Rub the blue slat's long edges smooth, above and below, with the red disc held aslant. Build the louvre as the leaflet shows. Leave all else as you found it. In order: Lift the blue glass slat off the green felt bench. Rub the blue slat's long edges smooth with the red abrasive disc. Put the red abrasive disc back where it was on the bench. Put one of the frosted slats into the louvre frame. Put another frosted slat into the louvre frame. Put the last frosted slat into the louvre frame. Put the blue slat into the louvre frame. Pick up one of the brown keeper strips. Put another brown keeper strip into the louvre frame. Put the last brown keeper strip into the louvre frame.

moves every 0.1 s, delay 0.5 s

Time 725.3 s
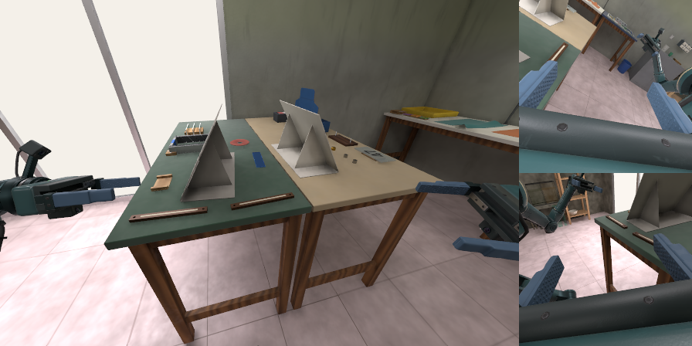C530 R573550306403507524522485596110e618589232 L431549324596507528529464411110e390597255 E500530

hold
R500498500 L500498500
R500494500e500494500 L500494500e500494500
R500487500e500487500 L500488500e500487499
R500482500e500481500 L500482500e500481500
R500478500e501479501 L500477500e499479501
R500474500e502477502 L500474500e498477503
R500478500e501480501 L500478500e500480501
R500481500e499481500 L500481500e500481500
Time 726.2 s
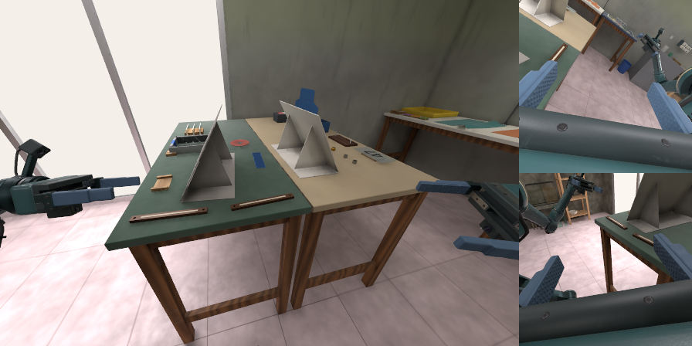C530 R573550306403507524522485596110e619590232 L431549324596507528529464411110e390598255 E500530

R500481500e499481500 L500481500e500480499
R500480500e500479500 L500480500e500479500
R500479500e500479500 L500479500e500479500
R500480500e500479500 L500479500e500480500
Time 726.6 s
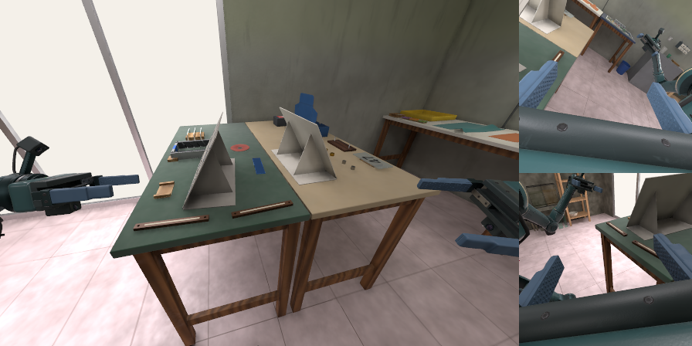C530 R573548306403507524522485596110e619589233 L431547324596507528529464411110e389597256 E500530

R500479500e500480500 L500479500e500480500
R500480500e500480500 L500480500e500480500
R500481500e500480499 L500481500e500480499
R500481500e500480499 L500481500e501480499
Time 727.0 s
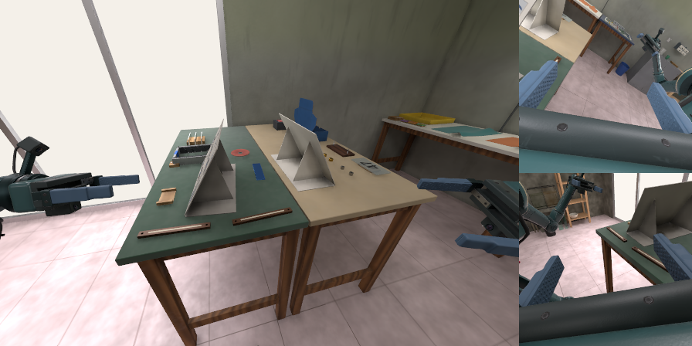C530 R573548306403507524522485596110e619589233 L431547324596507528529464411110e389597256 E500530

R500479500e500479500 L500479500e500479500
R500479500e500480500 L500479500e500479500
R500482500e499481499 L500482500e501481499
R500487500e497483498 L500487500e503484497
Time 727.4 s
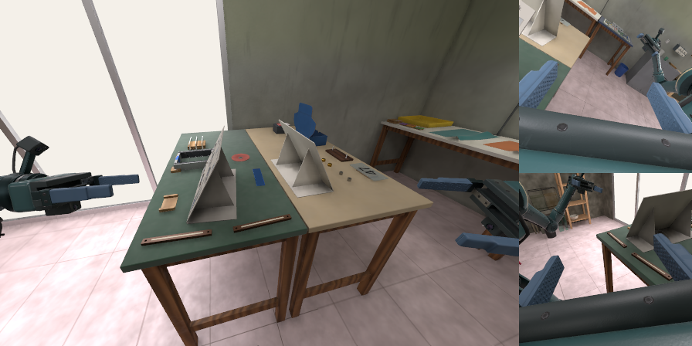C530 R573548306403507524522485596110e619588232 L431547324596507528529464411110e389596256 E500530

R500493500 L500493500e502490498
hold
hold
hold
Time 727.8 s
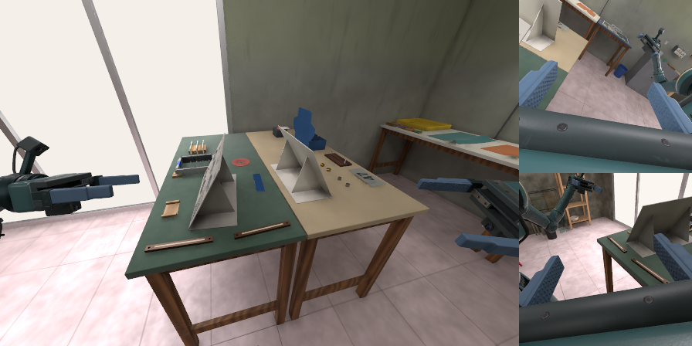C530 R573549306403507524522485596110e619588232 L431548324596507528529464411110e389596256 E500530

hold
hold
E500507
E501526
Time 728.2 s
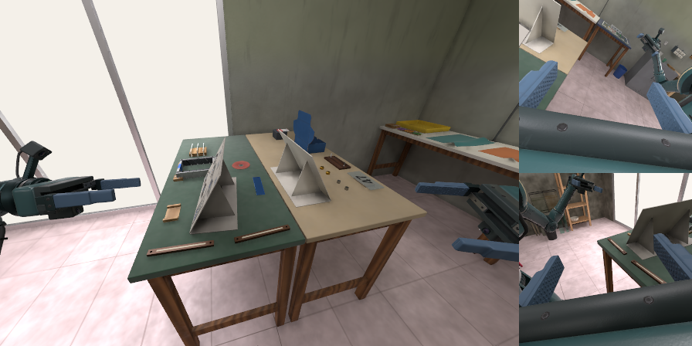C530 R573551306403507524522485596110e618589232 L431549324596507528529464411110e390597255 E500530

E501545
E502550
E501536
hold
hold
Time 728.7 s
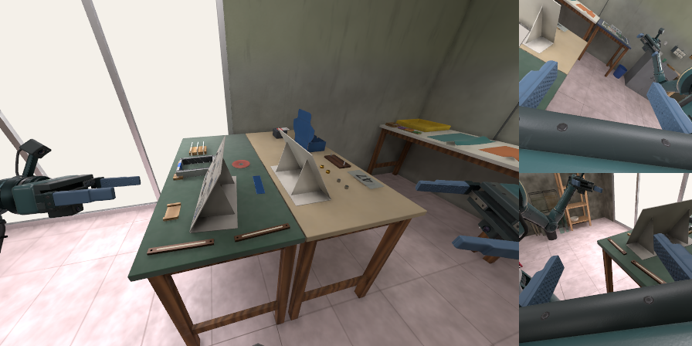C531 R573550306403507524522485596110e618589232 L431549324596507528529464411110e390597255 E500531

hold
hold
hold
hold
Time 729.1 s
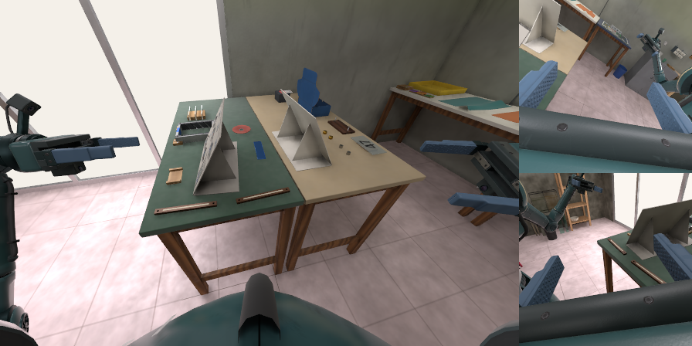C541 R574546308403507524523485596110e618585233 L432545326596507528528464411110e390593257 E500541

hold
B502498500
B504494500
B507490500
B509487500
B512483500
B514480499
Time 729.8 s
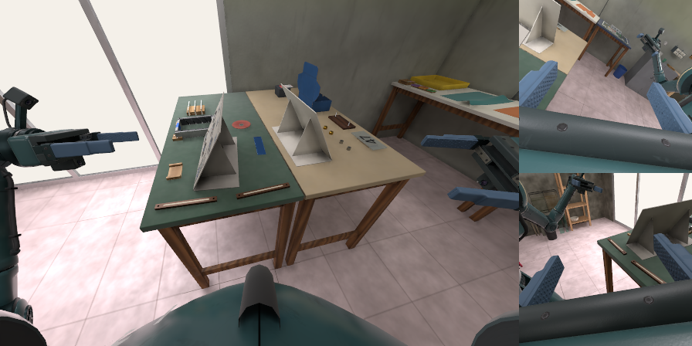C542 R574546308403507524523485596110e619584233 L432544326596507528528464411110e390593258 E500542

B517477499
B519474500
B520471500
B522469499
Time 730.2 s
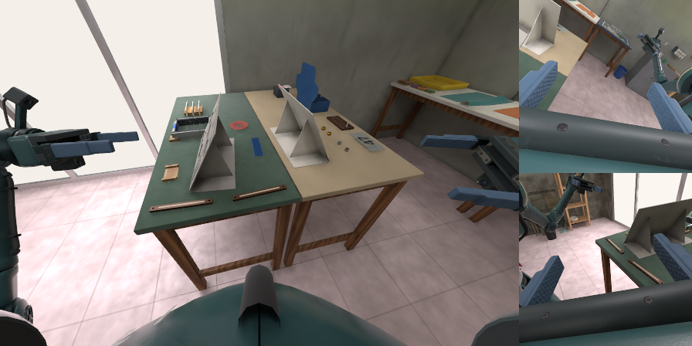C542 R574546308403507524523485596110e619584233 L432545326596507528528464411110e390593258 E500542

B524467499
B525465499
B526464500
B527462500
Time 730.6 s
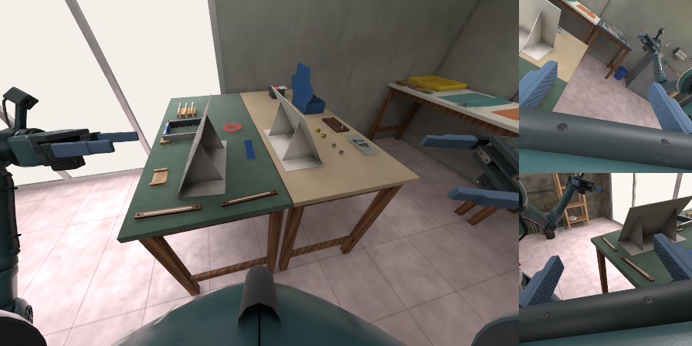C542 R574546308403507524523485596110e619584233 L432545326596507528528464411110e390593258 E500542

B527462499
B527461499
B527462499
B527462499
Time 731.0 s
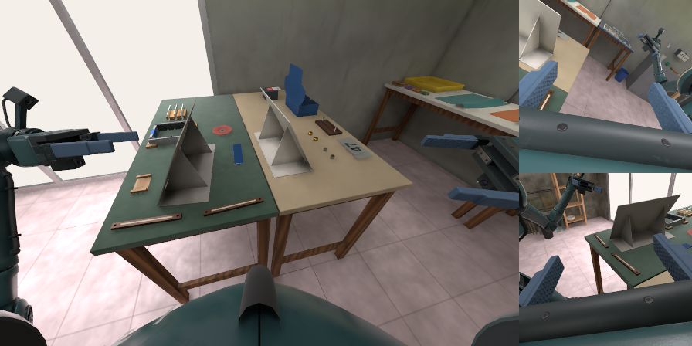C542 R574546308403507524523485596110e616584232 L432545326596507528528464411110e388593256 E500542

B527462499
B526464500
B525465500
B524466500
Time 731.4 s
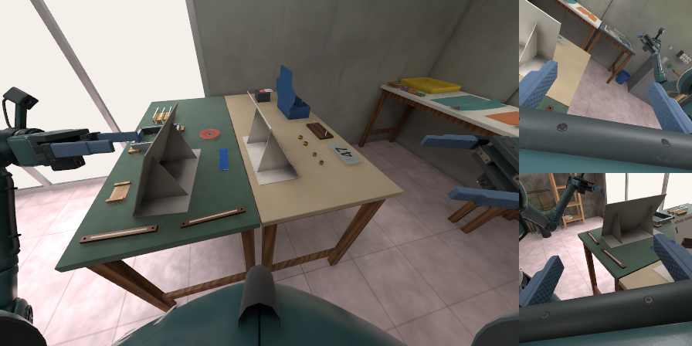C542 R574546308403507524523485596110e616584232 L431544326596507528528464411110e388593256 E500542

B522469499
B521471499
B519474499
B517477500
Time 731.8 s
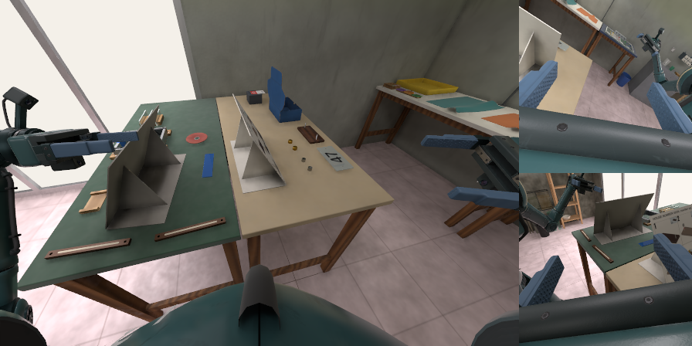C542 R574546308403507524523485596110e616584232 L431544326596507528528464411110e388593256 E500542

B514480500
B512483500
B510486500
B507491500
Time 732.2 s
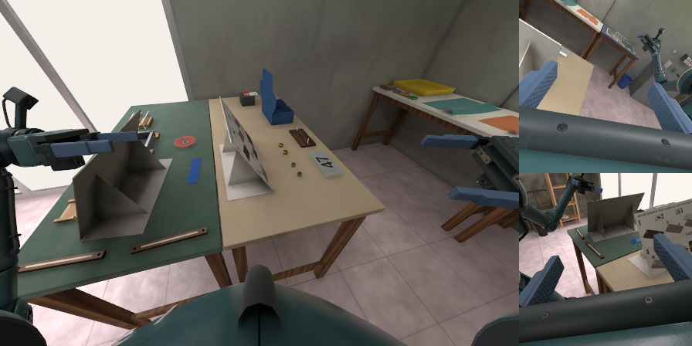C542 R574546308403507524523485596110e617584232 L432544326596507528528464411110e389593256 E500542

B504494500
hold
hold
hold
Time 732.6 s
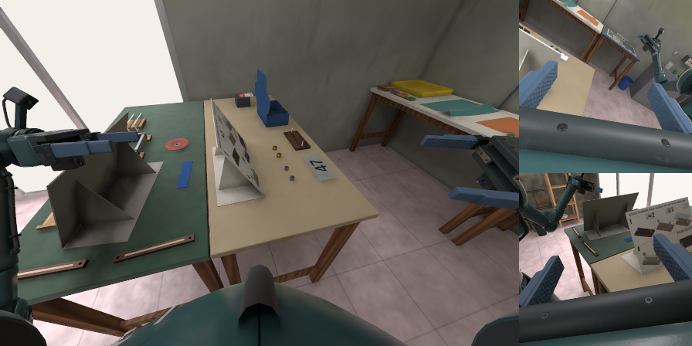C542 R573546308403507524523485596110e618584233 L431544326596507528528464411110e390593257 E500542

hold
hold
hold
R494503502495500501500 L508498506498498503500
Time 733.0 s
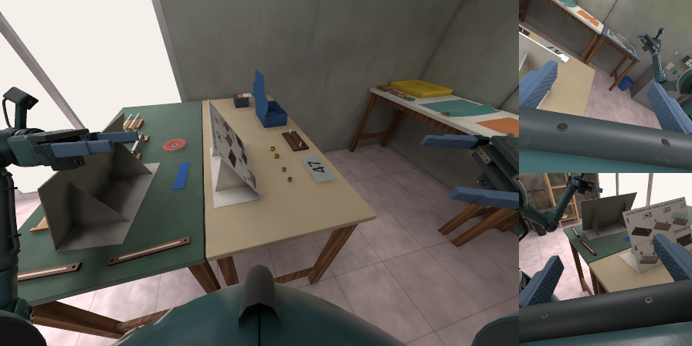C542 R574546308403507524523485596110e618584233 L431544326596507528528464411110e390593258 E500542

R487506505490501502500 L516496515495496506460
R479511510482501504500 L524497527491493510460
R471515513476501505460 L527503536489490513460
R467517515472501505460 L521516544488488514464
R465518515471501505460 L512529550488487514500e501482526
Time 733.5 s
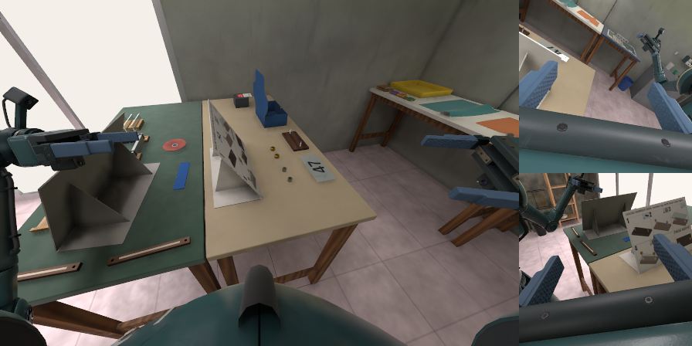C542 R573546308403507524523486596110e619584233 L432544326596508528529464411110e389592258 E500542

R466517515471500504460 L503539550488486514500e506488523
R465517515471500503460 L497545548488485515500e507490520
R466517515471500502460 L491548545489485514500e508493517
R465518514471499502460 L487550543489485514500e510495516
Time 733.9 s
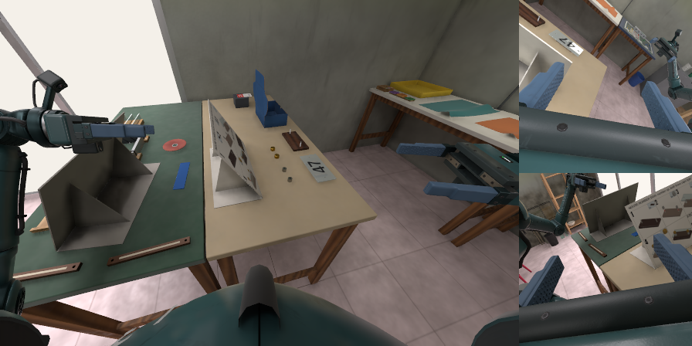C542 R565550311403508523524511597107e620582233 L441544336591524535542459419091e386584265 E500542

R466518514472499501464 L484550540490484514500e511497516
R466518514472499499500 L482552538491484514500
R469517513474499498500 L479553535491483514500
R471515512476499497500 L476553532491483514500
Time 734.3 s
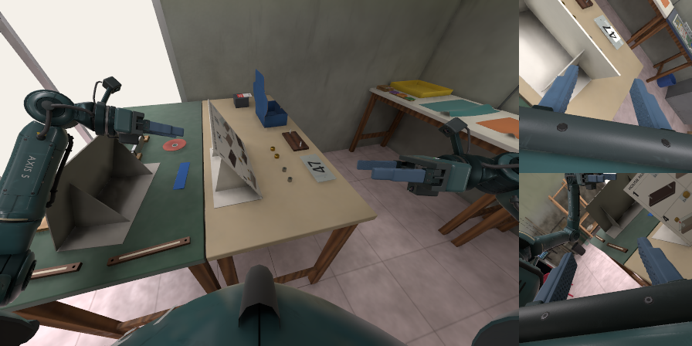C542 R550558318402512519522552583071e624574239 L444559357575549544565457437064e388578275 E500542

R474514510479499496500 L474553528493483513500
R477513509481499496500 L471554525493482513500
R483509507486500497500 L469551519494483513500
R488506505491500498500 L468548514495484513500
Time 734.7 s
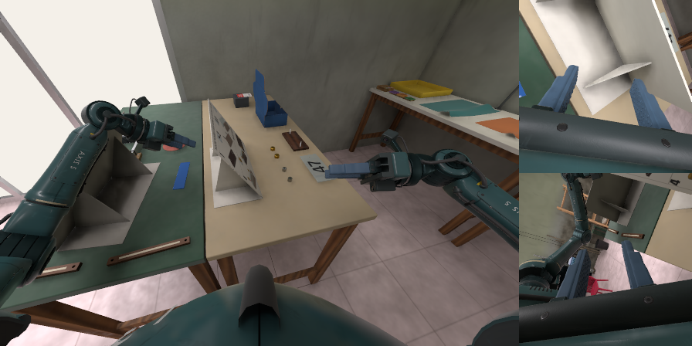C542 R535565324402517511520582554035e623573253 L437581375553569549584464460064e392576282 E500542

R494503502496500498500 L469542508496486512500
R498501501499500499500 L472537504497487510500
L479527502498490507500
L485518500498494505500
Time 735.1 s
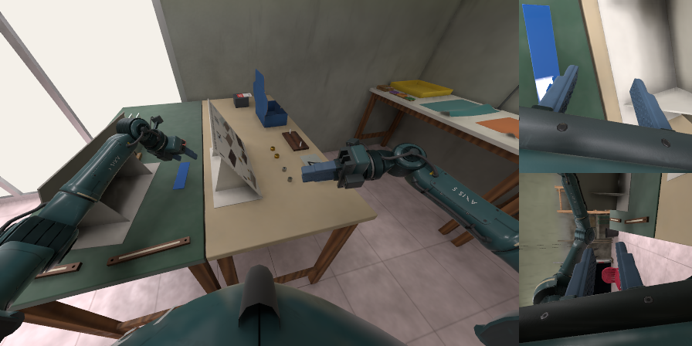C542 R523572328403524502523594525026e617575266 L426604387525583550597478487064e399576288 E500542

L492509500499497503500
hold
hold
hold
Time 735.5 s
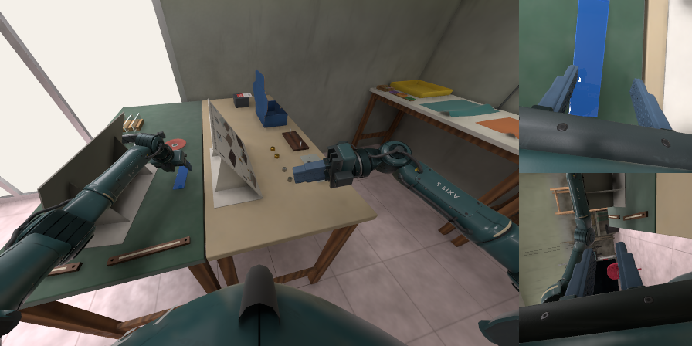C542 R520573330404526500526595517026e615575269 L413622391500588547599495509064e404576291 E500542

L500501500
L500503501
L500504502500499500500
L500504503
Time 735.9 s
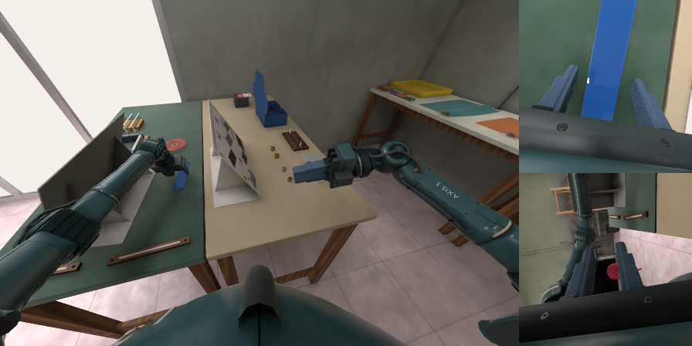C542 R520573330403526500526595518026e615575269 L409627391493589545599500515064e405577292 E500542

L500504502
L500504502
L500505502
L500504503
L499504502
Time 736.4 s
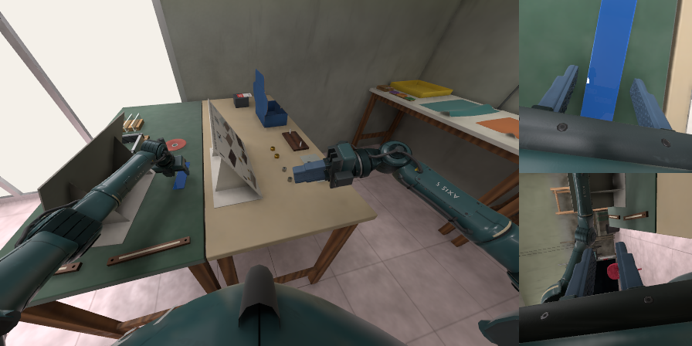C542 R520573330403526500526595518026e615575269 L409628392493589545599500516064e406577292 E500542

L500504502
L500505502500499500500
L500504501
L500503500
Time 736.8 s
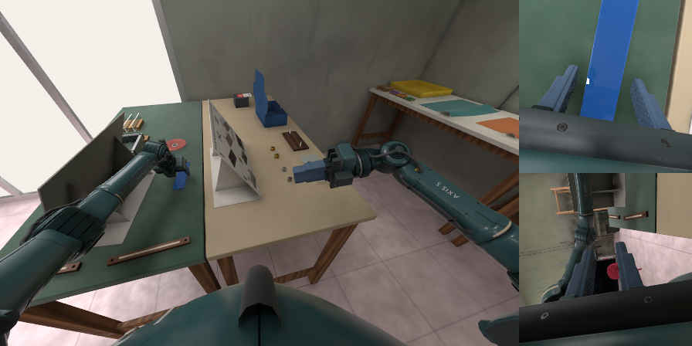C542 R520573330403526500526595518026e615575269 L409630393493589545599500516064e407577293 E500542

L500504500
L500504500
L500503500
L500504500
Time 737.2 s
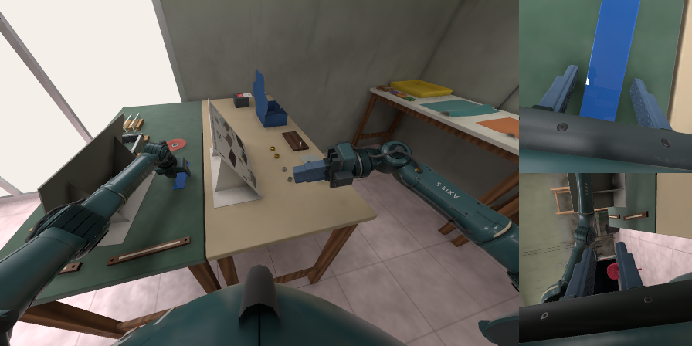C542 R520573330403526500526595518026e615575269 L409632394493589545599500516064e409576294 E500542

L500500500
hold
hold
hold
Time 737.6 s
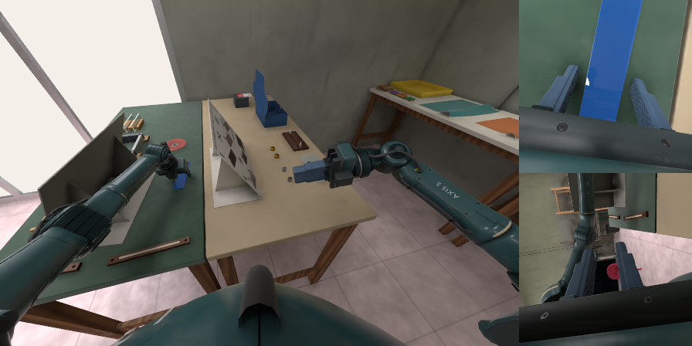C542 R520573330403526500526595518026e615575269 L409633394493589545599500517064e409577295 E500542

hold
hold
hold
hold
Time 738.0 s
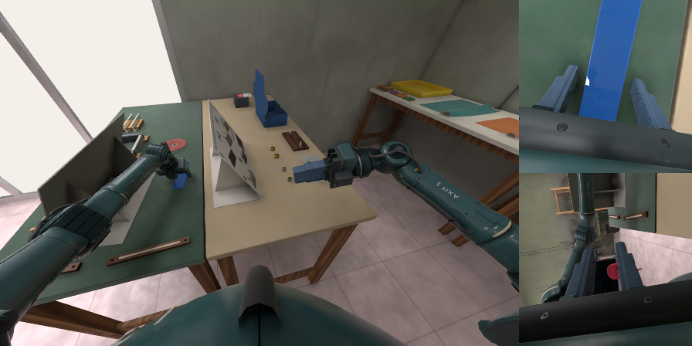C542 R520573330403526500526595518026e615575269 L409633394492589545599500517064e409577294 E500542

L500500500500500500460
L500500500500500500460
L500500500500500500460
L500500500500500500460
L500500500500500500460
L500500500500500500490
L500500500500500500490
L500500500500500500490
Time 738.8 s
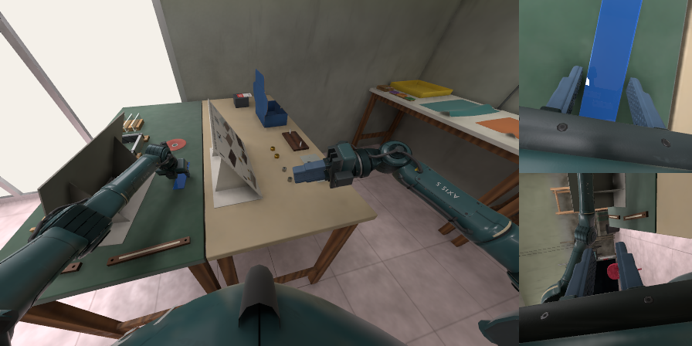C542 R520573330403526500526595518026e615575269 L409633394492589545599500517046e409577294 E500542

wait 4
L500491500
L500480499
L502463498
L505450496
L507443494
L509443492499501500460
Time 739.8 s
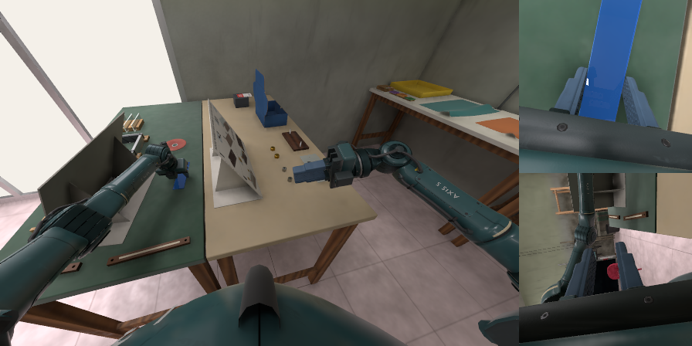C542 R520573330403526500526595518026e615575269 L409633394493589545599500517044e409577294 E500542

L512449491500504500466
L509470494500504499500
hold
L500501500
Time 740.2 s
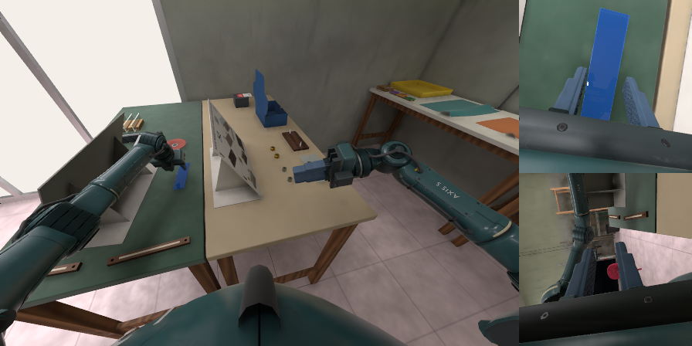C542 R520573330403526500526595518026e615575269 L410619393492589545599500517043e405574294 E500542

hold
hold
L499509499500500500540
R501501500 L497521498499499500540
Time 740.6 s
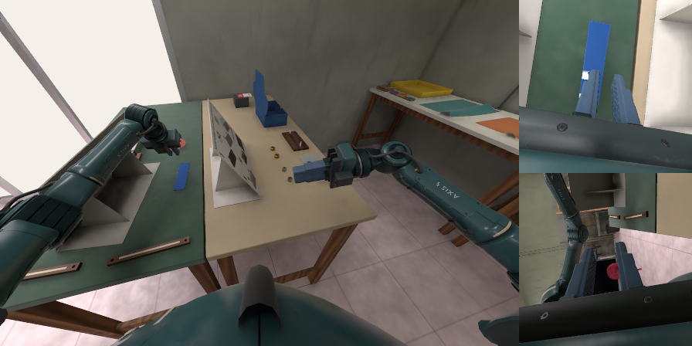C542 R520573330403526500526595518026e615575269 L414598390494589546599500513012e400568294 E500542

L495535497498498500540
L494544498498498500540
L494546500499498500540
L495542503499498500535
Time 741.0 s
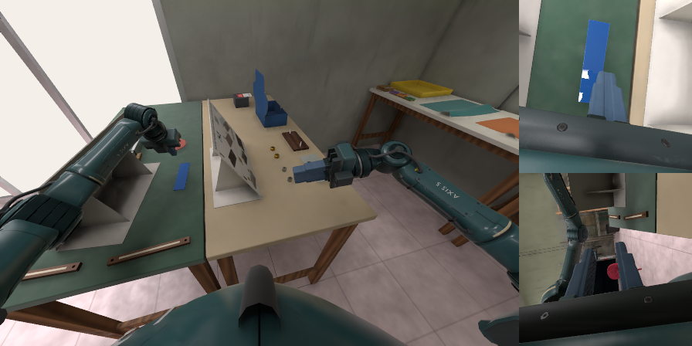C542 R520573330403526500526595518026e615575269 L414599390495589545599499513000e400568294 E500542

L497532503
L498523502499499500500
L498512501
L500504500
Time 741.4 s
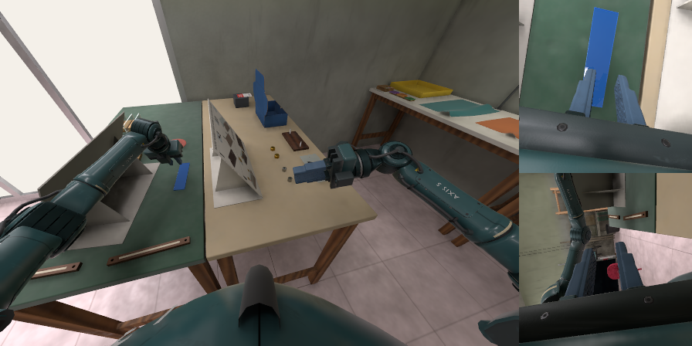C542 R520574329403526500526595518026e615575269 L412612389494590543599499515029e401572292 E500542

hold
hold
hold
L499502501
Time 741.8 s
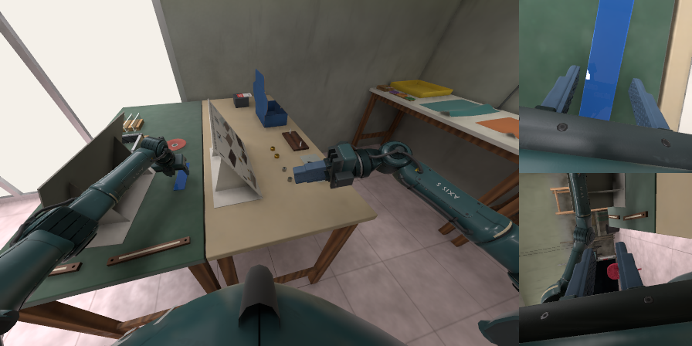C542 R520574329403526500526595518026e615575269 L410627390493591542599500517064e405576292 E500542

L499503503
L500504504
L499504503500499501500
L499505502
L500505503
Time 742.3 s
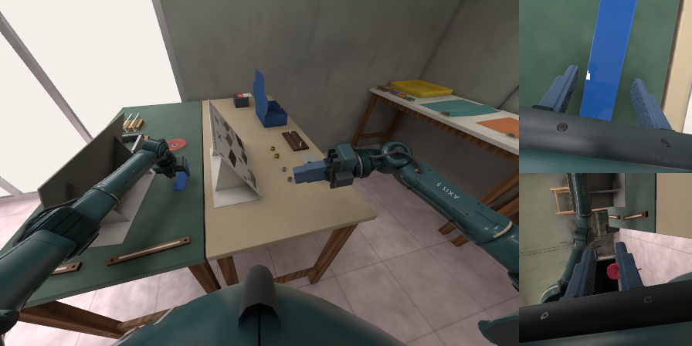C542 R520574329403526500526595518026e615575269 L410628390493591541598500517064e405576292 E500542

L499504503501500500500
L499504503
L498504502
L500503501
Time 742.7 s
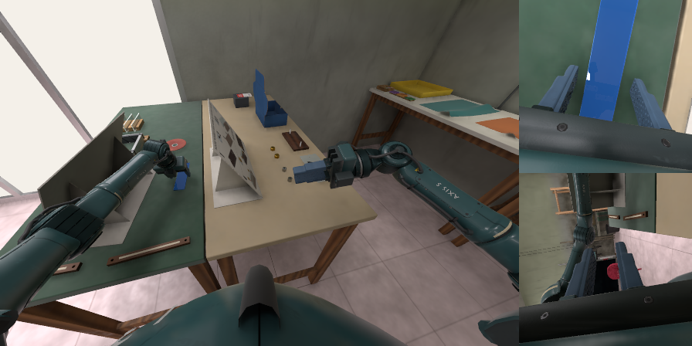C542 R520574329403526500526595518026e615575269 L410630391492591541598500518064e407576294 E500542

L500503500
L500504500
L500504500
L501504500
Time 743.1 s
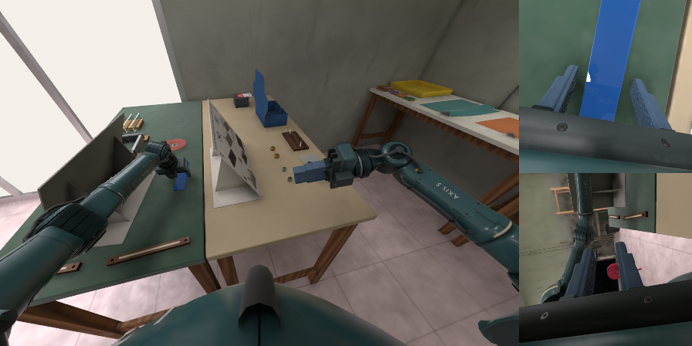C542 R520574329403526500526595518026e615575269 L410632392492590542598500518064e408576294 E500542

L500500500
hold
hold
hold
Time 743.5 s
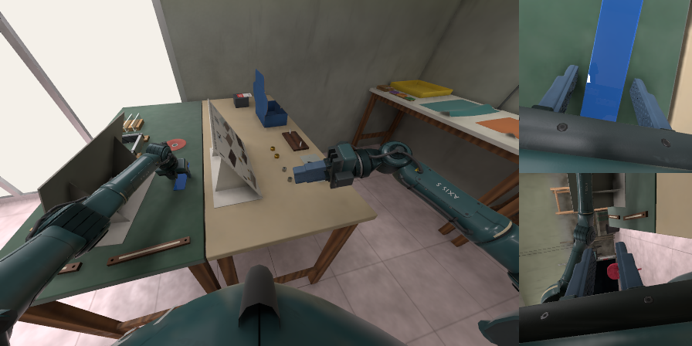C542 R520574329403526500526595518026e615575269 L409633392492590542598500518064e409576295 E500542

hold
hold
hold
L500500500500499500460
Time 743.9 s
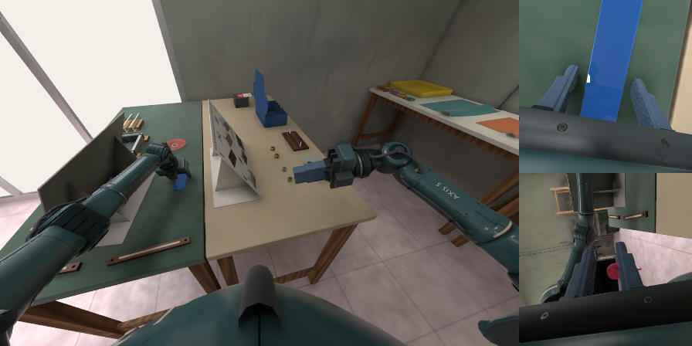C542 R520574329403526500526595518026e615575269 L410633392492590542598500518064e409576295 E500542

L500500500500499500460
L500500500500500500460
L500500500500501500460
L500500500500500500460
L500500500500500500490
L500500500500500500490
L500500500500500500490
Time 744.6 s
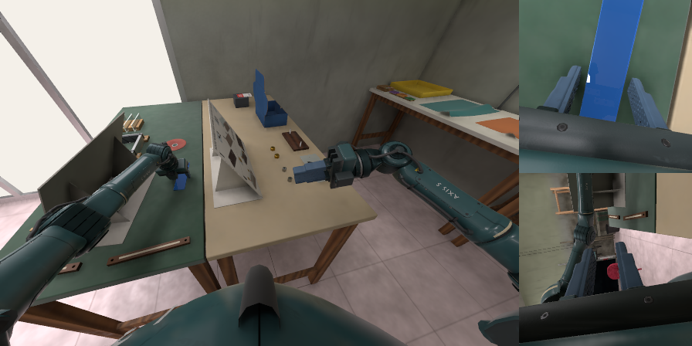C542 R520574329403526500526595518026e615575269 L409633392492590542598500519054e409576295 E500542

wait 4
L500491500
L501480499
L502463498
L504449496
L507443495
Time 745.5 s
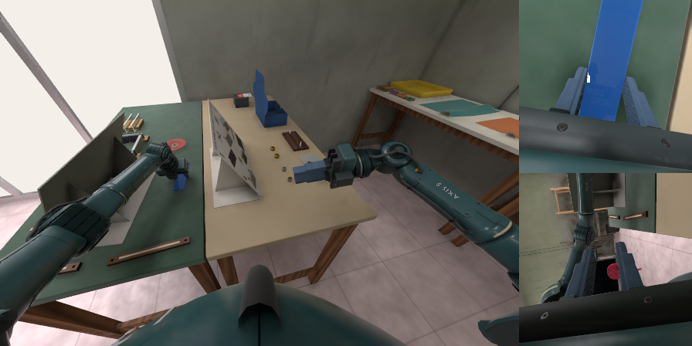C542 R520574329403526500526595518026e615575269 L410633392492590542598500518044e409576295 E500542

L510443492500501500500
L513444489500505499500
L517444487501510498500
L522445485503515497500
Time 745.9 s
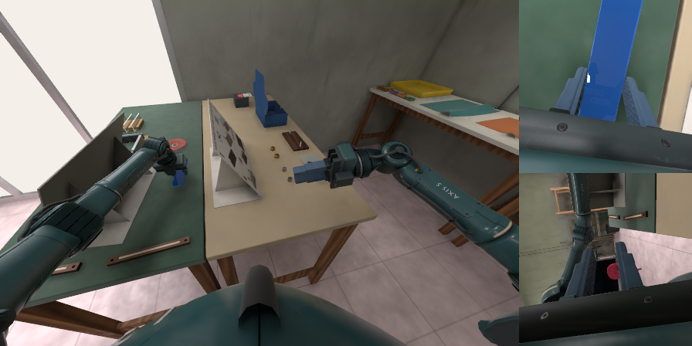C542 R520574329403526500526595517026e615575269 L410625392492590542598500519044e406574294 E500542

L525448482503518497500e491491497
L528451479503520497500
L531452477504521497500
L534455475505522498500
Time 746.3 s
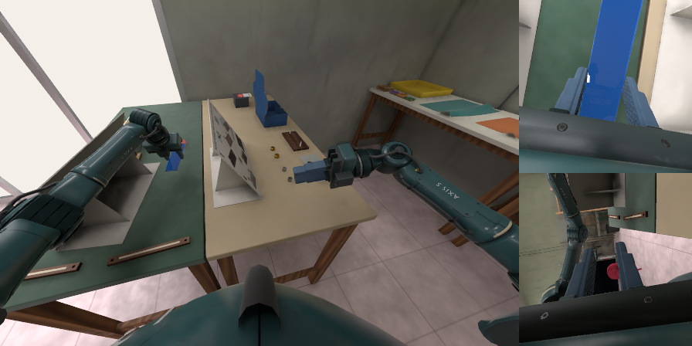C542 R520574329403526500526595518026e615575269 L414600388493590543599500516044e400567294 E500542

L536458473504522498500
L539462470504522498500
L542466468505523498500
L544471465505523499500
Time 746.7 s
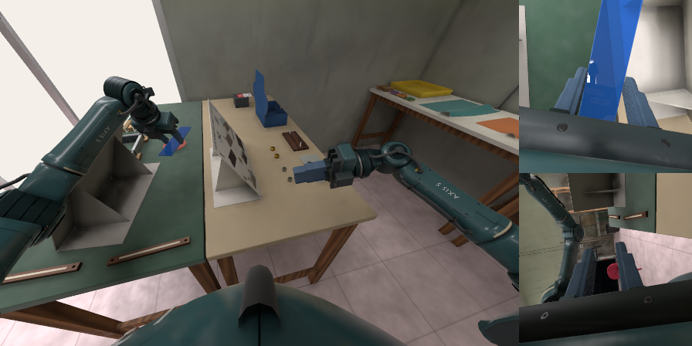C542 R520574329403526500526595518026e615575269 L424578381508588547599496491044e396563293 E500542

L544476464505523499500
L546482463505523499500e510503507
L546491462505522499500e513507507
L547502461505523499500
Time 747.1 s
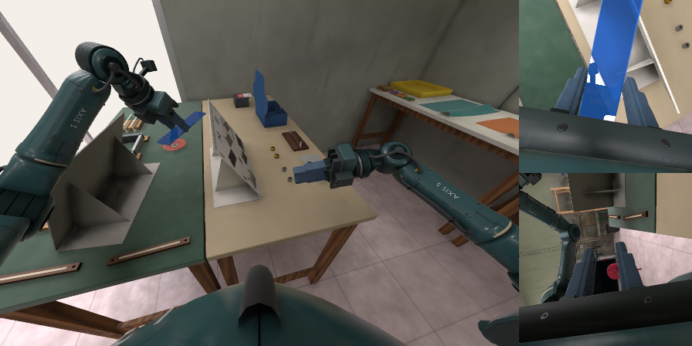C542 R520574329403526500526595518026e615575269 L440560370526584547591495460044e394559293 E500542

L544512463505523500500
L540524466506523500500
L535533471506522500500
L527541477505521500500
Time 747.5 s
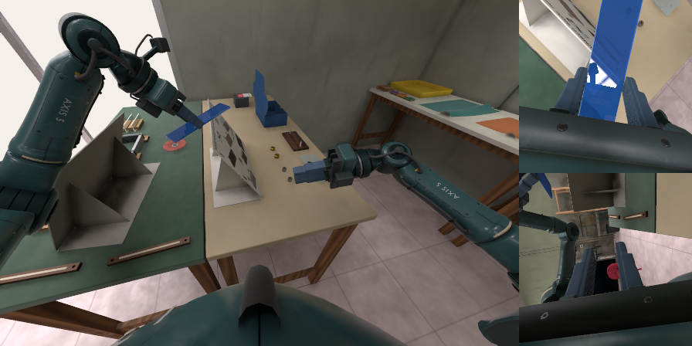C542 R520574330403526500526595518026e615575269 L459549354542580542573498431044e397558295 E500542

L519544483505520500500
L511542489505518500500
L507539492504516500500
L503529496503511500500
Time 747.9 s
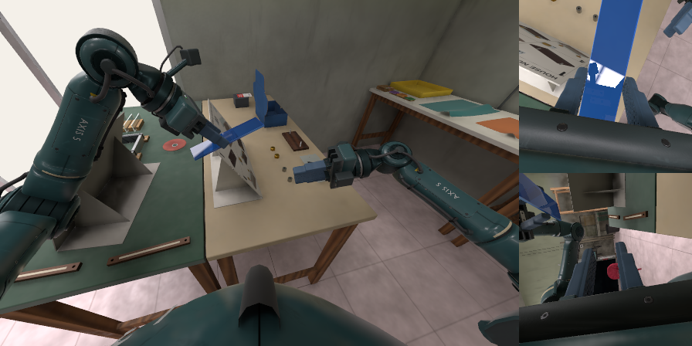C542 R520574329403526500526595518026e615575269 L478554339554577533546506411044e401565296 E500542

L502519498502507500500
L501509499501504500500
hold
hold
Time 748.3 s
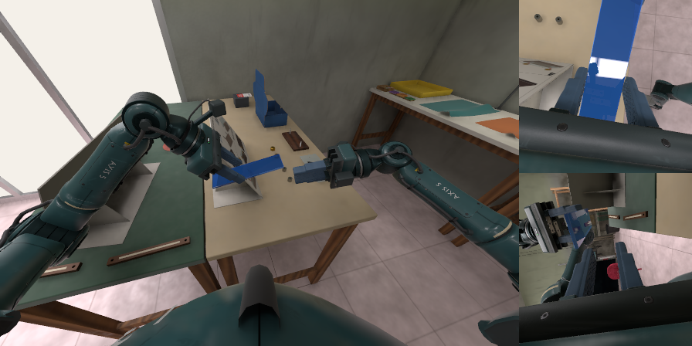C542 R520574329403526500526595518026e615575269 L487572331562575521517513402044e401576289 E500542

hold
R493502498500500499500
R485504495499500497500
R479505495499499497500
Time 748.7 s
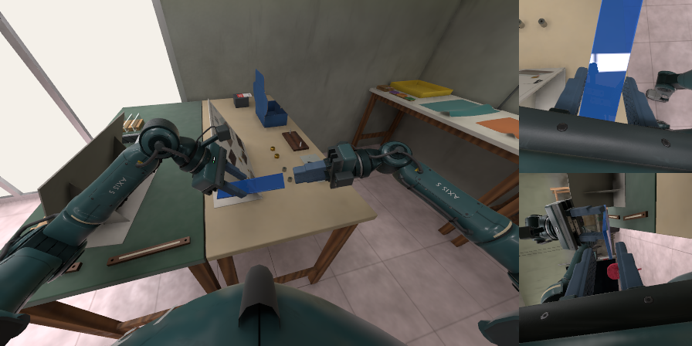C542 R520574329403526500526595518026e615575269 L488582329564575516505517401044e400580286 E500542

R477506497
R476507498500500499500
R476508499
R479507500
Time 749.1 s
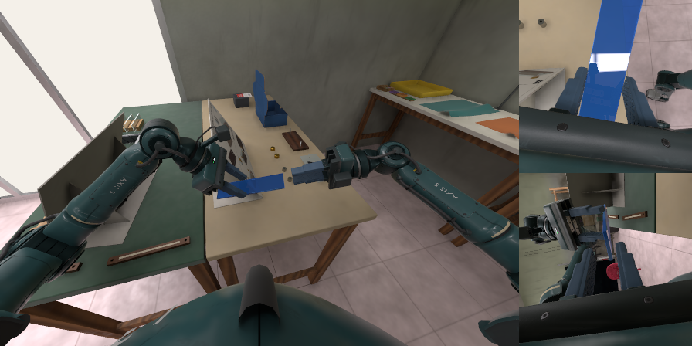C542 R518574329404527500527595517026e614575269 L488582329564575516505517401044e400580286 E500542

R483505500
R491503500
R497501500
hold
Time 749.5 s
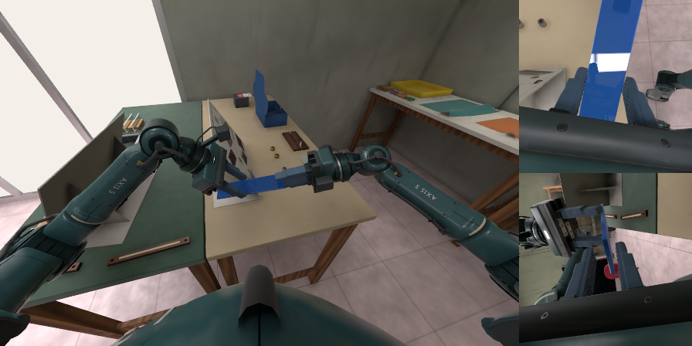C542 R508577327405530499529594517026e611577274 L488582329564575516505516401044e400580286 E500542

R500500500500500500474
hold
hold
hold
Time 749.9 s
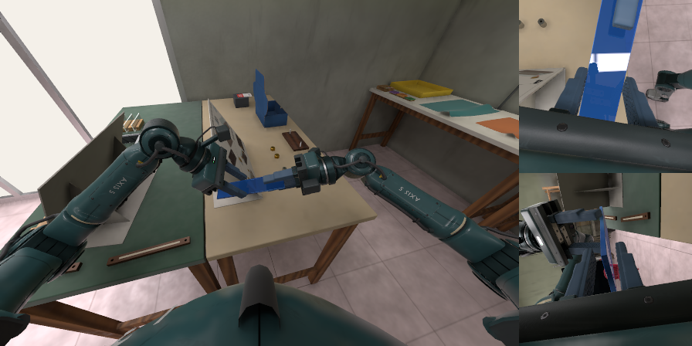C542 R502579327405530499529594517026e607579277 L488582330564575516505516401044e400580286 E500542

hold
hold
hold
hold
L500500500500500501520
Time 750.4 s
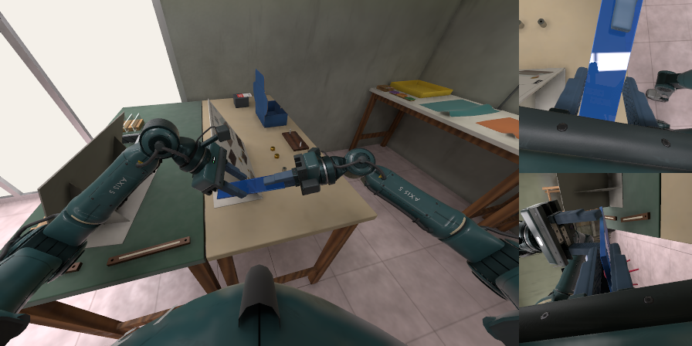C542 R502579328405530499529594517008e607579277 L488581330565575516505517401044e400580286 E500542

hold
hold
hold
hold
hold
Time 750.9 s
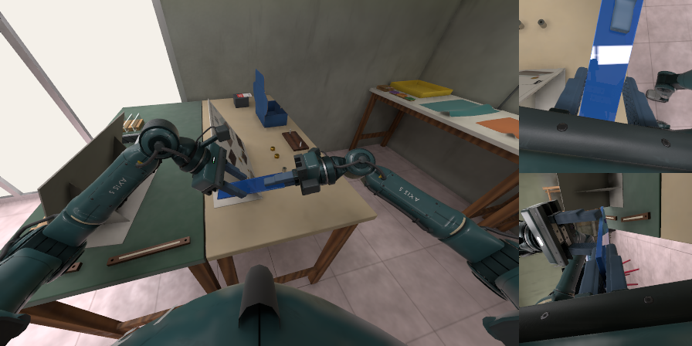C542 R502579328404529499529594517004e607579277 L488582329565575516505517401044e400580285 E500542

R504499500 L496498499
R511498500 L489493498e494500496
R522495500 L484490497
R534492501 L482490497
R537493501 L486492498
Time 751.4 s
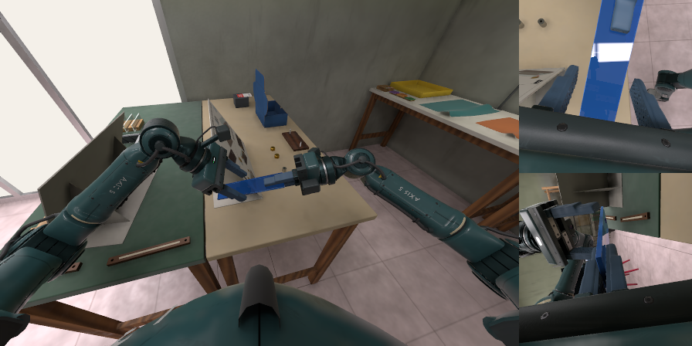C542 R502579327405530499529594517004e607579277 L488582330564575516504517401064e400580286 E500542

R527495501 L494496499
R516496501
hold
hold
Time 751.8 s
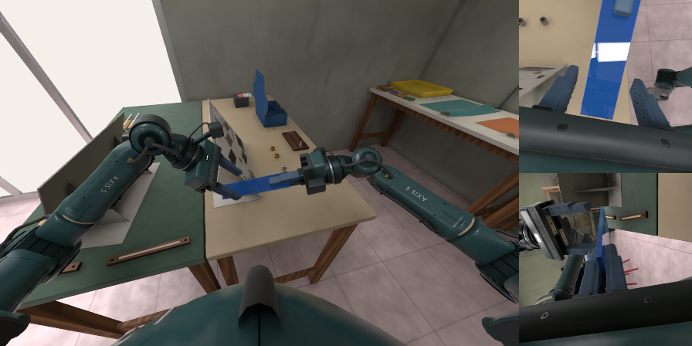C542 R509577328405530499529594517004e612577272 L483578329564575516505517402064e396579284 E500542

hold
R500500500
hold
B499501499
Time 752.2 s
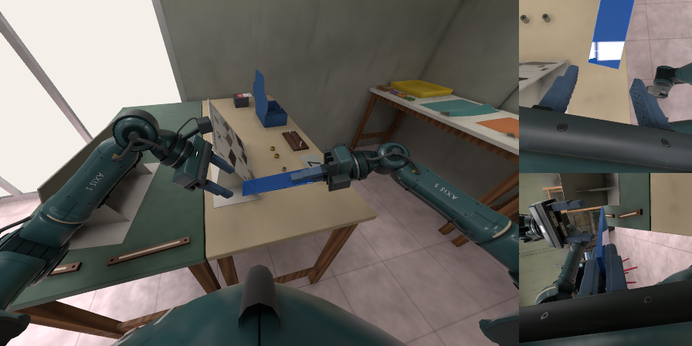C542 R519575328405530499529594517004e615574269 L480577328564575516504517402064e395578283 E500542

B498502498
B497504498
B496506497
B494508495
B493509493
B492510493
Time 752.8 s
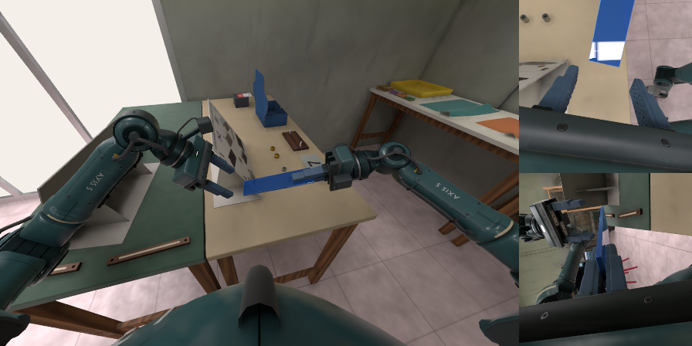C542 R519575328405530499529594517004e615574269 L480577328564575516504517401064e395578283 E500542

B490512492
B489514491
B488516489
B487517488
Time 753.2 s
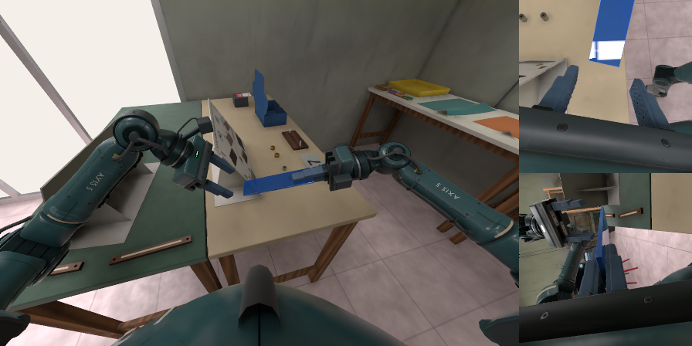C542 R519576328405530499529594517004e615574269 L480577328564575515504517401064e395578283 E500542

B486518488
B485520487
B483522486
B482523484
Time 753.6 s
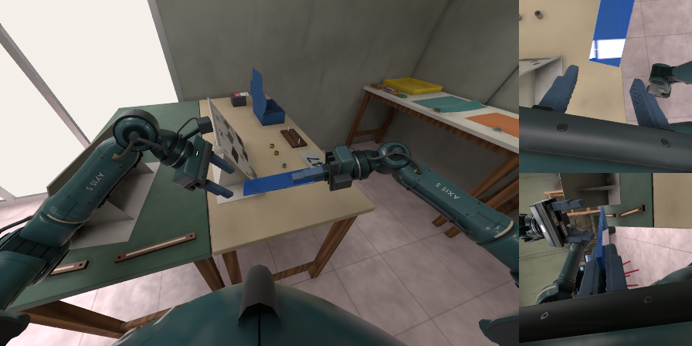C542 R519575328405530499529594517004e615574269 L480577328564575516504517401064e395578283 E500542

B481524483
B481526483
B480527482
B478528481
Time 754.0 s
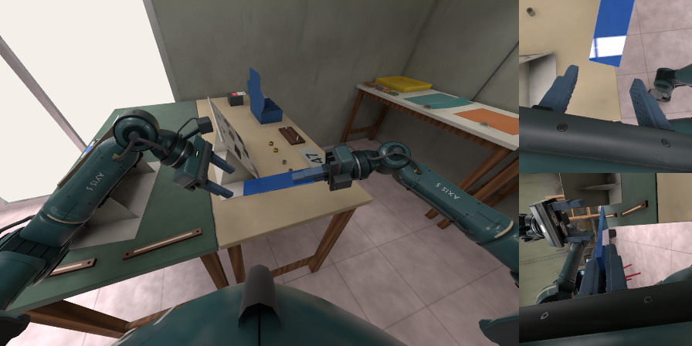C542 R519575328405530499529594517004e615574269 L480577328564575516504517401064e395578283 E500542

B477529480
B477531480
B476532479
B475533478
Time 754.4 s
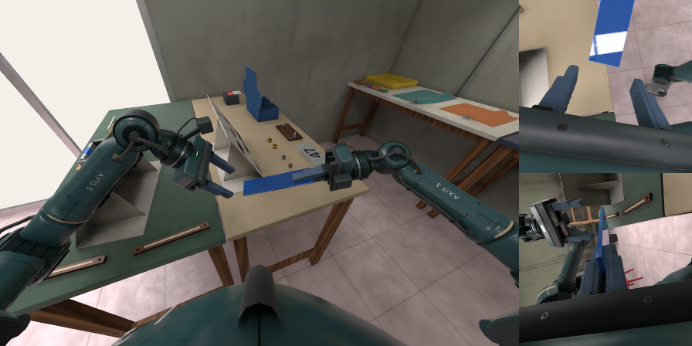C542 R519575328405530499529594517004e615574269 L480577328564575516504517401064e395578283 E500542

B474534477
B474535477
B473536476
B473537476
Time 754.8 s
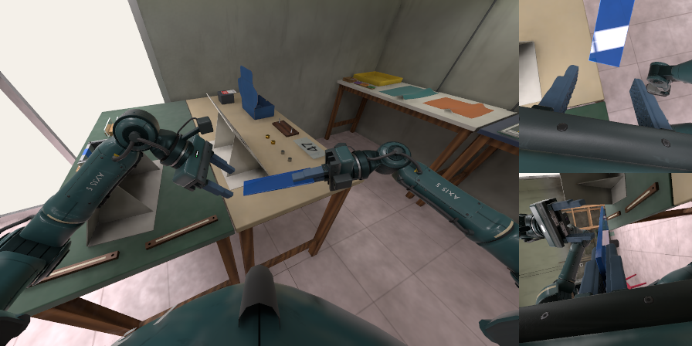C542 R519575328405530499529594517004e615574269 L480577328564575516504517401064e395578283 E500542

B472537475
B471538474
B470539474
B470540474
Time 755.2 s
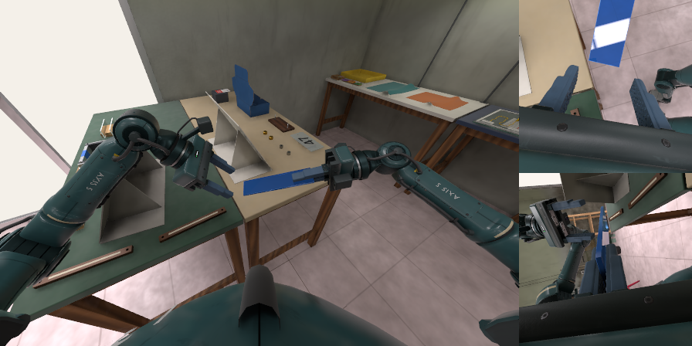C542 R519575328405530499529594517004e615574269 L480577328564575516504517401064e395578283 E500542

B470540473
B470540473
B469541473
B469541473
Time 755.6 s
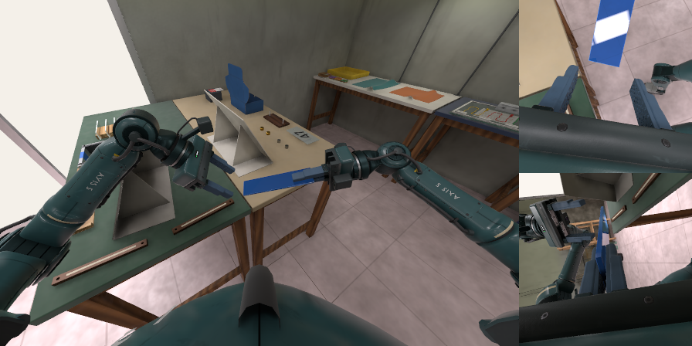C542 R519576328405530499529594517004e615574269 L480577328564575515504517401064e395578283 E500542

B469542472
B469543472
B468542472
B468542472
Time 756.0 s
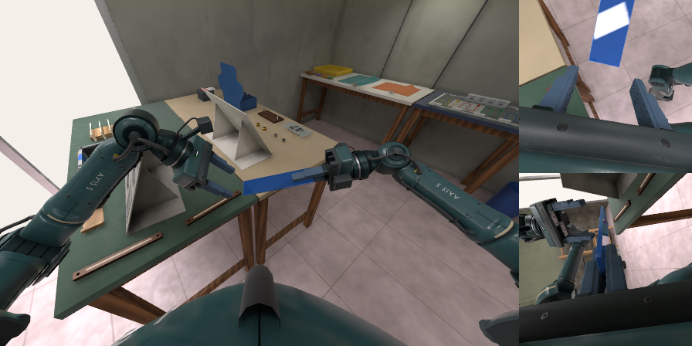C542 R519576328405530499529594517004e615574269 L480577328564575515504517401064e395578283 E500542

B469542472
B469541472
B469541472
B469541473
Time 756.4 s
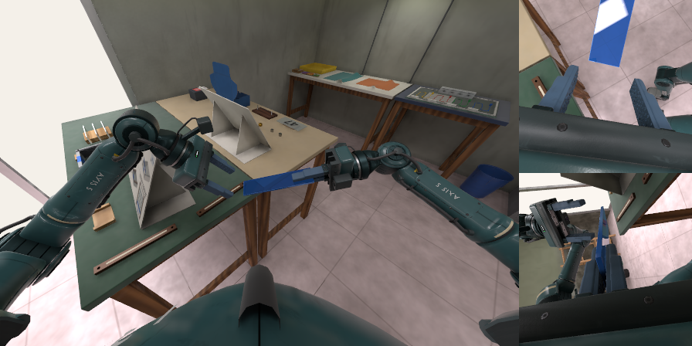C542 R519575328405530499529594517004e615574269 L480577328564575516504517401064e395578283 E500542

B469542473
B469541473
B470540473
B470540473
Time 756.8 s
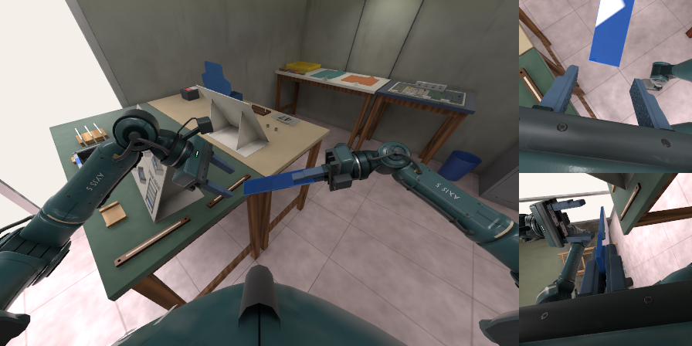C542 R519575328405530499529594517004e615574269 L480577328564575515504517401064e395578283 E500542

B471540474
B471539474
B472537475
B472537475
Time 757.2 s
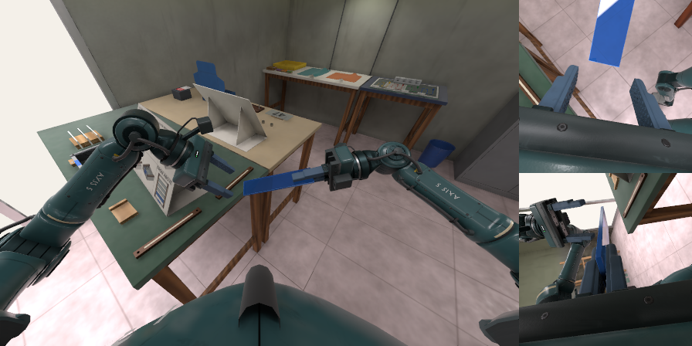C542 R519575328405530499529594517004e615574269 L480577328564575516504517401064e395578283 E500542

B473536476
B473535477
B474535477
B475534477
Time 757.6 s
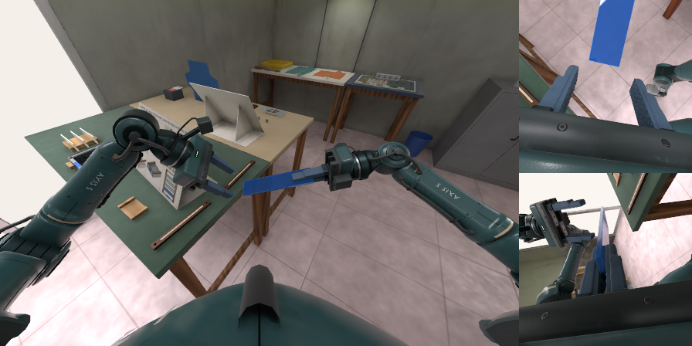C542 R519575328405530499529594517004e614574266 L480577328564575515504517401064e394578283 E500542

B476532478
B476531479
B477530481
B477529481
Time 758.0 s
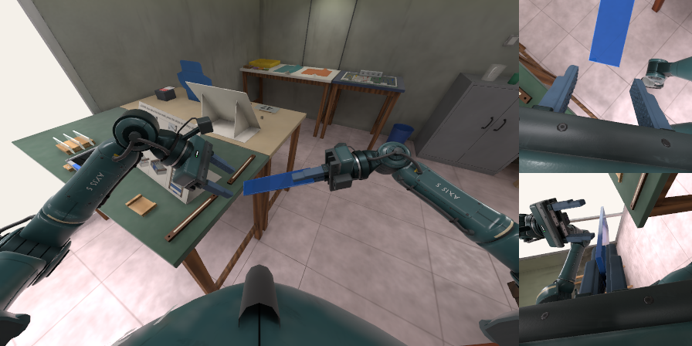C542 R519575328405530499529594517004e615574269 L480577328564575516504517401064e395578283 E500542

B479528481
B480526482
B481525483
B482523484
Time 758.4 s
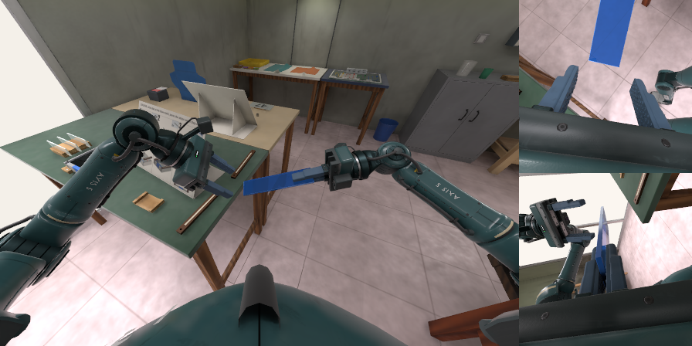C542 R519575328405530499529594517004e615574269 L480577328564575516504517401064e395578283 E500542

B483522485
B484521486
B485520487
B486518488
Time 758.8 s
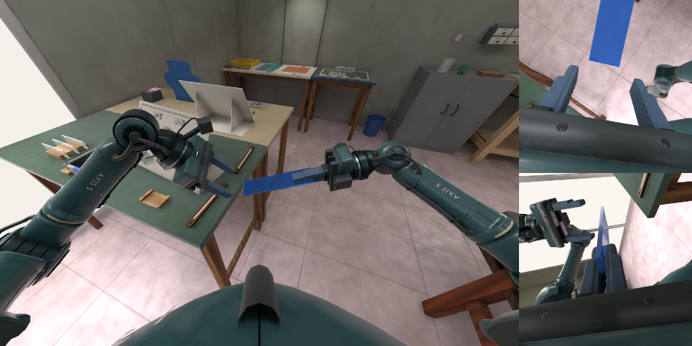C542 R519575328405530499529594517004e615574269 L480577328564575516504517401064e395578283 E500542

B487516489
B489514491
B490513492
B492511492
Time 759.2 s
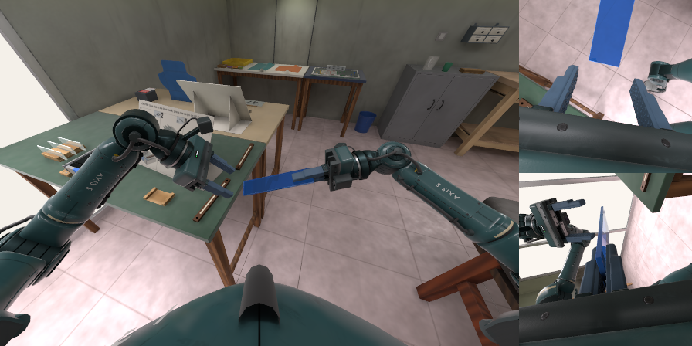C542 R519575328405530499529594517004e615574269 L480577328564575516504517401064e395578283 E500542

B493510493
B494508495
B494506496
B496505497
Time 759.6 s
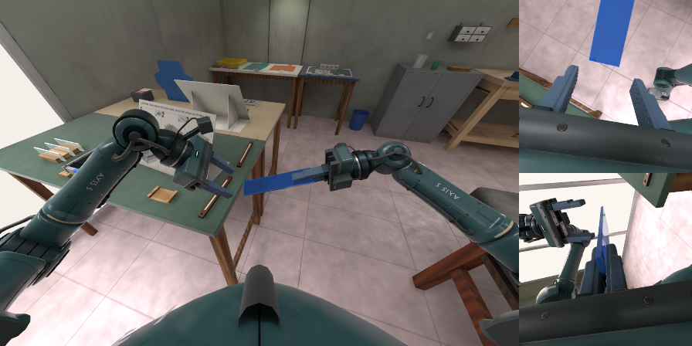C542 R519575328405530499529594517004e615574269 L480577328564575516504517401064e395578283 E500542

B498503498
hold
B500501499
B500502499
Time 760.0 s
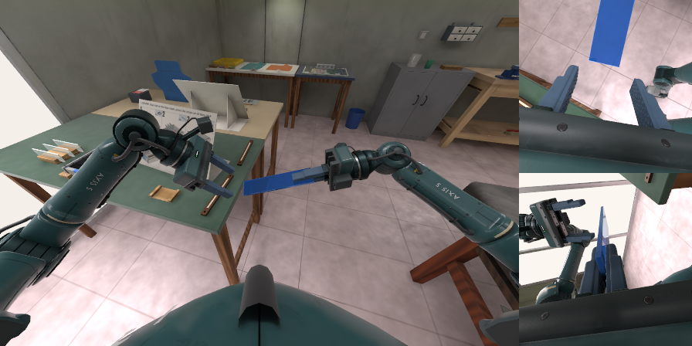C542 R519575328405530499529594517004e615574269 L480577328564575516504517401064e395578283 E500542

B501504499
B502506500
B503508499
B503509499
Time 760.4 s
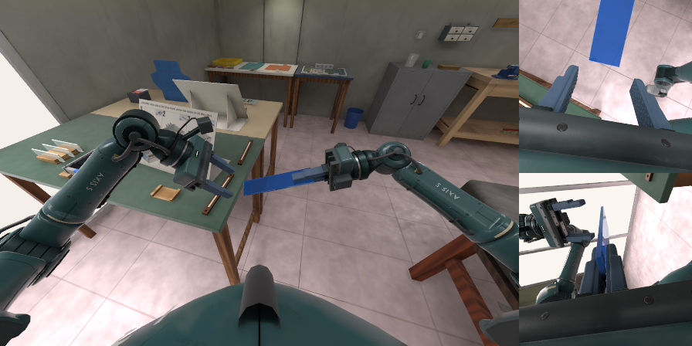C542 R519575328405530499530594517004e615574269 L480577328564575516504517401064e395578283 E500542

B504511499
B504512499
B505514498
B506515498
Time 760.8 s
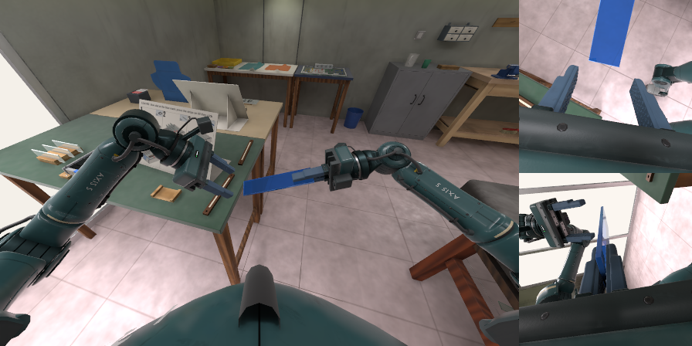C542 R519575328405530499529594517004e615574269 L480577328564575516504517401064e395578283 E500542

B507518497
B507519497
B507520497
B508521498
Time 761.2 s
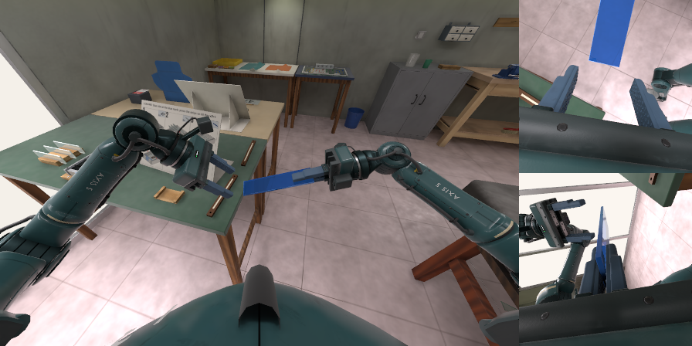C542 R519575328405530499529594517004e615574269 L480577328564575516504517401064e395578283 E500542

B508524497
B509525497
B509526497
B510527497
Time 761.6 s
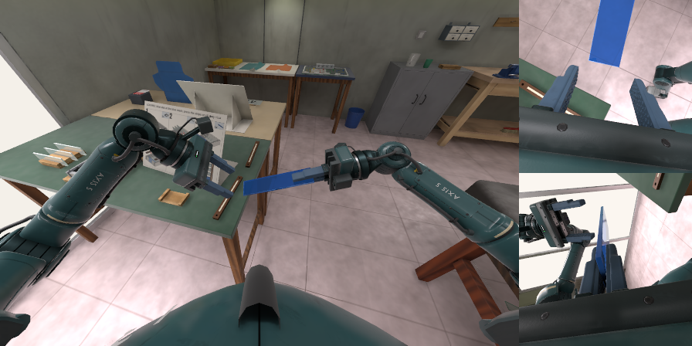C542 R519575328405530499529594517004e615574269 L480577328564575516504517401064e395578283 E500542

B511528496
B511530496
B511532496
B512532496
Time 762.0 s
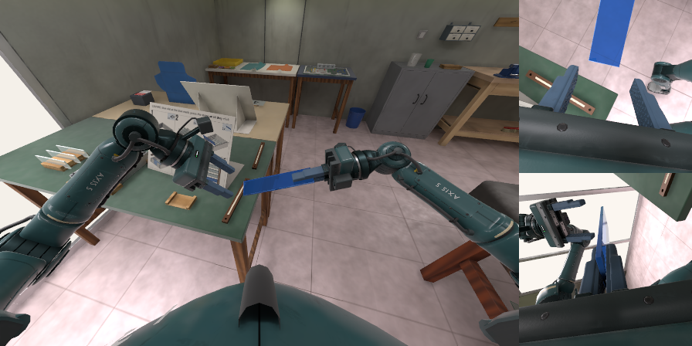C542 R519575328405530499529594517004e615574269 L480577328564575516504517401064e395578283 E500542

B512533495
B513534495
B513535496
B513536496
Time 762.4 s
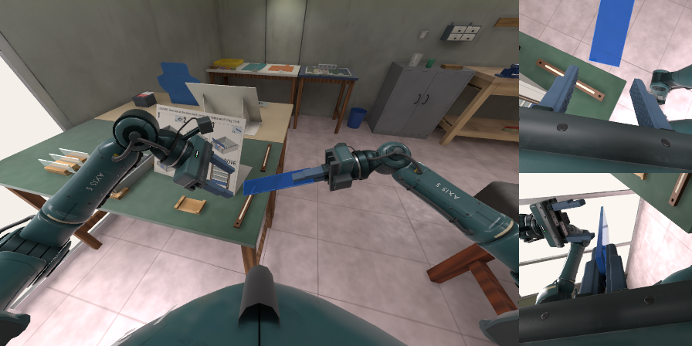C542 R519575328405530499529594517004e615574269 L480577328564575516504517401064e395578283 E500542

B513537495
B514538495
B514539495
B514539495
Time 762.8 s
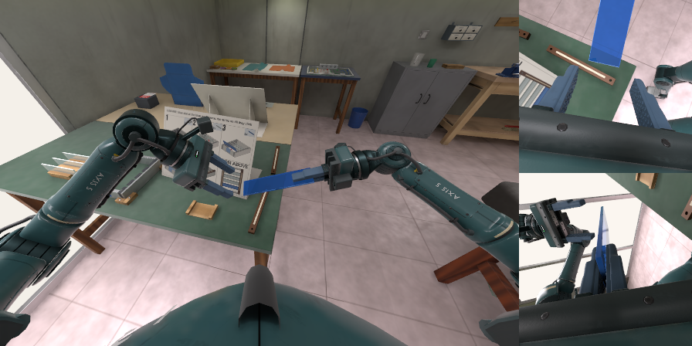C542 R519575328405530499529594517004e615574269 L480577328564575516504517401064e395578283 E500542

B514539495
B515540495
B515540495
B515540495
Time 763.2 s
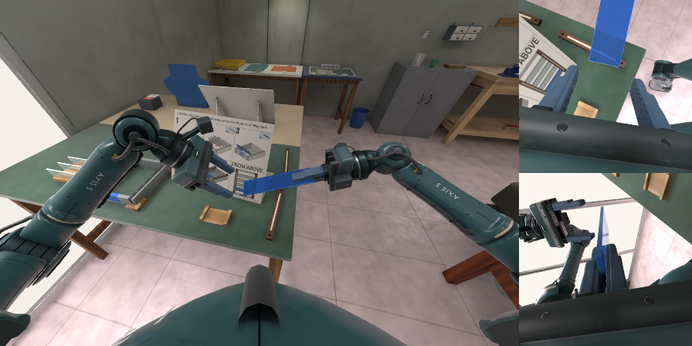C542 R519575328405530499529594517004e615574269 L480577328564575516504517401064e395578283 E500542

B515541494
B515541494
B515541495
B515541495
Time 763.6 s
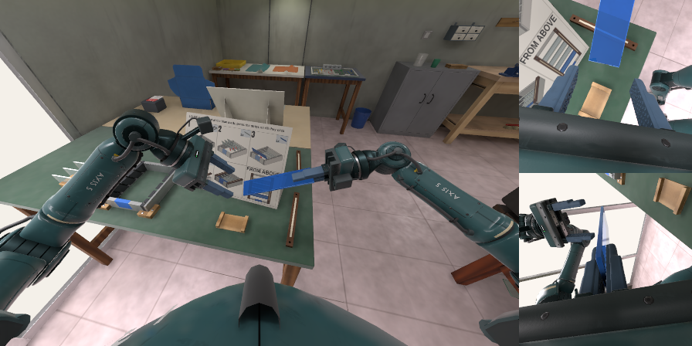C542 R519575328405530499529594517004e615574269 L480577328564575516504517401064e395578283 E500542

B515541495
B515541494
B515541495
B515541495
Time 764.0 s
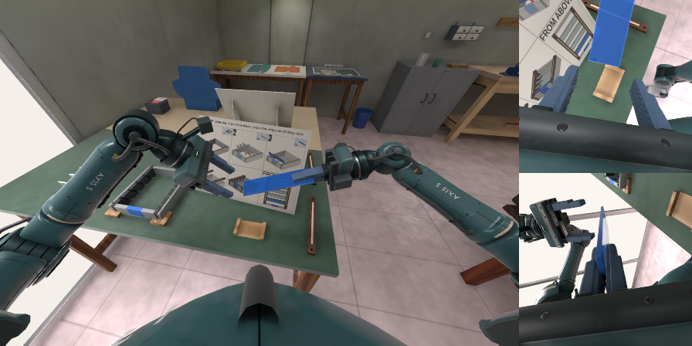C542 R519575328405530499529594517004e615574269 L480577328564575516504517401064e395578283 E500542

B515540495
B515539495
B514538495
B514539495
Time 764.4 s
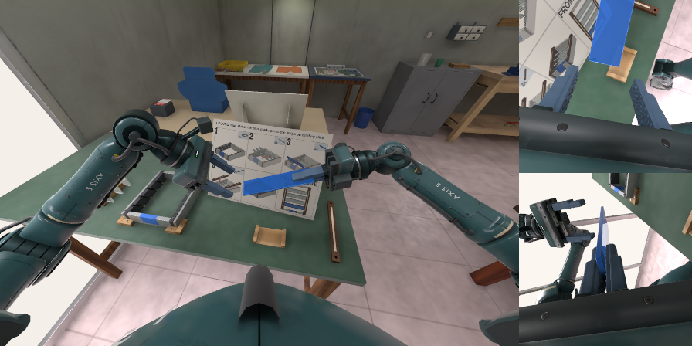C542 R519575328405530499529594517004e615574269 L480577328564575516504517401064e395578283 E500542

B514539495
B513537495
B513536495
B513535495
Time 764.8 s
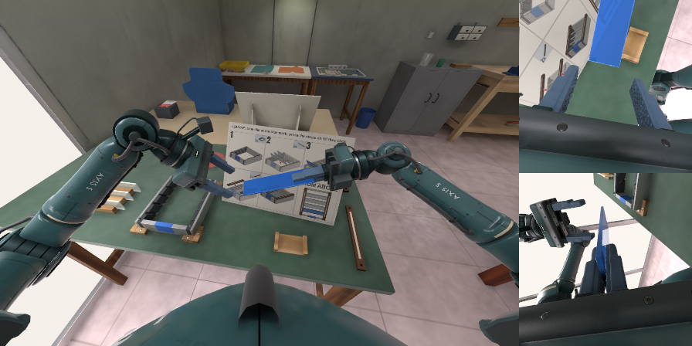C542 R519575328405530499530594517004e615574269 L480577328564575516504517401064e395578283 E500542

B513535496
B512534496
B512533496
B512531496
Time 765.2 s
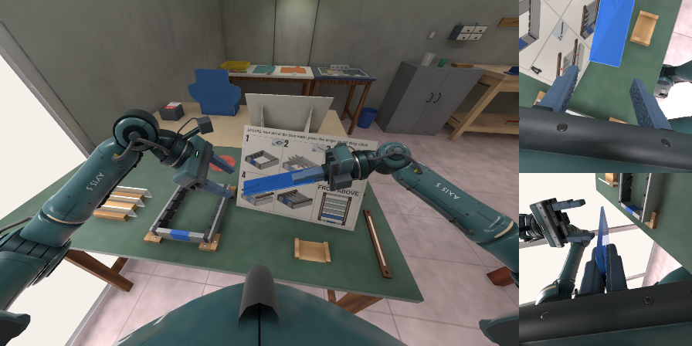C542 R519575328405530499529594517004e615574269 L480577328564575516504517401064e395578283 E500542

B511530496
B511529496
B510528496
B510527496
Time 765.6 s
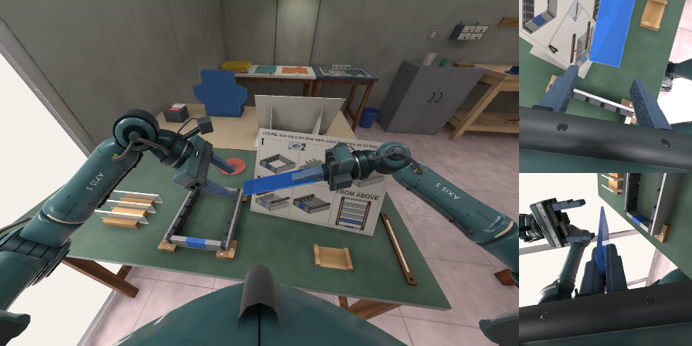C542 R519575328405530499529594517004e615574269 L480577328564575515504517401064e395578283 E500542

B509525497
B509524497
B508522497
B508521497
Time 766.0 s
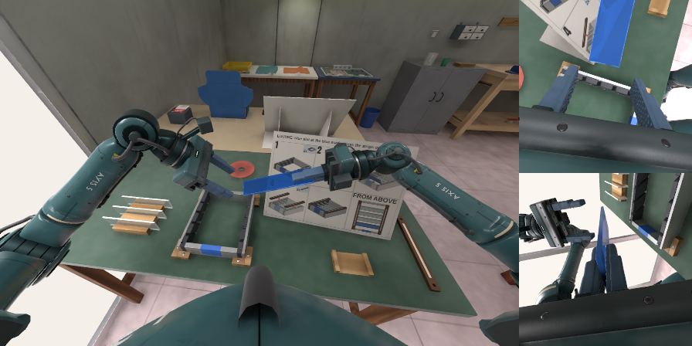C542 R519575328405530499529594517004e615574269 L480577328564575516504517401064e395578283 E500542

B507520498
B506518498
B506516498
B505515498
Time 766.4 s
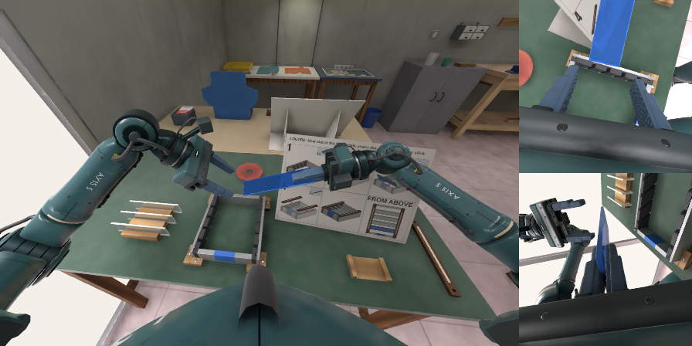C542 R519575328405530499529594517004e615574269 L480577328564575516504517401064e395578283 E500542

B505513498
B504511498
B504510499
B503509499
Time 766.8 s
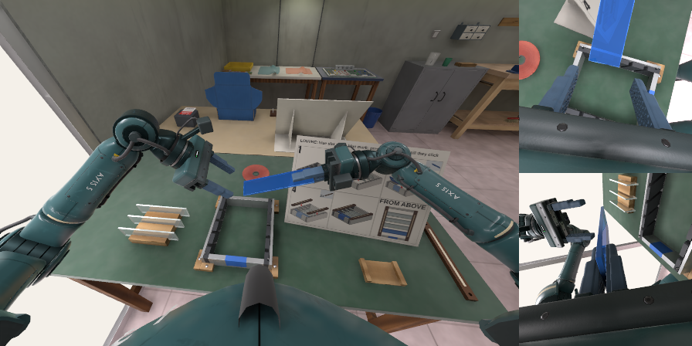C542 R519575328405530499529594517004e615574269 L480577328564575516504517401064e395578283 E500542

B502507499
B501504499
B501503500
hold
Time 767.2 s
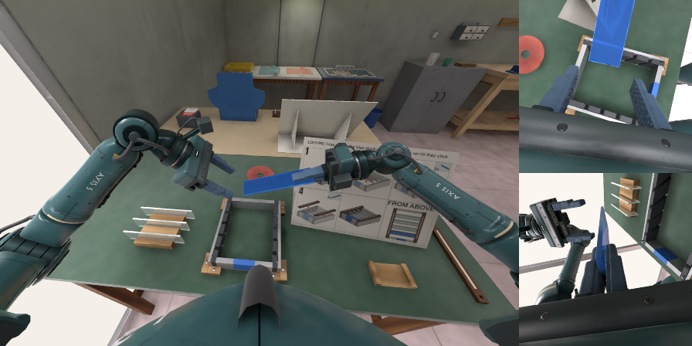C542 R519575328405530499530594517004e615574269 L480577328564575516504517401064e395578283 E500542

hold
hold
hold
R505489506502502500500 L502501509500497500500
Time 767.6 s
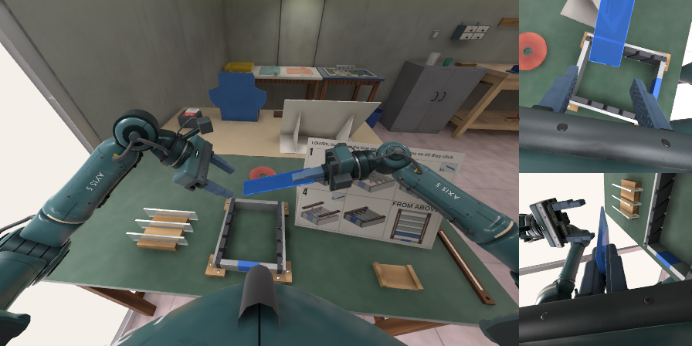C542 R519575328405530499530594517004e615574269 L480577328564575516504517401064e395578283 E500542

R510476514505505499500 L504503521499493501494
R517462523507507499500 L509506535498489501500
R523454530509509499500 L511510547498485501500
R527453532511511498500 L512517553498483501500
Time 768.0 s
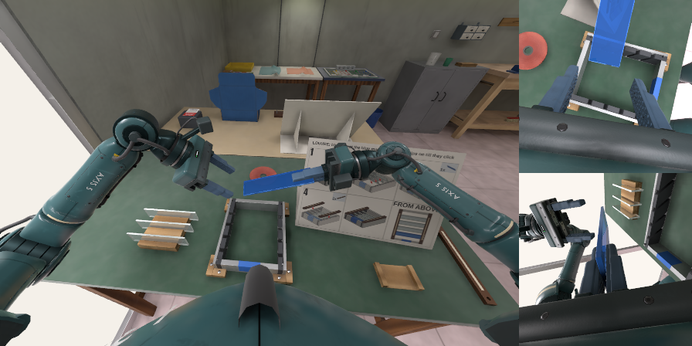C542 R519575328405530499529594517004e615574269 L480577328564575516504517401064e395578283 E500542

R528459530511511498500 L511523553498482501500
R529465529510511499500 L511527553499482500500
R530471527510511499500 L511530552500482499500
R532476526510512499500 L511531551500482499500
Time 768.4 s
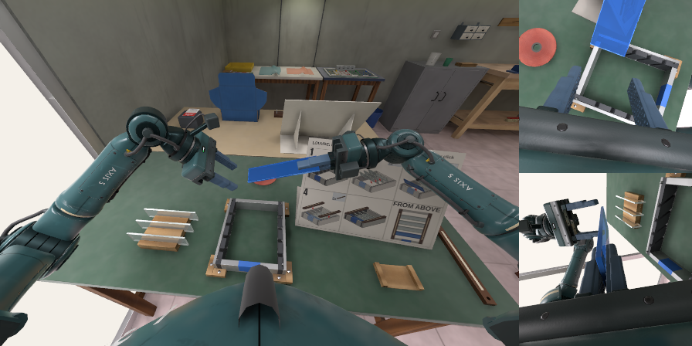C542 R523566334405531507532593521004e617570271 L482578337562576520514515402058e399578287 E500542

R533480524510512499500 L511533550500482499500
R533486521509511500500 L510534548500482498500
R533490520509511500500 L509536547501481498500
R531493517509510499500 L509536543501482498500
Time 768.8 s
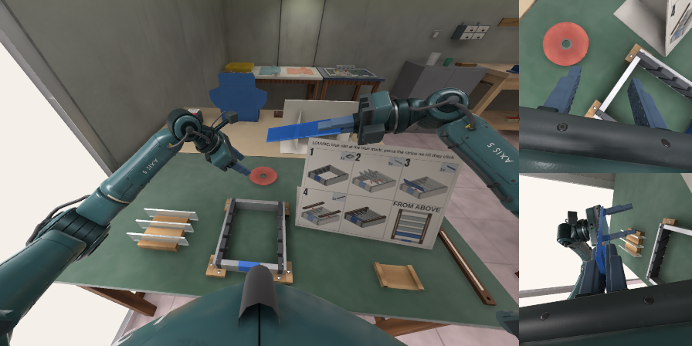C542 R537547349410531529539587530004e619561273 L488589362553578534541512409058e413578295 E500542

R529496513508509500500 L508535537501484497500
R522498509505507500500 L505534530502486497500
R515498506503505500500 L504533525502487498500
R507498503502502500500 L503525517502490498500
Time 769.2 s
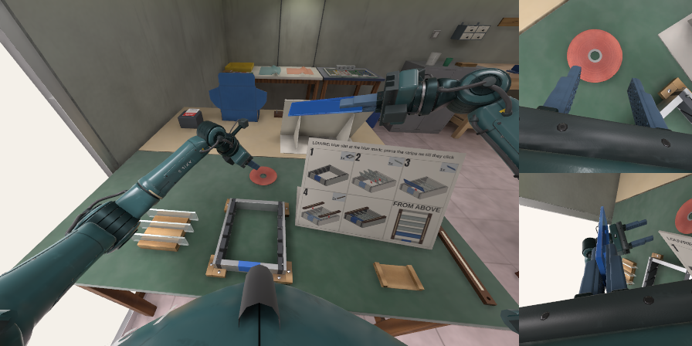C542 R550540357416527546546582534004e621559270 L492602381545577544561510421058e423579299 E500542

R503500501 L502517510501494499500
L500508505501497500500
L500502502
hold
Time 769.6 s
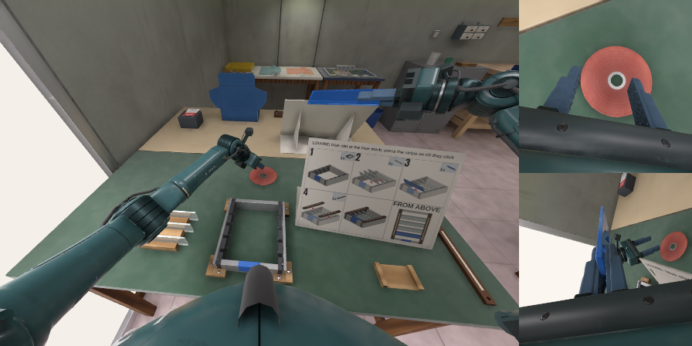C542 R563537364424522561551578536004e624558266 L495620398535575555579507439058e441577302 E500542

hold
hold
L500502500
L499504500
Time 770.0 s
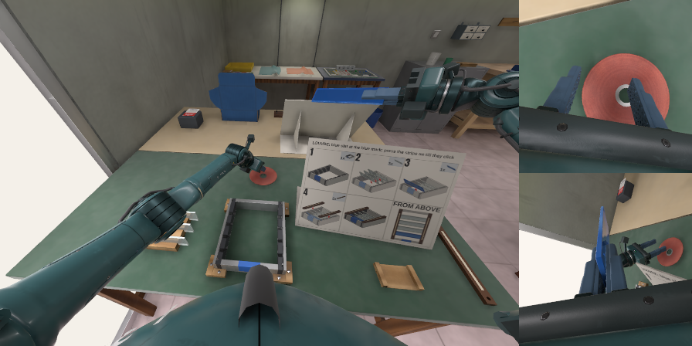C542 R564537364424521562552577537004e624558265 L496626402532574559584507446058e446576302 E500542

L500505499500500499500
L500505499
L499505499
L499505499
L499504499
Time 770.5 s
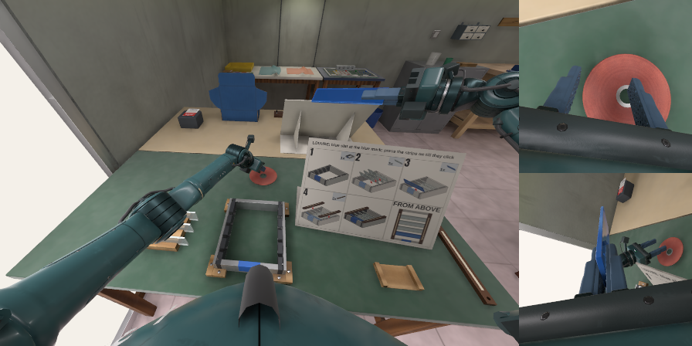C542 R564537364424521562552577537004e624558265 L496626402531574559584508446058e446576302 E500542

L500504499
L500505499
L500505499
L499504500
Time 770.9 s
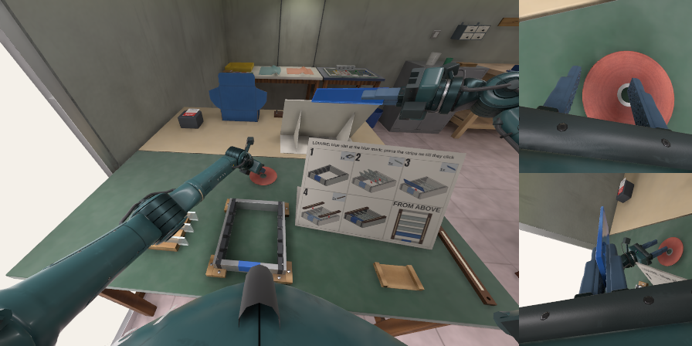C542 R564537364424521562552577537004e624558265 L496628402532574559584507446058e446577302 E500542

L500503500
L500503500
L500503500
L500503500
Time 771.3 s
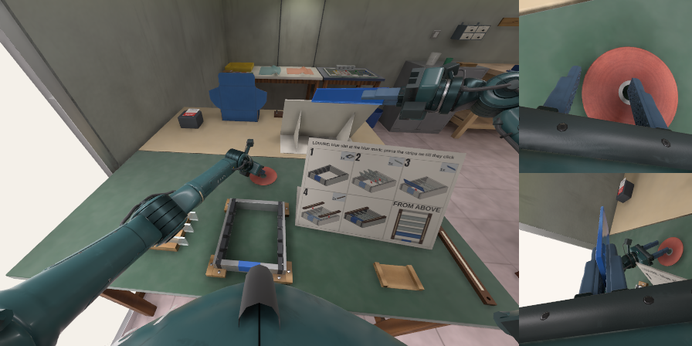C542 R564537364424521562552577537004e624558265 L495630401532574559584507446058e447578301 E500542

L500503500
L500500500
hold
hold
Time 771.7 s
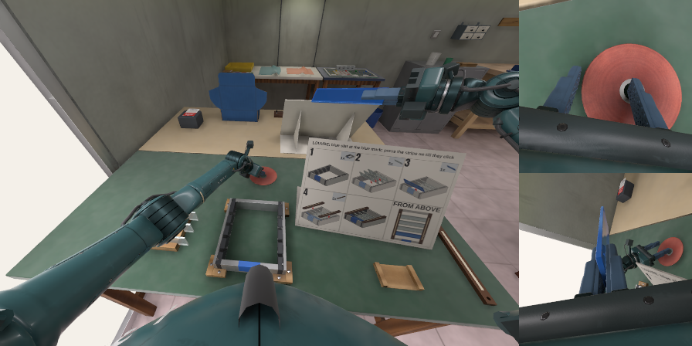C542 R564537364424521562552577537004e624558265 L495632401532574559584507446058e447578301 E500542

hold
hold
hold
L498500499
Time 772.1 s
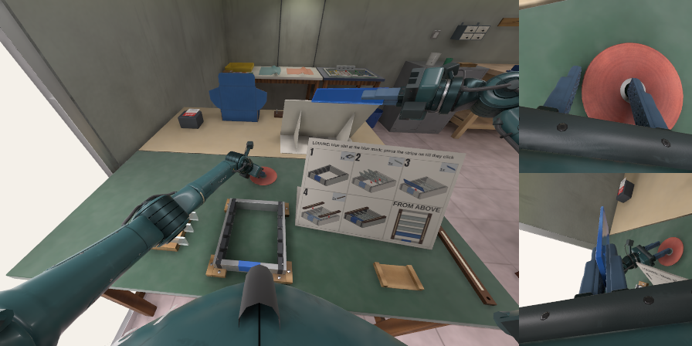C542 R564537364424521562552577537004e624558266 L495632401532574559584507446058e447578301 E500542

L491501497499500500500
L481502494
L471503491500501500500
L465504488500502500500
L462504487
L461504487499501500500
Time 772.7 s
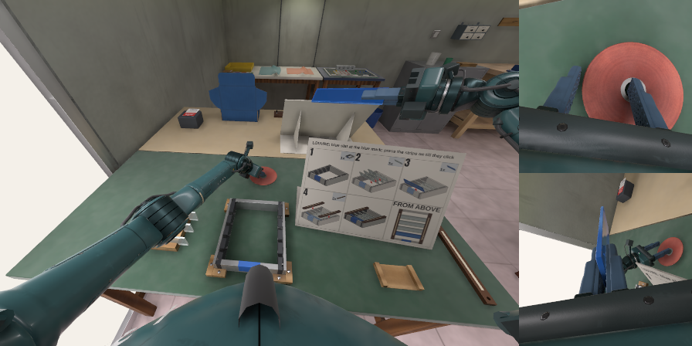C542 R564537364424521562552577537004e624558265 L494632401532574559584507446058e445579301 E500542

L461504487499502500500
L460504487499502501500
L460503487
L461503487500502501500
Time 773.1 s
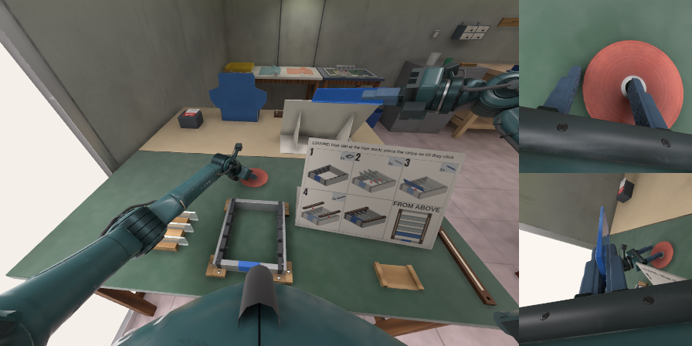C542 R564537364424521561552577537004e624558266 L480632397533574559583506445058e431585296 E500542

L461504487
L460504487499502501500
L460504487
L460504487499502501500
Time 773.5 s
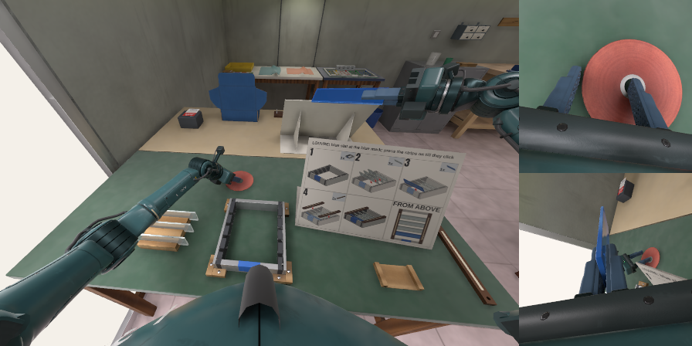C542 R564537364424521561552577537004e624558266 L466632392535574558582506443058e420587292 E500542

L460504487
L460504487500502501500
L460504487
L460504487499502500500
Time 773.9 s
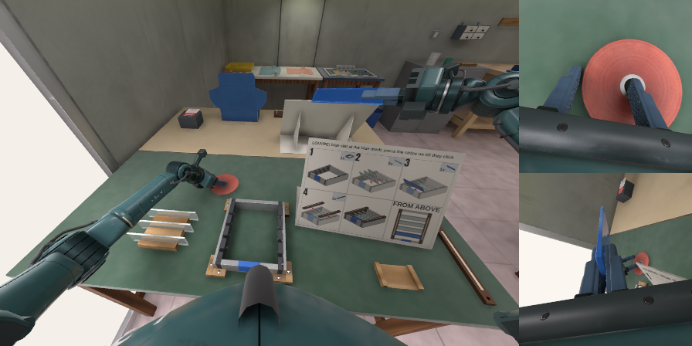C542 R564537364424521562552577537004e624558266 L450632387536574557581506441058e407587285 E500542

L460504487499502501500
L459503487
L461503487499502501500
L460504487
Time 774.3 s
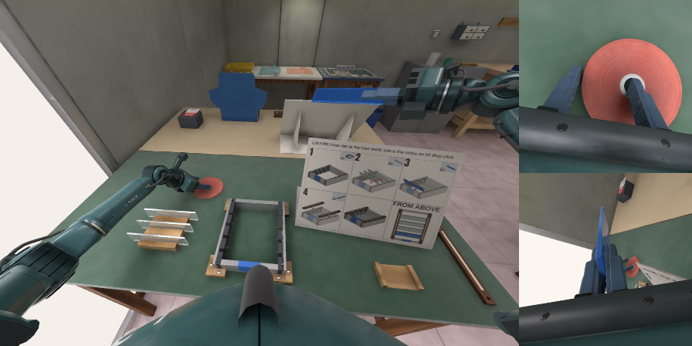C542 R564537364424521562552577537004e624558266 L434632382537574556579506439058e397585279 E500542

L461504487500502501500
L459504487
L459504487500501501500
L460504487500502501500
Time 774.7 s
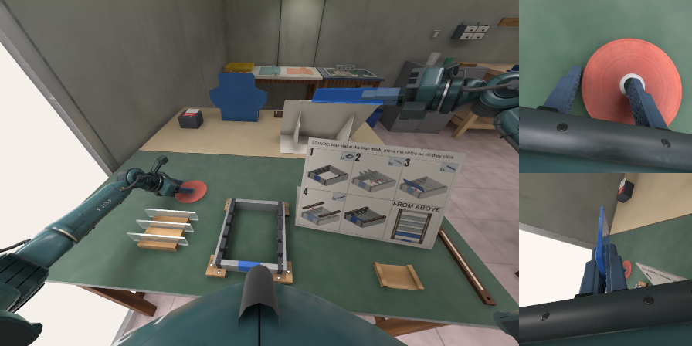C542 R564537364424521562552577537004e624558266 L418632376539574555578506438058e389583273 E500542

L459505487
L461505487500502500500
L460505486
L461505485499501501500
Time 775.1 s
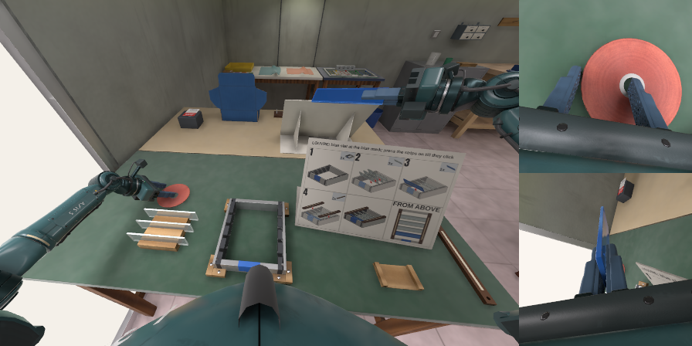C542 R564537364424521562552577537004e624558266 L402632371540574554576506436058e384580268 E500542

L466504482499502501500
L474504476
L484504467499502502500
L493504461
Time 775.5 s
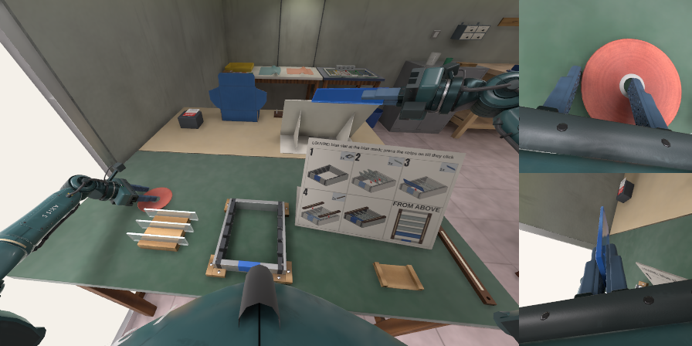C542 R564537364424521562552577537004e624558266 L386632366542573554575506434058e381578265 E500542

L499504459500502501500
L500504459500502500500
L500504457499503500500
L500504457
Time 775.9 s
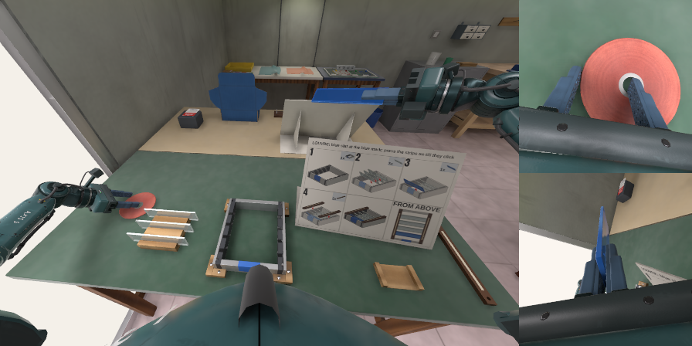C542 R564537364424521562552577537004e624558265 L374632357543574553573506432058e378576262 E500542

L500504457499502500500
L501503458499502500500
L501503460500503500500
L502504458500503500500
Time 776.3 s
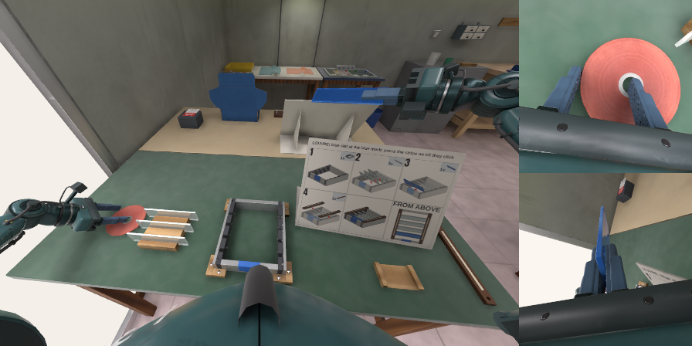C542 R564537364424521561552577537004e624558266 L373631341543574552572507431058e371570245 E500542

L500504456
L499503456499502500500
L498503461
L499503470
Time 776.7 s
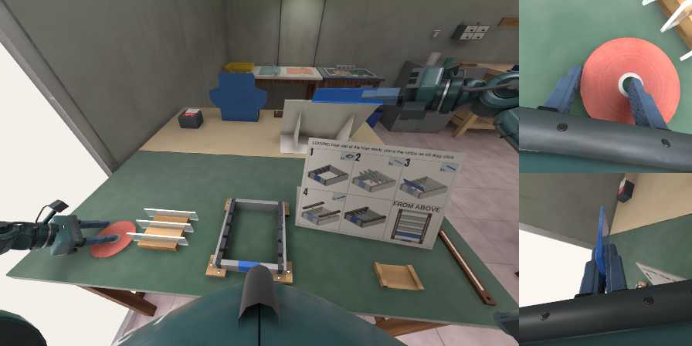C542 R564537364424521562552577537004e624558266 L373631322545574550570507428058e365555231 E500542

L500503476
L499502483
L499502490500501500500
hold
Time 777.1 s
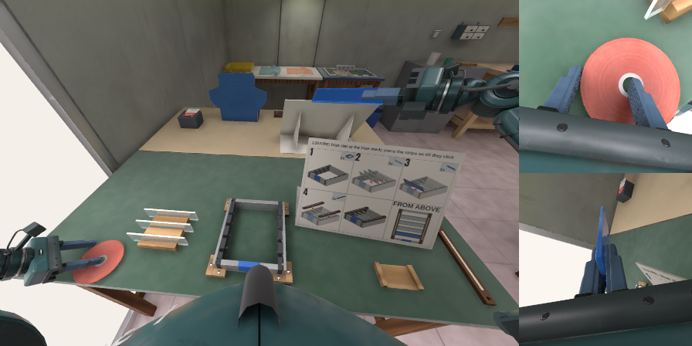C542 R564537364424521562552577537004e624558266 L374631307546574549568506427058e367555219 E500542

hold
hold
L499493499e502502496
L499485498499498499500e506507489
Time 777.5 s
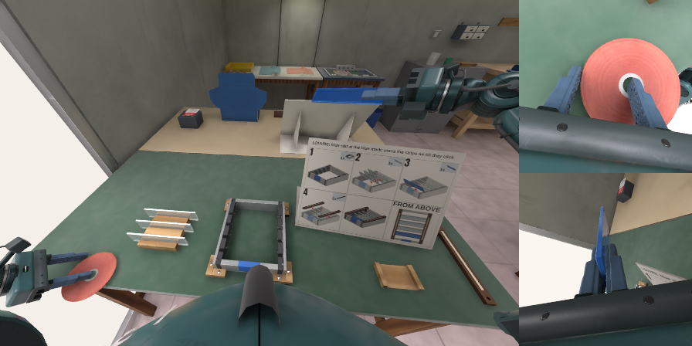C542 R564537364424521562552577537004e624558266 L374632299546574549568506427058e370556209 E500542

L499477496496491490500e510513485
L498474491492484480472e513519484
L496477485490480474500e519529483
L494482480489479471500e524537484
L493489476489479470500e523531486
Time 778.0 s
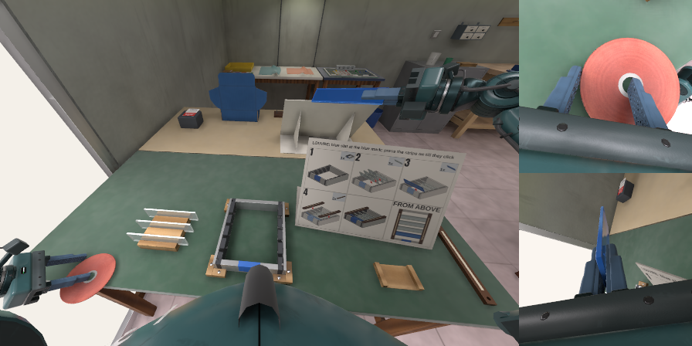C542 R564537364424521562552577537004e624558265 L374631298547574548567506426058e370557208 E500542

L493496473490480469500e521524488
L493502473492481469500e520521490
L493506475493482469500e517517493
L494511477493483469500
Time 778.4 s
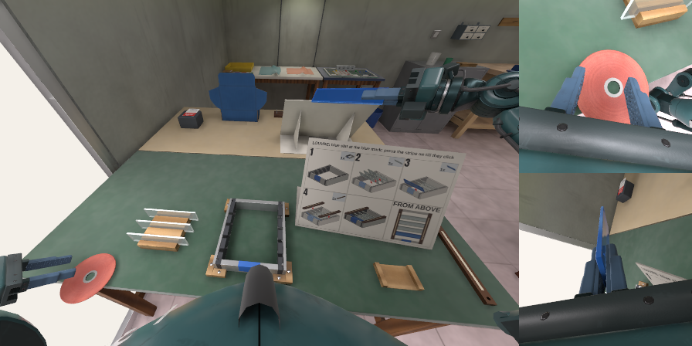C542 R564537364424521562552577537004e624558265 L373621294554567552579480442045e376565201 E500542

L495515480494484469500
L496518485496484469500
L498520491497486471500
L502519498498488474500e508516508
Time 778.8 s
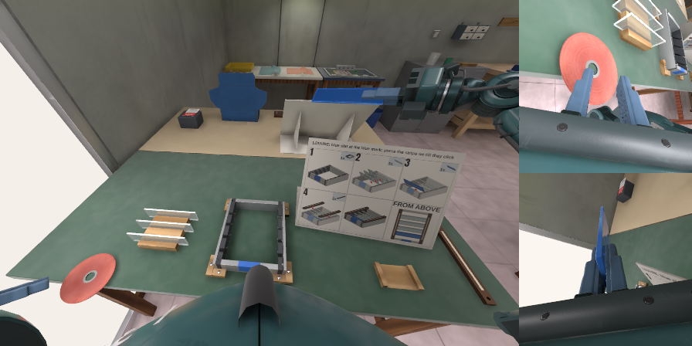C542 R564537364424521562552577537004e624558266 L370618283563547562573438473030e386577195 E500542

L503517504499490476500
L503513506499492482500
L502509505499494488500
L502505502500497494500
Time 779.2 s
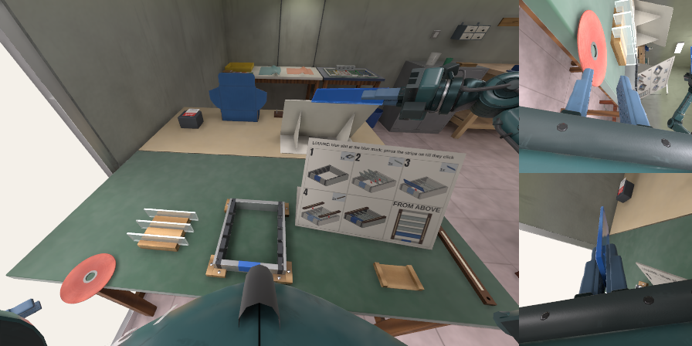C542 R564537364424521562552577537004e624558265 L367624274562522575539408494030e391583195 E500542

L501502501
hold
hold
L503499506
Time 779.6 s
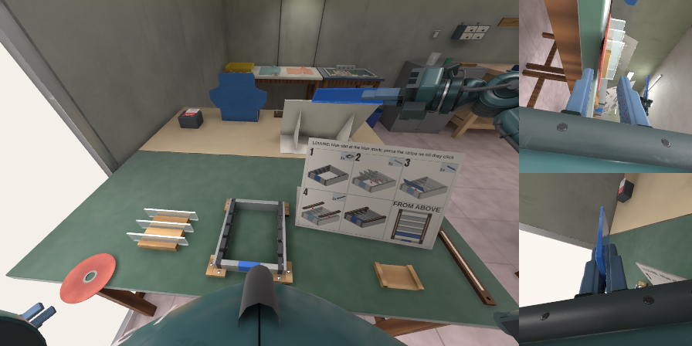C542 R564537364424521562552577537004e624558265 L368631274554503584506400500030e395590199 E500542

L507499512
L511499517
L512499518
L510499517
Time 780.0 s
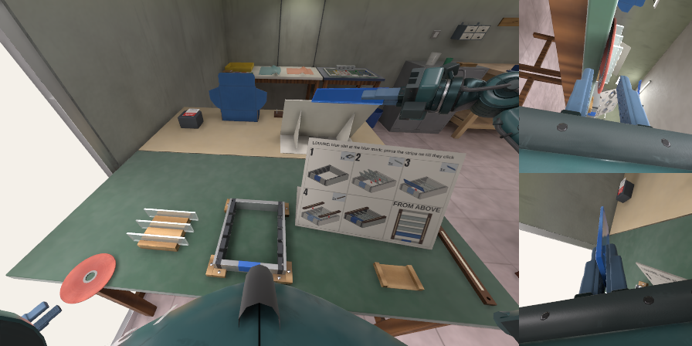C542 R564537364424521562552577537004e624558265 L369633275552500585500400500030e396592200 E500542

L508500514
L505500508
hold
hold
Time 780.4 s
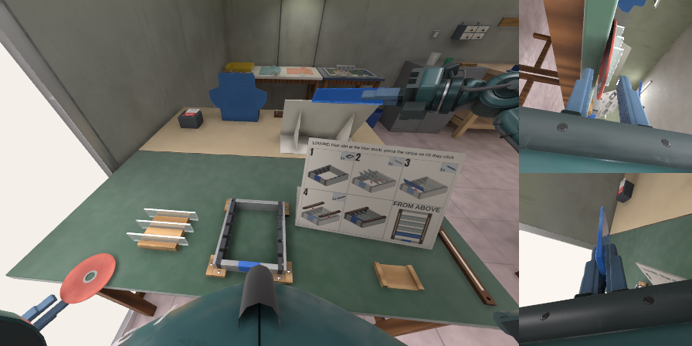C542 R564537364424521562552577537004e624558265 L372633280552500585501400500030e397593200 E500542

L500500500499500500470
L500500500
hold
hold
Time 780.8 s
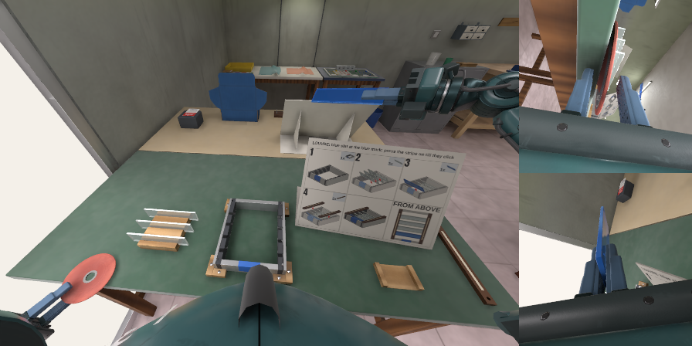C542 R564537364424521562552577537004e624558265 L375632286552500585501400500030e398594200 E500542

hold
hold
hold
hold
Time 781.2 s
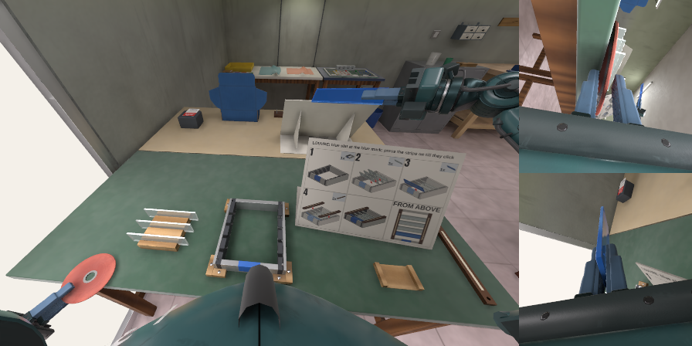C542 R564537364424521562552577537004e624558265 L375632286552501585501400501013e398594200 E500542

R492502497504497497500 L500491500
R483505493509494493500 L503482501501500500500
R471509488515490489500 L513475506503502500500
R461512483520486485500 L525472512504503499500
R456514481524484484500 L534472517505503499500
R455514481525483484500 L539474519506504500500
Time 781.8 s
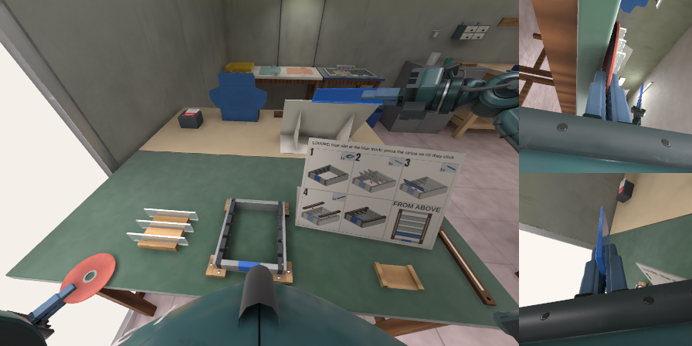C542 R564537364424521562552577537004e624558265 L375632286552501585501400501003e398594200 E500542

R454513481526483486500 L543476520506504500500
R454514481526483487500 L544478521506504500500
R455514481527483488500 L544480520507504500500
R456513481528483489500 L544480520507504500500
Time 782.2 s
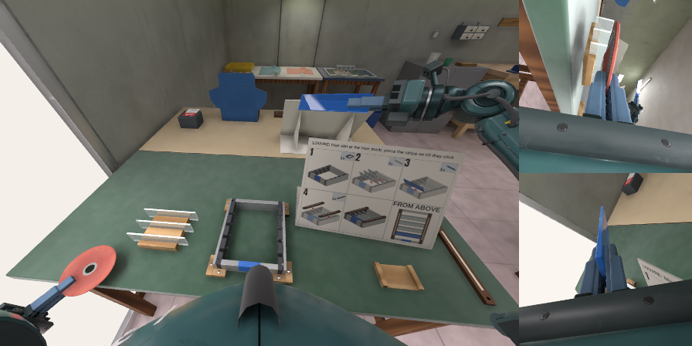C542 R552541359419522555556558559004e622562267 L381623288554499584501400498003e400591195 E500542

R455514480528483490500 L544481521506503500500
R455514480528483492500 L544481521506504500500
R456514481529484493500 L544481520506504500500
R457513481529484494500 L545481520506503500500
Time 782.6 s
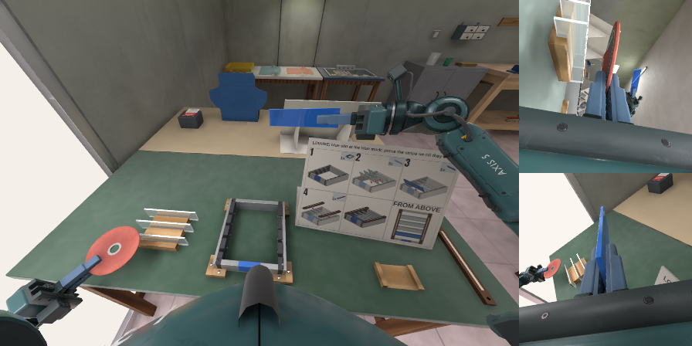C542 R532547351412523541545517587004e616569272 L399612297559492580500401489003e405593193 E500542

R459512482527485496500 L545481520506503500500
R462511484525486498500 L544481520506504499500
R466510486523488498500 L545481520506504499500
R471509487521490499500 L545481519506503500500
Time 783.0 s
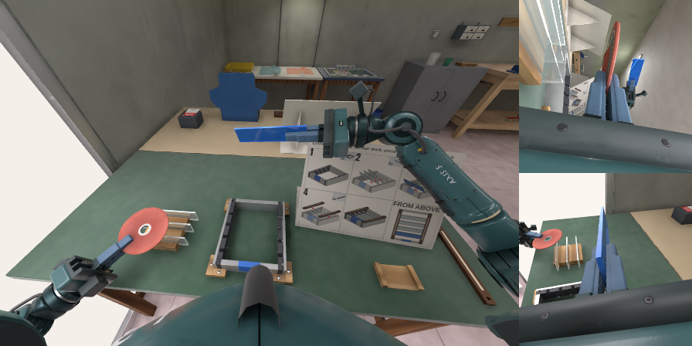C542 R512553343406522527521473594004e607577278 L418604307563484576500402480003e409598196 E500542

R478507490516492500500 L545480519507503500500
R486504494510495500500 L544480518506503500500
R493502497505497499500 L543479516506503500500e511512528
L541479514506503500500
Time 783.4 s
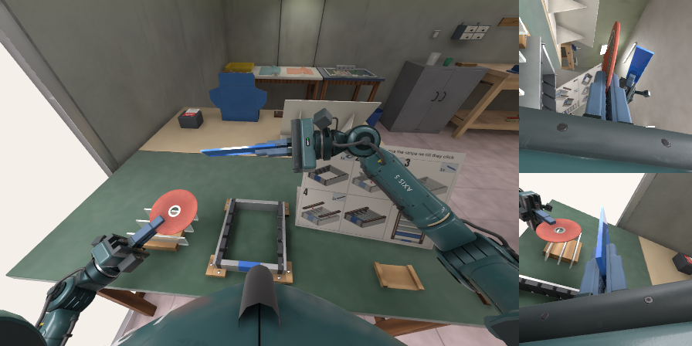C542 R494559335403520514498436577004e597583283 L438596315567477571498404471003e411603202 E500542

L536479510505503500500
L531480507504502500500
L524484505503502499500
L517488503503502499500
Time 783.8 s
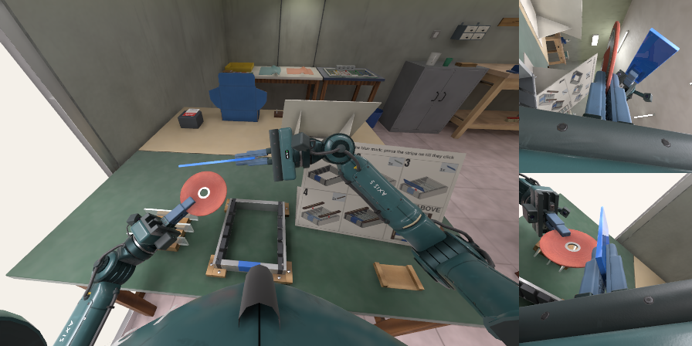C542 R484562331402519507489420559004e590587285 L457587324570471565496407462003e415609213 E500542

L509493502
hold
hold
hold
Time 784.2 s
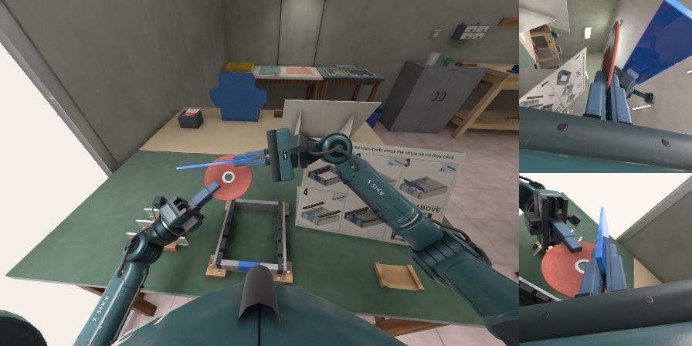C542 R484562330402519506487419557004e589586286 L473578329572466560494411456003e418612224 E500542

hold
L499498500
L499496500
L499495500
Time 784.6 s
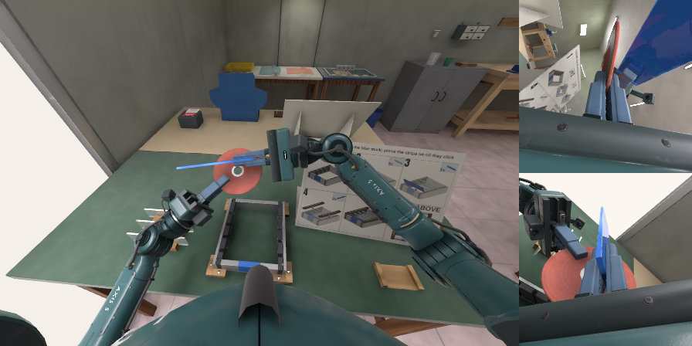C542 R484562330402519506487419557004e589586286 L478575330573464558493412453003e419613228 E500542

L500495500
L500495499
L499496498
L499496497
L499496497
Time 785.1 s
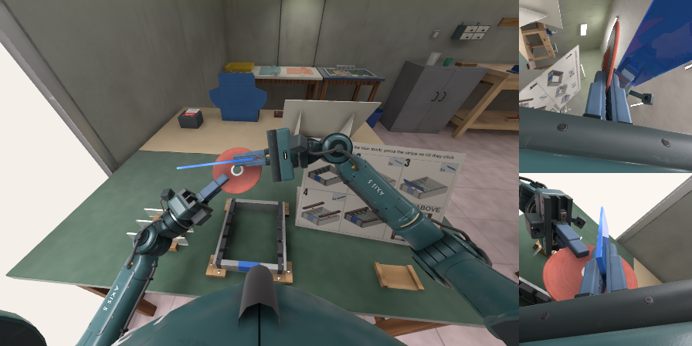C542 R484562330402519506487419557004e589586286 L478574330573464558493412453003e419613228 E500542

L499496498
L499496498
R500500500500500500500 L500500500
hold
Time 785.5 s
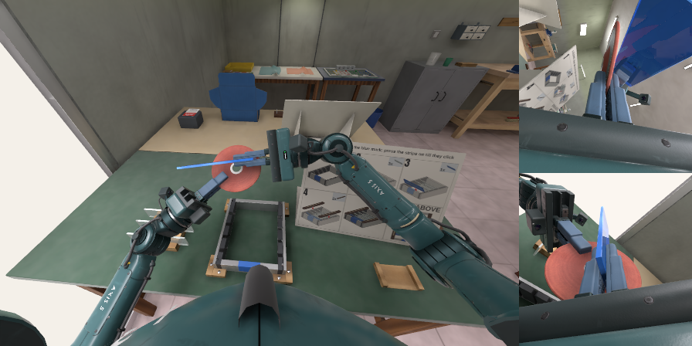C542 R484562330402519506487419557004e589586286 L477572329573464558493412453003e417612228 E500542

hold
hold
hold
hold
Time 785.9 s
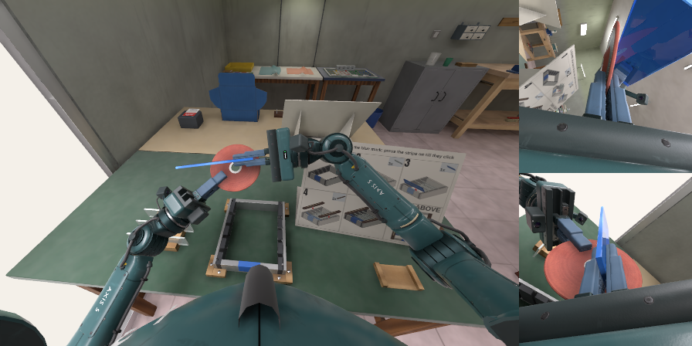C542 R483562330402518505488419557004e589587286 L477571328573464558493412454003e415612228 E500542

hold
L500497500
L499494499501499499500
L489496498
L477500499
L470503500
L469504501
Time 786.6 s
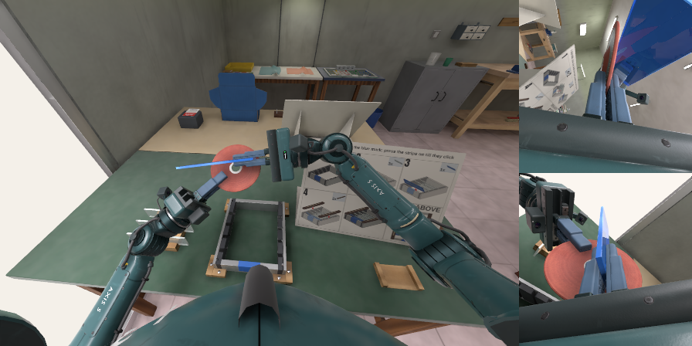C542 R484562330402519505487419557004e589587286 L477571329573464558493412453003e416612228 E500542

L469504501
L471503500
L495500500
L526495499
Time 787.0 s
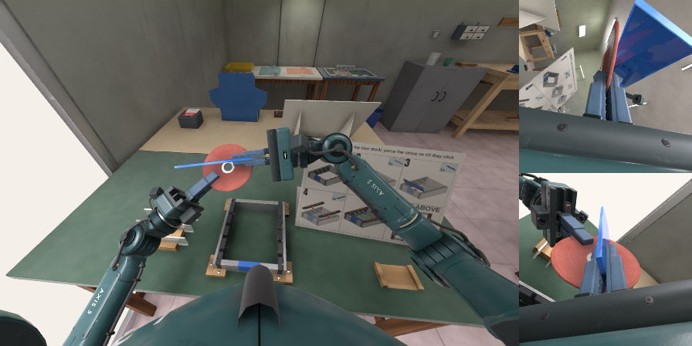C542 R483561330402517504488419557004e589587286 L471571328573463558492412453003e415611227 E500542

L545491498
L546491498
L521494498
L490499498
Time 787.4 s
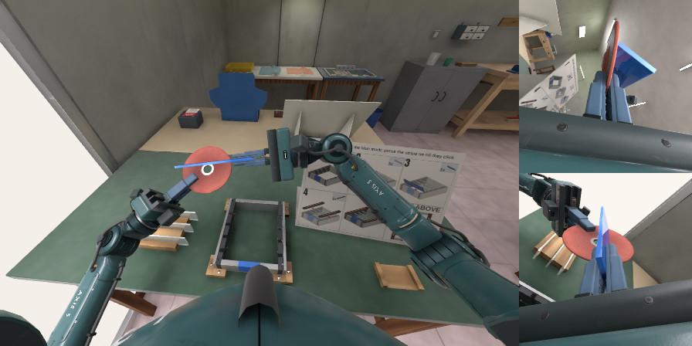C542 R483561330402517504488419557004e589587285 L459572329573463558492412453003e412610224 E500542

L473502499
L469504500
L469504501
L472503501
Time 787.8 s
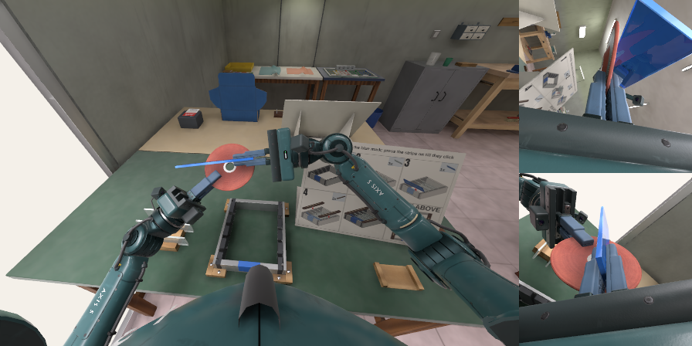C542 R484561330402517504489419557004e589587285 L475570328572463558492412454003e415611227 E500542

L495500500
L526495499
L545491498500500500500
L546490498
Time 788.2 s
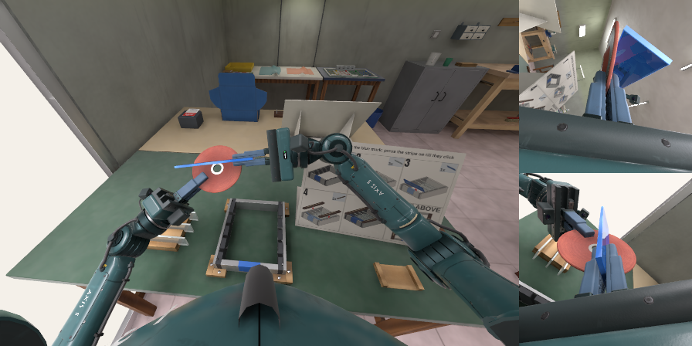C542 R483561330402517504488419557004e589587285 L464572328573463558492412453003e413610225 E500542

L521494498
L492499499
L474502500
L469503500
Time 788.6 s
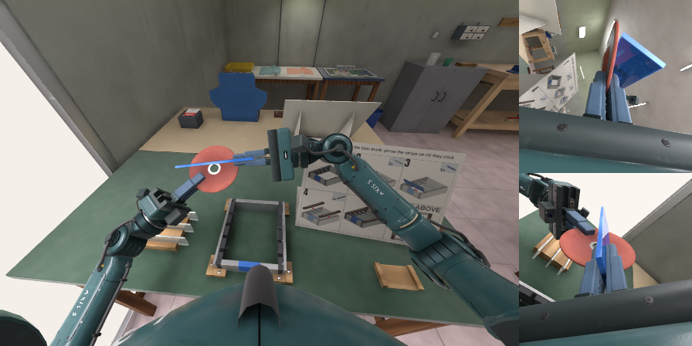C542 R484561330402517504488419557004e589587285 L466571329572463558492412454003e412610225 E500542

L469504500
L471504500
L490501500
L515496500
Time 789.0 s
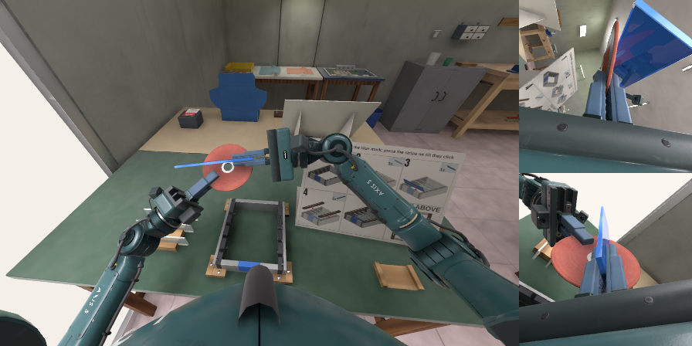C542 R483561330402517504488419557004e589587285 L471570328573464558492411454003e413611227 E500542

L530493499
L533492498
L531493498
L530493498
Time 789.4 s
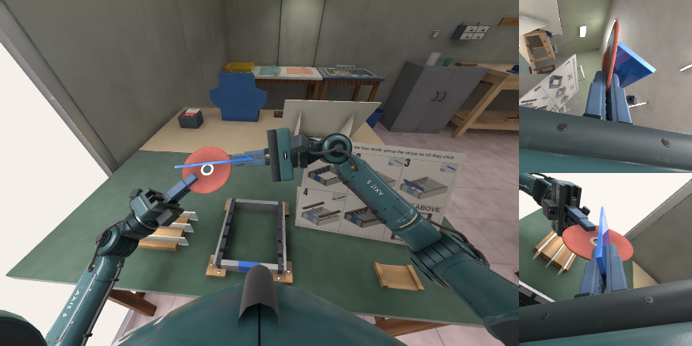C542 R483561330402517504488419557004e589587285 L459572328573463558493412454003e410609224 E500542

L507497498
L476501499
L457505500
L456506500
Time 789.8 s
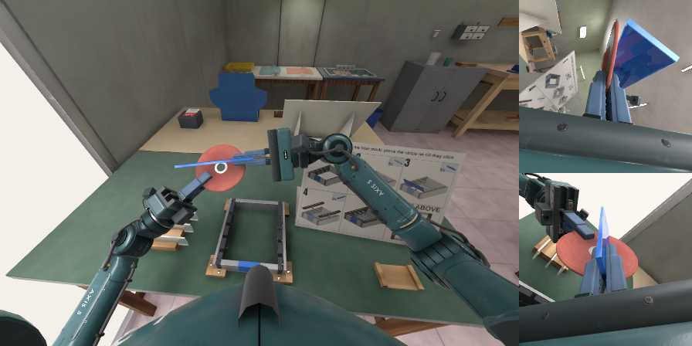C542 R484561330401517504489419557004e589587285 L470570328572464559492411454003e412610226 E500542

L481502500
L511497500
L529493499
L533493498
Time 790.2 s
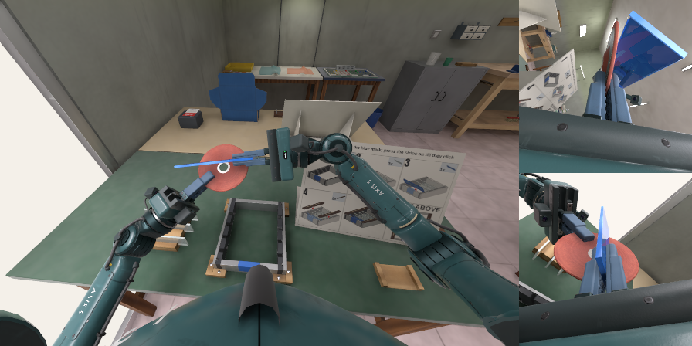C542 R483561330402517504489419557004e589587285 L467571328573464558492411454003e411610226 E500542

L533493498
L531493498
L507496499
L476501499
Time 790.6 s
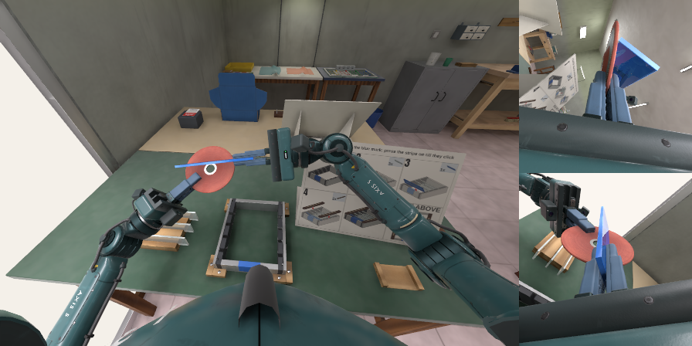C542 R484561330401517504489419557004e589587285 L463571328572463559493412454003e410609224 E500542

L457505500
L455506500
L470503501
L488501500
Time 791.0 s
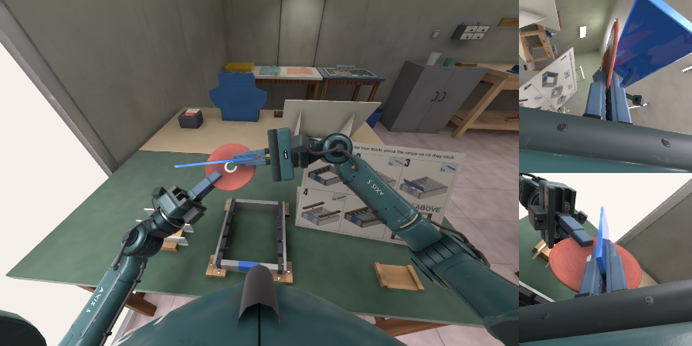C542 R483561330402517504489419557004e589587285 L475570328572464558492411454003e412610227 E500542

hold
L500499500
L501498500
L511497500
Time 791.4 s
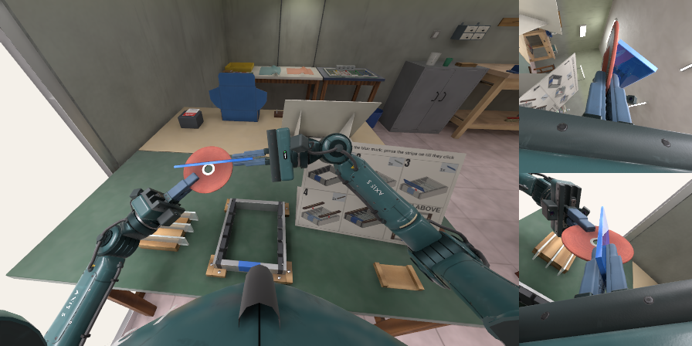C542 R483561330401517504489419557004e589587285 L458572328573464558492412454003e409609224 E500542

L523495499
L532493498
L533492498
L533493498
L531493498
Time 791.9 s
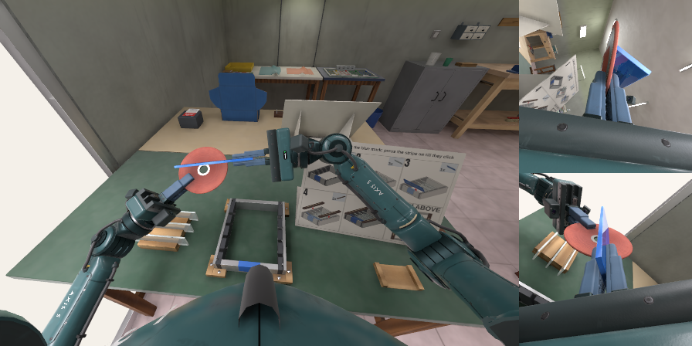C542 R483561330401517504489419557004e588587285 L457572328573464558493412454003e408608223 E500542

L512496498
L487499498
L472502500
L470503500
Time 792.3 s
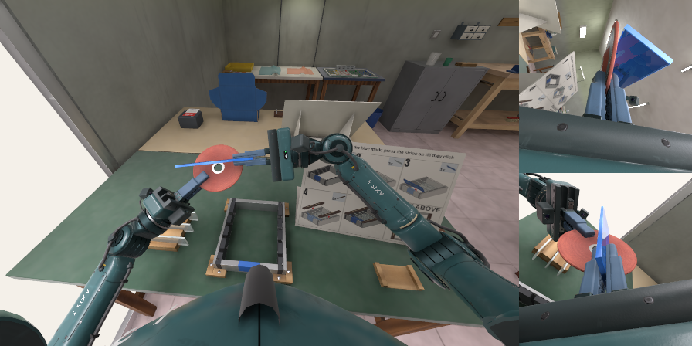C542 R484561330401516504489418557004e589587285 L468570328572464559492411454003e410609226 E500542

L470504500
L472503500
L495500500
L526495500
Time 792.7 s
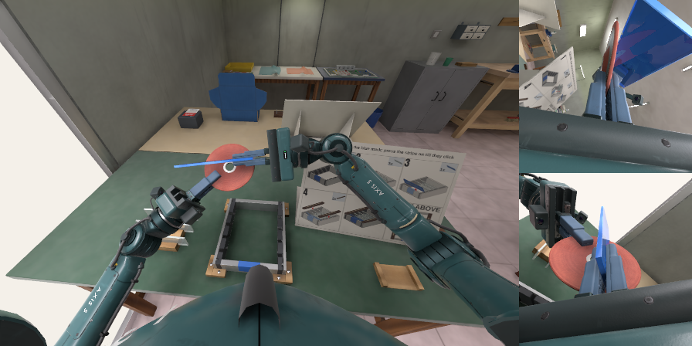C542 R483561330401517504489419557004e588587285 L472570328573464558492411454003e410610227 E500542

L545491499
L546490498
L521494497
L491499498
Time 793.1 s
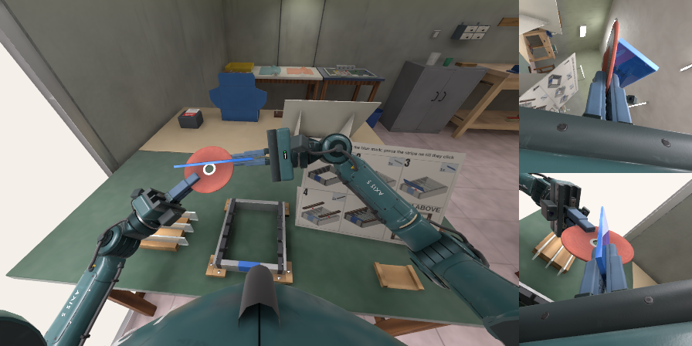C542 R483561330401516504489419557004e588587285 L459572328573463558492412454003e408608224 E500542

L473502499
L469503500
L469504501
L472503501
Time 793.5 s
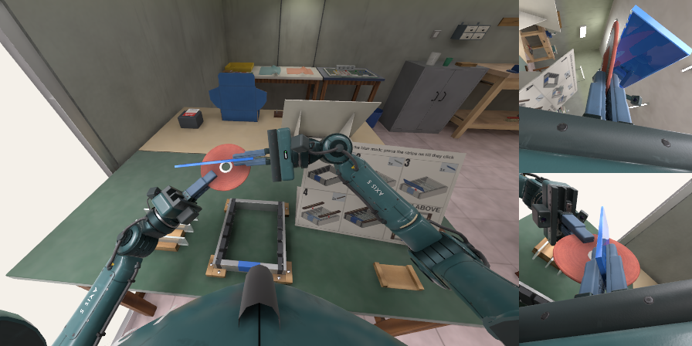C542 R483561330401516504489419557004e588587285 L473570328572464559492411454003e410610228 E500542

L495500500
L526495499
L544491498
L546490498
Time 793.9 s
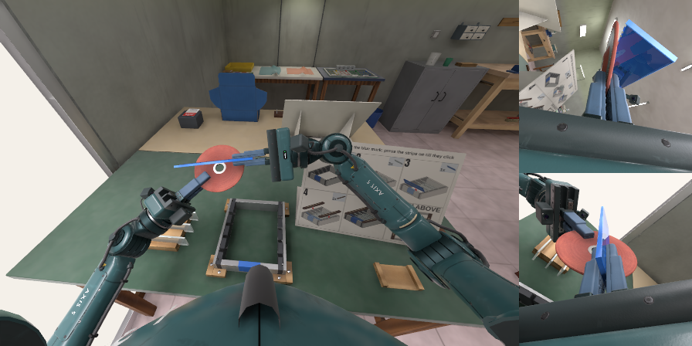C542 R483561330401517504489419557004e588587285 L466571328573464558492411454003e409609225 E500542

L522494498
L491499498
L473502499
L469503500
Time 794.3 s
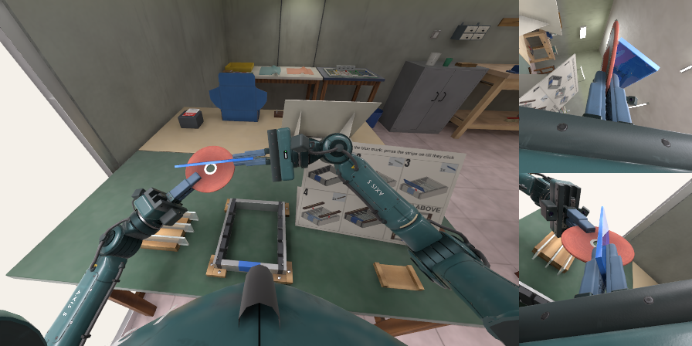C542 R484561330401517504489419557004e589587285 L464571328572463558492412454003e409609225 E500542

L469504501
L471503500
L490501500
L515496499
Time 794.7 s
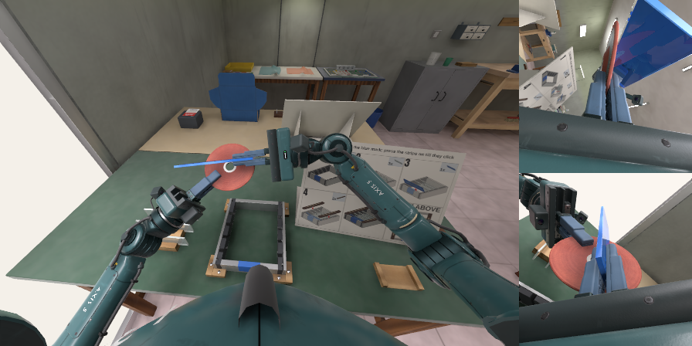C542 R483561330401517504489419557004e588587285 L471570328573464558492411454003e409609226 E500542

L530493499
L533493498
L532493498
L531493498
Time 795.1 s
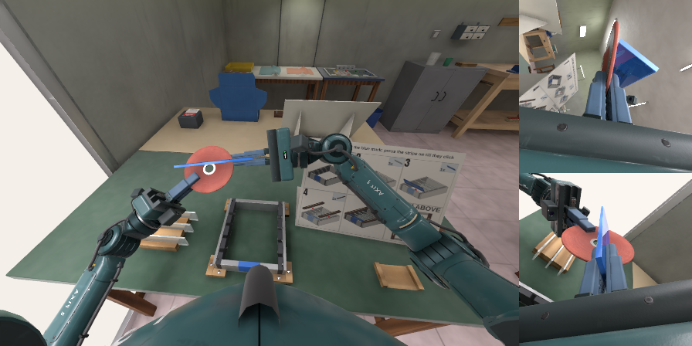C542 R483561330401517504489419557004e588587285 L459572328573464558492412454003e407608224 E500542

L522493497502502497500
L510493497502504493500
L504495497502505492500
L503496498503504494500
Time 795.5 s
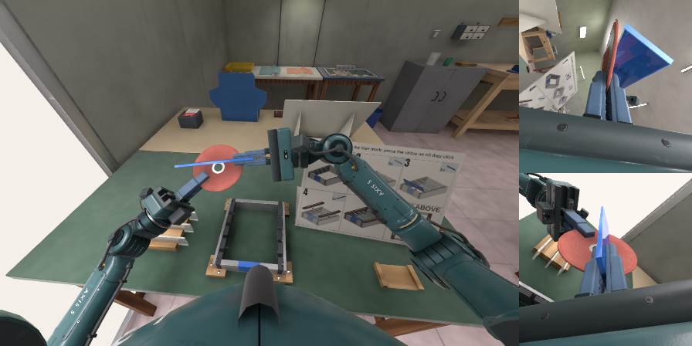C542 R484561330401516504489419557004e589587285 L468571328572464559492411454003e409609226 E500542

L493500499503505492500
L480504501502506489500
L470505501502505490500
L467503500
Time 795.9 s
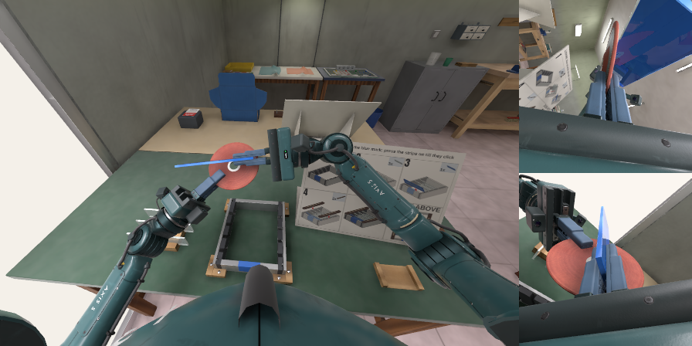C542 R484561330402517505488419557004e589587285 L477569328572460557487412454003e413611228 E500542

L468503501
L469505501
L469506501
L468506502
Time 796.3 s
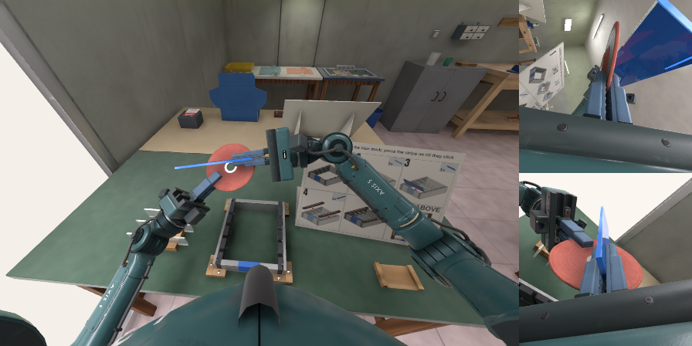C542 R483561330402519505487419557004e589586286 L473571329571454553478414454003e417612228 E500542

L468506502
L469506502
L479504501
L492501500
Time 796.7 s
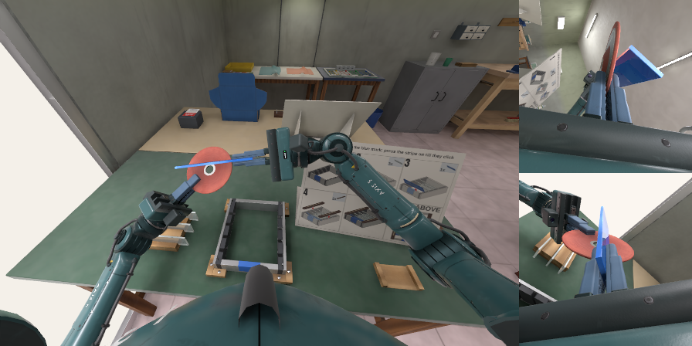C542 R483561330402518505488419557004e589587286 L459574329571451551475415454003e415611227 E500542

L499500500
hold
L501499500
L514496499
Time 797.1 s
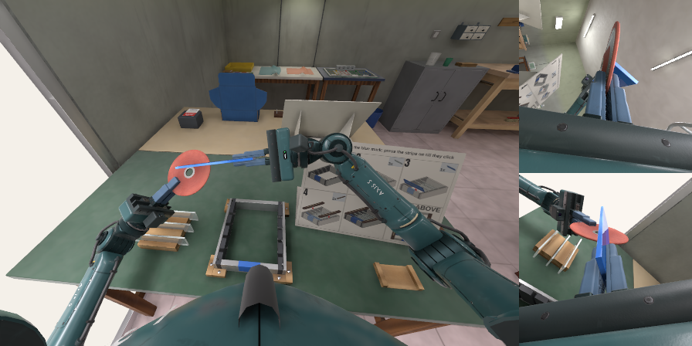C542 R483562330402518505488419557004e589587286 L444577330570450551473415454003e410610228 E500542

L531493498
L540492498
L542491498
L542490497
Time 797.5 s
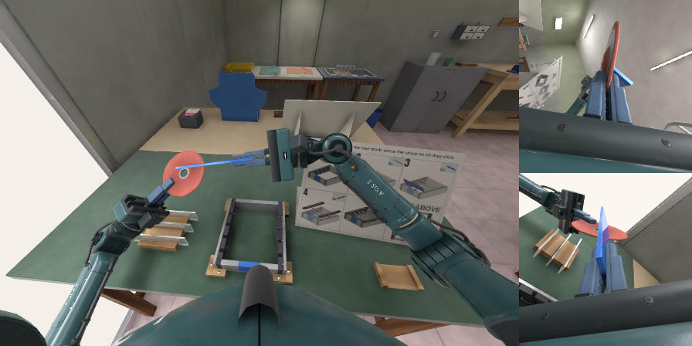C542 R483562330402518505488419557004e589587286 L443578330570450551473415454003e410610228 E500542

L541490497
L542490497
L540490497
L517494498
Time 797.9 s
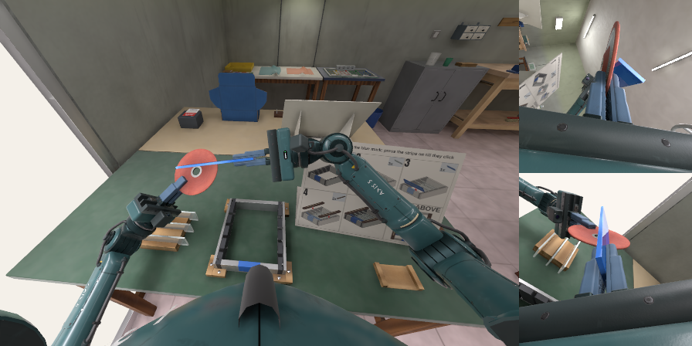C542 R484562330402518505488419557004e589587286 L454576330570450551473415454003e414611227 E500542

L488499499
L469503500
L465504500
L467504500
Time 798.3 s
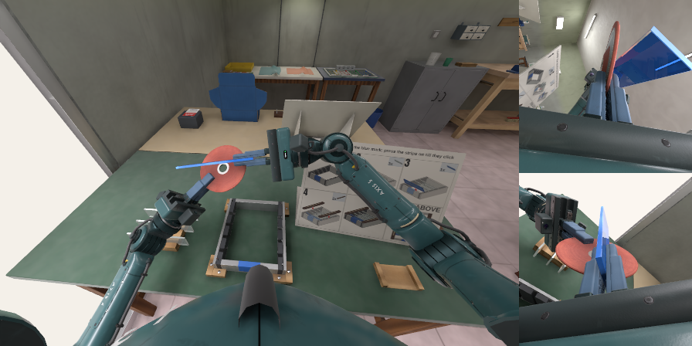C542 R484562330402519505487419557004e589586286 L474572330570451552474415454003e421614229 E500542

L467504501
L466504501
L466504500
L466504500
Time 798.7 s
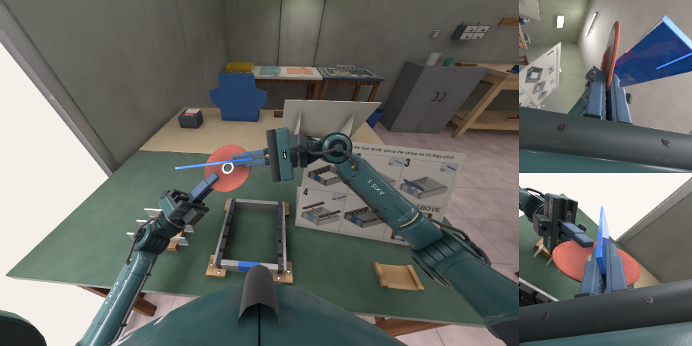C542 R483562330402519505487419557004e589586286 L469573329571451551474415454003e417612228 E500542

L468503501
L489500500
L516496499
L532493498
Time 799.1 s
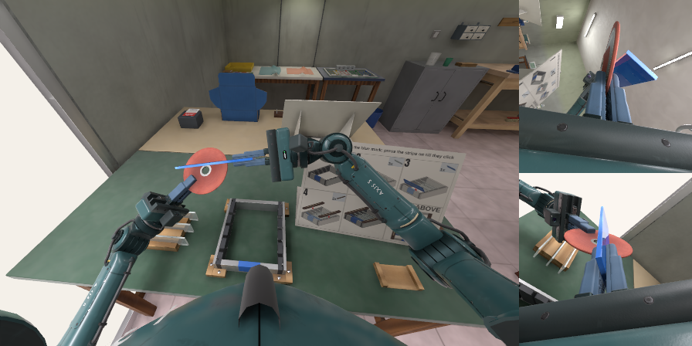C542 R483562330402518505488419557004e589587286 L456575330571451551474415454003e413611227 E500542

L535492498
L535492498501501498500
L536492497
L536491497
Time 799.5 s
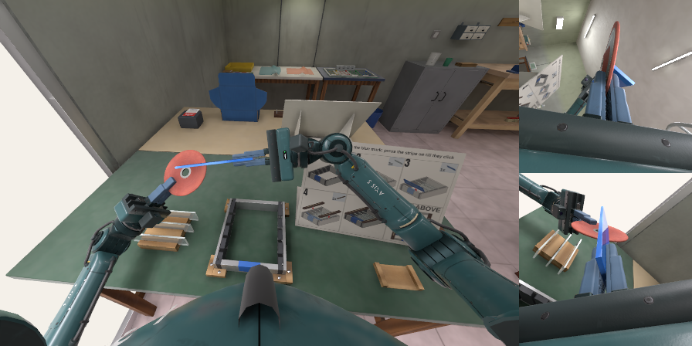C542 R483561330402518505488419557004e589587286 L445577330570451551474415454003e410609227 E500542

L535490497
L535490497
L534491497
L514494498
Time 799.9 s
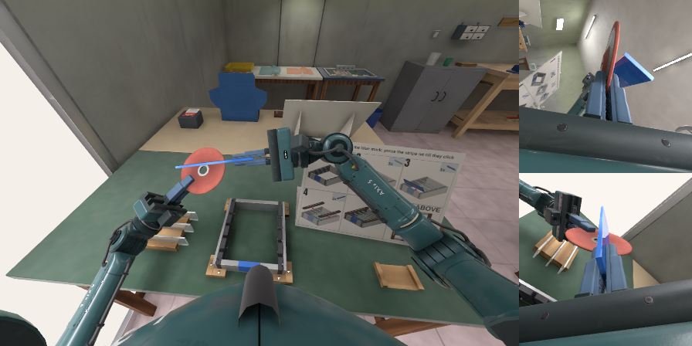C542 R484561330402518505488419557004e589587286 L458575330570451552474415454003e414611227 E500542

L488499498
L470503500
L466504500
L467503500
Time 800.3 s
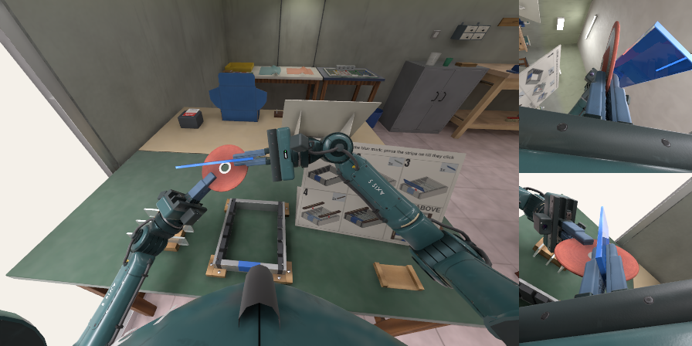C542 R484561330402519505488419557004e589586286 L472572330570451552474415455003e419613228 E500542

L467503500
L467504500
L467504500
L467504500
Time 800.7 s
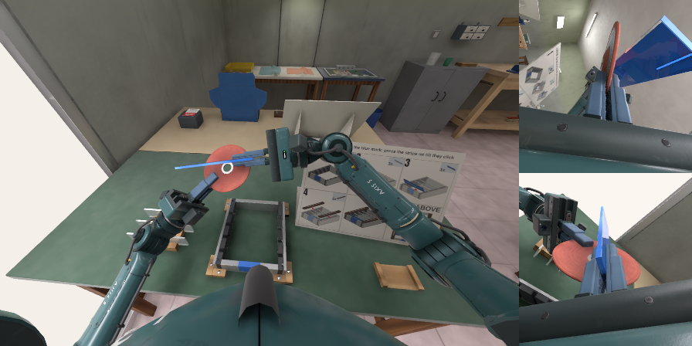C542 R483562330402519505487419557004e589586286 L470573329571451551474415454003e417612229 E500542

L469503501
L492500500
L522495499
L540492498
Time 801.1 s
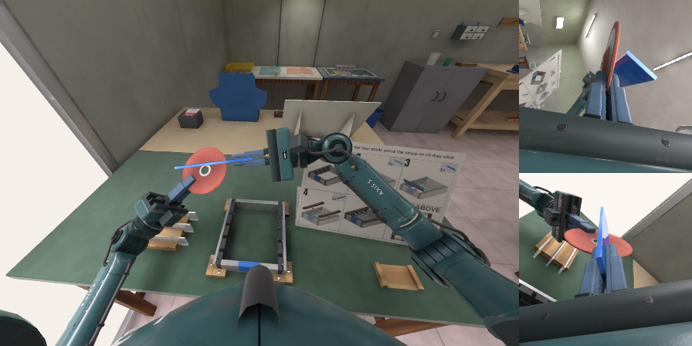C542 R483561330402518505488419557004e589587286 L456575330570451551474415454003e412611227 E500542

L544490498
L543490497
L544490497
L544489497
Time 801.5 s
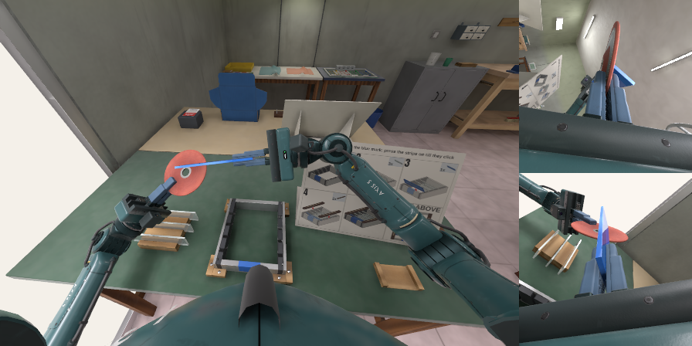C542 R483561330402518505488419557004e589587286 L445577330570450551473415454003e409609227 E500542

L543488497
L530491497
L514494497
hold
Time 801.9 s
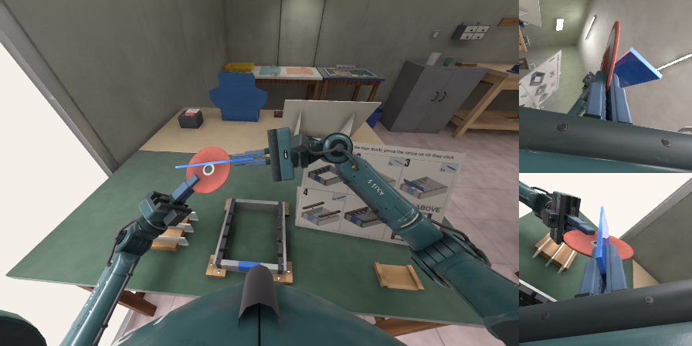C542 R484561330402518505488419557004e589587286 L464574330570451552474415455003e416612228 E500542

hold
L497497498
L484500498
L472503500
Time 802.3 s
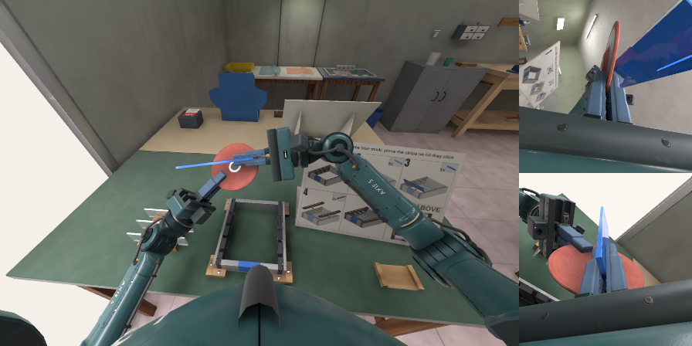C542 R484561330402519505487419557004e589586286 L478571329570451552474415455003e420613230 E500542

L467503500
L467503500
L467504500
L467504500
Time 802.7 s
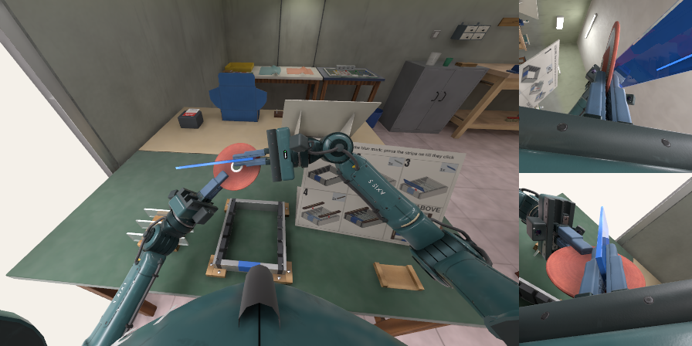C542 R483562330402519505487419557004e589586286 L478571329570451552474415455003e420613230 E500542

L467504500
L467504500
L466504501
L478502501
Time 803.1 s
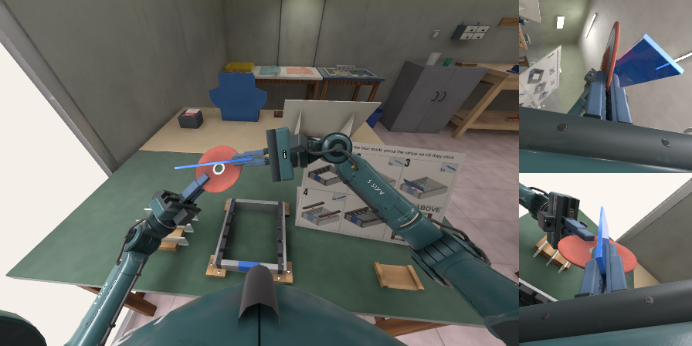C542 R483561330402519505487419557004e589586286 L465573329571451551474415454003e415611228 E500542

L503498500
L525495499
L535492498
L535491497
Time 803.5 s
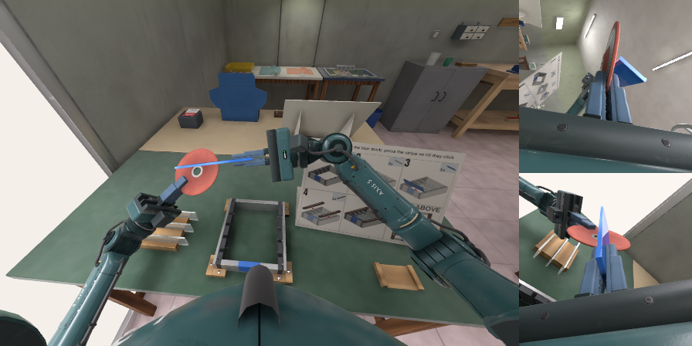C542 R483561330402518505488419557004e589587286 L450576330570451551474415454003e410610227 E500542

L534492497
L536492497
L536491497
L535490497
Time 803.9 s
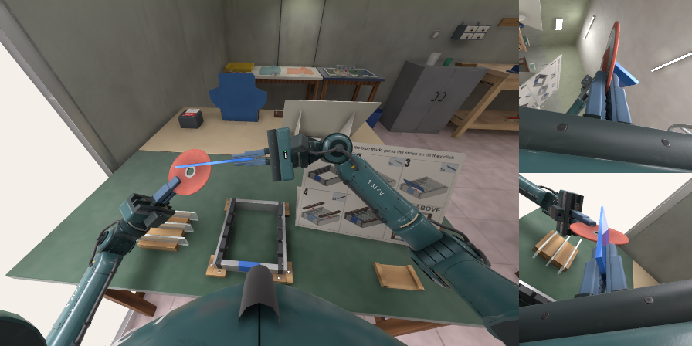C542 R484561330402518505488419557004e589587285 L449576330570450552473415454003e410609227 E500542

L536490497
L524492497
L495498498
L471502499
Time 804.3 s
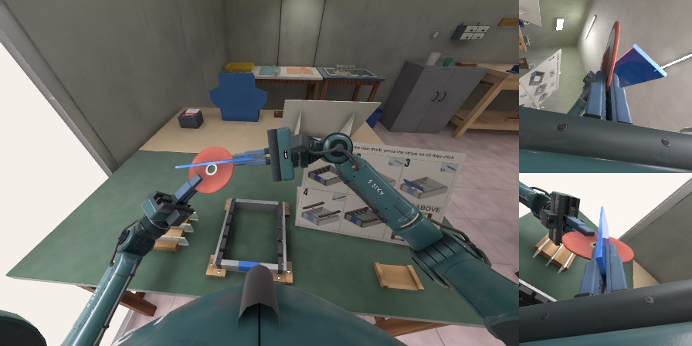C542 R484561330402518505488419557004e589587286 L463574330570451552474415455003e415611227 E500542

L460505500
L459505500
L459505501
L458505501
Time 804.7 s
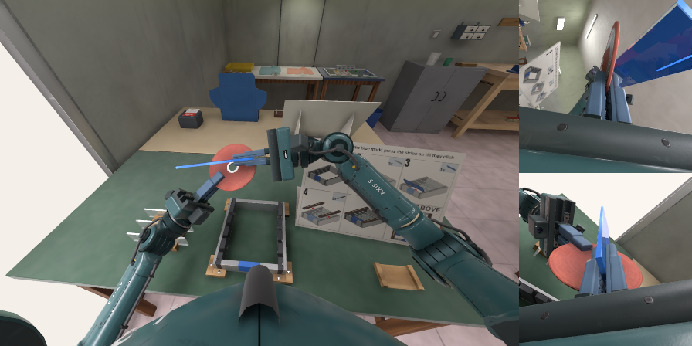C542 R484561330402519506487419557004e589586286 L476571329570451553474415455003e418613229 E500542

L458505501
L470504500
L499499500
L524495499
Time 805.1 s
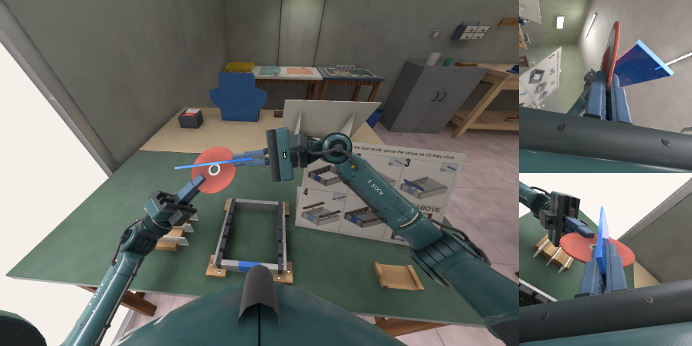C542 R483561330402519505487419557004e589587286 L461574329570451551474415454003e413611227 E500542

L534492498
L535492498
L535491498
L535491497
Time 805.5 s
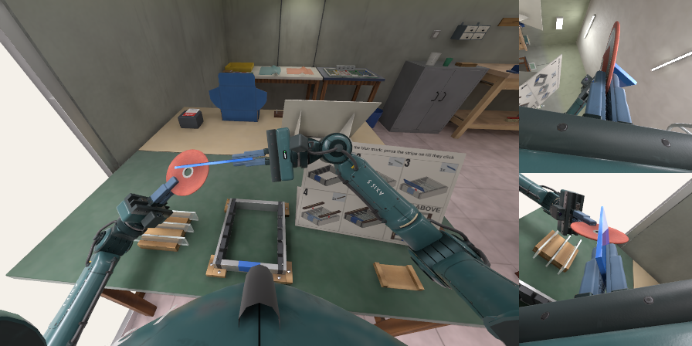C542 R483561330402518504488419557004e589587286 L445577330570450551474415454003e408608227 E500542

L536491497
L536491497
L535490497
L525492497
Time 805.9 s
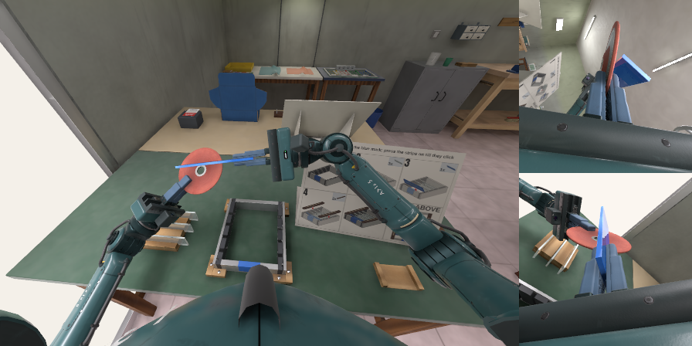C542 R484561330402518505488419557004e589587286 L456575330570451552474415454003e412610227 E500542

L500496498
L478501499
L467503500
L467504500
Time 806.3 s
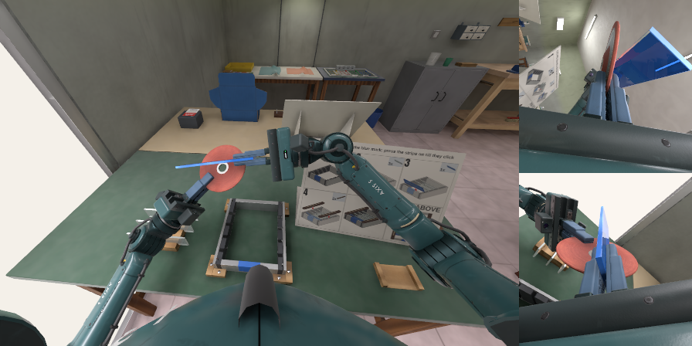C542 R484561330402519505488419557004e589586286 L471572330570451552474415455003e416612229 E500542

L468503500
L467504500
L467504500
L467504500
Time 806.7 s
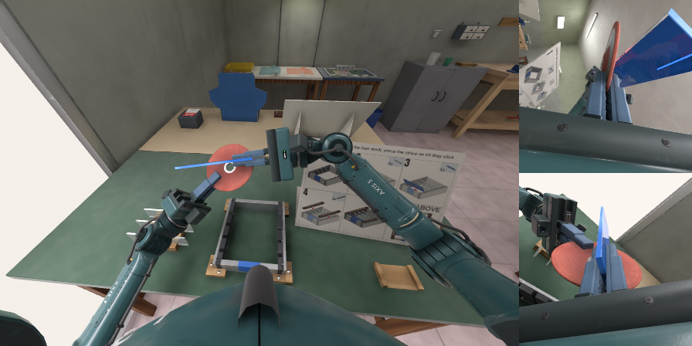C542 R483561330402519505487419557004e589586286 L472572329571451552474415455003e416612229 E500542

L467504501
L472503501
L485501500
hold
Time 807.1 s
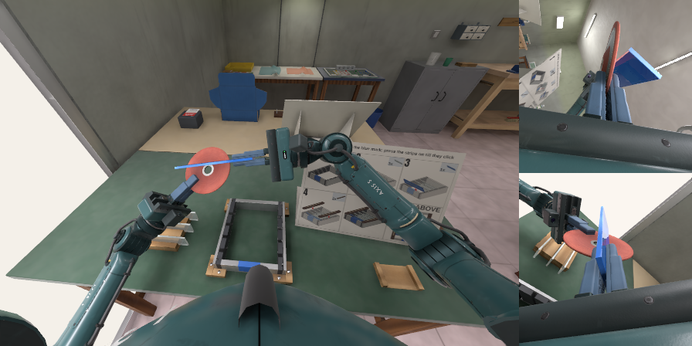C542 R483561330402518505488419557004e589587286 L458575330570451551474415454003e411610227 E500542

hold
hold
L511497499
L525494499
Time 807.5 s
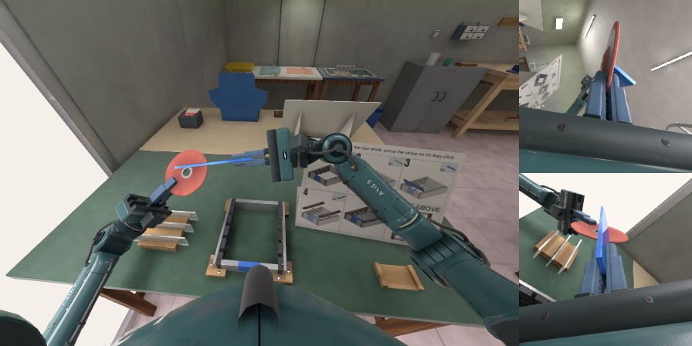C542 R483561330402518505488419557004e589587286 L444577330570450551473415454003e407608227 E500542

L533493498
L535492498
L535492498
L535491497
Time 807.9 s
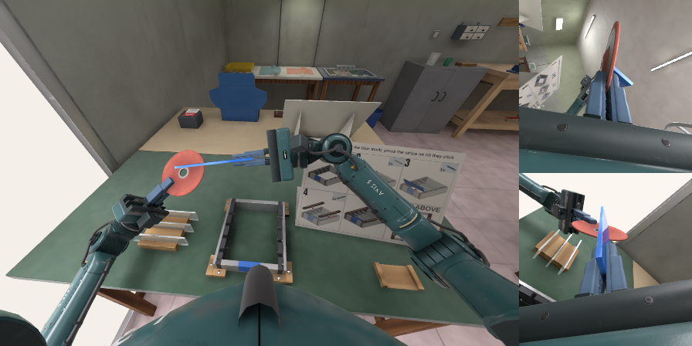C542 R483561330402518505488419557004e589587286 L443577330570450551474415454003e407608227 E500542

L535491497
L536490497
L536490497
L533490497
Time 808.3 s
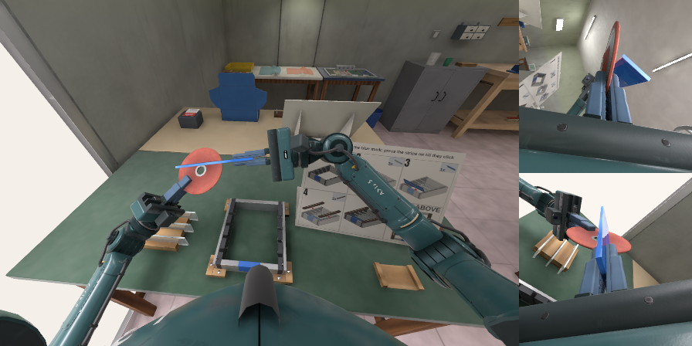C542 R484561330402518505488419557004e589587285 L456575330570451552474415454003e411610227 E500542

L511495497
L481500498
L462504500
L458505500
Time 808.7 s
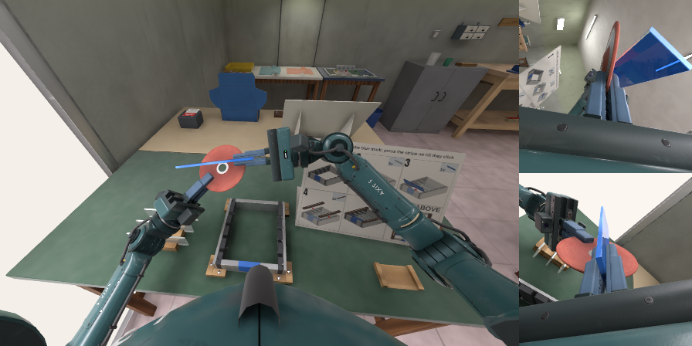C542 R484561330402519505488419557004e589587286 L471572330570451552474415455003e415612228 E500542

L459505500
L458505501
L458505501
L460505501
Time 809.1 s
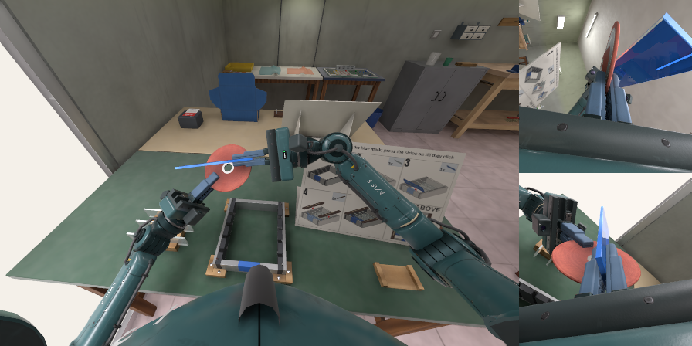C542 R483561330402519505487419557004e589586286 L470572329571451552474415455003e416612229 E500542

L484501500
L514497499
L532493498
L536492498
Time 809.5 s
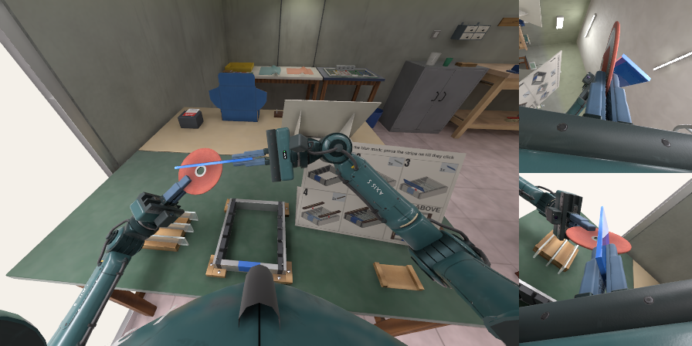C542 R483561330402518505488419557004e589587286 L452575330570451551474415454003e410609227 E500542

L535491498
L536491498
L537491497
L536491497
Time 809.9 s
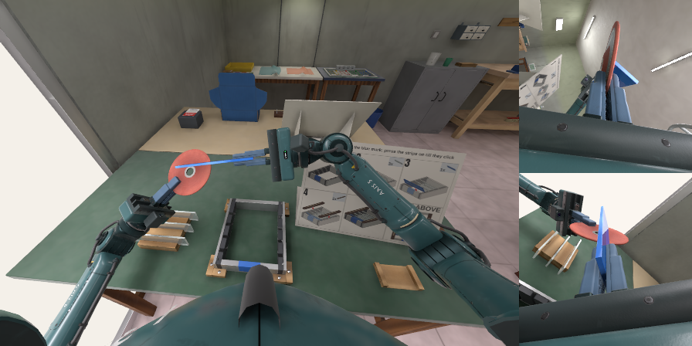C542 R484561330402518505488419557004e589587286 L449576330570450552474415454003e408608227 E500542

L536490497
L534490497
L514494497
L488499498
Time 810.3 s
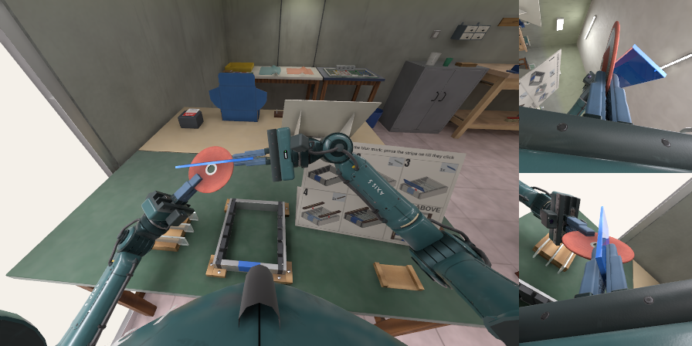C542 R484561330402518505488419557004e589587286 L463574330570451552474415455003e412610227 E500542

L471502499
L467503500
L467503500
L467504500
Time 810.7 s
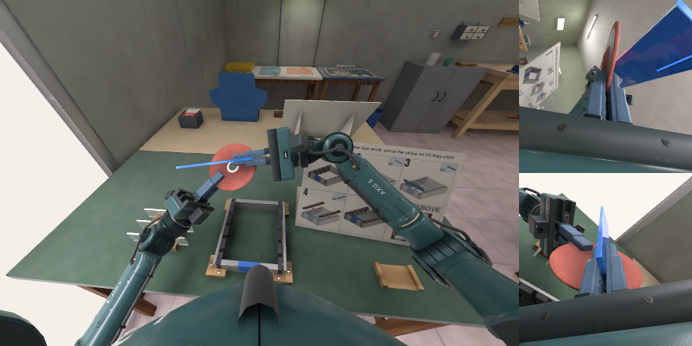C542 R484561330402519505487419557004e589586286 L476571329570451552474415455003e417612230 E500542

L467503500
L467503500
L467504500
L468504500
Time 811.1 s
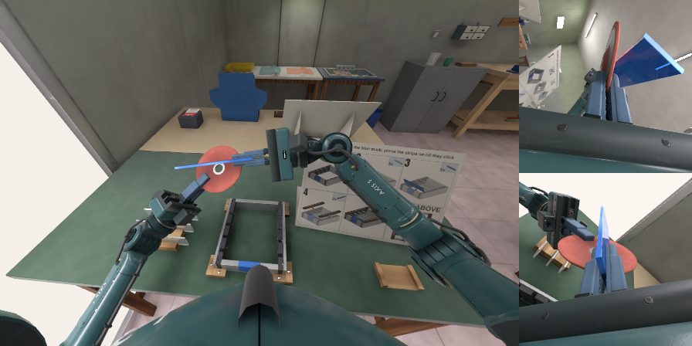C542 R483561330402519505487419557004e589586286 L465573329571451551474415454003e413611228 E500542

L489500500
L516496500
L533493498
L536491498
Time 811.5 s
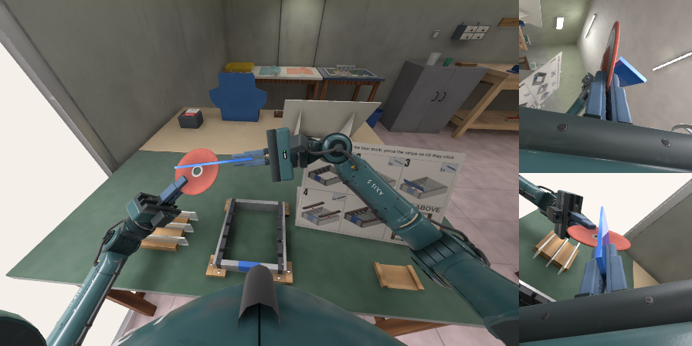C542 R483561330402518504488419557004e589587286 L450575330570451551474415454003e408609227 E500542

L535491497
L536491497
L536491497
L536490497
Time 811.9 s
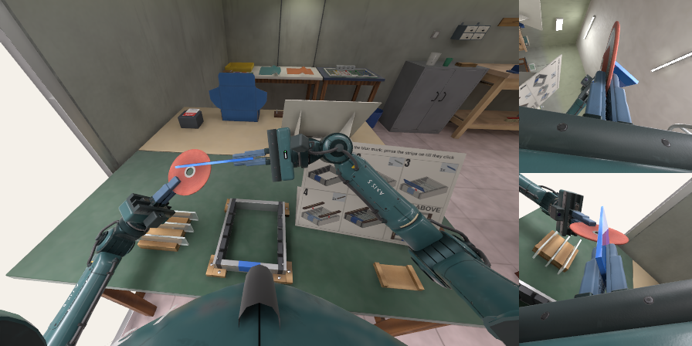C542 R484561330402518505488419557004e589587285 L449576330570450552474415454003e407608227 E500542

L536490497
L535490497
L524492497
L511494497
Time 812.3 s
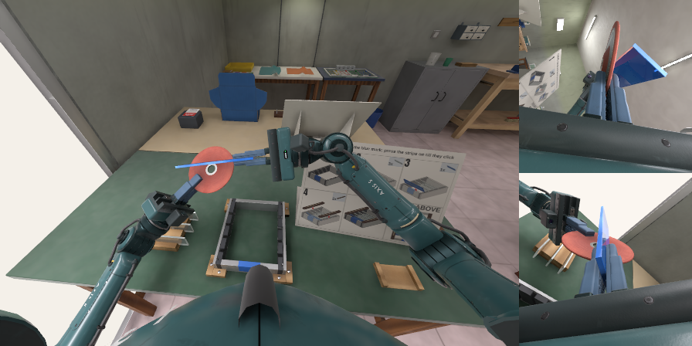C542 R484561330402518505488419557004e589587286 L463573330570451552474415455003e412610227 E500542

hold
hold
R500501502491501501500 L504500500
R500501503480503501500 L505504502
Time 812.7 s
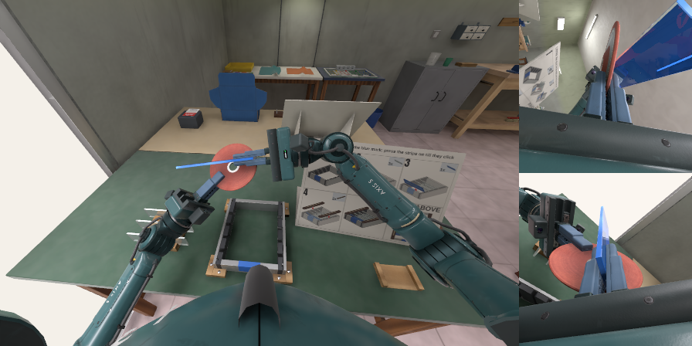C542 R484561330402519505487419557004e589586286 L477571329570451552474415455003e416612230 E500542

R499500505469505502500 L505507504
R499498505462507502500 L503507504
R499497505458508502500 L502506502
R500497505459507502500 L501503501501501500500
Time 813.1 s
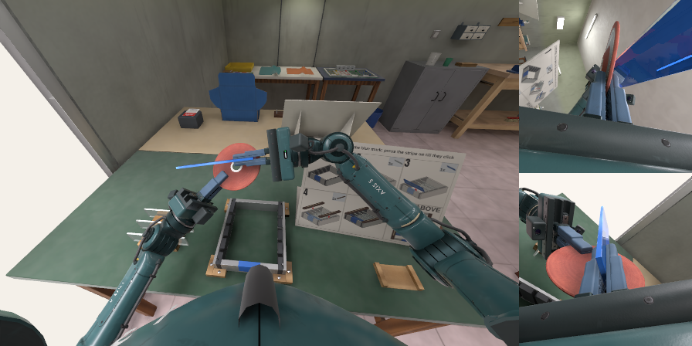C542 R484561330402519505487420558004e589586286 L478571329570451552474415455003e417613230 E500542

R500498504466506502500 L501502500
R500499503475505502500 L501501500
R500498502487502501500 L501500499500501500500
hold
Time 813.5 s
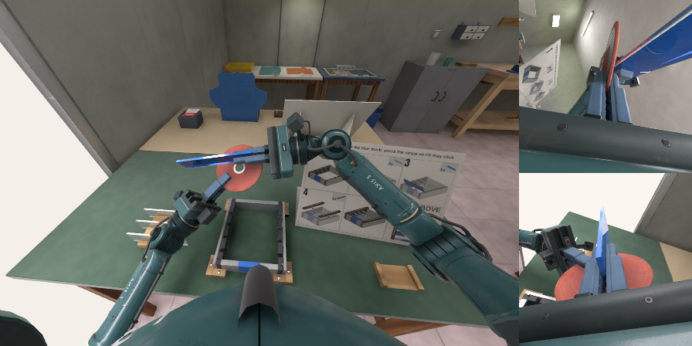C542 R483561332402520504495457590004e589585287 L479574331570449550472416454003e421614232 E500542

hold
hold
R500500499 L500498499
L497492496499499500500
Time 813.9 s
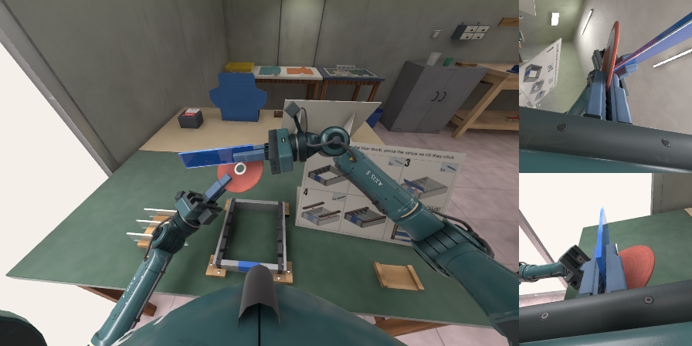C542 R484561334402519503504502600004e590582289 L480574331570448549471416453003e421614232 E500542

L493487493498498500500
L483491495499498500500
R501501501500501500500 L472498498
R502503502 L466503500
L466503500
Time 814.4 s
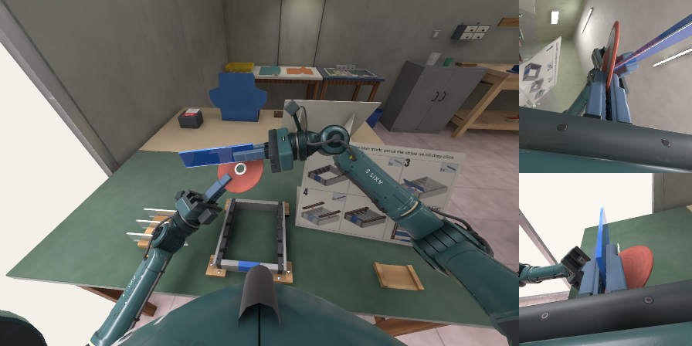C542 R483561334402519503503502600004e589582289 L480574330571448549471416453003e421614232 E500542

L466502500
L465502500
L466502499
L466503499
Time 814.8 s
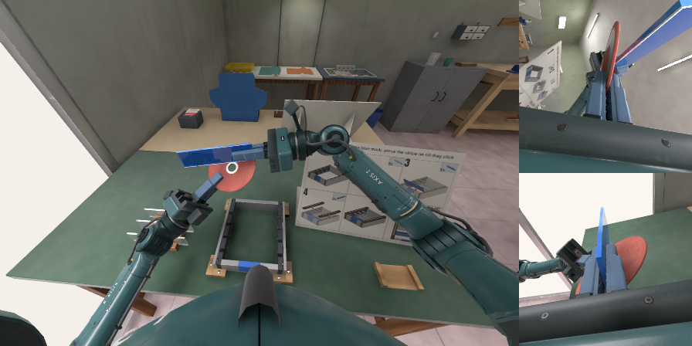C542 R483560333402519503504502600004e589582289 L473572329571452552475414455003e414612229 E500542

L466503500
L471502500
L498498500
L526494499
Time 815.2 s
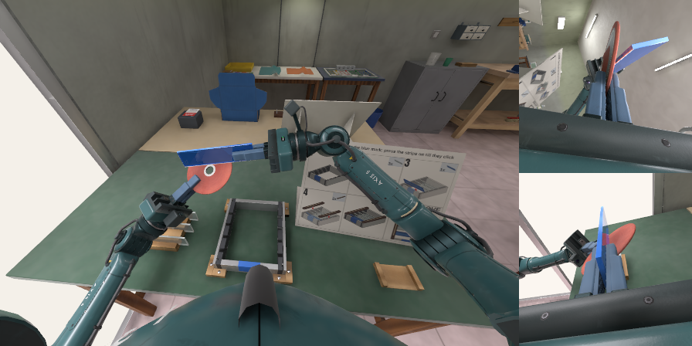C542 R483560333402518503504502600004e589583289 L458575329570452552474414455003e410609227 E500542

L542491498
L544490498
L544489498
L544489497
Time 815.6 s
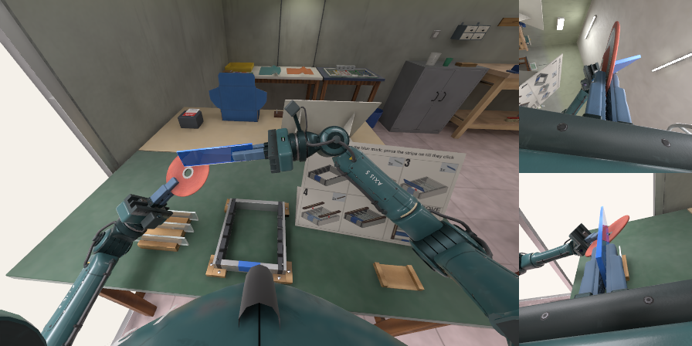C542 R483560333402517503503502600004e589583289 L445577329570451552474415455003e406607226 E500542

L544489497
L539490497
L513494497
L485500498
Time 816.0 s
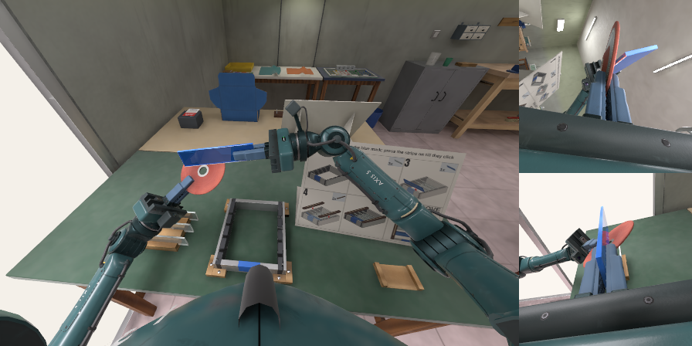C542 R483560333402518503503502600004e590583289 L460574330570451553474415455003e412610227 E500542

L469503500
L467503500
L467503500
L467503500
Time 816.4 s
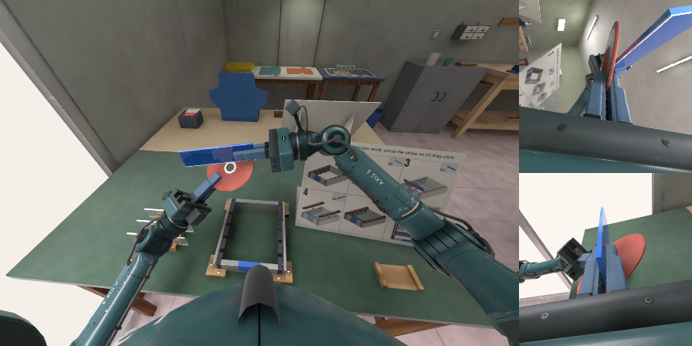C542 R484560334402519504504502600004e590582289 L475572329570452553475414455003e416612229 E500542

L466503500
L466503500
L467503500
L472503500
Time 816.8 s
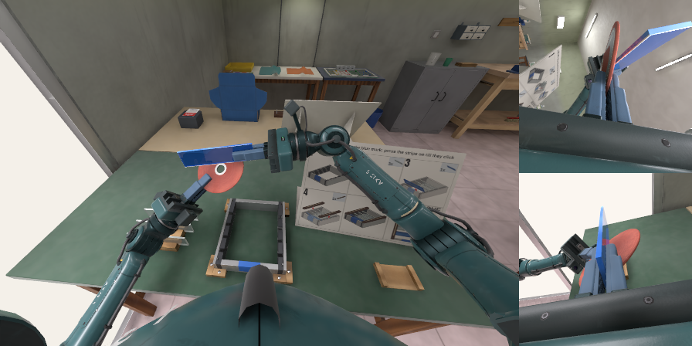C542 R483560333402519503504502600004e590582289 L466574329570451552474415455003e412610228 E500542

L494499499
L519495499
L534493498
L536492498
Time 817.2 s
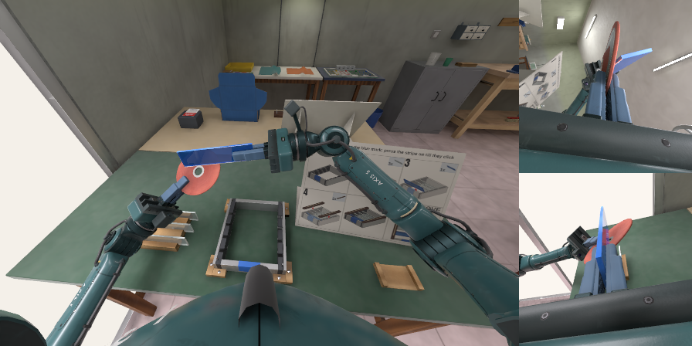C542 R483560333402518503503502600004e589583289 L451576330570451552474415455003e407608226 E500542

L535492498
L535491498
L536491497
L537491497
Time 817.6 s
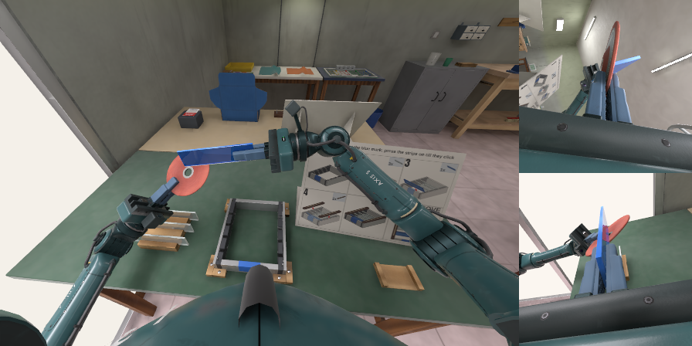C542 R483560333402517503503502600004e589583289 L448576330570451552474415455003e407608226 E500542

L536491497
L531491498
L508495498
L484500498
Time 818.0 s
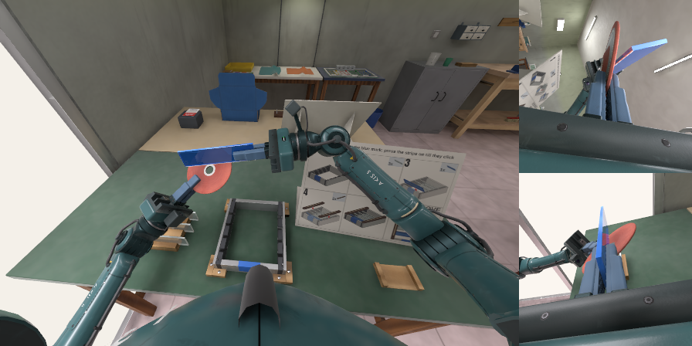C542 R483560333402518503503502600004e590583289 L462574330570451553474415455003e411610227 E500542

L469503499
L466503500
L466503500
L467503500
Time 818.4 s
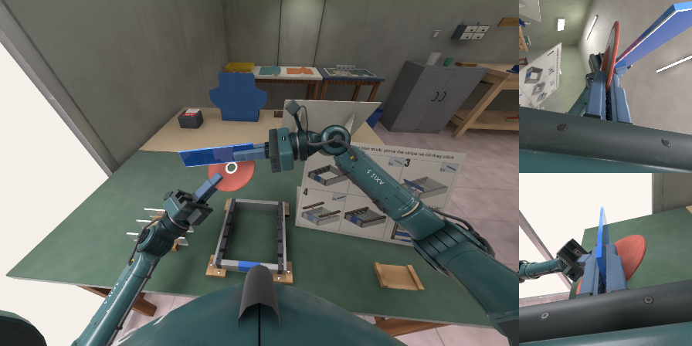C542 R484560334402519504504502600004e590582289 L476572329570451553474414455003e416612230 E500542

L466503500
L466503500
L466504500
L469503500
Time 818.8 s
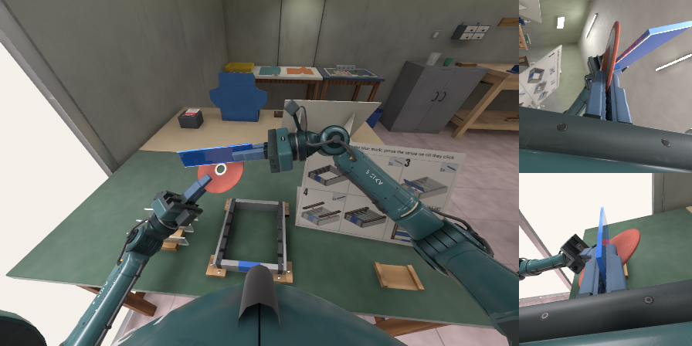C542 R483560333402519503504502600004e589582289 L466574329570451552474415455003e412610228 E500542

L481501500
hold
L499499499
hold
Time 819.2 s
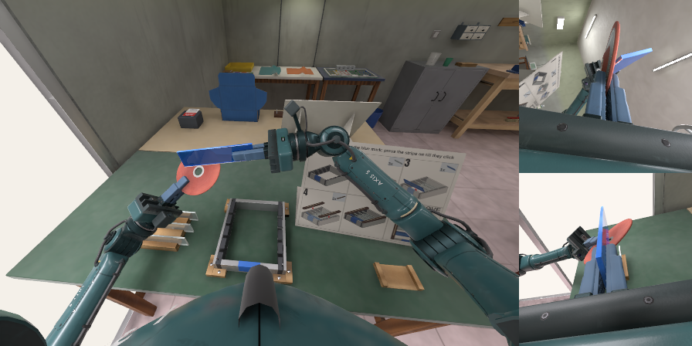C542 R483560333402518503503502600004e589583289 L451576329570451552474415455003e407608226 E500542

L502498500
L517495500
L534492499
L543490497
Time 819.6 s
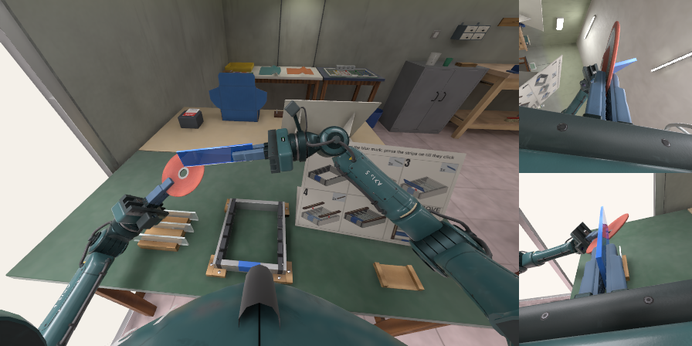C542 R483560333402517503503502600004e589583289 L443577330570451551474415455003e404607226 E500542

L544490497
L544490497
L544489497
L545488496
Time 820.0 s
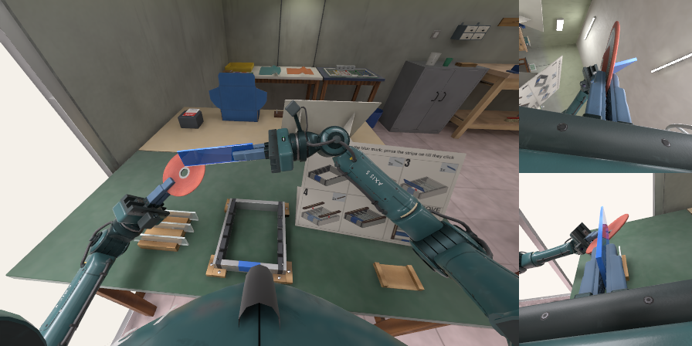C542 R483560333402517503503502600004e589583289 L445577330570451552474415455003e405607226 E500542

L539489496
L513494497
R499503501 L485499498
L469502500
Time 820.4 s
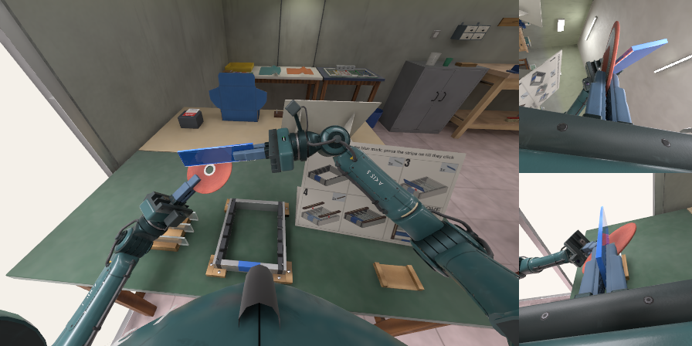C542 R483560333402518503503502600004e590583289 L463574330570451553474414455003e411610227 E500542

L466503500
L467504500
L467504500
L467503500
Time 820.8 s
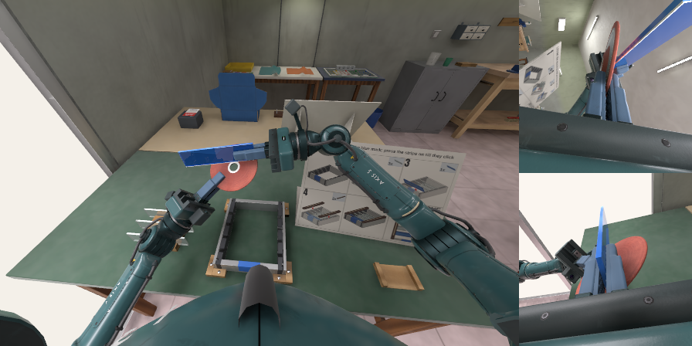C542 R483560333402519504504502600004e590582289 L476572329570452553475414455003e415612230 E500542

L466504500
L466504500
L472503500
L495500500
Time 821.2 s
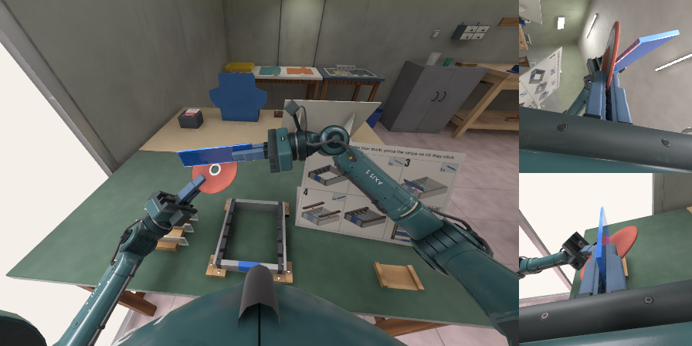C542 R483560333402518503504502600004e589583289 L462574329570451552474415455003e410610228 E500542

L520495500
L533492499
L535492498
L535492497
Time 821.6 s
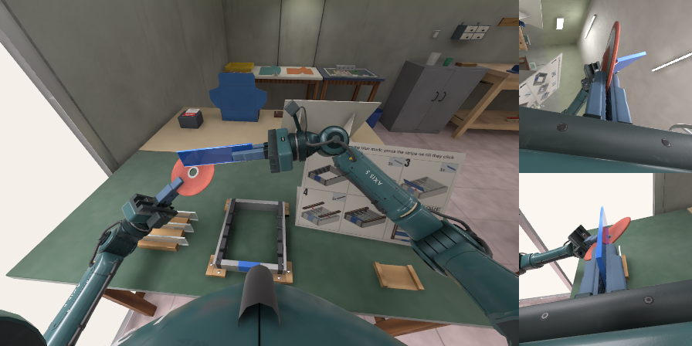C542 R483560333402518503503502600004e589583289 L448576329570451551473415455003e406607226 E500542

L535491497
L535491497
L536491497
L536490497
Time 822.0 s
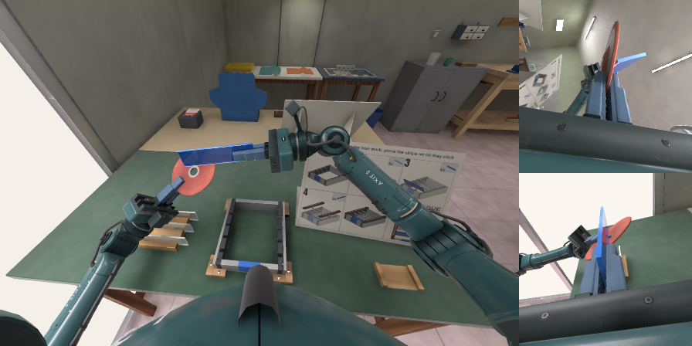C542 R483560333402518503503502600004e589583289 L452576330570451552474415455003e407608226 E500542

L531490497
L504496498
L477501499
L460504500
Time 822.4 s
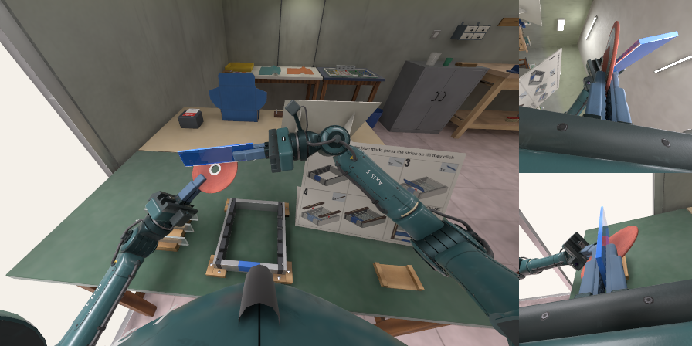C542 R483560334402518503504502600004e590583289 L466574329570451553474414455003e412610228 E500542

L458505500
L458505500
L459505500
L459505500
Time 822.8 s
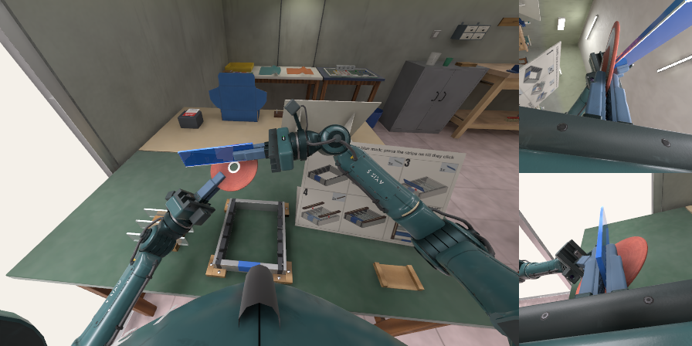C542 R483560333402519504504502600004e589582289 L475572329570452553475414455003e414612230 E500542

L463505501
L490501500
L519496500
L534492498
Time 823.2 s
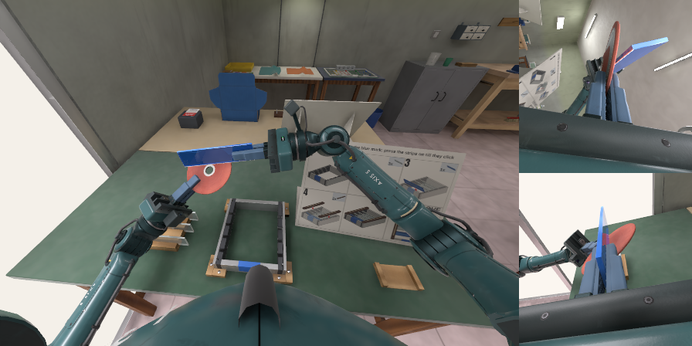C542 R483560333402518503504502600004e589583289 L458575329570451552474415455003e408609227 E500542

L535491498
L535492498
L536492498
L536491497
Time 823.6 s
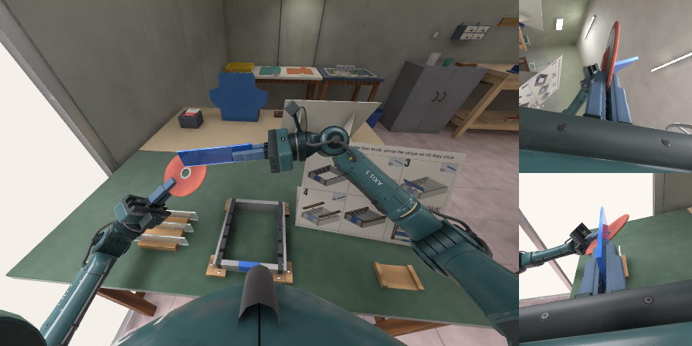C542 R483560333402518503503502600004e589583289 L445577330570450552473415455003e405607226 E500542

L536490497
L536490497
L534491497
L522492497
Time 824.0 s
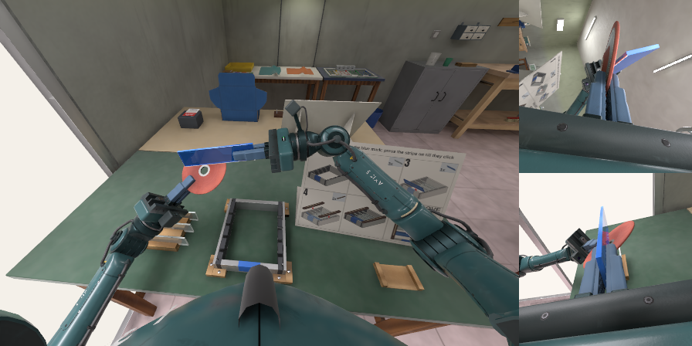C542 R483560334402518503503502600004e589583289 L459575330570451553474415455003e409609227 E500542

L510494497
hold
hold
L495498498
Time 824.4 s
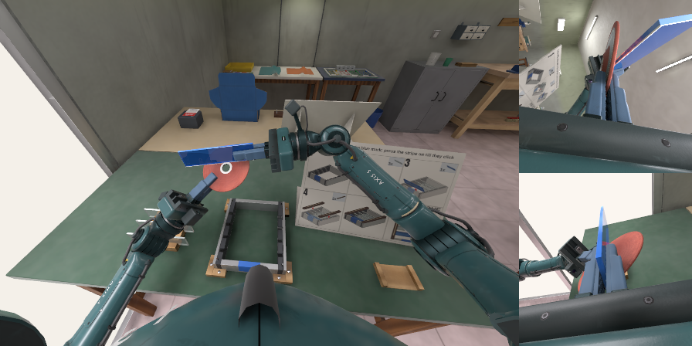C542 R483560334402519504504502600004e590582289 L473572329570451553474414455003e414611229 E500542

L482501499
L470503499
L466503500
L467503500
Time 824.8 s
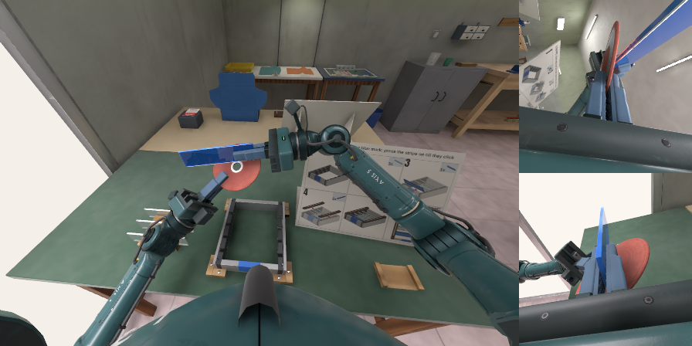C542 R484560334402519504504502600004e590582289 L478571329570451553474414455003e416612230 E500542

L467504500
L467504500
L467504500
L468504500
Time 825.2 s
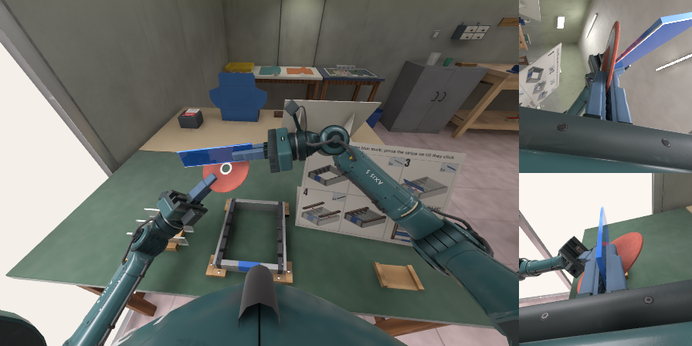C542 R483560333402519504504502600004e590582289 L469573329570451552474415455003e413611229 E500542

L467504501
L482502501
L508498500
L528494499
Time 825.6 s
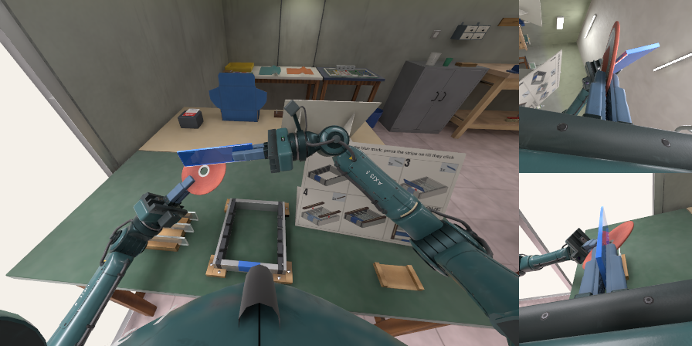C542 R483560333402518503504502600004e589583289 L455575330570451551474415455003e408609227 E500542

L535492498
L535491497
L535491497
L535491497
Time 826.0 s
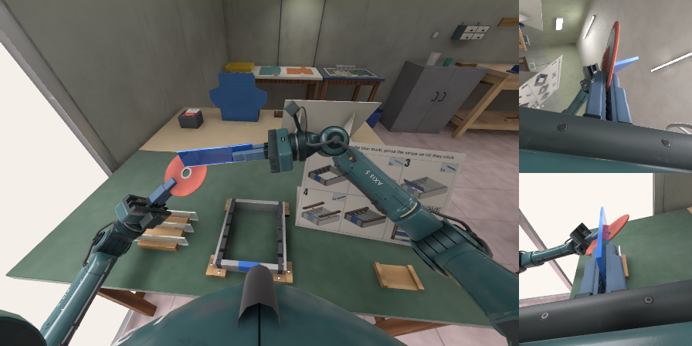C542 R483560334402518503503502600004e589583289 L445577330570450552473415455003e404607226 E500542

L535491497
L536490497
L536489497
L519492497
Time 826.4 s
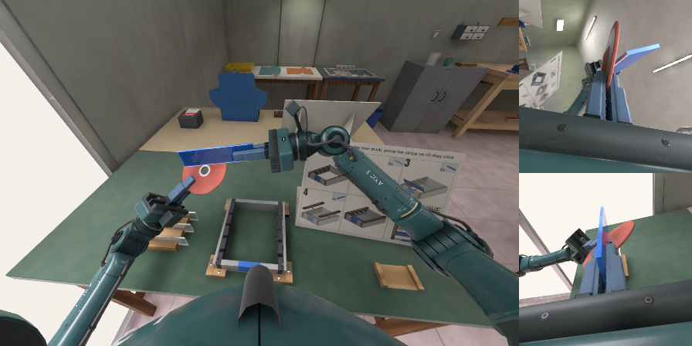C542 R483560334402518503503502600004e589583289 L459575330570451553474415455003e408609227 E500542

L489499498
L467503499
L459505500
L459505500
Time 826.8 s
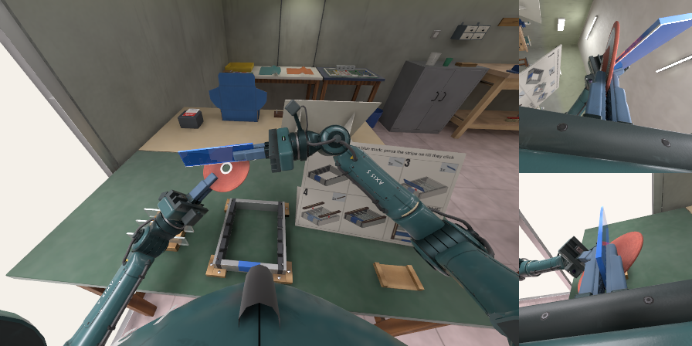C542 R484560334402519504504502600004e590582289 L473572329570452553475414455003e413611229 E500542

L458505500
L458505501
L459506501
L476503500
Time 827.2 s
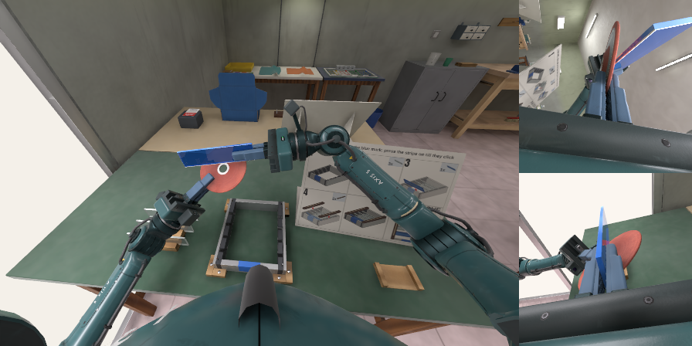C542 R483560333402519504504502600004e590582289 L467573329570451552474415455003e412610229 E500542

L505498500
L527494499
L535492498
L535491498
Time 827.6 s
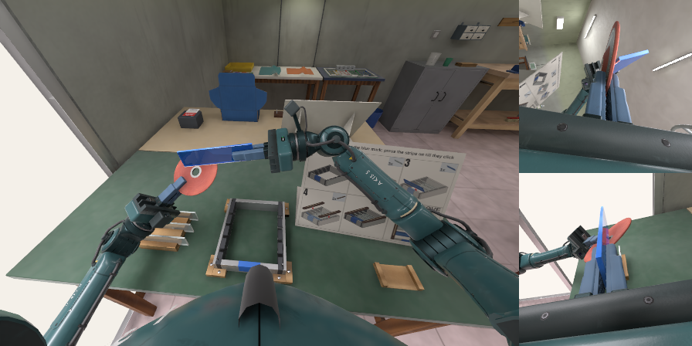C542 R483560333402518503503502600004e589583289 L449576330570451551474415455003e406607227 E500542

L535491498
L536491497
L536491497
L536490497
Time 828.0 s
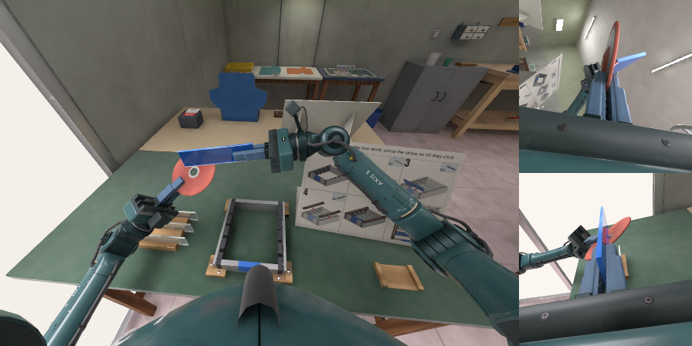C542 R483560334402518503503502600004e589583289 L452576330569451552473415455003e406608226 E500542

L536490497
L521492497
L494497498
L475501499
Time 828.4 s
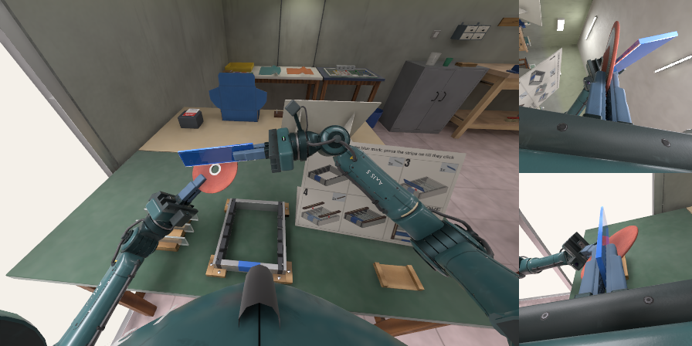C542 R483560334402518503504502600004e590583289 L466574329570451553474414455003e410610228 E500542

L467504500
L467504500
L467503499
L467503500
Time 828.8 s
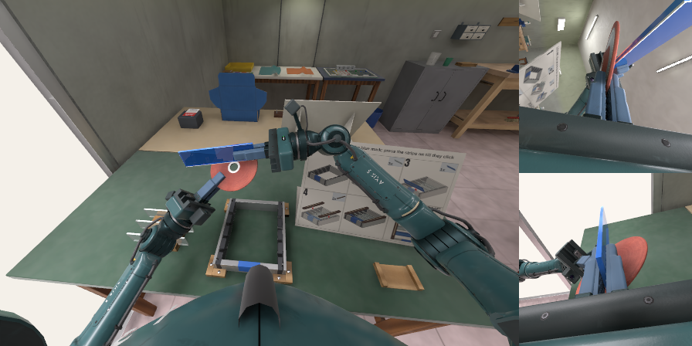C542 R483560333402519504504502600004e590582289 L476572329570452553474414455003e414612230 E500542

L466504500
L467505500
L467504501
L475502501
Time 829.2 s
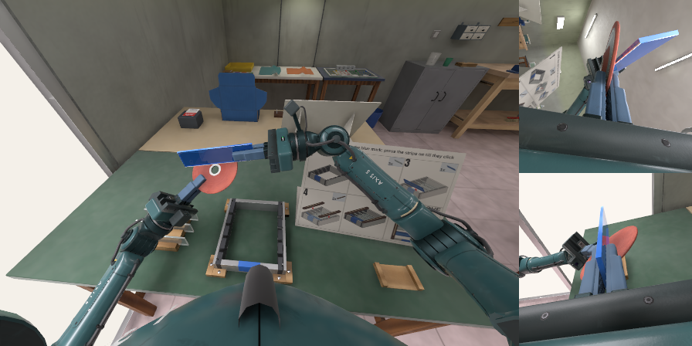C542 R483560333402518503504502600004e589582289 L462574329570451552474415455003e410610228 E500542

L487501500
hold
hold
hold
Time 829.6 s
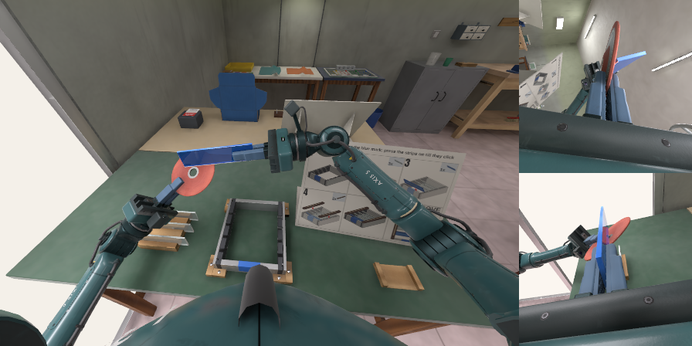C542 R483560333402518503503502600004e589583289 L448577329570451551473415455003e405607226 E500542

L508497499
L521495499
L532493498
L535492498
L535491498
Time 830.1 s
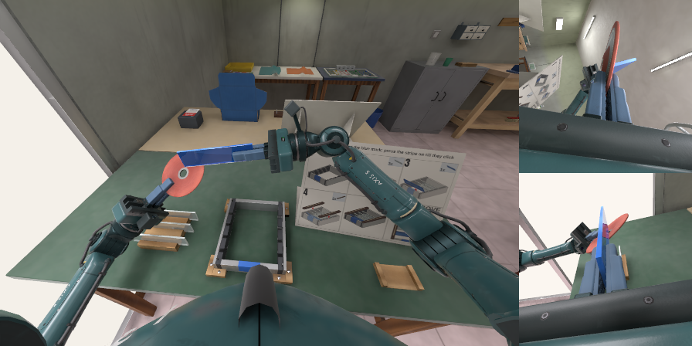C542 R483560333402518503503502600004e589583289 L443577330570450551473415454003e403606226 E500542

L535491498
L535491497
L535491497
L535490497
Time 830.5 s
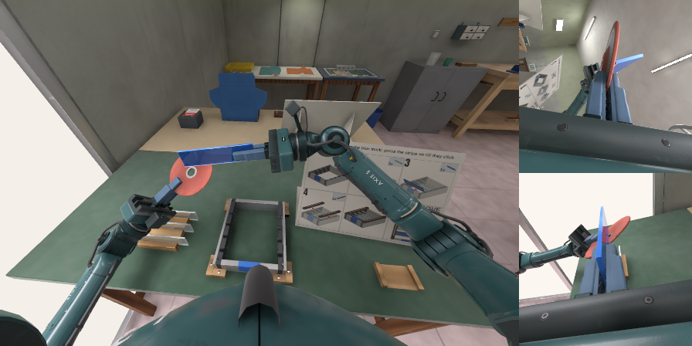C542 R483560334402518503503502600004e589583289 L450576330570451552474415455003e406607226 E500542

L536490497
L528490496502501500500
L514490495502499504500
L503494496501498506500
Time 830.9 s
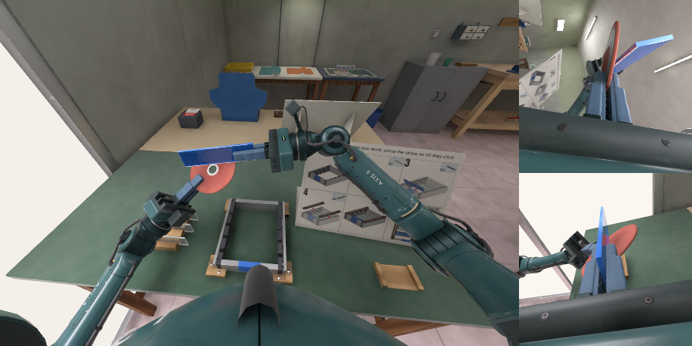C542 R483560334402518503504502600004e590583289 L464574330570451553474415455003e410610228 E500542

L500498498501498504500
L493501500501498504500
L482504500501497507500
L472504500500496507500
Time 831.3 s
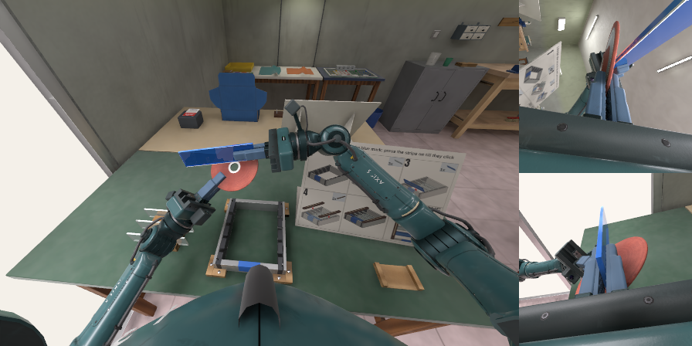C542 R483560334402519504504502600004e590582289 L477571329570452553476414455003e414611230 E500542

L469502499500498504500
L469501499
L470501499
L487498499
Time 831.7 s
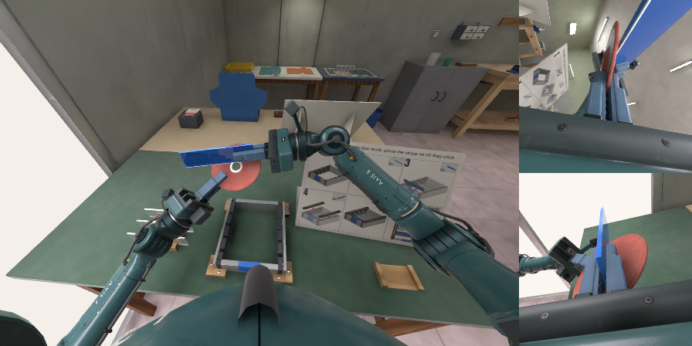C542 R483561334402519504504502600004e590582289 L477571329572458556485412454003e408609230 E500542

L518494499
L541493499
L548494500
L530497500
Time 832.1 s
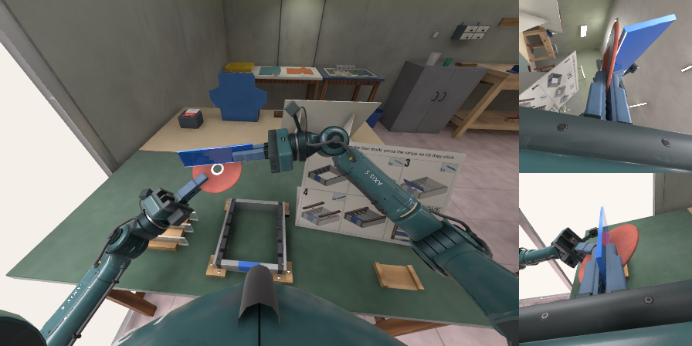C542 R483560333402518503503502600004e589583289 L464572328573464558492411454003e401604226 E500542

L499501500
L477502499
L470501499
L470501499
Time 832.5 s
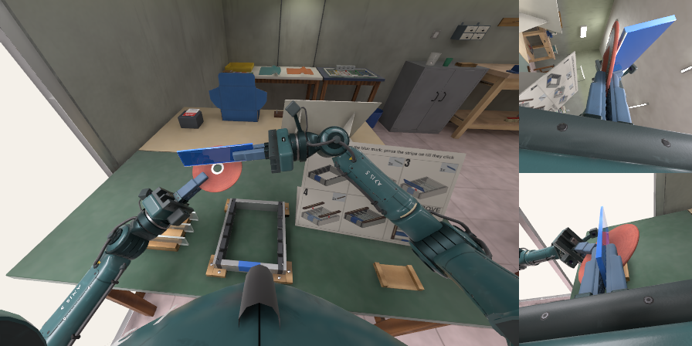C542 R483560333401517502503502600004e589583288 L468571328572464559492411455003e401605227 E500542

L470501499
L486498499
L517494498
L541492499
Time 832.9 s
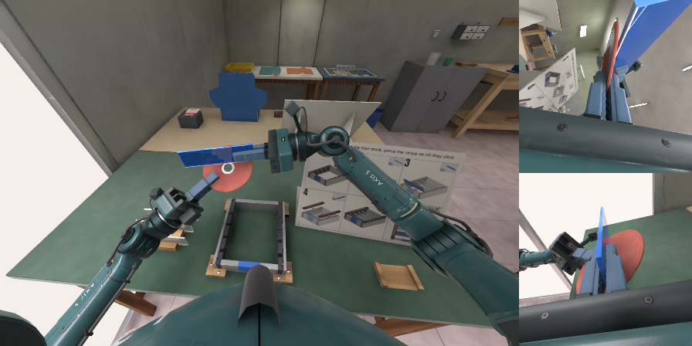C542 R483560334402518503503502600004e589583289 L471571328573464558492411454003e402606229 E500542

L548494500
L531497500
L499501500
L478502499
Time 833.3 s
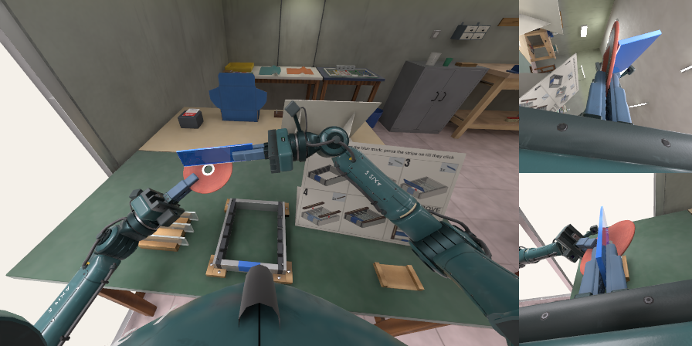C542 R483560333401517502503502600004e589583289 L460572328573464558493411455003e399603225 E500542

L470501499
L470500499
L470501499
L483499498
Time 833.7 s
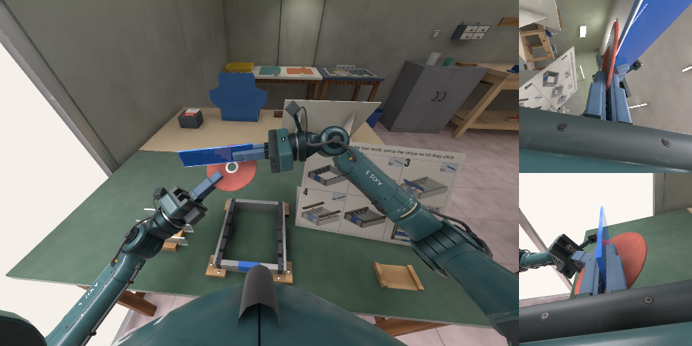C542 R483560334402518503503502600004e589583289 L475570328572464559492411454003e403607230 E500542

L507496498
L526494499
L533494500
L533495500
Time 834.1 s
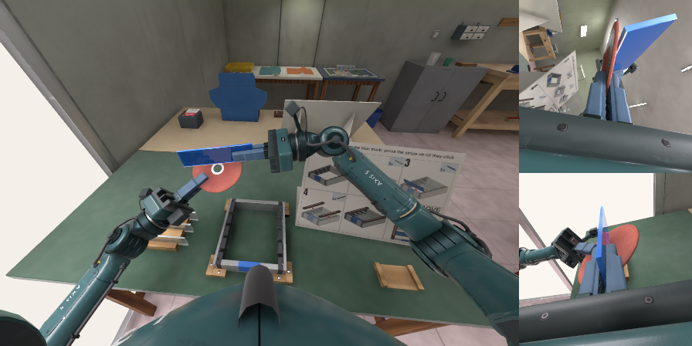C542 R483560333401517503503502600004e589583289 L464571328573464558492411455003e400604226 E500542

L532496500
L515498499
L485501499
L462503499
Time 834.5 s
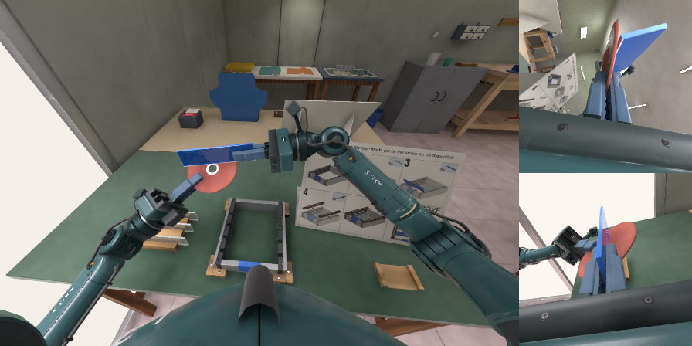C542 R483560333401516502503502600004e589583288 L464571328572464559492411455003e400604226 E500542

L454503499
L464501499
L483500499
hold
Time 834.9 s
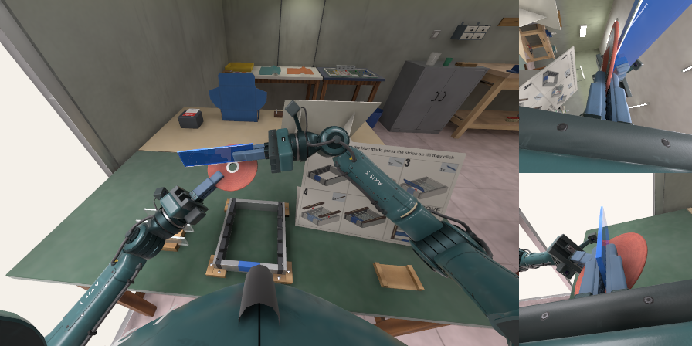C542 R483560333402518503503502600004e589583289 L475570328572464558492411454003e403606230 E500542

L500498500
hold
L507497499
L519495499
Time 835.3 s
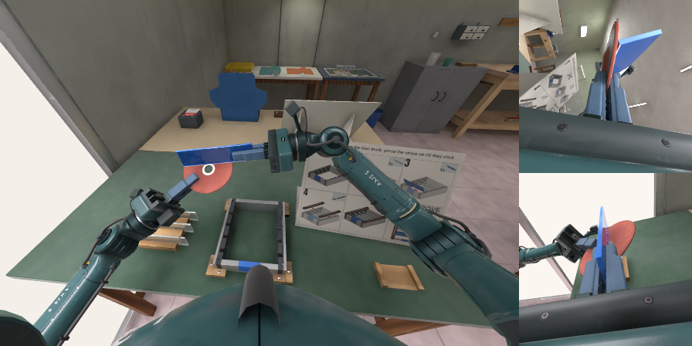C542 R483560333401516502503502600004e589583289 L458572328573464558492411455003e398603224 E500542

L530493498
L533493498
L533493498
L533492498
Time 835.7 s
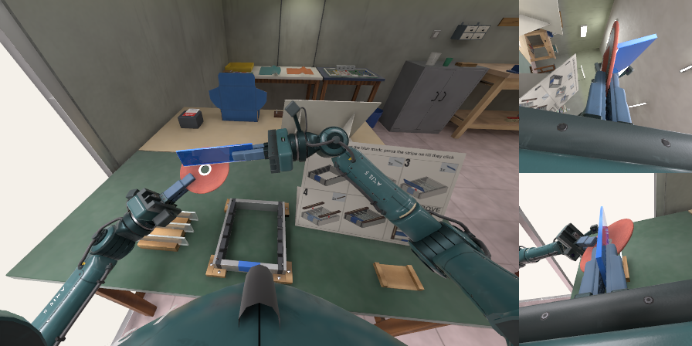C542 R483560333401516502503502600004e589584289 L458572328573464558492411455003e398603224 E500542

L516495498
L485500498
L462504500
L454506500
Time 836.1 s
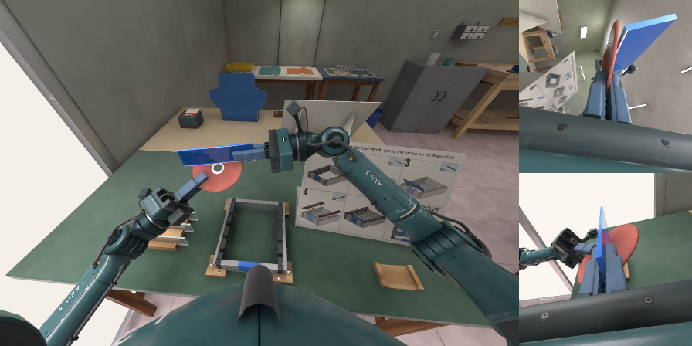C542 R483560333401516502503502600004e589583288 L468571328572464559492411455003e400605227 E500542

L471503500
L502498500
L524495500
L533493499
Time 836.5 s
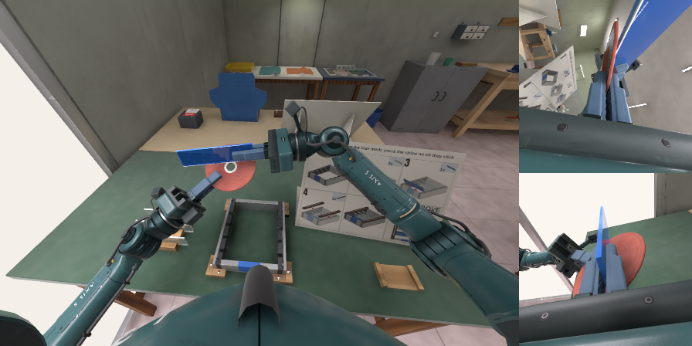C542 R483560333401516502503502600004e589583289 L472570328573464558492411455003e401605229 E500542

L533493498
L533492498
L519494498
L495498498
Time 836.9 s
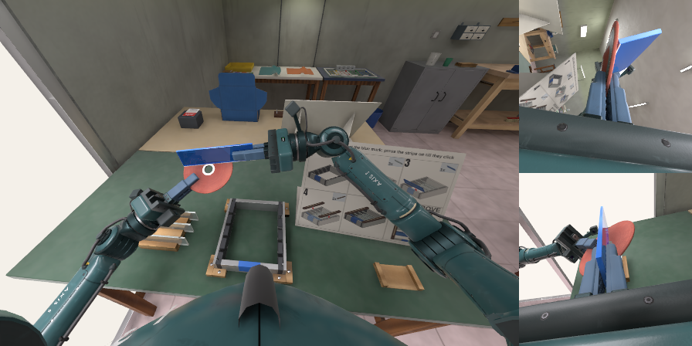C542 R483560333401516502503502600004e589583289 L461572328573464558492411455003e399603225 E500542

L477502499
L470503500
L469503500
L470504500
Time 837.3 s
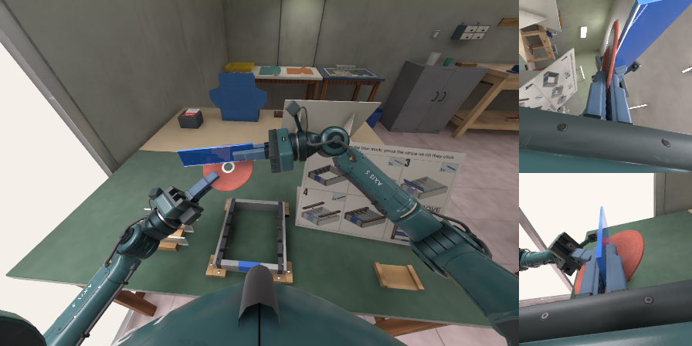C542 R483560333401517502503502600004e589583289 L474570328572464559492411455003e402606230 E500542

L487501500
L518496500
L541492499
L548490498
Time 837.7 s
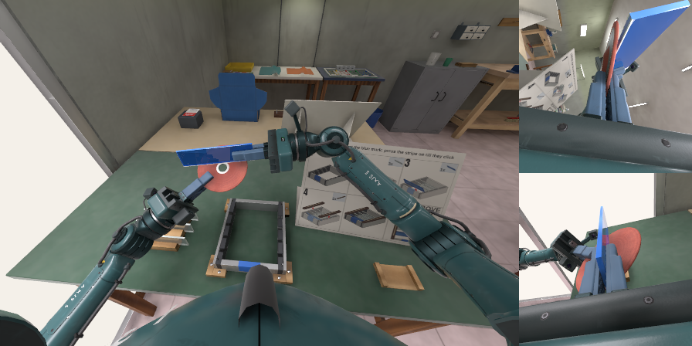C542 R483560333401517502503502600004e589583289 L467571328573464558492411455003e400604227 E500542

L530493498
L500497498
L479501498
L470503500
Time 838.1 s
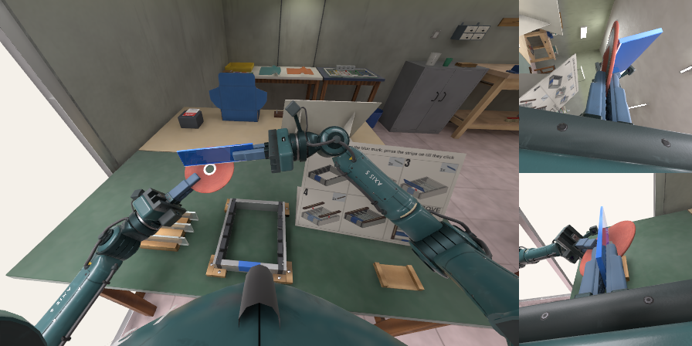C542 R483560333401517502503502600004e589583289 L463572328572464559492411454003e400604226 E500542

L469504500
L470504500
L487501500
L517496500
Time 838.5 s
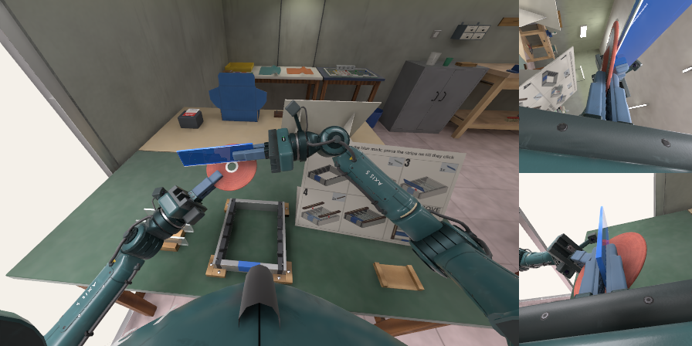C542 R483560333401517502503502600004e589583289 L474570328573464558492411455003e401606230 E500542

L541492499
L548490498
L530493498
L500497498
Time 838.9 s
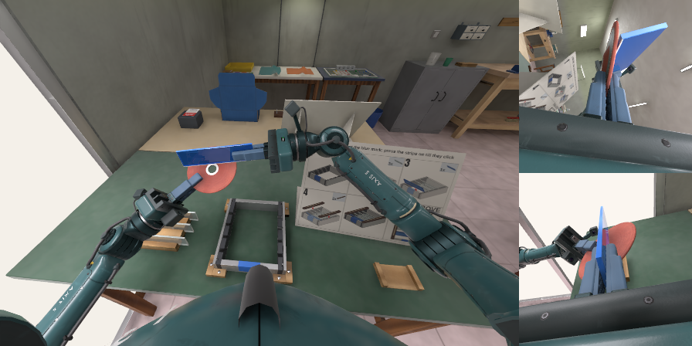C542 R483560333401517502503502600004e589583289 L461572328573464558492411454003e399603225 E500542

L479501498
L470503500
L469504500
L470504500
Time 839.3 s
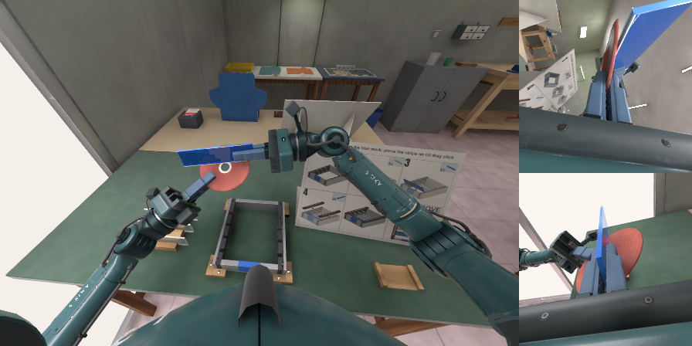C542 R483560333401517502503502600004e589583288 L473570328572464559492411455003e402606229 E500542

hold
L508498500
L526494500
L532493499
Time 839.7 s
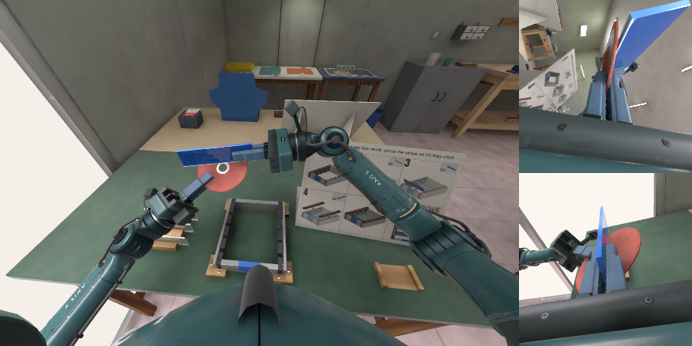C542 R483560333401517502503502600004e589583289 L468571328573464558492411455003e400604227 E500542

L532493498
L532493498
L525494498
L513496498
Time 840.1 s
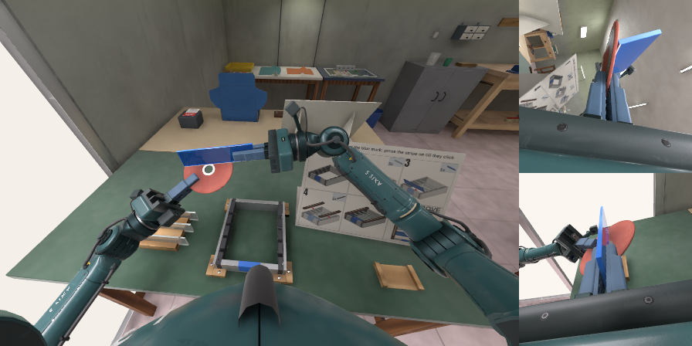C542 R483560333401517502503502600004e589583288 L463572328572464559492411454003e400604226 E500542

hold
hold
R500503501492502498500 L504502501
R500504500483504498500 L505507503
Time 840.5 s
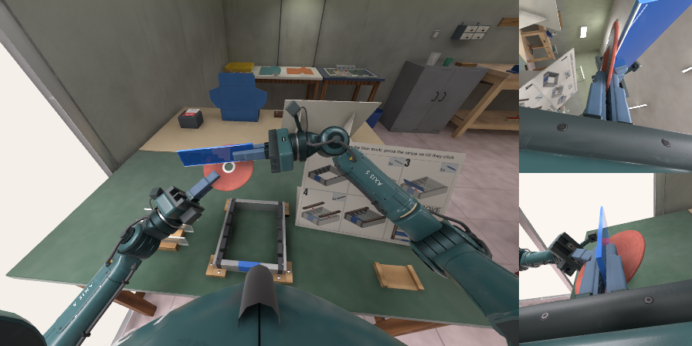C542 R483560333401517502503502600004e589583289 L475570328572464559492411455003e402606230 E500542

R500503499473506499500 L504508505
R500500497465507501500 L502508504
R500500496461507502500 L501505502
R500500497461507502500
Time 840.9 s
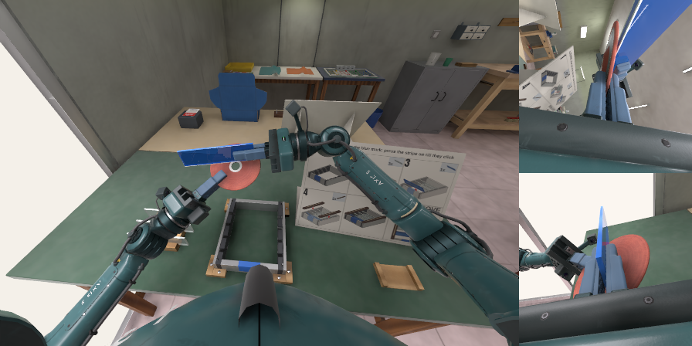C542 R483560333402517503503502600004e589583289 L477570328572464559492411455003e403606231 E500542

R500500497460508502500 L501501500501500501500
R500501497460508502500 L501501500
R500501497460508502500
R500501497460507502500
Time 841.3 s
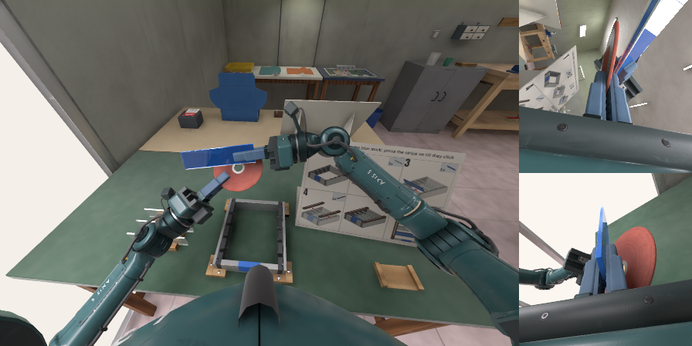C542 R483561333402520504511539591004e591581289 L479572330573463558492412453003e406608232 E500542

R500501497460507501500 L500501501
R500501497460507501500
R500500497461508502500 L501500500501501500500
R500501497462508502500
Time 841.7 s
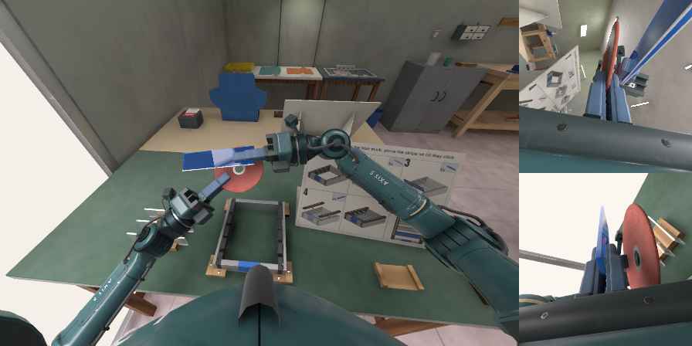C542 R484562332402519504518583552004e594579289 L479573330573463558493412453003e406608232 E500542

R501501498468506501500
R500500498476504501500
R500500499488502500500 L500499499
hold
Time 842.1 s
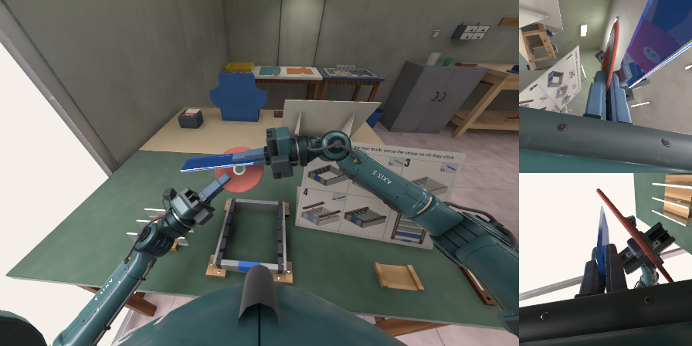C542 R483562331402519503519598494004e596576289 L479574330573463558493412453003e407608232 E500542

hold
R500500500500500501500 L500500500
hold
hold
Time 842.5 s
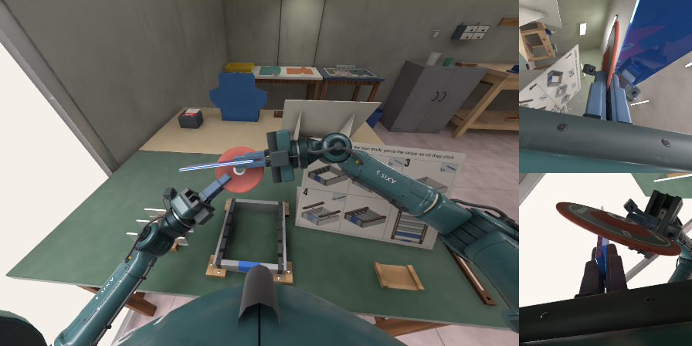C542 R484563330402519504514584448004e598573289 L479574330574463557493412452003e407608233 E500542

L499499500
L497494496499500499500
L494489493498500498500
L484492494
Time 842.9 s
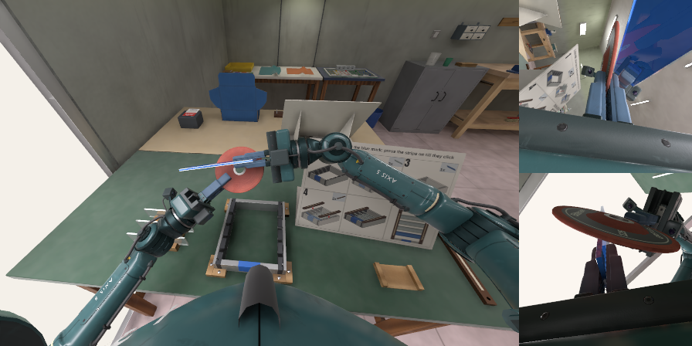C542 R484563330402519503514582445004e599573289 L479573330574463557493412452003e406608232 E500542

L474500499
L470504501
L469504501
L469503501
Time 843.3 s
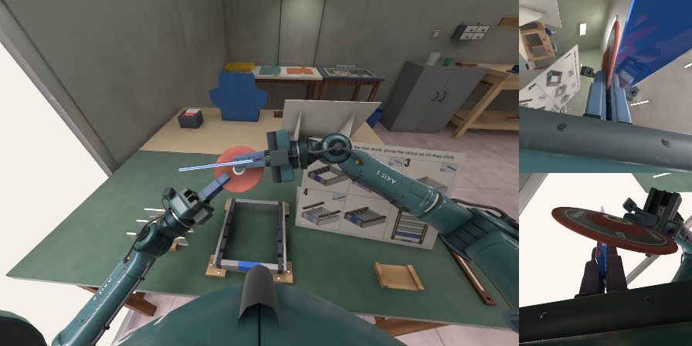C542 R484563329402519503514582445004e599573289 L479573329573463557493412453003e406608232 E500542

L473503501
L501499500
L531494499
L546490497
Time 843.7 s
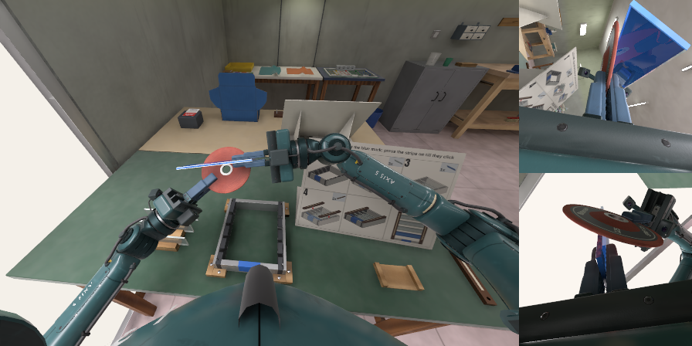C542 R483562329401516502512583445004e598574289 L469573328573464558491411455003e402605228 E500542

L541490497
L515494498
L487500499
L472503500
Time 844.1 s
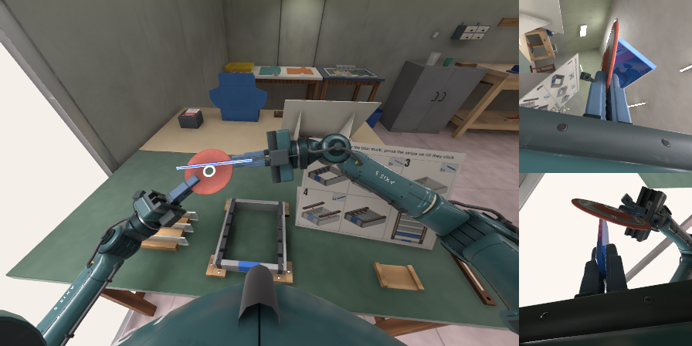C542 R483562329401516502512583445004e598574289 L461574329573464558492411455003e400604226 E500542

L469504500
L469504501
L475503501
L502499500
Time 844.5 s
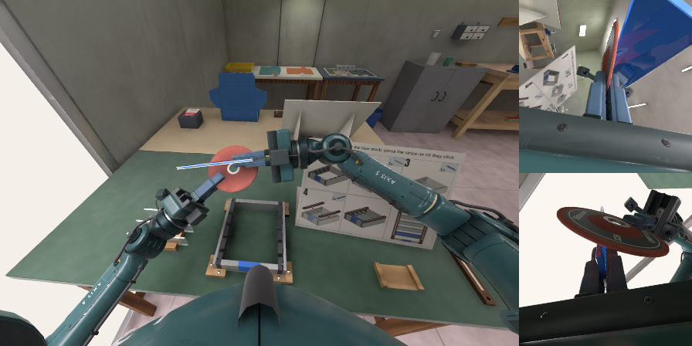C542 R483562329401516502512583445004e598574289 L475571329573463558491411455003e403607230 E500542

L531494499
L546490497
L543490497
L515494497
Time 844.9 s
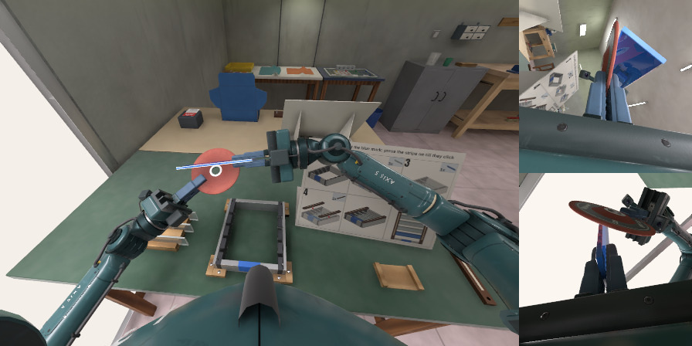C542 R483562329401516502512583445004e598574289 L462574329573463557491411455003e400604226 E500542

L486500498
L472503500
L470504501
L469504501
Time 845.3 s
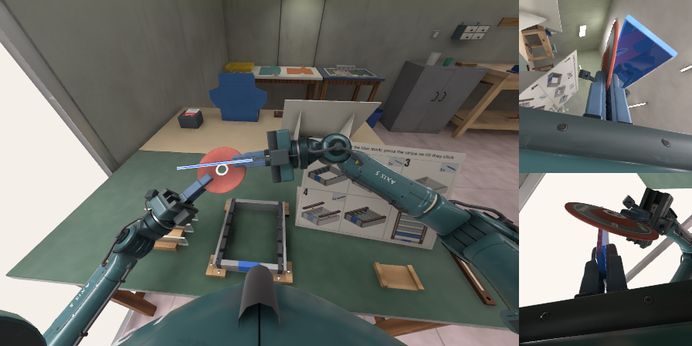C542 R483562329401516502512583445004e598574289 L471572329573463558491411455003e403606229 E500542

L473503501
L495500500
L519496499
L531493498
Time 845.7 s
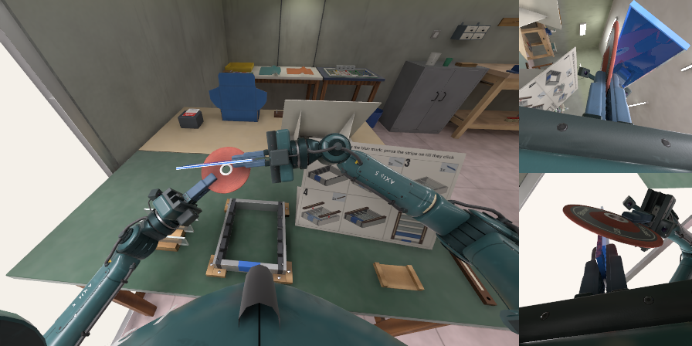C542 R483562329401516502512583445004e598574289 L469573328573464557491411455003e402605228 E500542

L533492498
L532492497
L527493497
L501497498
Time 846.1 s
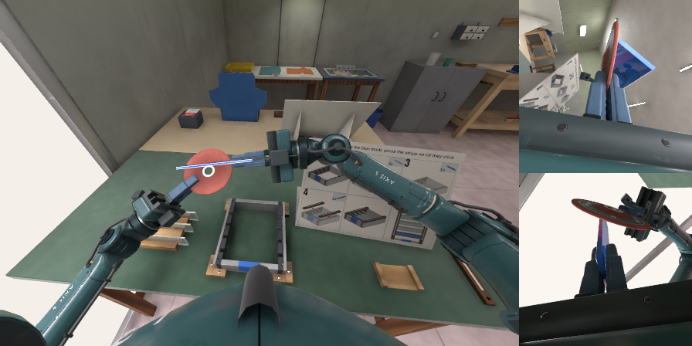C542 R483562329401516502512583445004e598574289 L460574329573464558492411455003e400604226 E500542

L471502500
L455506501
L459506501
L487502500
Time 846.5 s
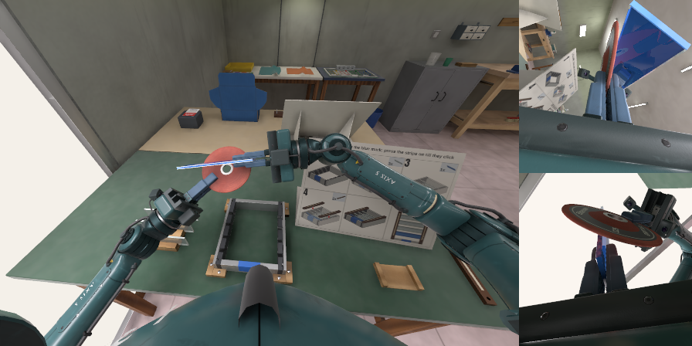C542 R483562329401516502512583445004e598574289 L473572329573463558491411455003e403606229 E500542

L516497500
L531493498
L533492498
L532492497
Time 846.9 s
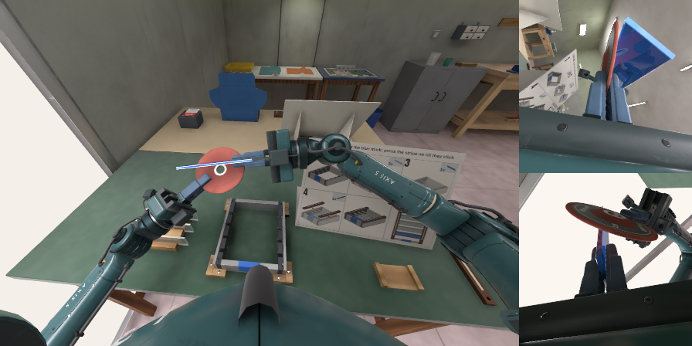C542 R483562329401516502512583445004e598574289 L465573329573464557491411455003e400604227 E500542

L527493497
L501498498
L472502500
L456506501
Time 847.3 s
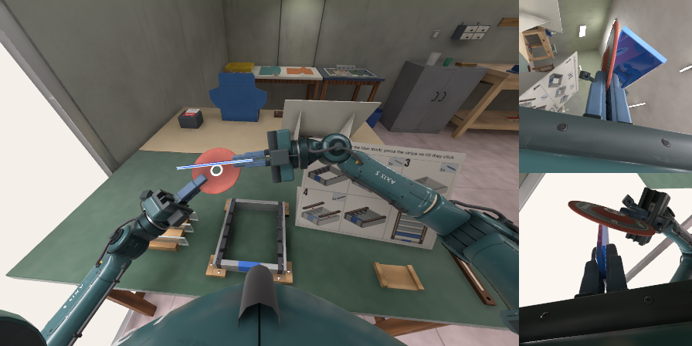C542 R483562329401516502512583445004e598574289 L466573329573463558491411455003e401605227 E500542

L457506501
L474503501
hold
L499499500
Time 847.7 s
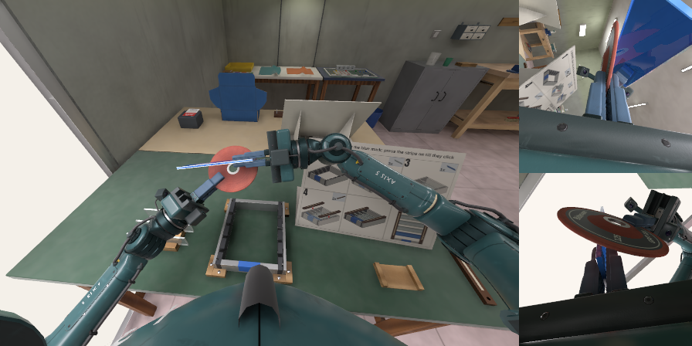C542 R483562329401516502512583445004e598574289 L474572328573463558491411455003e403606230 E500542

hold
L502499499
L513497499
L526494498
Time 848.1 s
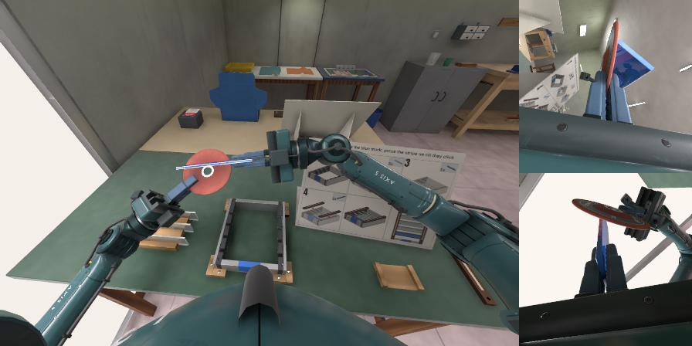C542 R483562329401516502512583445004e598574289 L458574329573463557491411455003e399603225 E500542

L533492498
L533493498
L533493498
L529493498
L508496498
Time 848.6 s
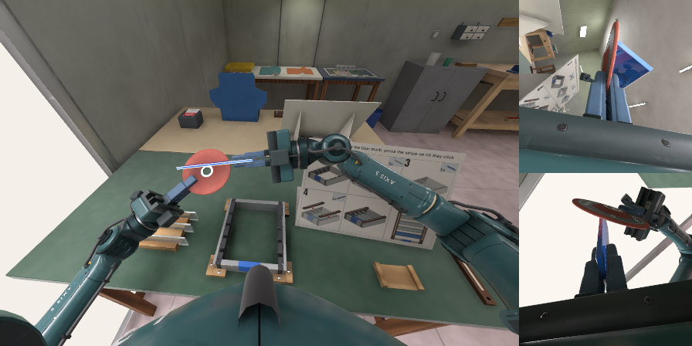C542 R483562329401516502512583445004e598574289 L460574329573464558492411455003e400604225 E500542

L484501499
L471503500
L469504500
L470504501
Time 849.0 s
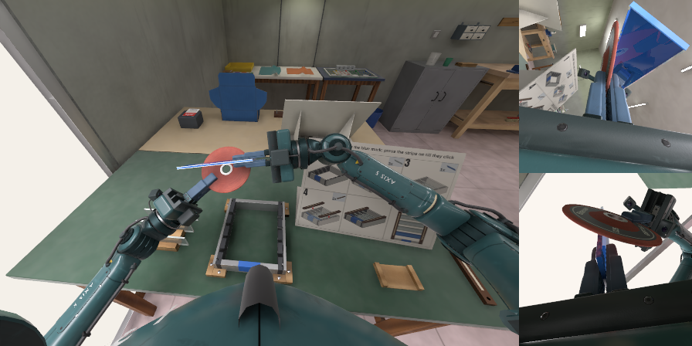C542 R483562329401516502512583445004e598574289 L473572329573463558491411455003e403606229 E500542

L475503501
L502499500
L530494499
L546490497
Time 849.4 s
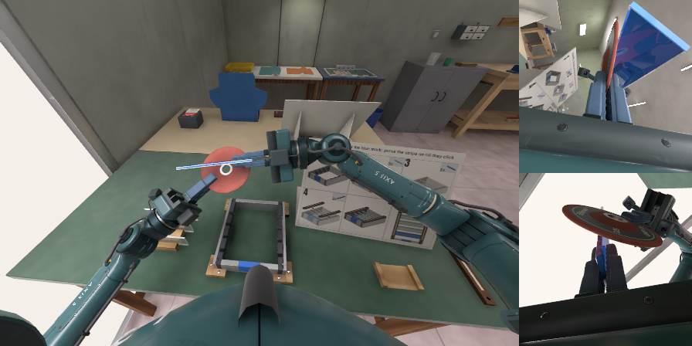C542 R483562329401516502512583445004e598574289 L469572329573464557491411455003e401605228 E500542

L543491497
L515496498
L486500499
L472503500
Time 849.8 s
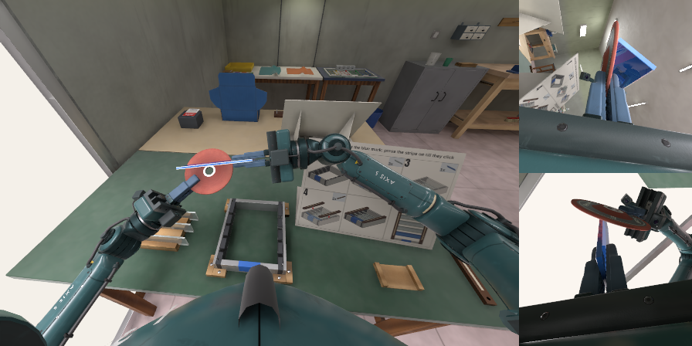C542 R483562329401516502512583445004e598574289 L461574329573464558492411455003e400604226 E500542

L470503500
L469504501
L475503501
L502499500
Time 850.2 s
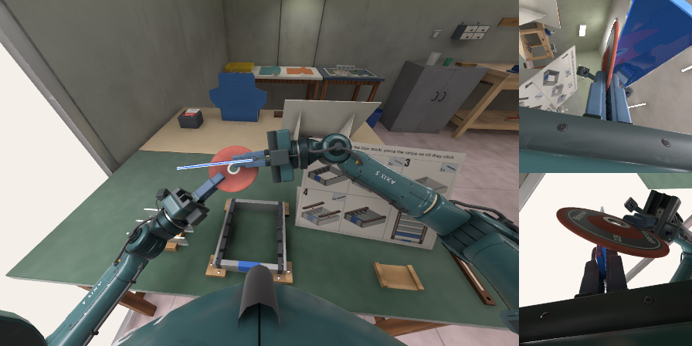C542 R483562329401516502512583445004e598574289 L475572328573463558491411455003e403606230 E500542

L531494499
L546490497
L542491497
L514495498
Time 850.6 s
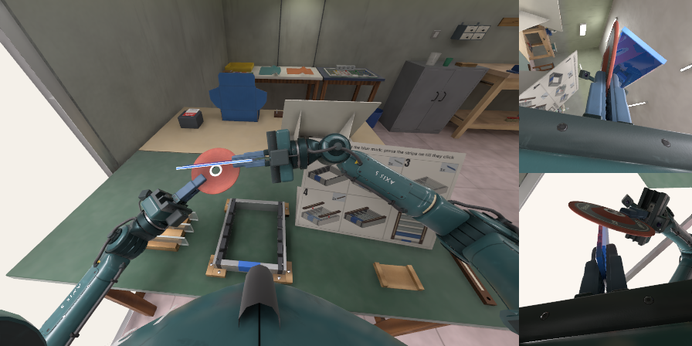C542 R483562329401516502512583445004e598574289 L462574329573464557491411455003e400604226 E500542

L486500499
L472503500
L470504500
L469504500
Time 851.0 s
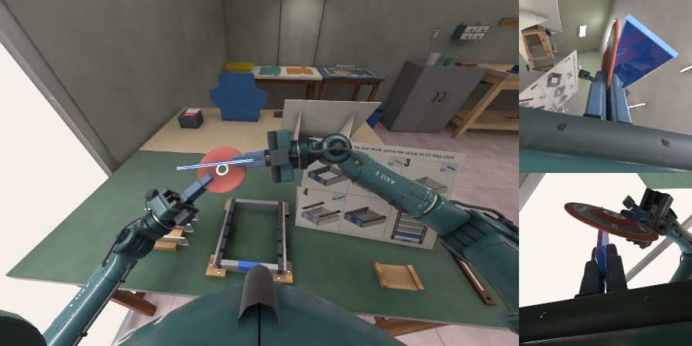C542 R483562329401516502512583445004e598574289 L473572329573463558491411455003e403606230 E500542

L474503501
L495500500
L518496499
L531493498
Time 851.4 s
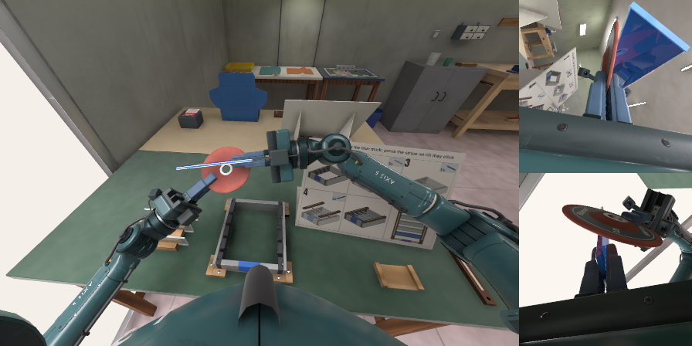C542 R483562329401516502513583445004e598574289 L469572329573463557491411455003e401605228 E500542

L533492498
L532493498
L530493498
L519493497502502496500
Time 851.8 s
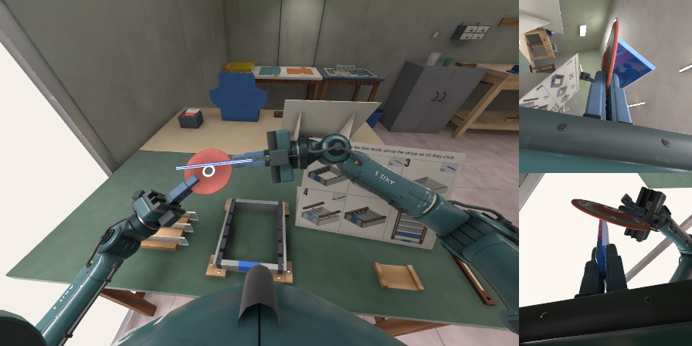C542 R483562329401516502512583445004e598574289 L460574329573463558492411455003e400604226 E500542

L508493496502504492500
L504496497502505492500
L502498499502504495500
L491502500502505493500
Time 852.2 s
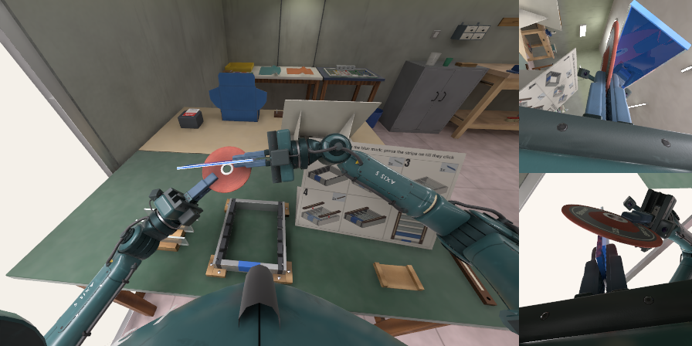C542 R483562329401516502512583445004e598574289 L473572329573463558491411455003e403606230 E500542

L478506501502505490500
L469506501502504491500
L467504501
L468504501
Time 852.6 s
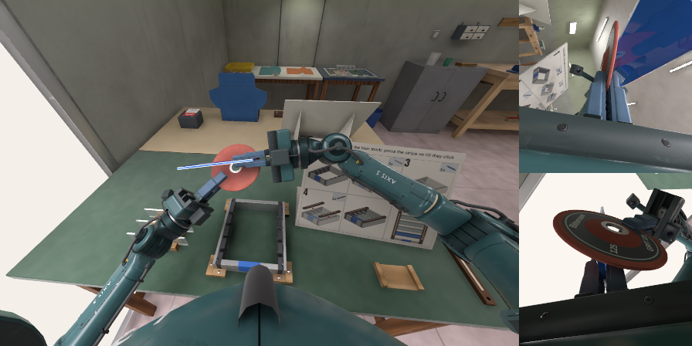C542 R484562329402517503513583445004e598574289 L477571328571457556483412455003e408609231 E500542

L468506502
L469507502
L469507502
L468506502
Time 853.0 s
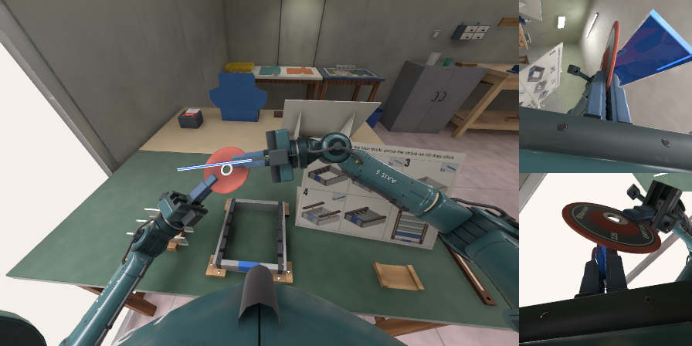C542 R483562329402519503514583445004e598573289 L469574329571451551474415455003e410610229 E500542

L470506502
L482504501
L494501501
hold
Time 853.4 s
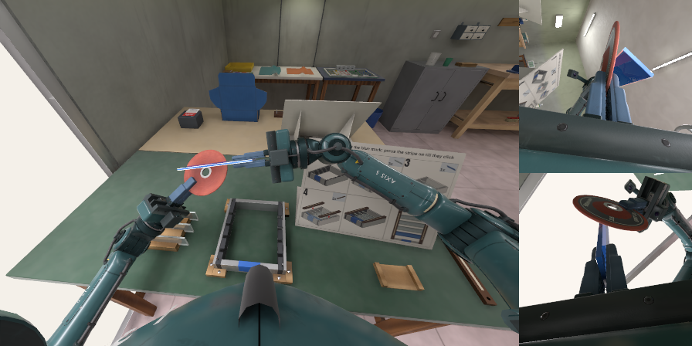C542 R483562329402518503513582445004e598573289 L456577330571450550472415455003e406608228 E500542

L500499500
L502499500
L517496499
L534492498
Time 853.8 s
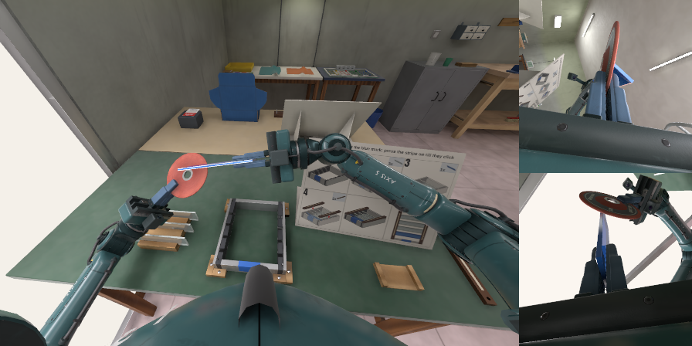C542 R483563329402518503513582445004e598574289 L444580331570450550471415455003e403606228 E500542

L541491497
L542491497
L542491497
L542490497
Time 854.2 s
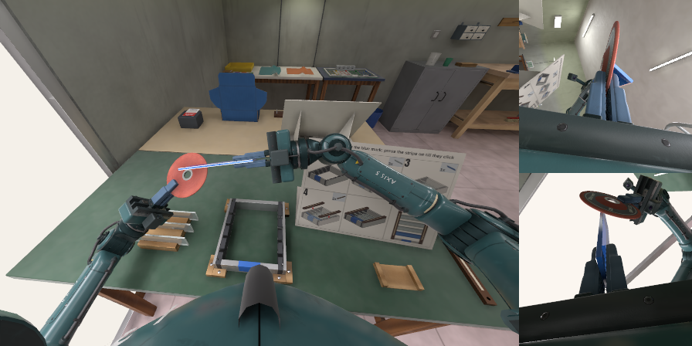C542 R484563330402518503513582445004e599574289 L445580331570450551472415455003e403606228 E500542

L543490497
L537491497
L511497498
L482502500
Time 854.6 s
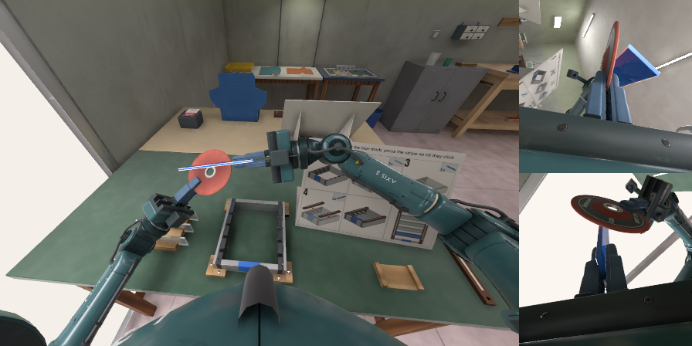C542 R484563330402518503514582445004e599573289 L462576330570450551472415455003e409609229 E500542

L467505501
L466505500
L468504500
L467504501
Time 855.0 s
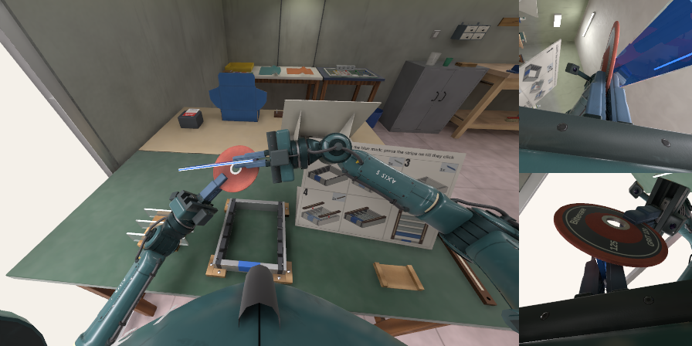C542 R484563330402519503514582445004e599573289 L478573330570450551472415455003e415612231 E500542

L466505501
L466504500
L467504500501500498500
L471503501
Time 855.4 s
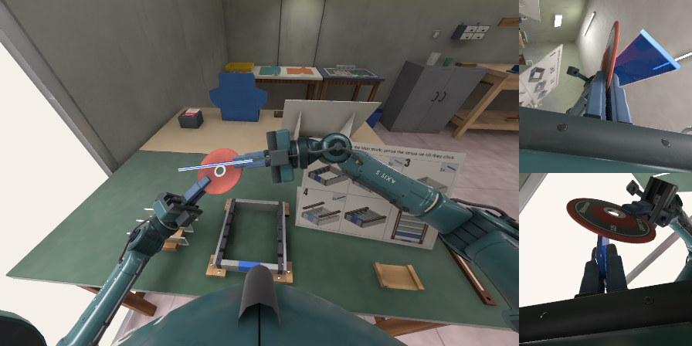C542 R483563329402518503514582445004e599573289 L465576330570450551472415455003e410610229 E500542

L495499500
L520495499
L533492498
L535491498
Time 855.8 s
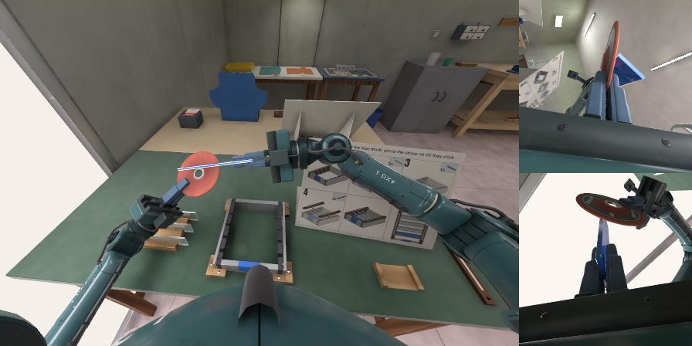C542 R483562329402518503513582445004e598573289 L450578330571450551472415455003e405607228 E500542

L535491497
L536491497
L535491497
L535491497
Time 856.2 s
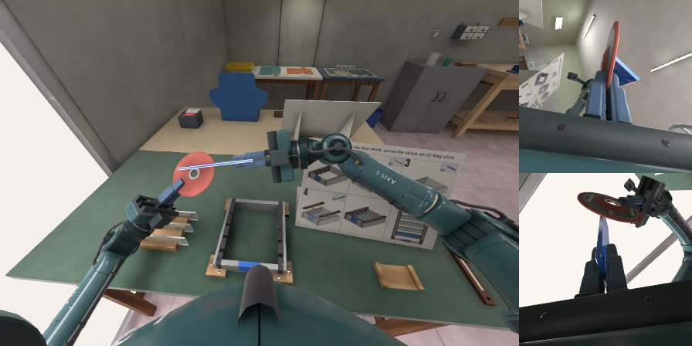C542 R484562329402517503513583445004e598574289 L451578330570450551472415455003e404607228 E500542

L535491497
L530491497
L507496498
L483501499
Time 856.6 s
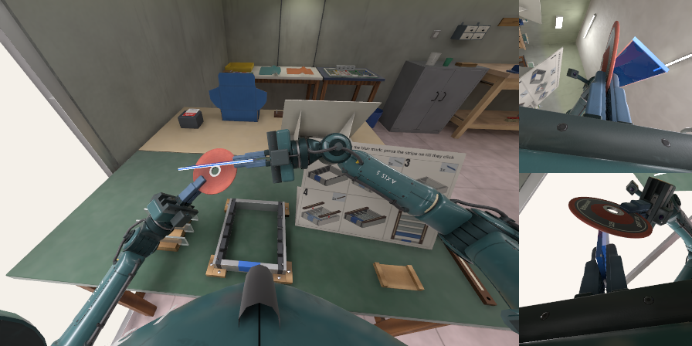C542 R484562329402518503513582445004e599573289 L467575330570450552473415455003e410610229 E500542

L468504500
L467504500
L468504500
L467504501
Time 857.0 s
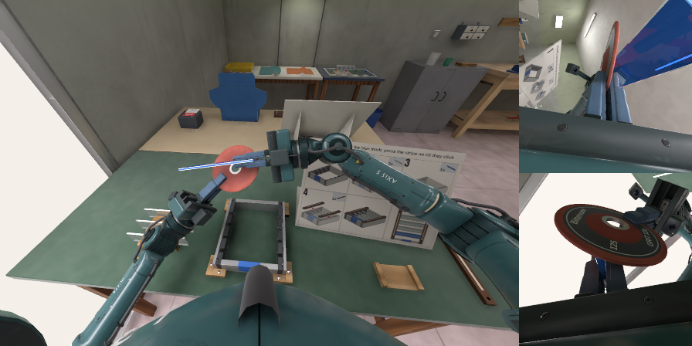C542 R484562330402519504514582445004e599573289 L477573329570450551473415455003e414612231 E500542

R501501501 L466504501
L466504501
L467504500
L472503500
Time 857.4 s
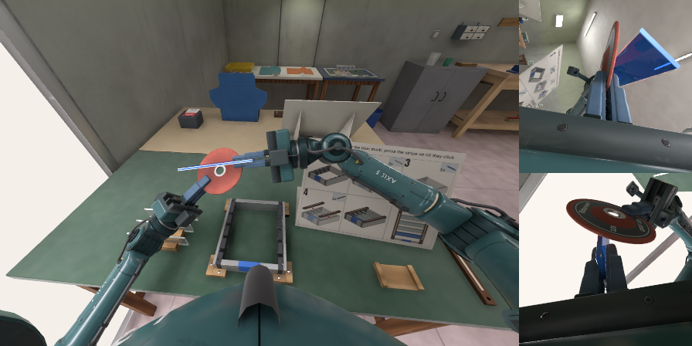C542 R483562329402518503514582445004e598573289 L465575330571451551473415455003e410610229 E500542

L498499500
L527494499
L542490498
L543490497
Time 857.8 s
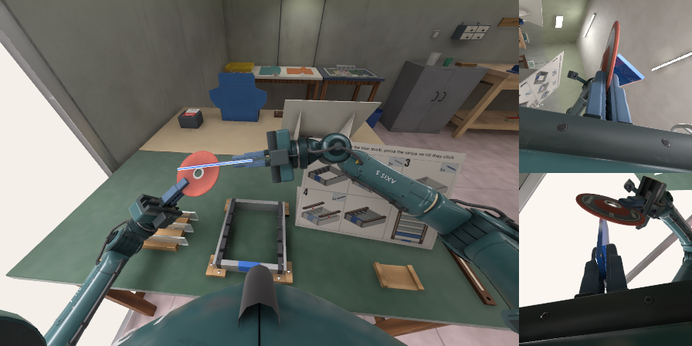C542 R483562329402518503513582445004e598573289 L450578330570450551472415455003e405607228 E500542

L543490497
L543489497
L543489497
L541490497
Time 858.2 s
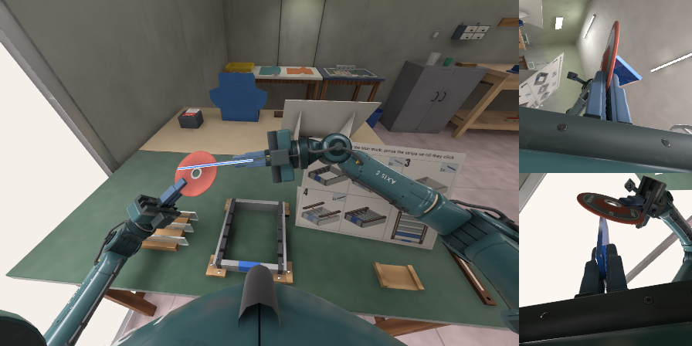C542 R484562329402517503513583445004e598574289 L453577330570450551473415455003e405607227 E500542

L526492497
L511496498
L503497498
hold
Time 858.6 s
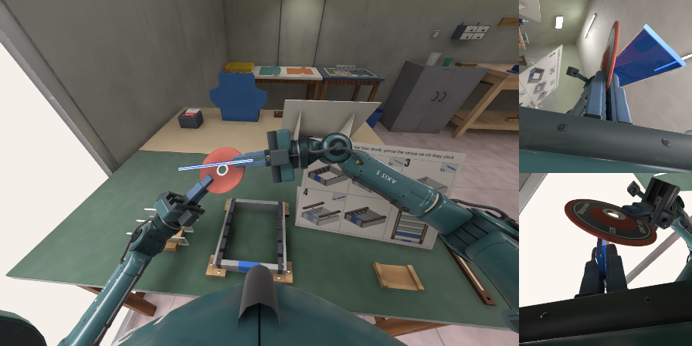C542 R484562330402518503513582445004e599573289 L471574330570451552473415455003e411610229 E500542

L500498498
L488501499
L474503500
L467504501
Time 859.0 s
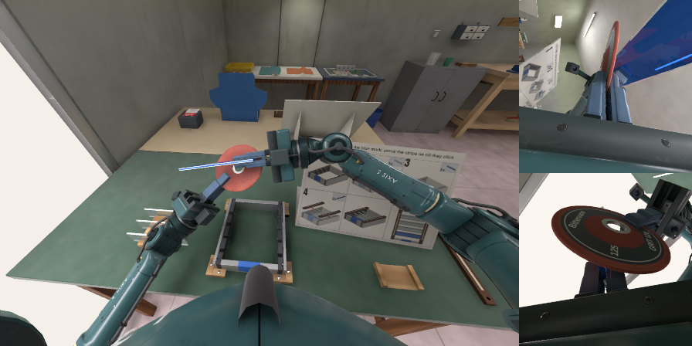C542 R484562330402519504514582445004e599573289 L479573329570450551472415455003e415612232 E500542

L467504500
L467504500
L467504501
L466504501
L467504501
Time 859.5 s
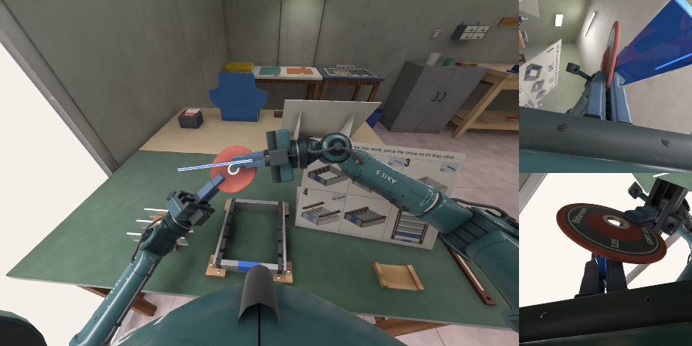C542 R483562329402519503514582445004e598573289 L474574330571451551473415455003e412611231 E500542

L467504501
L471503500
L494500500
L520495499
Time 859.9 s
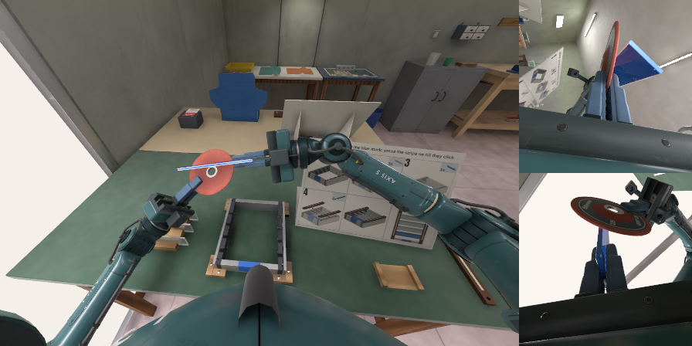C542 R483562329402518503513582445004e598573289 L458576330571451551473415455003e406608228 E500542

L534492498
L535491497
L535492497
L535491497
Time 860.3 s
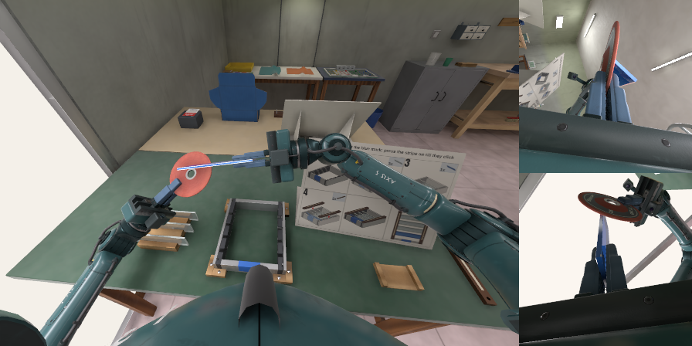C542 R483562329402517503513583445004e598574289 L446578330571451551473415455003e403606227 E500542

L535491498
L535491497
L535491497
L530491497
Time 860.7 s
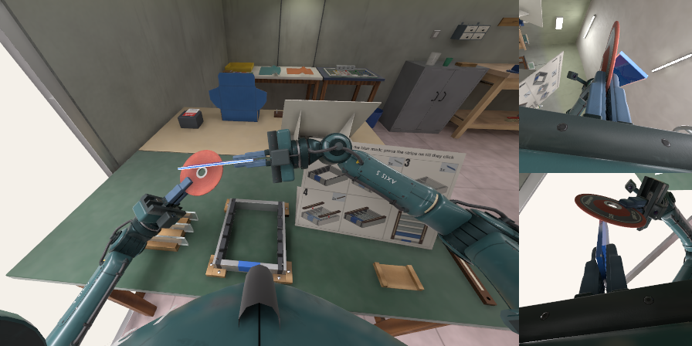C542 R484562329402517503513583445004e598574289 L456577330570450552473415455003e406608228 E500542

L504497498
L476503499
L461505501
L459505501
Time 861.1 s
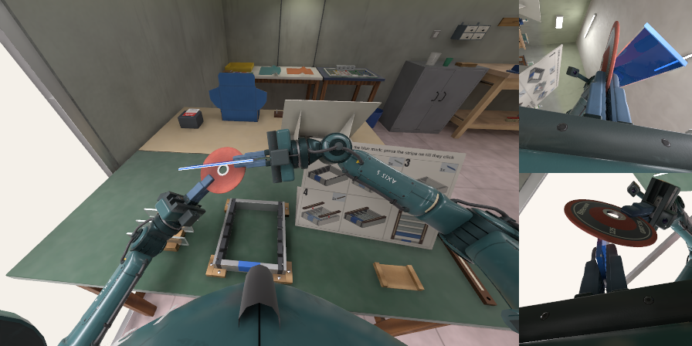C542 R484562330402518503514582445004e599573289 L470574330570451552473415455003e411610230 E500542

L459505501
L458506501
L458506501
L464504501
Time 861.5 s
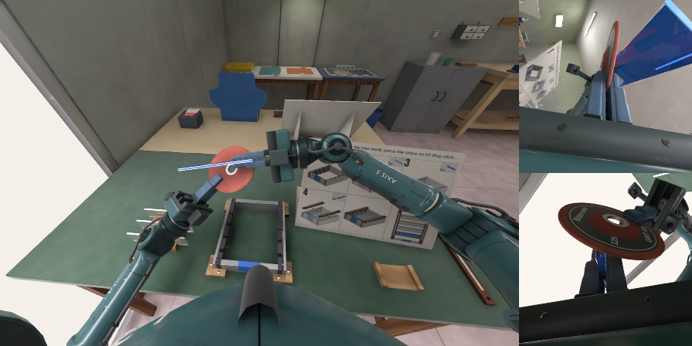C542 R483562329402519503514582445004e598573289 L472574330570451551473415455003e412611230 E500542

L491500500
L518496499
L533493498
L535491497
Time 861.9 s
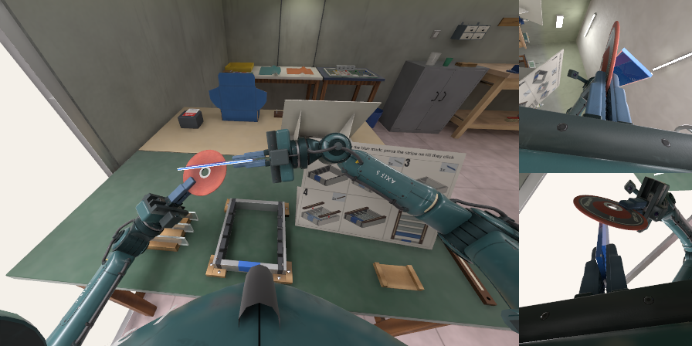C542 R483562329402518503513582445004e598573289 L454577330571450551473415455003e405607228 E500542

L536491497
L536491497
L536491497
L536491497
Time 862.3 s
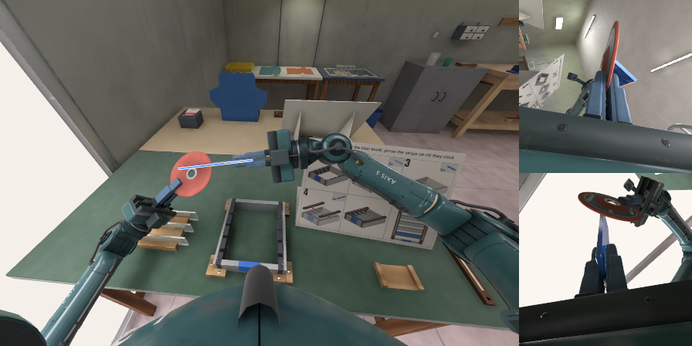C542 R484562329402517503513583445004e598574289 L449578330570450551472415455003e404607227 E500542

L535491497
L530491497
L508496498
L484501499
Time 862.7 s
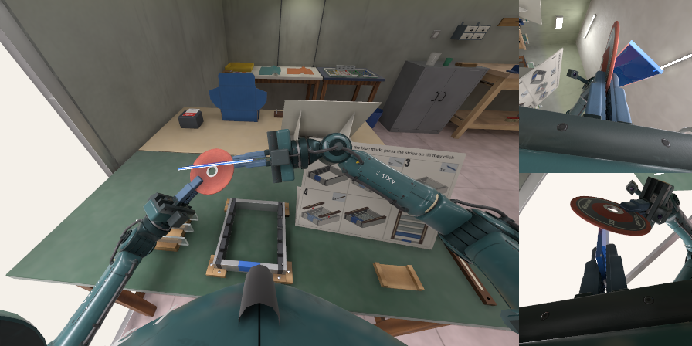C542 R484562329402518503513582445004e599573289 L463576330570451552473415455003e409609229 E500542

L469504500
L467504500
L468504500
L467504501
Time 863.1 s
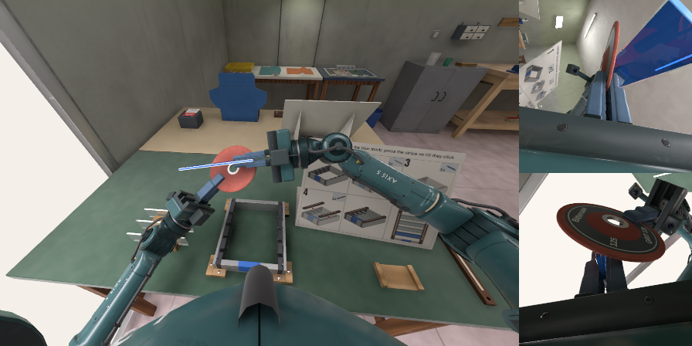C542 R484562330402519504514582445004e599573289 L477573330570451552473415455003e413611231 E500542

L467504501
L467504500
L467504500
L470503501
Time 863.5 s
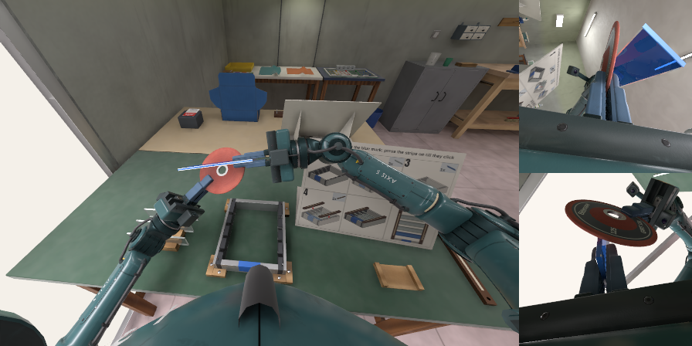C542 R483562329402518503514582445004e599573289 L466575330571451551473415455003e409609229 E500542

L481502501
L493500500
hold
hold
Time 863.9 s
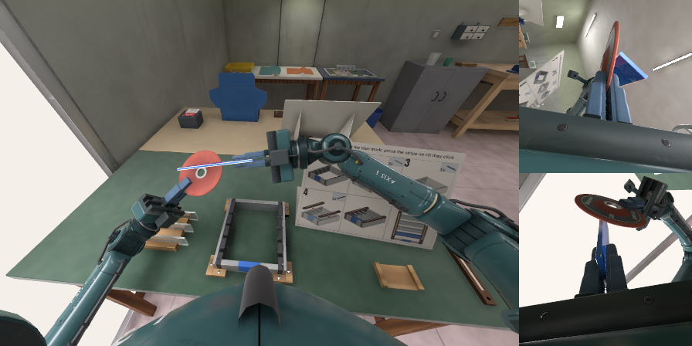C542 R483562329402518503513582445004e598574289 L452578330571451551473415455003e404607228 E500542

L502498499
L514496499
L527494498
L535492498
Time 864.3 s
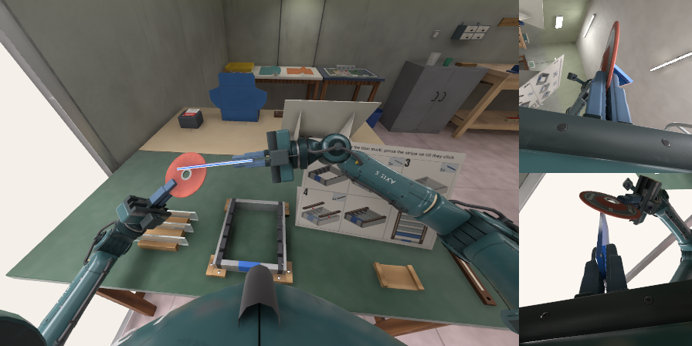C542 R483562329401517502513583445004e598574289 L444579330570450551472415455003e402605228 E500542

L535491498
L535491497
L536491497
L536491497
L536491497
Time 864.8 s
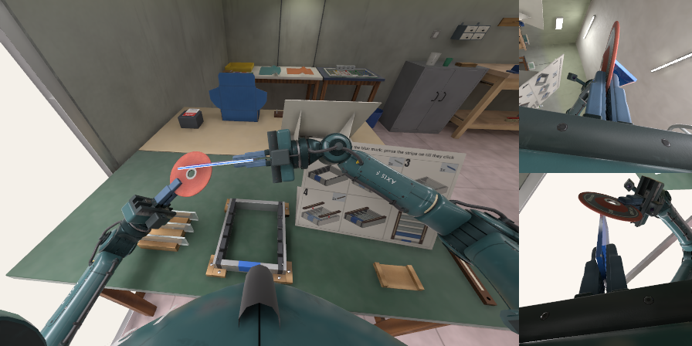C542 R484562329401517503513583445004e598574289 L449578330570450551473415455003e404606227 E500542

L536490496
L531491497
L504497498
L476503500
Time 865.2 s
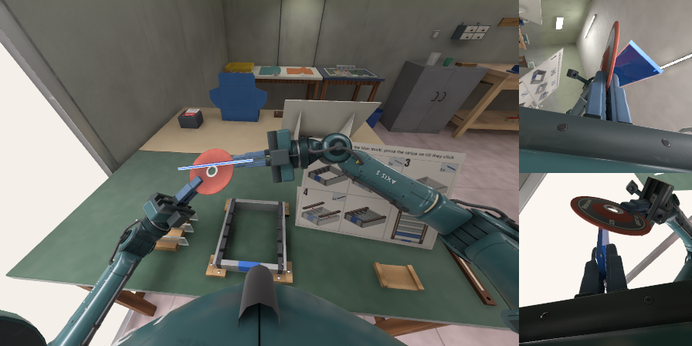C542 R484562329402518503513582445004e599573289 L463575330570451552473415455003e408609229 E500542

L460506501
L459506500
L459505501
L459505501
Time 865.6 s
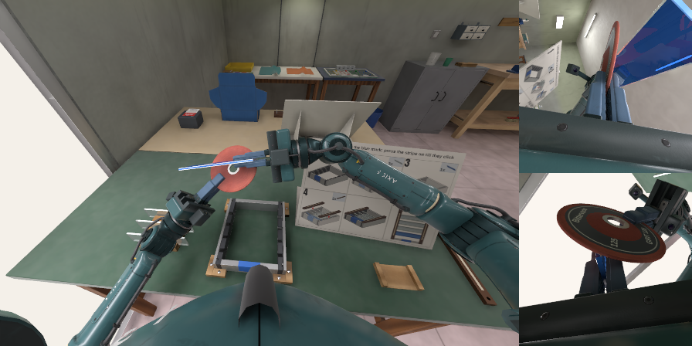C542 R484562330402519504514582445004e599573289 L477573329570451552473415455003e413611231 E500542

L459506501
L464505501
L490500500
L517495499
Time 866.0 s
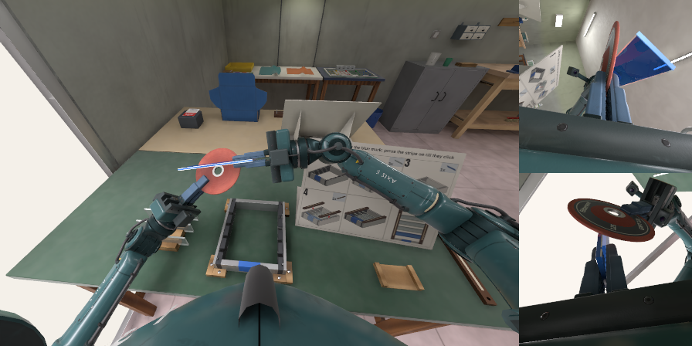C542 R483562329402518503514582445004e598573289 L463576330571451551473415455003e408609229 E500542

L533492498
L536492498
L536491497
L535491497
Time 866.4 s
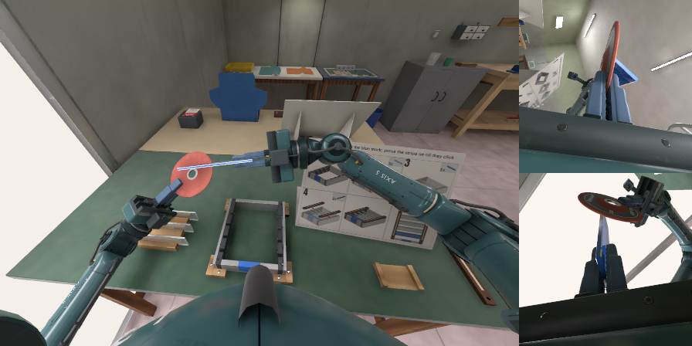C542 R483562329402517503513583445004e598574289 L445579330570450551473415455003e403606227 E500542

L535491497
L536491497
L536491497
L531491497
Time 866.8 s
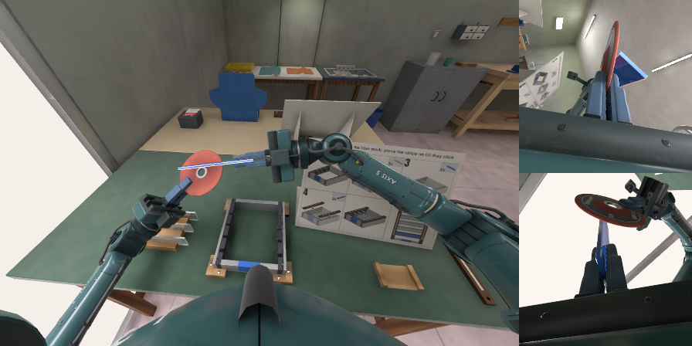C542 R484562329402517503513583445004e598574289 L456577330570450552473415455003e406608228 E500542

L507496498
L483501499
L469504500
L468504500
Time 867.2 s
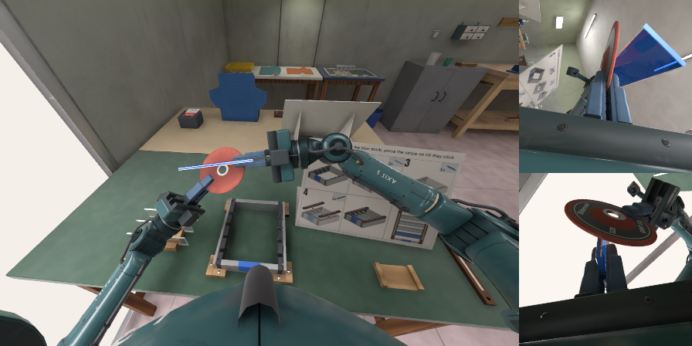C542 R484562330402518503514582445004e599573289 L470574330570451552473415455003e411610230 E500542

L468504500
L467504501
L467504501
L467504500
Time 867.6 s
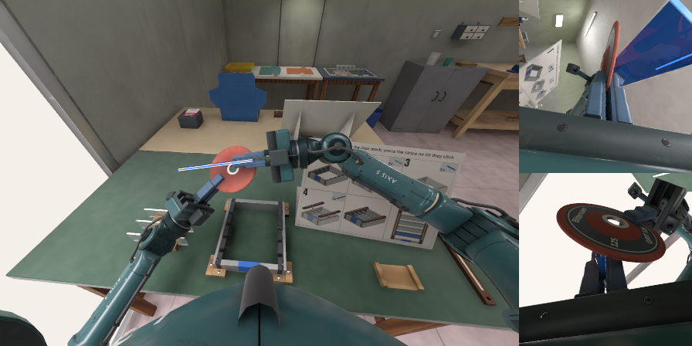C542 R483562329402519503514582445004e598573289 L473574330570451551473415455003e412611231 E500542

L467504500
L472503501
L494500500
L519495499
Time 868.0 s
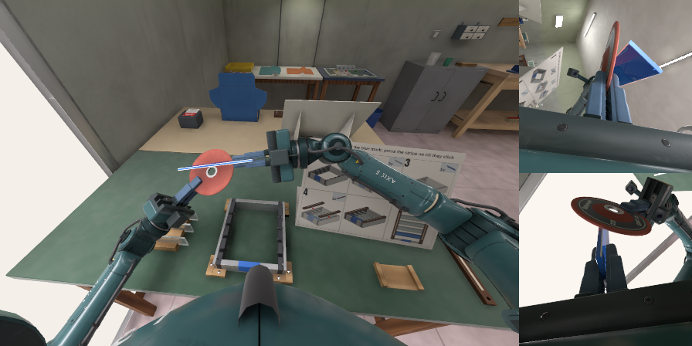C542 R483562329402518503513582445004e598573289 L459576330570451551473415455003e407608228 E500542

L534492498
L536491498
L535491497
L535491497
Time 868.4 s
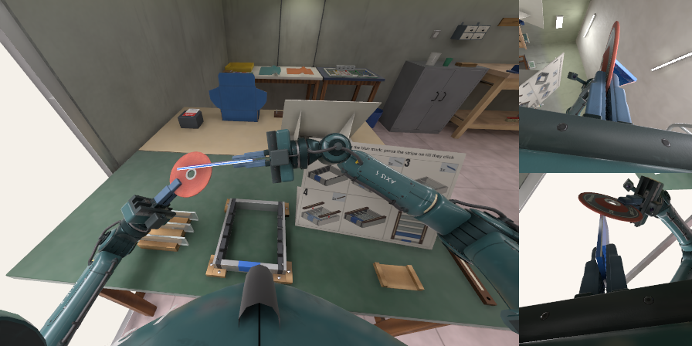C542 R483562329402517503513583445004e598574289 L446579330571450551473415455003e402606227 E500542

L536491497
L535491497
L535491497
L533491497
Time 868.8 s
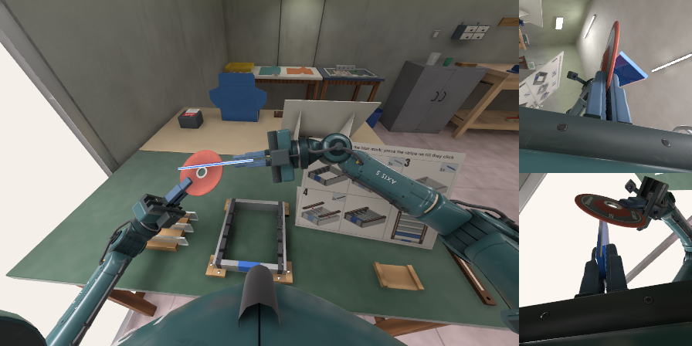C542 R484562329402517503513583445004e598574289 L456577330570450552473415455003e406608228 E500542

L521493497
hold
L503497498
hold
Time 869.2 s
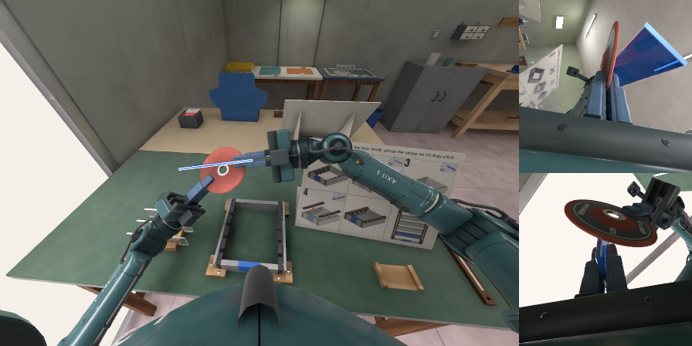C542 R484562330402518503514582445004e599573289 L470574330570451552473415455003e411610230 E500542

R499501500499500501500
R499500500494501501500 L503501501
R499500501487502501500 L504505503
R499498503478503502500e498499502 L504508504
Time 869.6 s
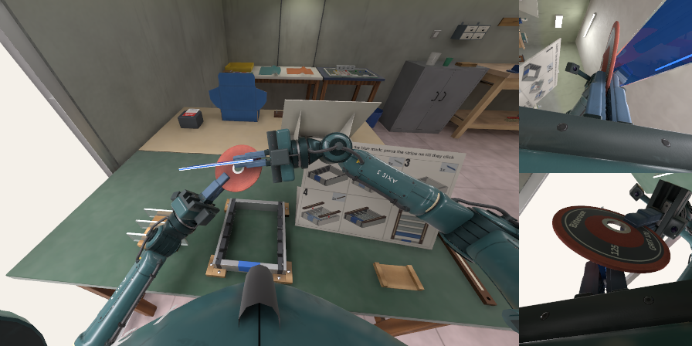C542 R484562330402519504514582445004e599573289 L479573329570450552472415455003e414612232 E500542

R499496504470505502500 L503508504
R499495504466506502500 L502504502500500501500
R499495505466506502500 L501500500
R500496505466506503500
R500496504467506503500 L500498499501500500500
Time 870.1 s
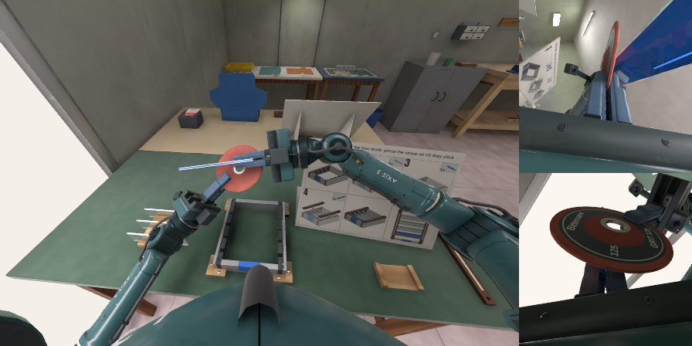C542 R484563330402519504512577437004e599572289 L480573330570449550471416455003e416612233 E500542

R500497503474504502500 L500497499
R499497502483502501500 L500497499
R499499501492501500500
R500499500497501500500
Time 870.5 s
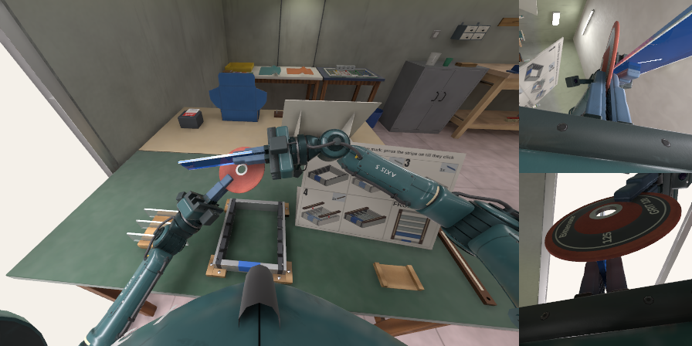C542 R483561332402518503504539408004e599569291 L480575331570449550471416454003e417613233 E500542

hold
hold
L499499499
L496493495499499501500
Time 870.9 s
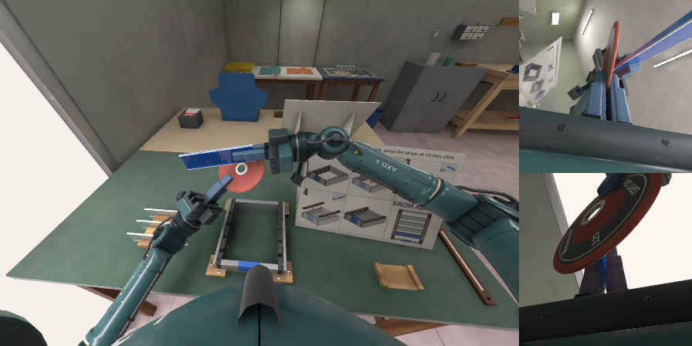C542 R483560334401516503497501400004e599566292 L480574330570449549471416454003e417613233 E500542

L492488492
L482492493
L471498497500500499500
L466502500
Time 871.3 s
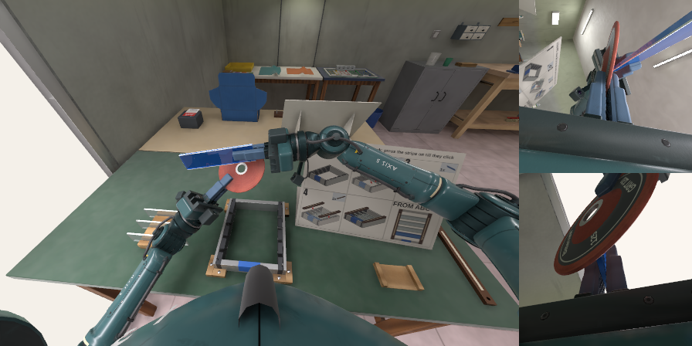C542 R483560334401517503496498400004e600566292 L480574330570449549471416454003e417613233 E500542

L467502500502501497500
L466502500
L466502500
L467502500
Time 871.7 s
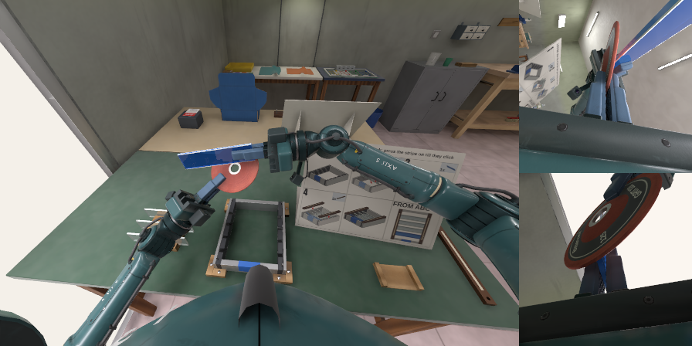C542 R483559333401516503496498400004e599566293 L475572328571453552475414456003e411610231 E500542

L467502500
L467502500
L471501500
L497497499
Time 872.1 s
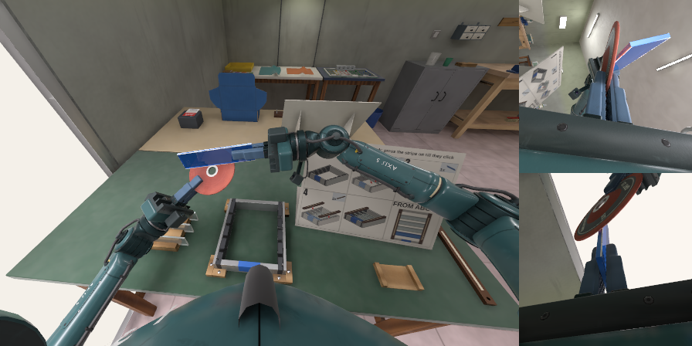C542 R483559333401516503497498400004e599566292 L460574329571452552475414455003e406608227 E500542

L526494499
L542492498
L544490497
L543490497
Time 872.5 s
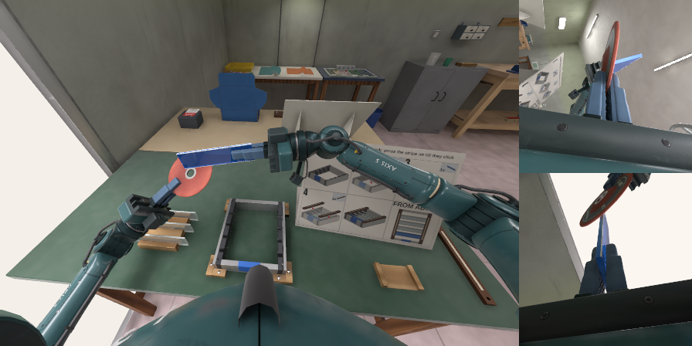C542 R483559333401515502497498400004e599566292 L446576329571452552475414455003e401605226 E500542

L544490497
L544490497
L539490497
L513495498
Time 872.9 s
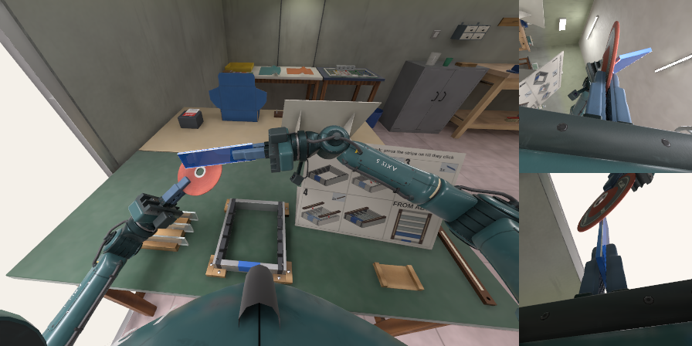C542 R483559333401515503497498400004e599567292 L456575329570452553475414455003e403606226 E500542

L485500499
L469503500
L466503500
L467503500
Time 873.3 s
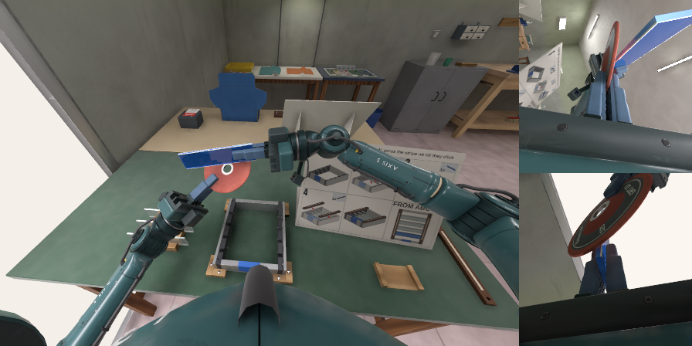C542 R483559333401516503496498400004e600566292 L474572329570452553475414455003e410610229 E500542

L467502500
L466502500
L467503500
L467503500
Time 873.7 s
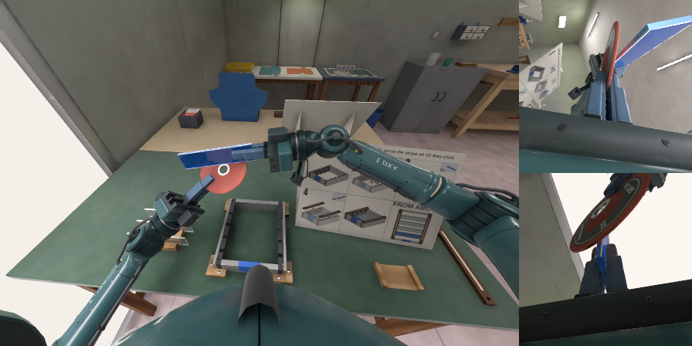C542 R483559333401516503496498400004e600566293 L467573329571452552475414455003e408609229 E500542

L471502500
L494498500
L519495499
L533493498
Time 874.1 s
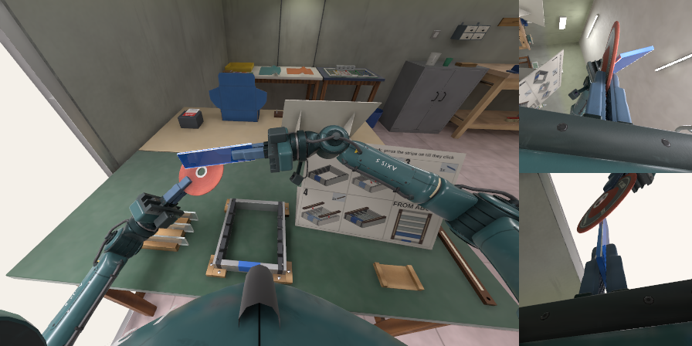C542 R483559333401515503497498400004e599566292 L453575329571452552475414455003e403606226 E500542

L536492498
L536492498
L536492498
L536492498
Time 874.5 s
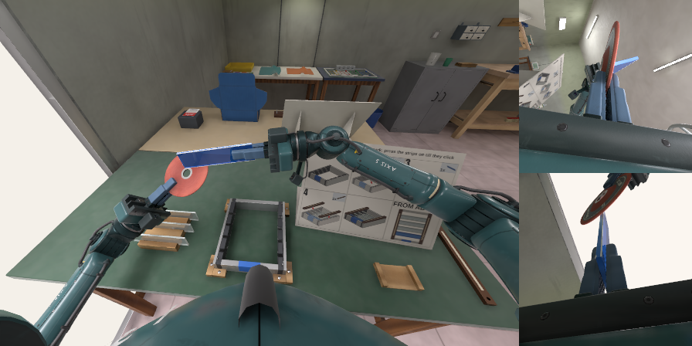C542 R483559333401514502497498400004e599567292 L446576329571452552475414455003e401604226 E500542

L536492497
L535491497
L531492497
L508497498
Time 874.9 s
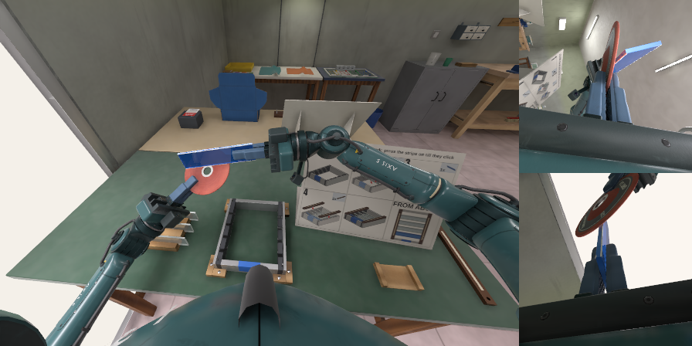C542 R483559333401515503497498400004e599566292 L460574329570452552475414455003e405607227 E500542

L483501499
L469503500
L467503500
L467503500
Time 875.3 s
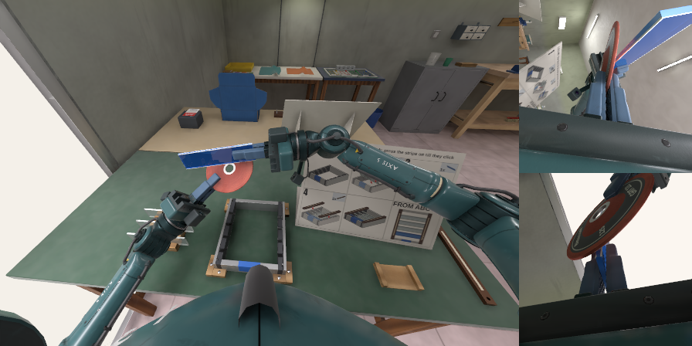C542 R483559333401516503496498400004e600566292 L475572329570452553475414455003e410610230 E500542

L467503500
L467503500
L467503500
L466503501
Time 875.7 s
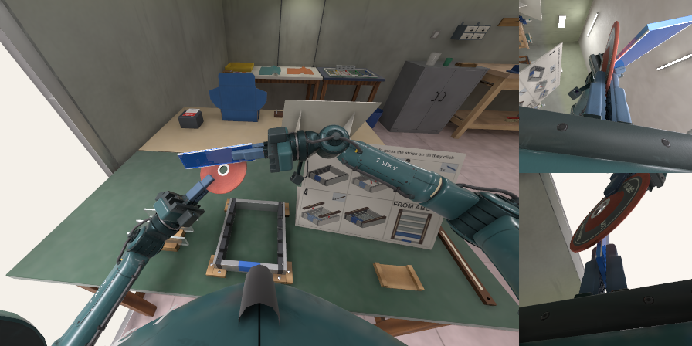C542 R483559333401516503496498400004e600566293 L468574329571452552475414455003e409609229 E500542

L469503501
L480501500
hold
hold
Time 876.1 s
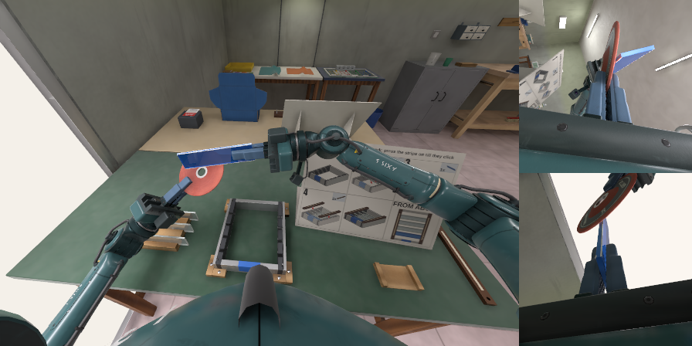C542 R483559333401515503497498400004e599566292 L453576329571452552475414455003e403606227 E500542

hold
L509497500
L526494499
L540492498
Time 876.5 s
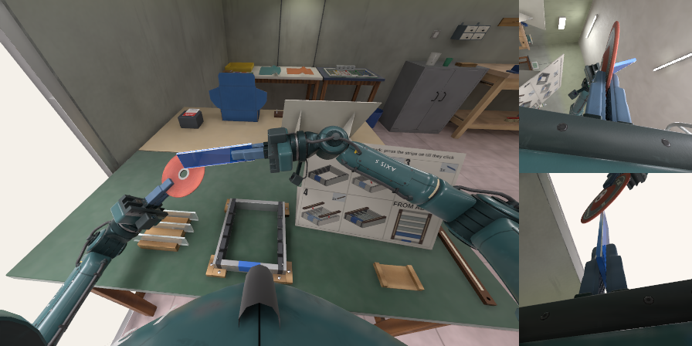C542 R483559333401514502497498400004e599567292 L443577329571452551475414455003e400604226 E500542

L544490497
L544490497
L544490497
L544490497
L544489496
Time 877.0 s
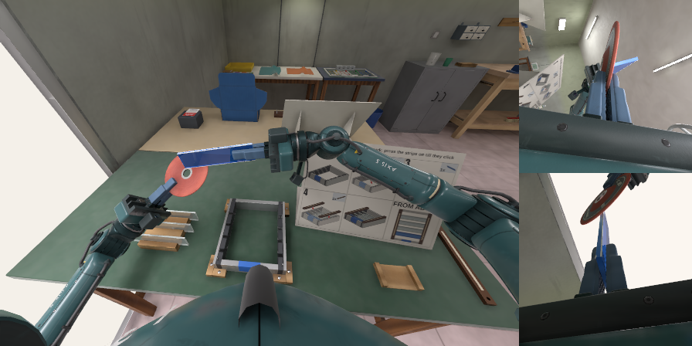C542 R483559333401514502497498400004e599567292 L447576329571452552475414455003e401605226 E500542

L528492497
L497498498
L476501499
L467503500
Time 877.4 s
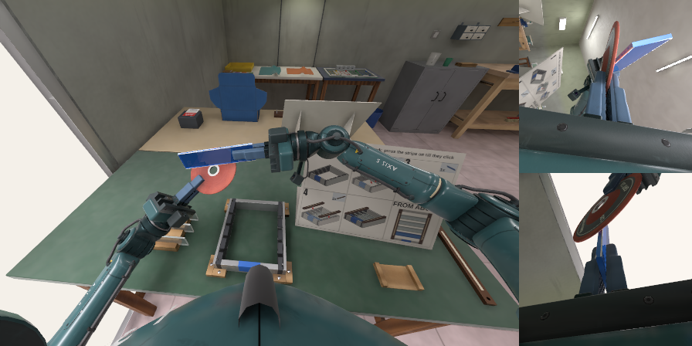C542 R483559333401515503497498400004e600566292 L465574329570452553475414455003e407608228 E500542

L467503500
L468503500
L468503500
L467503500
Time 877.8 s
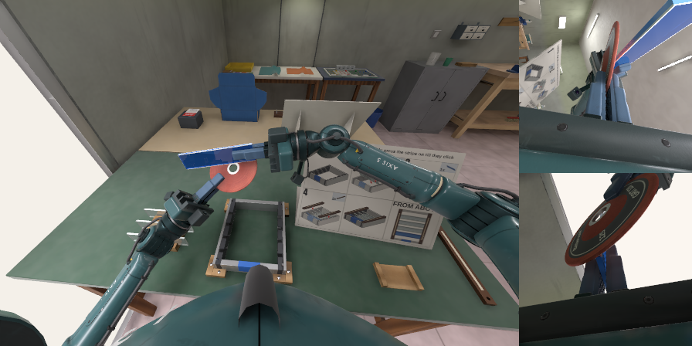C542 R483559333401516503496498400004e599565293 L474572328571452552475414455003e410610230 E500542

L466503500
L466503501
L482501500
L508498500
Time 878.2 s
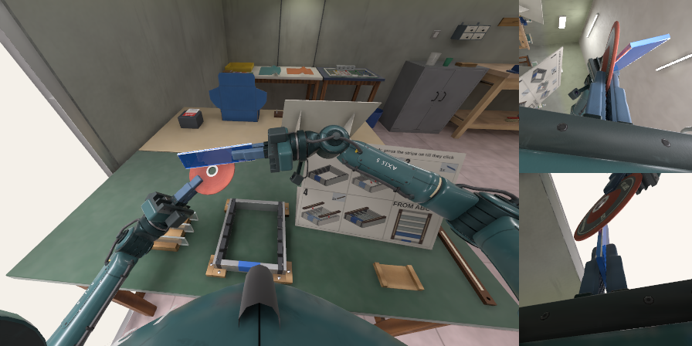C542 R483559333401516503497498400004e599566292 L460574329571452552475414455003e405607227 E500542

L528494499
L535492498
L535492497
L535492497
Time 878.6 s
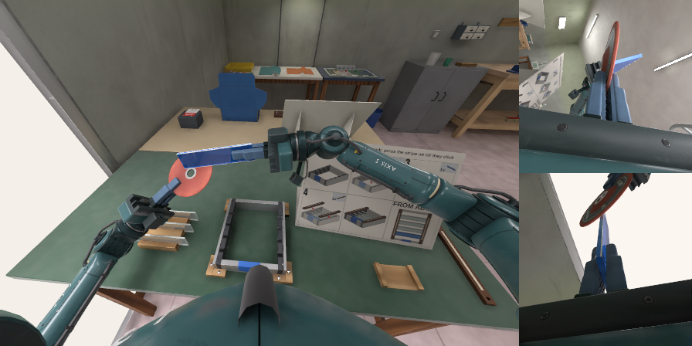C542 R483559333401514502497498400004e599567292 L446577329571452551475414455003e401605226 E500542

L536491497
L536491497
L535491497
L535491497
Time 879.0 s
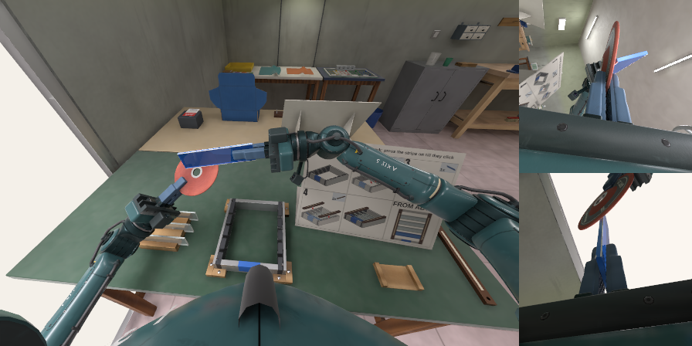C542 R483559333401515503497498400004e599567292 L453576329570452552475414455003e403606226 E500542

L519494497
L489499498
L467503500
L459505500
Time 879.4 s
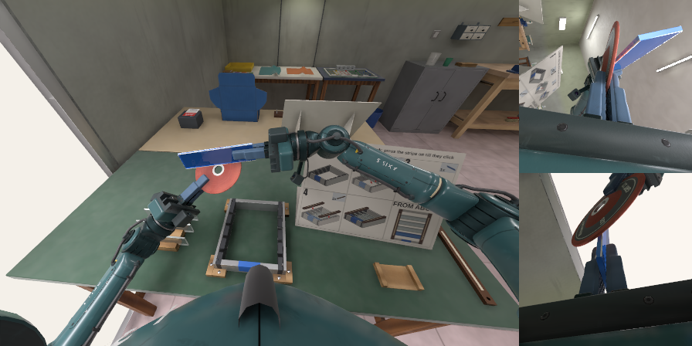C542 R483559333401516503497498400004e600566292 L468573329570452553475414455003e408609228 E500542

L459505501
L460505501
L459505501
L458505500
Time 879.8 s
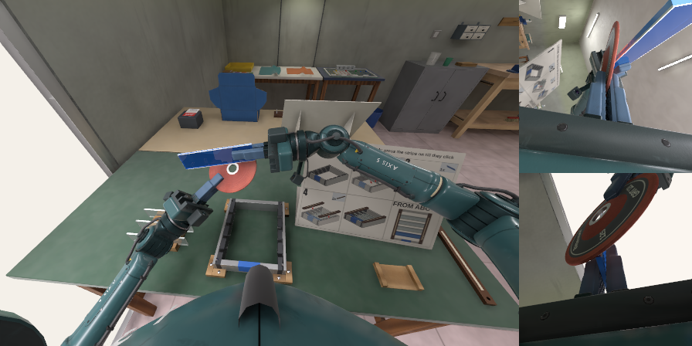C542 R483559333401516503496498400004e599565293 L473572328571452552475414455003e410610230 E500542

L475502500
L506498500
R502503502 L527494500
L535492498
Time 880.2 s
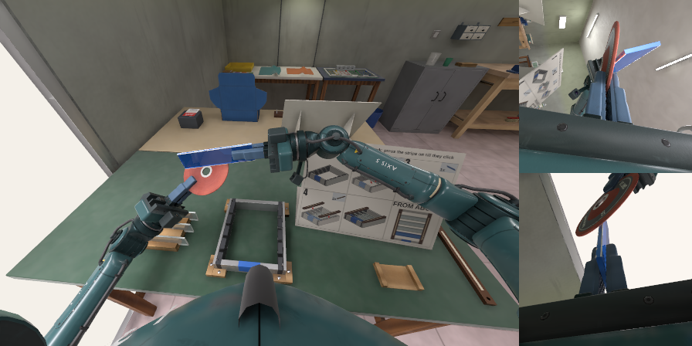C542 R483559333401515503497498400004e599566292 L456575329571452551475414455003e404606227 E500542

L536492497
L535492497
L536491497
L536491497
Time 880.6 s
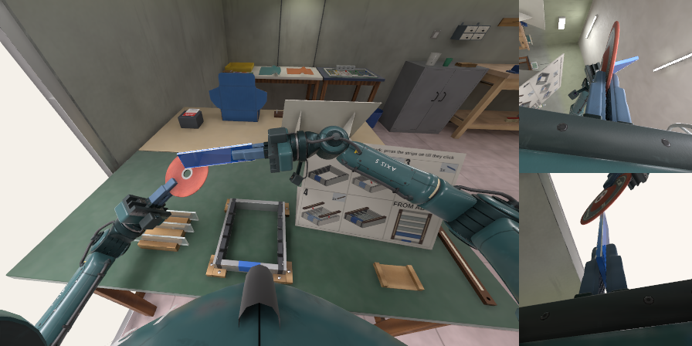C542 R483559333401515503497498400004e599567292 L447577329571452552474414455003e401605226 E500542

L535491497
L536491497
L529492497
hold
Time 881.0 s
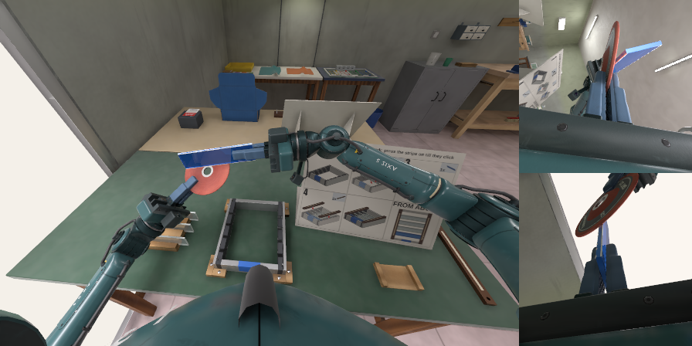C542 R483559333401515503497498400004e599566292 L460575329570452552475414455003e406608227 E500542

L505497498
hold
hold
L495498498
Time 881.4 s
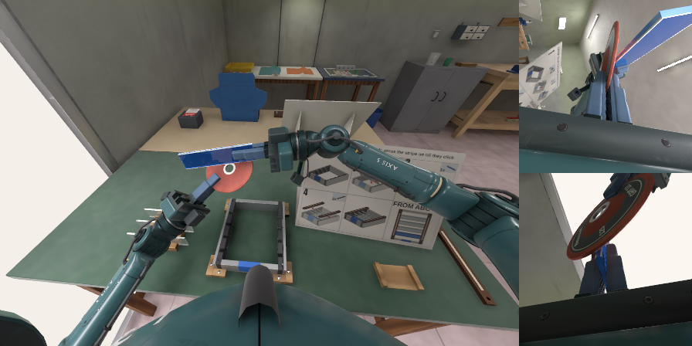C542 R483559333401516503496498400004e600566292 L475572329570452553475414455003e411610230 E500542

L482501499
L470503500
L466504500
L467503500
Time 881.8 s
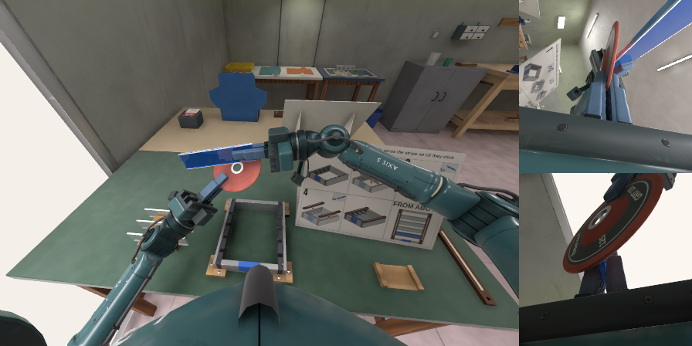C542 R483559333401517504496498400004e600565292 L478572329570452552474414455003e412611231 E500542

L468503500
L467503500
L467504500
L467504500
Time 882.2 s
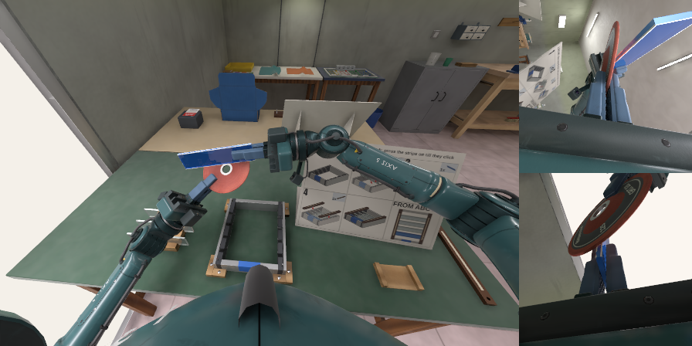C542 R483559333401516503496498400004e600566293 L469573329571452552475414455003e409609230 E500542

L467503501
L482501501
L508498500
L528494499
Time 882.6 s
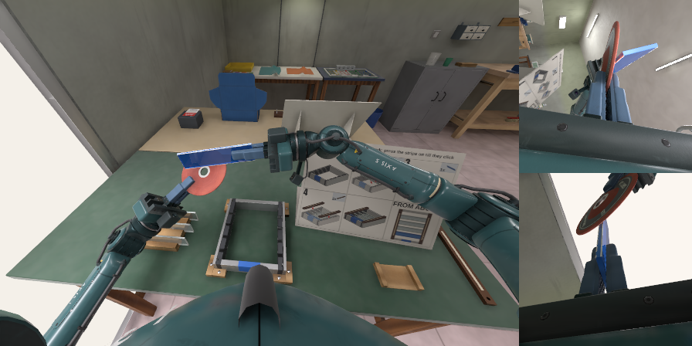C542 R483559333401515503497498400004e599566292 L455575329571452552475414455003e404607227 E500542

L535492498
L535492497
L535492497
L536492497
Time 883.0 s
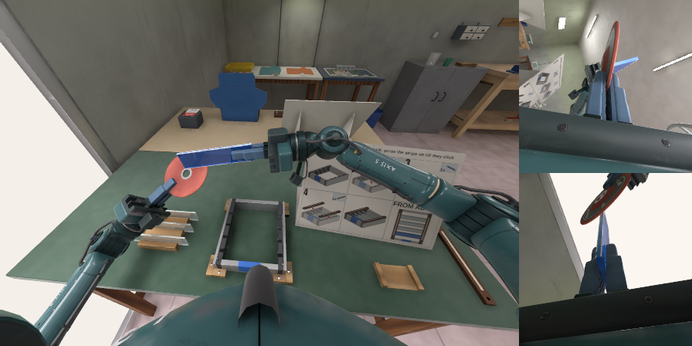C542 R483559333401515503497498400004e599567292 L445577329571452552474414455003e401604226 E500542

L535491497
L535491497
L535491497
L519494497
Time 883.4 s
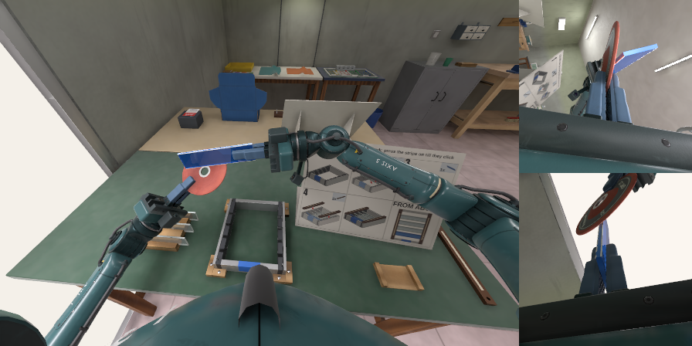C542 R483559333401515503497498400004e599566292 L459575329570452552475414455003e405607227 E500542

L489499499
L467504500
L458505500
L458505500
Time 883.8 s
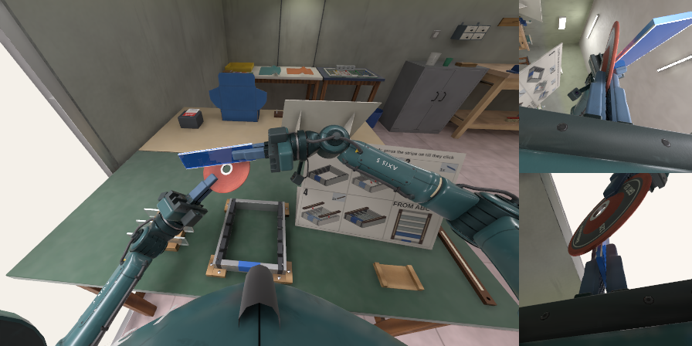C542 R483559333401516503496498400004e600566292 L473573329570452553475414455003e409609229 E500542

L459505500
L459505501
L459505501
L475502500
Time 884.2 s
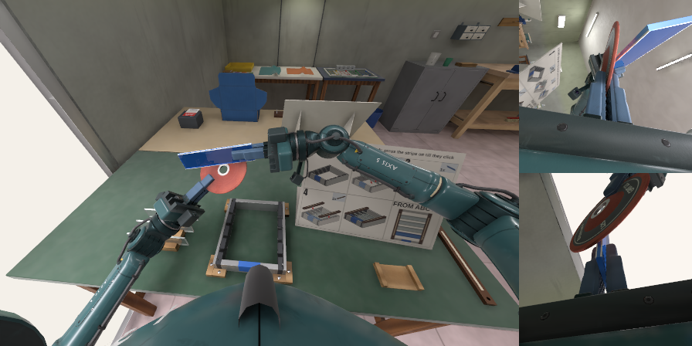C542 R483559333401516503496498400004e600565293 L467574329571452551474414455003e409609229 E500542

L505497500
L527494499
L535492498
L536492498
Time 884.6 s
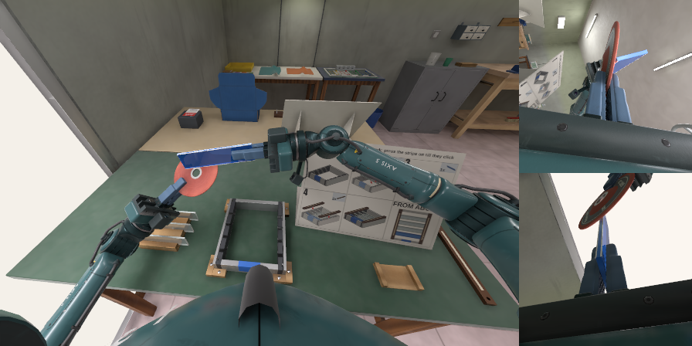C542 R483559333401515503497498400004e599566292 L447577329571452551474414455003e401605226 E500542

L535492497
L536492497
L536491497
L536491497
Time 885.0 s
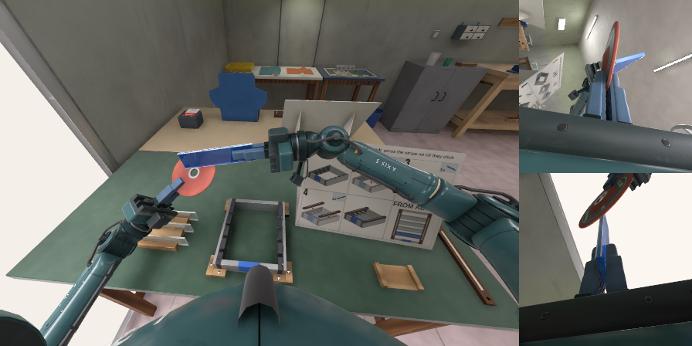C542 R483559333401515503497498400004e599567292 L452576329570452552475414455003e402606226 E500542

L536491497
L521494497
L494499499
L474502500
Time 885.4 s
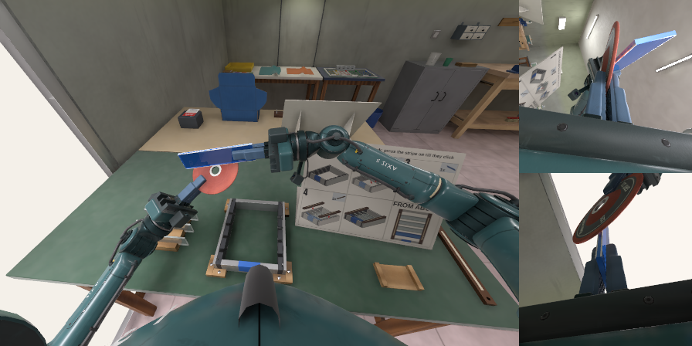C542 R483559333401516503497498400004e599566292 L466574329570452552475414455003e407608228 E500542

L467503500
L468503500
L468504500
L466504500
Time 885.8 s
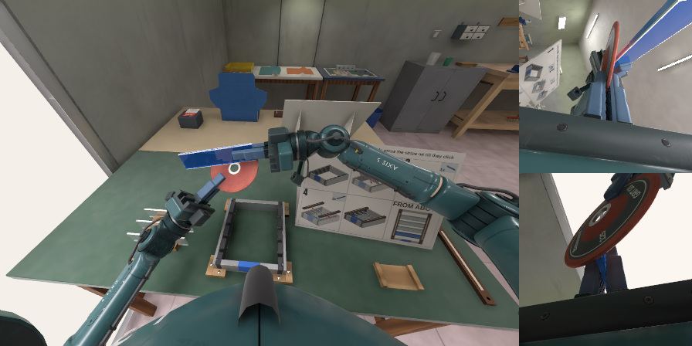C542 R483559333401516503496498400004e600565292 L476572328571452552475414455003e411610230 E500542

L467504500
L467503500
L466504501
L474502501
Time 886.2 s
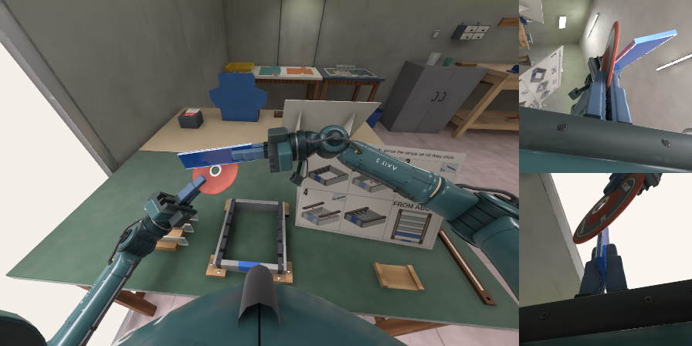C542 R483559333401516503497498400004e599566293 L462574329571452552475414455003e406608228 E500542

L488500500
hold
hold
L502499500
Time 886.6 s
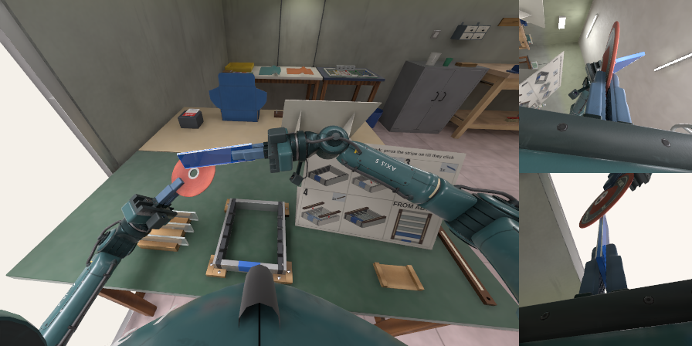C542 R483559333401515503497498400004e599566292 L448577329571452551475414455003e402605226 E500542

L514497499
L527494499
L535492498
L536492498
L535492497
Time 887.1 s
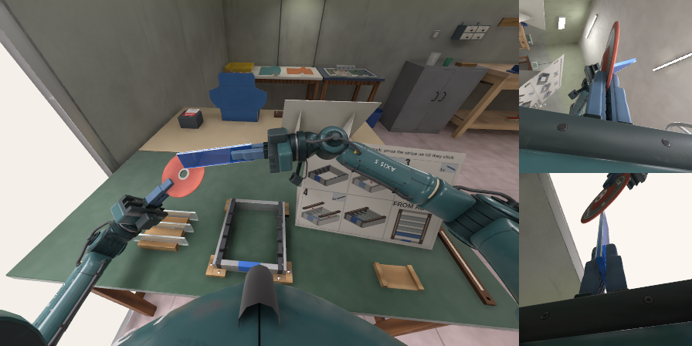C542 R483559333401514502497498400004e599567292 L443577329571452551474414455003e400604226 E500542

L536492497
L536491497
L535491497
L535491497
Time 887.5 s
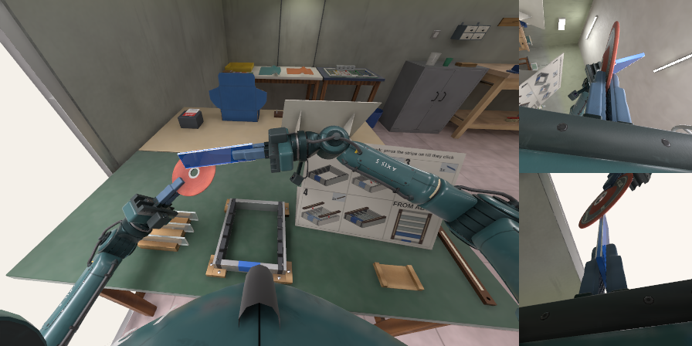C542 R483559333401515503497498400004e599567292 L452576329570452552475414455003e403606226 E500542

L533491497502501499500
L521491496501500502500
L508492496501498506500
L501497497501498506500
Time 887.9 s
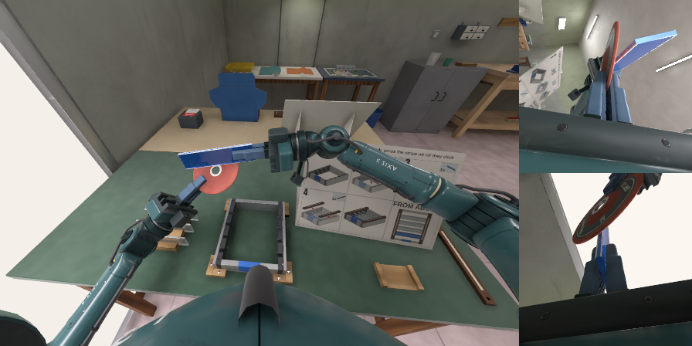C542 R483559333401516503497498400004e600566292 L466574329570452552475414455003e408609228 E500542

L498500499501498504500
L488503501501497506500
L475504501501495508500
L469503499500496506500
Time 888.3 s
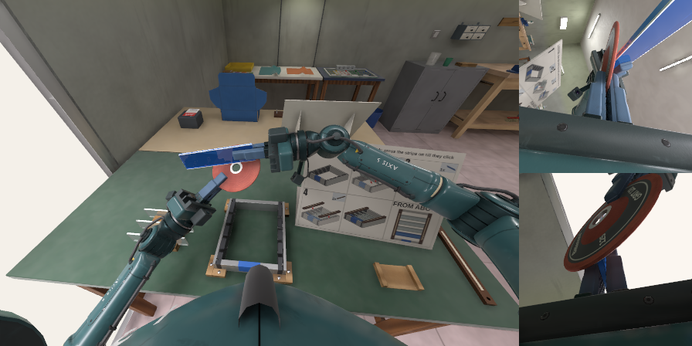C542 R483559333401517504496498400004e600565292 L478571328571454553478413455003e410610231 E500542

L469501498
L470500499
L475500500
L501497499
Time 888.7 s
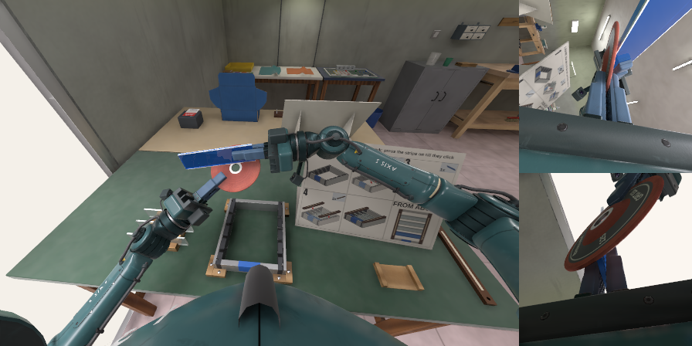C542 R483560333401515503497498400004e599566292 L476571328573460556487412454003e404607231 E500542

L530493499
L546493499
L543495500
L515499500
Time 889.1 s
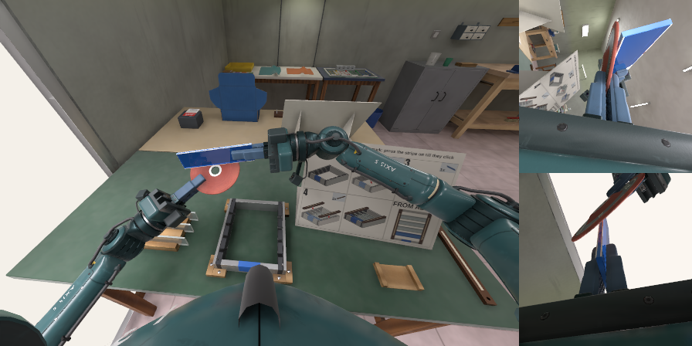C542 R483559333401514502497498400004e599567292 L462572328573465558493411455003e397602226 E500542

L486502499
L471502499
L469501499
L470500499
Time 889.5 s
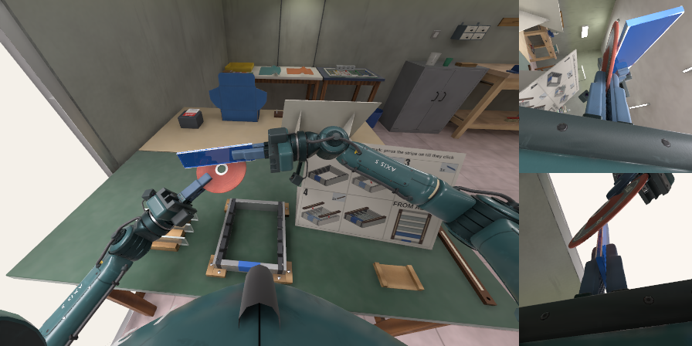C542 R483559333401514502497498400005e599567292 L471571328573465559493411455003e400604229 E500542

L475500499
L501496499
L531493499
L547493499502500500500
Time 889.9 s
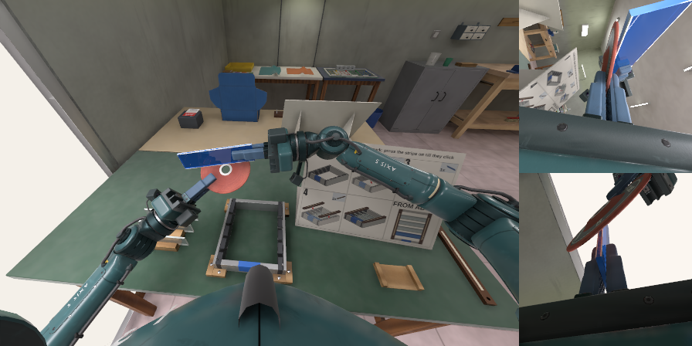C542 R483559333401515503497498400004e599567292 L469572328573465558493411455003e399604228 E500542

L543496500
L516499500
L487501499
L472502499
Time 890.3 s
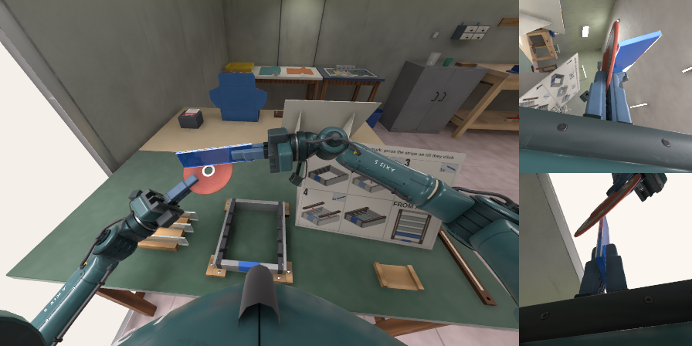C542 R483559333401513502498498400004e599568292 L461572328573465559493411455003e397602225 E500542

L469501499
L470500499
L474500499
L495497499
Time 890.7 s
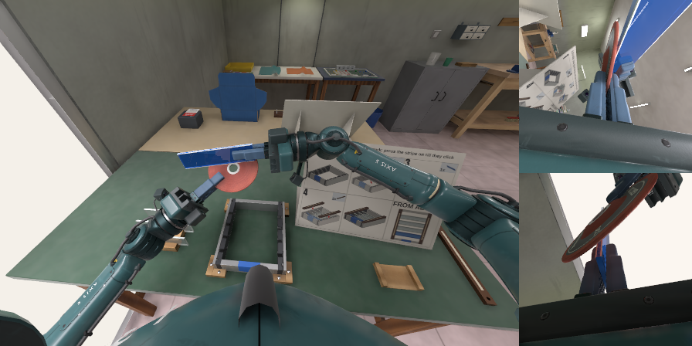C542 R483559333401515503497498400004e599567292 L475571328573464559493411455003e401605230 E500542

L518495499
L531494499
L533496500
L533496499
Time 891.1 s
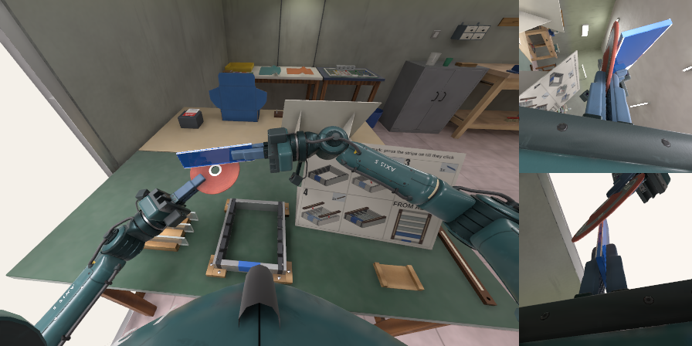C542 R483559333401514502498498400004e599567292 L462572328573465558493411455003e397602226 E500542

L527497499
L500500500
L471503500
L456503499
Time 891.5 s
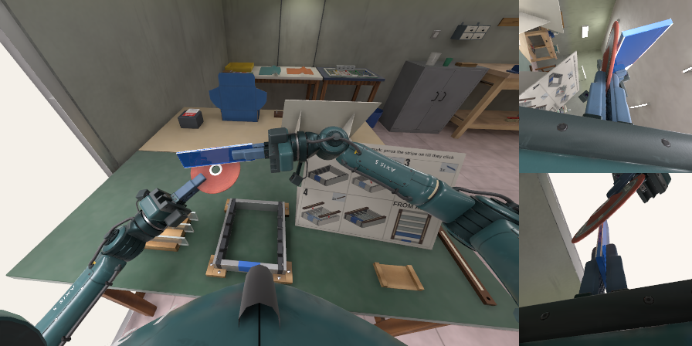C542 R483559333401513502498498400004e599568292 L466572328573465559493411455003e398603227 E500542

L458501498
L474500499
hold
L499498500
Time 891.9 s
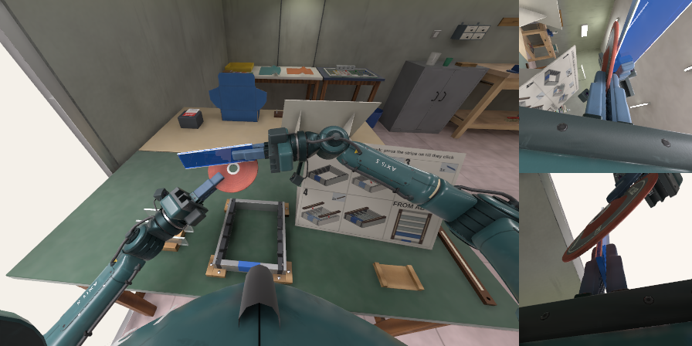C542 R483559333401515503497498400004e599567292 L474571328573464558493411455003e400605230 E500542

hold
L502498499
L513497499
L526495499
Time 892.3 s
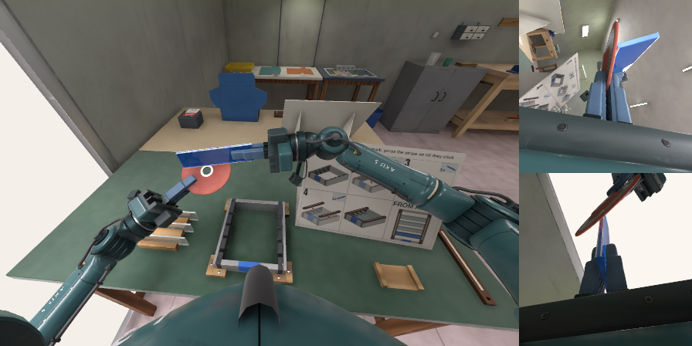C542 R483559333401513502498498400005e599568292 L458573328573465558493411455003e396601224 E500542

L533493498
L533493498
L533493498
L528493498
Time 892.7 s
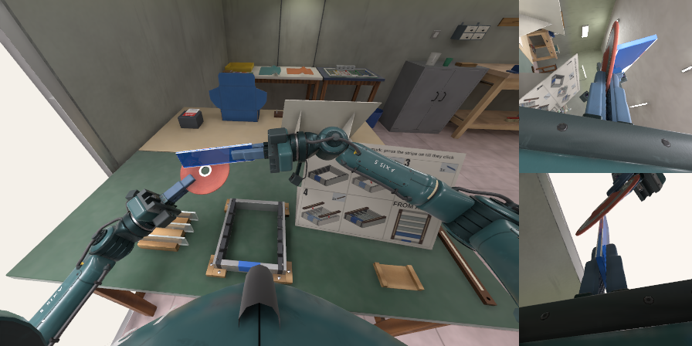C542 R483559333401513502498498400004e599568292 L458573328573465559493411455003e396601224 E500542

L500497498
L472502499
L456505501
L459505501
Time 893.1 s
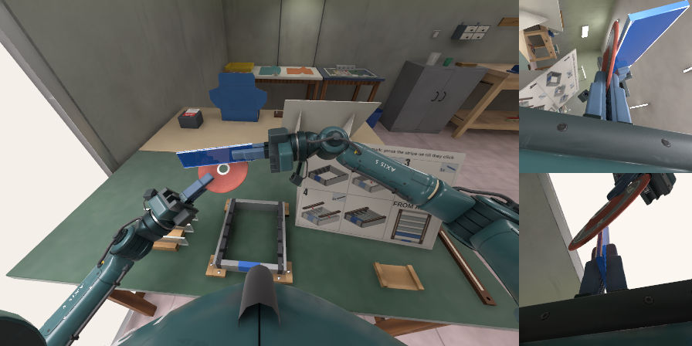C542 R483559333401513502498498400004e599568292 L471571328573465559493411455003e399604228 E500542

L487500500
L515496500
L531494498
L533493498
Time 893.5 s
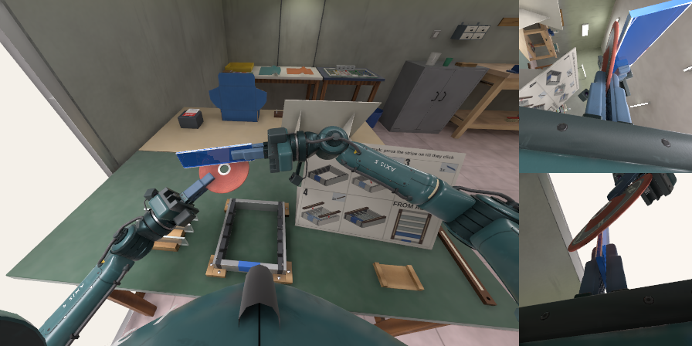C542 R483559333401514502497498400004e599567292 L467571328573465558493411455003e399603228 E500542

L532493498
L529494498
L507497498
L484499499
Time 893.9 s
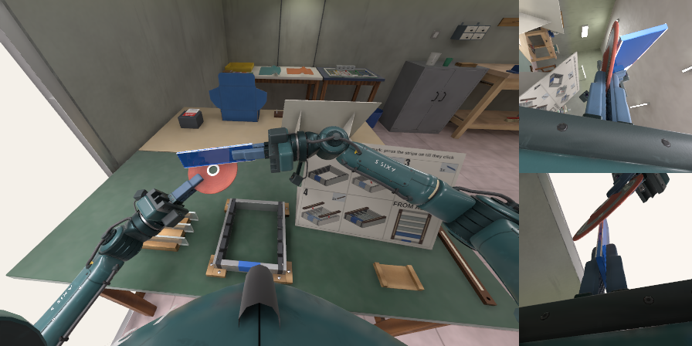C542 R483559333401513502498498400004e599567292 L464572328573465559493411455003e397602226 E500542

L471502500
L469503500
L470503501
L474503501
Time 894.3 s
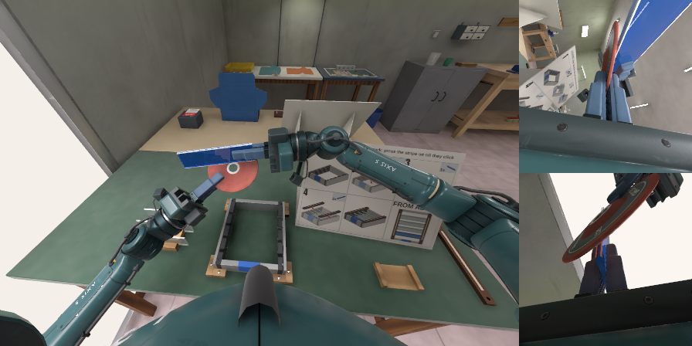C542 R483559333401514502497498400004e599567292 L476570328573465559493411455003e400605231 E500542

L501499500
L531494499
L547491498
L542492498
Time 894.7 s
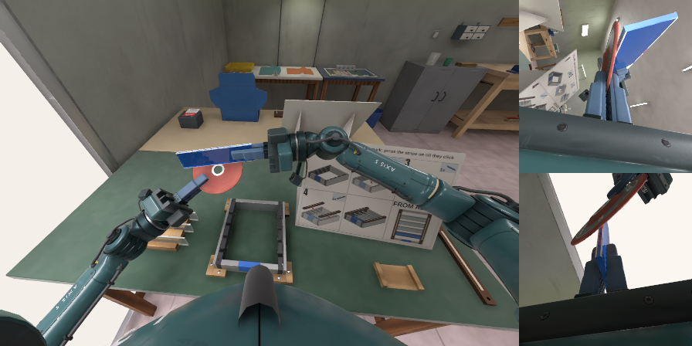C542 R483559333401514502497498400004e599567292 L464572328573465558493411455003e398603227 E500542

L515495498
L487500498
L471503499
L469503500
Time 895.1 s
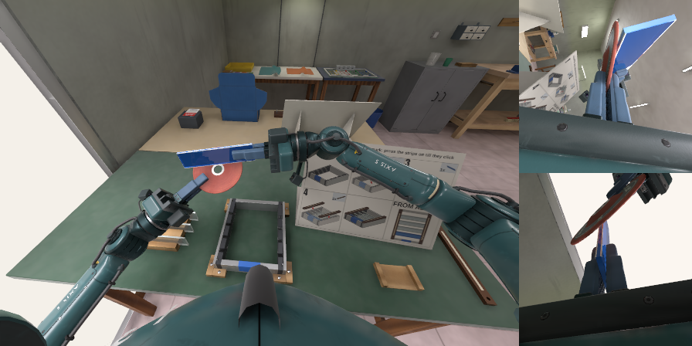C542 R483559333401514502497498400004e599567292 L468572328573465559493411455003e398603227 E500542

L470503501
L475503501
L501499500
L530494499
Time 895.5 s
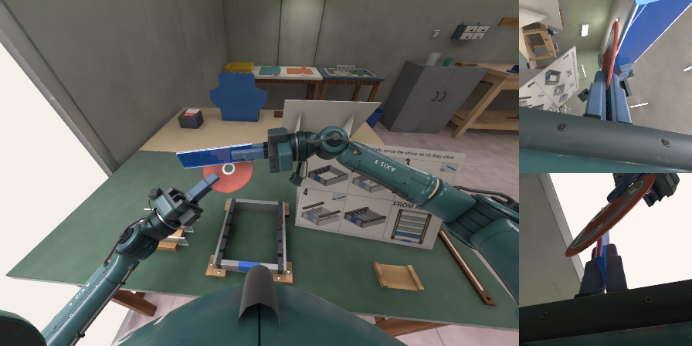C542 R483559333401514502497498400004e599567292 L471571328573465558493411455003e399604230 E500542

L546491498
L544492498
L516495498
L487499498
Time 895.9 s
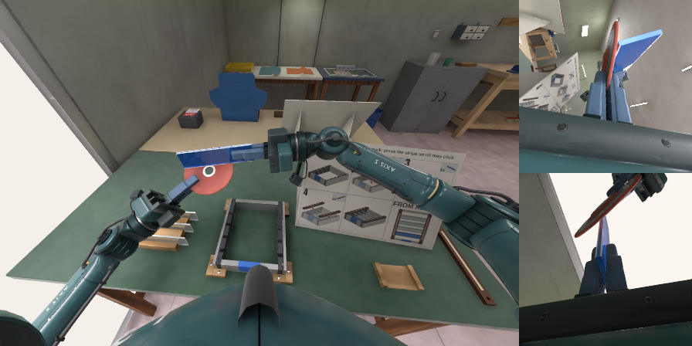C542 R483559333401514502497498400004e599567292 L460573328573465558493411455003e397602225 E500542

L471502499
L469504500
L470504501
L473503501
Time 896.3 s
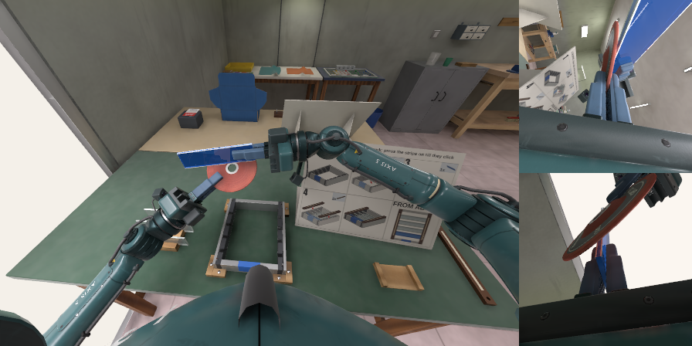C542 R483559333401514502497498400004e599567292 L476571328573464559493411455003e401605230 E500542

L495499500
L518495499
L531493498
L533494498
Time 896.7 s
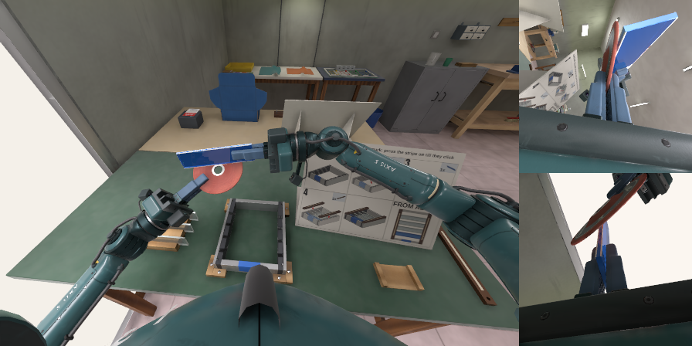C542 R483559333401514502497498400004e599567292 L464572328573465558493411455003e398603227 E500542

L533493498
L530493498
L520495498
hold
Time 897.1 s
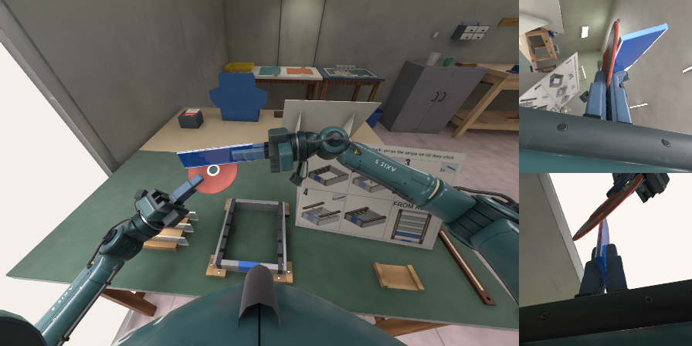C542 R483559333401514502498498400004e599567292 L464572328573465559493411455003e398603226 E500542

hold
hold
R506498499 L498504502
R513492497 L494513506
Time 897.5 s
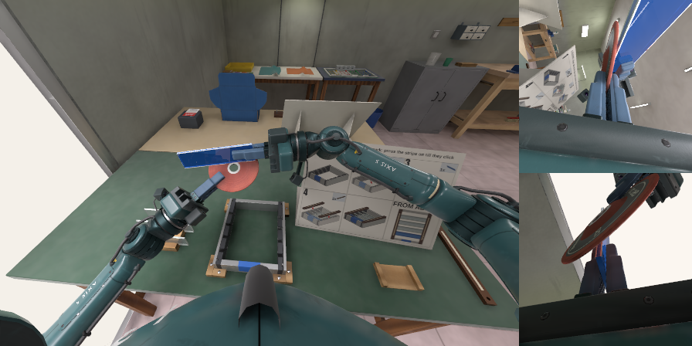C542 R483559333401514502497498400004e599567292 L477570328573465559493411455003e400605231 E500542

R520483497502501499500 L489524512500501501500
R525477501503503500500 L488529518497502501500
R528473514506507500500 L500525525489508502500
R529471526509510500500e513489492 L515519530482514504500
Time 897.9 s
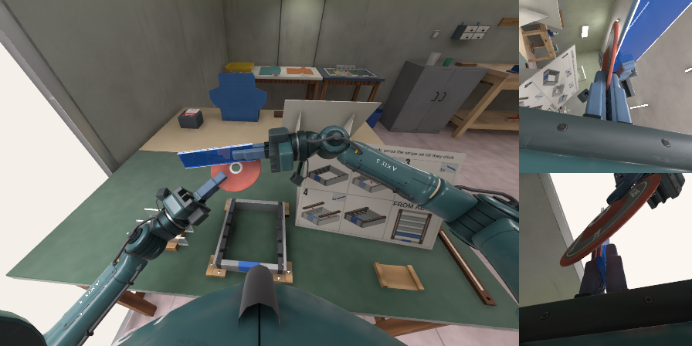C542 R483559333401515502497498400004e599567292 L477570328573465559493411455003e401605232 E500542

R531473532510512500500e511489493 L521516533477515508500
R533477532509512499500 L522516533475513510500
R536478531510513498500 L521517533475510512500e482456564
R538480529510513498500 L520518534475506514500e496459558
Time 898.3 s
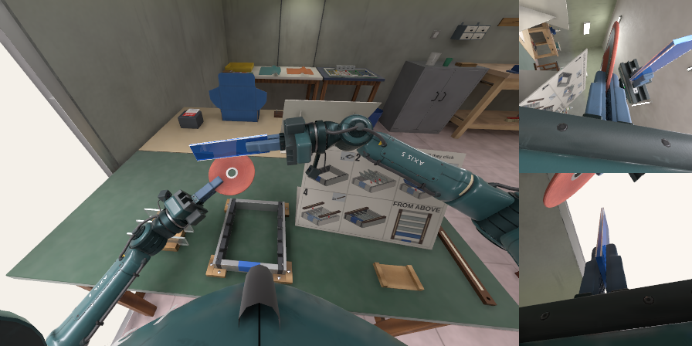C542 R493552334402517508492501400004e606562289 L473580334575467557493410457003e404607232 E500542

R540482528510514498500 L520518535475501517500e504460555
R542484527510514497500 L520519536476497518500e510455555
R543487525509513497500 L518520536478492518500e515450553
R546488524509514497500 L516520537481488519500
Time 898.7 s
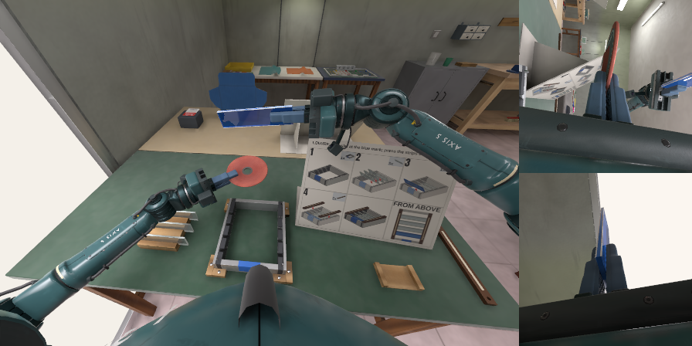C542 R507540347405516527475516404004e612556285 L482587348588493546497400491003e392594258 E500542

R544491520508513497500 L514519535486485517500
R544492518508513496500 L513518534491482516500
R542495516507513496500 L512519532495480515500
R543496514507512496500 L512520533498479513500
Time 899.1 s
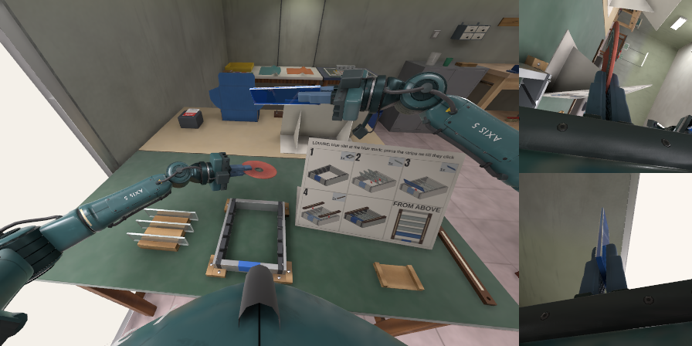C542 R525533359414515548458531415004e617551280 L491595364586531542520406527003e393577282 E500542

R542497511507512496500 L511521529501479510500
R541497509507511496500 L509522524503479508500
R532498507505509497500 L506519517505483506500
R523498505503507498500 L505514511504488504500
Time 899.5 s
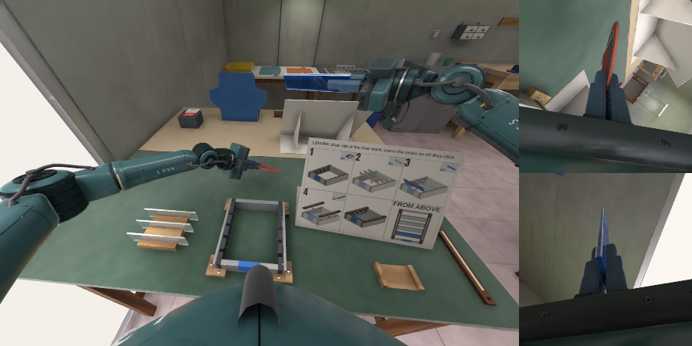C542 R544529368426512566444543429004e622548273 L497603379564558551533420550003e405558300 E500542

R512499502502504499500 L503509506503493502500
hold
R500500500
hold
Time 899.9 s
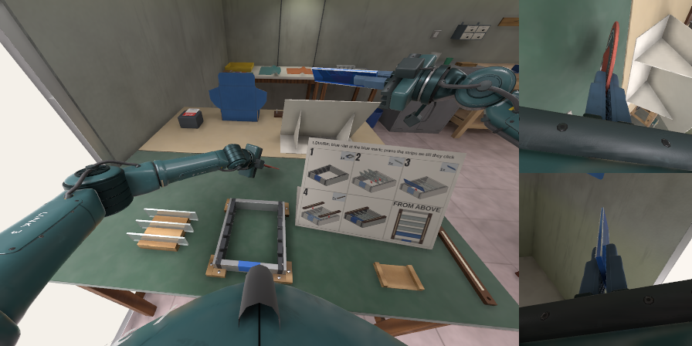C542 R563528373440509579436554445004e627546265 L501613392534564569527424559003e426563307 E500542

hold
hold
L499502500499500500500
L499503500
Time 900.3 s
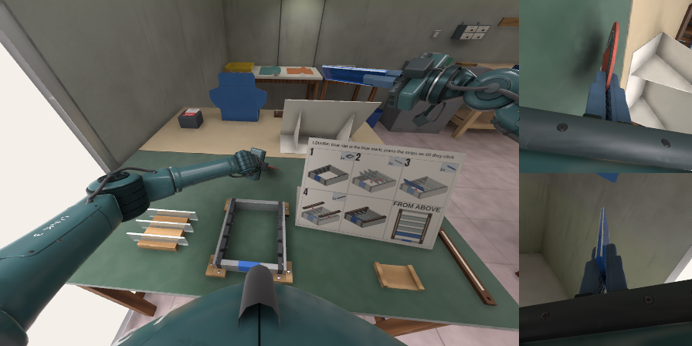C542 R567528374443508582435555448004e627546263 L501615393528563572524423558003e429565307 E500542

L499503500499500499500
L499503499
L499503500
L500503500
L501503500
L500503500
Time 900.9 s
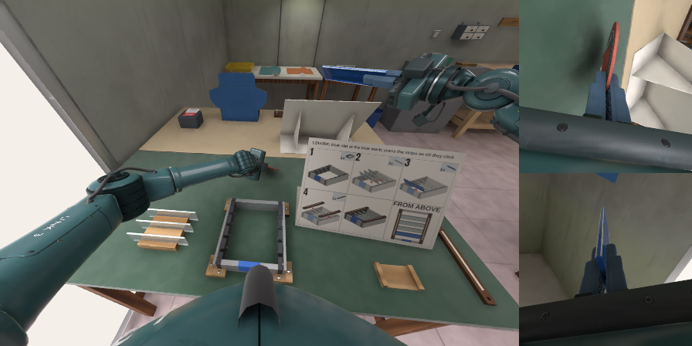C542 R567528374443508581435555448004e627546263 L501616393528564571524423559003e430566307 E500542

L500503499
L500504499
L500504500
L500499500
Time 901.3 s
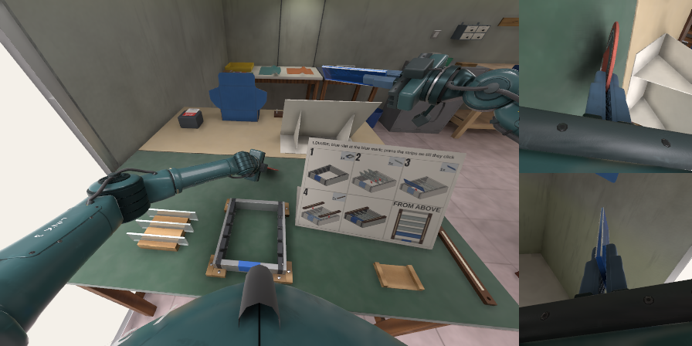C542 R567528374443508581435555448004e627546263 L501618393529564571524423560003e430566306 E500542

hold
hold
hold
hold
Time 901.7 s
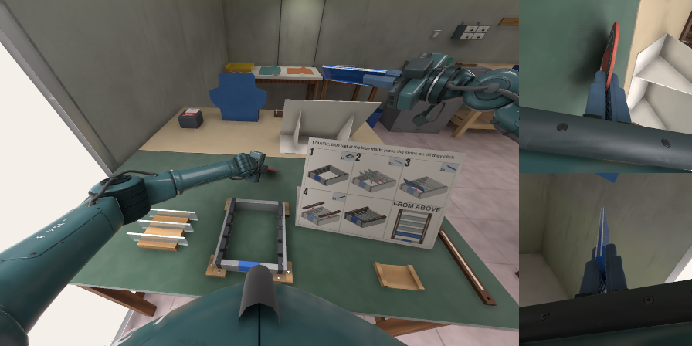C542 R567528374443508581435555448004e627546263 L501619393529564572524423559003e430567306 E500542

L500500500
L499500500500500500527
hold
L499501500
L499503498499499501500
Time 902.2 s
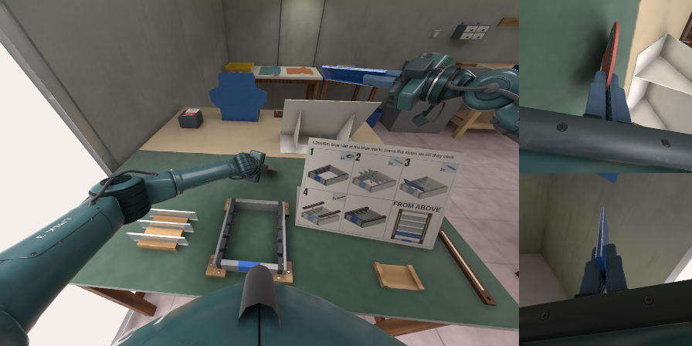C542 R567528374443508581435555448004e627546263 L501619393529564571524423560003e430567306 E500542

L497506495498499502500
L497510491496500502500
L495514489495500502500
L495514488495500502500
L495514488494500502500
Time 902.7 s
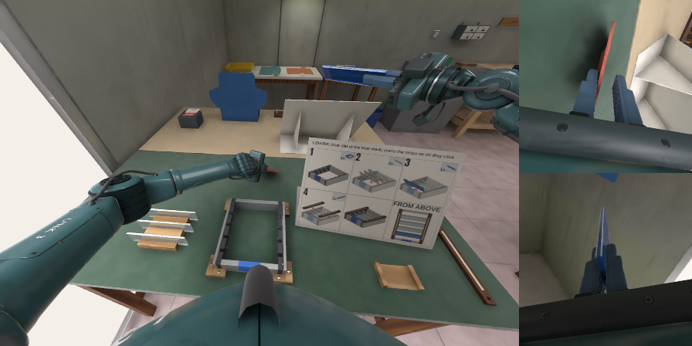C542 R567528374443508581435555448004e627546263 L501619393529564571524423560024e430567306 E500542

L496513489493500502500
L496512489494500502500
L496507490496500502500
L495502490
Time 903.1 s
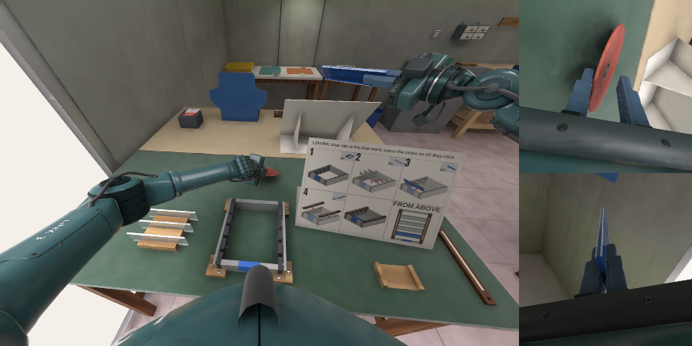C542 R567528374443508581435555448004e627546263 L499623390526569568525427564030e429568306 E500542

L496493491
L497486492499500500500e489491501
L498476494e490486503
L498470495e490485503
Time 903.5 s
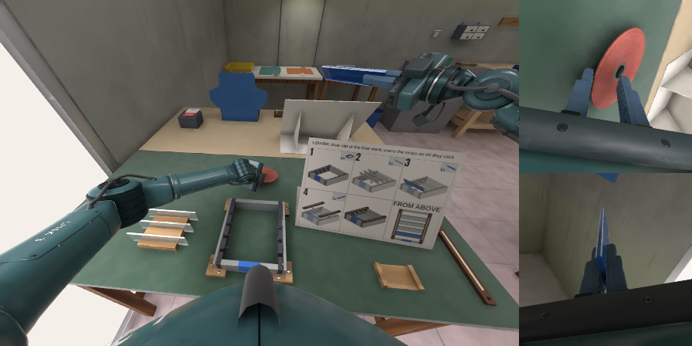C542 R567528374443508581435555448004e627546263 L497629384524576561528435571030e427569305 E500542

L499465496e490483503
L499465498e492484503
L499469499e494485503
L500475499
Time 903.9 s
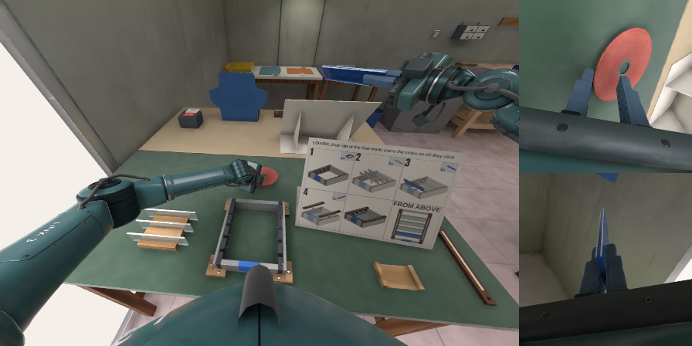C542 R567528374443508581435555448004e627546263 L496626381523577560528436571030e424567305 E500542

L501486500
hold
L500500500
hold
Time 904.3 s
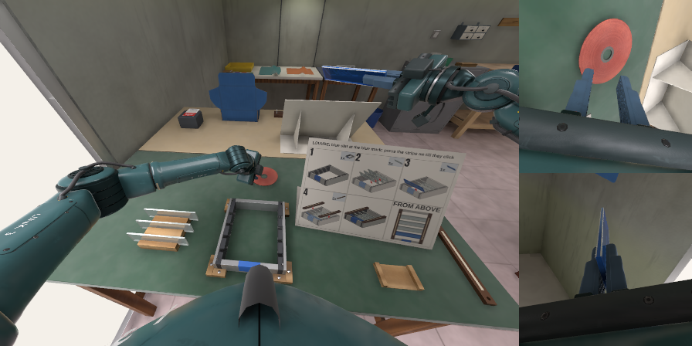C542 R567528374443508581435555448004e627546263 L495612379523577560528436571030e420560306 E500542

B499500500
B490503503
B475506507
B460510512
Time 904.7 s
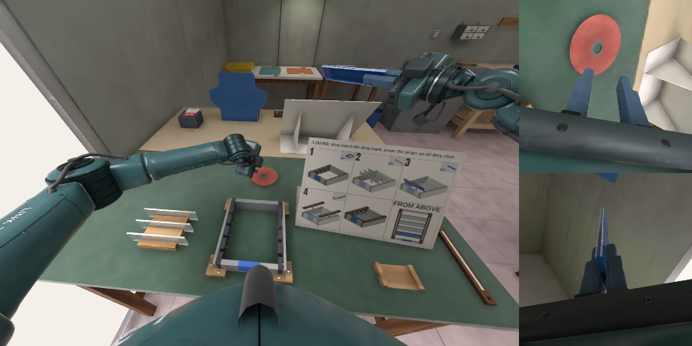C542 R567528374443508581435555448004e627546263 L495605379523577560528436572030e419557307 E500542

B451512514
B449512515
B455511513
B465509510
B481505505
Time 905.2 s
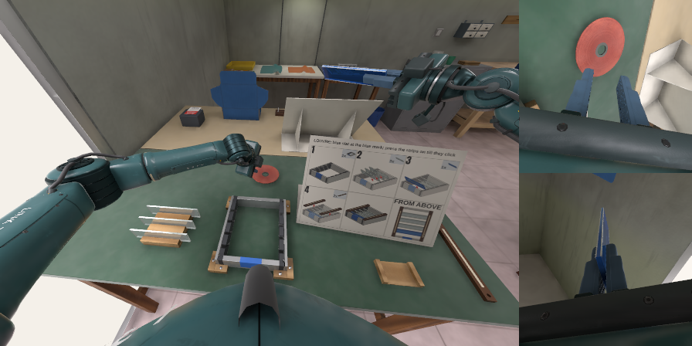C542 R566528374442509581435555448004e627546262 L495605378523577559528436572030e419557306 E500542

hold
hold
hold
hold
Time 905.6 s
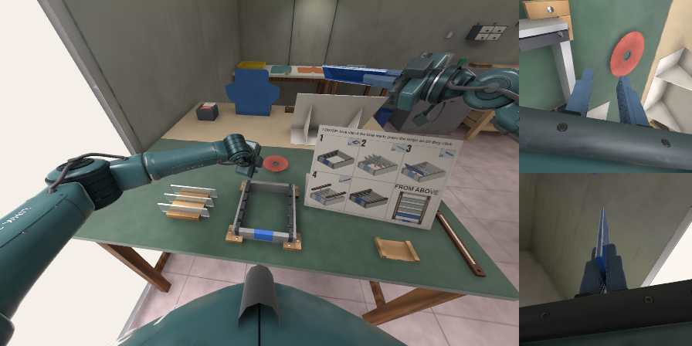C542 R567528374443508581435555448004e627546264 L495605379523577560528436571030e419557307 E500542

hold
hold
hold
L492496497497500499500
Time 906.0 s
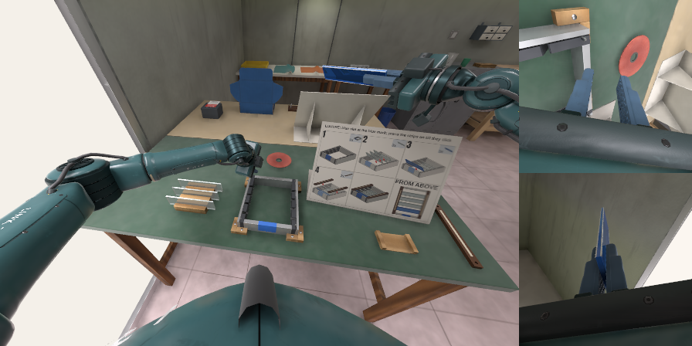C542 R567528374443508581435555448004e627546263 L495605379523577560528436572030e419557306 E500542

L482492492494500498492
L468489487490499497500
L457488483486499496500
L450491480485499496500
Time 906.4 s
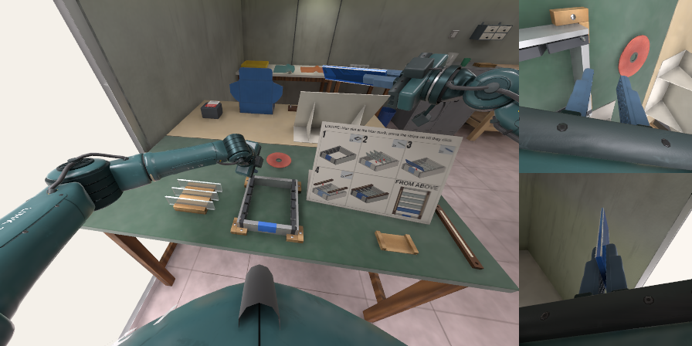C542 R567528374443508581435555448004e627546263 L495605379523577560528436572030e419557307 E500542

L448496479484498496500
L446501478483498496500
L446505478483498497500e469494478
L446509478483498497500
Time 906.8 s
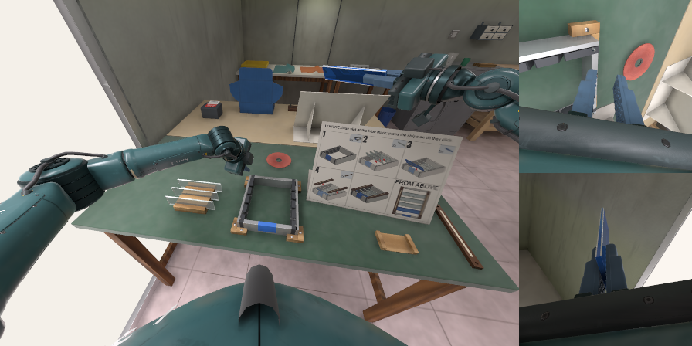C542 R567528374443508581435555448004e627546263 L485601375526582551525444579022e412555305 E500542

L446512478484498497500
L451516480485499498500
L456519482485498499500
L465522485486498499500
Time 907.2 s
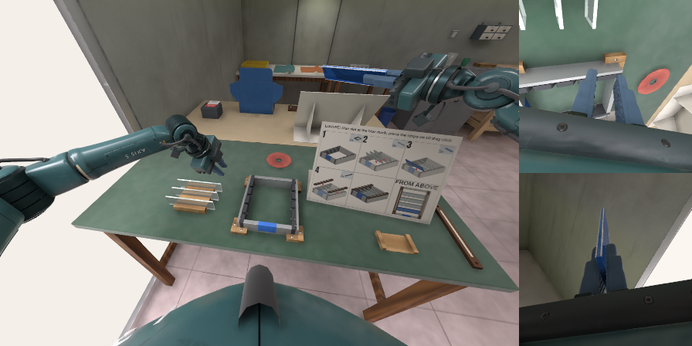C542 R567528374443508581435555448004e627546263 L463600366530590531520462590022e396553296 E500542

L473524488488499499500
L480520491491499500500
L487513494494499500500
L493507497
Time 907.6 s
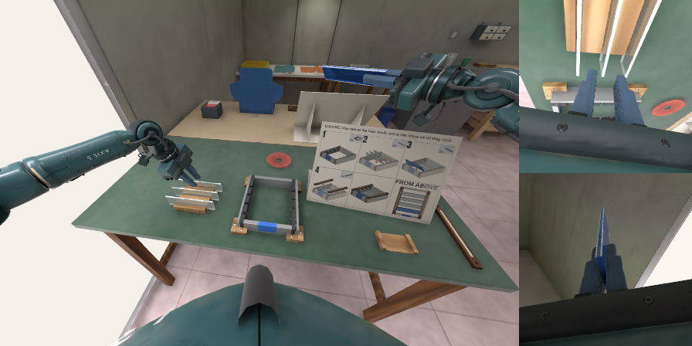C542 R567528374443508581435555448004e627546264 L441606357533594511517483597022e385552287 E500542

hold
hold
hold
hold
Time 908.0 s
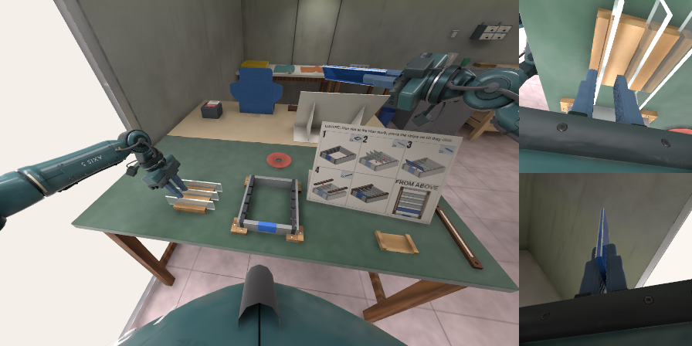C542 R567528374443508581435555448004e627546263 L430615352534594496514499599022e384555284 E500542

hold
L500499501
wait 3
L499505500
L498511500
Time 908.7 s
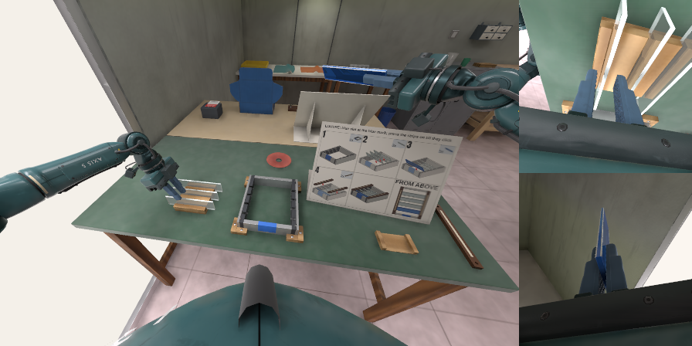C542 R567528374443508581435555448004e627546263 L429616351534594495514500599022e384555284 E500542

L498516500
L499518500
L499517500
L500514500
L500508500
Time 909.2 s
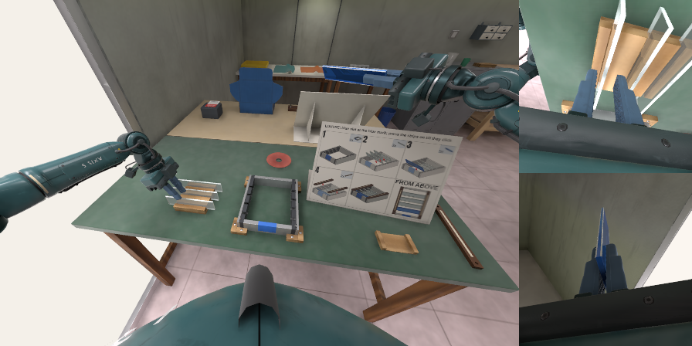C542 R567528374443508581435555448004e627546263 L428617351534594495514500599022e384556284 E500542

hold
hold
L500500500500499501478
hold
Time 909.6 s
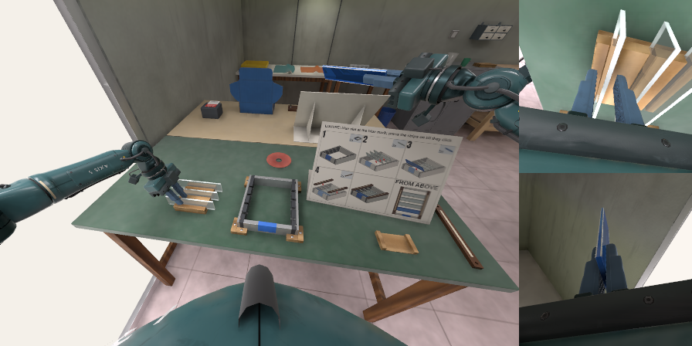C542 R567528374443508581435555448004e627546263 L428624351534594495514500599022e385558285 E500542

L500499500500500500500
hold
hold
hold
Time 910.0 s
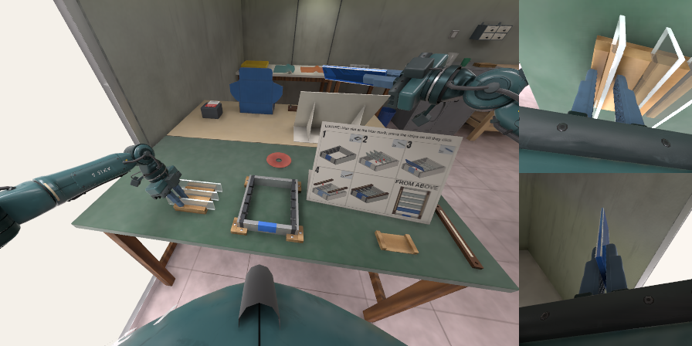C542 R567528374443508581435555448004e627546263 L428626352534594495514500599022e385559285 E500542

hold
hold
L500494500
L500486500
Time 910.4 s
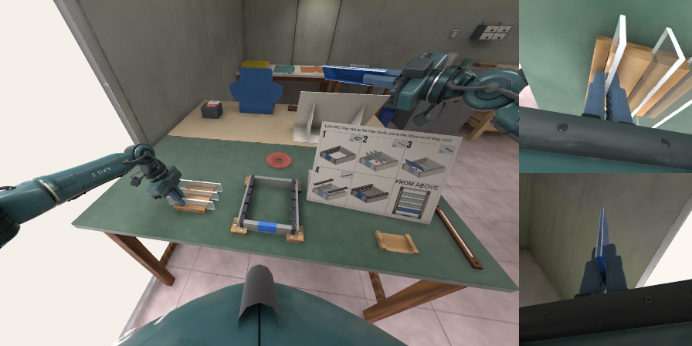C542 R567528374443508581435555448004e627546263 L428626351533594495514500599005e385559285 E500542

L500477500
L503472501501500500500
L516474502503500503500
L531479503506499506500
L543486503509499507500
L549491504512499506500
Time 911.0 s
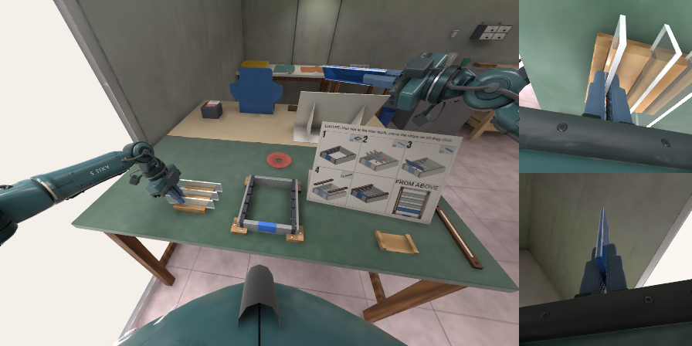C542 R567528374443508581435555448004e627546263 L428623351533594495514500599004e385558285 E500542

L552495505513500504500
L553497506513500501500e517499516
L553498506514501499500e519502516
L554498506514501498500e521506515
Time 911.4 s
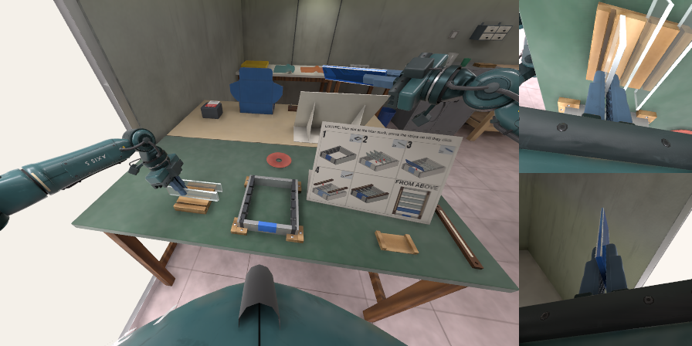C542 R567528374443508581435555448004e627546263 L435612352529596500513496599004e385554286 E500542

L554500505513502496500e522509514
L554501506513502494500
L552503506512503493500
L546505506510503493500
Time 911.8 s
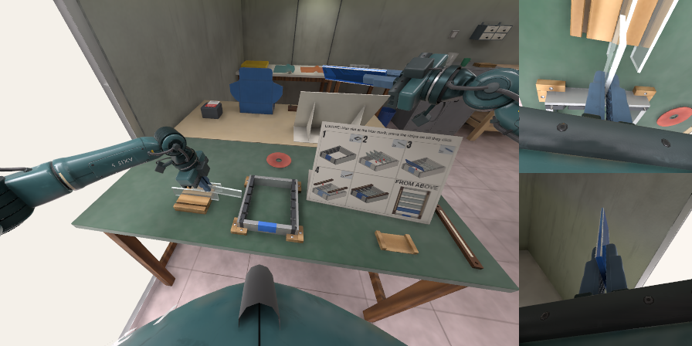C542 R567528374443508581435555448004e627546263 L460610355523595521513476596004e393554294 E500542

L541508506509503493500
L534510506507503493500e518513504
L526509505505502494500
L517506504504501496500
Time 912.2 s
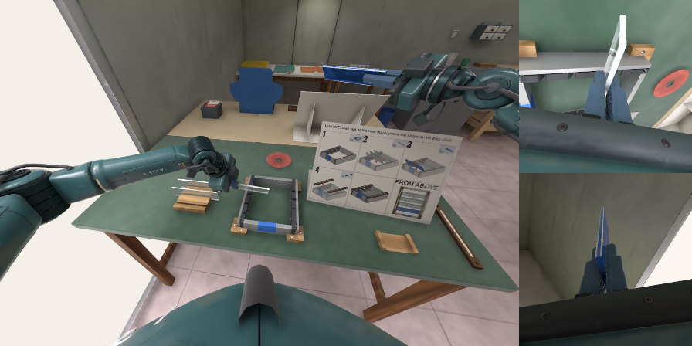C542 R567528374443508581435555448004e627546263 L480610358528589537513459590004e401557299 E500542

L508503502
hold
hold
hold
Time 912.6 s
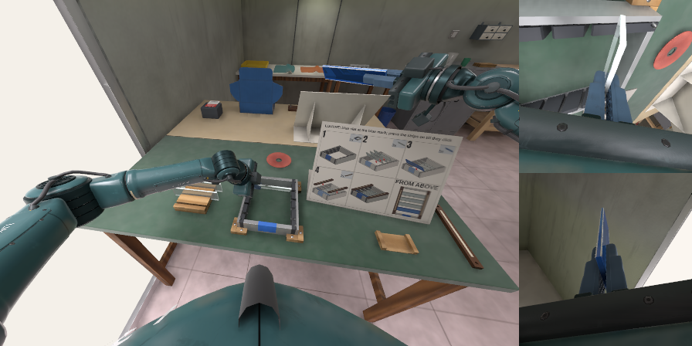C542 R567528374443508581435555448004e627546263 L499613360538580546512446583004e411563302 E500542

L500500500
hold
L500504503
L499508507501500500500
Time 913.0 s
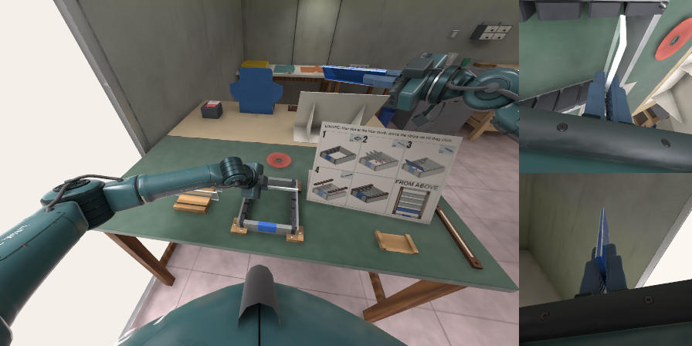C542 R567528374443508581435555448004e627546263 L503615361541577549511443581004e414566302 E500542

L500510508
L501510508
L502512508
L502513509
L502514510
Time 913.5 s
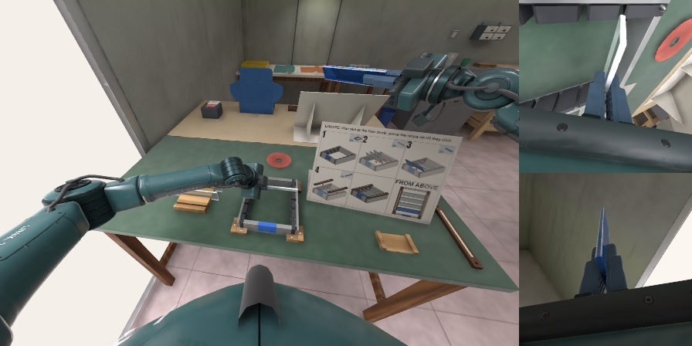C542 R567528374443508581435555448004e627546263 L503616362541577549511443581004e414566302 E500542

L502514510
L501513509e508502502
L501511507
L501505504
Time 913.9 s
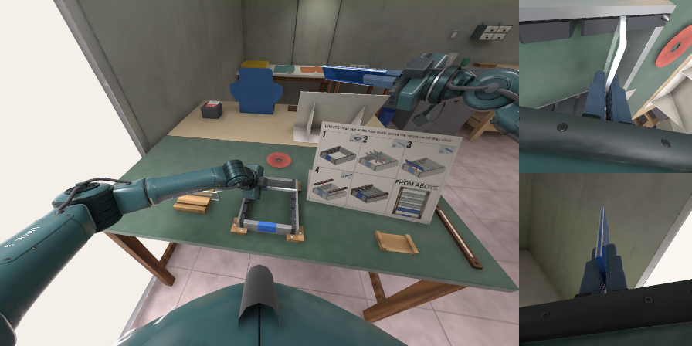C542 R567528374443508581435555448004e627546263 L504621366541577549511442581004e416568302 E500542

hold
hold
L500500500500500500512
hold
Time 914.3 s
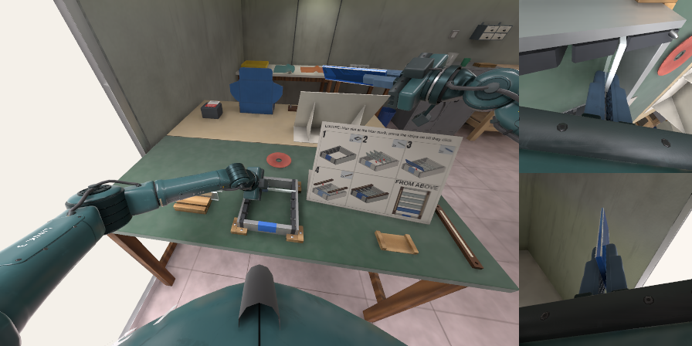C542 R567528374443508581435555448004e627546263 L504627370541577549511442581004e420570302 E500542

hold
hold
L500499500
L499493496
L497486491
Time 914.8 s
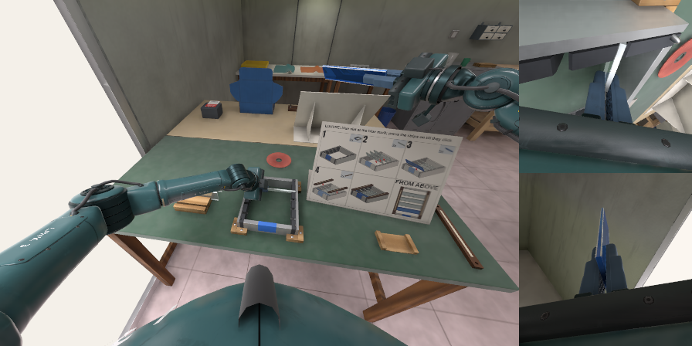C542 R567528374443508581435555448004e627546263 L504628371541577549511442581006e421570303 E500542

L486478489498499503500
L474474490495497506506
L461473494492496508500e477474501
L451476497489495509500e475471499
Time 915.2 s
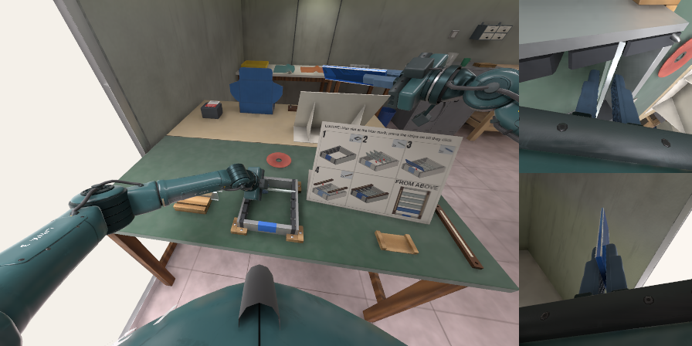C542 R567528374443508581435555448004e627546263 L505628371541577549511442581016e421570303 E500542

L445481499488496509500
L443485498487497508500
L441489497485497506500
L441492497485498504500
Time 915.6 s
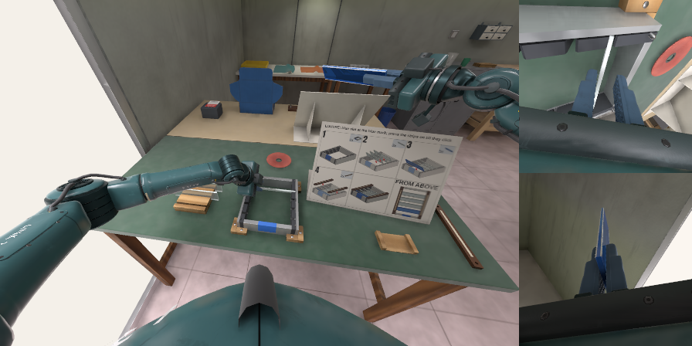C542 R567528374443508581435555448004e627546263 L497618366535581547512447584022e415566302 E500542

L441495497485499501500
L443497497485500499500
L448502497486500497500
L453507498488501495500
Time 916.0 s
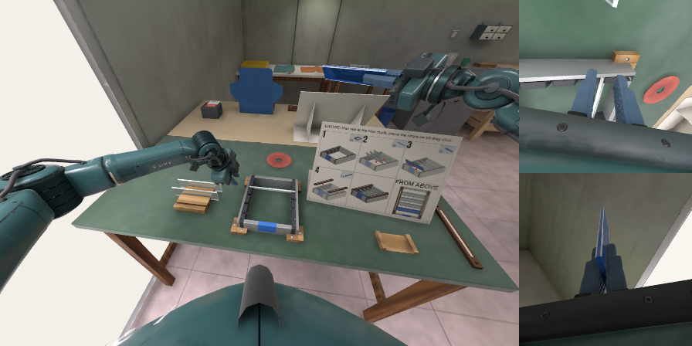C542 R567528374443508581435555448004e627546263 L473610365523592533512464592022e404556301 E500542

L461513498490502494500
L469516498492502493500
L477514499494501494500
L485510499497500496500
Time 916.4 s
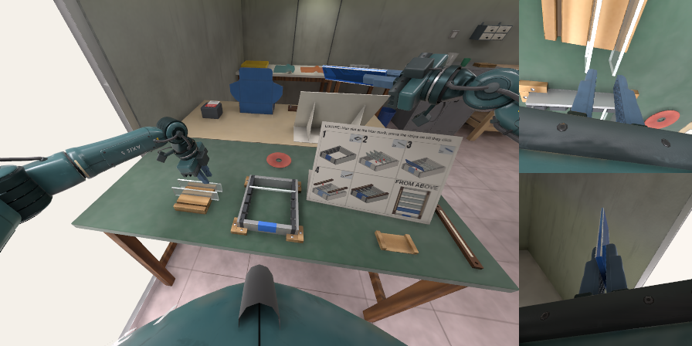C542 R567528374443508581435555448004e627546263 L448608364522597512512485598022e395552296 E500542

L493505499
L497502500499500500500
hold
hold
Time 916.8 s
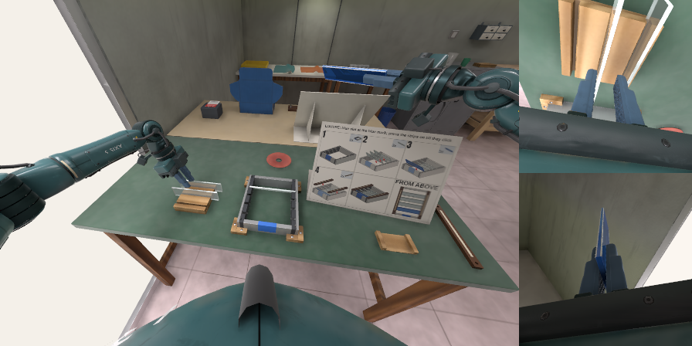C542 R567528374443508581435555448004e627546263 L433614363532595497513498599022e392554293 E500542

L500505500
L500511500501500501500
L501516500
L501518500
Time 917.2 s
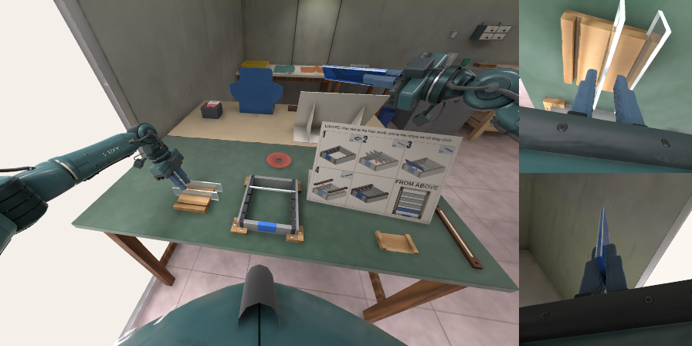C542 R567528374443508581435555448004e627546263 L430615363534594495513500599022e393556293 E500542

L500517500
L500514500
L500507500
L500502500
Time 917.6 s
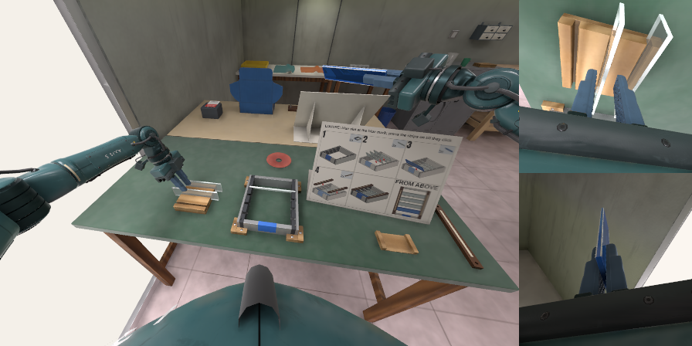C542 R567528374443508581435555448004e627546263 L430619363533594496514500599022e393557293 E500542

hold
L500500500500500500478
hold
hold
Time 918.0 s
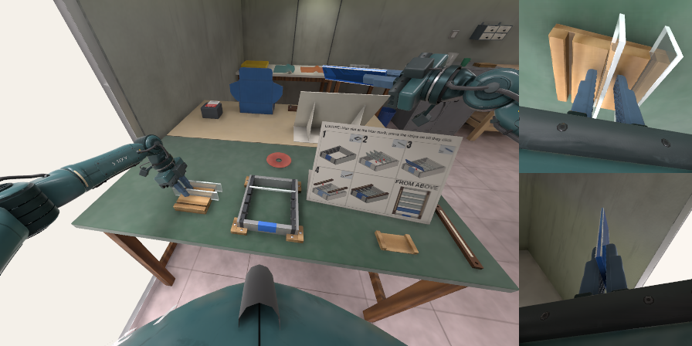C542 R567528374443508581435555448004e627546263 L430625363533594496514500599022e395560293 E500542

hold
hold
hold
hold
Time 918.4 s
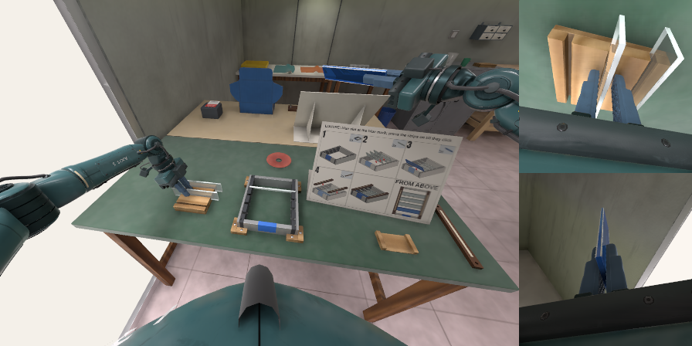C542 R567528374443508581435555448004e627546263 L430626363533594496514500599013e395560293 E500542

hold
L500494500
L499486500
L499477500
L502472499501500499500
L516474496504501498500
L531479493507501498500
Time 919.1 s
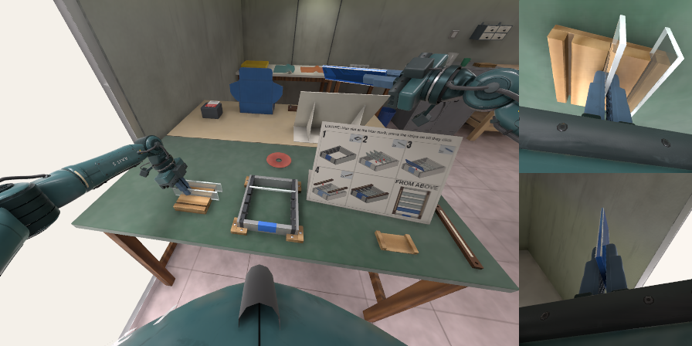C542 R567528374443508581435555448004e627546263 L430626363533594496514500599004e395560293 E500542

L543485491509500498500
L549490490511500497500
L552494489512500497500
L551496489512500497500e501500501
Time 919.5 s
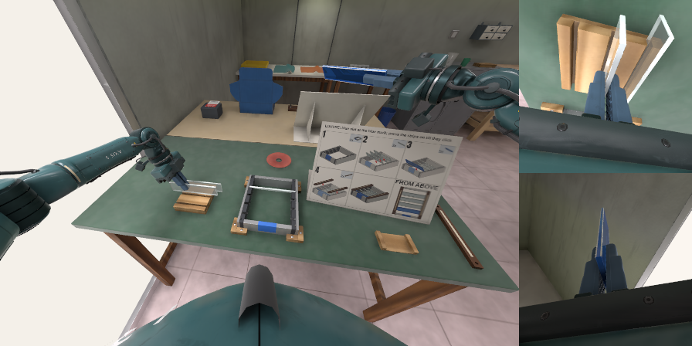C542 R567528374443508581435555448004e627546263 L430617362534594496513499599004e392556292 E500542

L552497490512500497500e506502505
L552498490512500498500
L551500490511501498500
L550501491512501498500
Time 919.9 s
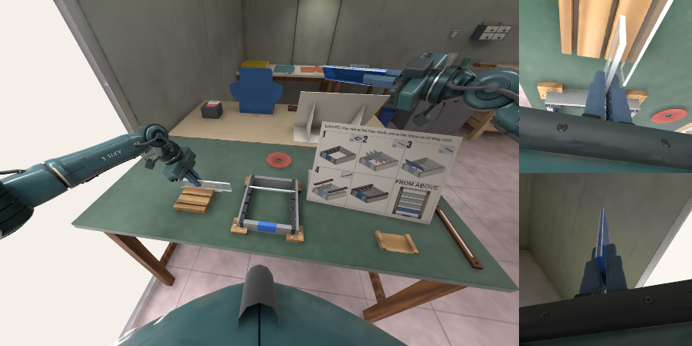C542 R567528374443508581435555448004e627546263 L447610359536593509514485598004e389556290 E500542

L547504492511500498500
L543506493510500498500
L538508495509500499500e522512510
L533510497509499499500e522512508
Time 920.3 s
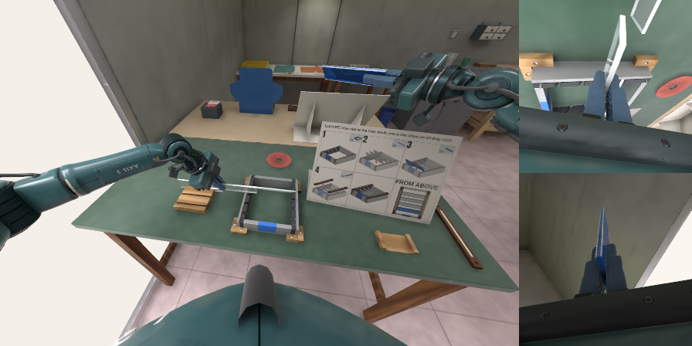C542 R567528374443508581435555448004e627546263 L469609355539589526513467594004e392557292 E500542

L524508499507499499500
L516506499504500500500
L508503499502500500500
hold
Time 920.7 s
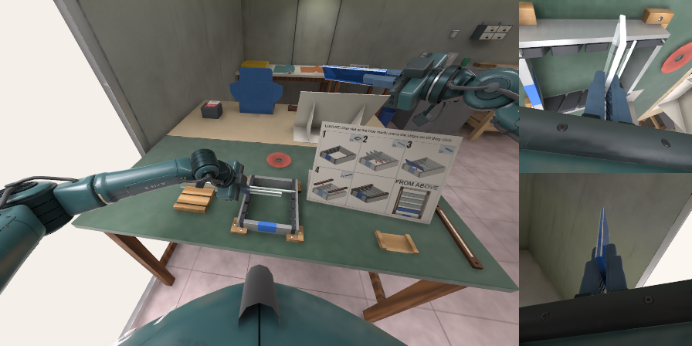C542 R567528374443508581435555448004e627546263 L490610352541582540512452587004e400562296 E500542

hold
hold
L499503504
L498508507501501500500
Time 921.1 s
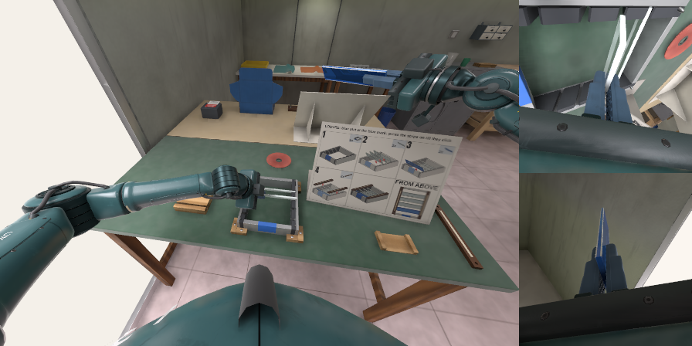C542 R567528374443508581435555448004e627546263 L501614351541578548511443582004e408567299 E500542

L499510508
L500511508
L501511509
L502513509
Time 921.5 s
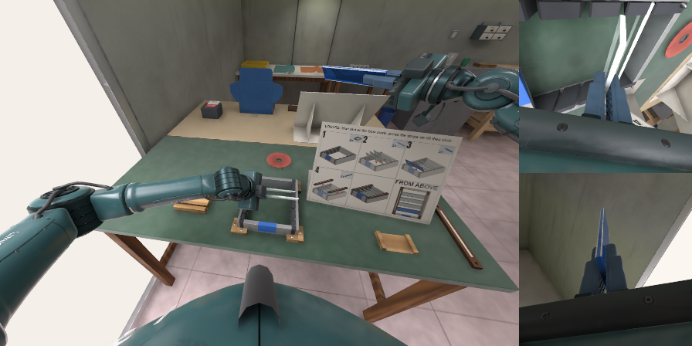C542 R567528374443508581435555448004e627546263 L502615351541577549511443581004e409568299 E500542

L502514510
L501514511e507503502
L501513510e506502502
L501511509e506503501
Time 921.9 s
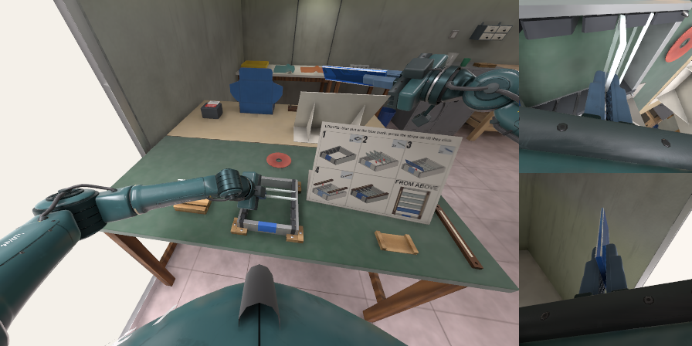C542 R567528374443508581435555448004e627546263 L502619354541577549512442581004e410569299 E500542

L501506505e503502500
Le501500500
hold
hold
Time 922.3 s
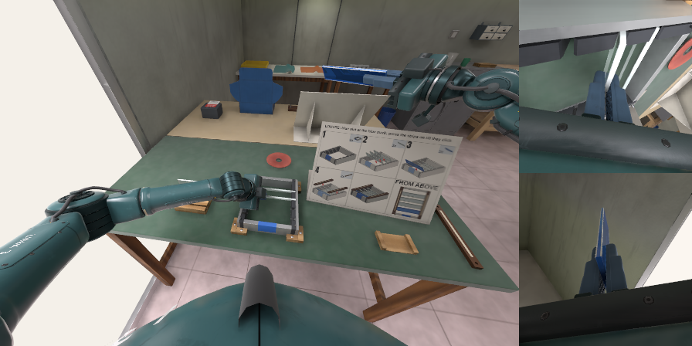C542 R567528374443508581435555448004e627546263 L502626359541577549512442581004e413571299 E500542

L500499500500500500512
hold
L500500500
hold
L500500499
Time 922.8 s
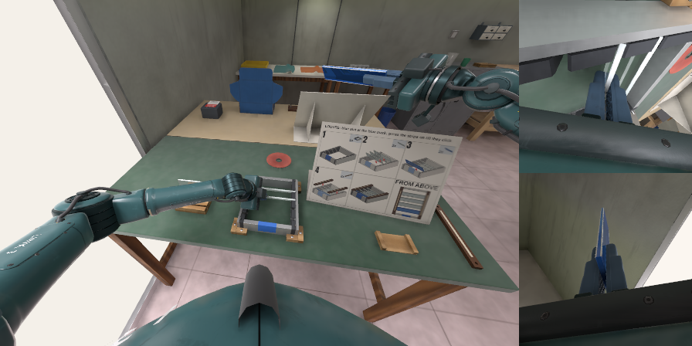C542 R567528374443508581435555448004e627546263 L503628361541577549512442581004e415572299 E500542

L499494495
L496486491
L486478493498498503500
L474474498496497507506
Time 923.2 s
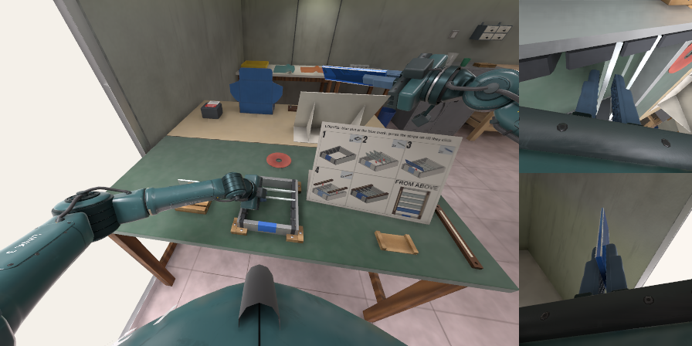C542 R567528374443508581435555448004e627546263 L503628361541577549512442581016e415572300 E500542

L463474505493496511500e485471505
L453476510490495513500e486468505
L447482513488495513500e487473502
L443486514487496511500e488478500
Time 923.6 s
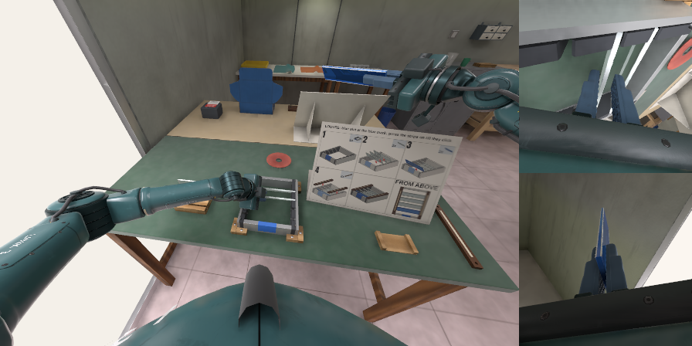C542 R567528374443508581435555448004e627546263 L500622358539578548512443582016e411570299 E500542

L443490514485496508500
L444492514484497505500
L444495513483498502500
L446497513483499498500
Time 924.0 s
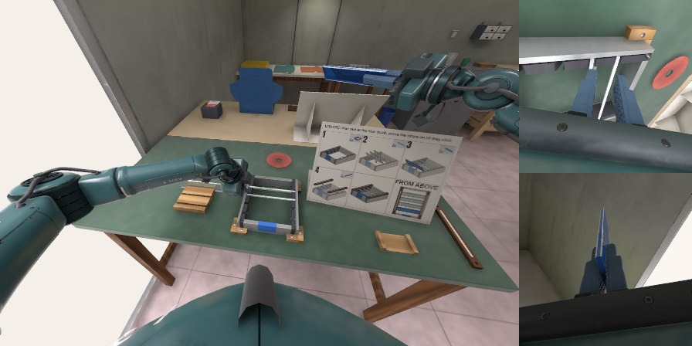C542 R567528374443508581435555448004e627546263 L481612362522589539515457589022e405558301 E500542

L452502512486500494500
L457507512489500491500
L465513510492501490500
L472516508494501490500
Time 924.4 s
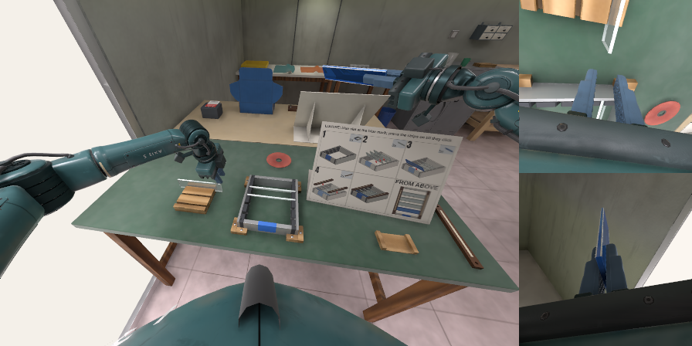C542 R567528374443508581435555448004e627546263 L460608367514597521514477596022e402553300 E500542

L480514506497501493500
L486510504498501495500
L493505502
hold
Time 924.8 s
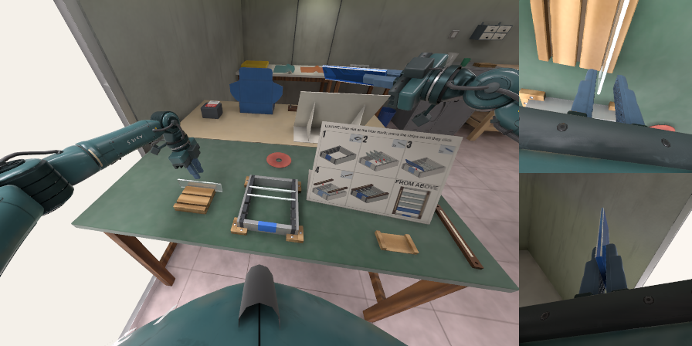C542 R567528374443508581435555448004e627546263 L439610372524597501512496599022e401552300 E500542

hold
L499500501
hold
hold
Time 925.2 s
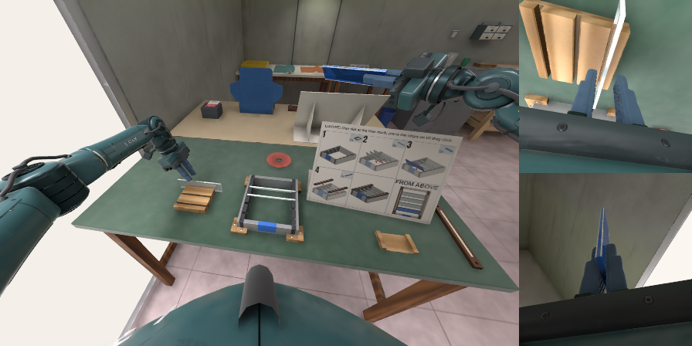C542 R567528374443508581435555448004e627546263 L431616374535594495514500599022e406555302 E500542

L501505499
L501510499
L500515499499499501500
L500518500
L500517500500500500500
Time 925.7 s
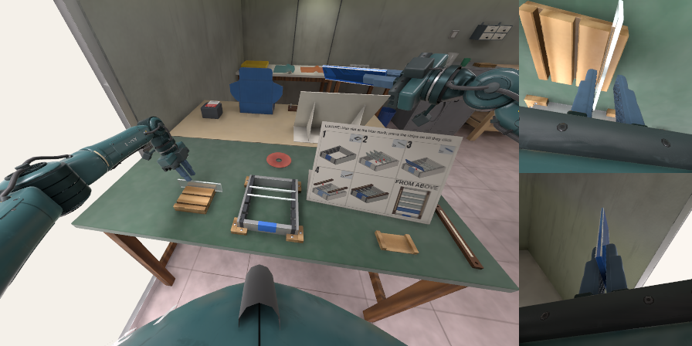C542 R567528374443508581435555448004e627546263 L431616374534594496514500599022e406555302 E500542

L500513500
L500507500
hold
hold
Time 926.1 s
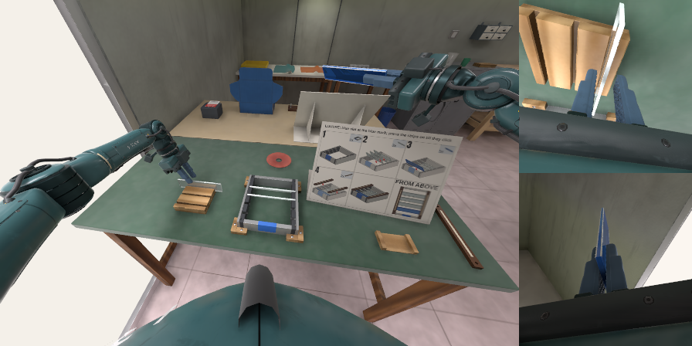C542 R567528374443508581435555448004e627546263 L431619374534594495513500599022e407557302 E500542

L500500500500500500478
hold
hold
hold
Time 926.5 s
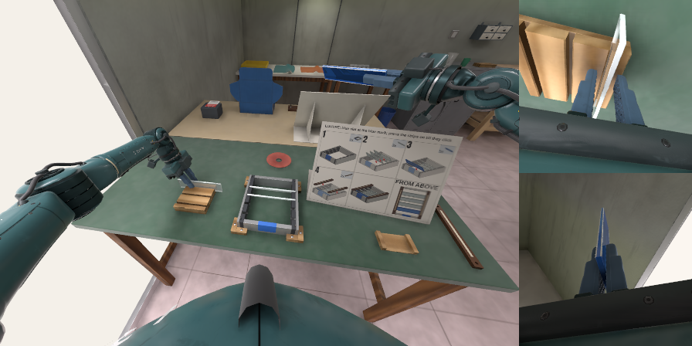C542 R567528374443508581435555448004e627546263 L431625373534594495513500599022e409559302 E500542

hold
hold
hold
hold
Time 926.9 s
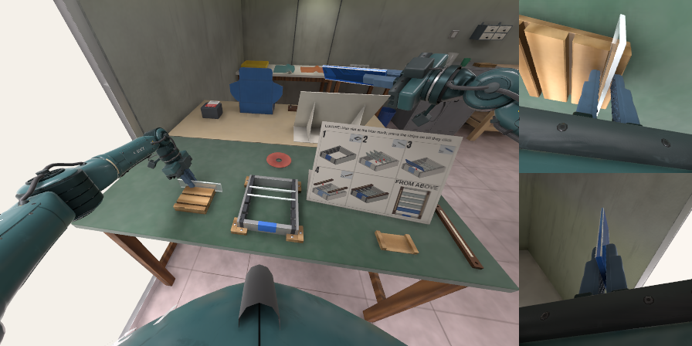C542 R567528374443508581435555448004e627546263 L431625373534594495513500599011e409559302 E500542

L500493500
L500486500
L500477499
L503471498501500500500
L516474492504500499500
L529482485507500498500
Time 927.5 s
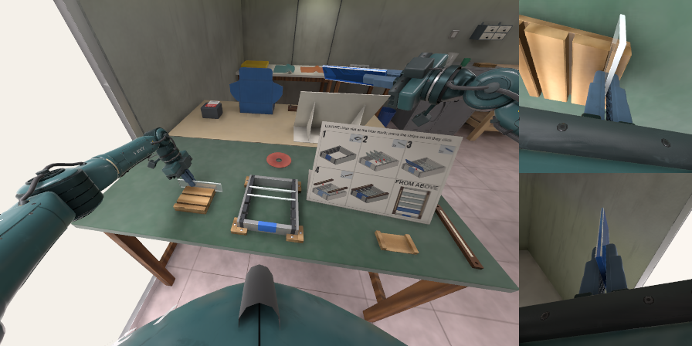C542 R567528374443508581435555448004e627546263 L431625373534594495513500599004e410559302 E500542

L538488480509500497500
L544491477510500497500
L548494474511501497500
L549496474512501497500
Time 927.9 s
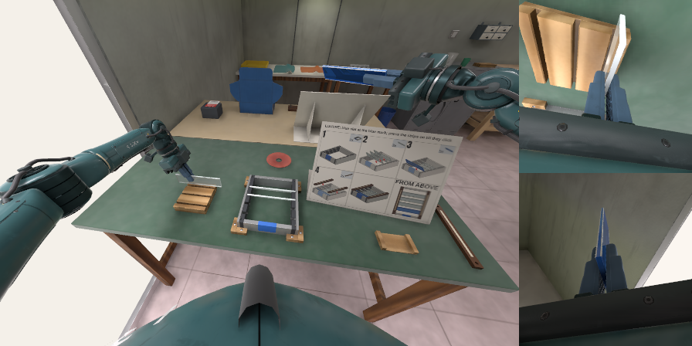C542 R567528374443508581435555448004e627546263 L432616373533594496513499599004e405556301 E500542

L548497475512501497500
L549498475511501497500
L549500475511501498500
L548501476511500498500
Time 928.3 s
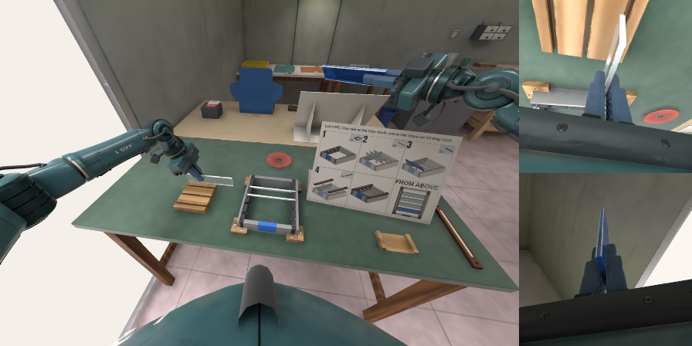C542 R567528374443508581435555448004e627546263 L447610366536593509513486598004e394556294 E500542

L545503478511500498500
L541506481511500498500e517512508
L537508484510500499500
L532509487508500499500
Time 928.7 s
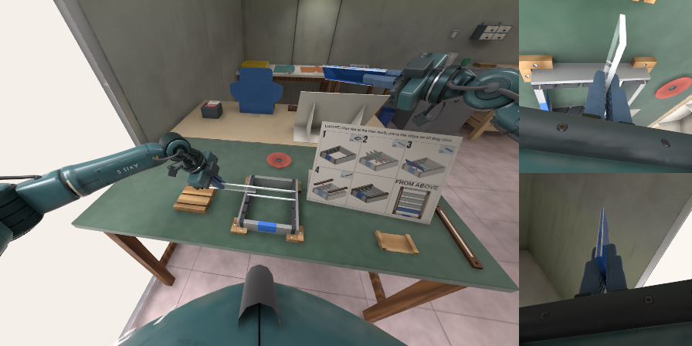C542 R567528374443508581435555448004e627546263 L468609355539589525513468594004e391558291 E500542

L526509490507500499500
L518507493505500499500
L510503496
L504500498501500500500e503506499
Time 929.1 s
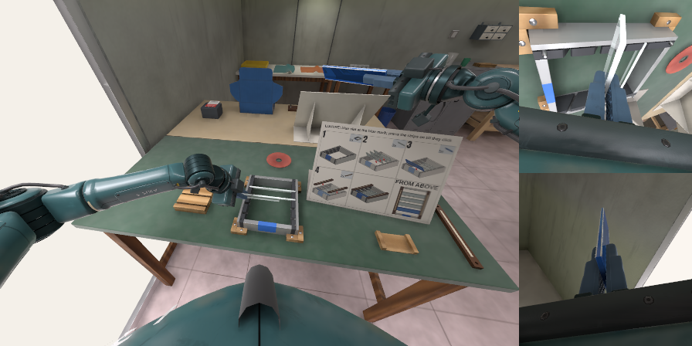C542 R567528374443508581435555448004e627546263 L490611345541582541512451586004e399565294 E500542

L500500500
hold
hold
hold
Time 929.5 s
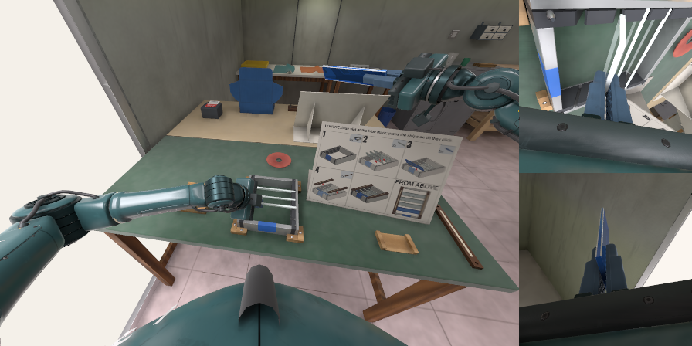C542 R567528374443508581435555448004e627546263 L499614341541577548511443582004e404570295 E500542

L499504503
L499508506
L500510507
L500510508501500500500
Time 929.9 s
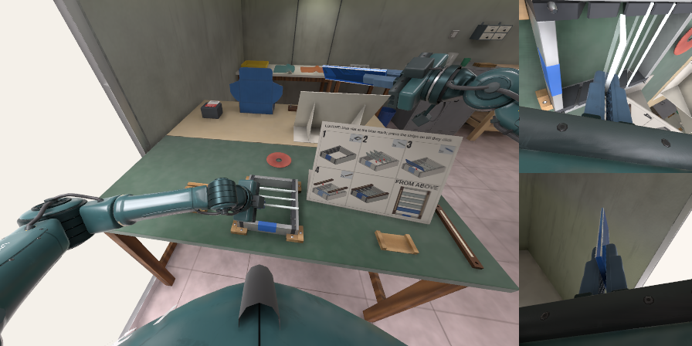C542 R567528374443508581435555448004e627546263 L500614341541577548512443581004e405572295 E500542

L501512508
L502513509
L501514510
L501513510
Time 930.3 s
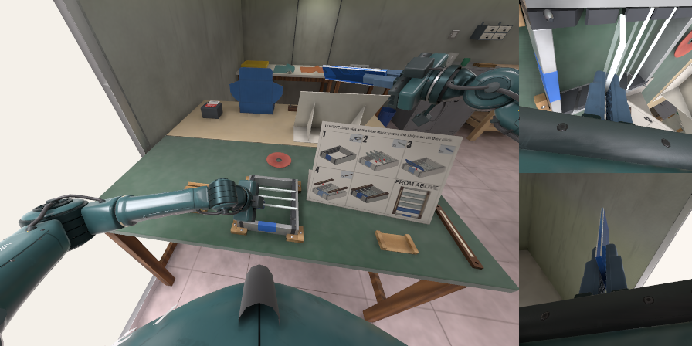C542 R567528374443508581435555448004e627546263 L500617343541577548512443581004e405572295 E500542

L501513509
L502511508e505501502
L501506504
L500501501
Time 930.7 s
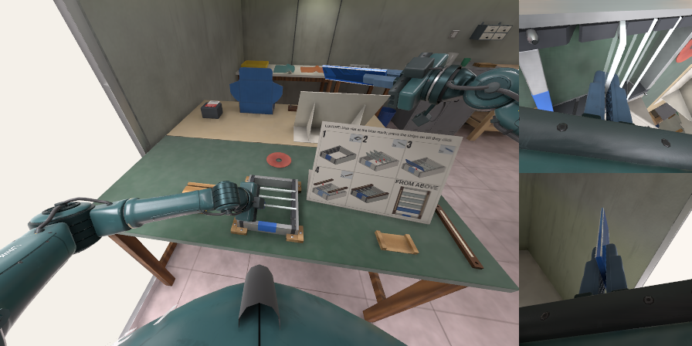C542 R567528374443508581435555448004e627546263 L501623347541577549512442581004e408575295 E500542

hold
hold
R493505497500497499500 L500500500500500500512
R485512493500494499500 L499499499
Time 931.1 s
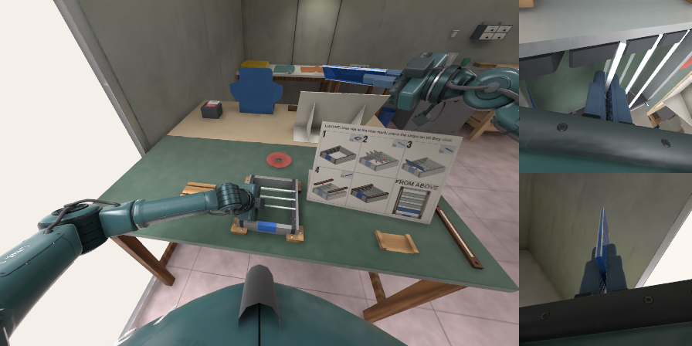C542 R567528374443508581435555448004e627546263 L501628350541577549512442581004e409576295 E500542

R474522488501489498500 L499494496
R466528485501485497500 L498486491500500500506
R463531483501483496500 L496473488500499499500
R462531481501483496500 L494462486501498498500
R462532481501483497500 L491453486502496497500e486495494
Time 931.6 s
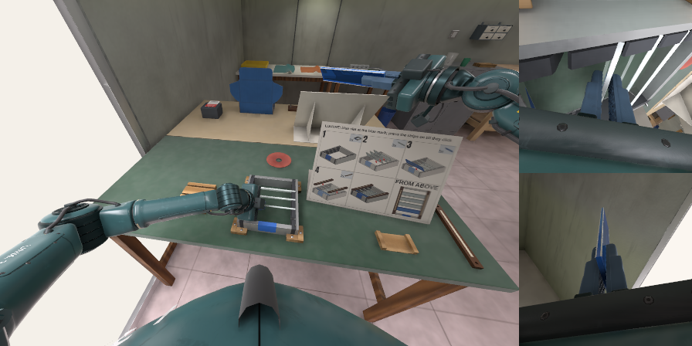C542 R563530372439509579438556445004e627547264 L501627350541577549512442581016e409576295 E500542

R462532482501483497500 L488450487503495497500
R462532482502483497500 L487449487503495497500e487494495
R462532481502483498500 L486448488503496496500e489495495
R463533481502483498500 L486453490503496496500e490491497
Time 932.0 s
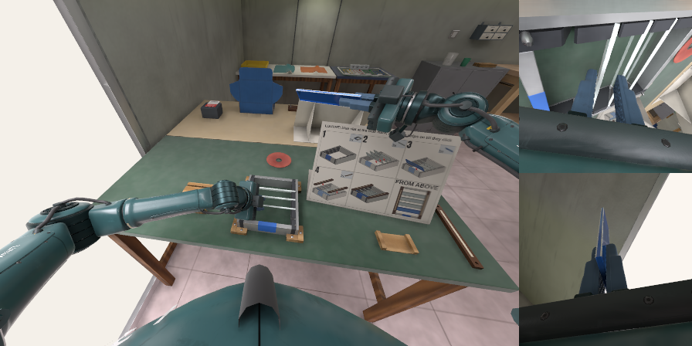C542 R548543365423512562455560433004e625555266 L499616345542576550509442581022e405573294 E500542

R464532481502483498500 L487461493503496497500e493494498
R465531482501483498500 L488466497502496497500e496500497
R467529483501485498500 L489473499502497497500
R471525484502487499500 L491479501502498498500
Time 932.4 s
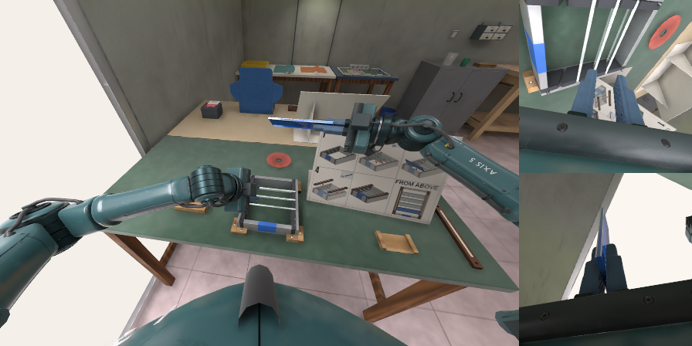C542 R533556358411514544474562426004e621562270 L495597340542572556502438579022e401571292 E500542

R475522486502488500500 L494484501501498499500
R481517490501491500500 L497491501
R487512493500494499500 L499497500
R493506496500497499500
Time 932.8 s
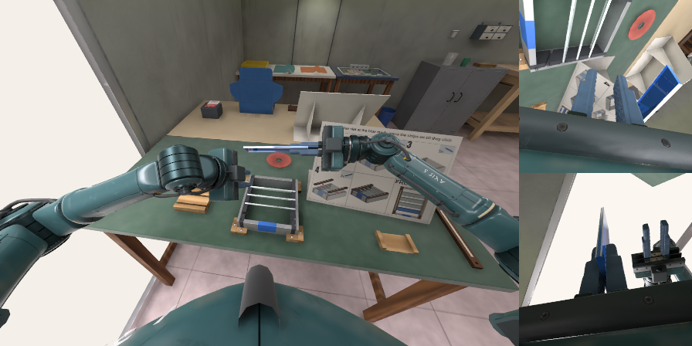C542 R518569350403516520495564424004e612572276 L489580337542567561494435576022e397570291 E500542

hold
hold
R501500500500500501500
hold
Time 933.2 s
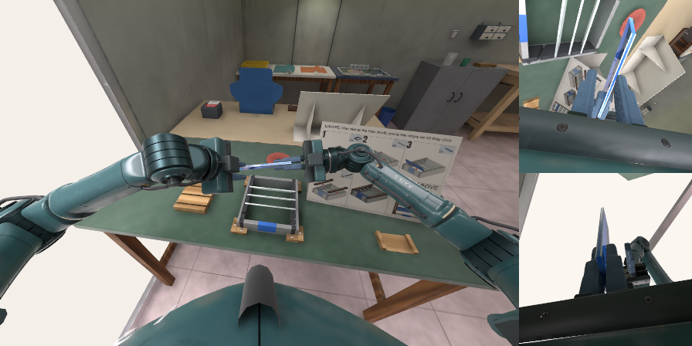C542 R508578344401516505507566425004e605577280 L487575338542566562491435575022e396568291 E500542

hold
hold
hold
L501502505501500499500
L501505509
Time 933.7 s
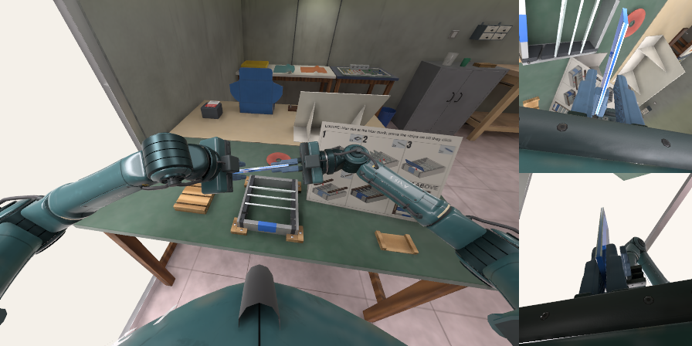C542 R507579344401517503509566425004e604578281 L487575337542566562491435575022e396567291 E500542

L502509511
L503510512
L503510511
L502509508
hold
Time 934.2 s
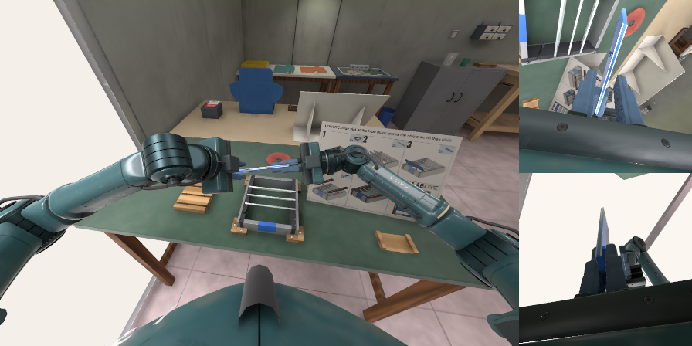C542 R507579344401516503509566425004e604578281 L487575338542565563491434575022e396568291 E500542

hold
L500500500
L500500500500501500478
hold
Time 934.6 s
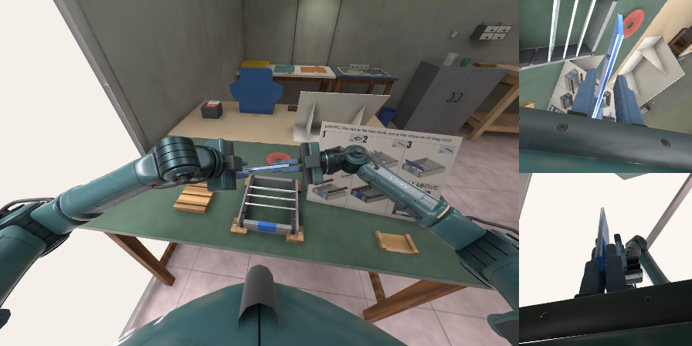C542 R507579344401516503509566425004e604578281 L488579343542565563491434575022e397570290 E500542

hold
hold
hold
hold
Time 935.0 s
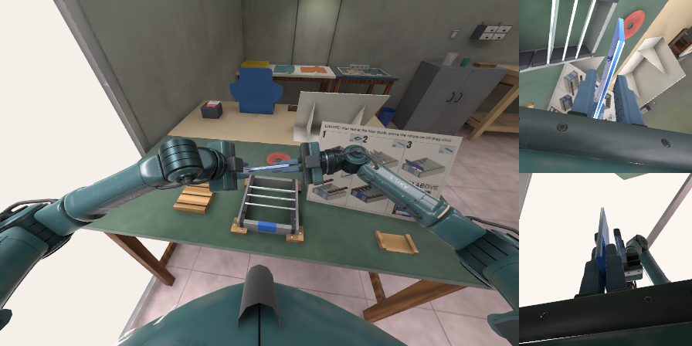C542 R507579344401516503509566425004e604578281 L488580344542565563491434574022e397571290 E500542

L500501500500500500500
hold
hold
hold
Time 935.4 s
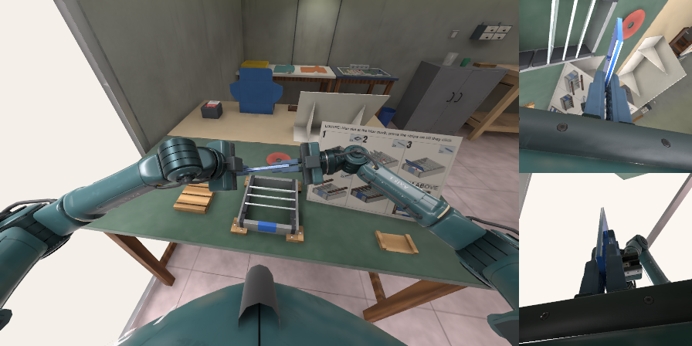C542 R507579344401516503509566425004e604578281 L488580344543565563491434574004e397570290 E500542

R500499500500500500518
hold
L500499500
hold
R503500500
R510499500 L500498500
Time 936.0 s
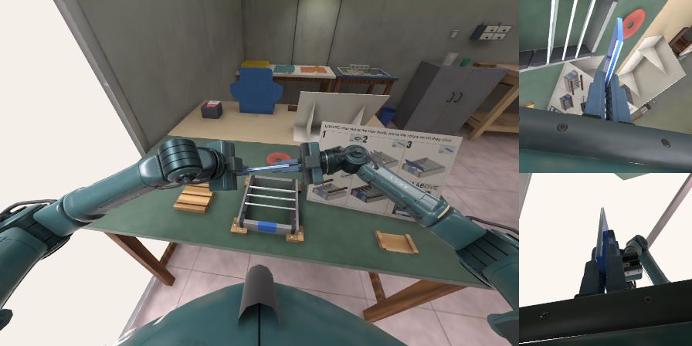C542 R507579344401517503509566425004e604578281 L488580344543565563491434574004e397571290 E500542

R521497500 L500489500
R533494499 L501475499
R538491499 L502461499e505479514
R535487499501501500500 L502451498e508472518
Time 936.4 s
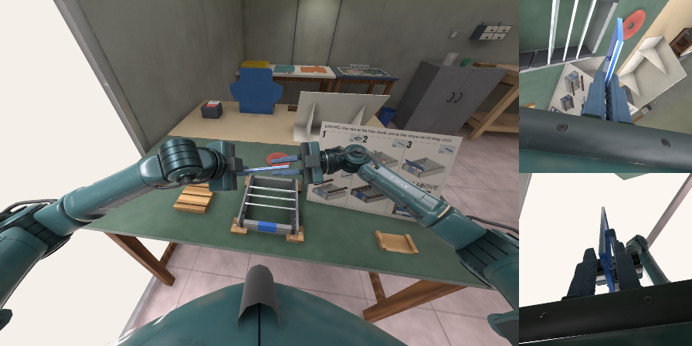C542 R507579344401517503509566425022e604578281 L488580344543565563491434575004e397571290 E500542

R529485499502502500500 L502448498500499500500e509471518
R523482500504503501500 L505457492499500501500
R518483501504503501500 L509472487499501503500
R515489500503503500500 L512495482498502504500
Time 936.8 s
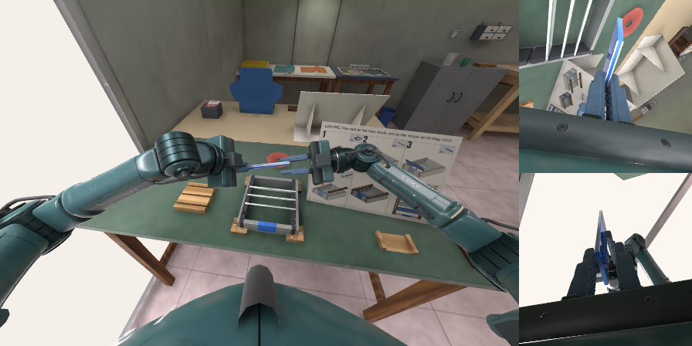C542 R516578344401517503509566425023e608576278 L488575344543565563492434575004e398568292 E500542

R514493500503503500500 L513516482498502503500
R511497500503503500500 L511534484498502503500
R507499500 L508546488498502503500
R503500500 L506552490498503503500
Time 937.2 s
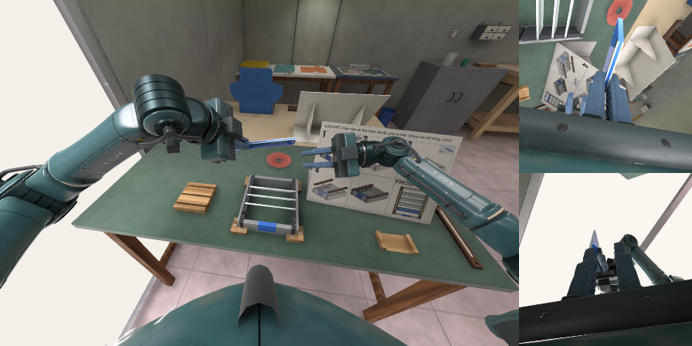C542 R529571344402516507506568427022e615572273 L490555342542566562493435575004e402556299 E500542

L504555492498503504500e494525488
L503555494498502504500e495522488
L502553495498502503500e497522487
L502551496498502503500e497521487
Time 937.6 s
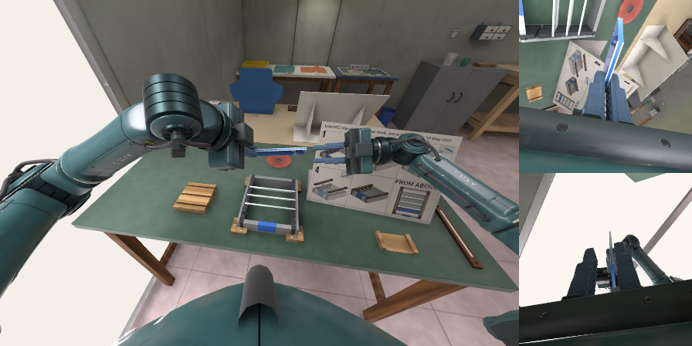C542 R535567344402516512503572430022e618570269 L495560335540570559498437577004e407557302 E500542

L501548497498502503500e498519488
L500543497498502502500e499516489
L500535498498501502500e499513491
L500526499e500508494
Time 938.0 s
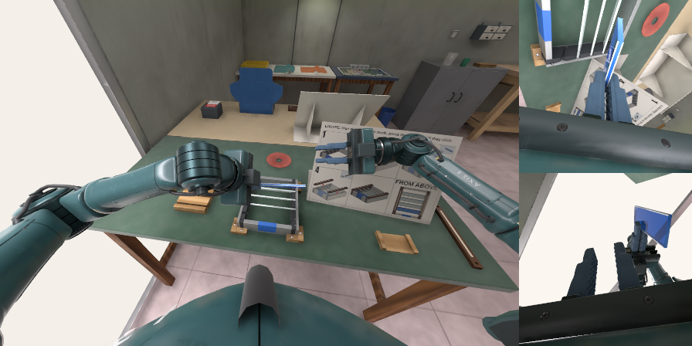C542 R536567344402516513503572431022e618570268 L497584331538574555505439579004e406568297 E500542

L500517499499501501500
L500507500
hold
hold
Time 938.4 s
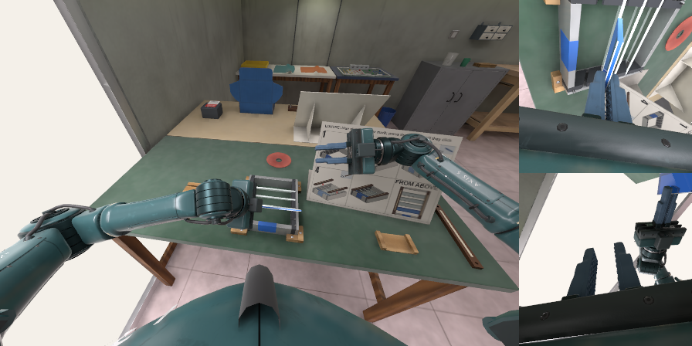C542 R536567344402516513503572431022e618570268 L498605330536578552510442581004e405577292 E500542

hold
L498503503
L497507506501500499500
L497510507
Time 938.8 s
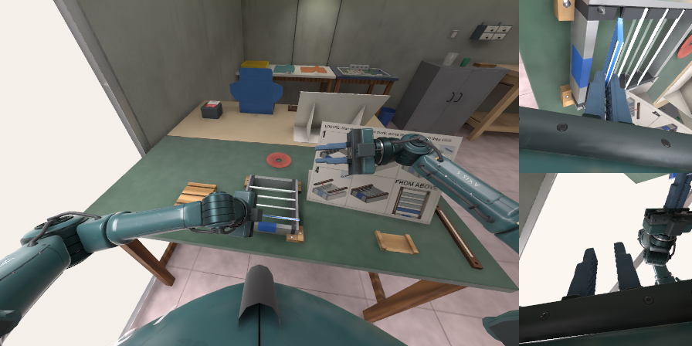C542 R536568344402516513503572431022e618570268 L498613330535579550512443581004e405579290 E500542

L499510507
L501511508
L502513509
L502514510
L501514510
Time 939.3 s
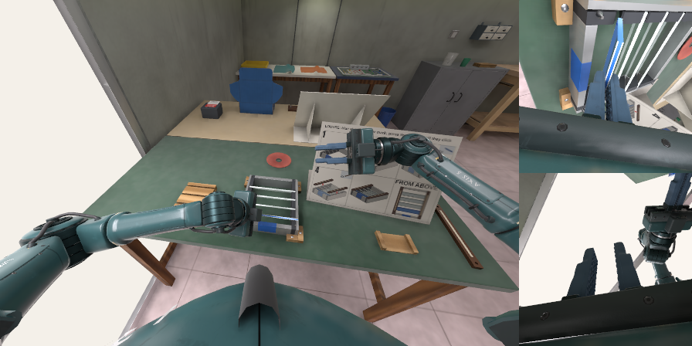C542 R536568344402516512503572431022e618570268 L497615331536579551511443581004e404580289 E500542

L501514509
L501511508
L501506505
hold
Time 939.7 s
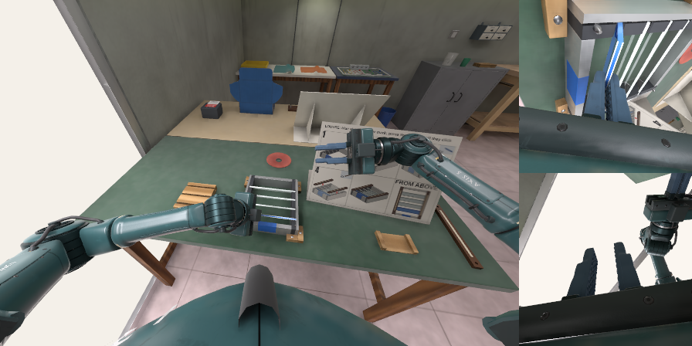C542 R536568344402516512503572431022e618570268 L497620335536578551511442581004e405581288 E500542

hold
hold
L500500500500500500500
hold
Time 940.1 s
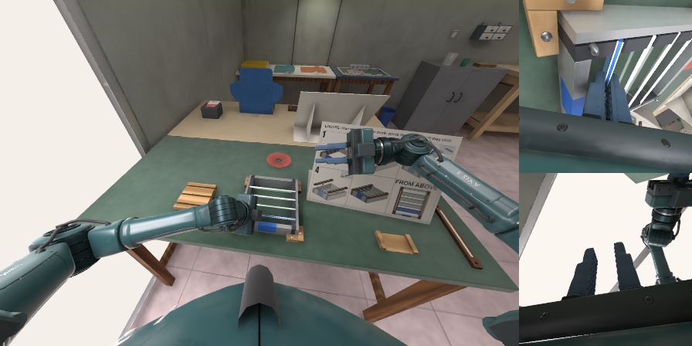C542 R536568344402516512503572431022e618570268 L498626339536578551511442581004e406583288 E500542

hold
hold
L501500500500500500510
L501500500500500500508
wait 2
L499499498
L498495496500499501500
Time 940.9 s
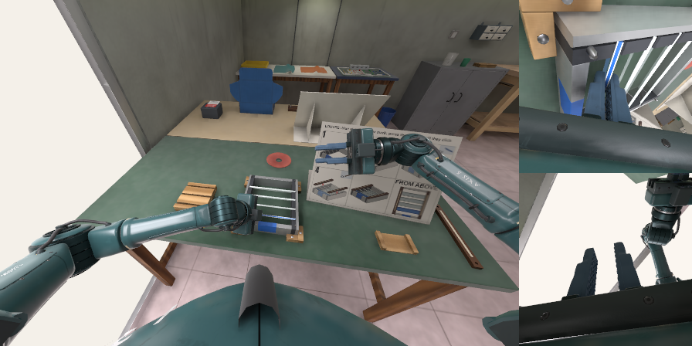C542 R536568344402516513503572431022e618570268 L498626339537578550511442581004e406583288 E500542

L498487492
L499477489500499501500
L499469491
L500465496e498485510
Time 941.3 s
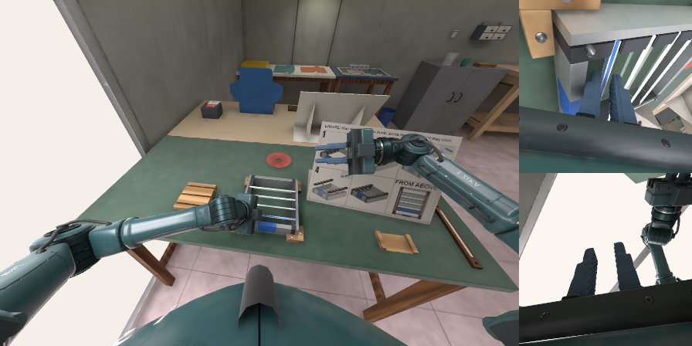C542 R536568344402516512503572431022e618570268 L498626339537578551511442581012e406583288 E500542

L500467499
L500474500
L500484500
L500493501
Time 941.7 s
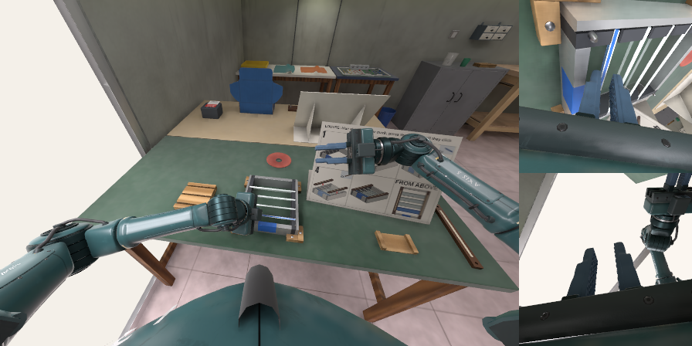C542 R536567344402516512503572431022e618570268 L497621336536578551511442581012e406582288 E500542

hold
hold
hold
hold
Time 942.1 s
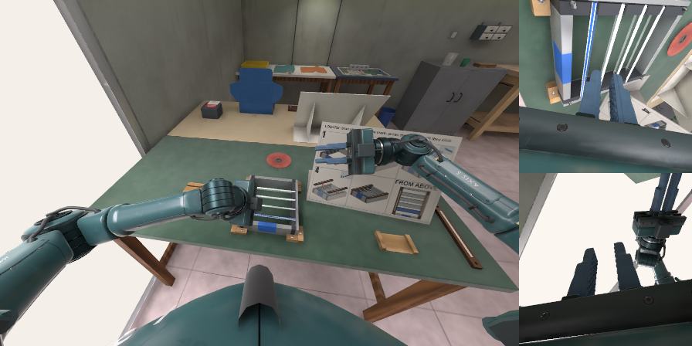C542 R536568344402516512503572431022e618570268 L497607335535578551511442581012e405577292 E500542

hold
L500501499
hold
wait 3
B499498500
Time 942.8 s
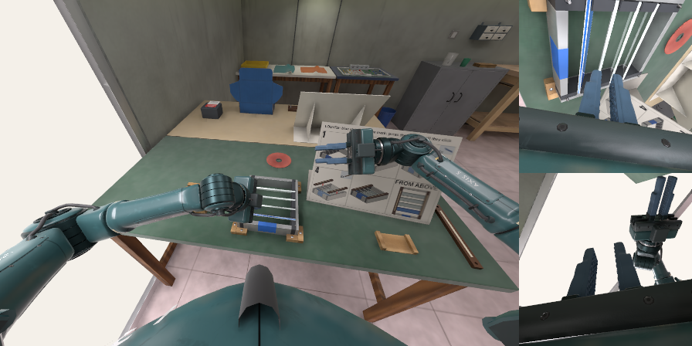C542 R536568344402516512503572431022e618570268 L497605335535578551511442581012e406576293 E500542

B498495501
B498492502
B497490502
B496487502
B495485503
B495482503
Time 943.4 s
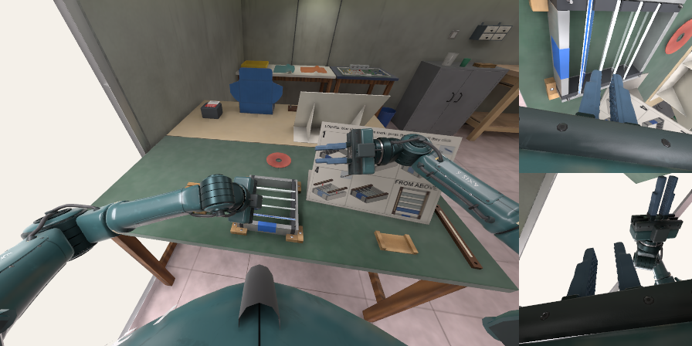C542 R536568344402516512503572431022e618570268 L497606335535578551511442581012e406576293 E500542

B494480504
B493477504
B492475505
B491473505
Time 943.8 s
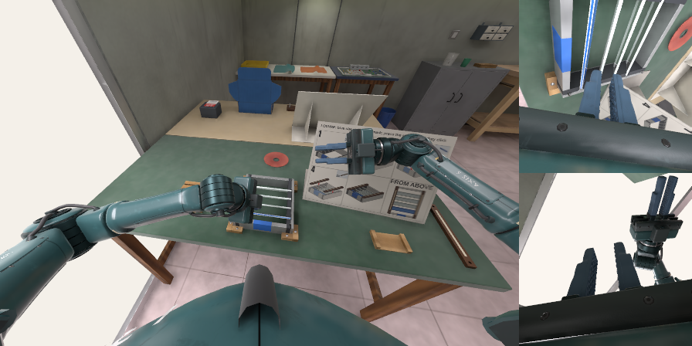C542 R536568344402516513503572431022e618570268 L497606335535578551511442581012e405576293 E500542

B491471505
B491469506
B490468506
B489466506
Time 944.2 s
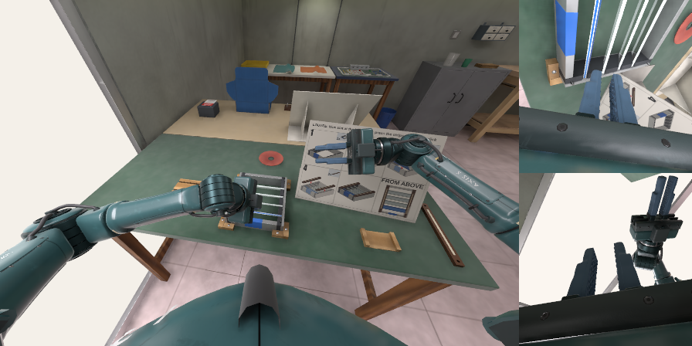C542 R536568344402516512503572431022e617570269 L497606335535578551511442581012e404576293 E500542

B489464507
B489463507
B489462507
B488462507
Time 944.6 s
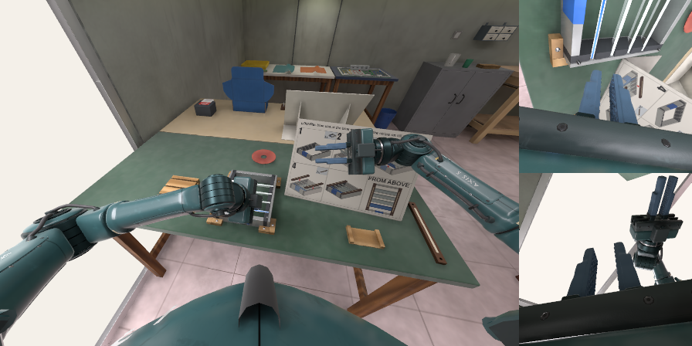C542 R535568344402516512503572431022e616570269 L497606335535578551511442581012e404576293 E500542

B488461507
B488460507
B488460508
B487460508
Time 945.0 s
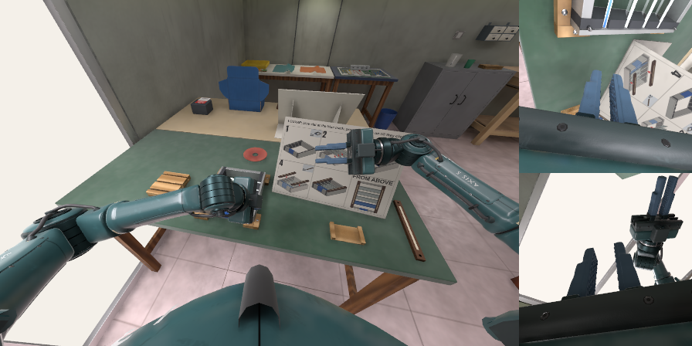C542 R535568344402515512503572431022e616570269 L497606335535578551511442581012e404576293 E500542

B488461507
B488461507
B488461507
B488461507
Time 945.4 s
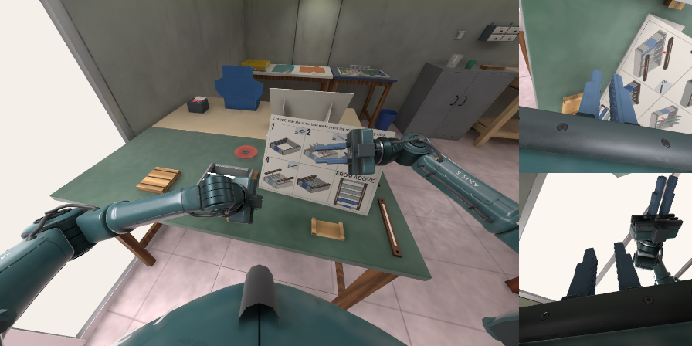C542 R535568344402515512503572431022e616570269 L497606335535578551511442581012e403576293 E500542

B488462507
B489464507
B489465507
B490467507
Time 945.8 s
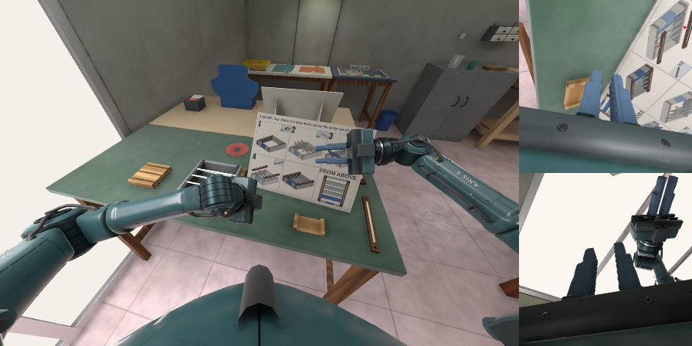C542 R536568344402516512503572431022e618570268 L497606335535578551511442581012e406576292 E500542

B490468506
B491469506
B491471505
B492473505
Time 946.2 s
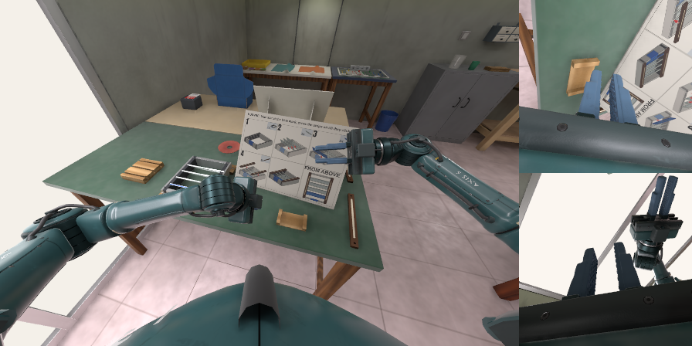C542 R535568344402515512503572431022e616570269 L497606335535578551511442581012e404576293 E500542

B492476504
B493478504
B494480504
B495482504
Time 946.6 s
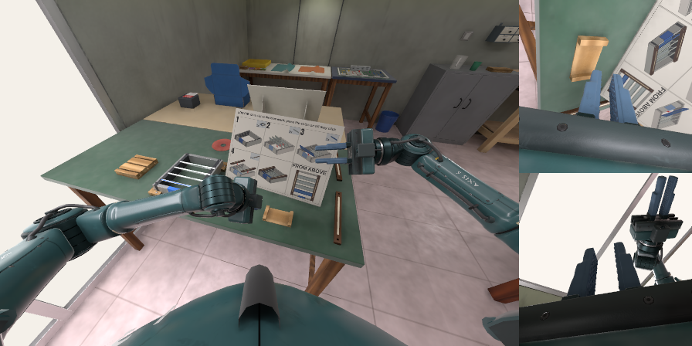C542 R535568344402515512503572431022e616570269 L497606335535578551511442581012e404576293 E500542

B495485503
B496488502
B497491501
B498493501
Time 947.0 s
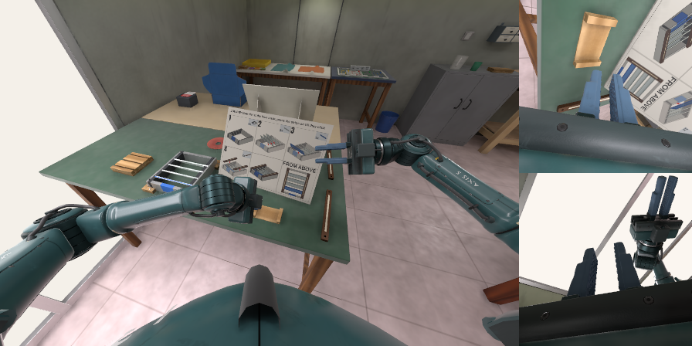C542 R536568344402515512503572431022e617570269 L497606335535578551511442581012e404576293 E500542

B499496501
hold
B500498501
B500495503
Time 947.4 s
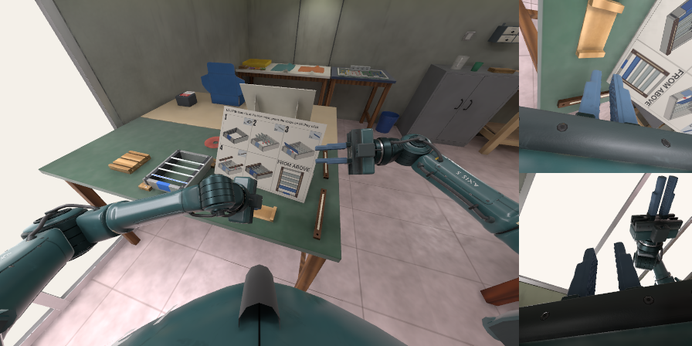C542 R536568344402515512503572431022e618570269 L497606335535578551511442581012e405576293 E500542

B500491506
B500488508
B500484510
B500481512
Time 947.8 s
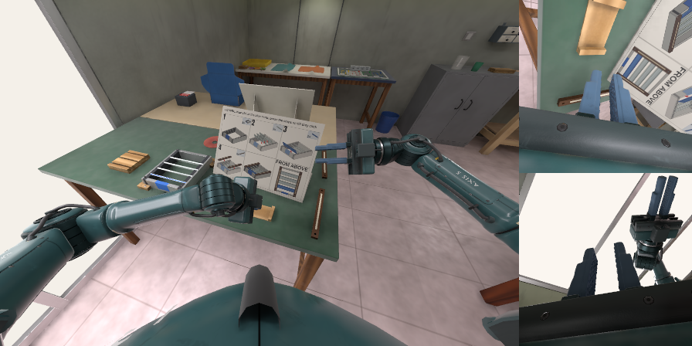C542 R536568344402516512503572431022e618570268 L497606335535578551511442581012e406576292 E500542

B500478514
B500476516
B501474518
B501471520
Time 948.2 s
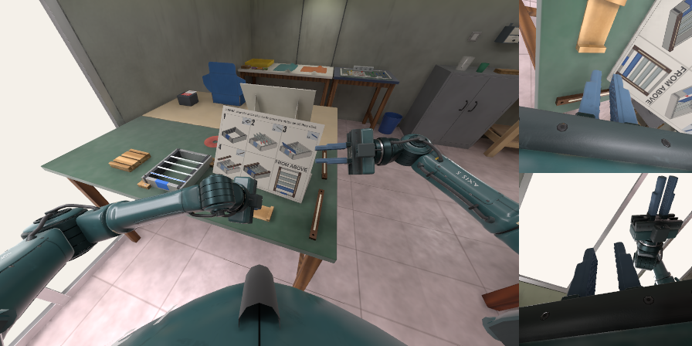C542 R536568344402516513503572431022e618570268 L497606335535578551511442581012e405576293 E500542

B501469521
B501467522
B501465523
B501463524
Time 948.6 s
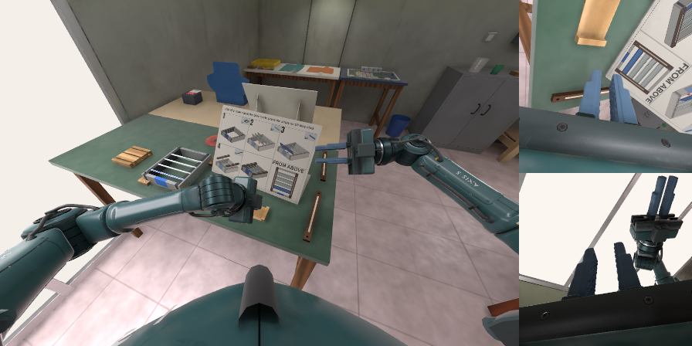C542 R536568344402516512503572431022e617570268 L497606335535578551511442581012e405576293 E500542

B501462525
B501461525
B501461525
B501462526
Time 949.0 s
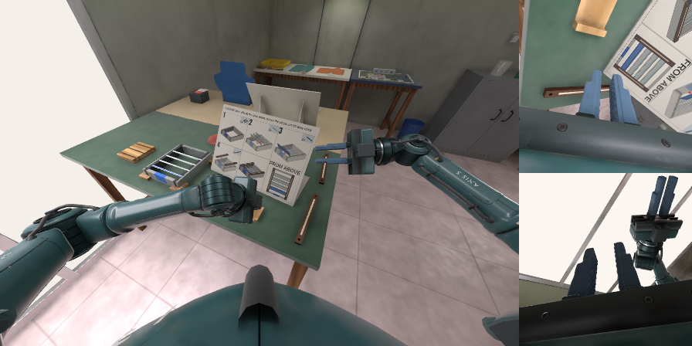C542 R536568344402516512503572431022e617570267 L497606335535578551511442581012e404576293 E500542

B501462526
B501462526
B501462525
B501463524
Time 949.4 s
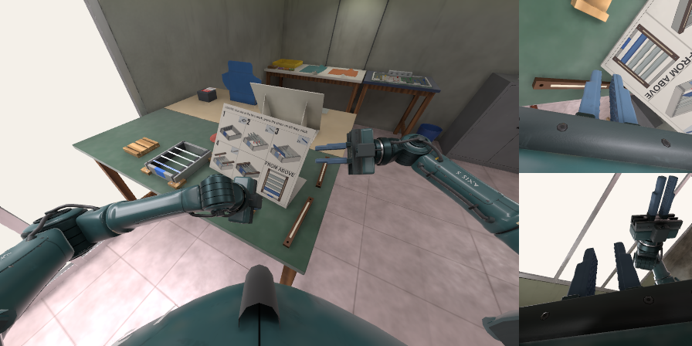C542 R536568344402516512503572431022e616570267 L497606335535578551511442581012e404576293 E500542

B501464523
B501466523
B500468521
B500470520
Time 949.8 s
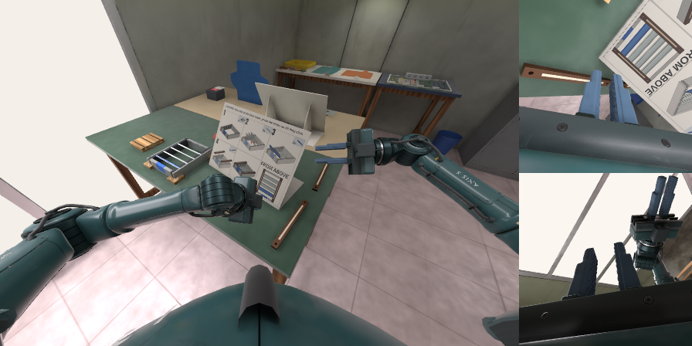C542 R535568344402516512503572431022e616570267 L497606335535578551511442581012e404576293 E500542

B501473518
B501475517
B500477515
B500480513
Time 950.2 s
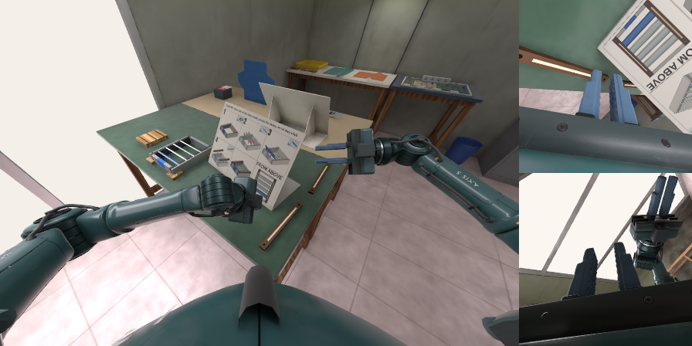C542 R535568344402515512503572431022e617570267 L497606335535578551511442581012e404576293 E500542

B500484511
B500487509
B500490506
B500493504
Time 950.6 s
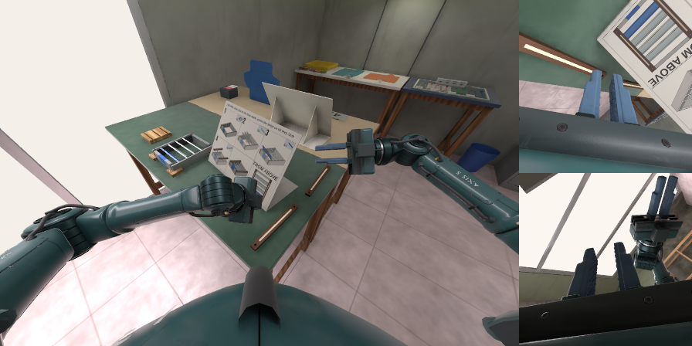C542 R536568344402516512503572431022e617570267 L497606335535578551511442581012e405576293 E500542

hold
hold
L502501500502506504500
L505502501504513508534
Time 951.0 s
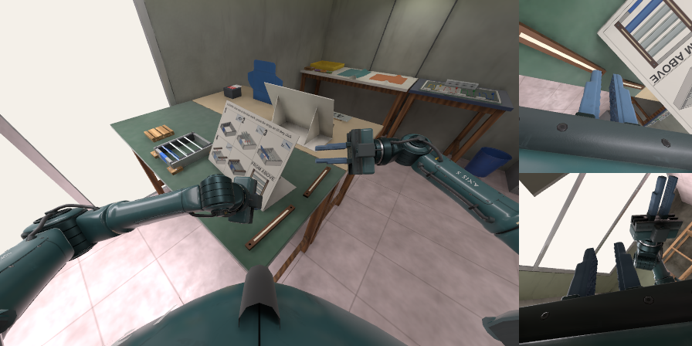C542 R536568344402516512503572431022e618570268 L497606335535578551511442581012e405576293 E500542

L509504501506521513500
L510506501508527517500
L511509501509531518500e508482514
L511511501509532518500
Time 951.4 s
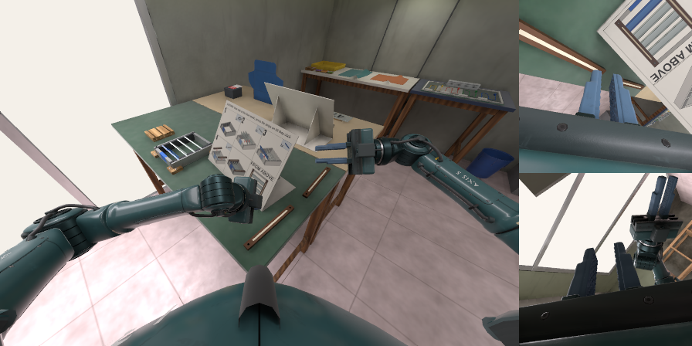C542 R536568344402516512503572431022e618570268 L497606335535578551512442581012e406576292 E500542

L510512501510532518500
L510513500510532517500
L509514501509533516500
L509514501509533516500e511484510
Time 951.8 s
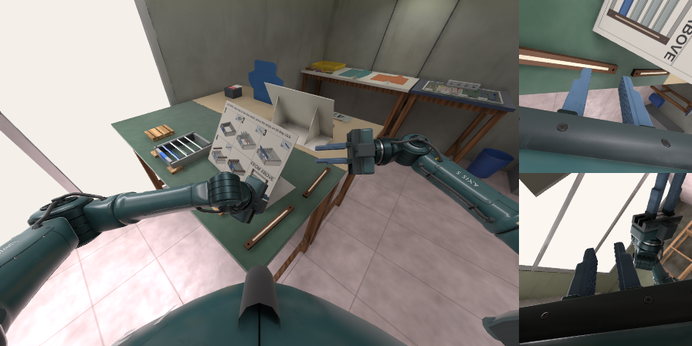C542 R536568344402516513503572431022e618570268 L501608335535581547550441564039e408572296 E500542

L508514501509533516500
L508514500509533515500
L507515500509532514500
L506514500509531513500
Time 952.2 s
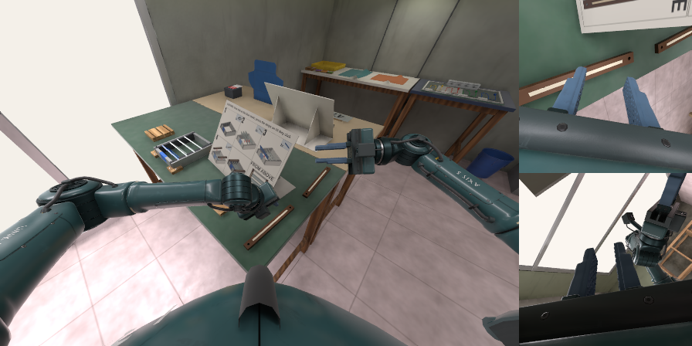C542 R536567344402516513503572431022e618570268 L506613336535584542586454522046e412566301 E500542

L504513500508528511500
L503511500507525510500e508489505
L502509500505520508500
L502507500504516506500
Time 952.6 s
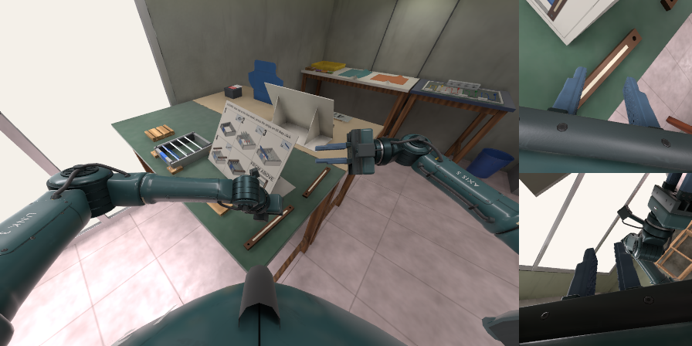C542 R536568344402516513503572431022e618570268 L510620336534587536593476472046e417560305 E500542

L500505500502508503500
hold
L500500500500500500500
hold
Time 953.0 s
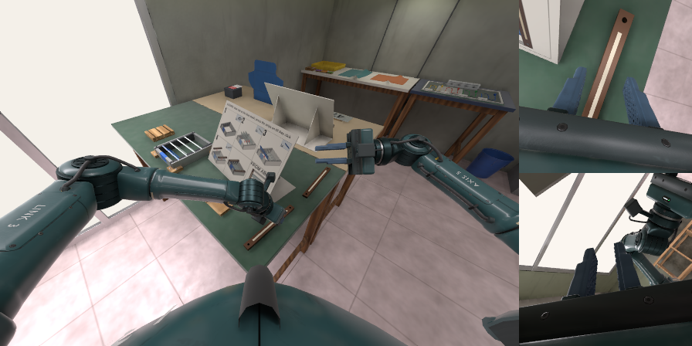C542 R536568344402516513503572431022e618570268 L511625336533589533576495435046e421556308 E500542

hold
L500502500
L500504500
L500505500
L501505500
L501506500
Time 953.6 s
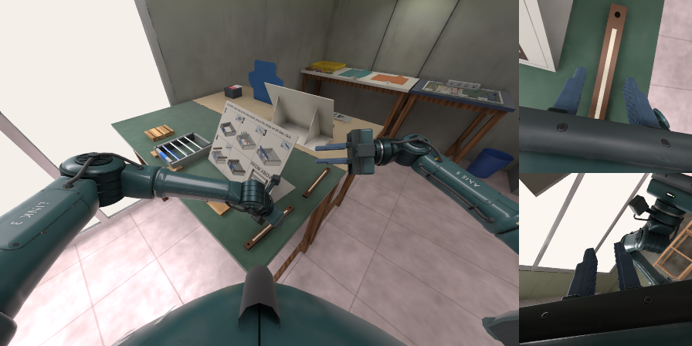C542 R536568344402516512503572431022e618570268 L512627336533589531569500428046e423555308 E500542

L501506500
L500505500
L500505500
L501505500
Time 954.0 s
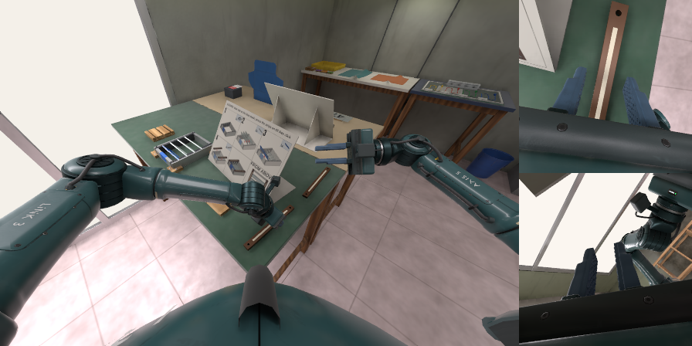C542 R536568344402516512503572431022e618570268 L512628336533589531569500428046e423556308 E500542

L501505500
L500505500
L500504500
L500503500
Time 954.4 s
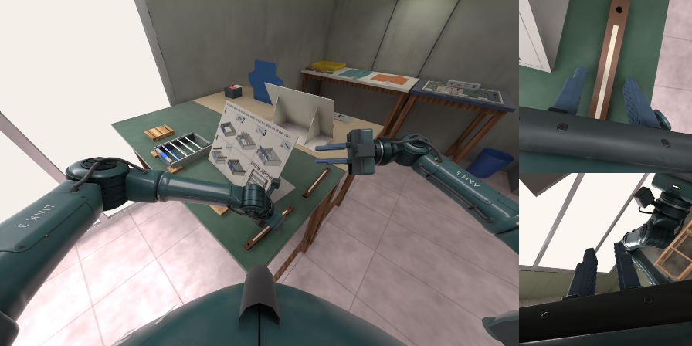C542 R536568344402516512503572431022e618570268 L512631336533589531569500428046e424557308 E500542

L500504500
L500500500
hold
hold
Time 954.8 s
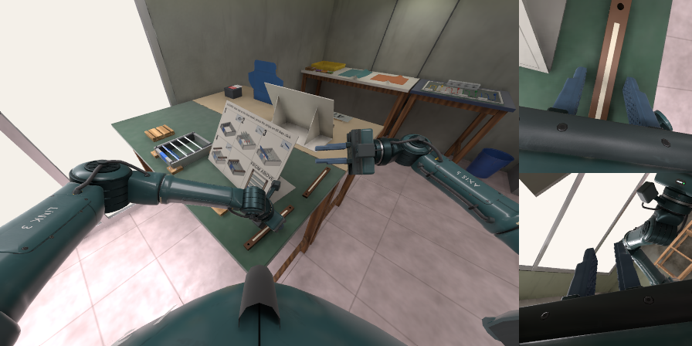C542 R536568344402516513503572431022e618570268 L512633336533589531569500428046e424559308 E500542

hold
hold
hold
L501499500
L501497500500500500460
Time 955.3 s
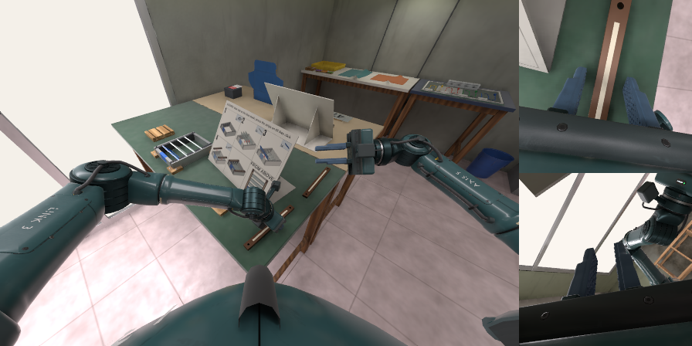C542 R536568344402516512503572431022e618570268 L512633336533589532569500428046e424559308 E500542

L500497501500500500460
L499499500500500500460
L500501500500500500466
L500501500
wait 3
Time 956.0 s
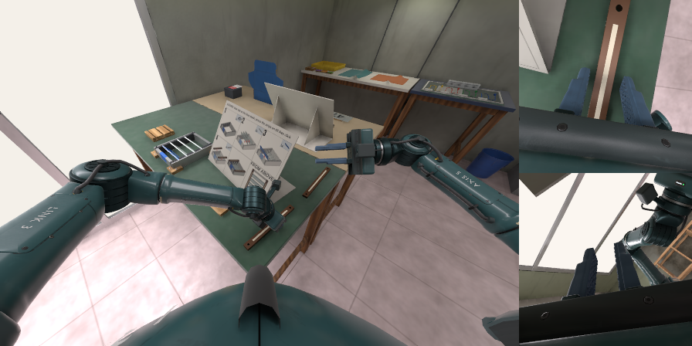C542 R536568344402516512503572431022e618570268 L513632336533589531569500428034e424559308 E500542

R503503506501501496500 L499493499
R506506513503502490500 L496484496
R510512522504503483500 L489477487
R513517529505503478524 L481476478
R516523532505503475500 L477475473
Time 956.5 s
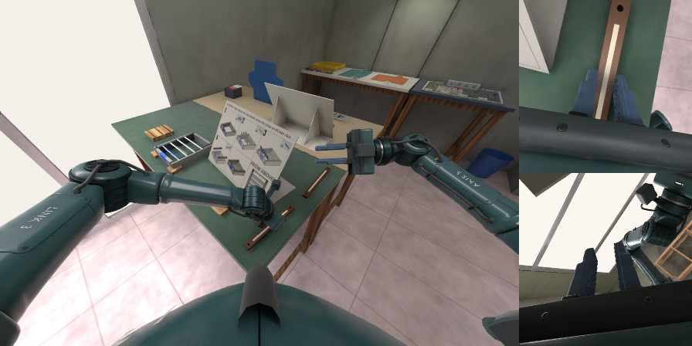C542 R536568344402516513503572431022e618570268 L512632336533589532569500428021e424559308 E500542

R517529532505504473500 L475476472499500500500
R518532532504504473500 L471478476499498500500e471484490
R518534531503503473500 L467481483499496500500
R518536530502502472500 L460485493499493500500
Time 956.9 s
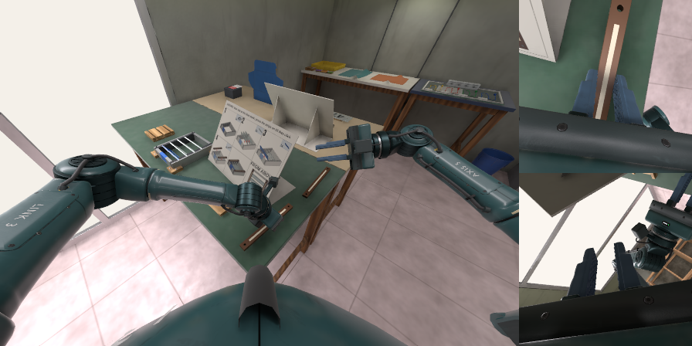C542 R539572351407533517514574434022e618567272 L509625332533589532569500428021e421556308 E500542

R518536529501502472500 L454489503500489501500
R517536528501502473500 L450492509500487501500e463489474
R517537527501502473500 L449493512500486500500
R517537525501502472500 L448494513500486500500
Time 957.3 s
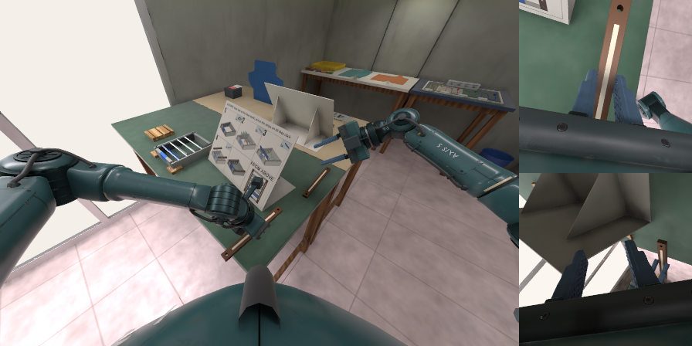C542 R546584365427564523539567437046e613561281 L497615321533589532571500429021e408550304 E500542

R516536523501502473500 L451494512500487500500
R515536520501501475500 L462495509500489500500
R513535517500501477500 L475496506500493501500
R511532514500501478500 L487498504500496501500
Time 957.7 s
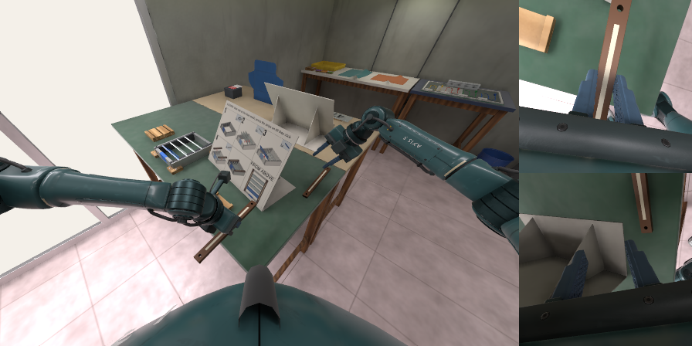C542 R554600377459588526562547437046e605557292 L477610323526589537581500442021e392545294 E500542

R508528510501501481500
R506523507501500485500
R504515504501500491500
R502508502500500495500
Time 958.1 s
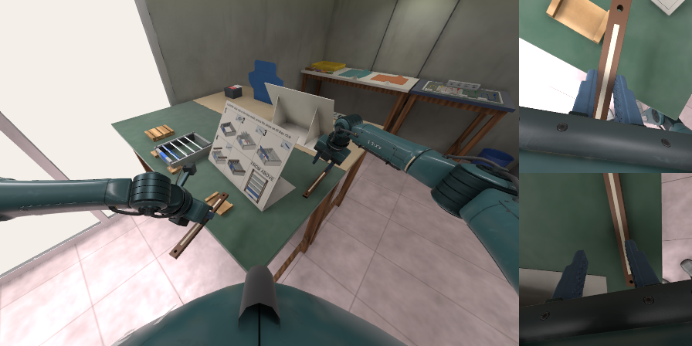C542 R562615387496596527574521436046e592556301 L458608327520589541590499457021e379543281 E500542

hold
hold
hold
R500502499
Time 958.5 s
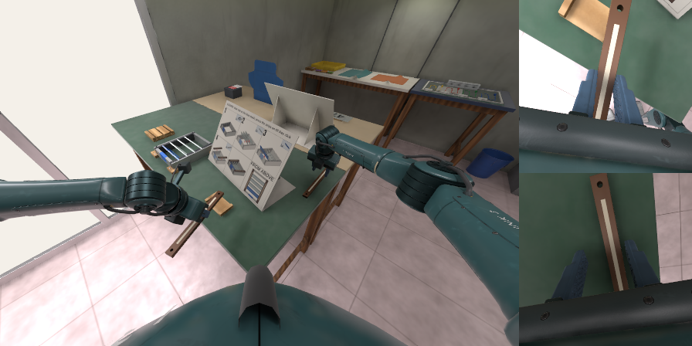C542 R565626391520594527577502436046e579558306 L456608328518589541591500459021e377543279 E500542

R500504499
R501505498
R501505498
R501505499
R501506499
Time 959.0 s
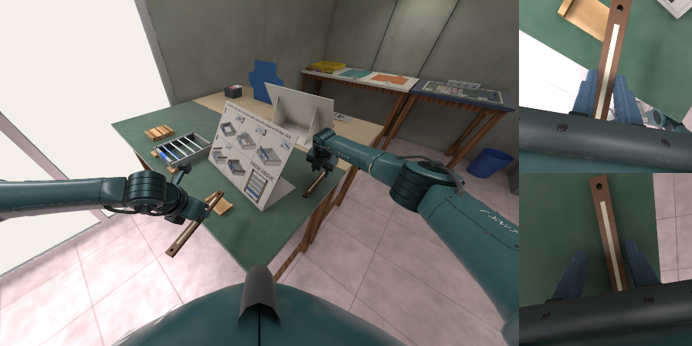C542 R565627391523593527577500436046e576559307 L456608328519589541591500459021e377543279 E500542

R501506498
R501505498500501500500
R501505499
R500505499
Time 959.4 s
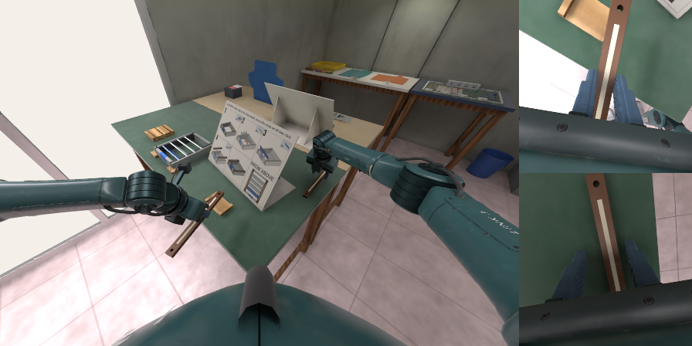C542 R566629390523593527577500436046e576560306 L456608328519589541591500459021e377543279 E500542

R500505499
R500504499
R501504499
R500504500
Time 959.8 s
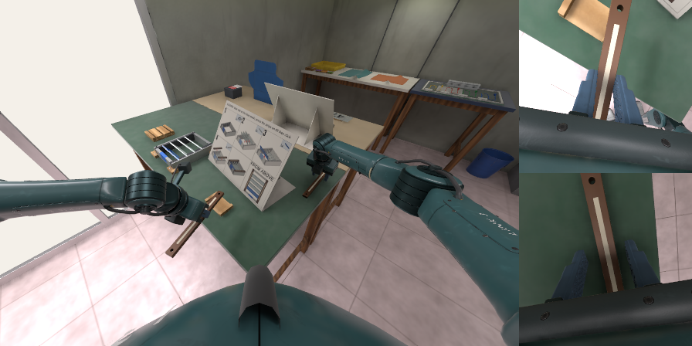C542 R566631390523593527576500435046e577561306 L456608328519589541591500459021e377543279 E500542

R500503500
R500503500
R500505500
R500500500
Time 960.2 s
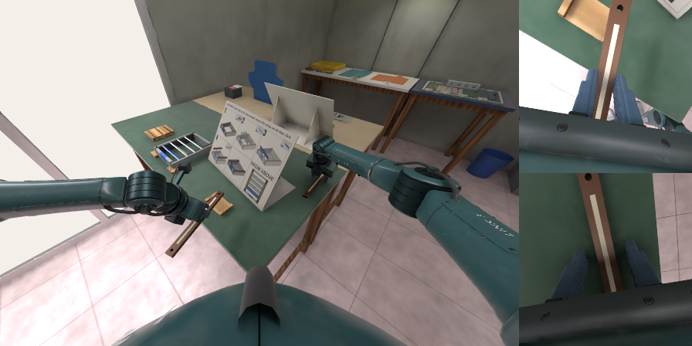C542 R566633389523593527576500435046e576562306 L456608328519589541591500459021e377543279 E500542

hold
hold
hold
hold
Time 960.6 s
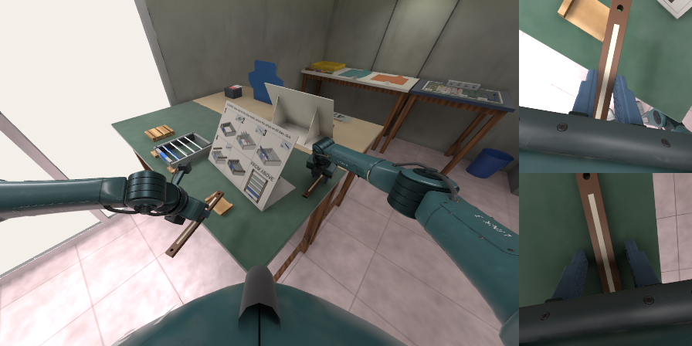C542 R566634390523593527576500435047e576562306 L456608328519589541591500459021e377543279 E500542

hold
R500499501
R500498501501500500460
R499497500501500500460
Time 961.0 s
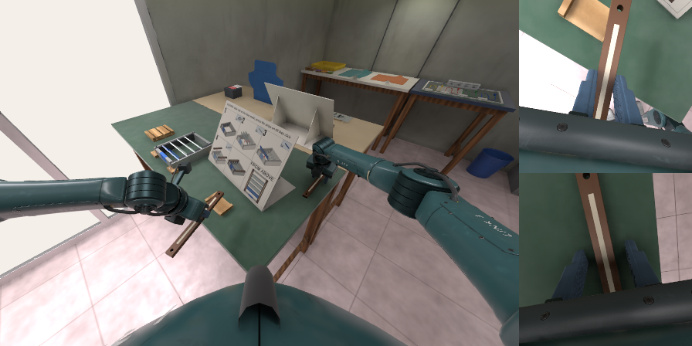C542 R566634389523593527576500435047e576562306 L456608328519589541591500459021e377543279 E500542

R500499500500500500460
R500500500
hold
hold
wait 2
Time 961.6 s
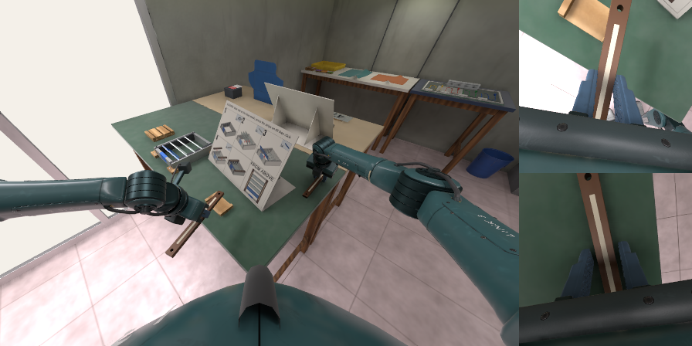C542 R566633389523593528576500435028e577562306 L456608328519589541591500459021e377543279 E500542

R501492499
R502484497
R506478488
R511477476
R514476468
R512477464500499500500
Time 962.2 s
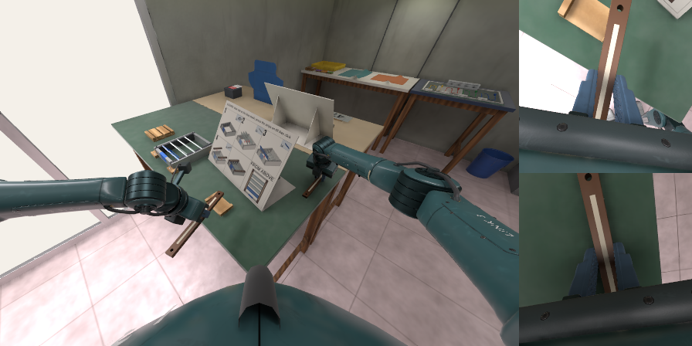C542 R566633390523593528576500435021e576562306 L456608328519589541591500459021e377543279 E500542

R504480460499497500500
R495482458499495500500
R486484456499493500500
R481485454499492500500
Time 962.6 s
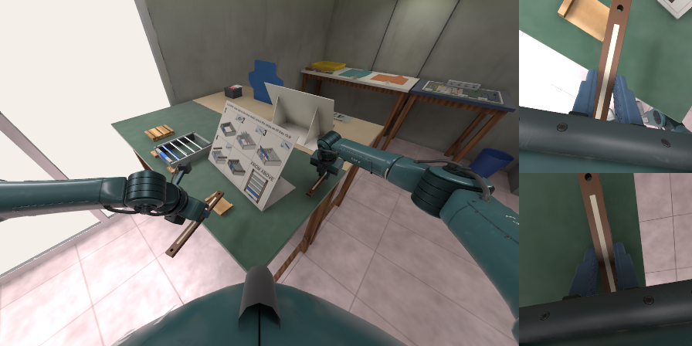C542 R569625384523593528576500435021e588558302 L456608328519589541591500459021e377543279 E500542

R479485454499492500500
R478485454500493500500
R478486454500493500500
R478486453499492500500e509492492
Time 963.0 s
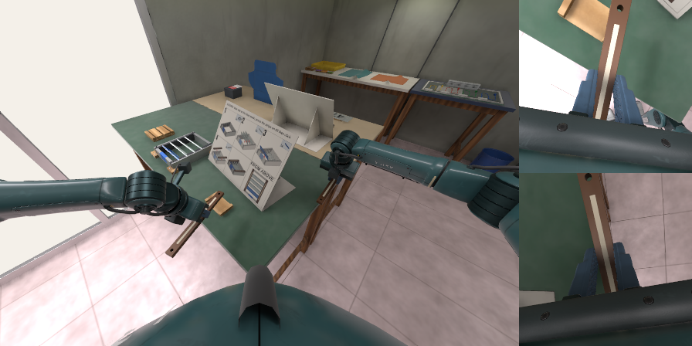C542 R571616368522593529579501439021e604554293 L456608328519589541591500459021e377543279 E500542

R478486454499492500500
R479487456499492500500
R484490465499494500500
R489493476499496500500
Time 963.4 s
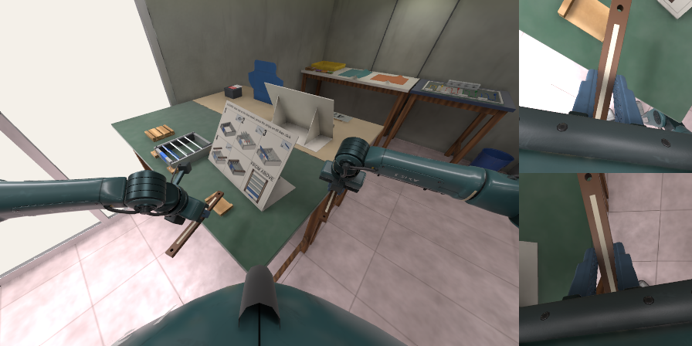C542 R562609348519593532585501448021e612552286 L456608328519589541591500459021e377543279 E500542

R494496488
R497499497500499500500
R499500500
hold
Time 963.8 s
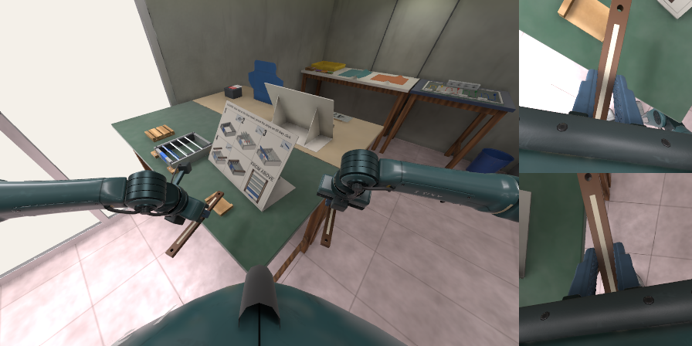C542 R553604328515593533591501458021e615550283 L456608328519589541591500459021e377543279 E500542

hold
B500502499
B500506498
B501511497
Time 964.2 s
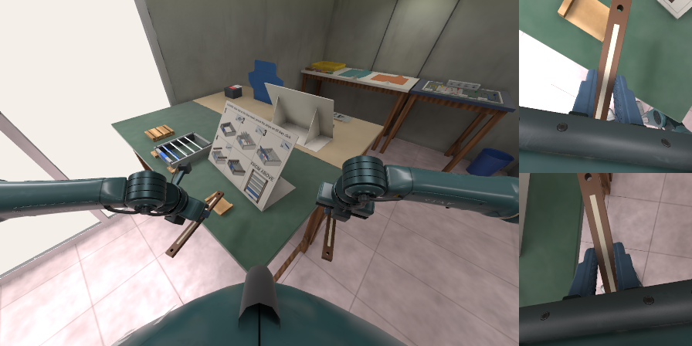C542 R550602322513593533592500462021e615550284 L456608328519589541591500459021e377543279 E500542

B501515496
B501519495
B501522494
B502526493
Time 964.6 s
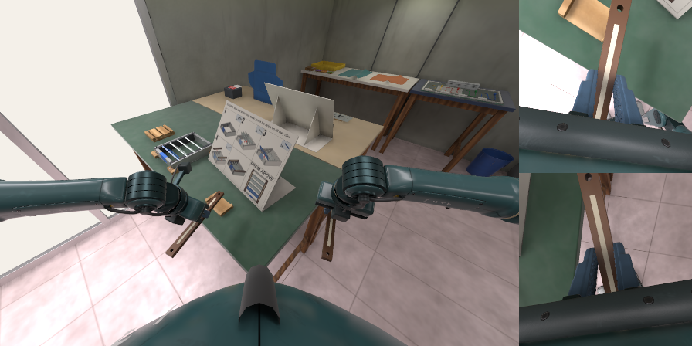C542 R550602322513593534593500462021e615550284 L456608328518589541591500459021e377543279 E500542

B502529491
B502532490
B502533490
B502535490
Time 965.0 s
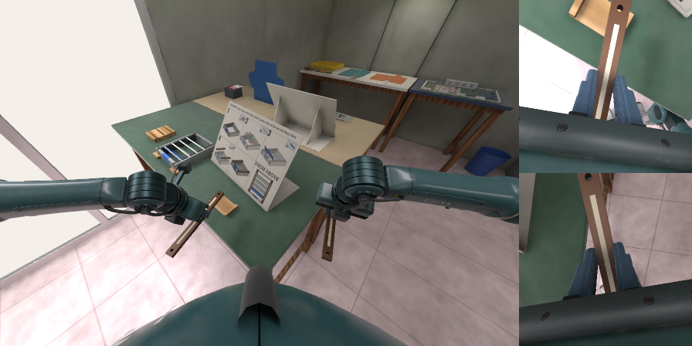C542 R550602322513593534593500462021e616550284 L456608328518589541591500459021e378543279 E500542

B502537490
B502537490
B502538489
B503538489
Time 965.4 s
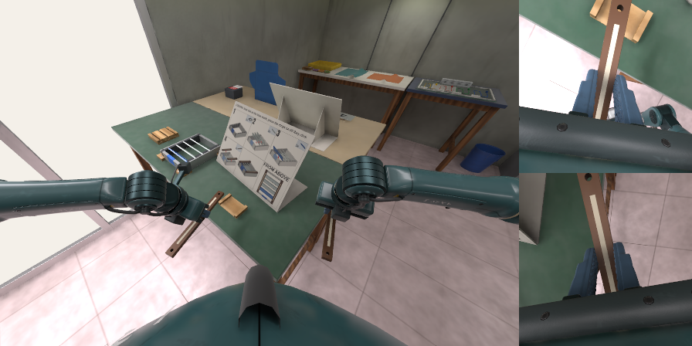C542 R550602322513593534593500462021e616550284 L456608328519589541591500459021e379543278 E500542

B503537489
B502535490
B502534490
B502532491
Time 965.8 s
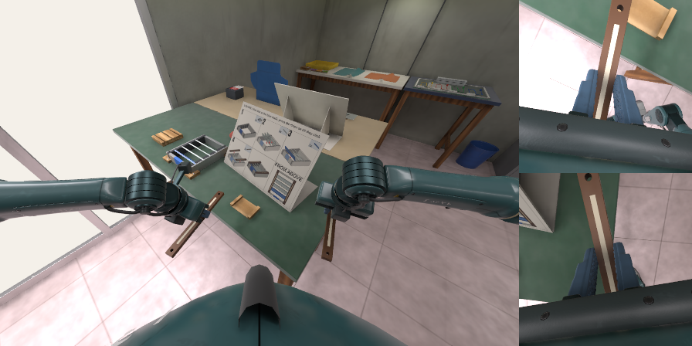C542 R550602322513593534593500462021e617550284 L456608328519589541591500459021e379543278 E500542

B502528492
B501526493
B501522493
B501519494
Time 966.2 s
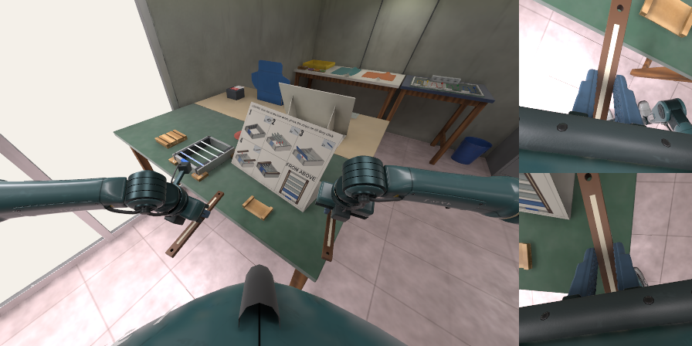C542 R550602322513593533593500462021e616550284 L456608328519589541591500459021e379543278 E500542

B501515496
B501510497
B500506498
hold
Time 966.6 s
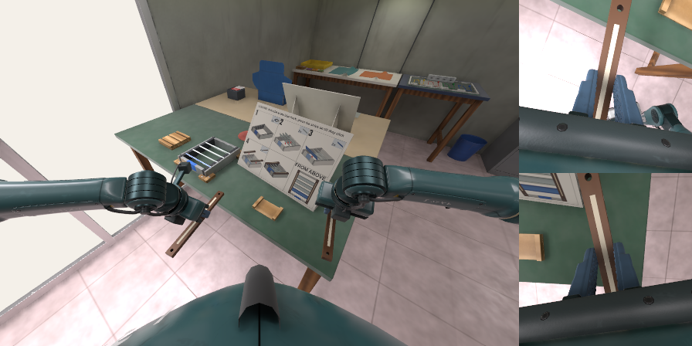C542 R550602322513593533593500462021e616550284 L456608328519589541591500459021e379543279 E500542

B501502500
B503505499
B505509498
B507513497
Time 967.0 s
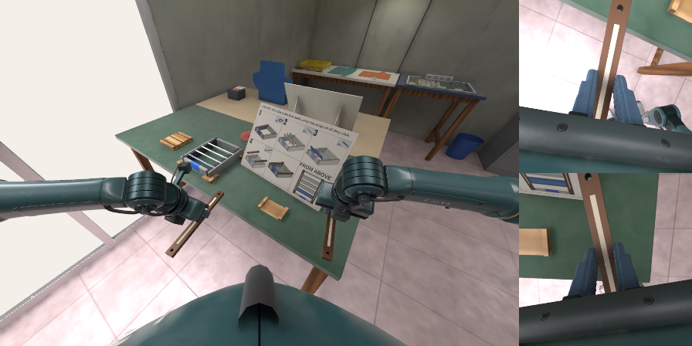C542 R550602322513593533593500462021e615550283 L456608328519589541591500459021e378543279 E500542

B508516496
B510518496
B512521495
B513524494
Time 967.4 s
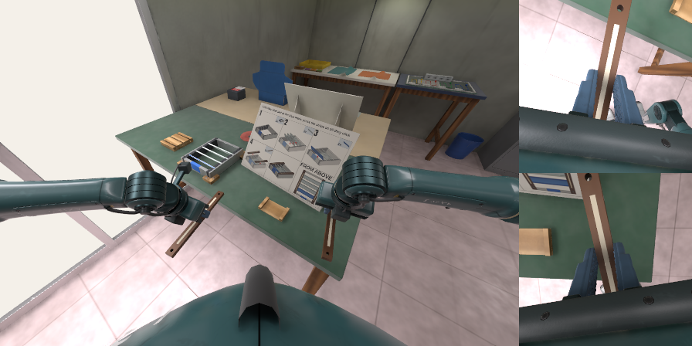C542 R550602322513593534593501462021e615550283 L456608328518589541591500459021e378543278 E500542

B514527493
B515529493
B517531493
B518533492
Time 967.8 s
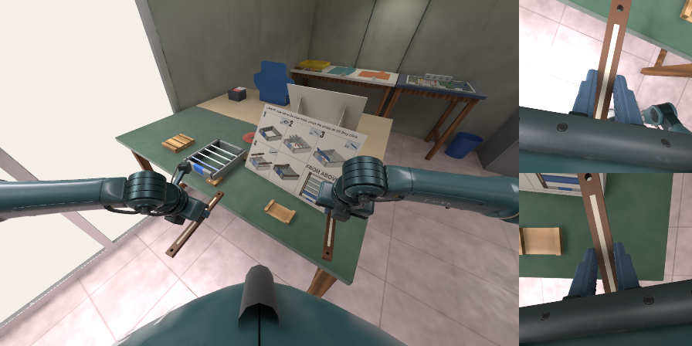C542 R550602322513593534593500462021e616550283 L456608328518589541591500459021e378543278 E500542

B518534492
B519536492
B520537491
B521539490
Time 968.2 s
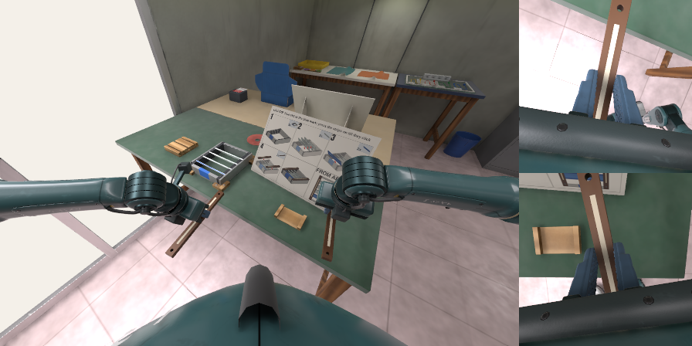C542 R550602322513593534593500462021e616550283 L456608328518589541591500459021e379543278 E500542

B521539491
B521539491
B521539491
B521539491
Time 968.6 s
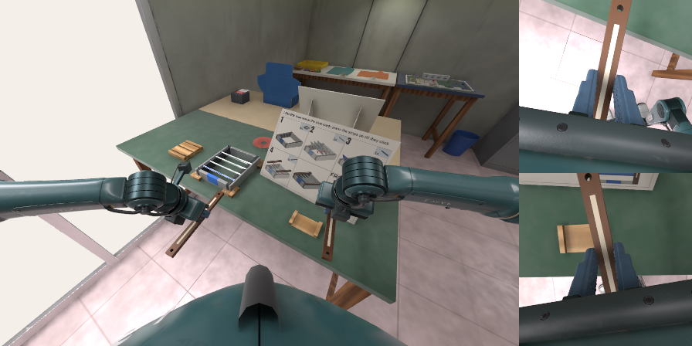C542 R550602322513593534593500462021e616550283 L456608328518589541591500459021e379543278 E500542

B521538491
B520537491
B520536491
B519535491
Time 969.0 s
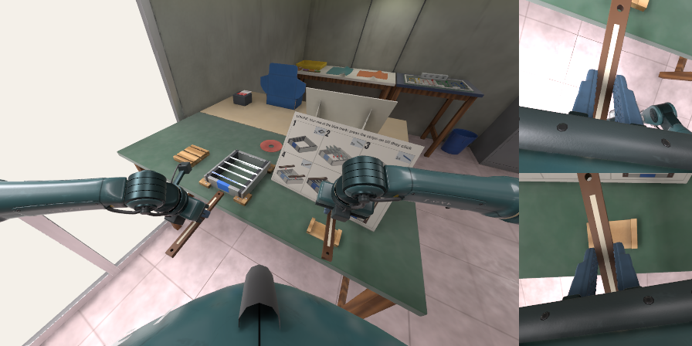C542 R550602322513593533593500462021e617550283 L456608328519589541591500459021e379543277 E500542

B518533492
B517532493
B516529493
B514526493
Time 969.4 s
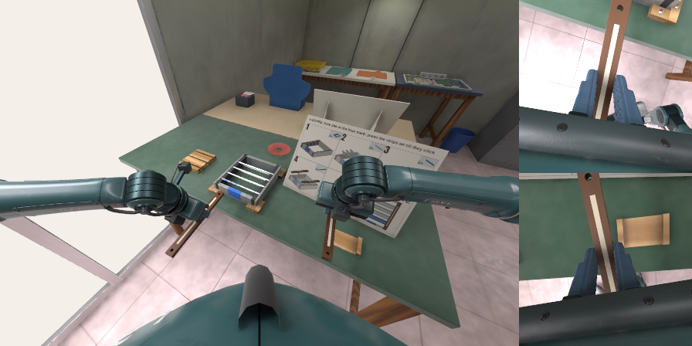C542 R550602322513593534593500462021e615550284 L456608328518589541591500459021e377543279 E500542

B513524494
B511521495
B510519496
B508516496
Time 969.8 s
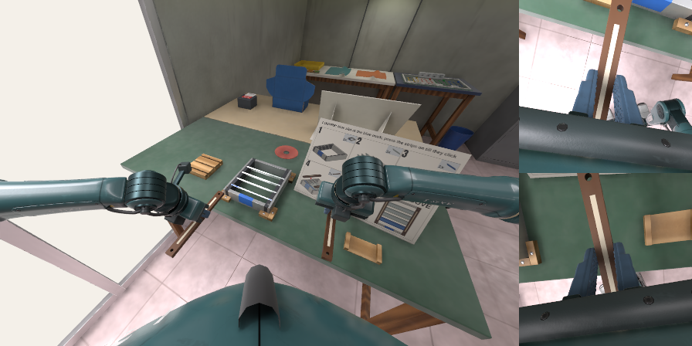C542 R550602322513593533593500462021e616550283 L456608328519589541591500459021e379543278 E500542

B507512497
B505509498
B503506499
hold
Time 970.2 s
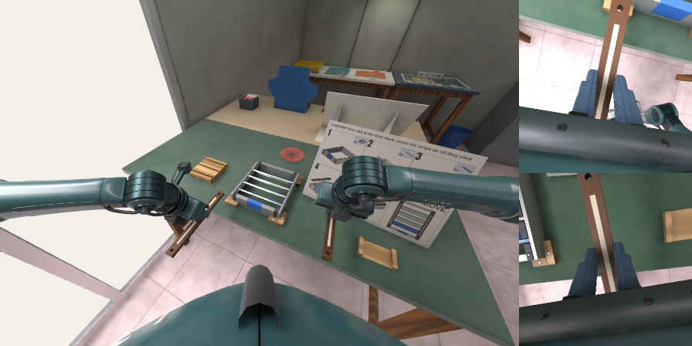C542 R550602322513593533593500462021e616550283 L456608328519589541591500459021e379543278 E500542

hold
hold
hold
hold
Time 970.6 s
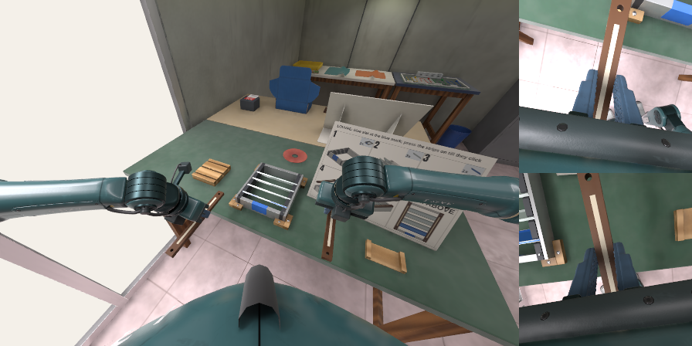C542 R550602322513593533593500462021e615550283 L456608328519589541591500459021e378543279 E500542

R496497507
R492494515
R485492526500501500500
R480491535
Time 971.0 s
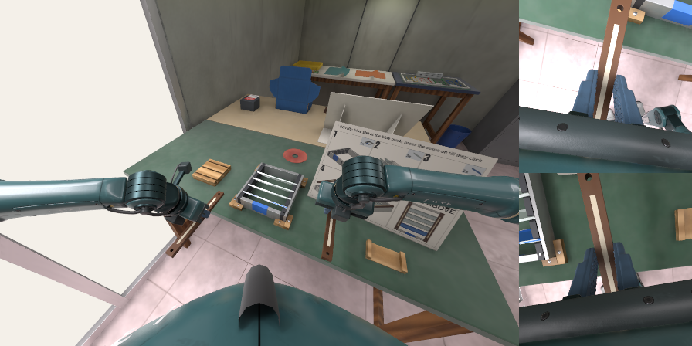C542 R550602322513593534593500462021e615550284 L456608328518589541591500459021e377543279 E500542

R477496541500501500500
R476502544500501500500
R476508545501502500500
R477512545
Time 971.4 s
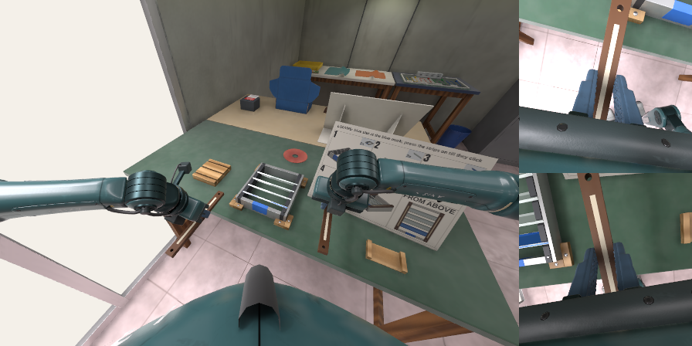C542 R547600327513593533592500462021e613550286 L456608328518589541591500459021e377543279 E500542

R480516542501501500500
R484518537500501500500
R488521532
R491522526501501501500
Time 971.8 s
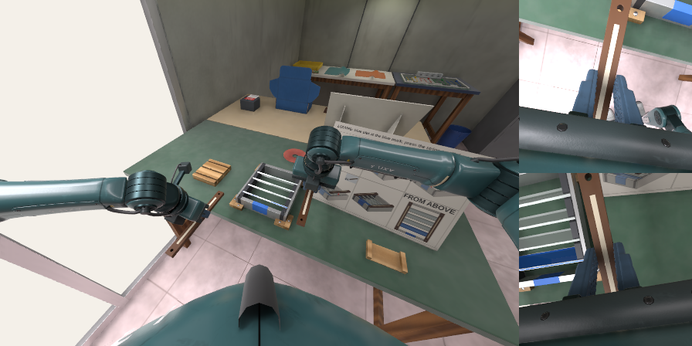C542 R537599345515593532592500460021e600550297 L456608328518589541591500459021e377543279 E500542

R494519520
R496514514501501500500
R499508508
hold
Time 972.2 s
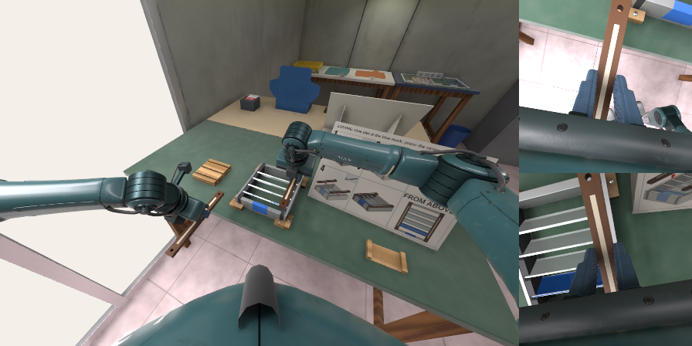C542 R529607362515594532591499458021e586553304 L456608328518589541591500459021e377543279 E500542

hold
hold
R505504496
R511508492
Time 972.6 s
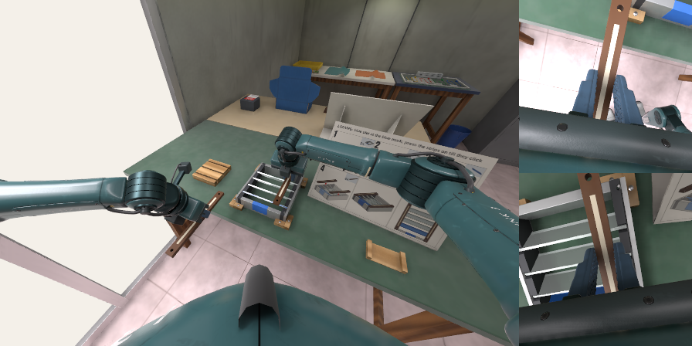C542 R527614370516593532590500457021e578556307 L456608328518589541591500459021e377543279 E500542

R515510490e516502494
R515511490e516500494
R510512493499500500500e510503495
R504512497
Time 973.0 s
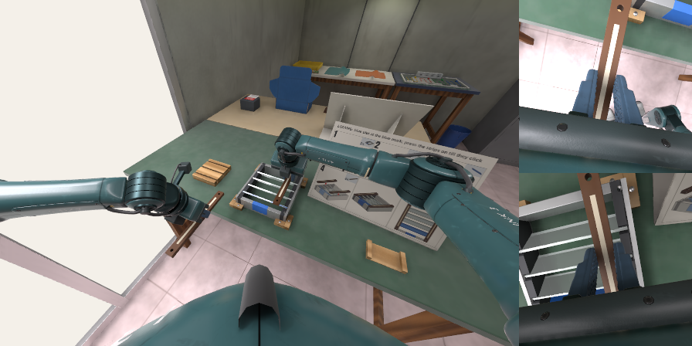C542 R527614370516593533590500457021e578556307 L456608328519589541591500459021e377543279 E500542

R501512499
R500512500
R500512501
R500515501
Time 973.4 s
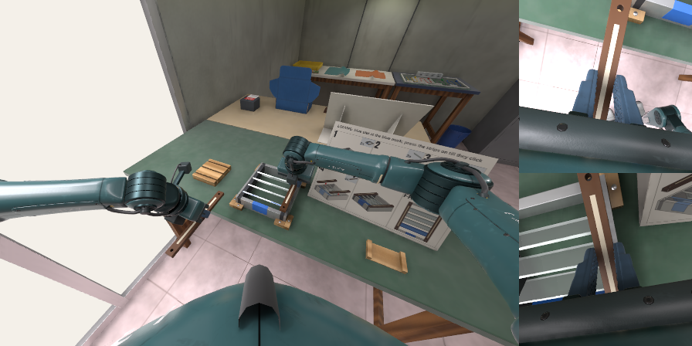C542 R533619366516593533590500457021e584557304 L456608328519589541591500459021e377543279 E500542

hold
R500516501
hold
hold
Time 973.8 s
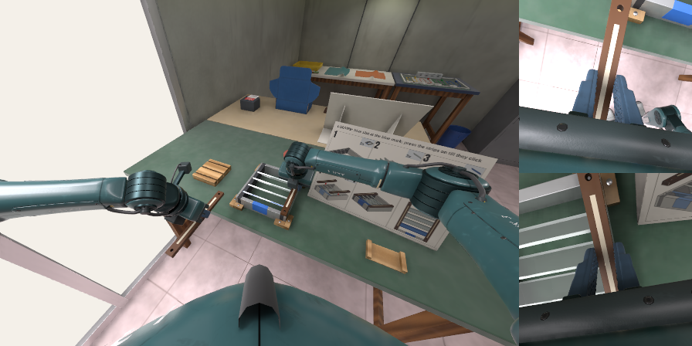C542 R534623366516593532590500457021e584560304 L456608328519589541591500459021e377543280 E500542

R500512501
R500507501
R500503501
R500499501
hold
R500498501
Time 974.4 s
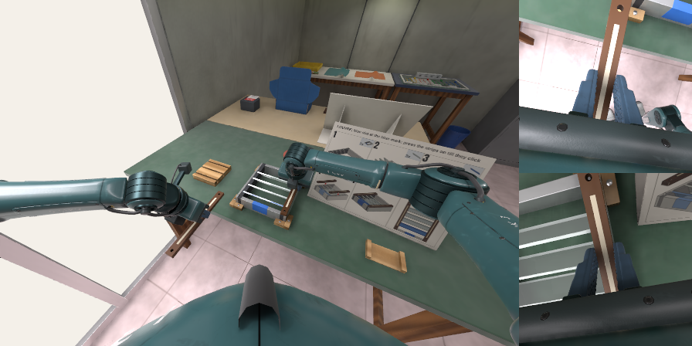C542 R534623366516593533590500457021e584560304 L456608328519589541591500459021e378543280 E500542

hold
hold
R500499500 L503497507
R500500500500500501517 L506493516
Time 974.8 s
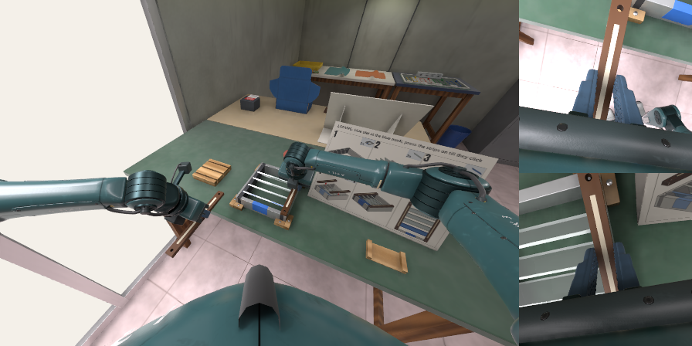C542 R534622365516593533590500457021e585559303 L456608328519589541591500459021e377543279 E500542

L511488528
R500499500 L516487538
R500494500 L519490546
R500486500 L520496548501501500500e528496528
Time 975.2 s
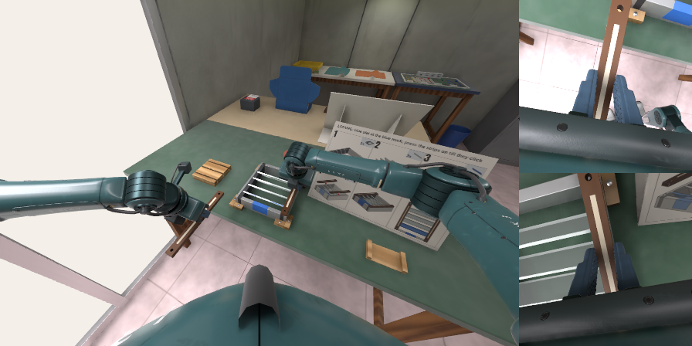C542 R534622365516593532590500457021e585559303 L456608328518589541591500459021e377543279 E500542

R501475499500501501500 L521501549
R503465499500501504500 L521504549
R508456500502503509500 L522506549
R512452500503505514500 L523508548
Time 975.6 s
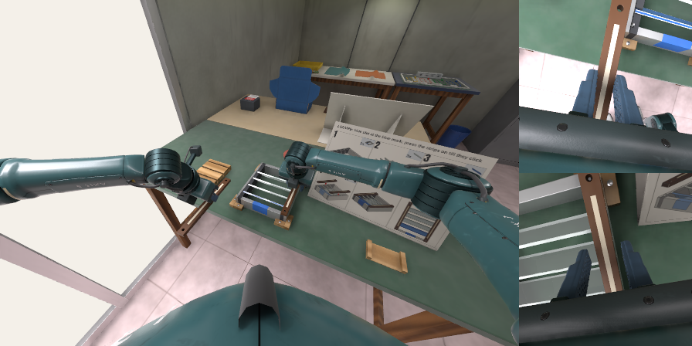C542 R534622366515593533590501457038e585559303 L462603342519589541591500459021e383541286 E500542

R517458500504507515500 L523510544501501500500
R521468500505507514500 L523513541
R523481501506506512500 L521516534
R523490501506505509500 L519516527
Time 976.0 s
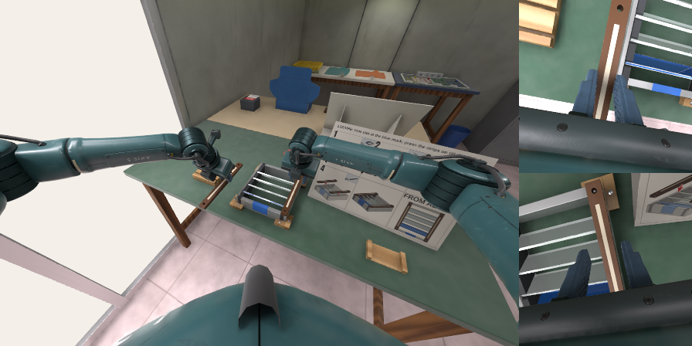C542 R535609365511594533589505456038e588555303 L471603363519589541591500458021e397541298 E500542

R519495500505504507500 L516514520
R513497500503503505500 L512511514
R507499501501502502500 L506506508
hold
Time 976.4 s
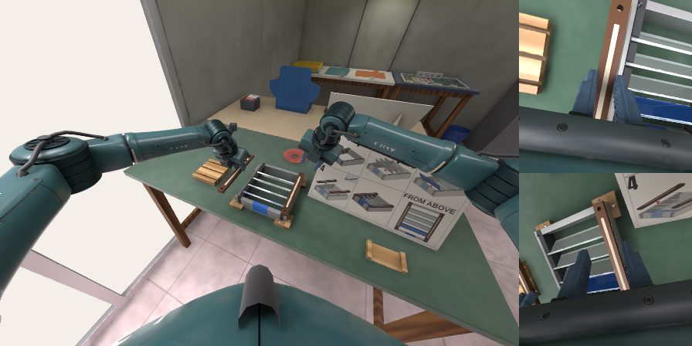C542 R542593366495592540581527448038e601550297 L481608382520589540590500457021e415546307 E500542

hold
hold
L505504497
L510508493
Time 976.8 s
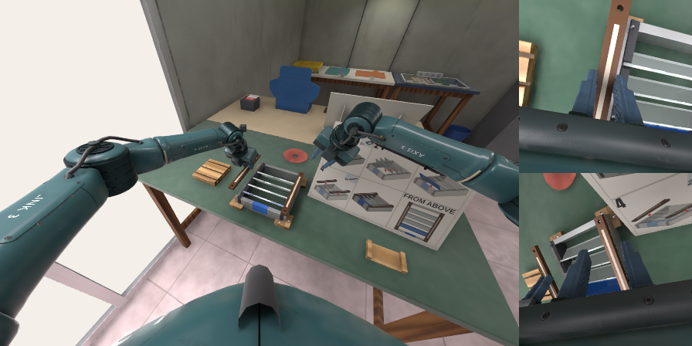C542 R550591366489588546575537446038e609551289 L487614389520589541590500457021e428550310 E500542

L513510491
L512510491
L508511495
L503511498
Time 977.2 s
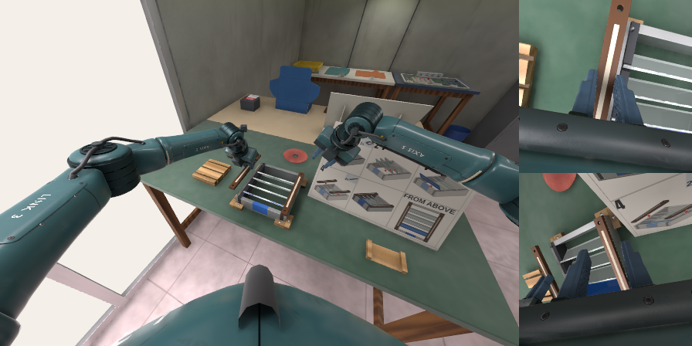C542 R550591366489588546575537446038e609551289 L487614390519589541590500457021e429551310 E500542

L500512500
L499512500
L499513500
L499517500
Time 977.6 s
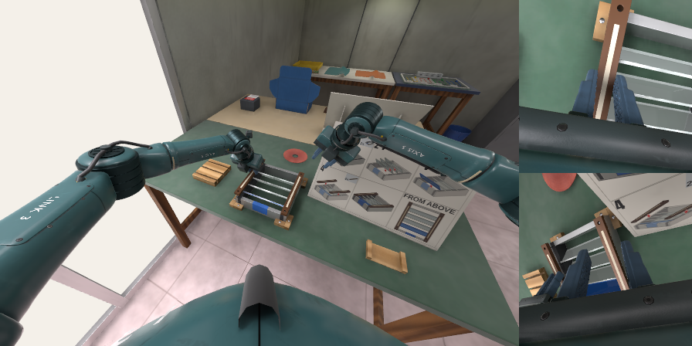C542 R550591366489588546575537446038e609551289 L492618386519589541590500457021e431552310 E500542

L499517500
R500502502
hold
hold
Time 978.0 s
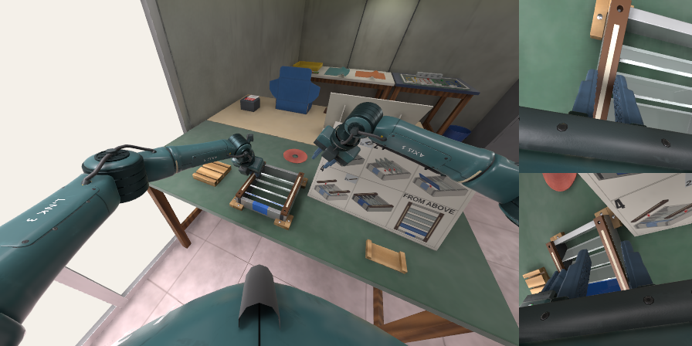C542 R550591366489588546575537446038e609551290 L493621386520589542590500457021e432554311 E500542

L499513501
L499509501
L499504500
L499500500
L499500500499501501500
hold
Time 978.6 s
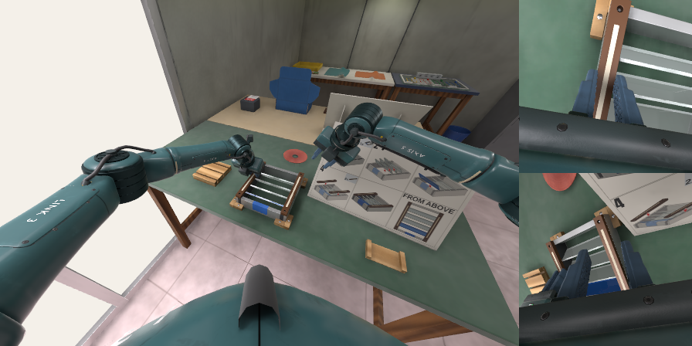C542 R550591366489588546575537446038e609551290 L493621387520588542590500457021e432555311 E500542

hold
hold
hold
L499501501500500501517
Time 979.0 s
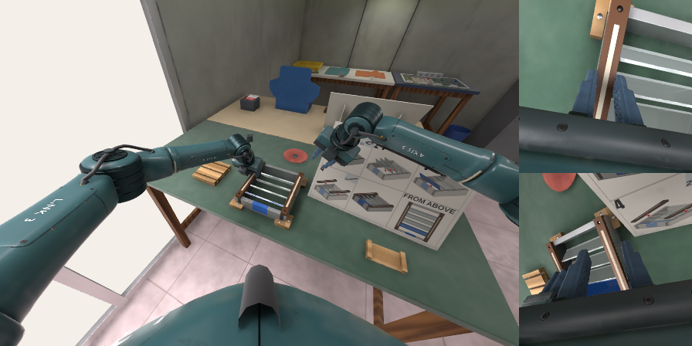C542 R550591366489588546575537446038e609551289 L493621386520589542590500457021e431554310 E500542

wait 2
L501500499
L501498499
L500492500
L499484500
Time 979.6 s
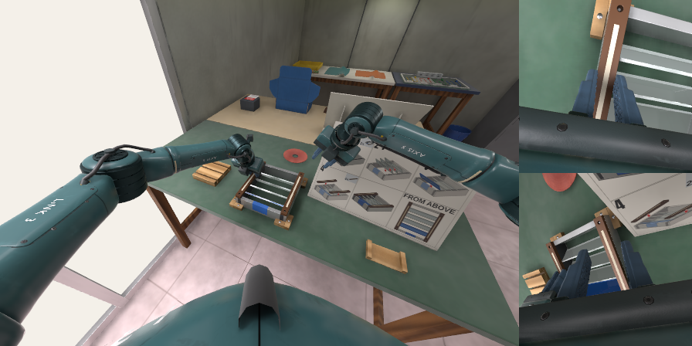C542 R550591366489588546575537446038e609551289 L492621386519589542590500457024e432554310 E500542

L499474496e490481501
L498466491502500499500e483477501
L495463484504500498500
L492463478505500498500
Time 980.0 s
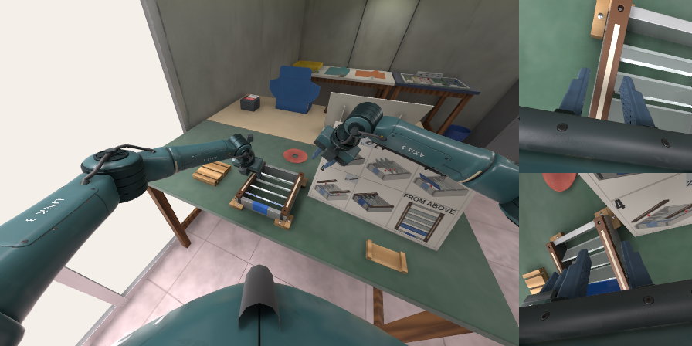C542 R550591366489588546575537446038e609551289 L493621386519589542590501457038e432554310 E500542

L490465473505500498500
L490468469505500498500
L490472468505500498500
L490476470505500498500
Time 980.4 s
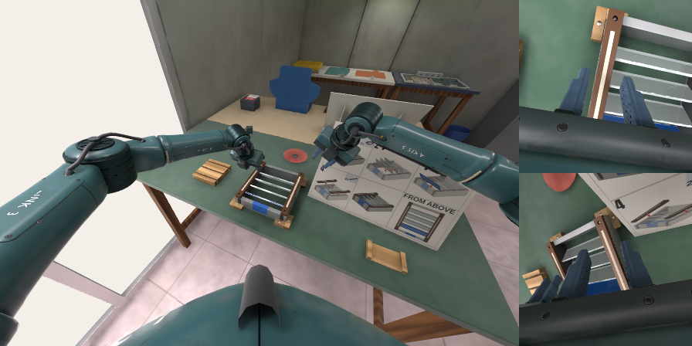C542 R550591366489588546575537446038e609551289 L492609383520588544590501457038e424545310 E500542

L491479472505501498500
L491482474504501499500
L493486479503500499500
L495490486
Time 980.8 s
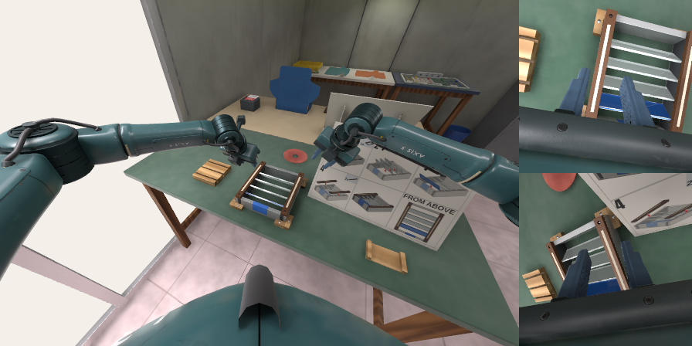C542 R550591366489588545575537446038e609551289 L488594371522583551590502457038e409538305 E500542

L498495492
L500499497500500500500
hold
hold
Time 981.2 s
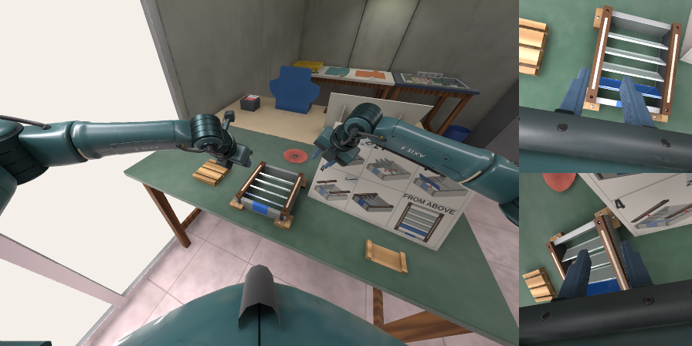C542 R550591366489588546575537446038e609551289 L484586360525579556590503457038e401535301 E500542

hold
hold
hold
hold
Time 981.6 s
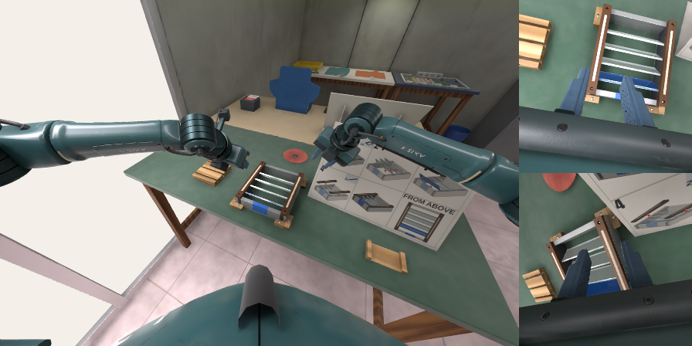C542 R550591366489588546575537446038e609551289 L483583356525578558590503457038e399534300 E500542

hold
hold
hold
hold
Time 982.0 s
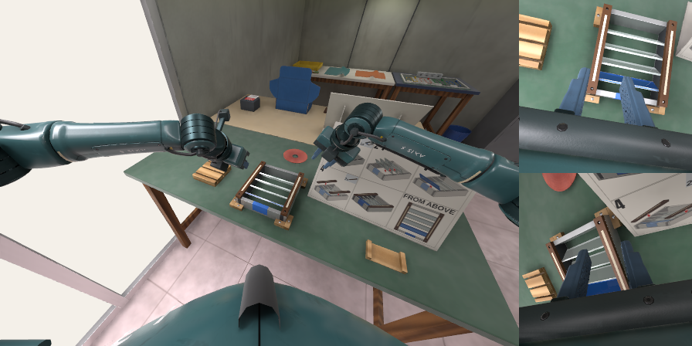C542 R550591366489588546575537446038e609551289 L483583356525578558590503457038e399535300 E500542

hold
hold
hold
hold
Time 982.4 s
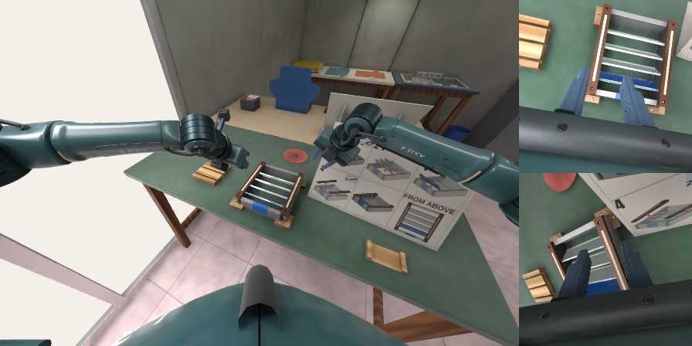C542 R550591366489588546575537446038e609551289 L483583356525578558590503457038e399535300 E500542

done
